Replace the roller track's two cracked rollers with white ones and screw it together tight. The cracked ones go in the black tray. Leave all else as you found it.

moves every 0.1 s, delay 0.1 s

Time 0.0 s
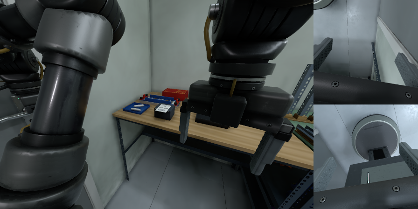C523 R525546289500600500583500444110e565480234 L403559327500600500417500556110e468483310 E534523

hold
R500498500 L500498500
R500494500e500494500 L500494500e500494500
R500489500e501488500 L500489500e500488500
R500483500e501482501 L500483499e500482501
R500478500e500479500 L500478499e500479500
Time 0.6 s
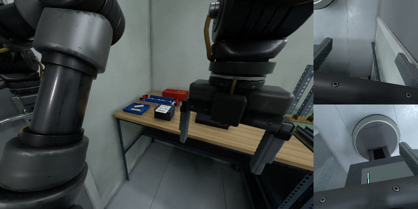C523 R525546289500600500583500445110e565479234 L403559327500600500417500556110e468482310 E534523

R500473500e497476498 L500473500e500476498
R500472499e497475497 L500472500e500475497
R500473499e498476498 L500473500e500476498
R500476500e499477499 L500475500e500477499
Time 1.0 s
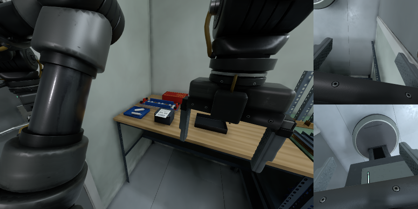C523 R525544289500600500583500444110e564478233 L403557327500600500417500556110e468481309 E534523

R500479500e500478501 L500479500e500478500
R500479500e501478500 L500479500e500478500
R500478500e500478500 L500478500e500478500
R500478500e500478500 L500477500e500478501
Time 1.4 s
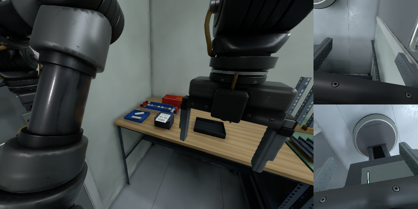C523 R525544289500600500583500444110e564479233 L403557327500600500417500556110e468483309 E534523

R500478500e500478500 L500477500e500478500
R500479500e501478501 L500479500e500478501
R500476500e500477500 L500477500e500477499
R500477500e500477500 L500477499e500477500
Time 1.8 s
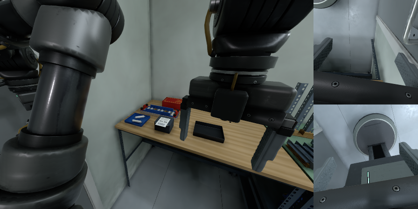C523 R525544289500600500583500444110e563478233 L403557327500600500417500556110e468481309 E534523

R500478499e501478500 L500478499e500478500
R500478499e501478500 L501478500e500478501
R501478500e501478500 L501479500e500478501
R501477500e500477500 L500477500e500477500
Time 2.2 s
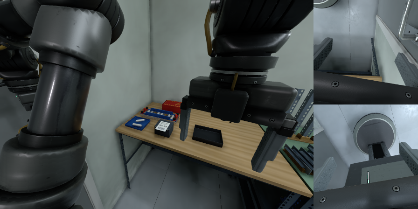C523 R525544289500600500583500444110e564478233 L403557327500600500417500556110e468481309 E534523

R500478500e500478500 L500477500e500477500
R500480500e502479502 L500480500e500478502
R500485500e505481504 L500485500e500481505
R500491500e504487503 L500491500e500487504
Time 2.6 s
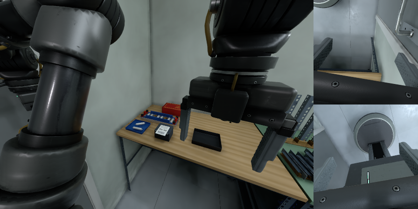C523 R525545289500600500583500444110e564479233 L403557327500600500417500556110e468483309 E534523

hold
hold
hold
hold
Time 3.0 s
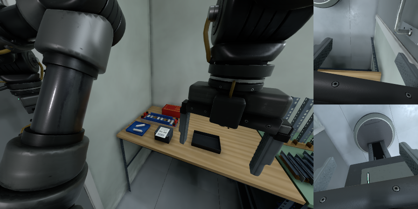C523 R525546289500600500583500445110e565480234 L403559327500600500417500556110e468483310 E534523

hold
R505503503501505500460 L506499507502503499460
R511508506502512500460 L513498517506508498460
R525518514504523500460 L524497534511518497460
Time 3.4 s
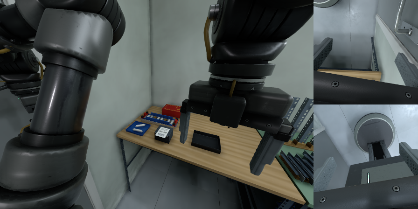C523 R526547290500600501581501441106e567480235 L404559329501600502419500558109e469483309 E534523

R539528522507533501460 L535495549516526496460
R553537530511541502460 L546494564521532496460
R560542534513545504466 L553493572525533497463
R563545535513546506500 L555492576528532499500e504501500
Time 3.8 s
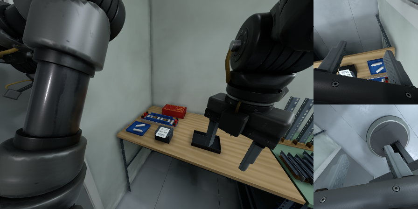C523 R543559299501599512545510411048e586489242 L419557349510597523445486582052e470482306 E534523

R563545535513546508500 L554491576529530500500e504503503
R563545536514546509500 L555490577531530503500e503502503
R562545535514546511500 L554490576532528505500e506506509
R563546534514547514500 L554489576533526508500e512512518
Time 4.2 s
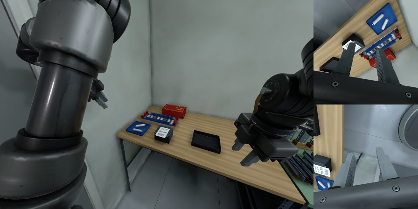C523 R567577314503596529482529406036e606504246 L440554379524583551482452586036e472483308 E534523

R561547530512549516500 L554489576534525510500e516519526
R551545517505550517500 L555488576536524513500e520524529
R534540499496547517500 L554489575537522516500e522528531
R509532472483531512500 L551489574539520519500e528535532
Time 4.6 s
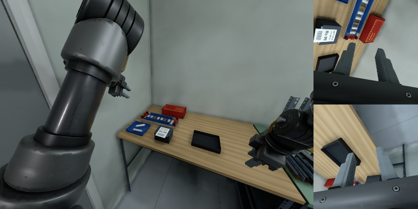C523 R589595323504593536422526443036e619520247 L461550409535558574517419556036e478492319 E534523

R490525452472514506500e488499513 L551488574541518523500e532544534
R484516455474502503500e481489513 L550488571542516528500
R488508469481500502500e484490510 L549488569543514532500
R495503485490500501500e492495505 L545490561542511537500
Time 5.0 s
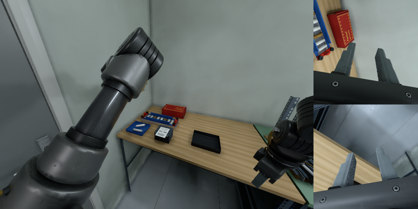C523 R588604309501600509411505456036e617520251 L480546435540531586550413507036e488505329 E534523

L542491553541508541500
L532491540539505545500
L522493529536502547500
L512496517533500550500
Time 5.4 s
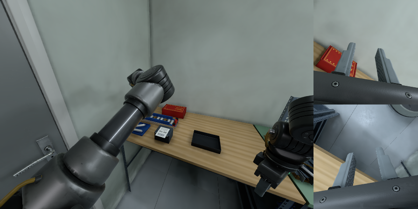C523 R586605305500600500410500456036e614519252 L496542457543505590584461462036e498526338 E534523

L506497508530499552500
L502498503527499553500
R500500499 L500499500526498553500
L500500500526498553500
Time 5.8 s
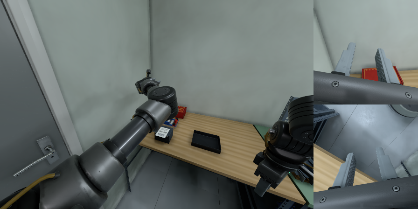C523 R586605305500600500410500455036e614519252 L499541461543498590579549463036e506547341 E534523

L499500500526498553500
L500499500526499553500
L499500500526499553500e496537508
L499500500525498552500
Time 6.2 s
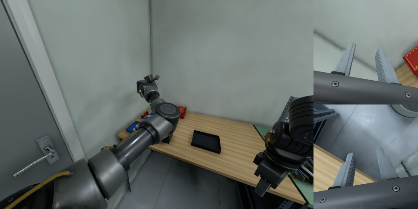C523 R586605305500600500410500455036e614519252 L499541461543498590522597492036e506563343 E534523

L499499500526498553500
L500499500526499552500
L500500500525499552500
L500500500525498552500
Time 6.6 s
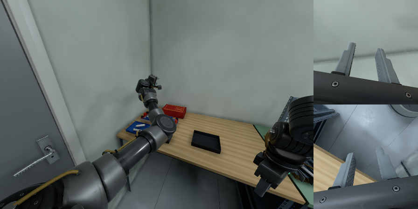C523 R586605305500600500410500455036e614519252 L499541462543497590451583526036e500578347 E534523

L500500500525498552500
L500499499526499553500e471527511
L500500499525499553500
L500500498525499553500
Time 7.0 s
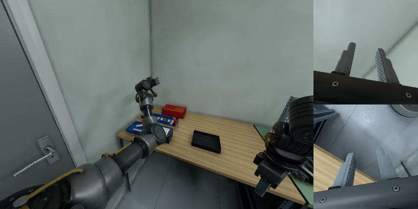C523 R586605305500600500410500455036e614519252 L499541461542497590411517542036e488589351 E534523

L500501498524499553500
L500502496523500553500
L501504495522500553500e460510510
L501504493522501554500e460506508
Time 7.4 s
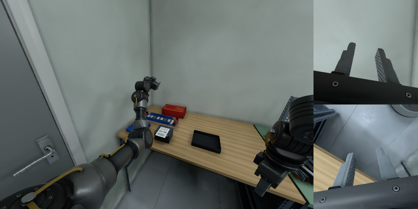C523 R586605305500600500410500455036e614518252 L500542460543500590428440534036e472596356 E534523

L502505492521502554500e459502508
L502506490520503554500e459498508
L503509489519504554500e461494507
L503509488519505555500e463489507
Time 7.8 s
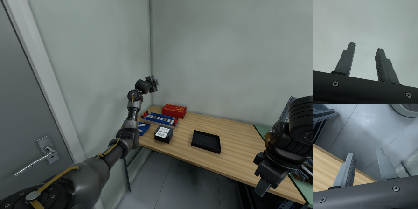C523 R586605305500600500410500455036e614518252 L501545457543506590492401510036e456596359 E534523

L504510486518506555500e466485506
L504512484517508555500e471481506
L505512483515510555500e476479505
L505514481514512555500
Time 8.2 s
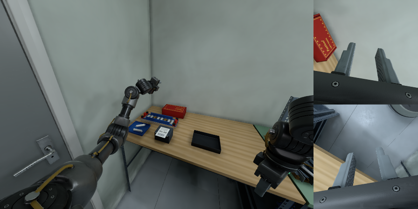C523 R586605305500600500410500455036e614519252 L502550451542517589564425484036e443589361 E534523

L505515479513514555500
L505517477511517554500
L506518475509519553500
L507518474507520550500e501465504
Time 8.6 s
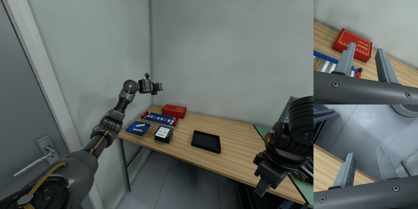C523 R586605305500600500410500455036e614519252 L504556443541533585591493459036e439579363 E534523

L507518475506520545500e494462503
L505516478503518537500e493461500
L504514480501515530500e492461499
L505514480500516527500e490459497
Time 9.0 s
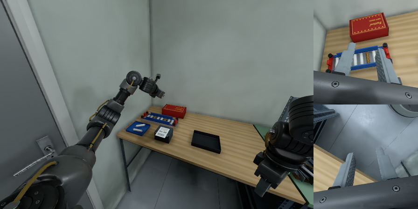C523 R586605305500600500410500455036e614519252 L506562434538548579570541442036e437568364 E534523

L506517477499517527500e490456495
L506520472496517526500e495452493
L507524467491515524500e503451491
L509531457483511520500e513448489
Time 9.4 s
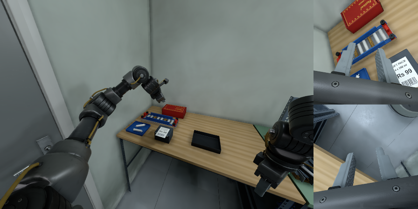C523 R586605305500600500410500455036e614519252 L509569425534562571536561429036e434551362 E534523

L511537447475505516500e524450488
L512544435469501516500e536455487
L512547428465499517500e545464487
L513544429466499517500e548473487
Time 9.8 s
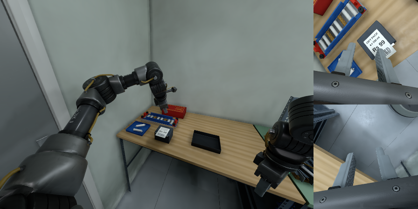C523 R586605305500600500410500455036e614519252 L513585401519590540514538408036e446528356 E534523

L512538437469500514500e547482489
L509528453477500510500e537489491
L506518469485500507500e525494493
L503509485492500503500e513498497
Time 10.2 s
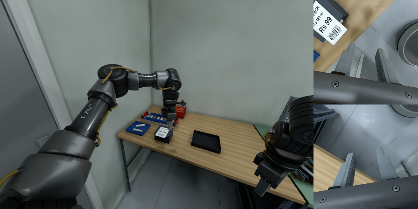C523 R586605305500600500410500455036e614519252 L517597381503600507511506401036e458523353 E534523

hold
hold
hold
hold
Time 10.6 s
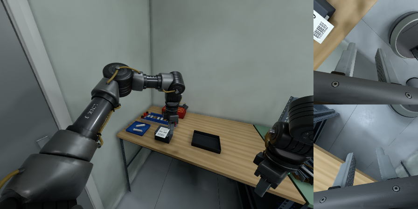C523 R586605305500600500411500455036e614519252 L518600377500600500511500401036e462522352 E534523

B502500500
B507500502
B514500504
B523500507
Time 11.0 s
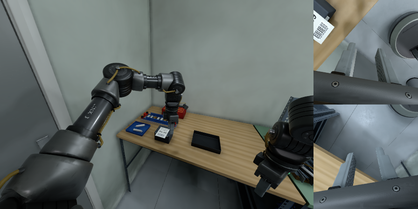C523 R586605305500600500410500455036e615519253 L518599377500600500511500401036e462522353 E534523

L501502502 B531500509
B537500510
B544501512
B550501514
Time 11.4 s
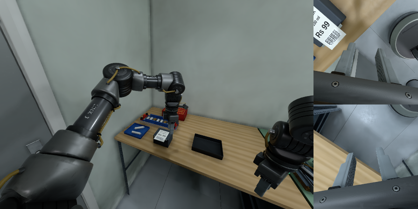C523 R586605305500600500410500455036e616519256 L518600377500600500511500401036e462522354 E534523

B555501514
B560501515
B563501517
B567501518
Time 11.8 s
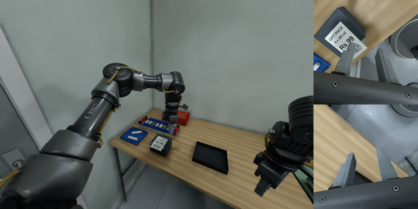C523 R586605305500600500410500455036e616519256 L518600377500600500511500401036e463522355 E534523

B570501519
B570501519
B571501519
B573501520
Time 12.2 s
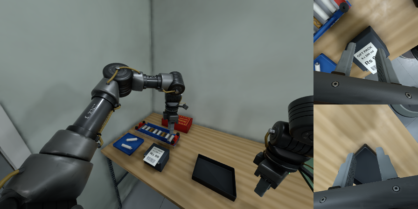C523 R586605305500600500410500455036e614519252 L518600377500600500511500401036e462522352 E534523

B571501520
B568501519
B565501517
B562501516
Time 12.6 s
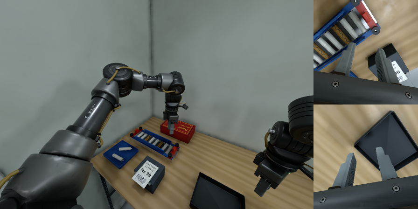C523 R586606305500600500410500455036e616519255 L518600377500600500511500401036e463522354 E534523

B558501516
B553501515
B548501512
B540501510
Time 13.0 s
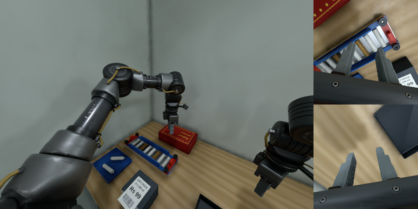C523 R586605305500600500411500455036e615519255 L518600377500600500511500401036e462522353 E534523

B533501508
B526500506
B519500504
B512500503
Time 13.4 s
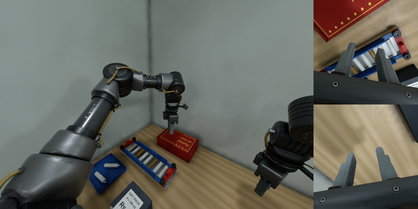C523 R586605305500600500410500455036e615519253 L518600377500600500511500401036e462522352 E534523

B504500504
B500500511
B499500526
R498499500 L498499499 B500500542
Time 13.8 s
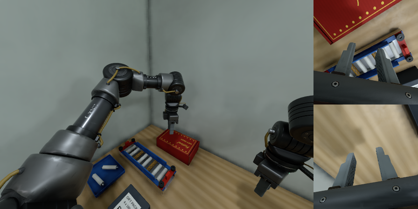C523 R586605305500600500410500455036e614519254 L518600377500600500511500401036e460522352 E534523

R498500503 L497501502 B500500555
B500500564
R498500501500499500500 B500500569
B500500572
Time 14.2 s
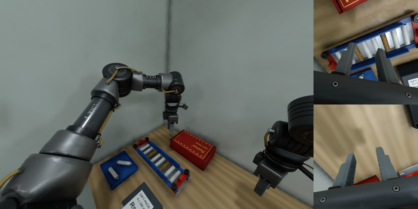C523 R586605305500600500411500455036e613519255 L517600377500600500511500401036e458522350 E534523

B500500570
B500500562
B500500551
B500500540
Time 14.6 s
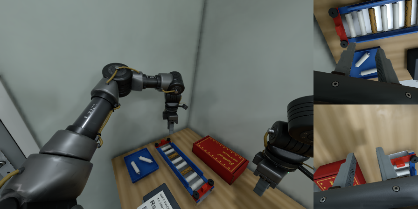C523 R586605305500600500411500455036e614519254 L517600377500600500511500401036e459522351 E534523

B500500525
R502499498 B500500510
R502500498500501500500 L503500499
hold
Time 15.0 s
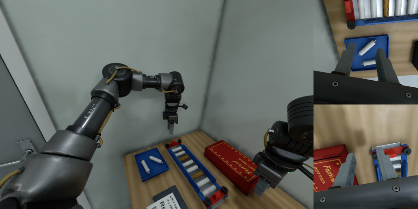C523 R586605305500600500411500455036e615519252 L518600377500600500511500401036e462522352 E534523

hold
hold
hold
hold
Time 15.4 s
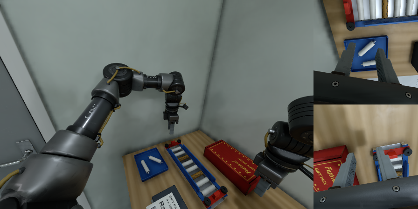C523 R586605305500600500410500455036e614519252 L518600377500600500511500401036e462522352 E534523

hold
E498503
E486521
E467551
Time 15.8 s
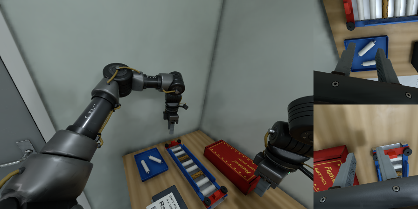C523 R586605305500600500411500455036e614519253 L517600377500600500511500401036e461522352 E534523

E449579
E440593
E445586
E462559
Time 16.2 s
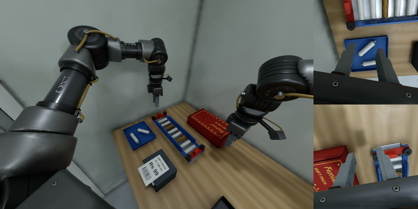C541 R568598322500600500422500438036e607512277 L486593378500600500531500405036e437515342 E522541

hold
hold
hold
hold
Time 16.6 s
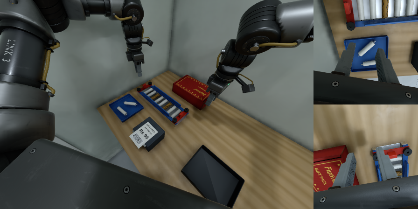C550 R559595330500600500428500431036e602509288 L472590378500600500540500408036e426512337 E517550

hold
hold
R498501500500505500500 L499504501500506500500e501498499
R495503499500512500500 L498510504500513500500e503496498
R490506499500523500500 L495519507500526500500
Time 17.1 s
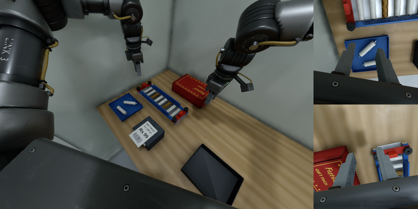C550 R558596330500600500425500434036e601509289 L472591378500600500536500407036e426512337 E517550

R486508498500534500500e491501505 L493527511500538500500
R481510498500546500500e488502508 L491535514500550500500
R478511497500554499500e487507511 L490539516501556500500e500522511
R477513497500557499500e489514513 L491536515501553500500e497528512
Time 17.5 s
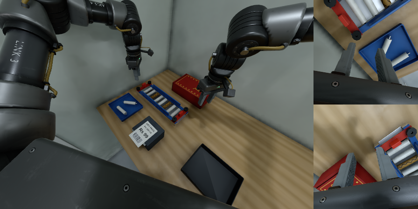C550 R552599329500600500402500479036e598510291 L469603383500600500480500402036e428514338 E517550

R477513497500558500500e485508511 L492533513500546500500
R477512497501559500500e484506510 L494523509500534500500
R477511497501559500500e485509511 L497514505500522500500
R477512496500558500500e485516513 L499506502501511500500
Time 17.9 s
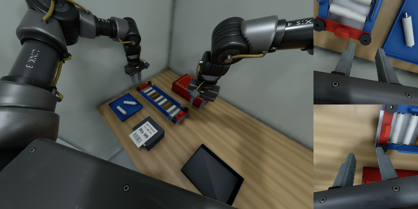C550 R543604328500600500417500556036e593514295 L466614387500600500430500429036e428523342 E517550

R477513497500559500500e482509510
R477513497500558500500e481507509
R477512497500558500500e483511510
R477512496500559500500e484513510
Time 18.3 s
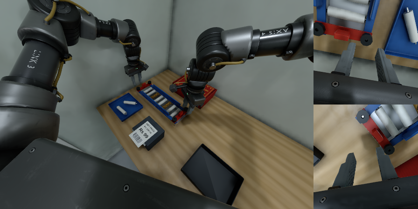C550 R532610327500600500494500600036e584520301 L466615388500600501426500433036e428523342 E517550

R478512497500557500500e480508508
R480511497500552500500e481508507 L500500500
R483509498500544500500e486509506
R487507498500531500500e491510505
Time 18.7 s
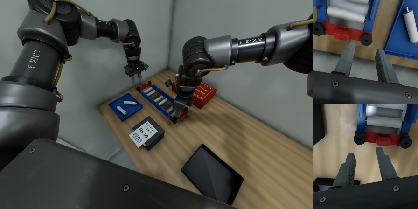C550 R525614326500600500555500583036e579522304 L466615388500600501426500433036e428523342 E517550

R493505499500519500500
R497502499500509500500
hold
hold
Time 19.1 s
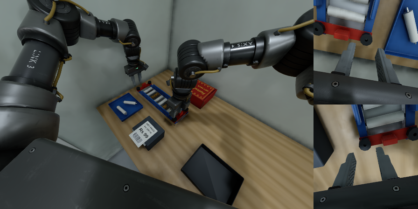C550 R522615325500600500574500567036e576525305 L466615388500600501426500433036e428523342 E517550

hold
R500503500 L500504499
R500508500 L500508499
R499516500 L500516500
R499523500500501500500 L500522500
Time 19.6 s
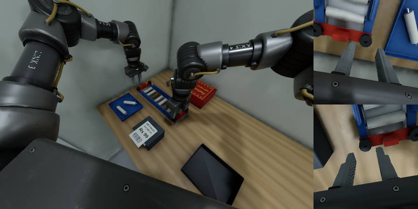C550 R522618325500600500574500567036e576527306 L466618388500600501426500433036e428525343 E517550

R500527499 L500527500
R500526500 L500526500
R500519500 L500520500
R500513499 L500512499
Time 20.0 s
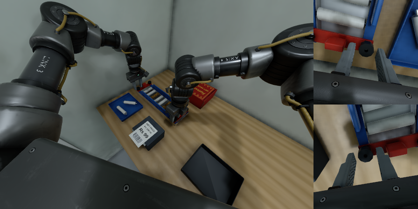C550 R522628325500600499575501567036e575535308 L466628387500600500426500433036e428531345 E517550

L500505499
hold
hold
R500500500501500500464 L500500500499500500464
hold
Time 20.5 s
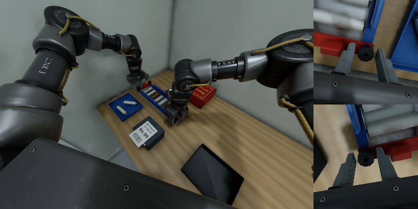C550 R522630325500600500574500567036e575536308 L466630387500600500426500433036e428532345 E517550

hold
hold
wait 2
R501500498 L502500498
R503500496 L504500497
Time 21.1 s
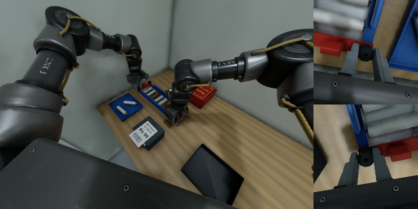C550 R522630325500600500574500567025e575536308 L466630387500600500426499433025e429532345 E517550

R507500492 L507500492
R511500488 L511500488
R516500483 L516500483
R519499480499500499500e515495496 L519499481500501499500
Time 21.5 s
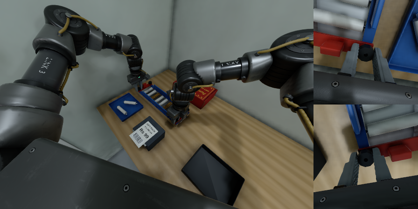C550 R524630323499600501574500567025e578536307 L467630385499600500426499433025e430532344 E517550

R519499480 L520499480
R518499481 L518499481
R517499481 L517499482
R517500481 L517499481
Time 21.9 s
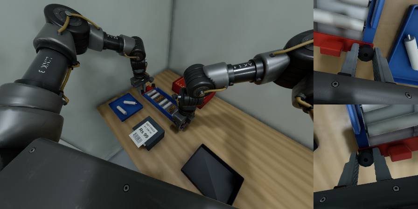C550 R531630316499600501574500567025e586535305 L474630378499600500426500433025e431531344 E517550

R517500481 L518499481
R517500481 L518499481
R517500481 L518499481
R517500481 L518499481
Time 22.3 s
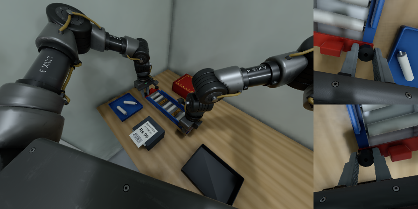C550 R537630309499600501574500567025e593535303 L480630371499600500426500433025e433531344 E517550

R517500481 L518499481
R517500481 L517499481
R516500483 L516499483
R513500486e509497496 L514499486
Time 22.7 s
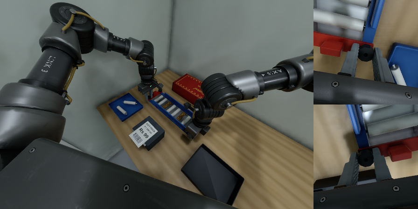C550 R543630302499600501574500567025e598535301 L486630364499600500426500433025e437530345 E517550

R510500489e506496497 L510499490
R506500492 L507499493
R504500495
hold
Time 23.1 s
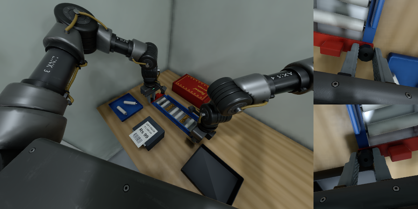C550 R546630299499600501574500567025e600534300 L489630361499600500426500433025e438531345 E517550

R501500499 L501499499
R500500500 L500499500
hold
hold
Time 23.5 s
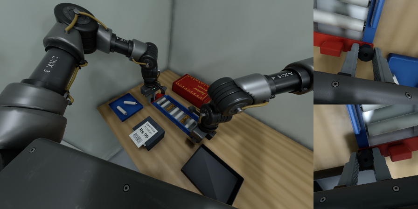C550 R545630299500600501574500567025e600534301 L489630361500600500426500433025e438531345 E517550

R500500500499486500500 L500499500500480499500
R500500500499470500500 L501499500500458500500
R500499500499453500500 L501499500500443500500
R500499500500442500500e498498500 L501499500500438500500
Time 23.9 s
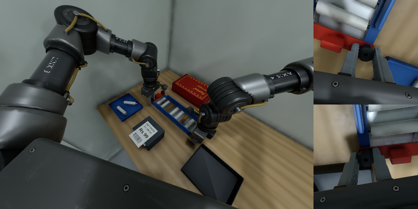C550 R545630299500600500554500584025e600534301 L489630361500600500454500411025e437534346 E517550

R500499500500437500500 L501499500500436500500
R500499500499436500500 L500499500500436500500e496510502
R500499500499436500500 L500499500500435500500
R500499500499435500500e499497499 L500499500500435500500e500501501
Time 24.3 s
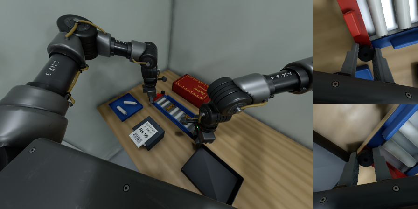C550 R545630299500600500472500596025e599534301 L489630362500600500539500408025e435538347 E517550

R500499501499435500500 L500499500500435500500
R500499501499436500500 L500499500500436500500e501496499
R500499501499435500500 L500499501500435500500e501496499
R500499501499435500500 L500499501500435500500
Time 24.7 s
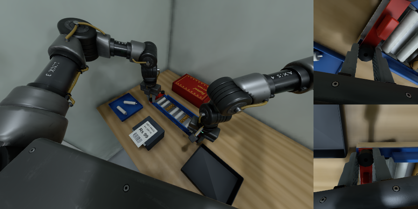C550 R545630299500600500408500538025e599533301 L489630362500600500596500473025e435537347 E517550

R500499501499435500500e499497500 L500499501500435500500e501499500
R500499501499436500500 L500499501500435500500
R499499501500435500500 L500499500500435500500e502496499
R499499501500435500500 L500499500500436500500
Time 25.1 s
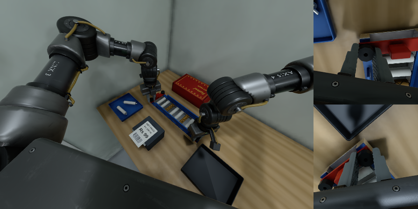C550 R545630299500600500413500452025e599533301 L489630362500600500581500559025e434538347 E517550

R499499501499435500500e499498500 L500499500500435500500e501498500
R499499501499436500500 L500499500500435500500e502498500
R499499501499435500500 L500499500500435500500
R499499501499435501500 L500499500500436500500e501499500
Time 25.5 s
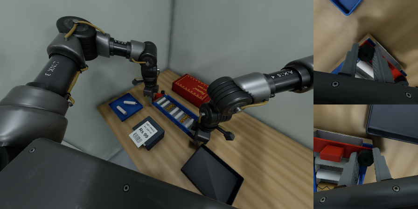C550 R546630299500600500472500404025e599533301 L489630362500600500516500599025e434537347 E517550

R499499500499435501500 L500499500500436500500e501497499
R499499500499436501500 L500499500500436500500
R499499500499436500500e499497500 L500499500500440500500e500502500
R499499500499437500500 L500499500500447500500e501498500
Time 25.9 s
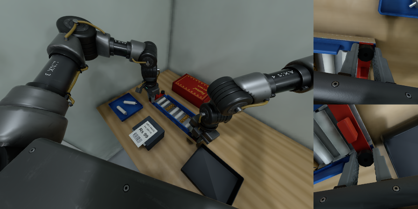C550 R545629299500600501566500425025e599532300 L489629361500600500426500567025e434538347 E517550

R499499500499446500500 L500499500500467500500
R499499500499459500510 L500499500500486500510
R499499500499476500500
R499499500499490500500
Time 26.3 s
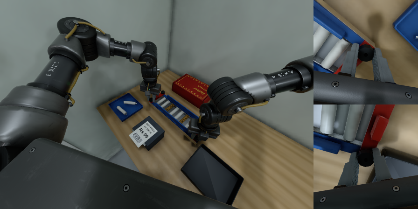C550 R545630299500600501599501484032e599532300 L489630362500600500406500533033e434538347 E517550

hold
R501500500500503500500 L500500500500503500500
R501500500500521500500 L500500500500520500500
R500500499500541500500 L500500500500540500500e503491498
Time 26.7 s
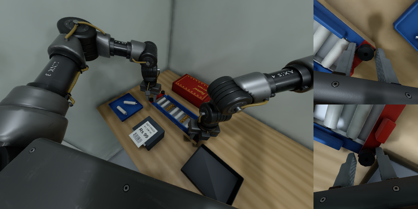C550 R545630300500600500599500484035e600533300 L489630362500600500407500537035e435538347 E517550

R500500499500555499500e498499501 L500500500500555500500
R500500499500561499500 L500499500500562500500
R500500500500564500500e499497499 L500499500500564500500
R500500500500565500500 L500500500500565500500
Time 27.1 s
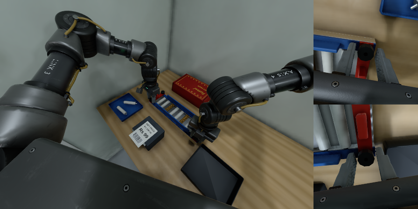C550 R545630299500600500570500428035e599533301 L489630362500600500447500585035e436534346 E517550

R500500500501566500500 L500500500500565500500e506488497
R500500500501564499500 L500499500500564500500
R500500500500565500500 L500500499500565500500e504493498
R500500500500565500500 L499500499500565500500
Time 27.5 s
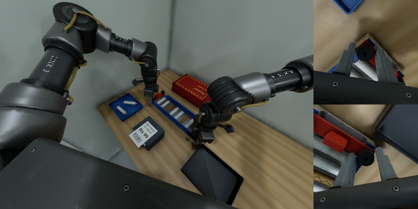C550 R545630299500600500477500403035e599533301 L489630362500600500544500590035e438529345 E517550

R500499500501565500500 L500500500500565500500e501498499
R500499500501564499500 L500499500500565500500e500500500
R500500500500565499500 L500500500500565500500e499502501
R500500500500565500500 L500500500500564500500e499502501
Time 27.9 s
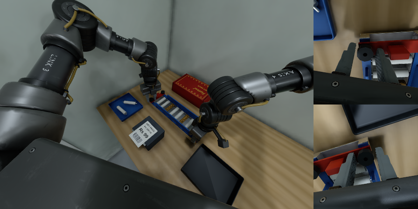C550 R545629299500600500409500457035e599533301 L489629362500600500598500522035e438529344 E517550

R500500500500566500500 L500500500500565500500
R500500500500564500500e499499500 L500500500500564500500e500499499
R500500499500564499500 L500499500500564500500
R500500499501565499500 L500500499500565500500e498503501
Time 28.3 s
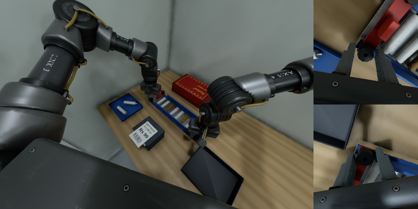C550 R545630299500600500410500544035e599533301 L489629362500600500578500438035e439528344 E517550

R500500500501564499500 L500500500500565499500
R500500500500564500500 L500500500500565499500e498501500
R500500500500565500500e501498499 L500500500500565500500
R500499500500565500500 L500500499500564500500e499503501
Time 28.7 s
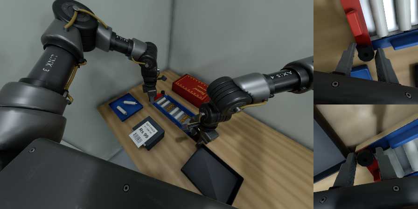C550 R545630299500600500478500598035e600533300 L489629362500600500500500400035e439528344 E517550

R500499500501565499500 L500499500500565500500
R500500500500564500500 L499500500500564500500
R500501500500561500500 L499500500500561500500
R501500500500553500500 L501500500500552500500
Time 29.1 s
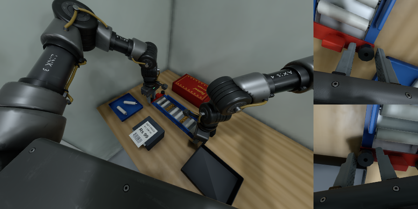C550 R546630299500600500562500578035e600534300 L489630362500600500422500437035e440527344 E517550

R500500499500533500500 L501499500500533500500
hold
R499500500500502500500
hold
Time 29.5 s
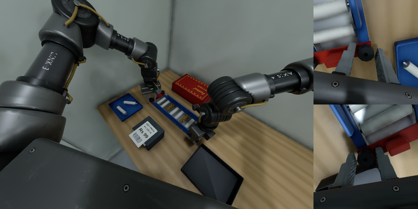C550 R545630299500600500588500548035e600535301 L489630362500600500404500471035e441525343 E517550

hold
R500499500500500500465 L501500500500500500465
hold
L500500500
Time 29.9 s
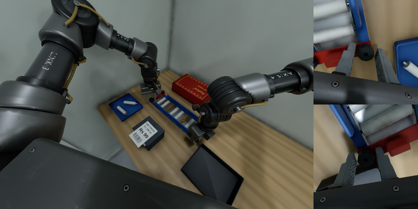C550 R545630299500600500588500548031e600535301 L489630362500600500404500471031e440525343 E517550

R500500500
R500500500500489500500e498497500 L500500500500489500500
R500500500500469500500 L500500500500470500500
R500500500500452500500 L500500500500452500500
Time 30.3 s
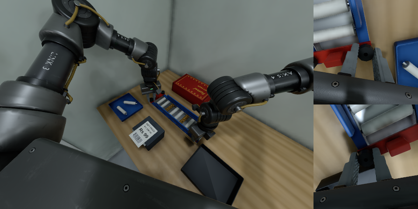C550 R545630300500600500585500552025e600534301 L489630362500600500406500467025e441526343 E517550

R500500500500442500500e499498500 L500500500500442500500
R500500500500438500500 L500500500500438500500
R500500500500435500500 L501500500501435500500
R500500500499435500500e500499500 L501500500501435500500e495510503
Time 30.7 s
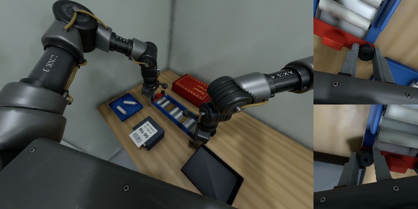C550 R545629299500600500516500599025e599533301 L489629362500600500463500407025e437531345 E517550

R500500500499435500500 L501499500500435500500
R500500501499435500500 L501499500500436500500
R500500501499435500500e500498500 L501499501500435500500
R500500501499435500500 L501499501500435500500
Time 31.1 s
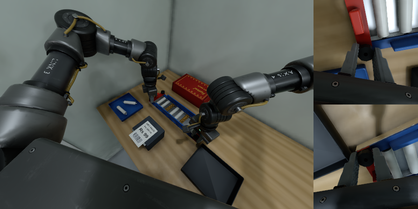C550 R545629299500600500433500574025e599533301 L489629362500600500549500413025e435536346 E517550

R500500501499435500500 L501499501500435500500e499505501
R500500501500436500500 L500499500500436500500e501499500
R500500501500435501500 L500499500500435500500e501499500
R500500501500435501500 L500499500500435500500e502496499
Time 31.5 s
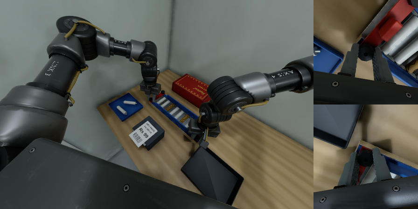C550 R545630299500600500400500495025e599533301 L489629362500600500599500484025e434537347 E517550

R499500501499435501500 L500499500500435500500
R499500501499436501500 L500499500500436500500e501500500
R499500501499435501500 L500499500500435500500e501499500
R499500501499434501500 L500499500500434500500
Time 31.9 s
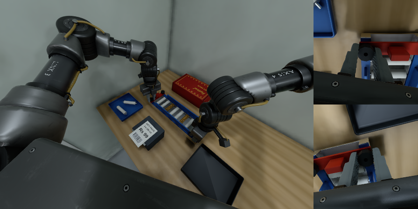C550 R545629299500600500433500426025e599533301 L489629362500600500582500558025e434537347 E517550

R499500501499435501500e500498499 L500499500500434500500e501499500
R499500501499436501500 L500499500500436500500e501499500
R499500500499435501500 L500499500500435500500e502495499
R499500500499436500500 L500499500500436500500e500499500
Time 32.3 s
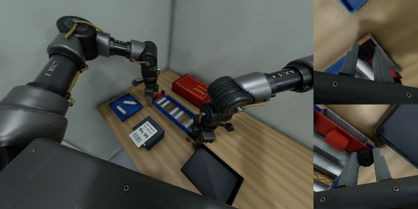C550 R546630299500600500528500404025e599532300 L489629362500600500494500600025e435537347 E517550

R499500500499435500500 L500499500500435500500
R499500500499437500500 L500499500500437500500e499500500
R499500500499442500500 L499499500500442500500e500497499
R499500500499456500510 L500499500500457500510
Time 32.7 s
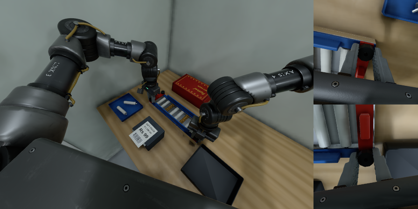C550 R546630299500600501587500450025e599532300 L489629362500600500426500567025e435538347 E517550

R499500499499476500500 L500499500500477500500
L499499500500493500500
L499500499
R500500500500512500500 L500500499500511500500
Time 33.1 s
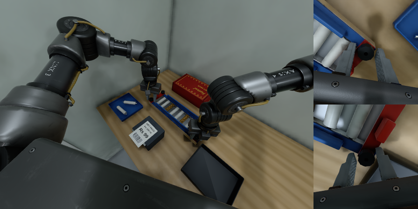C550 R545629299500600500599500488035e599532300 L489629362500600500406500533035e435538347 E517550

R501500500500531500500 L501500500500531500500e502493499
R500499500500549500500 L500500500500549500500
R500499500500559500500e499497499 L500500500500559500500
R500500500500562499500 L500500499500562500500e504488497
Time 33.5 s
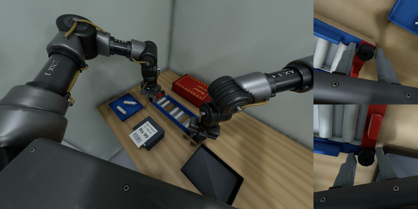C550 R545629299500600500583500444035e599532300 L489629362500600500431500572035e435535346 E517550

R500500500501564499500 L500499500500564500500
R500500500501565499500 L500499500500565500500
R500500500501565500500 L500500500500565500500e506489497
R500500500500565500500 L500500500500564500500
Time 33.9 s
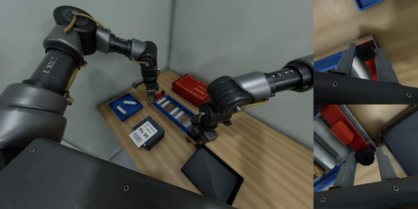C550 R545629299500600500510500400035e599532301 L489629362500600500512500599035e437530345 E517550

R500500500500565500500 L500500500500565500500e503494498
R500500499500565500500e500498499 L500500500500565500500
R500500500501565499500 L500500500500565500500e501499500
R500499500501565499500 L499500500500565500500
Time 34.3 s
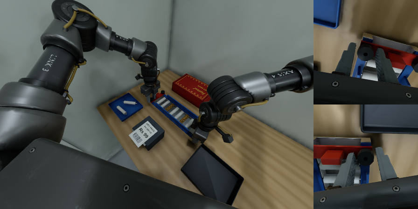C550 R545629299500600500428500430035e599532300 L489629362500600500585500553035e439528344 E517550

R500500500501564500500 L500500500500564500500e498503501
R500500500500565500500 L500500500500565500500
R501500500500566500500 L500500499500565500500e500500500
R500500500500566500500 L500499499500566500500e499500500
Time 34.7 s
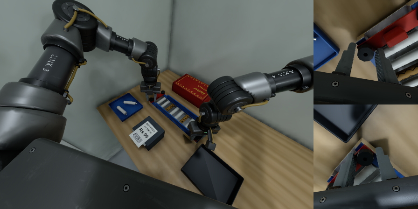C550 R545629299500600500400500500035e599533300 L489629362500600500598500478035e439528344 E517550

R500500499501565499500 L500500499500565500500
R500500499500564499500e498499500 L500500500500565500500e499502501
R500499500500565500500 L500500500500565500500
R500500500500564500500 L500500500500564500500e498500500
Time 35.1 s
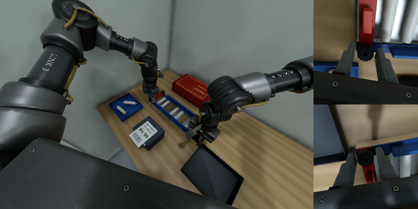C550 R545629299500600500448500585035e600533300 L489629362500600500532500405035e439528344 E517550

R500500500500564500500 L500500500500564500500
R500500500500564499500e498499500 L500499500500564500500e498502501
R500499500500565499500 L500499500500565500500
R499500500501563499500 L500500500500563500500
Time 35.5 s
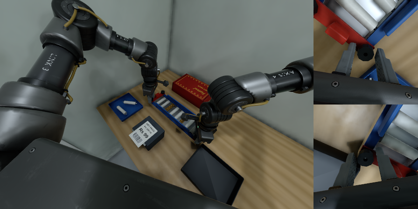C550 R545629299500600500534500594035e599533301 L489629362500600500447500415035e438528344 E517550

R500500500501558500500 L499500500500558500500
R500500499500543500500e500499500 L501499500500543500500
R501500499500523500500 L501500500500523500500
R500500500 L500500500
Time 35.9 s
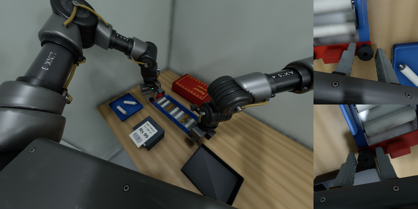C550 R545629299500600500586500550035e599533301 L489629362500600500405500469035e440525343 E517550

hold
hold
R500500500500500500465 L500500500500499500465
hold
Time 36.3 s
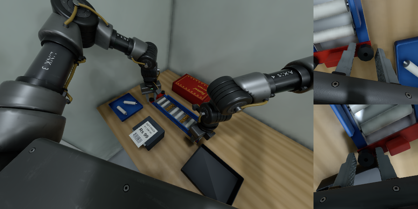C550 R545629299500600500588500548035e599533301 L489629362500600500404500472035e440525343 E517550

hold
hold
hold
hold
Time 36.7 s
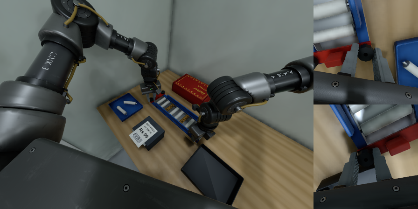C550 R545629299500600500588500548025e599533301 L489629362500600500404500471025e440525343 E517550

R500499500500496500500 L500500500500497500500
R500499500500479500500 L500499500500480500500
R500499500500460501500 L500499500500460500500
R500499500499445501500 L500499500500445500500
R500499500499439500500e500499500 L500499500500439500500
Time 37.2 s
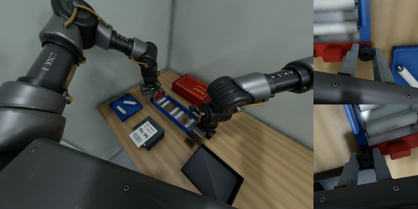C550 R545629299500600500572500569025e599533301 L489629362500600500415500447025e439527344 E517550

R500499500499436500500 L500499500500436500500
R500499500499435500500e499497500 L500499500500435500500
R500499500499435500500 L500499500500435500500
R500499500499435500500 L500499500500435500500e495509502
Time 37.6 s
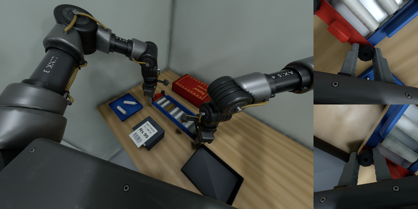C550 R545629299500600500483500598025e599533301 L489629362499600500496500400025e436533346 E517550

R500499500499435500500 L500499500500435500500
R500499501499435500500e499498500 L500499500500435500500
R500499501500436500500 L500499500500436500500
R500499501500436500500e499496500 L500499500500436500500e499500500
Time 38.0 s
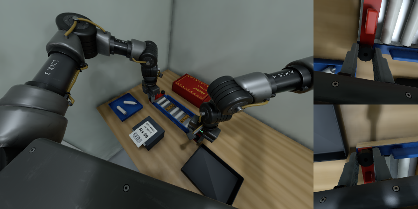C550 R545629299500600500412500548025e599533301 L489629362500600500575500434025e435537347 E517550

R500499501500435500500 L500499500500435500500
R500499501500435500500 L500499500501435500500e500496499
R500499501500434501500 L500499500500435500500e500499500
R499499501500434501500 L500499500500434500500e500500500
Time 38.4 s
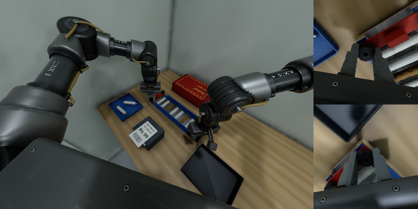C550 R546629299500600500408500462025e599533300 L489629362500600500598500518025e435537346 E517550

R499499501499436500500 L500499500500435500500e500499500
R499499501499435500500 L500499500500435500500
R499499501499435501500 L500499500500435500500e501497499
R499499501499435501500e501498498 L500499500500435500500e501498500
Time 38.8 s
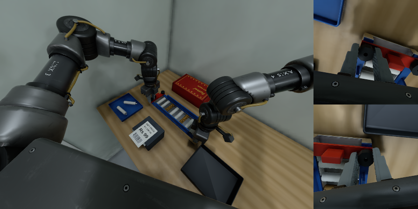C550 R546630299501600500472500404025e599533301 L489629362500600500548500588025e434538347 E517550

R499499500499435501500 L500499500500435500500e501496499
R499499500499435501500 L500499500500435500500e500499500
R499499500499435500500 L500499500500435500500
R499499500499435500500 L500499500500435500500e500500500
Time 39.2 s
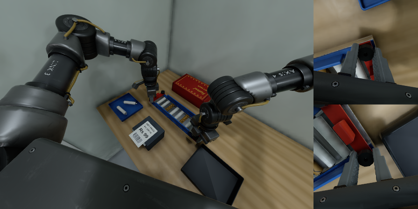C550 R546629299500600500548500412025e599532300 L489629362500600500472500596025e435536346 E517550

R499499500499439500500 L500499500500439500500e501496499
R499499500499447500510 L500499500500447500510
R499499500499466500500 L500499500500466500500
hold
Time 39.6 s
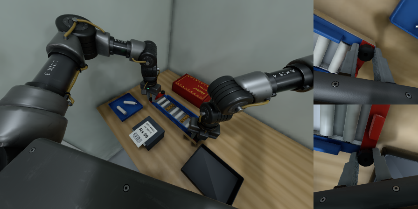C550 R545629299500600500598500482033e599532300 L489629362500600500408500539035e434537346 E517550

hold
R501500499500503500500 L500500500500503500500
R501500499500520500500 L500500500500520500500
R500500500500540500500e499498500 L500500500500540500500
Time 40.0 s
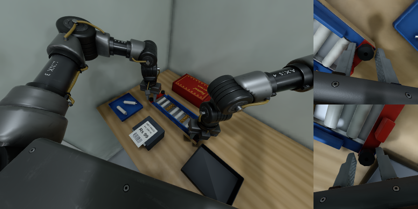C550 R545629299500600500599500486035e599532300 L489629362500600500406500534035e434537347 E517550

R500500500500555500500 L500500499500555500500
R500500500501561499500 L500500499500561500500e505487497
R500500500501564499500 L500500500500564500500
R500500500500565500500 L500499500500565500500
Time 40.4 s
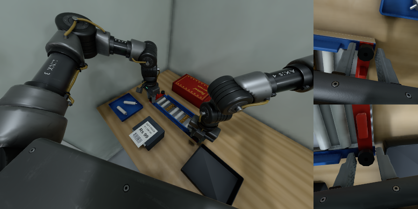C550 R545629299500600500561500421035e599532300 L489629362500600500457500590035e436533345 E517550

R500500500500565500500e501499499 L499499500500565500500e505489498
R500500500500564500500 L500499500500564500500
R500499500501564499500 L500500500500564500500
R500500499501564500500 L500500500500565500500
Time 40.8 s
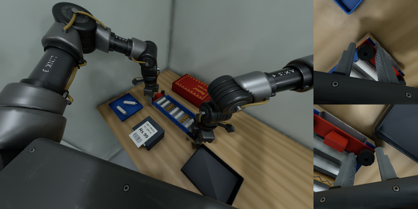C550 R545629299500600500487500401035e599532300 L489629362500600499534501594035e438530345 E517550

R500500499501566500500e500499500 L500500500500566500500e502494498
R500500500500565500500 L500500499500565500500e499501500
R500499500500565499500 L500500499500565500500
R499500500500565499500 L499500500500565500500e498503501
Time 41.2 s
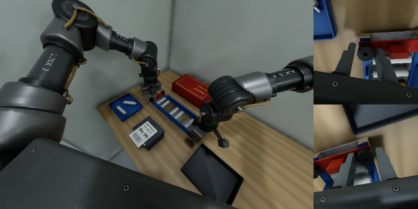C550 R545629299500600500409500458035e599532300 L489629362499600500598501521035e439528344 E517550

R500500500500564500500 L500499500500564499500
R500500500501565500500 L500500500500565499500e497502501
R501500500501564500500 L500500500500564500500
R500500500500565499500e498498500 L500500500500565500500e500502501
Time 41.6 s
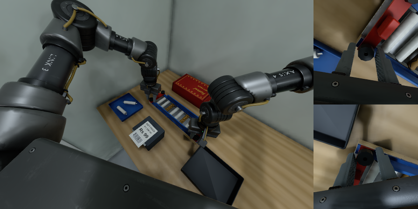C550 R545629299500600500410500544035e600533300 L489629362500600500578500438035e438528344 E517550

R500500500500566500500 L500499500500565500500
R499499500500565500500 L500500500500564500500e499501500
R500500499500564500500 L500500500500564500500e499500500
R500500499500565499500 L500500500500565500500
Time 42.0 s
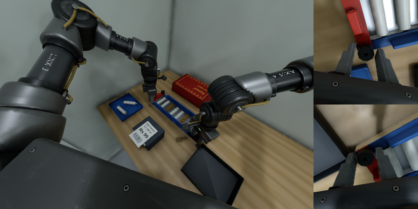C550 R545629299500600500479500598035e600533300 L489629362500600500500500400035e439528344 E517550

R500500500500564499500e498498500 L500499500500565500500e499500501
R500500500500563500500 L500499500500564500500
R500499500501561500500 L500500500500561500500
R500500500500553500500 L500500500500552500500
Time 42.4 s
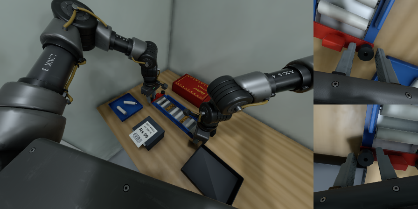C550 R545629299500600500562500579035e600533300 L489629362500600500422500437035e439527344 E517550

R500500500500533500500 L501500499500533500500
R500500500500514500500 L500500499500514500500
hold
hold
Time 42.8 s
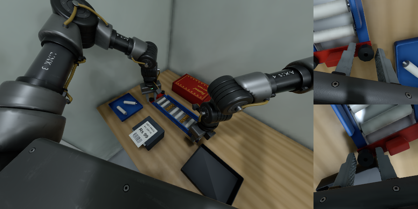C550 R545629299500600500588500548035e600534301 L489629361500600500404500472035e440526343 E517550

hold
R500500499500500500465 L500500500500500500465
hold
R500500500
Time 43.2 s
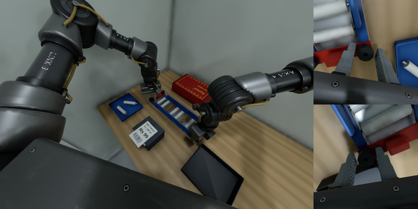C550 R545629299500600500587500548030e600534301 L489629362500600500404500471027e440526343 E517550

hold
hold
hold
R500500500500489500500 L500500500500489500500
R500500500500470500500e498497500 L500500500500470500500
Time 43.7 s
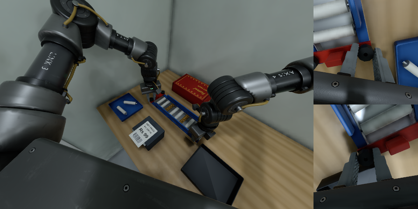C550 R545629299500600500587500549026e600534301 L489629362500600500404500470026e440526343 E517550

R500500500500452500500 L500500500500452500500
R500499500500441500500 L500499500500441500500
R500499500499437500500 L500499500500437500500
R500499500499435500500e499497500 L500499500500435500500e494509502
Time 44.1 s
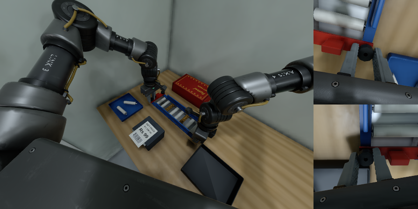C550 R545629299500600500537500593026e600533300 L489629361500600500444500417026e437530345 E517550

R500499500499435500500 L500499500500435500500
R500499500499435500500 L500499500500435500500
R500499500499435500500e500499500 L500499500500435500500
R500499500499435500500 L500499500500435500500
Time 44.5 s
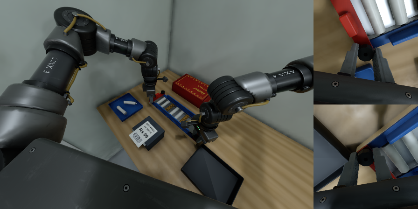C550 R545629299500600501451500587026e600533300 L489629362500600500529500404026e436535346 E517550

R500499500499436500500 L500499500500436500500
R500499500499436500500e499498500 L500499500500436500500e499500499
R500499500499434500500 L500499500500435500500
R500499501500434500500 L500499500500435500500e500500500
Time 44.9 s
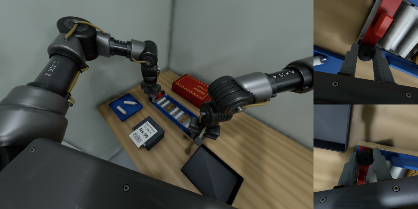C550 R545629299500600500401500517026e600532300 L489629362500600500593500463026e435537346 E517550

R500499501500435500500 L500499500500435500500e500499500
R499499501500435500500 L500499500500434500500
R499499500499435500500e499497500 L500499500500435500500e500498499
R499499500499435500500 L500499500500435500500e501497499
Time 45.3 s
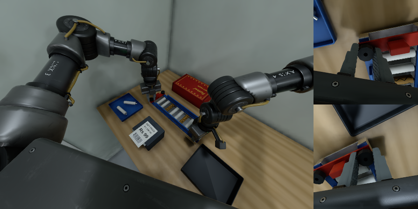C550 R545629299500600500425500433026e599532300 L489629362500600500587500549026e434538347 E517550

R499499500499435500500 L500499500500435500500e501496499
R499499500499436501500 L500499500500436500500e501499500
R499499500499436501500 L500499500500436500500
R499499500499436501500 L500499500500436500500e501499500
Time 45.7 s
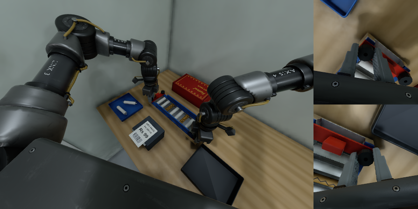C550 R545629299500600501495501400026e599532300 L489629362500600500527500596026e434536346 E517550

R499499500499435500500 L500499500500435500500
R499499500499435500500 L500499500500435500500e502496499
R499499500499437500500 L500499500500437500500e501496499
R499499500499441500500 L500499500500442500500
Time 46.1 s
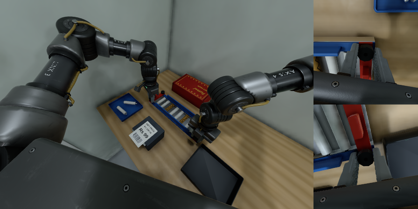C550 R545629299500600501581501441025e599532300 L489629362500600500434500575026e435536346 E517550

R499499500499456500510e498497500 L500499500500456500510
R500499500499478500500 L500499500500477500500
hold
hold
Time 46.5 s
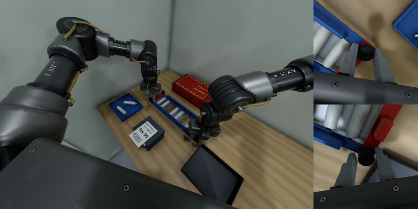C550 R545629299500600500599500488035e600531300 L489629362500600500406500533036e434538347 E517550

R500500500500509500500 L500500500500507500500
R500500500500526500500 L500500500500519500500
R499500500500544499500 L500500500500534500500
R500500500500556499500e499499500 L500500499500550500500e504489498
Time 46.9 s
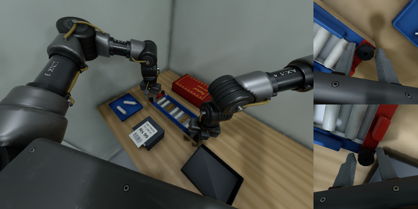C550 R545629299500600500594500465035e599532300 L489629362500600500412500548036e434537346 E517550

R500500499500562500500 L500500499500559500500
R501500499501565500500 L500500500500563500500
R500500500501564500500e500499500 L500499500500563500500e505488497
R500500500500564499500 L500500500500563500500
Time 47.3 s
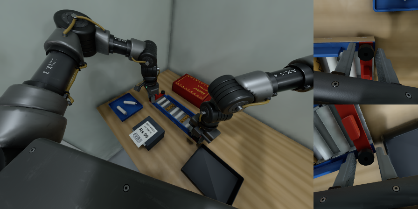C550 R545629299500600500536500407035e599532300 L489628362500600500474500597036e436532345 E517550

R500500500500565500500 L499500500500563500500
R499500500500565500500 L500500499500564500500e507487496
R500500500501565500500 L500500500500565500500e505491497
R500500500501564499500 L500499500501564500500e502496499
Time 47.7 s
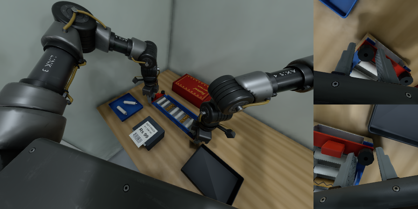C550 R545629299500600500449500414035e600532300 L489629362500600500558500581036e439528344 E517550

R500499500500564499500 L499500500500563500500e499500500
R500499500500565500500 L499500500500563500500e500500500
R500500499500565500500 L500500500500563500500
R501500500501566500500e499498500 L501499500500564500500e500501500
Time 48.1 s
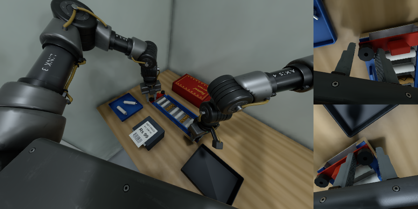C550 R545628299500600500404500474035e600532300 L489629362500600500598500519036e439528344 E517550

R500500500500562499500 L501500500500564500500
R500500500500554499500 L500501500500563500500e498503501
R499500500500539500500 L499500500500564500500
R500500500500520500500 L500500500500564500500e498502501
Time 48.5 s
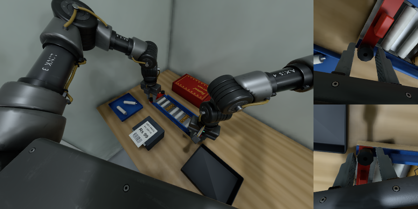C550 R545629299500600500420500561035e600532300 L489629362500600500569500428036e439528344 E517550

L501499500500557500500
L500500499500545500500
L499500500500529500500
L500500500500514500500
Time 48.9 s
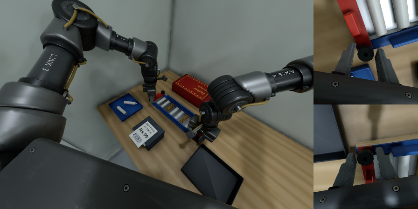C550 R545629299500600500427500568035e599533300 L489629362499600500505500400036e439527344 E517550

hold
hold
L500500500500500500500
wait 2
R500500500500500500465 L500500499500500500464
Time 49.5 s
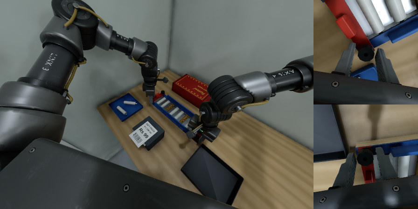C550 R545629299500600500427500568035e599533300 L489629362500600500498500400036e439527344 E517550

hold
hold
hold
R499500500501497500500 L500499500500498500500
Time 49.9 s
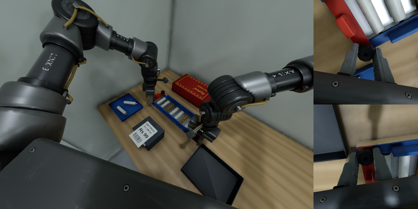C550 R545629299500600499427501568026e599533300 L489629362500600500497500400026e439527344 E517550

R499500500501482500500 L500499500500485500500
R499500500500465501500 L500499500500470499500
R499500500500449501500e501498499 L500499500500453500500
R499500500500440501500 L500499500500443500500
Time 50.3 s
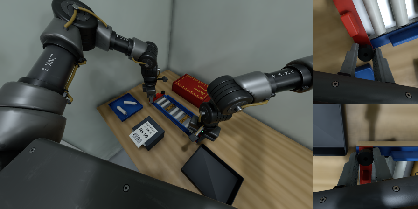C550 R545629299500600500409500542026e599532300 L489629362500600500525500403026e438529344 E517550

R500500500500437501500 L500499500500437500500
R500500500499435501500 L500499500500435500500
R500500500499435501500e501499499 L500499500500435500500e495510502
R500499500499434501500 L500499500500435500500
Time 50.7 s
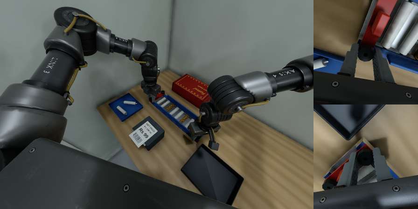C550 R545629299500600500410500457026e599532300 L489629362500600500590500456026e436534346 E517550

R500499500499436501500 L500499500500435500500
R500499500499436501500 L500499500500435500500e498504501
R500500500499435501500 L500499500500435500500e500499500
R500499500499435501500 L500499500500436500500
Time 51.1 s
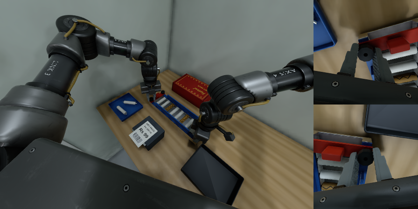C550 R545629299500600500477501403026e599532300 L489629362500600500590500543026e435536346 E517550

R500499500499435500500 L500499500500436500500e500500500
R500499500499435500500 L500499500500435500500e500500500
R500499500499435500500 L500499500500434500500e501497499
R500499500499437500500 L500499500500435500500e501497499
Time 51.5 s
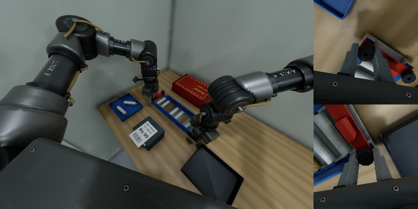C550 R545629299500600501562501421026e599532300 L489629362500600500524500597026e434537346 E517550

R500500499499442500500 L500499500500435500500
R501500500500452500500e499497500 L500499500500437500500e501498500
R501498500500471500500 L500501500500446500500
R500495500 L500499500500457500500
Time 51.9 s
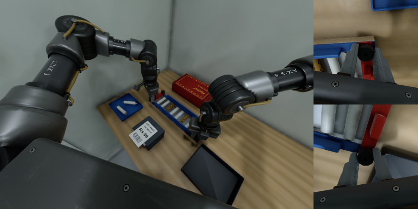C550 R545628299500600500597500477026e599531300 L489628362500600500449500586026e434537346 E517550

L500498500500475500500
R500498500500500500500 L500496500
L500496500
L500498500500500500500
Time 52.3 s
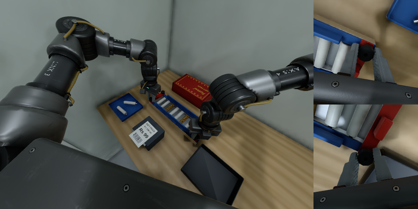C550 R546627299500600500599500488026e599530300 L489628362500600500419500559026e434537346 E517550

L500499500
hold
hold
R500495500 L500495500500501500500
R500490500500501500500 L500490500500503500500e500491498
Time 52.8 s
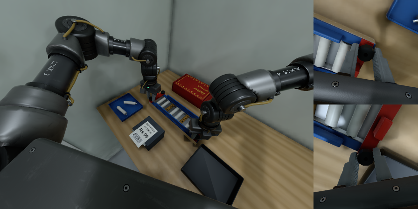C550 R546627299500600500599500488026e600530299 L489627362500600500419500559026e434537346 E517550

R498487499500506500500 L498489501500510500500e499488497
R497488498500513500500 L496491503500519500500
R495492497500524500500 L494495507500531500500
R493497496500534500500 L491498510500541500500
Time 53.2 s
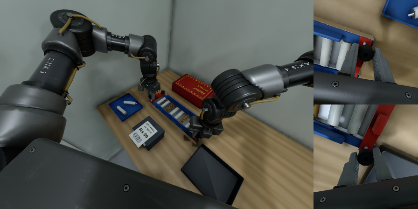C550 R545622299500600500597500476026e599526299 L488623363500600500432500573026e433533345 E517550

R490500496500544500500 L490500511500549500500e498492498
R489500495500552500500 L489500512500554500500e498489497
R488500494500556500500 L489500512500556500500e499489497
R489500493500556500500 L489500512500557500500e499490497
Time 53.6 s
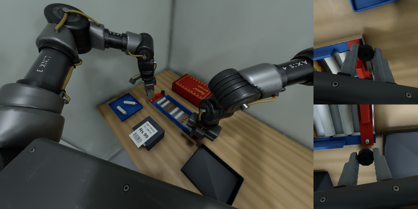C550 R541622297500600500564500423026e595526300 L484623367500600500493500600026e432529344 E517550

R489500494500556500500 L489500512501556500500e500490497
R489500494500556500500e485496504 L489500512501557500500e497498498
R489500494500557499500e484495503 L490503512501557500500e496504501
R489501494500556499500 L489509512500555500500e495511503
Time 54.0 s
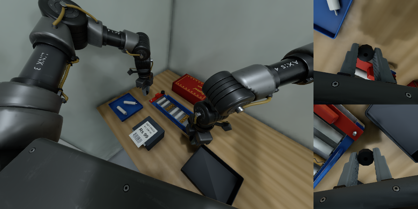C550 R536622295500600500492500400026e589525302 L480623372500600500565500576026e431528344 E517550

R488505494501556500500 L490518511500551500500e497515504
R489511495501555500500 L492525510500544500500e498522506
R490520495500551500500 L494529507500533500500
R492527496500543500500 L496528504501521500500e500521505
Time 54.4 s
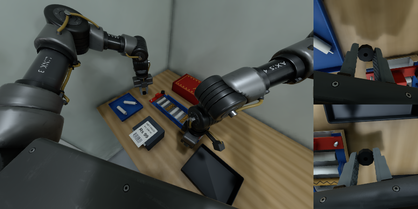C550 R532625292500600500425500434026e583528305 L476631376500600500598500519026e430535346 E517550

R494530496501532500500 L498522502501511500500e499520504
R496528497501520500500 L500513501e499516503
R498521498500510500500 L500505500
R499513499500504500500 L500502499500500500500
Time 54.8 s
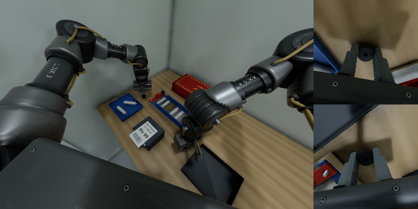C550 R530636291500600500406500466026e580536307 L476639377500600500600500505026e430541347 E517550

R500506500
hold
hold
hold
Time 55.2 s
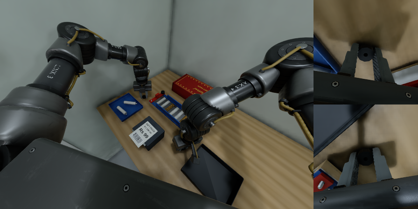C550 R530639291500600500405500470026e579540308 L476640377500600500600500505026e430541347 E517550

R501500500500500500510 L500499500500500500510
hold
hold
hold
hold
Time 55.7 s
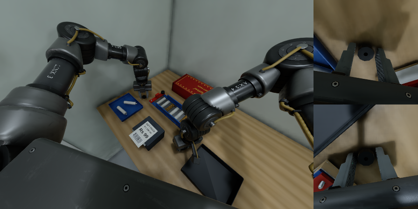C550 R530639291500600500405500470036e579540308 L476639377500600500600500505036e430541347 E517550

hold
R500494500 L500495499
R500486500 L500488499
R500473500500502500500 L501477500500501500500
R501463500500505500500 L502467500500504500500
R506458504500513500500 L505460500500512500500
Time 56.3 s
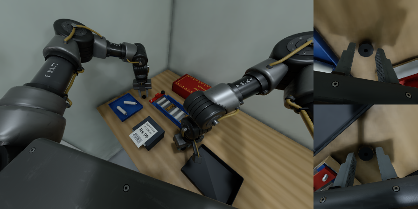C550 R530632291500600500404500471036e581531306 L476633377500600500600500504036e429536346 E517550

R511460507500524500500e519463482 L510460499500521500500
R518471512500538500500e524472482 L516468500500533500500
R522483516500549500500 L521479501500543501500
R525493519500556500500 L524490502500551501500
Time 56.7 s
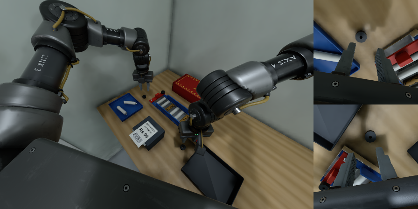C550 R535618295500600500401500510036e590520300 L480619377500600500595500470036e434526344 E517550

R527498520500559500500 L525497502500555500500
R528501519500561500500e527503490 L526499502500556500500e526498498
R527501519500561499500 L526499501500557500500e525502499
R527500520500561499500 L526500500500557500500e526503499
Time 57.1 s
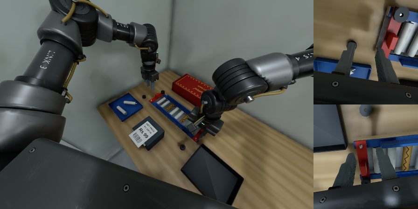C550 R544617301500600500431500573036e599521296 L489617378500600500558500418036e442524343 E517550

R527500519500561500500 L526500501500557500500e525503498
R527500519501561500500 L526500501500557500500e525505498
R526500519500560499500 L526500501500555500500e525504496
R524499518500555499500 L523500501500550500500
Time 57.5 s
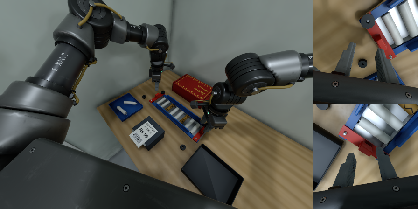C550 R556617310500600500520500598036e609523291 L501617378500600500473500404036e455526342 E517550

R520499515500546500500 L518500501500541500500
R514500510501533500500 L512500500500529500500
R509500506501521499500 L508500500500518500500
R504500503500510499500 L503500500500508500500
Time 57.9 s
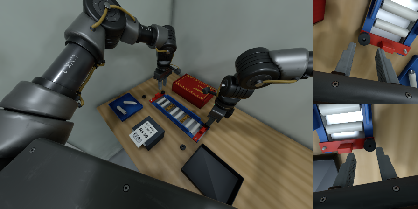C550 R563617316499600500568501573036e613525290 L507617379500600500431500428036e461525340 E517550

L500500500500503500500
hold
hold
hold
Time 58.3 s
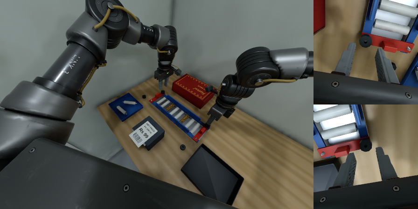C550 R564617316500600500574500567036e614525290 L508617379500600500426500433036e463525339 E517550

R500500499500504500500 L500503500
R500500500500510500500 L500507500
R500500500500519500500 L500514500
R500501500500527500500e501500500 L500519500
R500505500500532500500 L500523500
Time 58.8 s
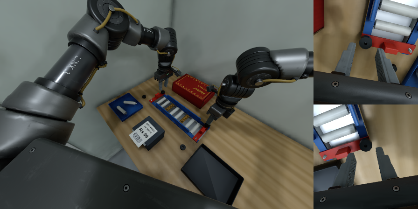C550 R564617316500600500583500556036e614526290 L508620379500600500426500433036e463526340 E517550

R500509500500532500500 L500522500
R500515500500525500500 L500518500
R500520500501517500500 L500511500
R500522499500509500500
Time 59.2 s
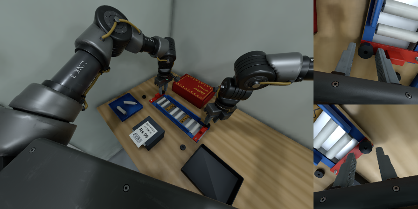C550 R565622316500600500599500516036e615531291 L508629379500600500426500433036e464533341 E517550

R500520499
R500515500
R500510500 L500500500
hold
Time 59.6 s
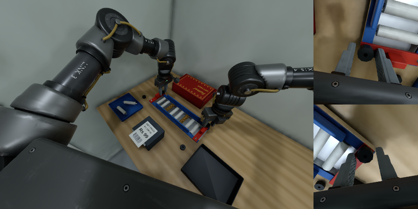C550 R564629316500600499599500510036e615536293 L508630379500600500426500433036e464533342 E517550

R500501500
hold
hold
R500500500500500500464 L499500500500500500464
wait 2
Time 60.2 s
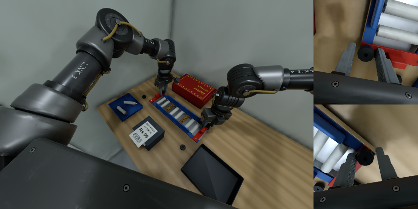C550 R564630316500600500599500511036e615536293 L508630379500600500426500433035e463533342 E517550

hold
hold
hold
R500500500500489499500 L500500500500492500500e497506502
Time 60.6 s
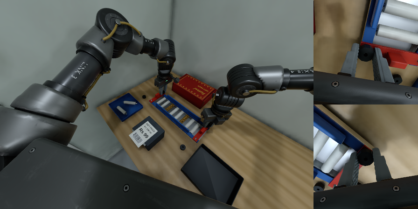C550 R564630316500600500599501511025e615536293 L508630379500600500426500433025e464533342 E517550

R500500500500469500500e498494500 L500500500500477500500
R500499500500451500500 L500499500500460500500
R500499500500440500500 L500499500500446500500
R500499500500436500500e497492500 L500499500500438500500
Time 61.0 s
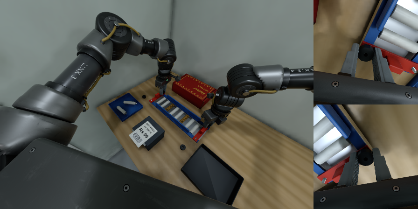C550 R564630316500600500589500545025e614535293 L508630379500600500447500415025e463536343 E517550

R500499500500435500500 L500499500500436500500
R500499500500435501500 L500499500500435500500
R500499499500435501500e497492499 L500499500500435500500e497507502
R500499499500434501500 L500499500500434500500e497503501
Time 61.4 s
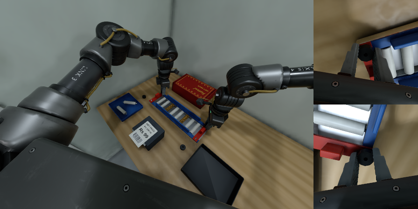C550 R564630316500600500512500599025e612531293 L508630379500600500540500409025e461542344 E517550

R500499499500434500500 L500499499500434500500e499499500
R500499499499436500500 L500499499500436500500e499498500
R500499499499435500500 L500499499500435500500e499498500
R500499499499435500500 L500499499500435500500e500500500
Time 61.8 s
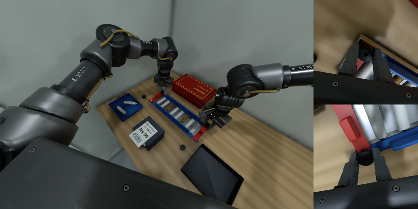C550 R564630316500600501429500571025e611528293 L508630379500600500597500475025e460542344 E517550

R500499499499435500500 L500499499500435500500e500500500
R500499499499435500500 L500499499500436500500e499499500
R500499499499436500500 L500499500500436500500e500499500
R500499499499436500500 L500499500500435500500e501501500
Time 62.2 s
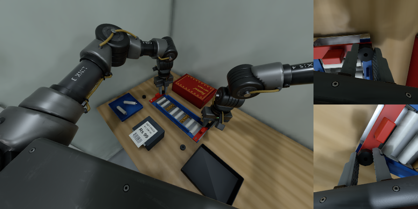C550 R564630316500600501400500500025e610526292 L508630379500600500586500551025e460542344 E517550

R501499499499436500500 L500499500500435500500e501500500
R501499499499435500500 L500499500500435500500e501500500
R501499499499434500500 L500499500500435500500e501499500
R501499499499435499500 L500499500500436500500e501500500
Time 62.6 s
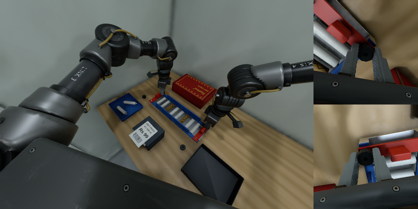C550 R564630316499600501446500416025e608523292 L508630379500600500503500600025e460542344 E517550

R501499499499436499500e500501500 L500499500500436500500e501499501
R501499499499435500500 L500499500500434500500e501501500
R501499500499435500500 L500499500500434500500e502501500
R501499500499437500500 L500499500500440500500
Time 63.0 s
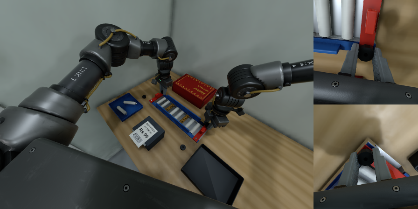C550 R564629316500600500532500405025e607522292 L508630379500600500424500565025e460542344 E517550

R501499500499442500500 L500499500500450500500
R501499500499456500510 L500499500500465500510e501502500
R501499500500477500500 L500499500500482500500
hold
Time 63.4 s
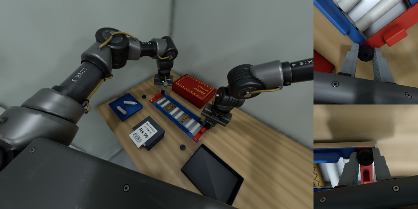C550 R564629316499600500586501449025e607521292 L508629379500600500400500509025e460543345 E517550

hold
hold
hold
R499500500500511499500 L500500499500512500500
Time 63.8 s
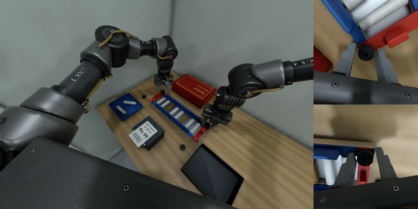C550 R564629316500600500587501451035e607521292 L508629379500600500400500507035e460543345 E517550

R500500499500530499500 L500500499500531500500
R500500499500548500500 L501500500500548500500
R500500500500559500500 L500500500500559500500
R500500500500564500500 L501500500500564500500e505484496
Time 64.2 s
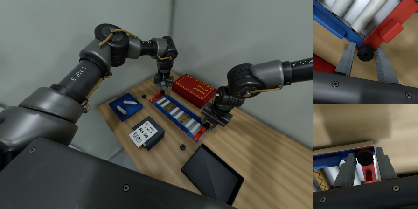C550 R564629316500600500556500417035e608523292 L508629379500600500414500551035e461540344 E517550

R500500500500565500500 L500500499500564500500
R500500500501565500500e504505500 L500499499500564500500
R500500500501564499500 L500499500500564500500e502494498
R500499500500565500500 L500499500500565500500e501500500
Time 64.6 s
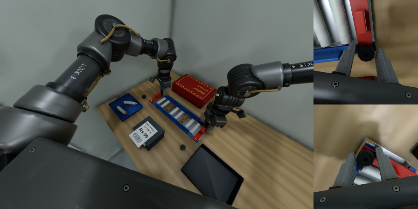C550 R564629316500600500482500402035e610526293 L508629379500600500474500597035e462536343 E517550

R500500500500564500500 L499500500500565500500e500503501
R500500500500565500500 L499500500500565500500e500500500
R499500499500565499500 L500500500500565500500e500501500
R500500499500565499500 L500500500500565500500e500501500
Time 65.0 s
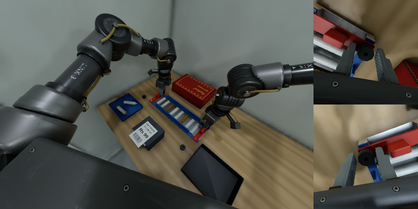C550 R564629316500600500407500463035e611528293 L508629379500600500568500573035e462536343 E517550

R500500499500565500500 L500500500500565500500e500501500
R500500500500565500500 L500500500500564500500e500498499
R500500500500565500500 L500500500500565500500e500497499
R500500500500564499500 L500500500500564500500e499500500
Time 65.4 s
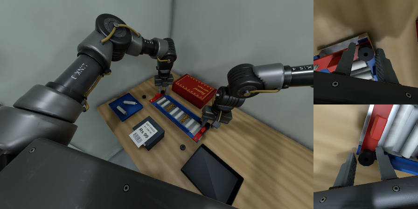C550 R564629316500600500408500540035e613530292 L508629379500600500600500503035e462536343 E517550

R500500500500564499500 L500499500500564500500e499500500
R499500500500564499500 L500500500500564500500e499501500
R500500500500565499500 L500500500500565500500e499500500
R500500500501564500500 L500500500500565500500e499499500
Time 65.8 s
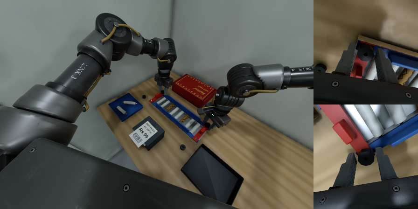C550 R565629316500600500474500596035e613533293 L508629379500600500565500424035e463536343 E517550

R500499500501564500500 L500499500500564500500e499499500
R500500499500565500500 L500500499500565500500e499500500
R500500499500564500500 L500500500500564500500e499500500
R500500500500562499500 L500500500500562500500
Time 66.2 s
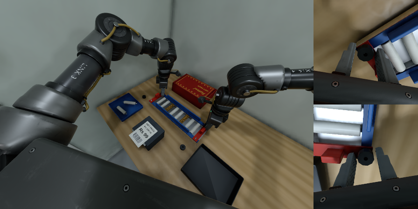C550 R564629316500600500567500574035e615536293 L508629379500600500470500404035e462536343 E517550

R499500500500558500500e496495501 L500499500500558500500
R500500500500544500500 L500499500500544500500
R500499500500523500500 L500500499499523500500
L500500500e499501500
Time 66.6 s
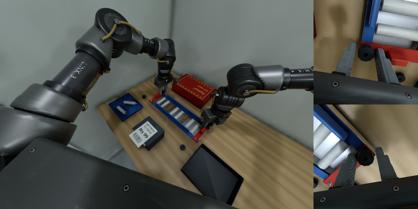C550 R564629316500600500598500518035e614535293 L508629379500600500418500443035e463533342 E517550

R500500500 Le498503501
hold
hold
hold
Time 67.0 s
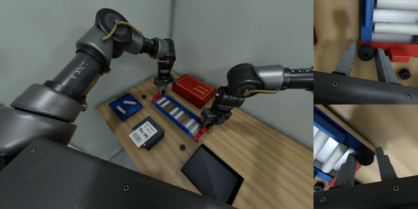C550 R564629316500600500599500511035e614535293 L508629379500600500415500448035e463533342 E517550

hold
R500500500500500500465 L500500500500500500465
hold
hold
hold
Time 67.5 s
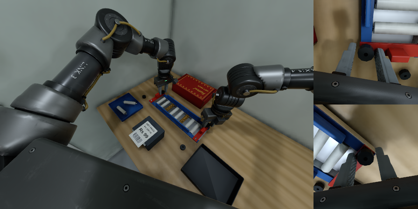C550 R564629316500600500599500511025e614535293 L508629379500600500415500448026e463533342 E517550

hold
hold
R500500500500489500500e498495500 L500500499500489500500
R500499500500469500500 L500500499500469500500
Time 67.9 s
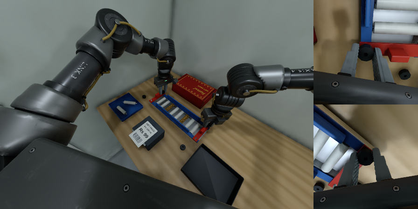C550 R564629316500600500599500512025e614535293 L508629379500600500415500447025e463533342 E517550

R500499500500451500500 L500500499500451500500
R500499500500441500500 L501500500500441500500
R500499500500437500500e497492500 L501499500500437500500
R500499500500436500500 L501499500500436500500
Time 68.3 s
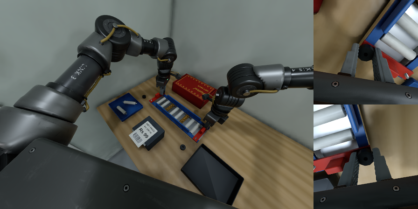C550 R565629316500600500562500579025e613533293 L508629379500600500477500403025e461538343 E517550

R500499500499435500500 L500499500500435500500
R500499500499436501500e497492500 L500499500500435500500e498508501
R500499499499435501500 L500499500500434500500e500500500
R500499499499435500500 L500499500500435500500e503497499
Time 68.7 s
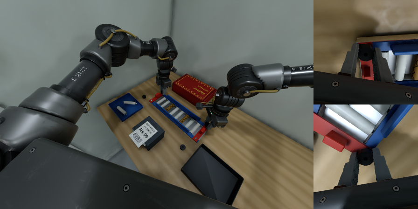C550 R564629316500600500477500597025e612530293 L508629379500600500562500422025e460542344 E517550

R500499499499436500500 L500499500500436500500
R500499499499435500500 L500499500500434500500e502501500
R500499499499435500500 L500499500500435500500e501500500
R500499499499435500500 L500499500500436500500e503496499
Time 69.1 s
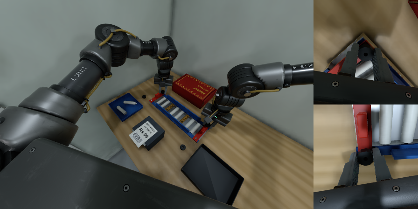C550 R564629316500600501415500553025e611528292 L508629379500600500599500488025e460542344 E517550

R500499499499435500500 L500499500500435500500e502500500
R500499499499436500500 L500499500500435500500e501501500
R501499499499435500500 L500499500500435500500e501500500
R501499499499434500500 L500499500500435500500e502497499
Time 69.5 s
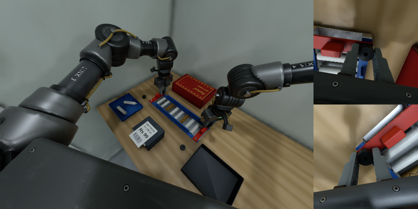C550 R564629316500600501405500467025e610525292 L508629379500600500571500570025e460542344 E517550

R501499499499435500500 L500499500500435500500e500500500
R501499499499436499500 L500499500500436500500e500501500
R501499499499436499500e498498500 L500499500500436500500e500499501
R501499499499435500500 L500499500500435500500e501497499
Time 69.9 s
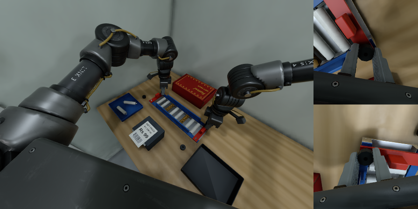C550 R564629316500600500477500403025e608522292 L508629379500600500480500598025e460542344 E517550

R501499499499435500500e501501500 L500499500500434500500e500500500
R501499500499435500500 L500499499500434500500e499500500
R501499500499438500500 L500499499500438500500
R501499500500442500500 L500499499500442500500
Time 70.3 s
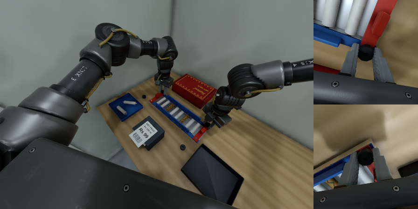C550 R564629316500600500561500420025e607522292 L508629379500600500411500546025e460542344 E517550

R501499500500455500510 L500499499500456500510e499504501
R501499500500477500500 L500499499500477500500
hold
hold
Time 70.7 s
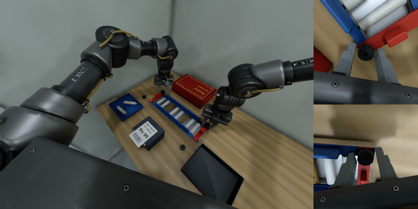C550 R564629316500600500587501451035e607521292 L508629379500600500400500508035e460543345 E517550

R500500500500511500500 L500501501500511500500
R500500500500530499500 L500500501500531500500
R500500500500548499500e501503501 L500500500500549500500
R500500500500559500500 L501499499500559500500
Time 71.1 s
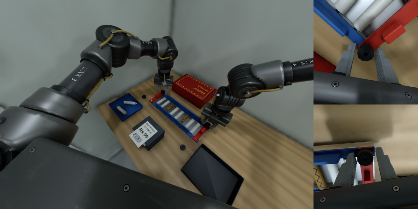C550 R565629316500600500565500424035e607522292 L508629379500600500409500542035e461542344 E517550

R499499500500564500500 L500500499500563500500
R500500500500564500500e504506500 L500499500500564500500e504484496
R500500500500564500500 L500499500500564500500
R500500499501565500500 L500499500500565500500e501493498
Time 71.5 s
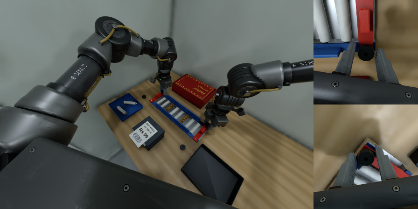C550 R564629316500600500493500400035e609524292 L508629379500600500465500594035e461538343 E517550

R500500499501564499500 L500500499500564500500
R499500500500565499500e502505500 L500500500500564500500e500500501
R500500500500565500500 L500500500500565500500e500503501
R500500500500565500500 L499500500500565500500e498502501
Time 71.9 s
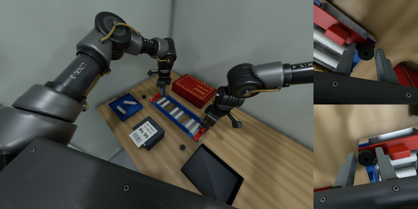C550 R564629316500600500412500453035e611527292 L508629379500600500560500580035e462536343 E517550

R500500500500564500500 L500500500500564500500e500500500
R500500500500565500500 L500500500500565500500e501498499
R500499500500565499500 L500500500500565500500e501500500
R500500499500565499500 L500500500500565500500e500500500
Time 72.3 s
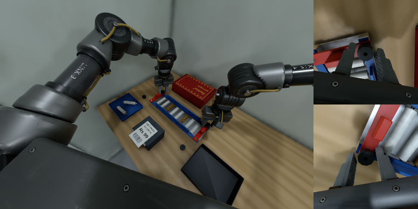C550 R564629316500600500404500528035e612529292 L508629379500600500599500515035e462536343 E517550

R499500500500565499500 L500500500500565500500e500500500
R500500500500565500500 L500500500500565500500e500501500
R500500500500565500500 L500499500500565500500e499500500
R500500499500565499500 L500499500500565500500e499500500
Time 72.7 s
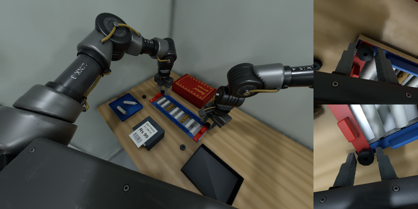C550 R564629316500600500473500596035e613532292 L508629379500600500565500424035e462536343 E517550

R500500499500565499500 L500500500500565500500e500497499
R499500500501564499500 L499500500500565500500e500499500
R500500500501565500500 L500500500500565500500e499500500
R500500500500564500500 L500500500500564500500e499500500
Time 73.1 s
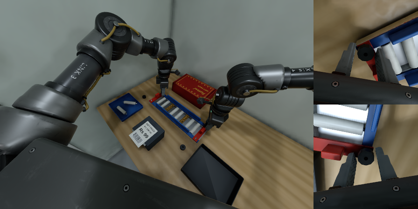C550 R564629316500600500558500581035e614535293 L508629379500600500482500402035e462535343 E517550

R500500500500563500500 L500500500500562500500e500497499
R500500500500558500500 L500499500500557500500
R499500500500543500500 L500499499500544500500
R500499499500522500500 L500500499500523500500
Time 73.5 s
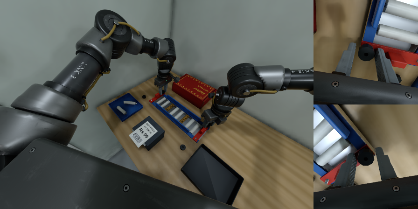C550 R564629316500600500597500523035e615537293 L508629379500600500422500438035e463534342 E517550

hold
hold
hold
R500500500500500500465 L500499500500499500465
hold
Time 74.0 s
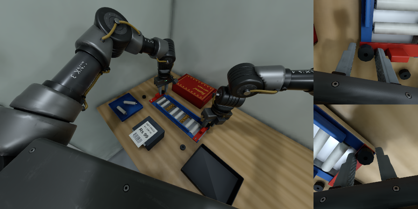C550 R564629316500600500599500511035e615537293 L508629379500600500415500448035e463533342 E517550

hold
hold
L500500500
hold
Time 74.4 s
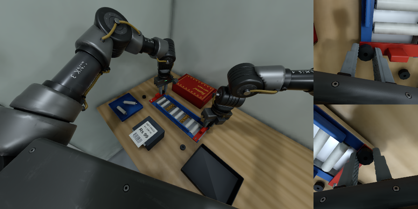C550 R564629316500600500599500511025e615537293 L508629379500600500415500447025e463533342 E517550

R500500500500489500500 L500500500500489500500
R500500500500469500500e498494500 L500500500500470500500
R500500500500451500500 L500500500500452500500
R500500500500441500500 L500500500500441500500
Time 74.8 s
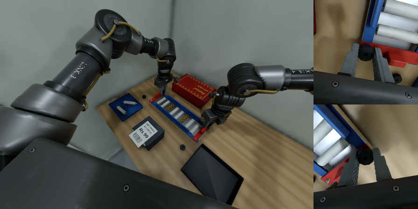C550 R564629316500600500593500537025e615537293 L508629379500600500431500427025e463534342 E517550

R500500500500438500500e497494500 L500500500500437500500
R499500500500436500500 L500500500500436500500
R499500500500436500500 L500500500500436500500
R499500500499436500500e497493500 L500500500500436500500e498508503
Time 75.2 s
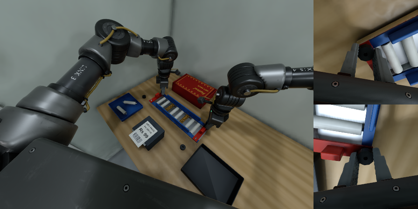C550 R565629316500600500532500595025e614534292 L508629379500600500511500401025e461539344 E517550

R499500500499434500500 L500500500500435500500e498503501
R499500500499434500500 L500500499500435500500e500499500
R499500499499435500500 L500500499500435500500e499500500
R499500499499435500500 L500500499500435500500e499500500
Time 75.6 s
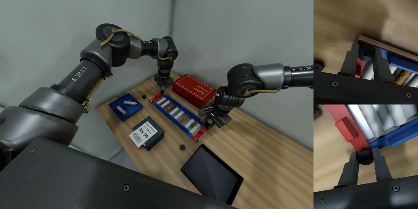C550 R564629317500600501437500578025e613531293 L508629379500600500590500457025e461542344 E517550

R499500499499436500500 L500500499500436500500e499500500
R499500499499435500500 L500500499500436500500e499499500
R500500499499435500500 L500500499500436500500e500500500
R500500499499435500500 L500500499500435500500e500499500
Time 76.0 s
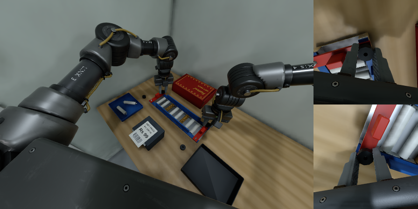C550 R564629317500600500400500499025e611528292 L508629379500600500590500543025e460541344 E517550

R500500499499436500500 L500500499500435500500e500499500
R500499499500436500500 L500500499500435500500e500499500
R500499499500435500500 L500500499500435500500e501500500
R500499500499434500500 L500500499500435500500e500503501
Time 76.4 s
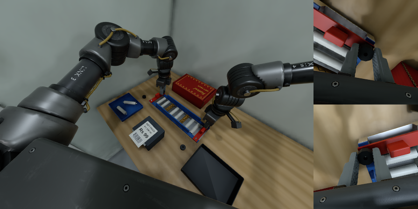C550 R564629316500600501437501422025e610525292 L508629379500600500524500597025e460541344 E517550

R501499500499434500500 L500500500500435500500e500503501
R501499500499435500500 L501500500500434500500e500500500
R501499500499435500500 L501500500500434500500e502498499
R501499500499436500500 L501500500500436500500e500501500
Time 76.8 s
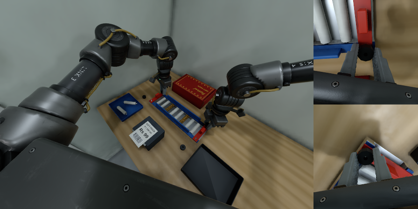C550 R564629316500600501522500402025e608523293 L508629379500600500439500579025e460541344 E517550

R501499501499437500500 L501500500500438500500
R501499501499441500500 L500500500500441500500e499509502
R501499501500457500510 L500500500500456500510e501502500
R501499501500477500500 L500500500500477500500
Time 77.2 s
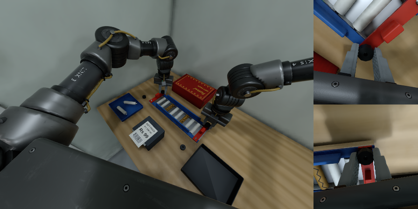C550 R564629316500600500584500446026e607521292 L508629379500600500401500514025e460543345 E517550

L500500500500493500500
hold
L500500500
hold
R499500500500511500500 L500499500500511500500
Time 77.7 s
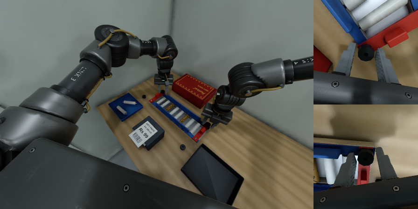C550 R564628316500600500587500451035e606520292 L508628379500600500400500507035e460543345 E517550

R500500500500530500500 L500500500500530500500
R500500500500548500500 L500500500500549500500
R500501500500559499500e504504501 L500500499500559500500
R500500500500563499500 L500499500500563500500
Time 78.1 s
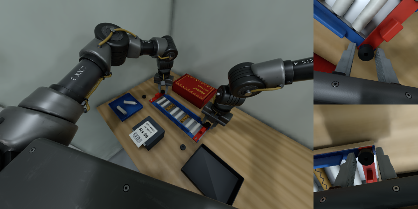C550 R564628317500600500564500423035e608522292 L508628379500600500410500543035e460541344 E517550

R500500499500564499500 L500499500500564500500
R500500499501564500500e506506499 L500500500500564500500
R500501499501564500500 L500500500500564500500e504491497
R500500500500565500500 L500500500500564500500e501497499
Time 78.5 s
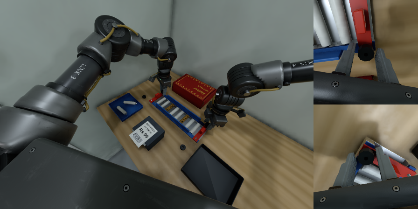C550 R564629316500600500471500404035e609525292 L508629379500600500486500599035e462535343 E517550

R499500500500565500500 L500500500500564500500e500501500
R500500500500566499500 L500500500500565500500e499501500
R500500500500565499500 L500500500500566500500e499501500
R500500500500565500500 L500500499500565500500e500500500
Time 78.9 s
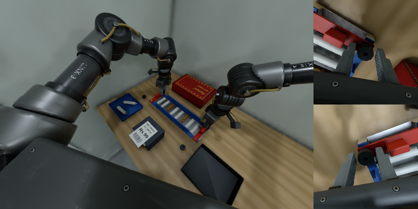C550 R564629316500600500407500463035e611527293 L508629379500600500568500573035e462536343 E517550

R500500500501565500500 L500500500500565500500e499500500
R500500500501565499500 L500500500500565500500e499500500
R500500500500565499500 L500500500500565500500e498500500
R499500500500564500500 L500500500500564500500e498500500
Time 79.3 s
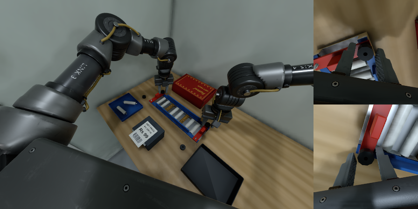C550 R564629317500600500413500550035e612530293 L508629379500600500600500492035e462536343 E517550

R500500499500564500500 L500500500500565500500e499500500
R500500499500565500500 L500500500500565500500e500500500
R500500500500565500500 L500500500500565500500e500500500
R500500500500564499500 L500500500500564500500e499500500
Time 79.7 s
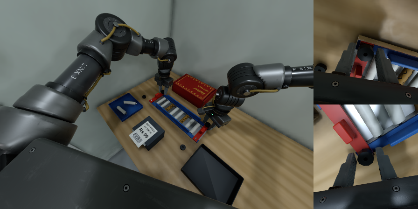C550 R564629316500600500484500599035e614533293 L508629379500600500556500417035e462536343 E517550

R499500500500564499500 L500500500500564500500e498499500
R499500500500566500500 L500500499500565500500e498499500
R500500500500566500500 L500500500500565500500e500499500
R501500500500562500500 L500500500500562500500
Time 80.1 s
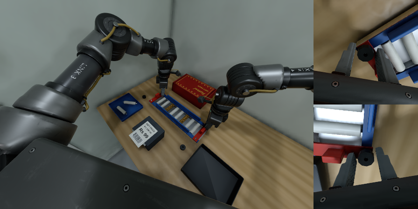C550 R564629317500600500567500574035e615535293 L508629379500600500471500404035e462536343 E517550

R500500500500558499500 L500499500500559500500
R500500500500544500500e500503500 L499499500500545500500
R500500499500523500500 L500500499500523500500
L500500500
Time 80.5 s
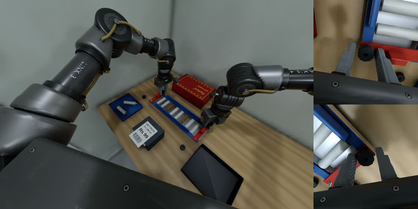C550 R564629317500600500599500514035e615537293 L508629379500600500416500446035e463532342 E517550

R500500500
hold
R500500500500500500465 L500500500500500500465
hold
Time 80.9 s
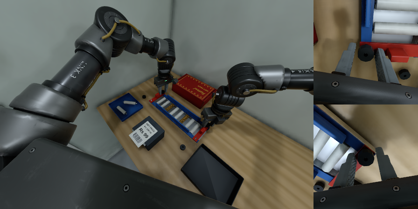C550 R564629317500600500599500512035e615537293 L508629379500600501415500448035e463532341 E517550

hold
hold
hold
hold
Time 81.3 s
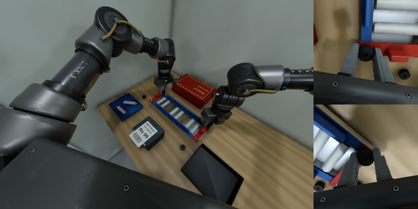C550 R564629317500600500599500511025e615537293 L508629379500600500415500448025e463532342 E517550

R500500500500497500500 L500500500500496500500
R500500500500480500500 L500500500500479500500
R500500500500460500500 L500500500500460500500
R500500500500445500500 L500500500500446500500
R500500500500439500500e497493500 L500500500500439500500
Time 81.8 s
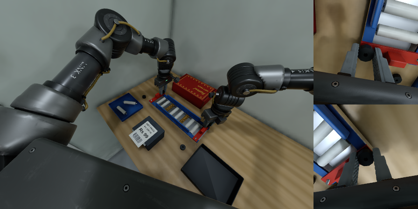C550 R564629317500600500593500537025e615537293 L508629379500600500432500427025e463534342 E517550

R500500500500436500500 L500500500500436500500
R500500500500435500500 L500500500500435500500
R500500500500435501500e496493500 L500499500500435499500
R500500500500435501500 L500499500500435499500e498506502
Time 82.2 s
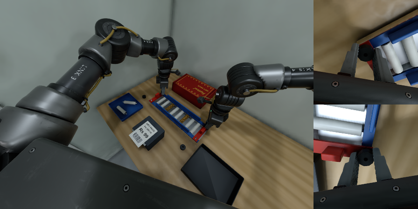C550 R564629316500600500522500598025e614533293 L508629379500600500522500402025e461541344 E517550

R500500500500435500500 L500499499500435500500e500500500
R500500500500435500500 L500499499500436500500e500500500
R500500500499434500500 L500499499500435500500e500499500
R500500500499436500500 L500499499500436500500e500500500
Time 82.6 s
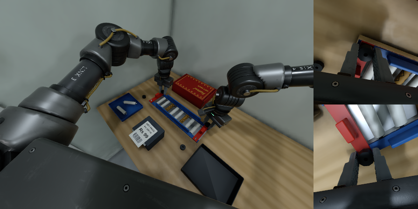C550 R564629316500600500437500578025e612530293 L508629379500600500590500456025e460542344 E517550

R500500500500436500500 L500499499500436500500e499500500
R500499500500435500500 L500499499500436500500e499500500
R500499501500434500500 L500499499500435500500e499498500
R500499501500436500500 L501499499500435499500e500498500
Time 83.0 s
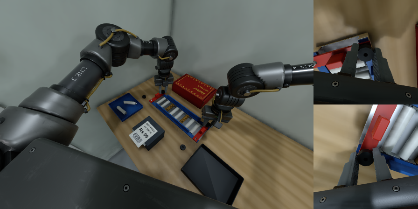C550 R564629316500600500400500499025e611527293 L508629379500600500591500542025e460542344 E517550

R500499501500435500500 L501499499500435500500e499500500
R500499501500436500500 L501499499500436500500e498500500
R500499501499435500500 L501499499500435500500e498499500
R500499501499436501500 L501499499500436500500e499499500
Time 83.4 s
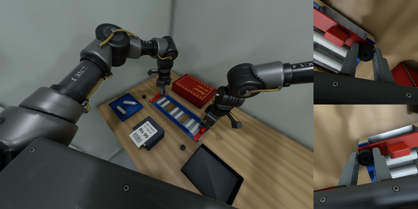C550 R564629316500600500437500422025e609525293 L508629379500600500523500597025e460542344 E517550

R500499501499434501500 L501499500500435500500e499499500
R500499501500435501500 L501499500500436500500e499499500
R500499501500435500500 L501499500500434500500e499499500
R500499500500436500500 L501499500500435500500e499500500
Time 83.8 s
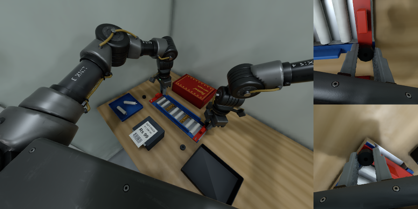C550 R564629316500600500522500402025e607522293 L508629379500600500439500579025e460542344 E517550

R500499500500440500500 L501499500500440500500
R500499500499447500510 L500499500500447500510
R500499500499466500500 L500499500500466500500
R500499500500486500500 L500499500500486500500
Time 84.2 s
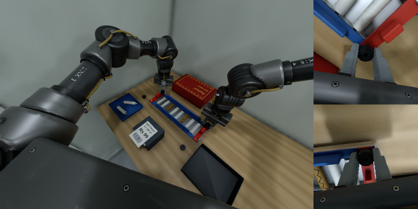C550 R564629316500600500584500446026e606520292 L508629378500600500401500513025e460544345 E517550

R500500500500497500500
R500500500500503500500 L500500499500503500500
R500500500500518500500 L500500500500518500500
R499500500500535500500 L500500500500535500500
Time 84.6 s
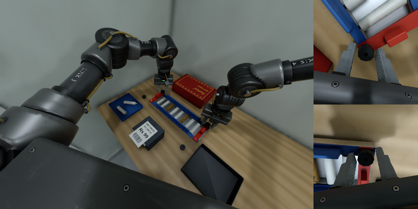C550 R564629317500600500585500448035e606521292 L508629379500600500401500511035e460544345 E517550

R500500499500551500500 L500500500500551500500e503486497
R500500499500560500500 L500500500500559500500
R500500500500565500500e504505500 L500499500501564500500
R500500500500564499500 L500500499500565500500
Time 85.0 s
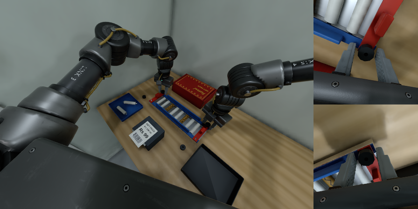C550 R564629316500600500541500409035e608523292 L508629379500600500424500565035e461540344 E517550

R499500500500564499500 L500500500500565500500
R499500499500565500500 L499500500500565500500
R500500500501565500500e505506499 L500499500500565500500e500496499
R501500500501565499500 L500500499500564500500e498503501
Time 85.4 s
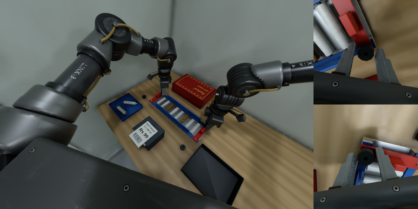C550 R564629316500600500445500416035e610526292 L508629379500600500515500599035e462535342 E517550

R500500500500565499500 L500500500500564500500e499504501
R499500500500564500500 L499500501500564500500
R500500500500565500500 L500500500500566500500e501498499
R500500499501565500500 L501499499500565500500e499500500
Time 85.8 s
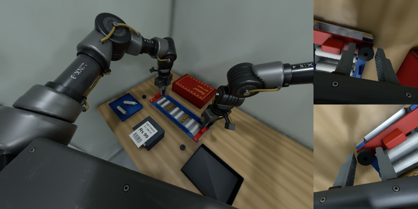C550 R564629316500600500402500480035e611528292 L508629379500600500580500560035e463535342 E517550

R501500499500565499500 L500500499500565500500e498502501
R500499500500564499500 L499500501500564500500e499500500
R500499500500557500500 L499500501500557500500
R499500500500549500500e502503500 L500500500500548500500e499500500
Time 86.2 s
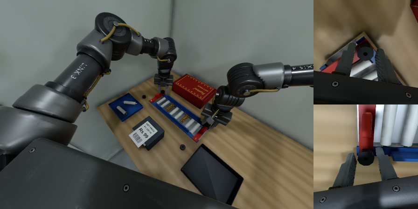C550 R564629317500600500429500571035e613531292 L508629379500600500594500466035e463535342 E517550

R500500499500530500500 L501499499500530500500
R500500500
hold
hold
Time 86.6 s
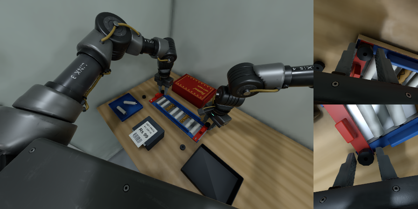C550 R564629317500600500459500591035e613532293 L508629379500600500576500435035e462535342 E517550

hold
R500500500500500500465 L500500500500500500465
hold
hold
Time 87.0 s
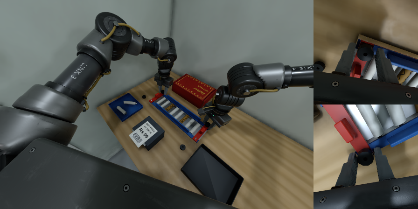C550 R564629317500600500459500591026e613532293 L508629379499600500576500435026e462535343 E517550

hold
hold
hold
R500500500500492500500 L500500500500490500500
R500500500500478500500 L500500500500473500500
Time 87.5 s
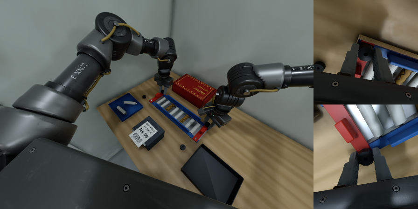C550 R564629317500600500458500591026e613532293 L508629379499600500577500436026e462535343 E517550

R500500500500462500500 L500500500500456500500
R500500500500448500500e497494500 L500500500500444500500
R500500500500438500500 L500500500500438500500
R500500500500435501500 L500500500500435500500e496508502
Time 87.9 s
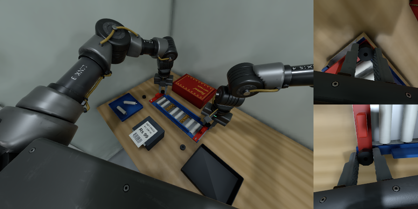C550 R564629317500600500410500544026e612530293 L508629379500600500600500504026e461540344 E517550

R500500500500435501500 L500500500500435500500e498504501
R500500500500435500500 L500500500500435500500e500499500
R500500500499435500500 L500500500500435500500
R500500500499435501500e496492500 L500500500500436500500e499500500
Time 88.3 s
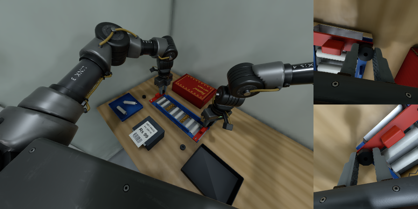C550 R564629317500600500410500457026e611527293 L508629379500600500559500581026e460542344 E517550

R500500500499436501500 L500500500500436500500e500499500
R500500500500435501500 L500500500500435500500e502496499
R500500500499435501500 L500500500500435500500
R500500500499436500500 L500500500500436500500e500499500
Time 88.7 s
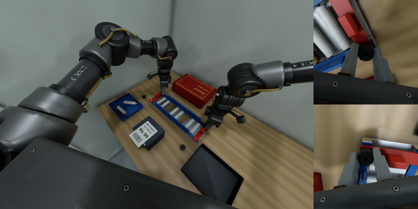C550 R564628317500600500478500403026e609524292 L508628379500600500474500597026e460541344 E517550

R500500500499436500500 L500500500500436500500e501499500
R500500500499435500500 L500500500500435500500e501500500
R500500501499440501500 L500500500500438500500
R500500500500451500500 L500500500500446500500e499505501
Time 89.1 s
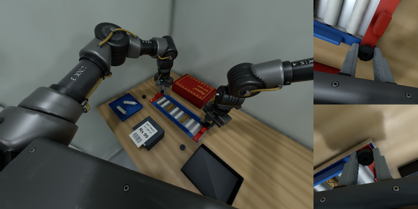C550 R564628317500600500560500420025e607522292 L508628379500600500409500541026e460542345 E517550

R500499500500467500500 L500498500500461500500
R500497500500483500500 L500496500500480500500
R500496500 L500496500500494500500
L500497500
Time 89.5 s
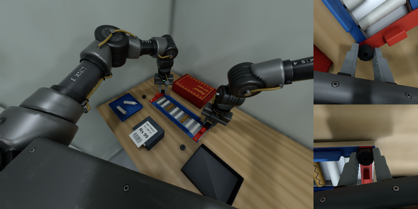C550 R564628316500600500581500441025e607521292 L508628379500600500400500508026e460543345 E517550

hold
hold
hold
R500495500 L500495500e500494499
R501490500500502500500 L499489500500502500500e501488498
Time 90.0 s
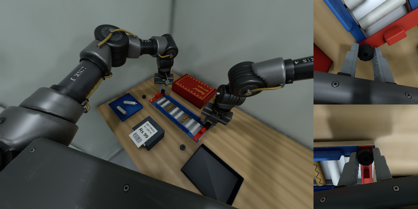C550 R564627316500600500581500441025e607520292 L508627379500600500400500507026e460542344 E517550

R502488501500510500500 L497486502500507500500e498487498
R503491503500519500500 L493488504500514500500
R505495505500531500500 L488493510500525500500
R508499507500541500500e505502498 L482499515500537500500
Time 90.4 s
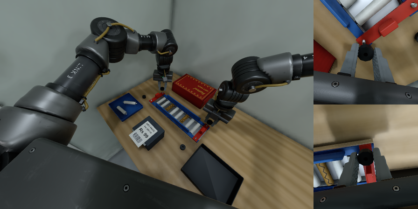C550 R566623318500600500564500423025e608518290 L506622381500600500404500526026e459537344 E517550

R509500508500549500500 L478505519500547500500
R510500509501554499500 L476510521500551500500
R510500508501557499500 L477519520500549500500
R511500509500556500500 L480526517500542500500e496517504
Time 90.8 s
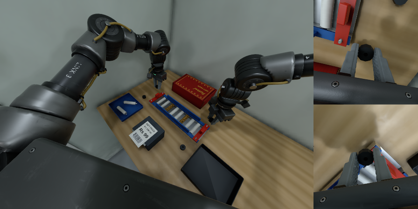C550 R570623321500600500497500400025e611521290 L497626389500600500440501580026e456537345 E517550

R510500509500556500500 L486531512501530500500e497525505
R511501509500556500500 L491530508501519500500e499527504
R510504508501556499500 L496522503501509500500e500519502
R510509508501555499500e505512501 L499513500500503500500e501513502
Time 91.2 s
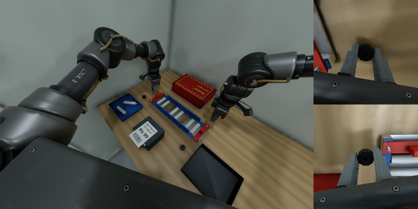C550 R573624324500600500435500424025e614524289 L492637392500600500467500594026e455545346 E517550

R509517507500550500500e504517504 L500506499
R508524507500544500500
R506530504500532500500
R504528503501522499500
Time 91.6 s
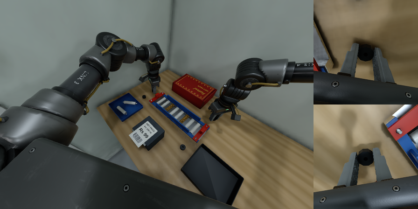C550 R577631327500600500402500481025e616530290 L492639392500600500468500595026e455548346 E517550

R502521501501511500500
R500513500
R500506500500500500500
hold
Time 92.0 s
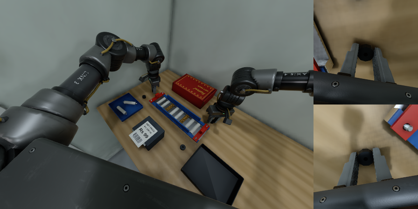C550 R577639328500600500400500495025e616538292 L492639392500600500467500595026e455548346 E517550

hold
hold
R500500500500500500510 L500500500500500500511
hold
hold
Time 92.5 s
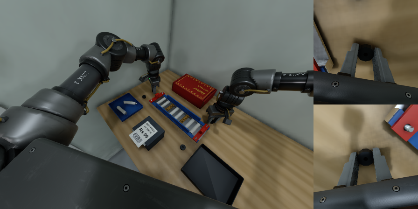C550 R577639328500600500400500494025e616538292 L492639392500600500467500595026e455548346 E517550

hold
hold
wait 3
R500494500 L500495500
R500488500 L500488500
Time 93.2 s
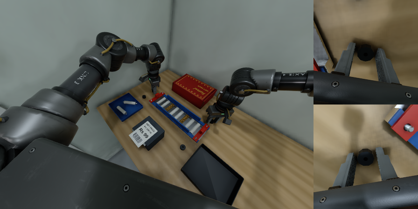C550 R577639328500600500400500494035e616538292 L492639392500600500467500595037e455548346 E517550

R499476499500502500500 L500477499500501500500
R498467498500504500507 L501469497500503500506
R496459497500511500500 L502462493500510500500
R493460494500521500500e499474491 L503460488500518500500
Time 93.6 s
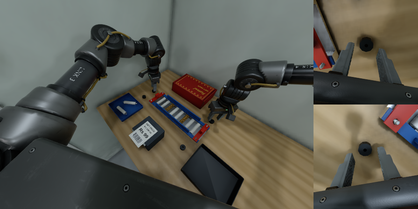C550 R577627327500600500400500501042e617530289 L493628391500600500473500596043e454540345 E517550

R489466490500534500500e498479493 L505465481500530500500
R486477487500544500500e498487496 L507474474500539500500
R484488485499551500500 L509485469500547500500
R482495485499555500500 L510493467500550500500
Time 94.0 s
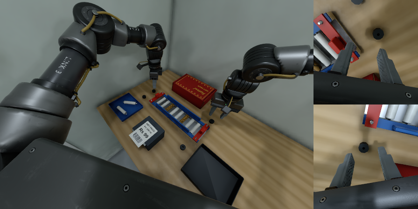C550 R572617323500600500416500554042e616524288 L496617382500600500523500597043e450528343 E517550

R482499484500556500500 L508498470500545500500
R482500485500557499500e491493504 L507499475499537500500e499486495
R482501484500558499500e488490504 L505500482499527500500
R481500484500558500500e488494505 L503500489500517500500
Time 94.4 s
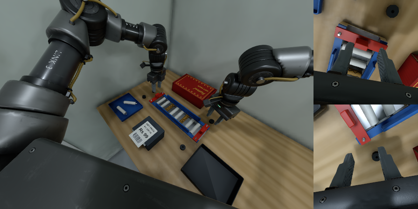C550 R565616317500600500468500595042e615525289 L498616372500600500567500575043e448523342 E517550

R481500484500557500500e494500505 L501501495500508500500
R483500485500555500500e493501506 L501500499
R485500487500550500500e493502506
R487500489500542500500e494501505
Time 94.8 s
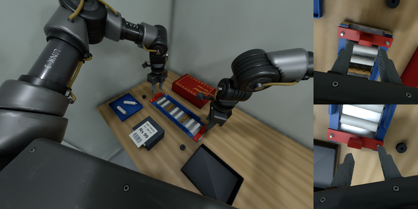C550 R558616310500600500551500586042e610524291 L499616370500600500574500567043e449522341 E517550

R490500492500529500500
R494500494500518500500
R498500497500509500500
hold
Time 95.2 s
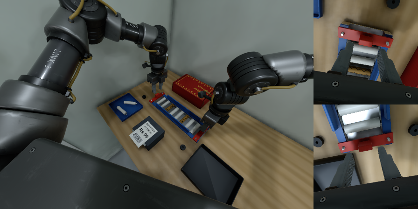C550 R555616308500600500574499567042e609524292 L499616370500600500574500567043e449522341 E517550

R500500500
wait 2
R500503500 L500503500
R500507500 L500507499
R500514500 L500514499
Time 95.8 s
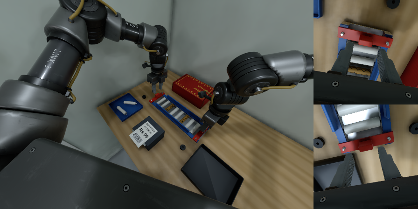C550 R555617308500600500574500567042e609524293 L499617370500600500574500567043e449522341 E517550

R500520500500499500500 L499519500
R500523501 L499523500
R500522500 L500522500
R500517500 L500517499
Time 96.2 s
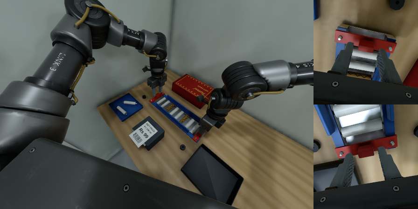C550 R555624308500600500573500568042e608530295 L499624370500600500574500567043e449527343 E517550

R500510500 L500510500
R500505500 L500504500
hold
hold
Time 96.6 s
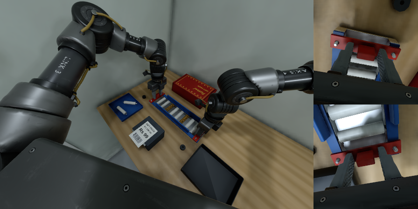C550 R555629308500600500573500568042e608534296 L499629370500600500574500567043e450530344 E517550

R500499499500500500460 L500500500500500500460
R500499499500500500460 L500500500500500500460
R500500500500500500460 L500500499500500500460
R500500500500500500470 L500500499500500500463
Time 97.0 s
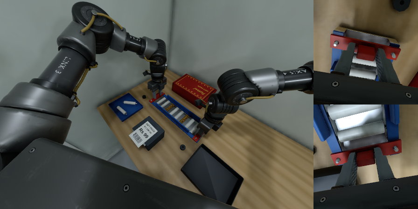C550 R555629308500600500573500568027e608534296 L499629370500600500574500567028e450530344 E517550

hold
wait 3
R500494500 L500494500
R500487500 L500488500
R500477500e501480493 L500478500
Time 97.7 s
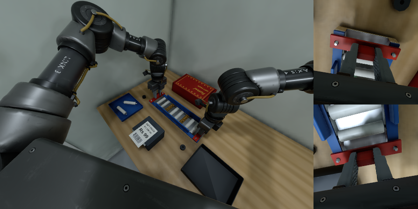C550 R555627308500600500573500568027e608532295 L499627370500600500574500567027e449529343 E517550

R503473498e503476490 L498473501
R511477495 L493477507
R522488490 L488487514
R532501487 L485501519e491507503
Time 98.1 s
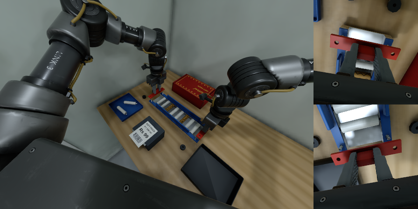C550 R559618306500600500573499568027e613525291 L496618373500600500574500567027e448524342 E517550

R536511486499501500500 L485511519e492515506
R528522489 L489524512e496520507
R517530493 L495531506
R507535497 L499534501
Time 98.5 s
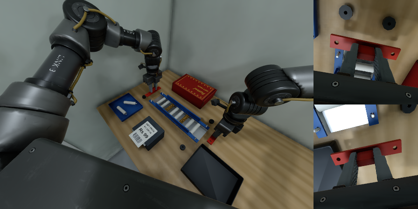C550 R570626302500600500574500567027e622532285 L492626378500600500574500567027e445531345 E517550

R502534499 L500532501e499529507
R500526500 L500524500
R500516500 L499515499
L500506499
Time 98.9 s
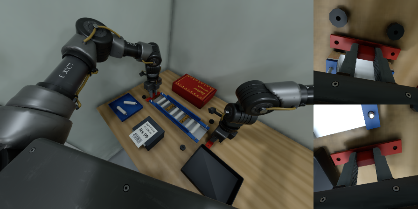C550 R571637301500600499574500567027e623541287 L492636378500600500574500567027e445540346 E517550

R500502499
hold
R500500500
hold
R500500500500500500515 L500500500500500500515
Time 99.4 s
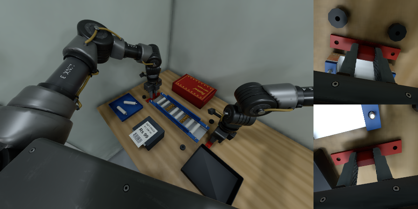C550 R571637302500600500574500567027e623541288 L492637378500600500574500567027e446540347 E517550

hold
hold
hold
hold
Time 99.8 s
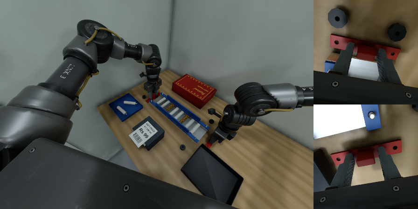C550 R571637302500600500574500567042e623541288 L492637378500600500574500567042e446540347 E517550

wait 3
R500495500 L500494500
R500489500 L499487500
R499477499 L499474500
R498469499500500500478e499473493 L499465497500500500478
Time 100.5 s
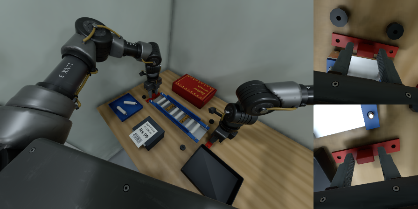C550 R571633301500600500574500567042e623538287 L492632378500600500574500567042e445537346 E517550

R491465499e493469496 L499463489
R482467499e485472502 L498468480
R467476499e475479513 L497479469
R457487498e464487522 L496490463
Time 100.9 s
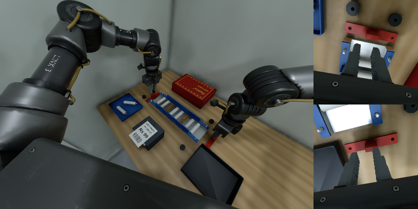C550 R564620302500600500574500567020e617527288 L491619371500600500574500567020e440528344 E517550

R453495498e459492525 L496498467
R456498499 L497499478
R467500499 L499500489
R479500498
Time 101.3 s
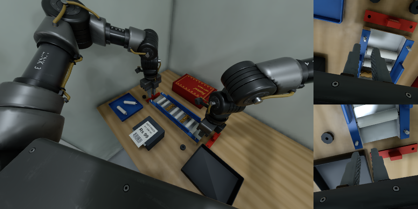C550 R548619301501600500574500567020e605524295 L490618361500600500574500567020e436526343 E517550

R491500499 L501500499
hold
R500500500
hold
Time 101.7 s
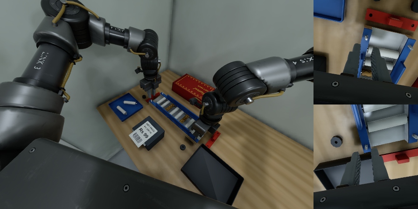C550 R545619300500600500574500567020e599524298 L490618360500600500574500567020e435526343 E517550

hold
R495501505 L504501495
R489503512 L510503488
R482508520 L518508480
R478514524 L523515475
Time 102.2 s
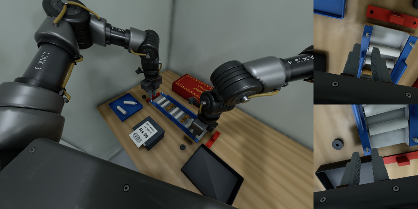C550 R542620304500600500574500567020e596526300 L493619358500600500574500567020e438527344 E517550

R482521520 L519521479e519512503
R489524513 L512524486e514513503
R495520505 L505519495
R498512501 L502513498
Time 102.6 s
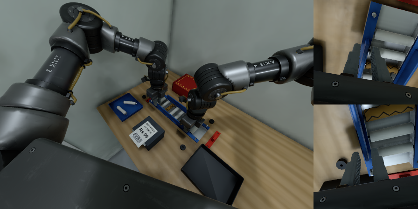C550 R535628310500600499574500567020e589533304 L499628350500600500574500567020e445532345 E517550

R500505500
R500502500
hold
R500500500500500500480 L500500500500500500480
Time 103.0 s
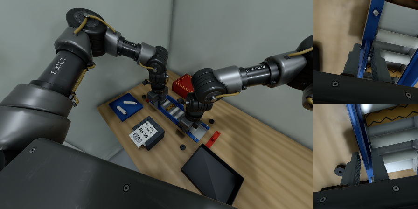C550 R535630311500600500574500567020e589535305 L499630350500600500574500567020e445533345 E517550

hold
hold
hold
hold
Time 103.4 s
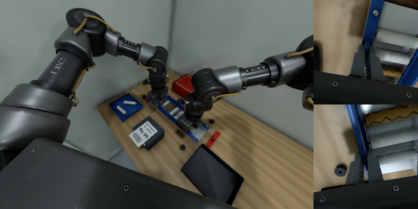C550 R535630311500600500574500567005e589535305 L499630350500600500574500567005e445533345 E517550

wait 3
R500494499 L500495500
R500488499 L500488499
R500479500e502480494 L499479500
R499474499 L498474498
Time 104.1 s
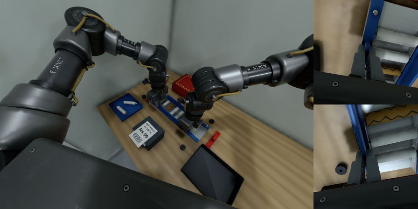C550 R535627310500600499574500567005e589531304 L499627350500600500574500567005e444530344 E517550

R493477494 L493477494
R487487488 L487486489
R483500486 L483499486
R483511486 L483509486
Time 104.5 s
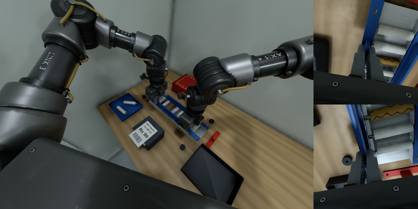C550 R532620308500600500574500567005e586526303 L496619348500600500574500567005e439526344 E517550

R489522491 L489521491
R496529496 L496529496
R501533499500500500500 L500532499e504520506
R501531500 L501529500
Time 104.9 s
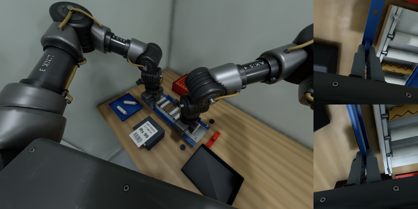C550 R528629305500600500574500567005e583535307 L492628344500600500574500567005e438533346 E517550

R501523500 L500521500
R500514499 L499513499
R500506499 L500506499
hold
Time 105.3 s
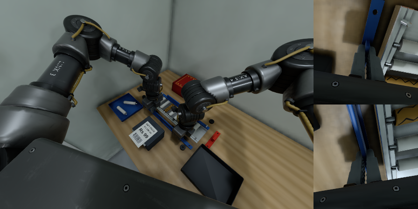C550 R528637304500600500574500567005e582540308 L492637344500600500574500567005e439538347 E517550

R501501500
L500499500
hold
R501501500500500500515 L500500500500500500515
hold
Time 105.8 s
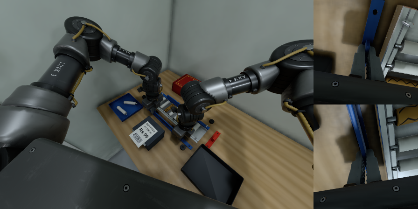C550 R528637304500600500574500567005e582541308 L492637344500600500574500567006e439538347 E517550

hold
hold
hold
hold
R499495500 L500495500
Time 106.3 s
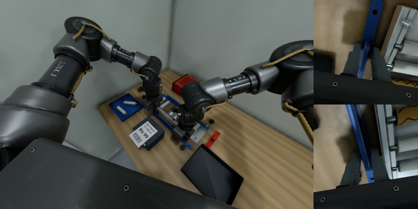C550 R528638304500600500574500567020e582541308 L492637344500600500574500567020e439538347 E517550

R500489500 L500489500
R500479500 L500478500
R502470500e505474493 L501470501
R508465503e511468489 L504466508
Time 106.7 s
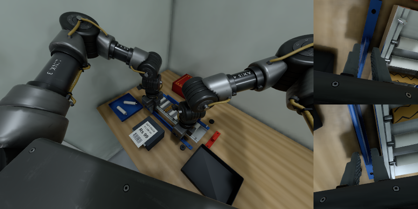C550 R529630304500600500574500567020e583534306 L493629344500600500574500567020e438533345 E517550

R517467506 L508468516
R530475511 L515476528
R541484515 L520485539e521491496
R550493519 L524494547e530500498
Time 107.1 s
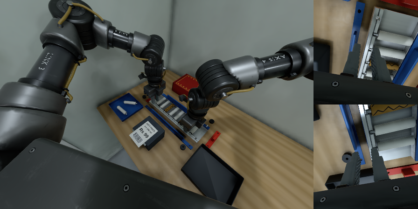C550 R537620308500600500574500567020e590526302 L497619353500600500574500567020e440527344 E517550

R554498520 L526498550e537503497
R549500518 L523500546
R541500514 L519500539
R529499510 L513500528
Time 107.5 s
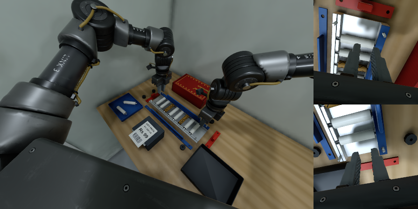C550 R558619316500600500574500567020e609526293 L506618373500600499574501567020e456529342 E517550

R518500506 L508500518
R509500504 L504500509
hold
hold
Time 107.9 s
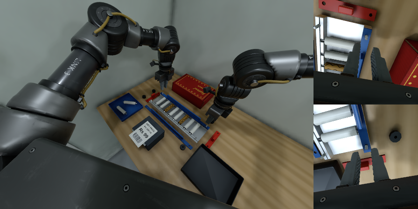C550 R564619318500600500574500567020e613527291 L509618378500600500574500567020e462530341 E517550

hold
hold
R495500505 L504501494
R489502511 L510503488
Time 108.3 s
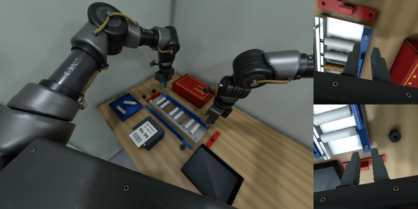C550 R563619318500600500574500567020e612527291 L509618377500600500574500567020e461530341 E517550

R481508520 L518509479
R477515524 L522516475
R481521521e478513517 L519521479
R489523513 L511523487
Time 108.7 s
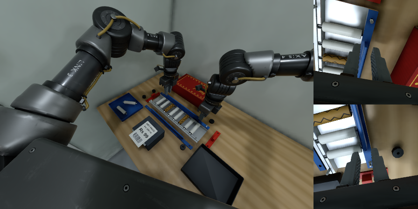C550 R556623325500600500574500567020e606529296 L516623369500600500574500567020e464532341 E517550

R496519505 L505520494
R498513501 L502513498
L500506500
R500502500
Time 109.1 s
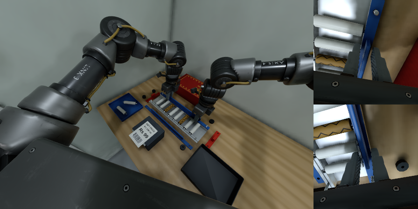C550 R554630328500600500574500567020e601535300 L518630367500600500574500567020e466538342 E517550

hold
R500500500500500500480 L500499500500500500480
hold
hold
hold
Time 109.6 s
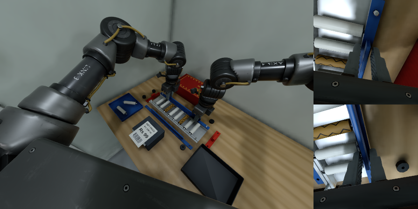C550 R554630328500600500574500567007e601535300 L518630367500600500574500567012e466538342 E517550

hold
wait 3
R500494499 L500495499
R500488499 L500488499
R500478500 L500479500
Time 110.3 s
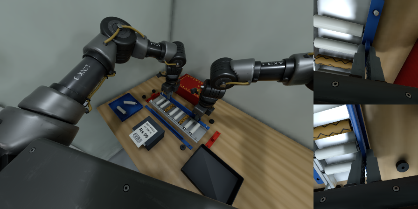C550 R554629327500600500574500567005e601533299 L518629367500600500574500567005e466536341 E517550

R502473500 L501473500
R509477502 L508477502
R517487504 L517487504
R524500506 L524500506
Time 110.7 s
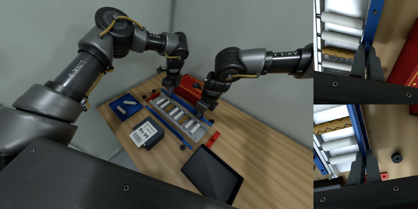C550 R557620328501600500574500568005e605528297 L521620368500600500574500567005e470532339 E517550

R525510506 L525510507
R517522504e509512499 L517521505
R507529502500501500500e502517504 L507529502
R501532501 L501532501
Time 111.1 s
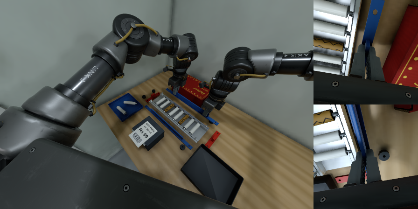C550 R564625330500600500574500568005e607533296 L528625370499600500574501567005e478539337 E517550

R499530500 L499530501
R500523500 L500523500
R501514499 L500515499
R501506500
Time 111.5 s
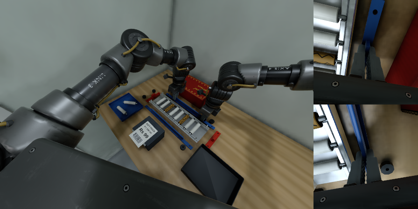C550 R564636330500600500574500567005e608539298 L528636370500600500574500567005e479545337 E517550

hold
hold
L500500500
hold
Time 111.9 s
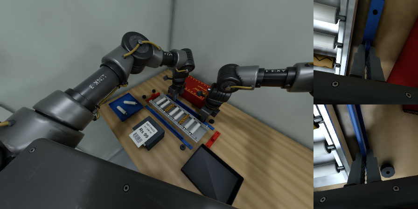C550 R564637330500600500574500568005e608540298 L528637370500600500574500567005e479546338 E517550

R500501500500501500515 L500500500500500500515
hold
hold
hold
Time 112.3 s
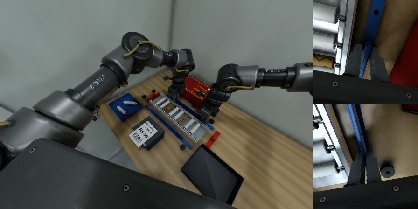C550 R564637330500600500574500567015e608540298 L528637370500600500574500567020e479546338 E517550

hold
R500499499
hold
hold
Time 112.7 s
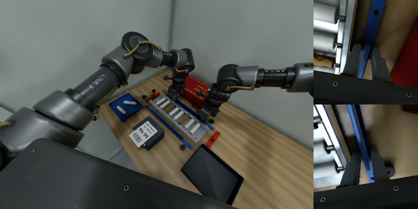C550 R564637330500600500574500567020e608540298 L528637370500600500574500567020e479546338 E517550

hold
R500495500 L500495500
R499488500 L499488500
R499477500 L497477501
R498470501500498500509 L492469502e491475500
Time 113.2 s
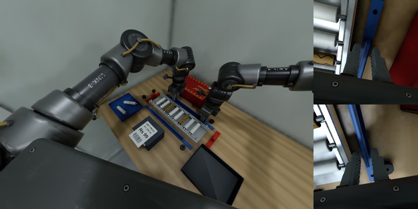C550 R564634330500600500574500567020e608539297 L528634370500600500574500567020e479544338 E517550

R492470503500492500500 L482466505
R483477506500484500500 L470470508
R470486512500472500500e469485511 L456480513
R458494518500462500500e458489516 L447489516
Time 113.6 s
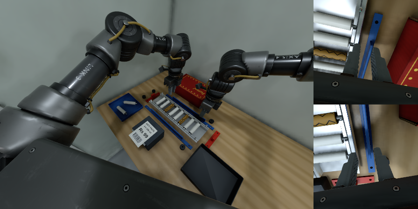C550 R558623333500600500558500581029e602530299 L517621374500600500574500567020e467533341 E517550

R449499522500453500500e447493519 L442496517
R443500524500447500500e440495518 L442498517
R442499524500444500500e436495515 L447500515
R443499523500444500500e435497511 L455500513
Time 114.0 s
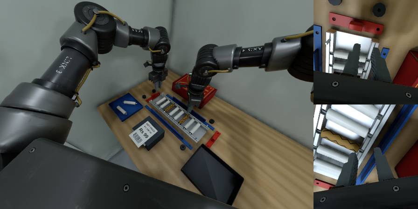C550 R537623342500600499493501600029e579527305 L495620380500600500574500567020e448530344 E517550

R449500521501450501500e441497506 L468500509
R458500517501459501500e451499502 L481500506
R471499512501471501500e465501501 L492500503
R482499507500482500500e480503500
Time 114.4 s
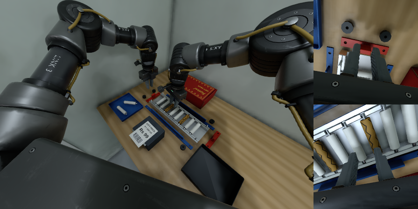C550 R519623349500600500439500579029e559527307 L486620383500600500574500567020e441529344 E517550

R492500504500491500500e491504501
L500500499
hold
hold
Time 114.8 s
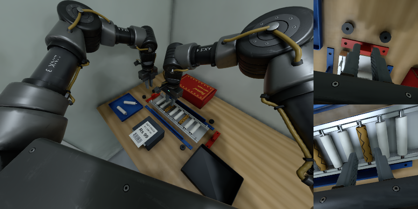C550 R517623350500600500432500574029e556528307 L485620383500600500574500567020e441529344 E517550

hold
R501503499
R501507500
R501514500
R500519500
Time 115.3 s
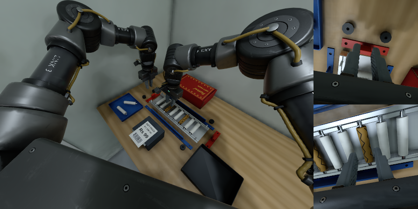C550 R517624350500600500433500574029e556529307 L485620383500600500574500567020e441529345 E517550

R500523499e502523506
R500522500
R500517500
R500511500
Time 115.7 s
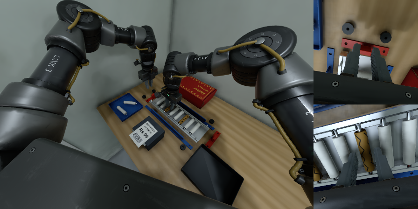C550 R517633350500600500433500574029e557537309 L485620383500600500574500567020e441529344 E517550

hold
hold
R500500500
R500500500500500500471
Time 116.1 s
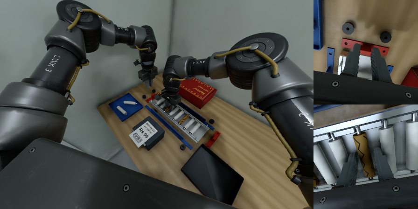C550 R517635350500600500433500574029e557538310 L485620383500600500574500567020e441529344 E517550

hold
hold
hold
hold
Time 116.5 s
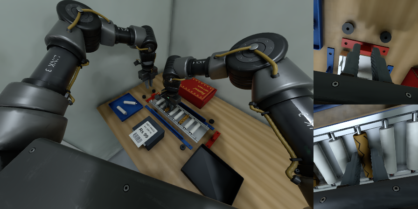C550 R517635350500600499433501574018e556538310 L485620383500600500574500567020e441529344 E517550

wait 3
R500496500 L500497500
R500492500 L500494500
R500484500 L500488500
R500477500 L500485500
R500469500 L500486500
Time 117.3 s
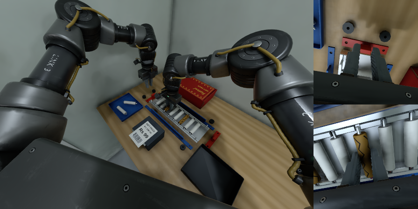C550 R517633350500600500433500574018e557536309 L485618383500600500574500567020e441528344 E517550

R500465499 L500491499
R500466499 L500496499
R500472500
R500481500
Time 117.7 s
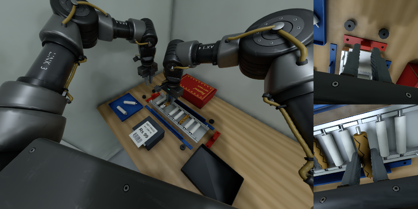C550 R517618350500600500433500574018e557526307 L485614383500600500574500567020e441526343 E517550

R500488500
R500494500
hold
hold
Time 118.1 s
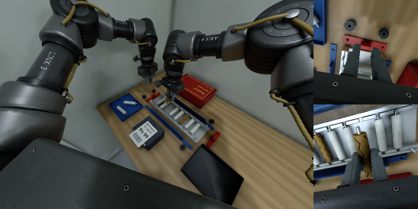C550 R517614350500600500433500574018e557524306 L485614383500600500574500567020e441526343 E517550

hold
B496500500
B484500500
B468500500
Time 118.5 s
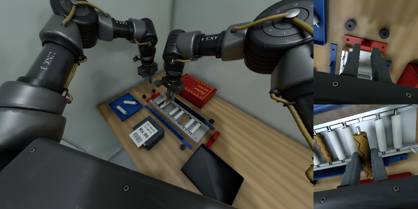C550 R517614349500600499433501574018e557524306 L485614382500600500574500567020e441525343 E517550

R499497495501500500500 B455500501
B449500501
B450500501
B459500500
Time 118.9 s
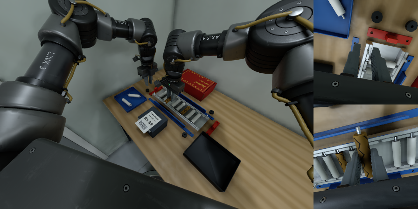C550 R517613350500600501433500574018e558524307 L485613383500600500574500567020e441525345 E517550

L502504505 B474500500
B491500498
B500500488
B501500474
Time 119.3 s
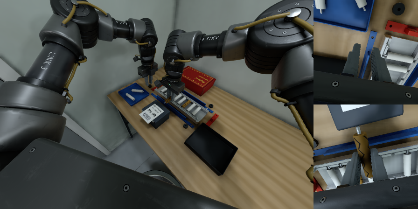C550 R517614349500600500433500574018e558524305 L485614383500600500574500567020e441526343 E517550

L502498498 B500500469
B500500478
L500498499
hold
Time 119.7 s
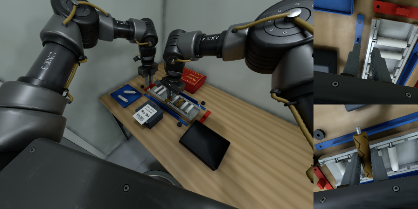C550 R517614350500600500433500574018e557524306 L485613383500600500574500567020e440526344 E517550

hold
hold
L502499498
hold
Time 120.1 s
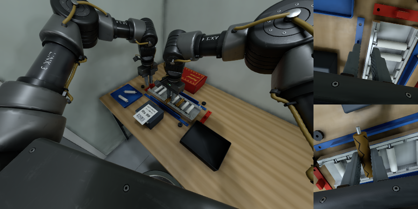C550 R517614350500600500433500574018e558524306 L485614383500600500574500567020e441526343 E517550

hold
hold
hold
hold
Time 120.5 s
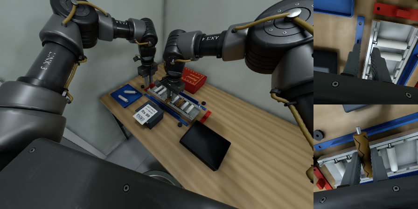C550 R517614350500600500433500574018e558524306 L485614383500600500574500567020e441526343 E517550

hold
R503500495 L497500499500506500518
R507500490 L493500499500513500500
R514500480500499500500 L486500497500525500500
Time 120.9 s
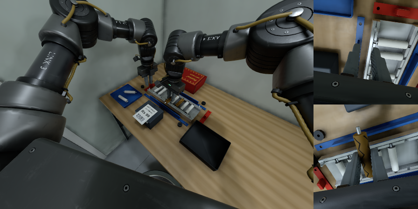C550 R518614349500600500433500574018e558524306 L485614383500600500577500563020e440525343 E517550

R520499470 L480499495500538500500
R527499460500499500500 L474499493500549500500e472492496
R531500453499498500500 L469499493500557500500e468499498
R533504451499498500500 L467499493500560500500e464499496
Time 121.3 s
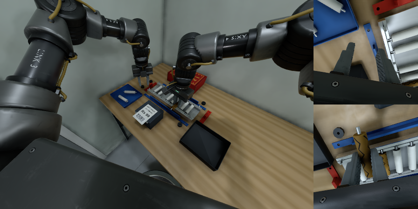C550 R528614334500600501431499573018e577520303 L474614380500600500600500503038e430523342 E517550

R533509451499498500500 L467500493500561500500e466501496
R534517450 L468500493500561500500e468496493
R534524451499498500500 L468500492500562500500e468500493
R530527456 L468499493500561500500e470499492
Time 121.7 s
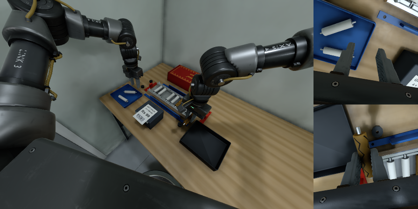C550 R542620314500600501430499571018e594522299 L461613377500600500568500427038e417522340 E517550

R524526464 L467501493500561500500e469504493
R517519474 L467507493500561500500e471504493
R510512484500499499500 L467514493500560500500e471511494
R505505492 L471521494500554500500e476515496
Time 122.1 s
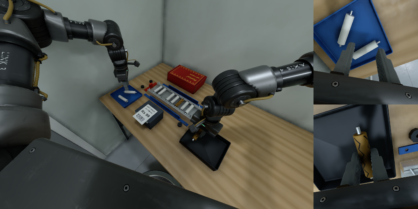C550 R549628303500600500429500570018e601527298 L448616375500600500492500400038e404524337 E517550

R502502497 L475526494500547500500e478522498
L482523496500534500500e484519499
L489516497500522500500
L495507499500511501500
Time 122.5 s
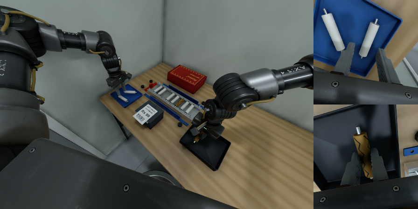C550 R550628302500600500429500570018e602528298 L441625373501600500444500417038e397531336 E517550

hold
hold
hold
hold
R500502500 L500503499
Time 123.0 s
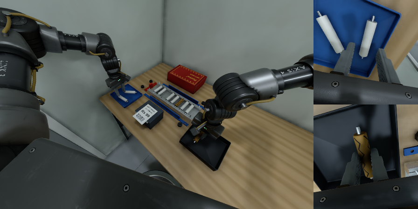C550 R550628302500600500428500570018e601528298 L440625373500600500442500419038e397531336 E517550

R500505500 L501507498500501500500
R500511500 L501514497
R500515500 L501520498500501500500
R500517500 L500523499
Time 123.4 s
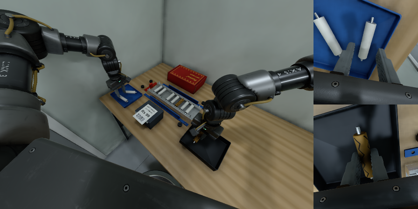C550 R550631302500600500428500570018e601531299 L440629372500600500441500419038e398534337 E517550

R499517501 L500522499
R499513500 L500517499
R500508500e498504502 L500511499
L500505500
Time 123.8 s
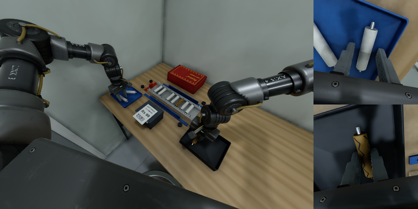C550 R549637302500600500429500570018e601535300 L440637372500600500441500420038e398538338 E517550

R500501500
hold
L501499500500500500462
hold
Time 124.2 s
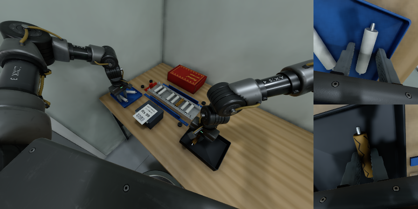C550 R549638302500600500428500570018e600535301 L440638372500600500441500420038e398539338 E517550

hold
L500500500
hold
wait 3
L500495500
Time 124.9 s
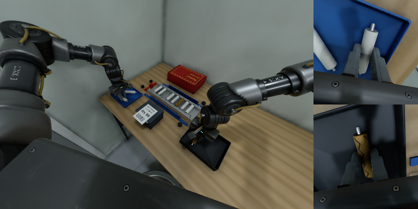C550 R549638302500600500429500570018e600535301 L440638372500600500441500420019e399539338 E517550

L501489500
L507479501500496500500
L515474501500491500500
L530476503500484500500
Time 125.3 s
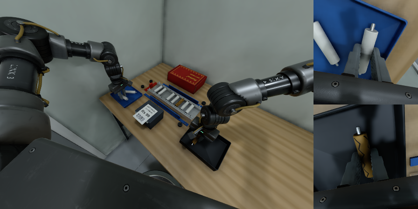C550 R550638302500600500429500570018e601535301 L442632372500600500443500418019e399536338 E517550

L542483504500477500500
L553492505500471500500
R501501500 L558498506500468500500
L562500507500466500500
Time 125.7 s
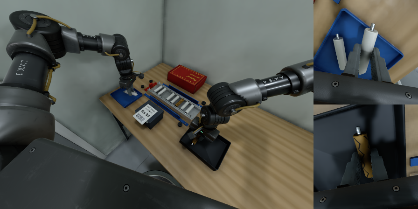C550 R549638302500600500429500570018e600535301 L462626374500600500479500402019e415534343 E517550

L562500507500465500500e556506511
L562500506500465500500e556506507
L561500506501466500500e558508504
L561500506501466500500e560504499
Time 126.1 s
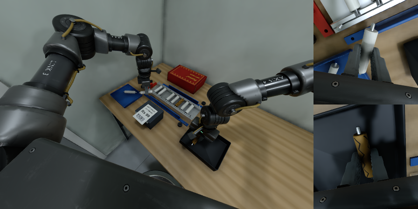C550 R549638302500600500429500570018e600535301 L484627377500600499521499402019e432536346 E517550

L561499507501466499500e562504495
L555499506500469500500
L546501504500473500500
L532504503501481500500e538505491
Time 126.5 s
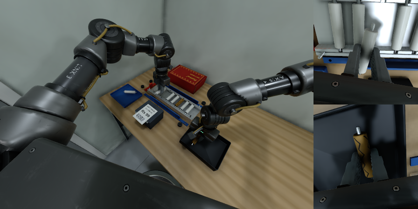C550 R549638302500600500429500570018e600535301 L509626379500600499565500424019e461540344 E517550

L520508503501488500500
L509509502
R500501500500500500513 L503509500
L499505500
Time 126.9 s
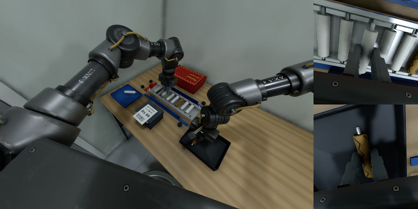C550 R549638302500600500428500570019e600535301 L514630380500600500572500431019e469543342 E517550

L499502500
hold
hold
hold
L500502500
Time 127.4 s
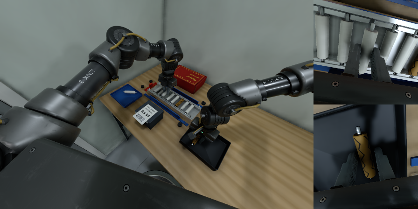C550 R550638302500600500429500570031e600536301 L514631380500600500572500431019e468543342 E517550

L500504500
L500508500
L500511500
L500511500
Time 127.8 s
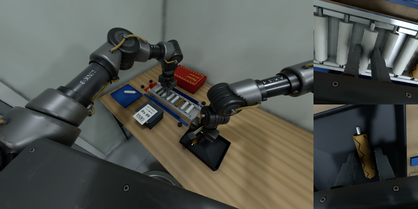C550 R550638302500600500429500570031e600536301 L514633380500600500572500431019e468544342 E517550

L500507500
L500503500
hold
hold
L499500500500500500510
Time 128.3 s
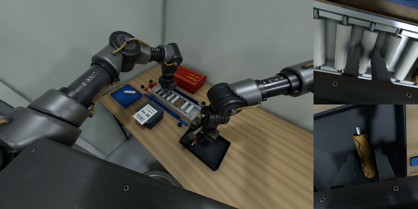C550 R550638302500600500428500570031e600536301 L514635380500600500572500431019e469546342 E517550

hold
hold
hold
hold
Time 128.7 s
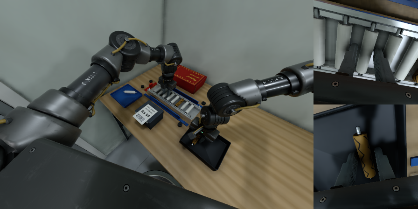C550 R550638302500600500428500570031e600536301 L514635380500600500572500431029e469546342 E517550

hold
R500494500 L500495500
R500486500 L500489500
R499474500 L500479500
R499467502500500500497 L498474499500500500509
R497469510 L492477500500503500500
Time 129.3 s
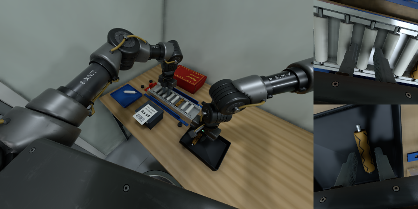C550 R549631302500600500428500570031e601528298 L514630380500600500572500431029e468542342 E517550

R494477522 L482485502500508500500
R489487539 L467493504500515500500
R486495553e478498509 L453498506500520500500
R483500562e470502513 L443500507499524500500
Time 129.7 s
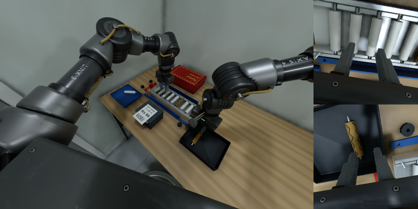C550 R547623311500600500428500570028e599524298 L507624381500600501565501424038e460537344 E517550

R482500565500499500500 L439500507499526499500
R483500566 L437500507500527500500
R484500565 L437500507500527500500
R484500561 L437500507500528500500e450496497
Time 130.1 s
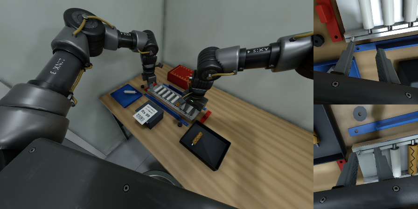C550 R540623339500600499428501569028e581527305 L481624384500600500530500405038e434532345 E517550

R486500554 L437500507500528500500e450499495
R489500540 L442500507500525500500e457503495
R493500525 L451500505500521500500e467503495
R498500512 L466501503500515501500e479502496
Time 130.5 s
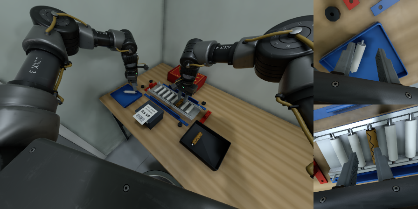C550 R535623358500600499428501569028e566532308 L457625386501600500494500400038e417533343 E517550

L480502502500510501500
L491501501
hold
hold
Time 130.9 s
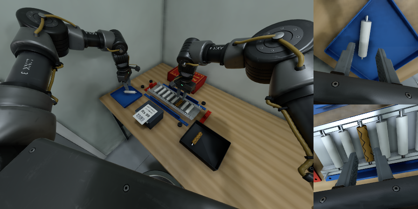C550 R535623360500600499428500569028e564533308 L449625387500600500482500402038e413533342 E517550

hold
R500500500
R500502500 L501502500500499500500
R500505500 L501505501500496500500
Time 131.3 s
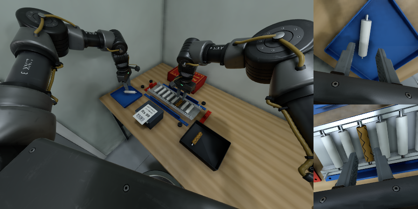C550 R534623360500600500428500569028e564533309 L449626387500600500482500402038e413533342 E517550

R500510500 L501511501500493500500
R500517500 L502517502500492500500
R500522500 L502521501500493500500
R500524500 L501523501e500520504
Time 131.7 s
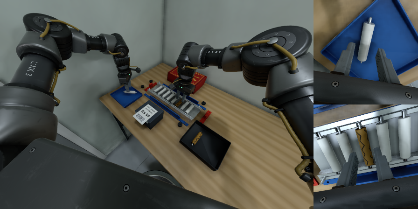C550 R534629360500600499428500569028e564537309 L449632388500600500492500400038e414537344 E517550

R501520500 L500520500e497521503
R500514500 L500514500
R500507500 L500507500
R500503499
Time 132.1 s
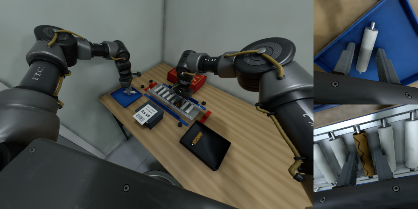C550 R535635360500600499428501569028e564541310 L449638388500600500493500400038e414543344 E517550

hold
hold
R500499500501500500472 L500500500500500500463
hold
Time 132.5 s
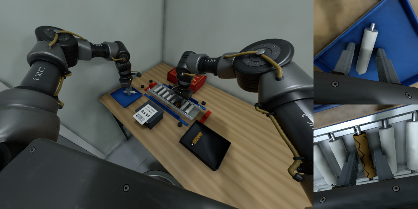C550 R535635360500600500428500569028e564541310 L449638388500600500493500400038e414543345 E517550

hold
hold
hold
hold
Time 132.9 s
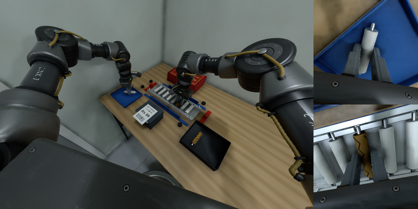C550 R535635360500600500428500569019e564541310 L449638388500600500493500400019e414543345 E517550

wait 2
R500495500 L500495500
R500488500 L501488499
R500478499 L507479497500498500500
R501473496 L516473494500495500500
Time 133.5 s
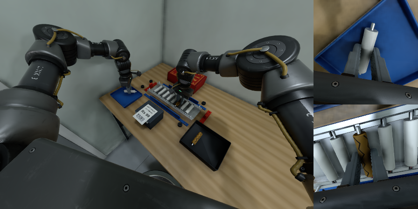C550 R535631360500600500428500569019e565538309 L450634388500600500494500400019e414541344 E517550

R505476488 L530476490500491500500
R510484477 L542483486500488500500
R516493464499500500500e538482491 L552492483500485500500
R520497453e546484488 L559497481500483500500
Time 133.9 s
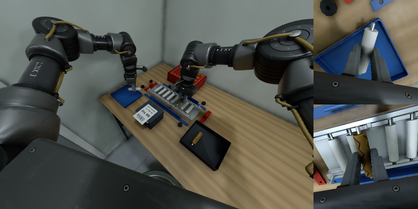C550 R538624352500600501428500569019e575531307 L465627383500600500510500400019e421537345 E517550

R522500445e549487486 L561500479500483500500e543497504
R523500441e548490484 L560500479500483500500e546495502
R523500439e544493483 L560499480500483500500
R523500439e541494482 L559500480500482500500
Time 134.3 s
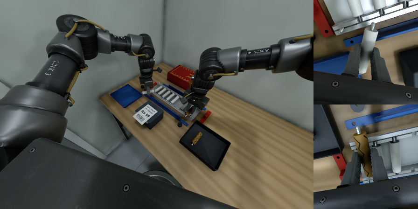C550 R547624329500600501428499569019e593526301 L490627375500600500533500406019e440537346 E517550

R523500440499501500500e537494481 L559500480500482499500e549500495
R523501441e533495481 L559499481500482499500e551498493
R521505445e528500485 L560499480500483500500e553502489
R518509453e522505489 L559499480500483500500e554506487
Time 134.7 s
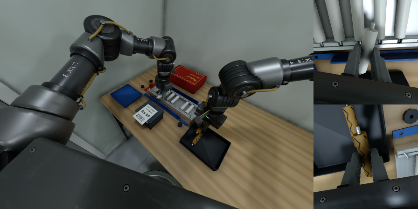C550 R556624306500600501428499570019e607524294 L513627367500600500555500417019e460537344 E517550

R513512466e515508494 L554501482500484500500e551503484
R508511479e508508498 L545501485500486500500e543501483
R503506490 L532504490501490499500e531503487
R501502496 L520507493501494499500
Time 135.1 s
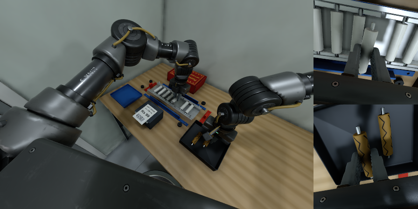C550 R559628296500600500429500570019e611527292 L531627361500600500569500428019e475538338 E517550

L509509497
L503509499500499500500
hold
L499502500
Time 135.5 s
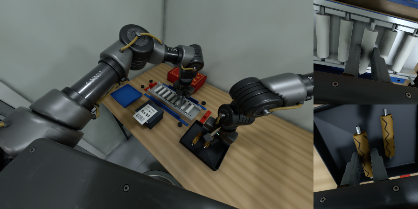C550 R560628296500600500428500570019e611527292 L535630360500600500572500431019e481541336 E517550

L499500500
hold
hold
R500502500 L500502500
R500506500 L500505500
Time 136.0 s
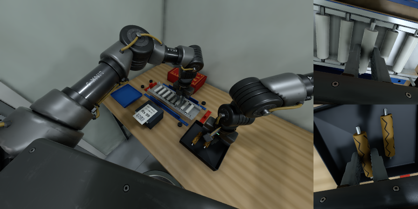C550 R560628296500600500428500570019e611527292 L534631360500600500572500431019e481541336 E517550

R500511500 L500509500
R500515500 L500511500
R500517500 L500510500
R499517500 L500506500
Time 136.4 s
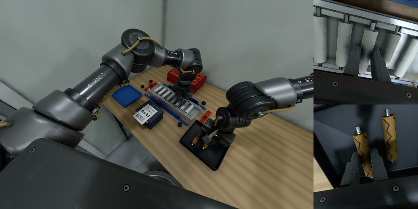C550 R560634296500600500428500570019e611532294 L534635360500600500572500431019e481544337 E517550

R499513500 L500503500
R500508499
R500503500
hold
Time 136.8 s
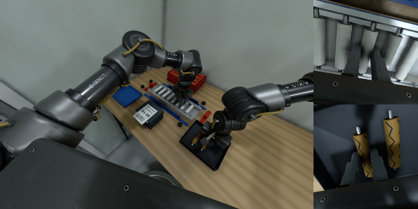C550 R560637296500600500429500570019e611536295 L535635360500600500572500431019e481545337 E517550

hold
R500502500500500500513 L500501500500500500510
hold
hold
hold
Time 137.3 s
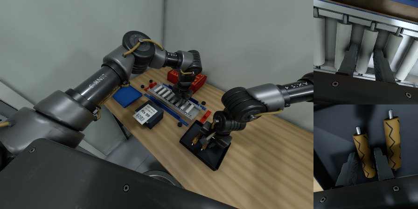C550 R559638296500600500429500570032e611536295 L534636360500600500572500431029e481545337 E517550

hold
hold
hold
R500496500 L500496500
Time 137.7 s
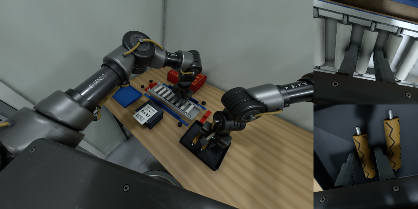C550 R559638296500600500429500570032e611536295 L535635360500600500572500431029e481545337 E517550

R500491500 L500492500
R500482500 L500484500
R500474499e501474492 L499477499
R500465499 L499468499
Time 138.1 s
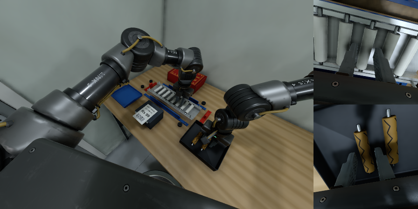C550 R560632296500600500429500570032e611530293 L534630360500600500572500431029e480541336 E517550

R499461500 L500464499
R499462500 L501465500
R500469500 L500472500e500476493
R501478500 L500481500e500481494
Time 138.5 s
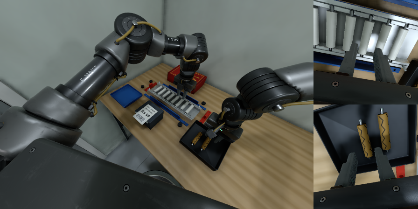C550 R560618296500600501429500570032e612518288 L535617360500600500572500431029e480532335 E517550

R500486500 L500487500
L500494500
hold
R500500500
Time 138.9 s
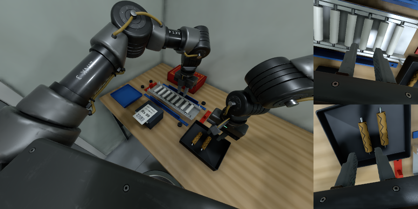C550 R560614296500600500428500570032e612515286 L535614360500600500572500431029e480529334 E517550

hold
hold
B500500505
B500500516
B500500528
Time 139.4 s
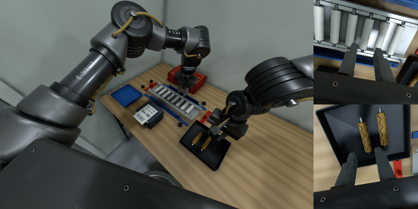C550 R559614296500600500428500570032e612515286 L534614360500600500572500431029e480529334 E517550

R498500501 L497500501 B500500530
B500500518
L501500499 B507500505
B521500498
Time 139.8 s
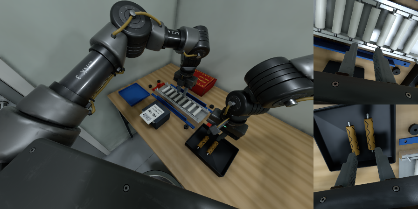C550 R560614296501600500428500570032e613515285 L535614360500600500572500431029e481529333 E517550

L504501501 B536500498
R502502505 B547500499
B552500500
B547500500
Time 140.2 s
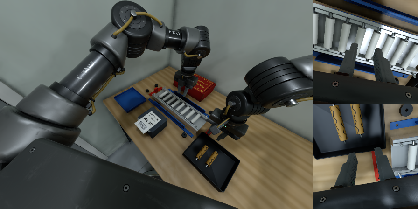C550 R559614296500600500428500570032e611515283 L534614360500600500572500431029e479529331 E517550

B536500500
B521500500
hold
hold
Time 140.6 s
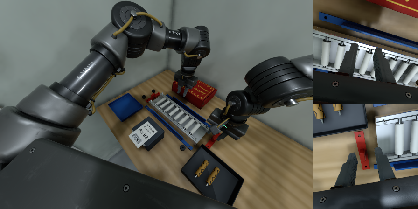C550 R559614296500600500428500570032e612515285 L534614360500600500572500431029e480529333 E517550

R499499497500500500500
R500500500
hold
hold
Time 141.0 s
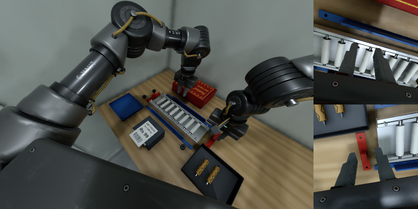C550 R560614296500600500428500570032e612515285 L534614360500600500572500431029e480529333 E517550

hold
hold
R501500502500506500489 L498500502500495500492
R504500507500513500500 L496500506500488500500
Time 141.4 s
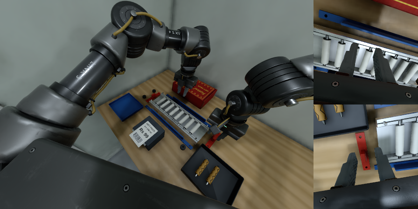C550 R560614297500600500430500572032e613516286 L534614360500600500573500432029e480529334 E517550

R508500513500525500500 L492500511500477500500e495502503
R511500519500536499500 L488500515500467500500e493501504
R515500524500548499500 L483501520500456500500e492502505
R517501528501556499500 L481502524500448500500e491506506
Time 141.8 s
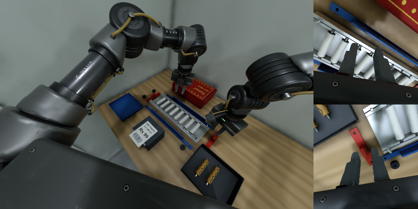C550 R564614303500600500470501595021e615517285 L530614366500600500595500469029e477530335 E517550

R518507529501559500500 L480508526500445500500e492511507
R518513529501559500500 L480515526500445500500e493516508
R517521527500554500500 L482522523500450500500e494520508
R513525523500546500500 L485525519500458500500e497525507
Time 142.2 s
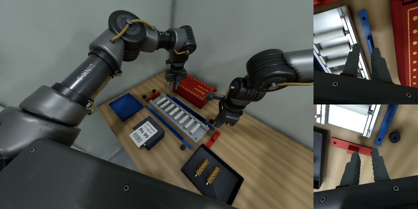C550 R570617313500600500539500592021e617521285 L523618375500600500594500534021e475534338 E517550

R509522516500533499500 L490521513500470500500
R506515509501520499500 L493513508500482500500
R503507504501510500500 L497506503501491500500
hold
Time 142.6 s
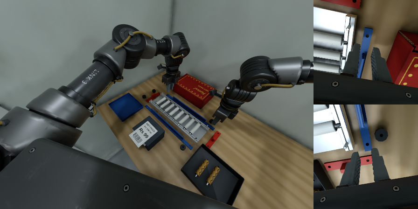C550 R574625319500600500574500567021e618529288 L519625380500600500574500567021e474542340 E517550

L500500499
hold
hold
R495501505 L505500495
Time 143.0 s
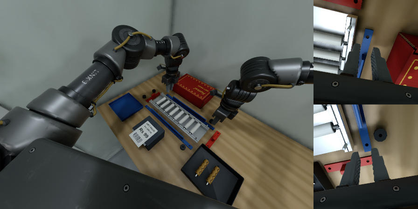C550 R574625320500600500574500567021e618529288 L519625380500600500574500567021e474542340 E517550

R489503512 L511502489e506495497
R481508520 L519508480e512498495
R478515525 L522515477
R482521521 L520522480
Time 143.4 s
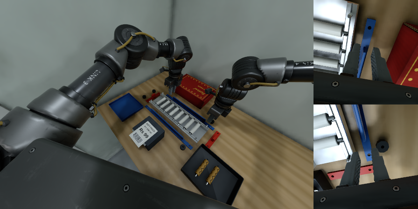C550 R569628325500600500574500567021e614530292 L524628375500600500574500567021e476541339 E517550

R489524513 L512524488
R495519506 L505519495
R498512502 L502512498
R500506500 L500505500
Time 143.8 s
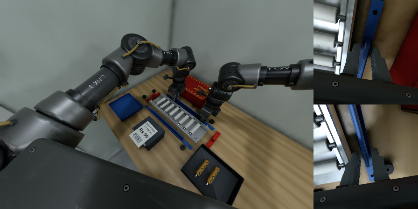C550 R564636330500600500574500567021e607538298 L529636370500600500574500567021e479547338 E517550

hold
L499501500
R500499500500500500480 L499500500500500500480
hold
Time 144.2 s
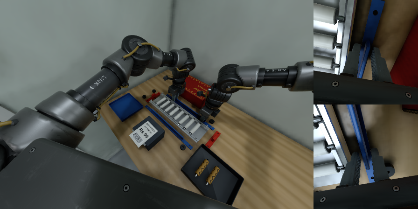C550 R565637330500600500574500567021e607538298 L529637370500600500574500567020e479548338 E517550

hold
R500500499
hold
hold
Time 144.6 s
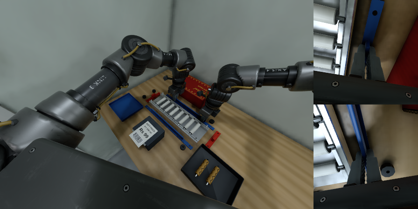C550 R565637330500600500574500567005e607538298 L529637370500600500574500567005e479548338 E517550

R500500500 L500500500
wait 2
R500494500 L500494500
R500486500e499486497 L500486500
R499472500 L499472500
R496463498 L496463498
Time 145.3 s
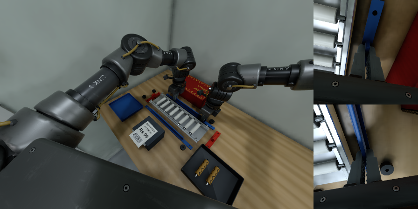C550 R564635330500600500574500567005e607536297 L529635370500600500574500567005e479546338 E517550

R487462496 L488461496e484469502
R479470494 L479469494e474469505
R475484494 L475485494e471478507
R477498496 L477498495
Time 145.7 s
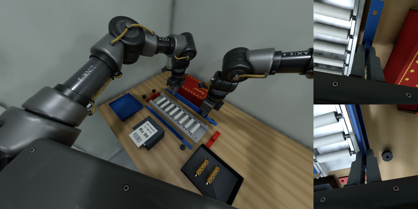C550 R560621329500600500574500567005e605526296 L524621369500600501574500567005e472535339 E517550

R486507498 L486508497
R495510499 L495510499
R500507499 L501508499
R501503500
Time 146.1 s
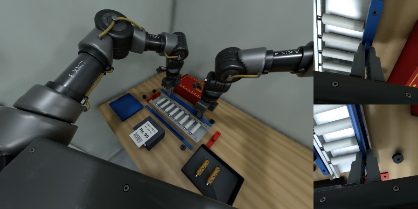C550 R554622327500600500574500567005e601528298 L518623367500600500574500567005e465534341 E517550

R500500500 L500500500
hold
hold
R500501500 L500501500
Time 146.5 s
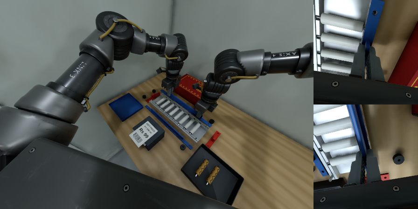C550 R554623328500600500574500567005e601528298 L518623368500600500574500567005e466534341 E517550

R500503500 L500503500
R500505500 L500505500
R500507500 L500507500
R500506500 L500506500
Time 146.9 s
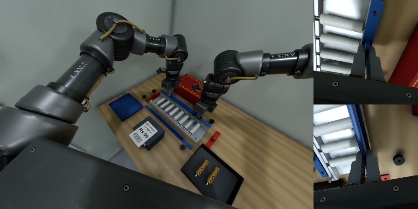C550 R554624328500600500574500567005e601529299 L518624368500600500574500567005e466536342 E517550

R500504500 L500505500
R500502500
hold
hold
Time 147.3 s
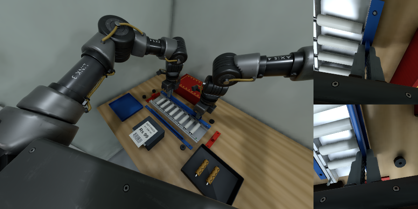C550 R554626328500600500574500567005e601530299 L518626368500600500574500567005e466537342 E517550

hold
R500501500 L500501499
R500503500 L500503499
R500507500 L500507500
R500509500 L500509500
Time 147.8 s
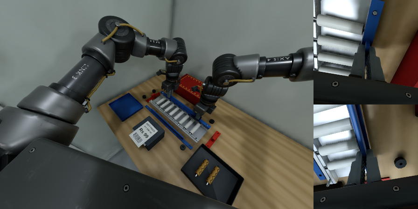C550 R554627328500600500574500567005e601531299 L518627368500600500574500567005e466537342 E517550

R500508500 L500508500
R500506500 L500506500
R500503500500501500500
hold
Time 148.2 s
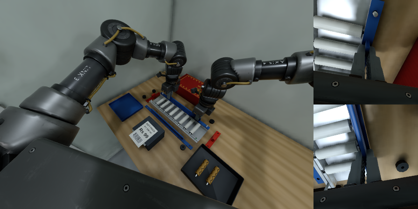C550 R554630328500600500574500567005e601533300 L518630368500600500574500567005e466539342 E517550

hold
R500500500500500500515 L500500499500500500515
hold
hold
hold
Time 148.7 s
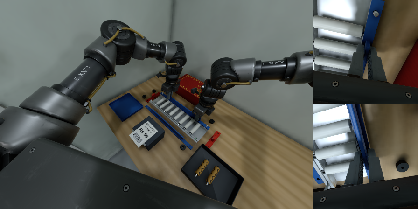C550 R554630328500600500574500567020e601533300 L518630368500600500574500567020e466539342 E517550

hold
hold
R500496499 L500495500
R500490499 L500490500
R500482499 L499482500
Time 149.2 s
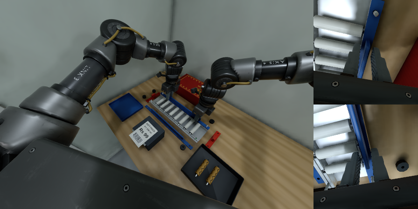C550 R554628327500600500574500567020e601532299 L518628368500600500574500567020e466538342 E517550

R498478497e498482495 L497478499
R495481491 L490481497
R491489482 L482489493
R485495471 L469495488
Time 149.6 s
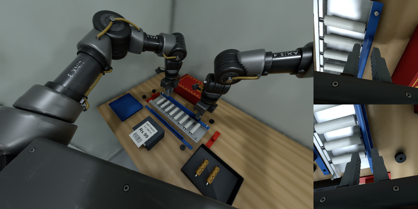C550 R553622325500600500574500567020e601527298 L516622367500600501574500567020e463534342 E517550

R480498461 L459498485e455491507
R476500453 L450500482e447492506
R474501450 L447501480
R476506453 L452505482499501500500
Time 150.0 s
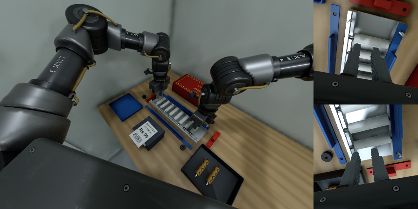C550 R544621307500600500574500567020e598526299 L496621360500600501574499567020e441531345 E517550

R480510461499501500500e479504510 L460510485
R487512473e481505508 L472512490
R492510483 L483509493
R497506492 L492505497
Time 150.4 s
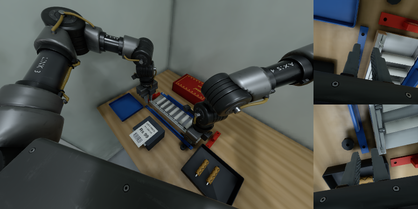C550 R538625295500600500575500567020e592526302 L485625355500600500575500566020e430532345 E517550

hold
hold
hold
R495500505 L505501494
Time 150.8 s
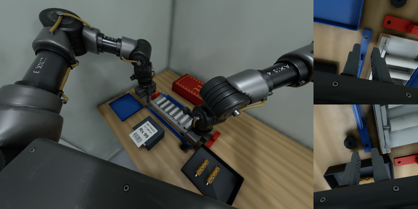C550 R537626294500600500575500567020e590527302 L483625355500600500575500566020e428533345 E517550

R490502512 L511502488
R482508520 L518508479
R479515525 L522515475
R482522521 L519522479
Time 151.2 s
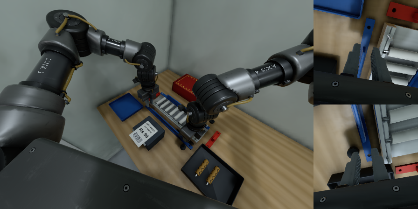C550 R532628300500600499575501567020e587529304 L488627349500600500575500566020e431534346 E517550

R489524513501499500500 L512524488e517513503
R495519505 L505520495e510511502
R499512501 L501512498
R500506500 L500506499
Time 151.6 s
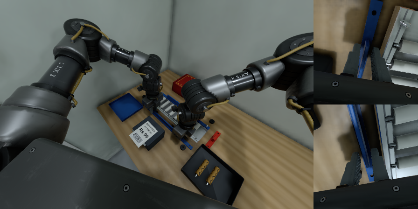C550 R528636304500600500574500567020e581537307 L493636344500600500575500566020e438539347 E517550

hold
L500500500
R500499499500500500480 L500499500500499500480
hold
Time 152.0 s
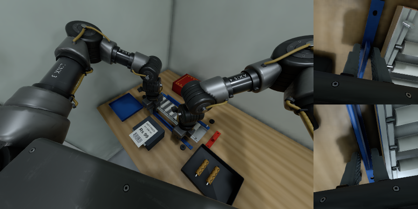C550 R528637304500600500574500567020e581538308 L492637344500600500574500567020e438540347 E517550

hold
R500500500 L500500500
hold
hold
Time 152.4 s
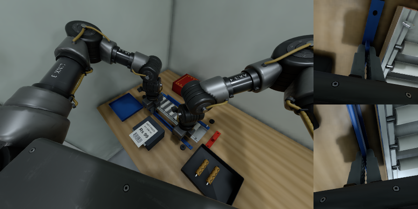C550 R528637304500600500574500567005e581538308 L492637344500600500574500567005e438540347 E517550

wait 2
R500495500 L500495500
R500488500 L500488500
R501477502 L502476501
R504468504 L504468503
R511464510e515469488 L512464509
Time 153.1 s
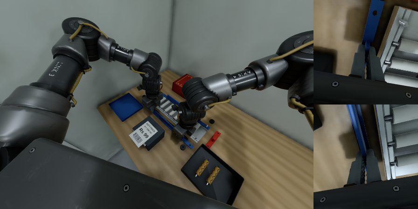C550 R529632304500600500574500567005e582535307 L493632344500600500574500567005e438537346 E517550

R517468515e519472486 L517468514
R517482515 L517481514
R512495511 L513495511
R506505505 L506505505
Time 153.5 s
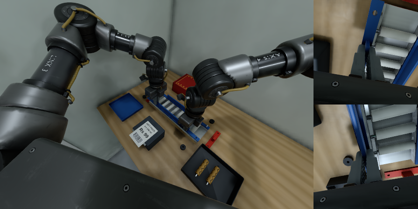C550 R534620310500600500574500568005e589525302 L498620350499600500574500567005e442530345 E517550

R501508502 L501508502
L499506500
hold
R500500500
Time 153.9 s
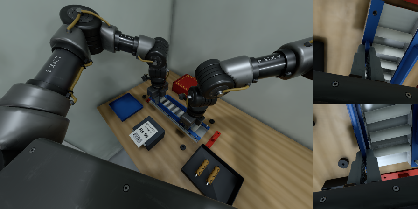C550 R536623310500600500574500567005e590526302 L499623351500600500574500567005e443531345 E517550

hold
hold
R500501500 L500501499
R500503500 L500503499
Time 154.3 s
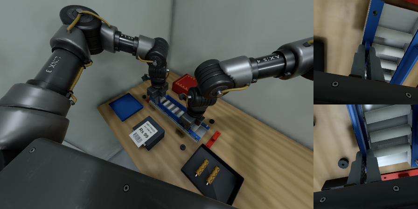C550 R535623311500600500574500567005e589527302 L499623351500600500574500567005e443531345 E517550

R500506500 L501506499
R500507500 L501507500
R500506500 L500506500
R500504500 L500504499
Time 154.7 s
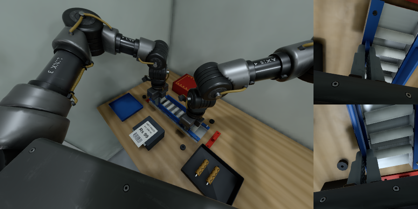C550 R535625310500600500574500567005e589529303 L499625351500600500574500567005e443533345 E517550

R500502500 L500502499
hold
hold
R500502500 L500501500
R500504500 L500503500
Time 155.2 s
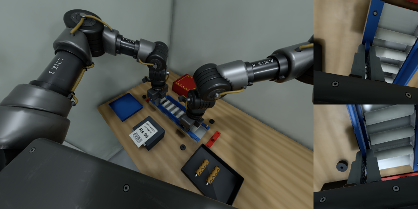C550 R535626311500600500574500567005e589529303 L499626351500600500574500567005e443534345 E517550

R500507500 L500507499
R500509500 L500509499
R500508500 L500508499
R500505500 L500505500
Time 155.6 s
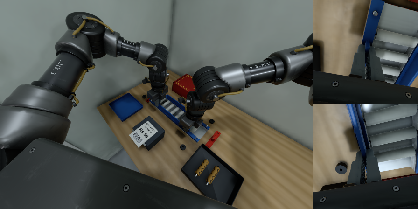C550 R535629310500600500574500567005e589532304 L499629351500600500574500567005e444536346 E517550

R500502500
R500501500 L500501499
L500500499
hold
hold
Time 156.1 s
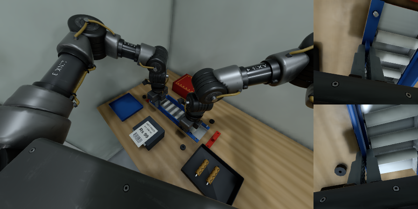C550 R536630311500600500574500567005e589532304 L499630351500600500574500567005e444536346 E517550

R500501500500501500515 L500500500500500500515
hold
hold
hold
R500499500
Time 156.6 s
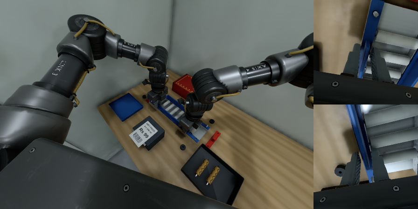C550 R535630311500600500574500567020e589533304 L499630351500600500574500567020e443536346 E517550

hold
hold
hold
R500495500 L500495500
R500490500 L500490500
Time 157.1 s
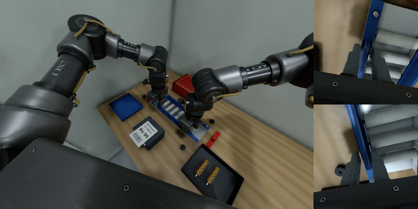C550 R535629311500600500574500567020e589532304 L499629351500600500574500567020e443536346 E517550

R500482499 L500482501
R502477498500500500522 L499479503500500500522e498483496
R508479498 L497482512
R516485496 L494489523
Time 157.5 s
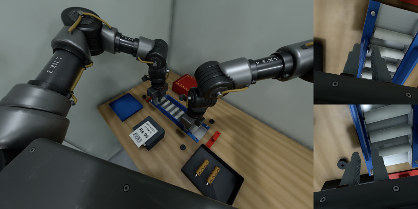C550 R537622310500600500574500567033e591526302 L499622353500600500574500567026e443531345 E517550

R529494493e528491486 L490496537
R540498490 L488500546
R550500487 L487503546
R554501485 L489505541
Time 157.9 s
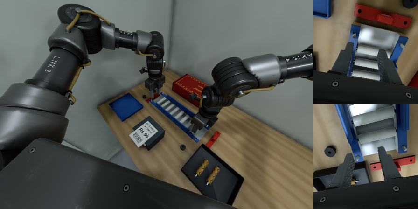C550 R551620306500600500574500567042e605524295 L494622369500600499574500567042e442531345 E517550

R551506486 L493506529
R543509488 L495507519
R530511492 L498505509
R519509495 L498503504
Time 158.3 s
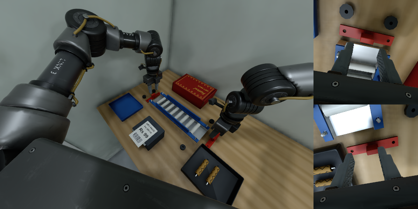C550 R568623302500600500574500567042e620528285 L492624378500600500574500567042e443534346 E517550

R509505498
hold
hold
hold
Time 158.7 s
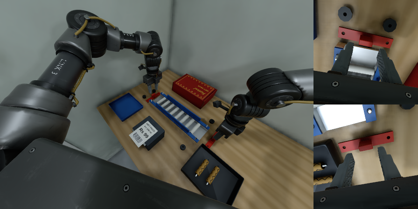C550 R571624301500600500574500567042e623529284 L492624378500600500574500567042e444534346 E517550

R499503500e497499502 L500503500
R500507500 L500507499
R500514500 L500514499
R500520500 L500520500
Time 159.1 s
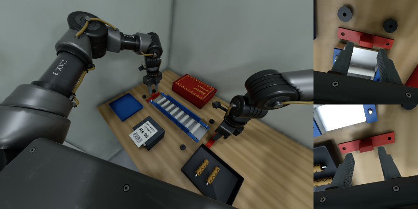C550 R571626301500600500574500567042e622529285 L492626378500600500574500567042e444535346 E517550

R500523500 L500524500
R500523500 L500523500
R500517500 L500517500
R500511500 L500510500
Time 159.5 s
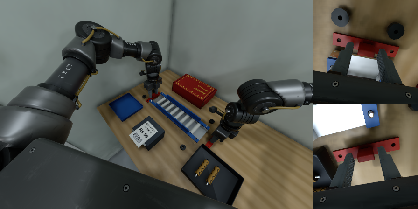C550 R571635301500600500574500567042e622536287 L492635378500600500574500567042e444541347 E517550

L500505500
hold
hold
R500500499500500500460 L500499500500501500460
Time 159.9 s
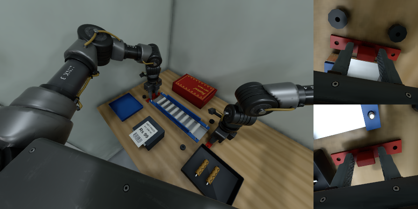C550 R571637302500600500574500567042e622539288 L492637378500600500574500567042e445543347 E517550

R500500499500500500460 L500499499500501500460
R500500500500500500463 L500500499500500500460
L500500500
hold
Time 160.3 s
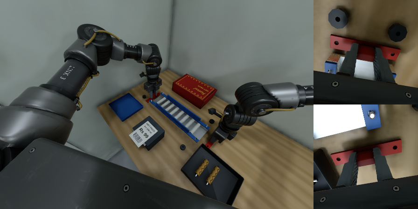C550 R571637302500600500574500567027e622539288 L492637378500600500574500567027e445543347 E517550

L500500500
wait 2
R500495499 L500495500
R499489500 L500488500e500488498
R498478500 L502476498
R495470501e497473495 L504468495
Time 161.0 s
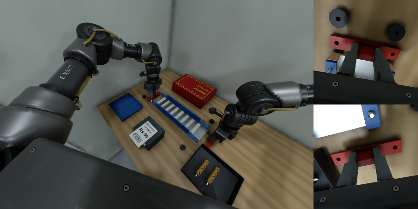C550 R571634301500600500574500567027e622536287 L492634378500600500574500567027e444539346 E517550

R487465505 L510464488
R478467509 L515468482
R470477512 L515481482
R468487514 L511496487
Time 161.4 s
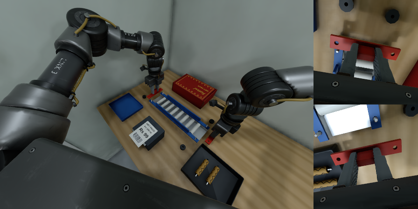C550 R566623304500600500574500567027e618527287 L496622374500600500574500567027e445532345 E517550

R473499512 L507505493
R482506507 L503508498
R492510503 L501506500500501500500
R498509501
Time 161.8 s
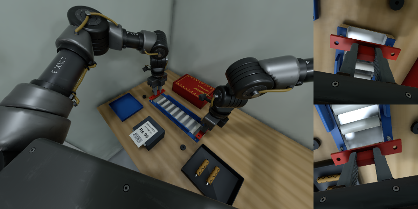C550 R556621308501600499574500567027e609525293 L499622370500600500574500567027e447532345 E517550

hold
hold
hold
R500501499 L499501500
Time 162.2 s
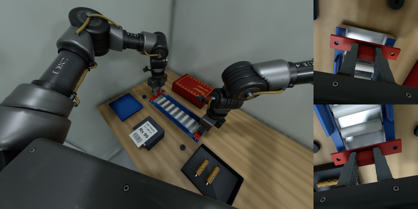C550 R555623308500600500574500567027e608527294 L499623370500600500575500566027e447533345 E517550

R500503499 L499502500500499500500
R500506499 L499505500
R500507500 L500507500
R500506500 L500506500
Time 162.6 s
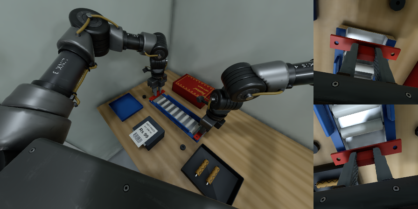C550 R555624308500600500574500567027e608528295 L499624370500600500574500567027e447533345 E517550

R500504500 L500504500
hold
hold
R500500500
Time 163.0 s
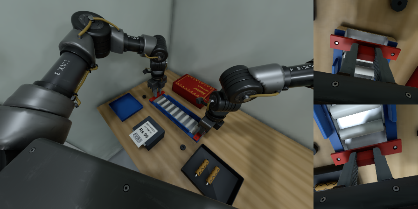C550 R555626308500600500574500567027e608530295 L499626370500600500574500567027e447535345 E517550

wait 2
R500503500 L500503500
R500505500e499501501 L500505500
R499507500 L500507500
R499506500 L500507500
R499504499
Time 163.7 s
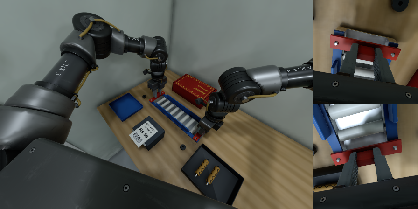C550 R555628308500600500574500567027e607531296 L499628370500600500574500567027e447536346 E517550

hold
hold
R500501500500500500515 L500500500500500500515
hold
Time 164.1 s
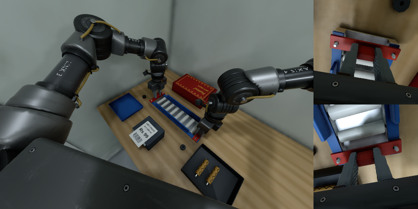C550 R555629308500600500574500567027e607531296 L499629370500600500574500567029e447537346 E517550

hold
hold
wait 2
R500494500 L500495499
R500487500 L500489500
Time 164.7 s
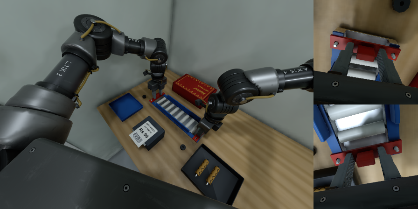C550 R555629308500600500574500567042e607531296 L499629370500600500574500567042e447536346 E517550

R500478500 L500480500
R500474499500498500494 L499474500500499500494
R502478502500492500500 L498475504500497500500
R505486504500483500500 L497481510500493500500
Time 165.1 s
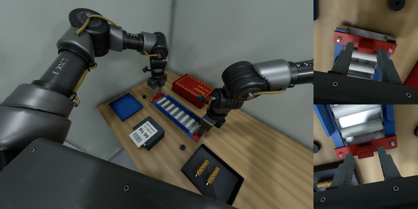C550 R555620308500600500573500568036e608525293 L499620371500600500574500568042e446531345 E517550

R510494509500471500500e505493494 L494490522500484500500
R514498512499460500500e506495494 L492499533500477500500
R517500515499450500500e508497494 L489507540500472500500
R517500516500445501500e508498494 L488513540500472500500
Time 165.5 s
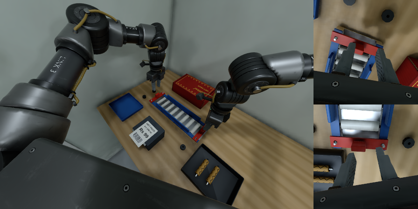C550 R559618312500600500537500593036e611523291 L496617380500600500556500583036e449533345 E517550

R518500516500442501500e508497494 L491519531500478500500
R519500515500440500500e507497494 L494522521501485501500
R519500515500441500500e505497495 L498518510501493501500
R519500516501440500500e504496495 L499512504
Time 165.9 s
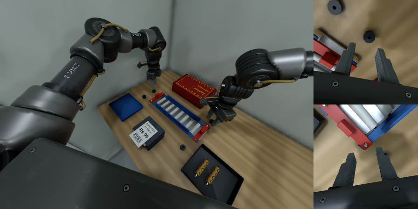C550 R565618317500600499469501595036e613522289 L493624391500600499532501595036e454539345 E517550

R519503517501441500500e502497497 L500506500
R518508516500443500500e501502500
R516515514500448500500e501506502
R514521512500455500500e500511505
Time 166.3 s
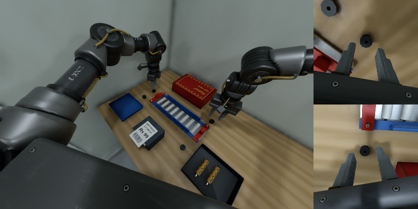C550 R573619324500600500410500544036e614521288 L493627392499600500530500595036e455542346 E517550

R510519508500468500500e500509504
R506513505500480500500e500506503
R502506502501491500500
hold
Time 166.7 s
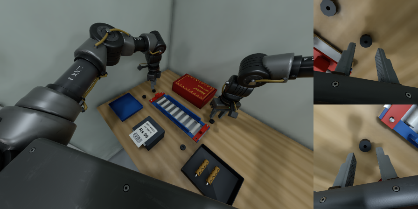C550 R577627328500600500400500495036e614525289 L493627392499600500530500595036e455542345 E517550

hold
R500500500500500500500
hold
hold
R500503500 L500502500
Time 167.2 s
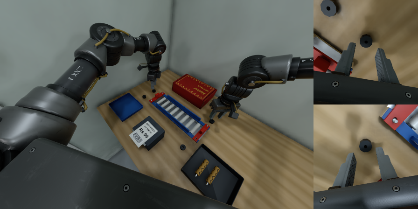C550 R578627328500600500400500494036e614525289 L493627392499600500530500595036e455542346 E517550

R500507500 L500506500
R500514500 L500514500
R500519501 L500520501
R500522500 L500523501
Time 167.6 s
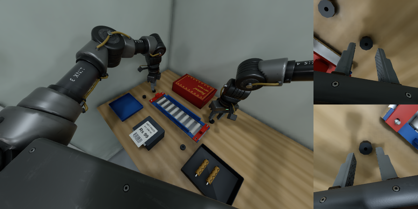C550 R578632328500600500400500495036e614529291 L493632392499600500530500595036e455545346 E517550

R500522500 L500523500
R500517499e504519503 L500517499
R500511500e506517501 L500511499
L500504500
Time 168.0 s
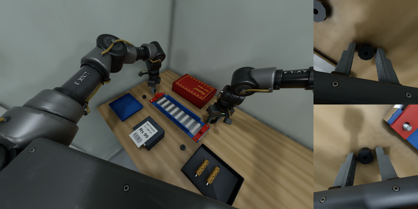C550 R578639328500600500400500495036e615536292 L493639392499600500530500595036e456550346 E517550

hold
hold
R500500500500500500464 L499500500500500500464
L500500500
hold
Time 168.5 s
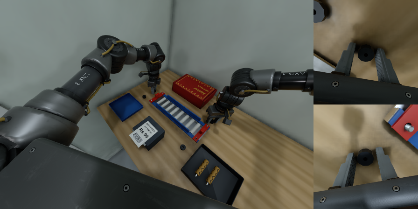C550 R578640328500600500400500495036e615537293 L493640392499600500530500595026e456550346 E517550

hold
hold
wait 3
R499494499500499500500 L500494500
R499487499500497500500 L500486499500498500500
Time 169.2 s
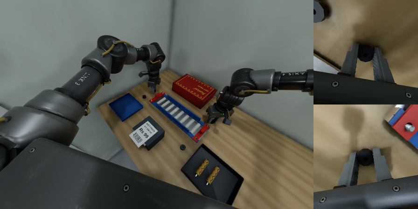C550 R578640328500600500400500494025e615536292 L493639392499600500530500595025e456550346 E517550

R498475498500489500500 L502473497500491499500
R496466496500480500500 L505464495500483500500e496477498
R494464494500467500500 L509463491500470500500e502473496
R492468493499456500500 L513468488500458500500e505474495
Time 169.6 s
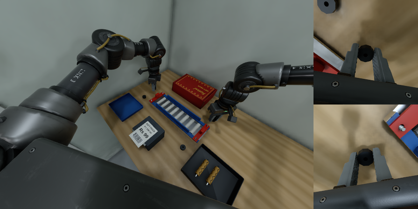C550 R577631327500600501402500480025e615530290 L493631391500600500519500598025e454545346 E517550

R491480492499448500500 L516481486500448500500e506483496
R490490492499443500500 L519491485499442500500e508489496
R489497491499442501500 L519498484499439500500e508495497
R489499491499441501500 L519499484500439500500e507496497
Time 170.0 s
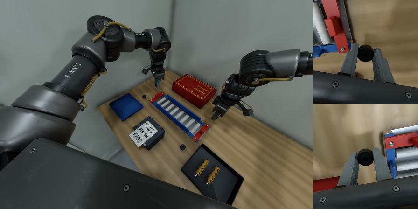C550 R573622324500600500436500423025e612521289 L500622386500600500454500589025e457537344 E517550

R489500490500441501500 L517500485500444500500e506499498
R489500490500442500500e499501502 L514500487500453500500e505503499
R489500491500442501500 L510503491500464499500e503506501
R490500492500443501500 L507507494500477500500e502508501
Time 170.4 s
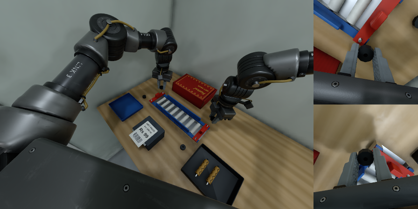C550 R569622320500600500512500401025e610518289 L506621380500600500405500532025e460536344 E517550

R491500492500449500500 L504510497500488500500
R491500493500456500500 L501510499
R494503495500469500500 L499507500
R497507497500480500500
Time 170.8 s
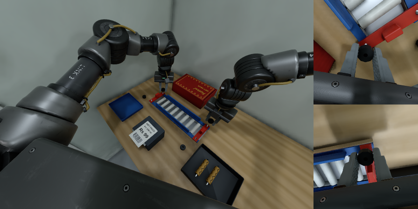C550 R565622317500600500578500437025e608517290 L508625379500600500401500511025e460540344 E517550

R499510498500490500500 L500500500
R500510499
R500506500
hold
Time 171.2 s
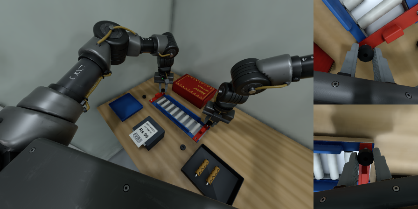C550 R564625316500600500586500448025e608519291 L508625379500600500401500511025e460540344 E517550

hold
hold
R500501500 L500501500
R500503500 L500503500
R500506500 L500507500
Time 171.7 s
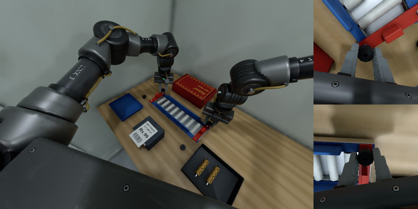C550 R564626316500600500585500448025e608520291 L508625379500600500401500511025e460540344 E517550

R500508500 L500509500
R500507500 L500508500
R500506500 L500505500
hold
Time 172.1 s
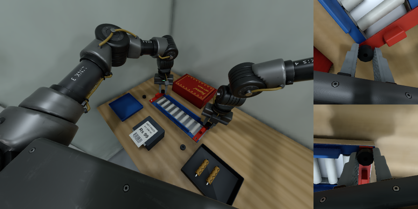C550 R564629316500600500585500448025e608522292 L508629379500600500401500511025e460542344 E517550

L500501500
hold
hold
R500501500500520500500 L500501500500520500500
R500501500500541500500e500503501 L500501500500541500500
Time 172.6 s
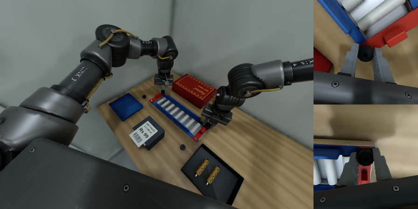C550 R564629316500600500584500446025e608522292 L508629379500600500401500513025e460542345 E517550

R500501500500556500500 L500501500500556500500
R500501500500562500500 L500501500500562500500
R500501500500565500500 L500501500500565500500e507484495
R500501500500565500500 L500501500500565500500e505488496
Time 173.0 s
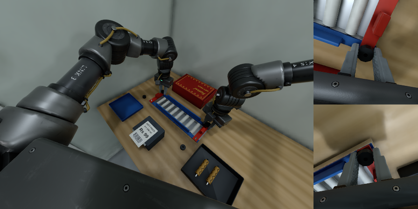C550 R564629317499600500524500403025e610525292 L508629379500600500437500578025e462537343 E517550

R500501499500566499500 L500501500500565500500e503495498
R500501499500566499500 L500501499500565500500e501500500
R500501499500565500500 L500502499500564500500e500503501
R500502499500565500500 L500502499500565500500
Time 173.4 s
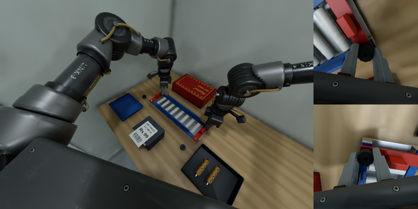C550 R564629316500600500448500414025e610526292 L508629379500600500511500599025e462535343 E517550

R500502499500565500500e502506501 L501502499500565500500e500500500
R499502499500565500500 L500502499500565500500e499503501
R499502499500566499500 L500502499500565500500e498503501
R499502499500566499500 L500502499500565500500e499500500
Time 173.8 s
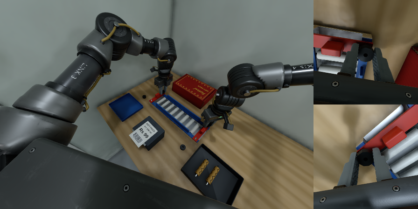C550 R564629317500600500401500486025e612529293 L508629379500600500584500554025e462536343 E517550

R499502499500565500500 L500502499500565500500e499500500
R499502499500565500500 L500502499500564500500e499500500
R499502499500566499500 L500502498500565500500e498502501
R499502499500566499500 L500502498500565500500e499502501
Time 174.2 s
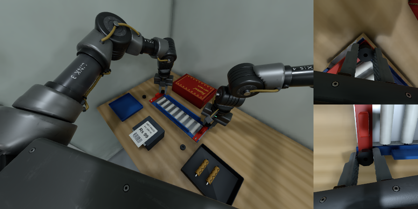C550 R565629317500600500436500577025e613532293 L508629379500600500591500458025e462535343 E517550

R499502499500566500500 L500502499499566500500e499501500
R498502499500565500500 L500502499499565500500e500501500
R498502499500565500500 L500502499500564500500e500503501
R498502499500565500500 L499502499500564500500e499502501
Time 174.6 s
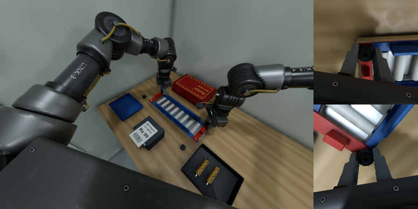C550 R565629317500600500509500600025e614534293 L508629379500600500534500406025e462535343 E517550

R498502499500566500500 L499502499500566500500e500503501
R498502499500564500500e500498500 L499502499500564500500
R498502499500561500500e499495500 L499502499500560500500
R499502499500553500510 L499502499500552501510
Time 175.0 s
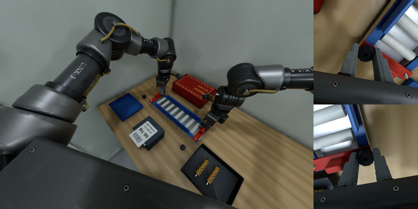C550 R565629317500600500589500546025e614534293 L508629379501600500439500420025e462534342 E517550

R499502499500533500500 L499502500500533501500
R499502500500514500500 L500502500500514500500
L500501500
R500499500500497500500 L499499500500496500500
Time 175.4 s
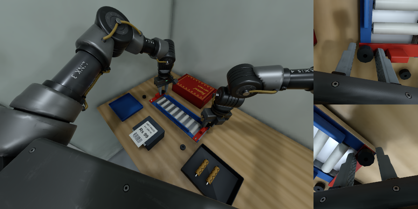C550 R564630316500600500600500509035e614536293 L508630379500600500413500450035e464532341 E517550

R500499499500478500500 L500499500500478500500
R500499499500458500500e497493500 L500500500500458500500
R500500500500443500500 L500500500500443500500
R499500501500438500500 L500500500500437500500
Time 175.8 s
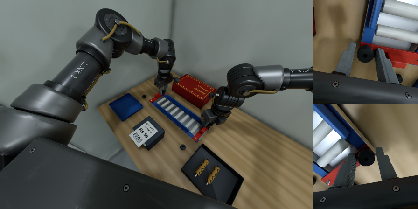C550 R564629316500600500589500545035e613534293 L508629379500600500438500422035e462535343 E517550

R500500500500436500500e497493500 L500499500500435500500
R500499500500435500500 L500500500500436500500
R500499500500435501500 L500500500500436500500
R500500500499435500500e497493500 L500500499500436500500e499508502
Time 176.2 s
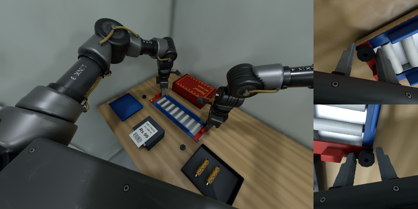C550 R564629316500600500521500598035e612531293 L508629379500600500522500402035e460541344 E517550

R500500500500436500500 L500500500500435500500e501501500
R500500500500435500500 L500500500500435500500
R500499499500435501500 L500499500500435500500e500501500
R500500499500435500500 L500500500500435500500e500499500
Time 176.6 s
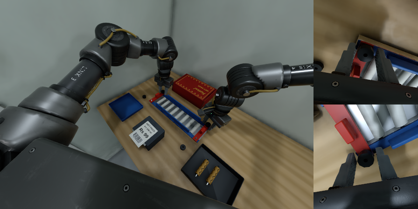C550 R564629316500600500438500578035e611529293 L508629379500600500590500456035e460542345 E517550

R500500500500436500500 L500499500500436500500e501495499
R500500500500435500500 L500500499500435500500e501501500
R500499500499435500500 L500499500500435500500e500501500
R500499500500435500500 L500500500500435500500e500501500
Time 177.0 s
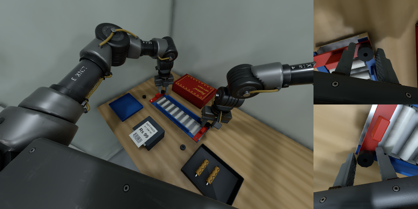C550 R564629316500600500400500500035e610526293 L508629379500600500590500543035e460542344 E517550

R500500500500436501500 L500500500500436500500e502497499
R500500500500435501500 L500500499500435500500e500500500
R500499500500435500500 L500499500500435500500e500500500
R500499500500434500500 L499500500500434500500e500500500
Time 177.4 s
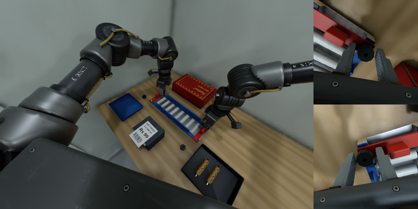C550 R564629316500600500437500422035e608523293 L508629379500600500524500597035e460542344 E517550

R499500500499435500500 L499500500500436500500e499500500
R500500500500436500500e502502500 L500499499500436500500e500500500
R500499500500436501500 L500500499500436500500e500500500
R501499500500436501500 L501499500500435500500e499500500
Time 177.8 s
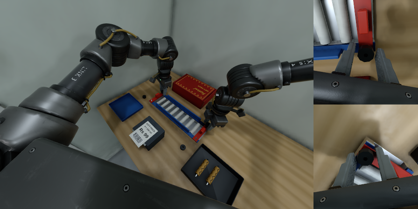C550 R564629316500600500521500402035e608523292 L508629378500600500439500579035e461542344 E517550

R501500500500438500500 L501499500500438500500
R499500500500445500465 L500500500500445500465e498507501
R499500500500465500500 L499501500500465500500
R500500500500486500500 L499500500500486500500
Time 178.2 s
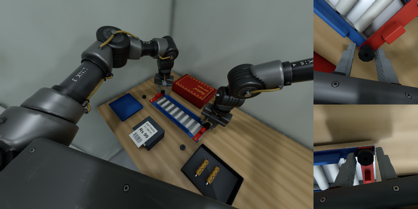C550 R564629316500600500585500447034e607521292 L508629379500600500401500511035e461544345 E517550

hold
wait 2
R500499500500500500500
hold
hold
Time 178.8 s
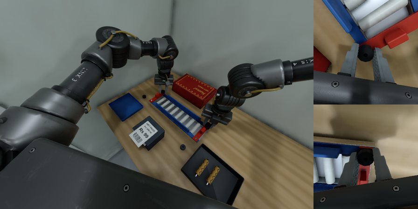C550 R564629316500600500588500453025e606521292 L508629379500600500400500506025e460544345 E517550

hold
hold
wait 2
R499499500500522500500 L500500500500522500500
R499499500500544500500 L500500500500544500500
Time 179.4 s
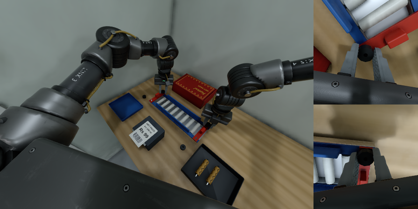C550 R564629316500600500588500452025e606521292 L508629379500600500400500506025e460543345 E517550

R499499500500558500500 L500500500500558500500e502486497
R499499500500562500500 L500500500500562500500
R499499500501564500500e505504499 L500500500500565500500
R500499500501565500500 L500500500500565500500
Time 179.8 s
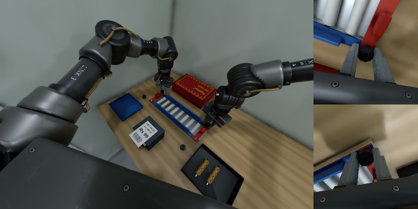C550 R564629316500600500536500407025e608523293 L508629379500600500428500569025e461539344 E517550

R500499500501564500500 L500500500500564500500
R500499499500564500500e504505500 L500500500500564500500e502497499
R499499499500565500500 L500500500500564500500e500502501
R499499499500566499500 L500500499500565500500e499502501
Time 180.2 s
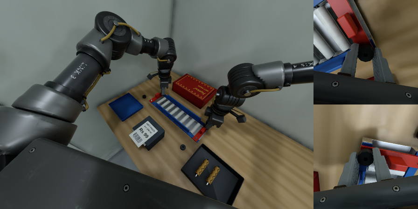C550 R564629316500600500441500419025e610526292 L508629379500600500520500598025e462536343 E517550

R499499499500564499500 L500500499500565500500e501500500
R499499499501564499500 L500500499500565500500e501500500
R499499499501564499500 L500500499500564500500e501501500
R499499499500564499500 L500500499500564500500e502501500
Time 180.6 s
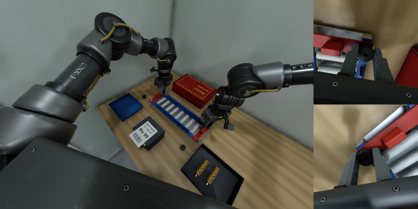C550 R564629316500600500400500496025e612529292 L508629379500600501589500545025e462535342 E517550

R499499499500565499500 L500500499500564500500e500503501
R499499499500565499500 L500500499500564500500
R499499499500564499500 L500500499500564500500e501500500
R499499499500564499500 L499500499500565500500e501500500
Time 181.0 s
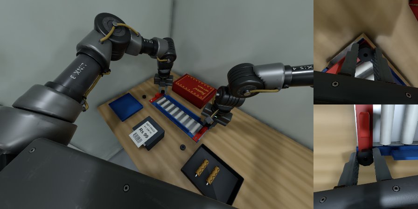C550 R564629316500600500434500575025e613532292 L508629379500600500591500460025e462535342 E517550

R499499499500565499500 L499500499500565500500e500503501
R499499499500565499500 L499500500500564500500e501501500
R499499499500565500500 L499500500500564500500e501501500
R499499499500564500500 L499500500500565500500e501501500
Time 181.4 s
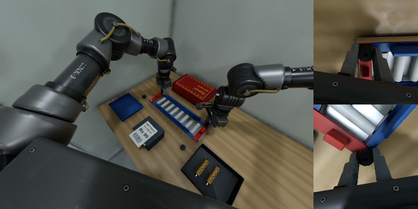C550 R564629316500600500507500600025e614534292 L508629379500600500536500407025e462535343 E517550

R499499499500565500500 L499500500500565500500e500500500
R499499499500564500500 L499500500500564500500e500500500
R499499499500562500500 L499500500500562500500
R499499499500555500510 L499500500500555500510
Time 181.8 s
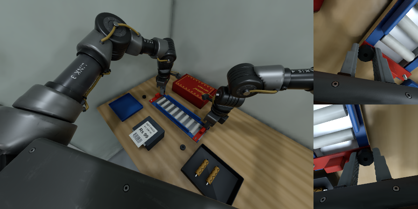C550 R564629316500600500582500557025e615536293 L508629379500600500450500413025e462536343 E517550

R499499499500535500500e500501500 L499500500500535500500
L499500500500515500500
hold
R500500500500497500500 L500500500500497500500
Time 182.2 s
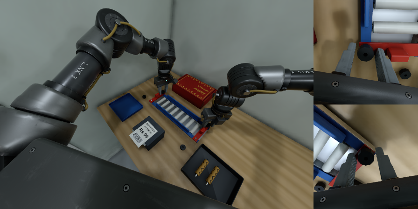C550 R564629316500600500600500509035e615537293 L508629379500600499413500450035e463533342 E517550

R500500500500479500500 L501500500500478500500
R500500500500458500500 L500500500500458500500
R500500500500443500500 L500500500500443500500
R500500500500438500500e496492500 L499500500500438500500
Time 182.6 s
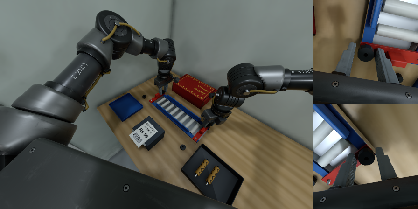C550 R564629316500600500589500545035e615537293 L508630379500600500438500422035e462536343 E517550

R500500500500436500500 L500500500500436500500
R500500500500435500500 L500499500500435500500
R500499500500436500500 L500499500500436501500e498509502
R500500500500436500500 L500500500500436501500e499506501
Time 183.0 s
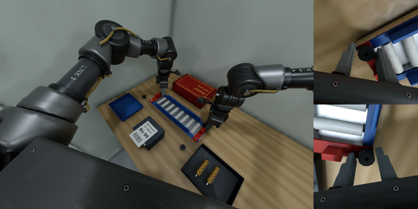C550 R564629316500600500521500598035e614534293 L508629379501600500522500402035e460541344 E517550

R500500500500435500500 L500500500500436500500e500500500
R500500500499435500500 L500500500500436500500e499500500
R500499500500435500500 L500499500500435500500e499499500
R500500500500435500500 L500500499500435500500e501500500
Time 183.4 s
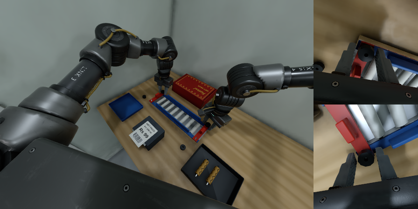C550 R564629316500600500437500578035e612531293 L508629379500600500590500456035e460542344 E517550

R500500500500436500500 L500500500500436500500e500500500
R500500500499436501500 L500500500500435500500e500500500
R500499500499435501500 L500500500500435500500e501500500
R500499500500435501500 L500500500500435500500e501501500
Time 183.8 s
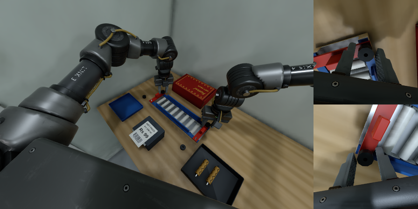C550 R564629316500600500400500500035e611529293 L508629379500600500591500542035e460542344 E517550

R500500500500435500500 L500500500500436500500e502501500
R500500499500436500500 L500500499500436500500e502498499
R500500500500435500500 L500499499500435500500e502496499
R500500500500435501500 L500499499500435500500
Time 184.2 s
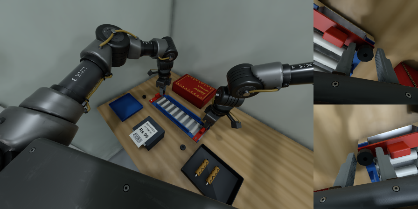C550 R564629316500600500437500422035e610526292 L508629379500600500524500597035e461541344 E517550

R500499500500435501500e496492500 L500499500500435500500e500501499
R500500500500435500500 L499501500499435500500e500501500
R500499500500435500500 L499500500500435500500e502496499
R500500499500436500500 L500500500500436500500
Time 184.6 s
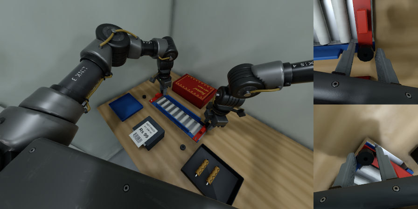C550 R564629316500600500522500402035e608523292 L508629379500600500440500580035e461542344 E517550

R500500500499438500500 L500499500500438500500
R500500500499444500465 L500500500500444500465e498505501
R500499501500464500500 L500500500500464500500
hold
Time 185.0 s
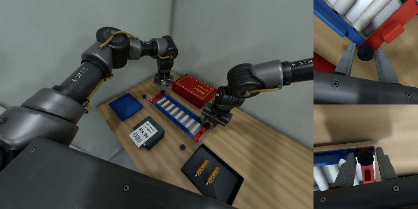C550 R564629316500600500581500442034e607522293 L508629379500600500402500519035e460544345 E517550

hold
L499500500500500500500
hold
hold
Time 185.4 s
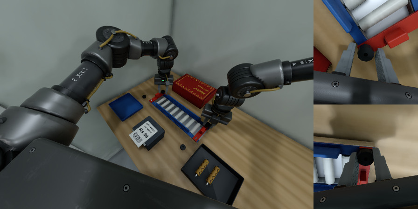C550 R564629316500600500588500453025e607521292 L508629379500600500400500506035e460543345 E517550

hold
hold
hold
R500500500500521500500 L499500500500521500500e501494499
R499500500500543500500 L499500500500543500500
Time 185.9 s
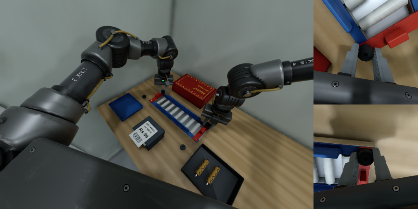C550 R564629316500600500584500445025e607522292 L508629379500600500401500514025e460543344 E517550

R499500500500559500500e503504500 L500500500500559500500
R500500500500563500500 L499500500500563500500e504484496
R500500500500564500500 L499500500500565500500
R499500500500564500500 L499500500500565500500
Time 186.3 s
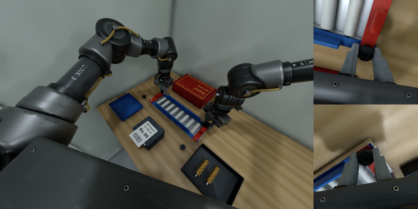C550 R564629316500600500515500401025e609524293 L508629379500600500445500583025e462537343 E517550

R499500500500565499500e504506500 L499500500500565500500e500496500
R499500500500564499500 L499500500500564500500e499502501
R499500500500564499500 L499500500500564500500
R499500500501565499500 L499500500500565500500e500497499
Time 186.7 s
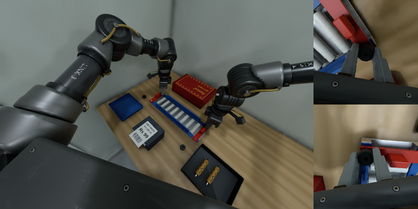C550 R564629316500600500441500419025e610526293 L508629379500600500519500598025e462536343 E517550

R499500499501566499500 L499500500500566500500e499500500
R499500499501565499500 L499500500500565500500e498503501
R499500499500564499500 L499500500500565500500e499502501
R499500499500565499500 L499500500500565500500
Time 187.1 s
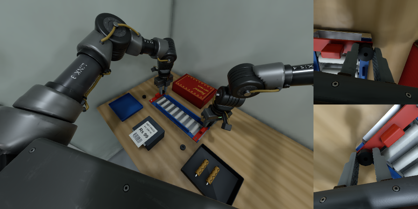C550 R564629316500600500400500506025e612530292 L508629379500600500593500536025e462536343 E517550

R499500499500565499500e501504501 L499500501500565500500e500499500
R499500499500565499500 L499500501500565500500e500501500
R499500499500565499500 L499500501500565500500e499504501
R499500499500564500500 L499500500500564500500e500503501
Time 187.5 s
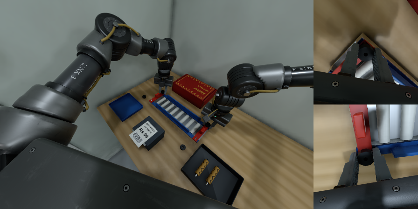C550 R564629317500600501434500575025e613531293 L508629379500600500591500459025e462536343 E517550

R499500499500565500500 L500500500500565500500
R499500499500565500500 L500500500500565500500e501498499
R499500499500565500500 L500500500500566500500e501501500
R499500499500564500500 L500500500500564500500e499503501
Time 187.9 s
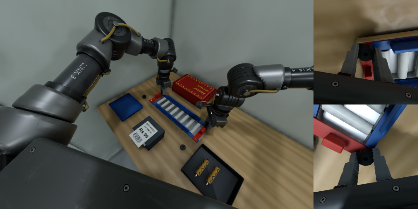C550 R564629316500600500529500596025e614534293 L508629379500600500514500401025e462536343 E517550

R499500499500564500500 L500500500500564500500e501501500
R499500499500564499500 L500500500500564500500
R499500499500562499500e500504501 L500500500500562500500
R499500499500555499510 L500500500500555500510
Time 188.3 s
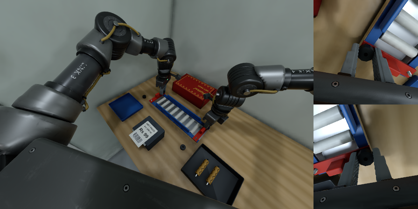C550 R564629316500600500592500539025e615537293 L508629379500600500433500426025e463534342 E517550

R499500499500535500500 L500500500500535500500
R499500500500516500500
L500500500500503500500
hold
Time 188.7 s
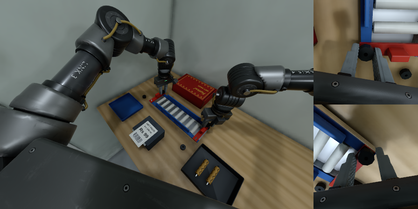C550 R564629316500600500600500508035e615538293 L508629379500600500413500450025e464532341 E517550

hold
hold
hold
R500500500500496500500 L499500500500496500500
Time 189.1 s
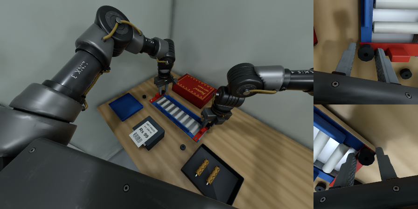C550 R564629316500600500600500509035e615538293 L508629379500600500413500450035e464532341 E517550

R500500500500478500500 L499500500500478500500
R500500500500458500500e496494501 L500500500500458500500
R500500500500443500500 L500500500500443500500
R500500500500438500500 L500500499500438500500
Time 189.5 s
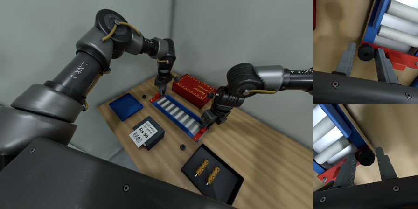C550 R564629316500600500584500554035e614536293 L508629379500600500447500415035e462535342 E517550

R500500499500435500500e498494500 L500500499500436500500
R500500500500436500500 L500500500500436500500
R500499500500435500500 L500500500500435500500
R500499500499435500500e497492500 L500500500500435500500e498510502
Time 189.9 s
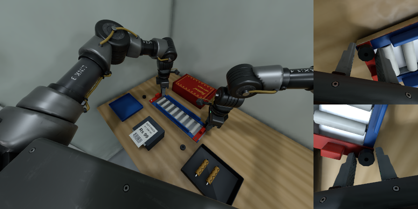C550 R564630316500600500522500598035e614535293 L508630379500600500522500402035e461540344 E517550

R500500500499435500500 L500500500500435500500e501502500
R500500500500435500500 L500500500500435500500
R500500500500435501500 L500499499500435500500e501500500
R500499500500435501500 L500500500500436500500e501500500
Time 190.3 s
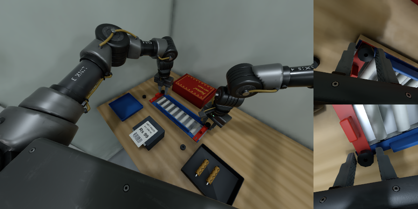C550 R564629316500600500429500571035e613531293 L508629379500600500594500466035e460542345 E517550

R500500500500435500500 L500500500500435500500e503496499
R500500499500435500500 L500500500500435500500
R500500500500435500500e496492499 L499499500500435500500e500500501
R500499500500435501500 L499500500500435500500e500500500
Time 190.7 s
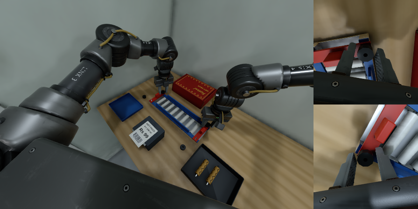C550 R564629316500600500401500489035e611529293 L508630379500600500585500552035e460543344 E517550

R500500500500435500500 L500500500500435500500e501496499
R500500499500436500500 L501500499500436500500e500501500
R500500500499436500500 L500500499500436500500e500501500
R500499500499435500500 L499500500500435500500e500500500
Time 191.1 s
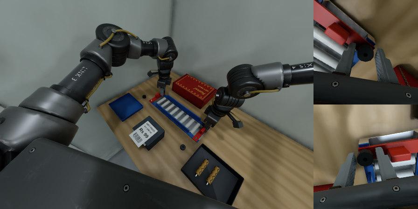C550 R564629316500600500447500415035e610526293 L508630379500600500513500599035e460542344 E517550

R500500500500435500500 L500499500500435500500e502497499
R500499500500435501500 L500499500500435500500e501500500
R500500500500435501500 L500500499500435500500e501501500
R500500500500436500500 L500501500500436500500e499500500
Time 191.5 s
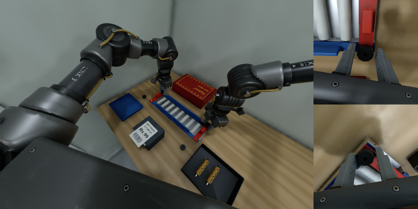C550 R564629317499600500533500406035e608523293 L508630379500600500430500572035e461542344 E517550

R500500500500438500500 L500500500500439500500
R500499500500445500465 L500499500500445500465
R500500500500465500500 L500500500500464500500
R500500500500486500500 L500500500
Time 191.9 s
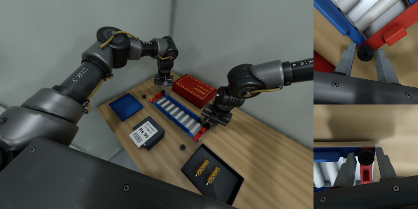C550 R564629316500600500587500451027e607521292 L508629379500600500400500508028e461545345 E517550

hold
R500500500500500500500 L499500500500500500500
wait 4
R500501500
hold
hold
R500501500500522500500 L500500500500522500500e500493499
R500501500500544500500 L500500500500544500500
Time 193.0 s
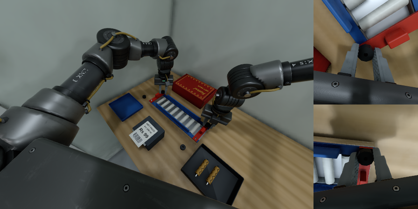C550 R564629316500600500587500451026e607522293 L508629379500600500400500508025e461544345 E517550

R500501500500559500500e502507501 L500500500500559500500
R500501500500562500500 L499500500500562500500
R500501500500565500500 L499500500500565500500e503484496
R500501500500565500500 L499500500500565500500
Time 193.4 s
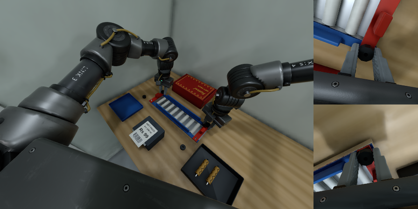C550 R564629316500600500526500403026e609524293 L508630379500600500436500577025e462539344 E517550

R500501500500565500500e503506501 L499500500500564500500e502491497
R500501500500565499500 L499500500500564500500e501496499
R500501499500566499500 L499500500500565500500e500499500
R500501499500566499500 L499500500500566500500e500502501
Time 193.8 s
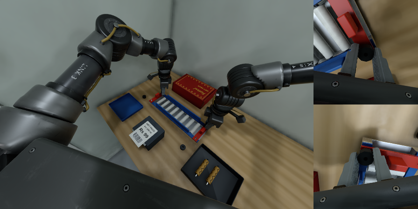C550 R564629317500600500441500419026e610527293 L508629379500600500519500598025e462536343 E517550

R500501499500565499500 L499500500500565500500e500502501
R500501499500565499500 L499500500500565500500
R500501499500565499500 L499500500500565500500e502497499
R499501499500565499500 L499500501500565500500e501501500
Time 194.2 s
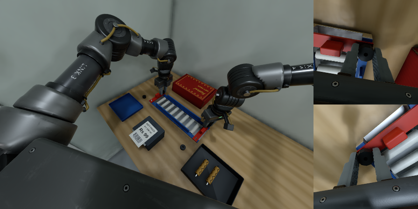C550 R564629317499600500400499495026e612530293 L508630379500600500589500546025e462535343 E517550

R499501499500565499500 L499500501500565500500e500504501
R499501499500564499500 L499500501500564500500e500503501
R499501499500565499500 L499500501500565500500
R499501499499565499500e500506502 L500500501500565500500e502499499
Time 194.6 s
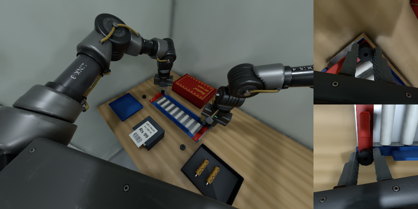C550 R564630317500600501434499575026e613532293 L508630379501600500592499460025e462536343 E517550

R499501499499565500500 L500500501501565500500e501501500
R499502499499565500500 L500500500501565500500e499503501
R498502499500565500500 L500500500501565500500e501500500
R498502499500565500500 L500500500501565500500e501500500
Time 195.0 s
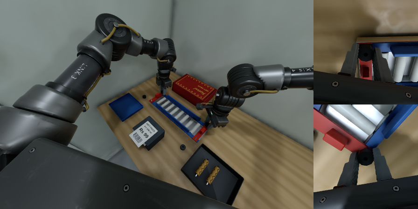C550 R565629316500600500517500599026e614535293 L508630379500600500526500403025e462536343 E517550

R498502499500566500500 L500500500501565500500e501500500
R498502500500565500500 L500500500500565500500e500498499
R498502500500561500500 L500500500500562500500
R499502500500555500510e499501501 L500500500500555500510
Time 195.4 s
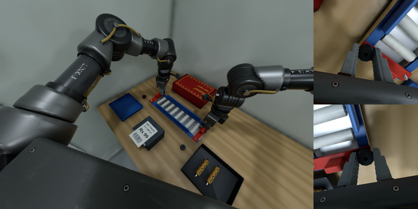C550 R565629316500600500587500548026e615537293 L508630379500600500441500419025e463535342 E517550

R499502500500536500500 L500500500500535500500
L499500500500514500500
hold
R500499500500497500500 L500500500500497500500
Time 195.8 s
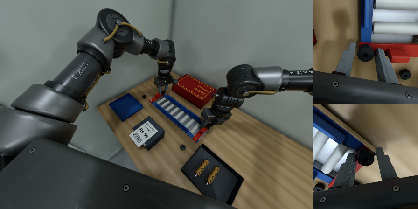C550 R564630316500600500600500509036e615537293 L508630379500600500414500450035e464533342 E517550

R500499500500484500500 L500500500500483500500
R500499500500467500500 L500500500500467500500
R499500500500451500500e495493501 L500500500500451500500
R499500500500441500500 L500500500500441500500
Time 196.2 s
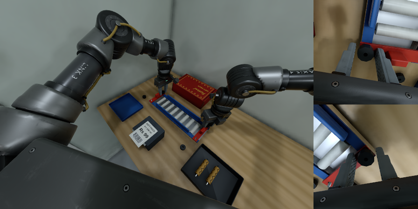C550 R564630317500600500593500538036e614536293 L508630379500600500432500427035e463536343 E517550

R500500499500436500500 L500500500500436500500
R500499500500435500500e497493500 L500500500500435500500
R501500500500435500500 L500500500500436500500
R500500500499435500500 L500500500500435500500e497508502
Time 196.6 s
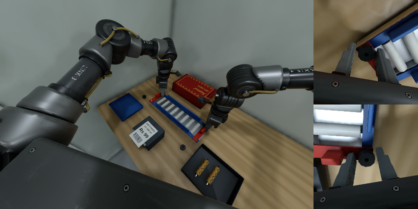C550 R564630316500600500530500595036e613533293 L508630379500600500513500401035e460542344 E517550

R500500500499436500500 L499500500500436500500e499503501
R500500500500435500500 L500499500500435501500e501498499
R500500500500435501500 L500500499500435501500e500501500
R500500499500435501500 L501500499500435500500e501501500
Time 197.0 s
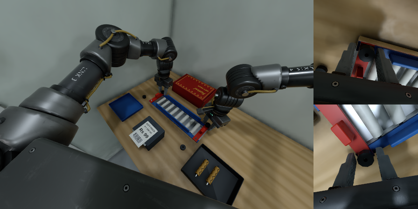C550 R564630316500600500445500583036e612531293 L508630379500600500585500448035e461542344 E517550

R500499500500435500500 L500500500500435500500e500500500
R500500500500435500500 L500500500500435500500e502497499
R500499500500435500500 L500499500500435500500
R500500500500435501500e496492500 L500499500500435500500e500501500
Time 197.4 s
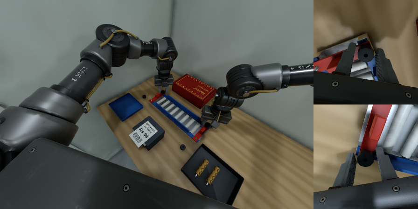C550 R564630316500600500400500509036e611528293 L508630379500600500594500534035e461542344 E517550

R500500500500435500500 L499500500500435500500e501499500
R500500500500435500500 L499500500500435501500e502497499
R500500499499435500500 L500500499500435500500e501501500
R500499500499435501500 L500500500500435500500e500501500
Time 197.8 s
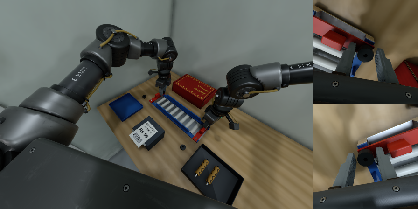C550 R564630316500600500431500428036e609525293 L508630379500600500532500595035e461542344 E517550

R500499500500435501500 L500500500500435500500e500500500
R500500500500436501500 L500500500500436500500e501497499
R500500500500444500500 L500499499500444500500
R500500500500454500464e503506501 L500500499500455500465e500501500
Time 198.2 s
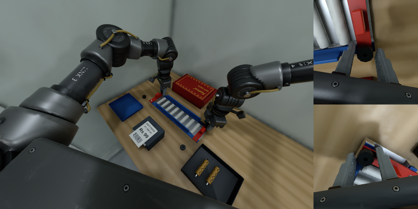C550 R564630316500600500502500400036e607523293 L508630379500600500456500590035e461542344 E517550

R500499500500472500500 L500500500500472500500
hold
hold
R500501500500500500500
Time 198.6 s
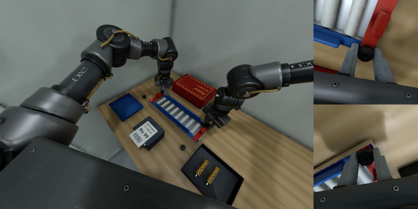C550 R564630316500600500543500410026e608524293 L508630379500600500423500563026e461543344 E517550

L500500500500500500500
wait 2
R500501500500515500500 L500500500500515500500
R500501500500531500500 L500500500500531500500
R500501500500549500500 L500500500500548500500
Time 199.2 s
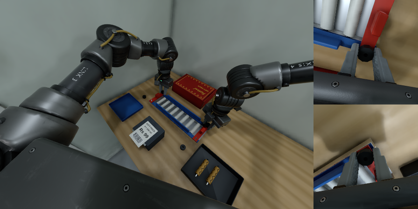C550 R564630316500600500526500403026e609525293 L508630379500600500436500577025e461542344 E517550

R500501500500558500500 L500500500500558500500e503485496
R500501500500564499500 L500500500500564500500
R500501499500566499500 L500500500500565500500e503490497
R500501499500566499500 L500500500500564500500e502496499
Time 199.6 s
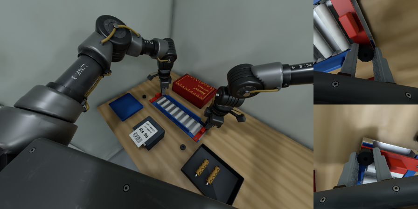C550 R564629317500600500456500410026e610527293 L508630379500600500503500600025e462537343 E517550

R500500499500566499500 L500500500500565500500e501500500
R500500499500566499500 L500500500500565500500e500500500
R500500499500565499500 L500500500500564500500e500500500
R500500499500566499500 L500500500500565500500e500500500
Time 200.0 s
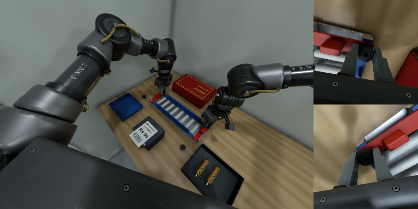C550 R564630317499600500401499489026e613531292 L508630379500600500586500551025e462536343 E517550

R499500499500566499500 L499500500500565500500e501500500
R499500498500565499500 L499500500500564500500e500500500
R499500498500566499500e499504502 L499500500500565500500e500501500
R499500498499566499500 L500500500500566500500e500501500
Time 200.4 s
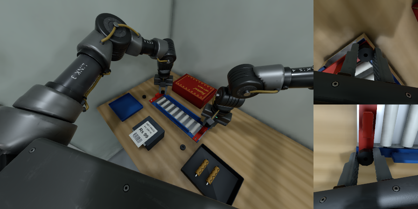C550 R564630317500600501430499571026e613533292 L508630379500600500594500465025e462536343 E517550

R499500499499565499500 L500500500500565500500e500501500
R498500499499566499500 L499500500500565500500e499500500
R498500499499565500500 L499500500500564500500e499500500
R499500499500557500500 L499500500500558500500
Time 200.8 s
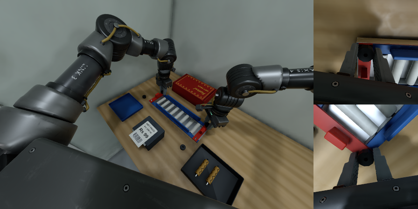C550 R564630317500600500510500599025e614535293 L508630379500600500534500406027e462536343 E517550

R500500499500545500500 L500500500500546500500e499500500
R501500499500527500500 L500500500500527500500
hold
R500500499499504500500 L499500500500504500500
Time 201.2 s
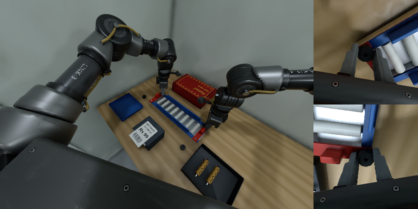C550 R564630316500600500548500588025e615537293 L508630379500600500493500400026e462536343 E517550

hold
hold
R500500499500502500511 L499500500500501500510
hold
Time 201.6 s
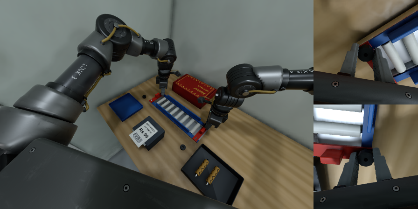C550 R564630316500600500549500587025e615537293 L508630379500600500492500400026e462536343 E517550

hold
hold
hold
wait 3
R499495500 L500494500
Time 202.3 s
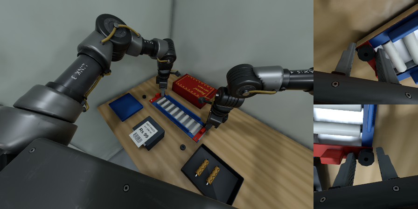C550 R564630316500600500550500587036e615537293 L508630379500600500492500400036e462536343 E517550

R499488500 L500488500
R500479500e496474495 L500480500
R500474499500499500500e494468493 L499476499500498500500
R496477497500493500500e495474494 L496479499500492500500
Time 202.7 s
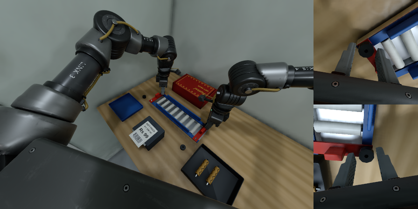C550 R564624316500600500550500587036e613529291 L508625379500600500492500400036e461532342 E517550

R491485494500484500500e494486498 L492487499500484500500
R486493490500472500500e491490502 L486495500500472500500
R480498486499461500500 L481499500500462500500
R475500483499451500500 L476500499500452500500
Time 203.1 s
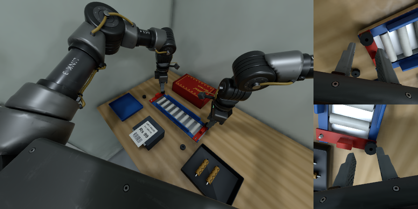C550 R561619314500600500531500595036e611524291 L505620379500600500513500401036e458530342 E517550

R472500480500446500500 L474500498500447500500
R471500479500443500500 L473500499500445500500e472501504
R471500479500443500500 L473500499500444500500e472498502
R471500479499442501500 L473499499500444500500e474496501
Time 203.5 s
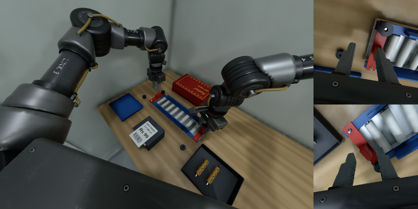C550 R549619305501600500452500587036e601522296 L494620378500600500580500440036e444532345 E517550

R471500479499443501500 L473500498500444500500e474500501
R471502479499442500500 L473502499500444500500e476499500
R472506479500444500500 L474505498499446500500e476502500
R475513481500450500500 L477510499499452500500e479511502
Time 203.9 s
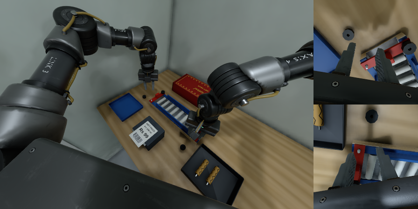C550 R538619297501600500404501526036e590521300 L483620378500600501599500512036e433532345 E517550

R479519484500458501500 L481516499500459500500e481517503
R486518490499471501500 L487517499500472500500e486514502
R491513494499481500500 L492512500500482500500e492508501
R496507497500491500500 L497506499500491501500e498506501
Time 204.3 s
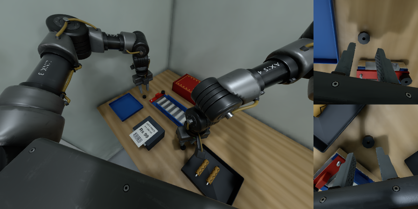C550 R530626291500600500403500475036e581527305 L477626377500600500581500559036e427537346 E517550

Le501504501
L500500500500500500500
R500500500500500500500
hold
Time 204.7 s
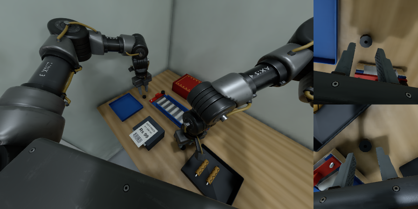C550 R530627291500600500405500470036e580528305 L476627377500600500578500563036e427539346 E517550

R500501499 L500501500
R501504499 L500504499
R501510499 L500510499
R501517500 L500517500
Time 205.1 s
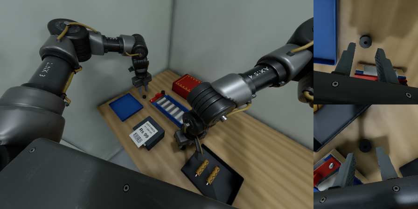C550 R530628291500600500405500470036e580530306 L476628377500600500578500563036e427540347 E517550

R500522501 L500522501
R500524500 L500524500
R500520500 L500520500
R500514500 L500514500
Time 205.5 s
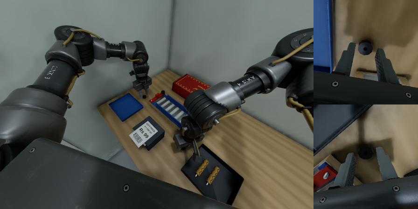C550 R530637291500600500405500470036e579538308 L476637377500600500578500563036e428545347 E517550

R500508500 L500508499
L500503499
L500500500
hold
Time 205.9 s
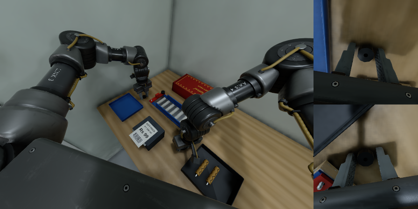C550 R530640291500600500405500470036e579540309 L476640377500600500578500563036e428547348 E517550

R500499499500500500464 L500499500500500500464
hold
R500500500
L500500500
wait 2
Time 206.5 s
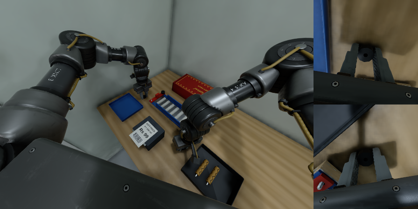C550 R530640291500600500405500470026e579540309 L476640377500600500578500563026e428547348 E517550

R501494500500499500500 L500495500500499500500
R501487500500497500500e502484497 L501488499500497500500
R503474501500488500500 L503475497500490500500
R504465502500478500500 L505466494500480500500e500474496
R507463503500464500500 L507463490500467500500e503469495
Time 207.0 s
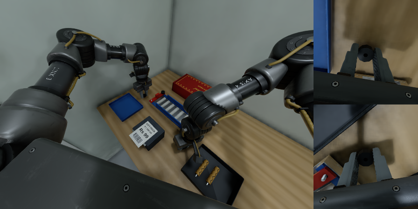C550 R530635291500600500407500463026e580534307 L476635377500600500574500567026e428544347 E517550

R510469504499452500500 L510467488500457500500e504469494
R512480506499444500500 L512478486499449500500e507477495
R512491507499442501500 L513489486499444500500e507489498
R512498507499441501500 L513497485499442500500e507497500
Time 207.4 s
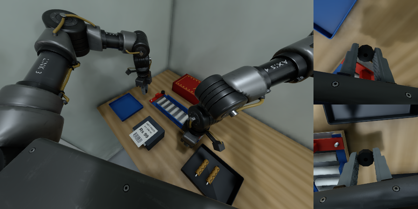C550 R534622294500600500453500411026e588523302 L481622372500600500518500598026e430532345 E517550

R512500506500440500500 L512499485500442500500e507498500
R512500506500439500500 L513500485500442500500e508496499
R512499506500439500500 L512499485500444500500e508496499
R513500506500439500500 L511500486499449500500e506502501
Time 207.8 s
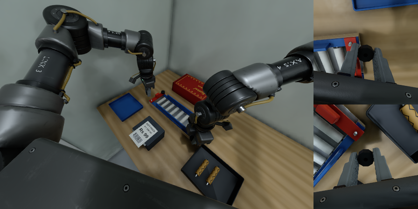C550 R539621296500600500533500406026e594524300 L486621366500600500443500582026e433530345 E517550

R513500506500440500500 L510501489500457500500e504505502
R511500506499445500500 L507504492500469500500e503507502
R510501505499452500500 L504507495500480500500e502507502
R507504503500465500500 L502509497500490499500
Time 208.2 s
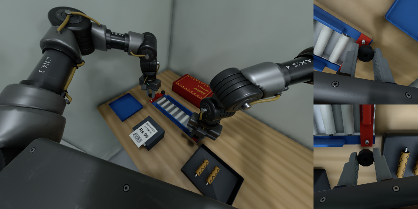C550 R544622298500600500590500457026e598525298 L489622362500600500409500541026e434533345 E517550

R505506502500477500500 L501510499
R502509501500489500500
R500510501500496500500
hold
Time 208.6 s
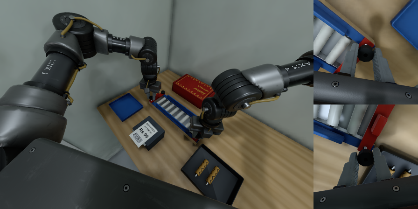C550 R546624299500600500599500484026e600527298 L489626362500600500407500536026e434535346 E517550

hold
R500500499
hold
hold
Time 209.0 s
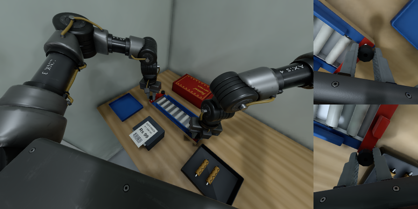C550 R546626299500600500599500484026e599528299 L489625362500600500407500536026e434535346 E517550

R500501500 L500502500
R500503500 L500504500
R500506500500499500500 L499507500
R500508500 L499508500
R500508500 L500508500
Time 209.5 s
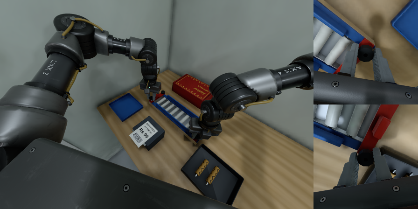C550 R546627299500600500599500485026e599530300 L489627362500600500407500536026e434537346 E517550

R500505500 L500506500
R500503500 L500503500500500501500
hold
hold
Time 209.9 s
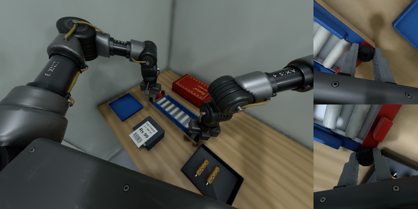C550 R546629299500600500599500485026e599531300 L489629362501600500407501536026e434538347 E517550

R500501500500521500500 L499501500500520501500
R500502500500542500500 L499501500500541501500e504492498
R500502500500557500500 L499501500500556501500
R500502500501562499500e499498501 L500501500500562500500
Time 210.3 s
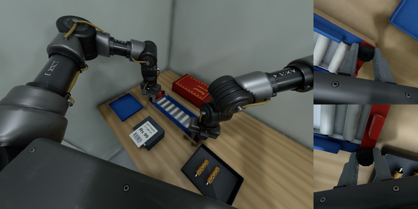C550 R546629299500600500588500452026e600532300 L489629362500600500425501566026e435535346 E517550

R500502500501565499500 L500501500501564500500
R500502500500566499500 L500501500501566500500e507487497
R500502500500566500500 L500501500501566500500
R500502500500565500500 L500501500501565501500e508486496
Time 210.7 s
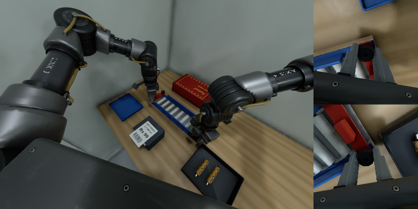C550 R546629299500600500519500402026e600532300 L489629362500600500503500600026e437531345 E517550

R500502500500566500500 L500501500501565500500
R500502500500566500500e499500500 L500501500500565500500e502497499
R501502500500566499500 L500501500500565500500
R501502500500566499500 L500501500500565500500e499503501
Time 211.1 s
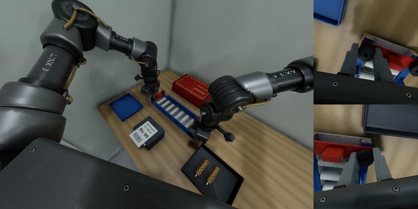C550 R545629299499600500435500424026e599532300 L489629362500600500580500560026e439528344 E517550

R500502500500566499500 L500501499501565500500
R500502500501566499500 L499501499500566500500e497503501
R500502500501566499500 L499501499500565500500
R500502500500566499500e498499501 L499501499500565500500e498503501
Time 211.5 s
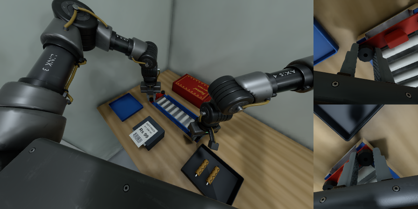C550 R545629299499600500400499503026e600533300 L489629362500600500597500475026e438528344 E517550

R501502500500565499500 L499501499500564500500
R501502500500565499500 L499502499500565500500e498503501
R500502500500565499500 L499502499500565500500
R500502500500566499500 L499502500500565500500e498503501
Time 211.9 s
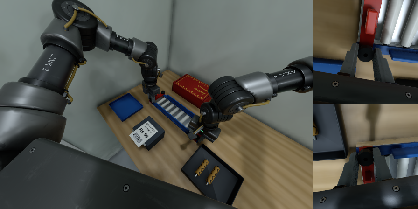C550 R546629299499600500440499580026e600533300 L490629362500600500541500409026e438528344 E517550

R500502500500566499500 L499502500500564500500
R500502500500565499500e498500501 L499502500500564500500e498504501
R500502500500565499500 L499502500500565500500
R500502500500565499500 L499502500500565500500
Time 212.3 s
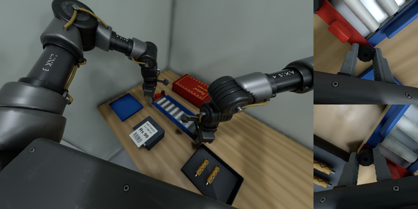C550 R545629300500600500524500597026e599533301 L489629362500600500455500411026e438528344 E517550

R500502500500562500500e500501500 L499502500500561500500
R500502500500554500510 L499502500500552500510
R500502500500534500500 L499502500500533500500
R500502500500514500500
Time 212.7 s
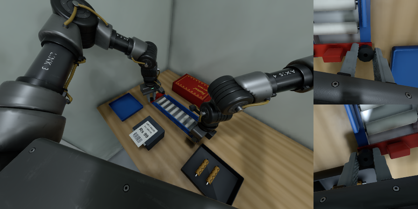C550 R546629299500600500586500551026e600532301 L489629362500600500405500468026e440525343 E517550

L499502500500503500500
hold
hold
R500500500500497500500 L500500501500496500500
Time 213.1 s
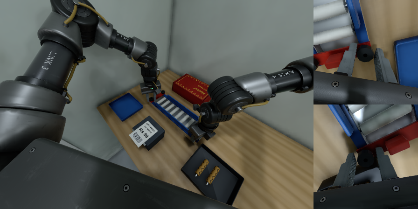C550 R546629299500600500589500546036e600533300 L489629361500600500403500474036e440525343 E517550

R500499500500479500500 L500499501500478500500
R500499500500458500500 L500499500500457500500
R500500500500443500500e499498500 L500500500500443500500
R500500500499438500500 L500500500500438500500
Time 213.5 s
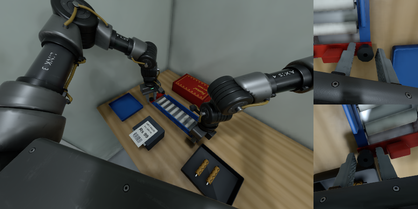C550 R545629299500600500573500569036e600533300 L489629362500600500415500448036e439527344 E517550

R500500500499436500500 L500500500500436500500
R500500500500435500500e499497500 L500500499500435500500
R500500500500435500500 L501500500500435500500
R500499500500436500500 L501499500500436500500
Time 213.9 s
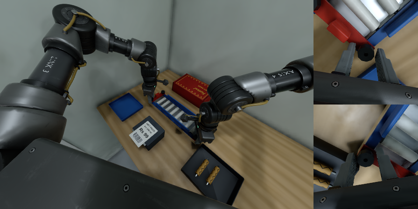C550 R546629299500600500483500599036e599532300 L489629362501600500496500400036e436533345 E517550

R500499499499436501500 L500499500500435500500e497508502
R500500499499435501500 L500500500500435500500
R500500500500434500500 L500500500500435501500
R500500500500435500500e499498500 L500500500500435500500e500503501
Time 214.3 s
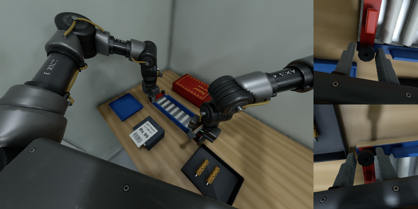C550 R546629299500600500419500558036e600532300 L489629362501600500568500427036e435536346 E517550

R500500500500436500500 L500500499500436500500
R500500500500436500500 L500499499500436500500e501498500
R500500500500435501500 L500500499500435500500e501499500
R500500500499435501500 L500499500500435500500e501496499
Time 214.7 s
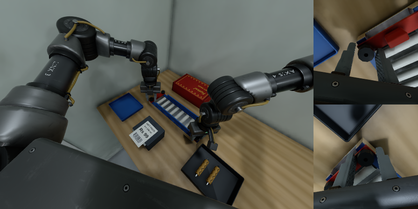C550 R546629299500600500407500462036e599532300 L489629362500600500598500518036e435537346 E517550

R500500500499436500500 L500500500500436500500e501497499
R500499500500435500500 L500499500500435500500
R500499500500436500500e500497500 L500500500500436500500e501500500
R500500499500435501500 L500500500500435500500e500499500
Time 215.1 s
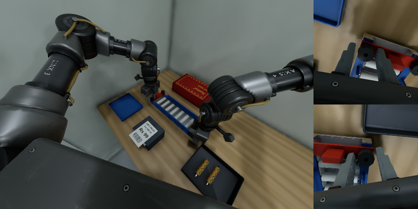C550 R546629299500600500472500404036e599532300 L489629362500600500547500588036e435537346 E517550

R500500500499436501500 L500499500500436500500e501499500
R500500500499436500500 L500500499500436500500e500500500
R500499500500435500500 L500500500500435500500
R500499500500435500500 L500500500500435500500e500499500
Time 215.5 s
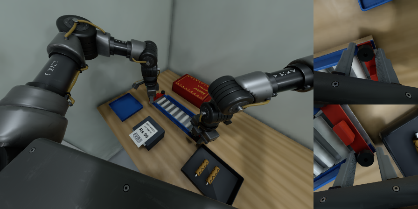C550 R545629299500600500557500418036e599531300 L489629362499600500462500592036e435537346 E517550

R500499500500438500500 L500500500500438500500e500499500
R500500500499445500464 L500499500500445500464
R500500499499465500500 L500500499500465499500
R500500500500485500500 L499500500500485500500
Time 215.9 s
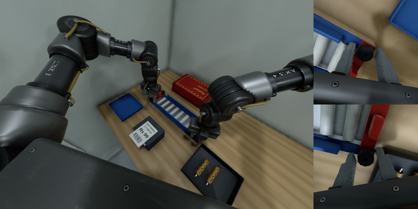C550 R546629299500600500597500476036e599531300 L489629362500600500410500543032e435538347 E517550

L499500500
hold
hold
R500500500500522500500 L499500500500522500500e501495499
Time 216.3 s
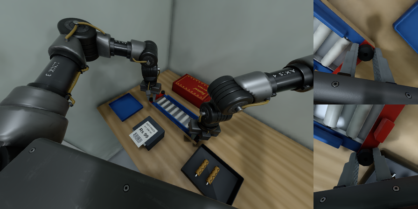C550 R546629299500600500599500489025e599532300 L489629362500600500405500531026e434538347 E517550

R500500500500544500500 L499500500500544500500
R500500500500559500500e500499499 L499500500500559500500e504489498
R500500500501561500500 L499500500500563500500
R500500500501564499500 L499500500500566500500e506487497
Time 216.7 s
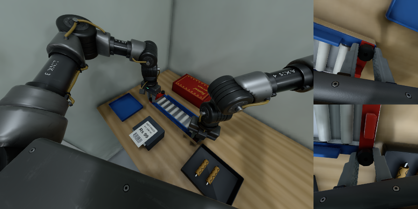C550 R545629299500600500577500436025e599531300 L489629362500600500438500578026e435535346 E517550

R500500500500565499500 L499500500500566500500
R500500500500565500500e500500500 L500500500500565500500e506487496
R500500500501566500500 L500500500500566500500
R500500500500565499500 L500500500500565500500
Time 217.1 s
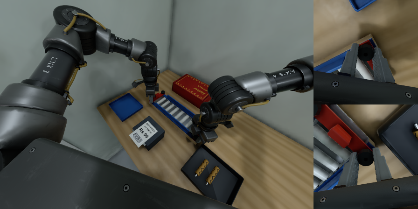C550 R545629299499600500498500400025e600532300 L489629362500600500522500597026e438530345 E517550

R500500500500565499500e499500500 L500500500500565500500e503495499
R500500500501565499500 L500500500500565500500
R500500500501566499500 L500500500500566500500e500501500
R500500500501565499500 L500500500500565500500
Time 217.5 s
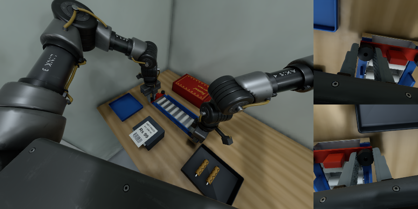C550 R546629299500600500428500430025e600532300 L489629362500600500585500553026e439528344 E517550

R500500500501565499500e498498500 L500500500500566500500e499503502
R500500500501564499500 L500500500500565500500
R500500500500565499500 L500500500500565500500e499502501
R500500500500565499500 L500500500501564500500
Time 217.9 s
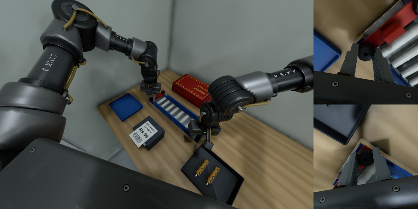C550 R546629299500600500403500523025e600532300 L490629362500600500590500456026e439528344 E517550

R500500500500566499500e497498501 L500500500500565500500e499501500
R500500500500565499500 L500500500500565500500
R500500500500565499500 L500501500500565500500e499501500
R500500500500564499500 L500501500500565500500e500501500
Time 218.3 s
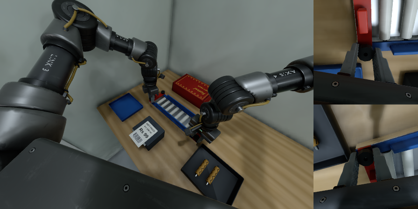C550 R546629299500600500458500591025e600532300 L490629362500600500522500402026e439528344 E517550

R500500500500565499500 L500501500500565500500e498503501
R500500500500565499500 L500501501500565500500e500502501
R500500500500565500500 L500501501500565500500
R500500500500562500500e500500500 L500501501500562500500
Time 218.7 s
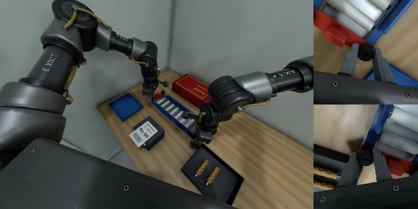C550 R546629299500600500534500594025e599533300 L489629362500600500447500415026e439529344 E517550

R500500500500555500510 L500501501500555500510
R500500500500535500500 L500501501500535500500
L500501501500514500500
hold
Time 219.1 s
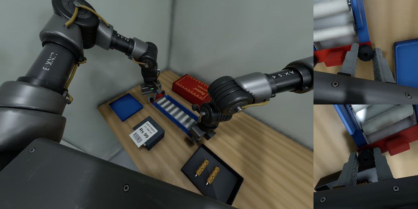C550 R546629299500600500588500547035e600533301 L489629362500600500404500473034e441526344 E517550

R500500500500496500500 L500500500500496500500
R500500500500478500500 L500499499500478500500
R500500499500458500500 L500499499500458500500
R500500500500443500500e498497500 L500500500500443500500
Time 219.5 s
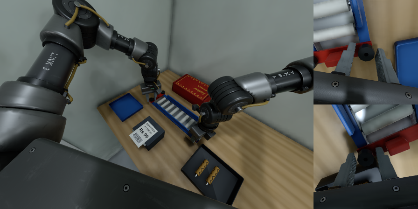C550 R546630299500600500579500562035e600533301 L489629362500600500410500456036e439527344 E517550

R500500500500438500500 L500500500500438500500
R500500500500435500500 L500500500500435500500
R500500500499436500500 L500500500500435500500e494511503
R500500500499436500500 L500500500500436500500
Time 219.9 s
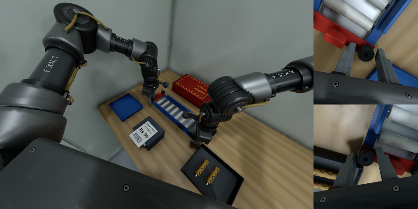C550 R546629299500600500516500599035e600533300 L490629362500600500463500407036e437531345 E517550

R500500500500436500500e499498500 L500500500500436500500
R500500500500435501500 L500500500500435500500
R500499500500434500500 L500500500500435500500
R500500500500435500500e499498500 L500500500500435500500e498507501
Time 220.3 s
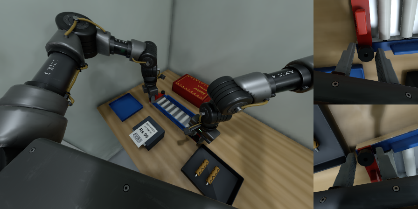C550 R546629299500600500426500567035e600533300 L489629362500600500559500419036e435537346 E517550

R500500499500435500500 L500500500500435501500e501499500
R500500500499435500500 L500499500500435501500
R500500500499436501500 L501499499500436500500e502496499
R500500500499435501500 L500501499500435500500
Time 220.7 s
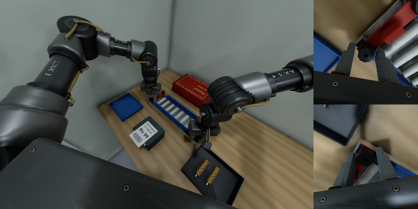C550 R546629299501600500401501483035e599532301 L490629362500600500600500495036e435538347 E517550

R500500500500435501500 L500500500500435500500e500500500
R500499500500435500500 L500500500500435500500e501499500
R500500499500436500500 L500499500500436500500
R500500499500435500500e499498499 L500500499500435500500e501498501
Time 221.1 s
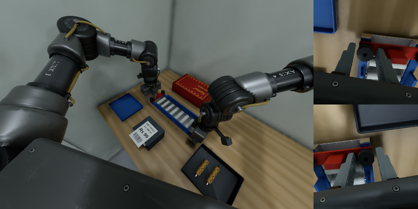C550 R546629299500600500442500419035e599532300 L490629362500600500574500567036e435537346 E517550

R500500500500435501500 L500500500500435500500
R500500500499435501500 L500500500500435500500e501500500
R500500500499435500500 L500500500500435500500e501500500
R500500500500436500500 L499500500500436500500e501500500
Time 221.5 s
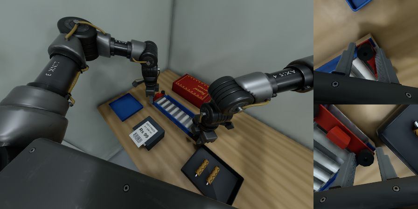C550 R546629299500600500538500407035e599532300 L490629362500600500483500598036e435537347 E517550

R500500500500435500500 L500499500500436500500e501496499
R500500500500438500500 L500500499500438500500
R500500500499445500465e499498500 L500499499500445500464
R500499500499465500500 L500500500500465500500
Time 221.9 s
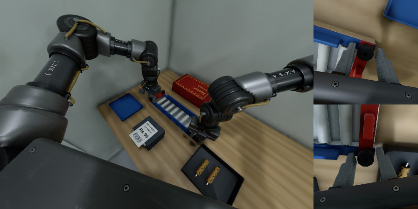C550 R546629299500600500591500460035e599532300 L490629362500600500419500559036e435537346 E517550

R500499500500485500500 L500500501500485500500
hold
R500500500
hold
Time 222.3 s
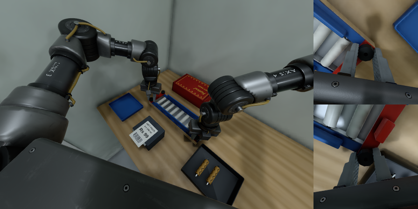C550 R546629299500600500599500490025e599531300 L490629362499600500405499531026e435539347 E517550

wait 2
R500500500500521500500 L500500500500522500500e501494499
R500500500500544500500 L500501500500544500500
R500500500500559500500 L500501500500559500500e503489498
R500500500500563500500 L500501500499563500500
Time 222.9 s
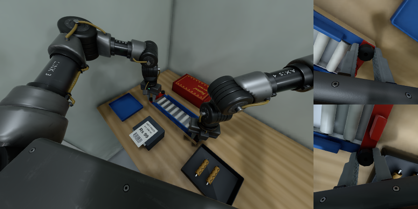C550 R546629299500600500589500454025e599532300 L489629362500600500423500564026e436536346 E517550

R500500500500564500500e500499500 L500501500499564500500e505487496
R500500500500565499500 L500501500500565500500
R500500500501565499500 L500501501500566500500
R500500500501565499500e499500500 L500501501500565500500e505489498
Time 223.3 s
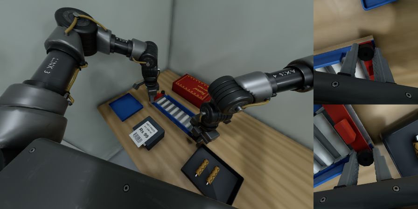C550 R545629299500600500520500402025e599532300 L489629362500600500501500600026e437531345 E517550

R500500500500565500500 L500501501500564500500
R500500500500565500500 L500501501500564500500e503494498
R500500500500565500500 L500501501500565500500
R500500500500564499500e498498500 L500501501500565500500e499502501
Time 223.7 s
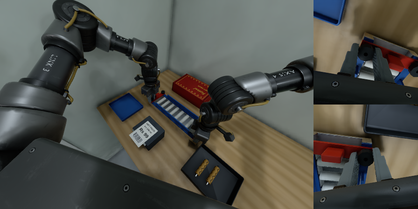C550 R546629299500600500445500417025e600532300 L489629362500600500571500570026e439529344 E517550

R500500500501565499500 L500501501500566500500
R500500500501565499500 L500501501500565500500e499503501
R500500500501565499500 L500501501500565500500
R500500500500565499500e498499501 L500501501500565500500e500502501
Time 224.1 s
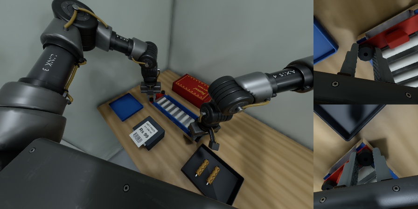C550 R546629299500600500401500490025e600532300 L490629362500600500599500488026e439528344 E517550

R500500500500565499500 L500501501500564500500
R500500500500565499500 L501501501500565500500e500503501
R500500500500564499500e498500501 L501501501500564500500
R500500500500565499500 L501501501500565500500e500501500
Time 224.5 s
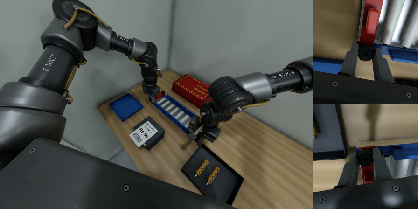C550 R545629299500600500438500579025e600533301 L489629362500600500544500410026e439528344 E517550

R500500500500566499500 L501501501500566500500e499503501
R500500500500565499500 L501501501500565500500
R500500500500565500500e499499500 L501501501500565500500e499500500
R500501500500564500500 L501501500500564500500
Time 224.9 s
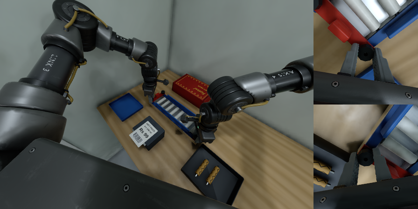C550 R546630299500600500523500597025e600533301 L490629362500600500457500410026e439528344 E517550

R500501500500562500500 L501501500500561500500
R500501500500556500510 L501501500500556500510
R500501500500535500500e500499500 L501501500500535500500
R500500500500515500500 L500501500500515500500
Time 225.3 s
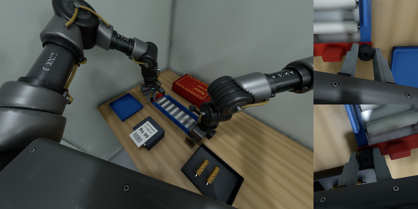C550 R546629299500600500586500552027e600533301 L490630362500600500405500468035e441526343 E517550

R500500500
R500500500500496500500 L499499500500497500500
R500500500500478500500 L500499500500478500500
R500500500500458500500 L501500500500457500500
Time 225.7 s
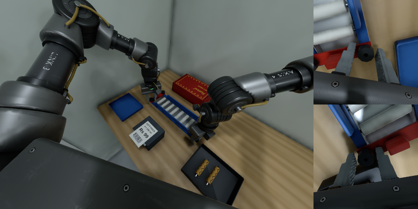C550 R546630299500600500586500550035e600533300 L490630362500600500405500470036e440526344 E517550

R500500500500444500500 L500500500500443500500
R500500500500438500500e500498500 L499500500500439500500
R500499500500435500500 L500500500500436500500
R500499500500435500500 L500500500500435500500
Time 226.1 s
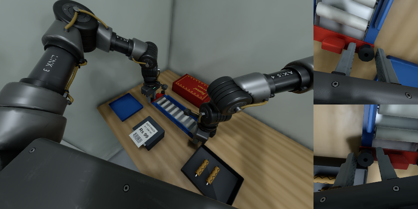C550 R546630299500600500527500596035e599533300 L490630362500600500453500412036e438531345 E517550

R500500499499436500500e500498500 L500500500500435500500
R500501499499436500500 L500500500500435500500
R500500500500435500500 L500500500500435500500e497509502
R500500500500434501500 L500500500500435500500
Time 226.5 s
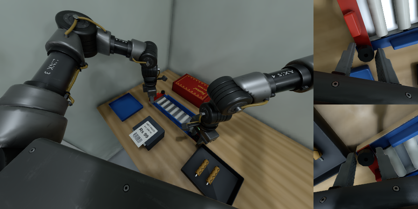C550 R546629299501600500452500588035e599532300 L490629362500600500529500404036e436535346 E517550

R500500500499436501500 L500500500500436500500e499504501
R500500500499436500500 L500500500500436500500e500500500
R500500500500436500500 L500499500500436500500
R500500500500435500500e500497499 L500500499500435501500e501499501
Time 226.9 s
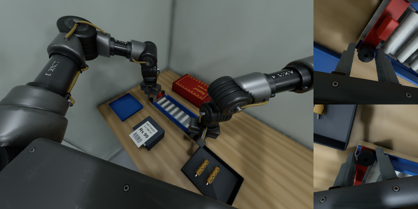C550 R545630299500600500400500506035e599533301 L489630362501600500596500473036e435537346 E517550

R500500500500434501500 L500500499500435501500
R500499500500435501500 L501499500500436500500e502496499
R500500499500435501500 L500500500500435500500e500499500
R500500500500435500500 L499500500500435500500
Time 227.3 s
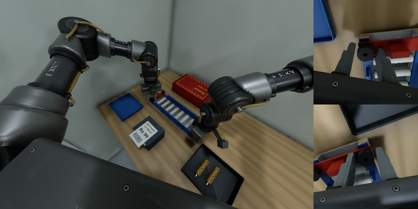C550 R546629299500600500433500426035e599532300 L489629362500600500581500558036e435537346 E517550

R500500500500435500500 L500500499500435500500e501500500
R499500500499436500500 L500500500500436500500
R500499500499435500500e499497500 L500500500500435500500e502496499
R500500500500436500500 L500500500500435500500e500499500
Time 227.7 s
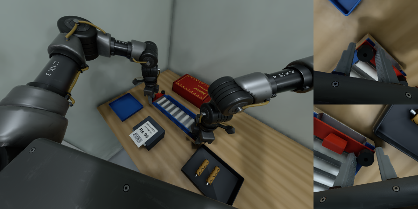C550 R546629299500600500506500400035e600532300 L490629362500600500516500599036e435537346 E517550

R500500500500435500500 L500500500500435500500e501499500
R500500499499436500500 L500500499500436500500e500500500
R500500500499438500500 L500500500500438500500
R500500500500445501465 L500499500500445500465e498505501
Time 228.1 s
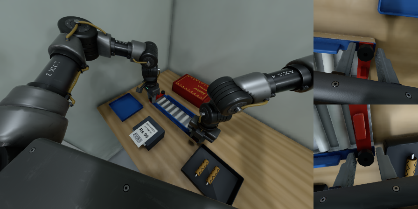C550 R546630299500600500587500450035e599532300 L489630362500600500426500567036e435538347 E517550

R500500500500465501500 L500500500500465500500
R500500500500485500500
L500500500500497500500
hold
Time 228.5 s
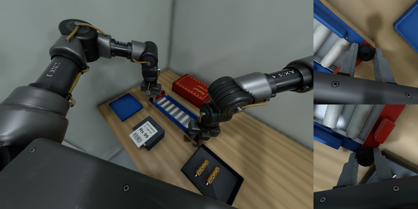C550 R546630299500600500600500490025e599532300 L489630362500600500405500531025e435539347 E517550

hold
hold
hold
R500500500500522500500 L500500500500522500500
R500500500500544499500e499498500 L500500500500544500500e502492499
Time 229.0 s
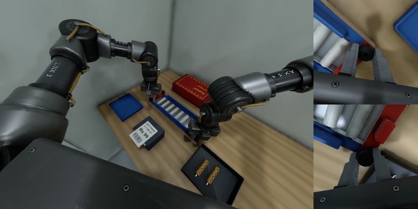C550 R546630299500600500598500482025e600532300 L490630362500600500408500539025e435539347 E517550

R500500500500559499500 L500500500500559500500
R500500500500562499500 L500500500500562500500e504487497
R500500500500564499500 L500500500500564500500
R500500500500565499500e498500501 L500500500500565500500
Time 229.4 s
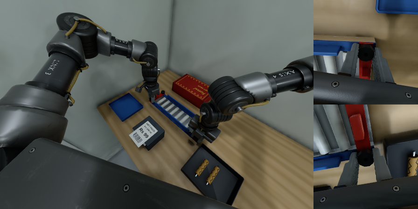C550 R546630299499600500561500421025e600532300 L490629362500600500457500590025e436535346 E517550

R500500500500566499500 L500500500500565500500
R500500500500564499500e497498501 L499500501500564500500e506487496
R500500500500565499500 L499500501500566500500
R500500500500565499500 L499500501500565500500e503494498
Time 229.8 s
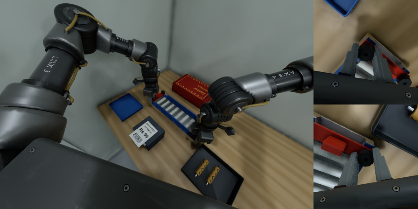C550 R546630300499600500465500406025e600532301 L490630362500600500555500584025e438529345 E517550

R500500500500565499500 L500500501500564500500
R500500500500565499500e499499500 L500500501500564500500e501501501
R500500500500565500500 L500500501500565500500
R500500500500565499500 L500500501500565500500e500503501
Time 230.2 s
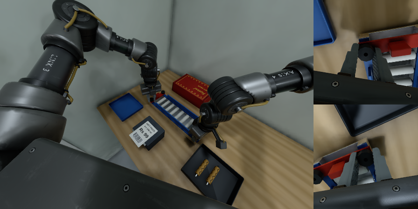C550 R546630299500600500405500468025e600533300 L490630362500600500599500511025e439529344 E517550

R500500500500566499500 L500500501500566500500
R500500500500565499500e497498501 L500500501500565500500e500502500
R500500500501564499500 L500500501501564500500e501501500
R500500500500565499500 L501500501501565500500
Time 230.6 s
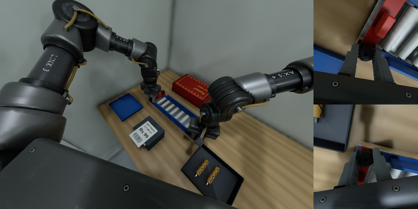C550 R546630299499600500416499554025e600533300 L489630362500600500571499429025e438529344 E517550

R500500500500565499500 L501500501501565500500e502500500
R500500500500566499500 L501500501501566500500e500502501
R501500500500565499500 L501500501501565500500e499503501
R501500500500564499500 L501500501501564500500
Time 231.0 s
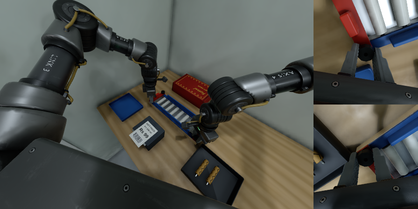C550 R546630299500600500479500598025e600533300 L489630362500600500500500400025e439529344 E517550

R501500500500565499500e498499500 L501500501500565500500e500501500
R500500500500565499500 L501500500500565499500
R500500500500562499500 L501500500500562499500
R500500500500554500510e500500500 L501500500500554500510
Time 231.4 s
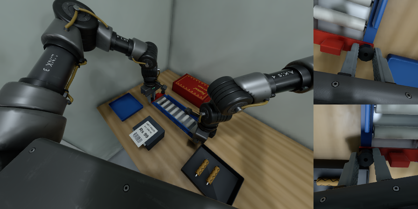C550 R546630299500600500570500571025e600533301 L489630362500600500416500446025e440527344 E517550

R500500500500535500500 L501500500500535500500
R501500500500515500500
L499500500500503500500
R500500500500497500500 L499500500500497500500
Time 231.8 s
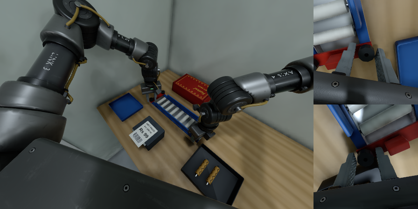C550 R546630299500600500589500546035e600533300 L490630362500600500403500474035e441526343 E517550

R499500499500483500500 L500500500500483500500
R500500499500466500500 L500500500500467500500
R500500500500451500500 L500500500500451500500
R500500500500441500500e499497500 L500500500500441500500
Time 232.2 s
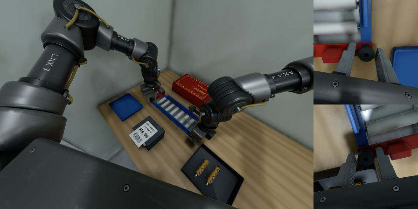C550 R546630299500600500563500577035e600534301 L489630362500600500421500438035e439528344 E517550

R500500500500437500500 L500500500500437500500
R500499500500435500500 L500500500501435500500
R500499500499435500500 L500499500501434500500
R500500500499435500500e499498500 L501500499500435500500e496510503
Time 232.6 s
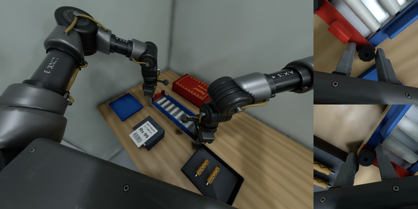C550 R546630299500600500492500600035e599533301 L490630362500600500487500401035e437532345 E517550

R500500500499435500500 L500500500500436500500
R500500500500435501500 L500500500500436500500
R500500500500435501500 L499500500500435500500e497510502
R500500500500436500500 L500500500500435500500e500501500
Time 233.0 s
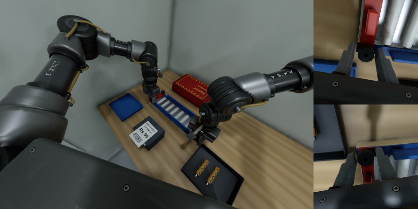C550 R546630299500600500411500546035e600533300 L489630362500600500577500436035e435538347 E517550

R500499500500436500500 L501499500500436500500
R500499499500435500500e499497499 L500499499500435500500e502495500
R500500500500435501500 L500500499500435500500
R500500500499435500500 L500500500500435500500e501500500
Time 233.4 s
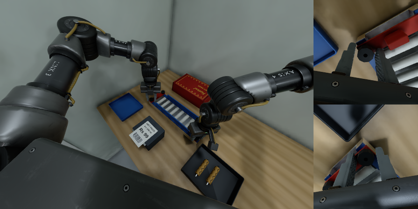C550 R546630299500600500405500470035e599533300 L489630362500600500600500509035e435538346 E517550

R500500500499436500500 L500500500500436500500e501500500
R500499500500436500500 L500499500500436500500
R500500500500436501500e501498499 L500499499500436500500e501497500
R500500499499436501500 L500500499500436500500
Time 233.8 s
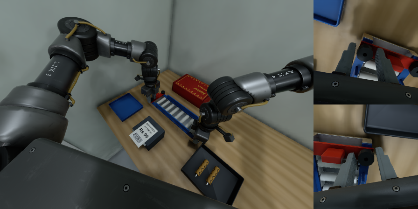C550 R546630299500600500463500407035e599532300 L490630362500600500556500583035e435538347 E517550

R500500500499434500500 L500500500500434500500e501499500
R500500500500436500500 L500500500500436500500e501500500
R500500500500443500500 L499500500500444500500
R500500499500455501465 L500500500500455500465e500501500
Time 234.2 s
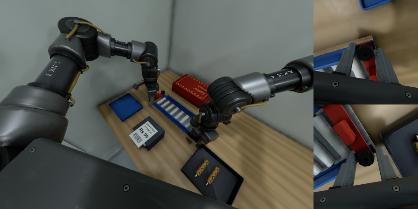C550 R546630299500600500556500417035e599532300 L490630362500600500463500593035e435538347 E517550

R500500500500473500500 L500500500500472500500
R500500500500489500500
hold
hold
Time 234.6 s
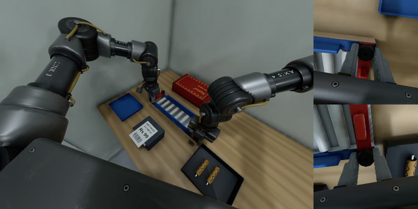C550 R546630299500600500574500433025e599532300 L490630362500600500441500581025e435538347 E517550

hold
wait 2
R500499500499515500500 L500500500500515500500e501494499
R500499500500531500500 L500500500500531500500
R500499500500547500500 L500500500500548500500
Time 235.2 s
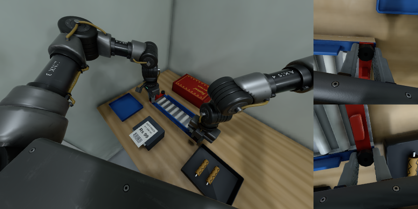C550 R546630299500600500560500420025e599533300 L490630362500600500458500591025e436537346 E517550

R500499500500557500500e499498499 L500500500500558500500e504489497
R500499500500564500500 L499500500500564500500
R500499500500564500500 L499500501500564500500
R500499500500565499500 L500499501500565500500e506488497
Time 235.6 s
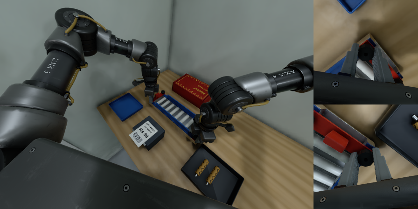C550 R546630299499600500481500402025e600532300 L489629362500600500540500592025e437532345 E517550

R500499500500565499500 L500499501500564500500
R500499500500565499500e498496500 L500499501500564500500
R500499500501565499500 L500499501500565500500e503494498
R500499500501564499500 L500499501500565500500e501499500
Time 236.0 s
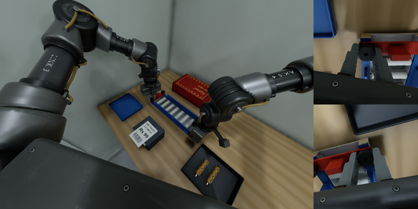C550 R546630299500600500417500444025e600533300 L489630362500600500593500538025e438529344 E517550

R500499500500565499500 L500499501500566500500e500502501
R501499500500565499500 L500499501500564500500e500500500
R501499500500565499500 L500499501501564500500e500501500
R501499500500565499500 L501499501501565500500
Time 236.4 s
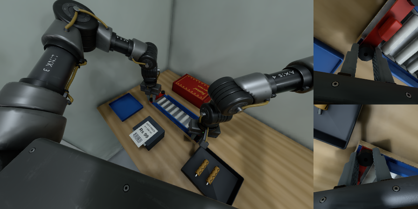C550 R546630299499600500408499539025e600532300 L489630362500600500582500442025e439529344 E517550

R501499500500565499500 L501499501500565500500e500500500
R501499499500566499500 L501499501500566500500
R501499499500564499500 L501499501500565500500e498502501
R501499499500557499500 L500499500500558500500
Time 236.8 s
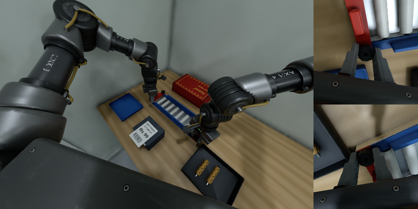C550 R546630299500600500461499592026e600533300 L490630362500600500519500402026e439529344 E517550

R501499499500545499500e499497500 L500499500500545500500
R501499499500527500500 L500499500500527500500
hold
R501500499499503500500
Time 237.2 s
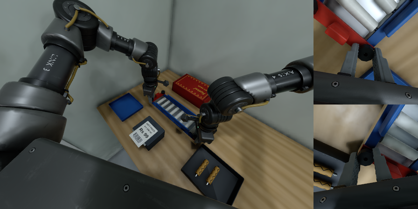C550 R546630299500600501511499599025e600533300 L489630362500600500467500405025e440528344 E517550

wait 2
R499500501 L499499502
R497500503 L497499504
R494500507 L493499508e491505502
R490499511 L489499512e487509503
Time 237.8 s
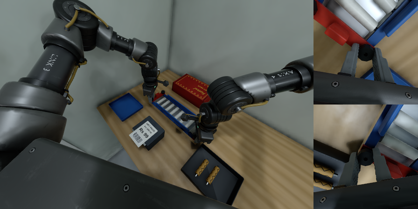C550 R545630300500600500512500599025e599533301 L489630362500600500467500406025e439528344 E517550

R486499515 L485499515
R484499517 L483499516
R484499518 L482499517
R484499518 L482499517
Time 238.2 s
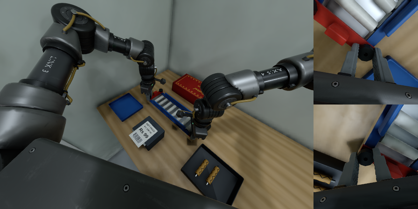C550 R540630305500600500512500599025e593533303 L484630368500600500466500406025e434531345 E517550

R484499518 L482499518e488506501
R483499519 L482499518e487508501
R483499518 L482499518
R484499518 L482499518
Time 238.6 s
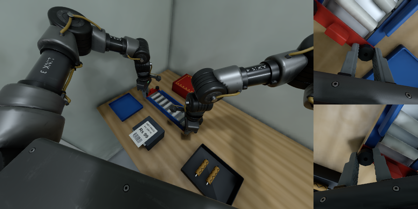C550 R534630312501600500512500599025e587534305 L478630375500600499466500406025e430533345 E517550

R484499518 L482499518
R484499519 L482499518
R483499518 L482499518e493506501
R484499518 L482499517e491509501
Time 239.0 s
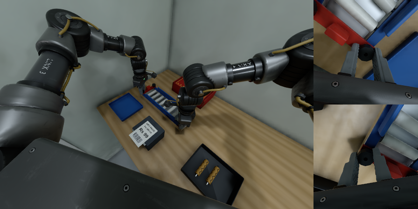C550 R528630319501600499512500599025e580534307 L472630382500600499466499406025e428535346 E517550

R485499516 L484499515
R488499513 L487499513
R491499509 L490499509
R494499507 L493499506
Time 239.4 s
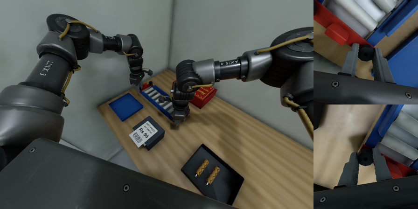C550 R523629324501600499512501599025e576535308 L467629387500600499466499406025e427537346 E517550

Re497497500
hold
R500499500 L499499500
R501499499 L500499499
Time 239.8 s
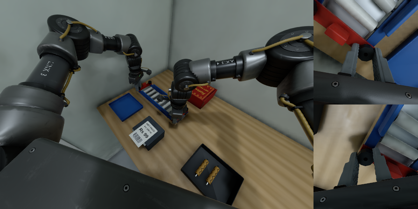C550 R522630325501600499512500599025e574535308 L466630388500600500466500406025e427537346 E517550

L500499498
hold
hold
R501499499500501500515 L500499498500500500515
hold
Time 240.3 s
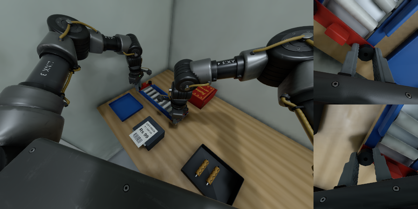C550 R522630325500600500512500599025e574535308 L466630388500600500466500406025e427537346 E517550

hold
hold
L500500500
hold
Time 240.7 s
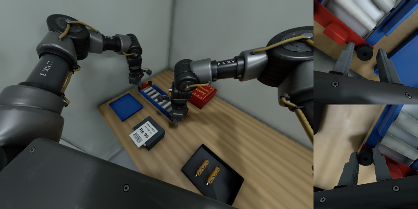C550 R522630325500600500512500599025e574535308 L466630388500600500466500406040e427537346 E517550

hold
hold
hold
hold
R500494499 L500495500
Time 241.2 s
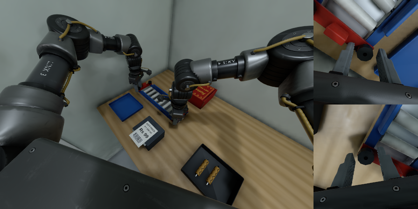C550 R522630325500600500513500599040e575535308 L466630388500600500466500406040e427537346 E517550

R500486499 L500490500
R500472499 L501479499
R498461496500500500540 L500471498500500500540
R493453487 L498463495
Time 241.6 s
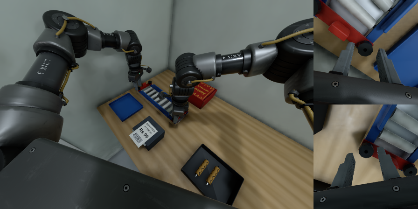C550 R522620324500600500513500599042e575528306 L466623388500600500466500406040e426532344 E517550

R488451476e495457484 L494459490
R482456465e490453481 L489458480
R479464459500500500500e487463484 L484460472
R482479465e490480491 L481468467
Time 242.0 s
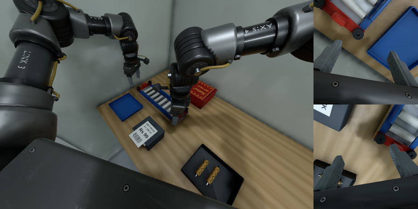C550 R516602312500600500513500599080e572512300 L462606381500600500466500406080e418522340 E517550

R488490477 L482477468e470476481
R495498489 L486488475e477483485
L491495484e486490491
R500500500 L496499492
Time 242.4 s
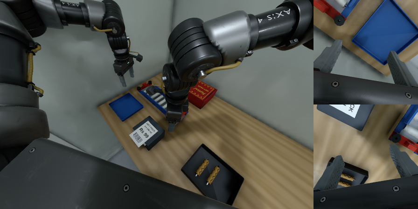C550 R513600306500600500513500599080e570509299 L456600371500600500466500406080e409515334 E517550

R500500500
hold
hold
hold
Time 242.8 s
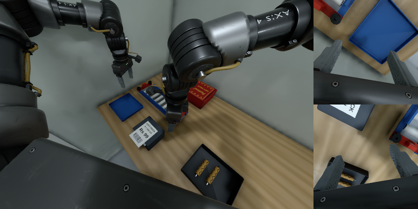C550 R513600306500600500513500599080e570509299 L456600370500600500466500406080e408515334 E517550

hold
hold
hold
R500500500
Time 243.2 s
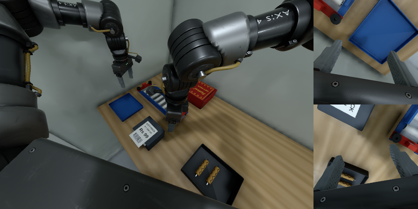C550 R513600306500600500513500599080e570509299 L456600370500600500466500406080e408515334 E517550

done
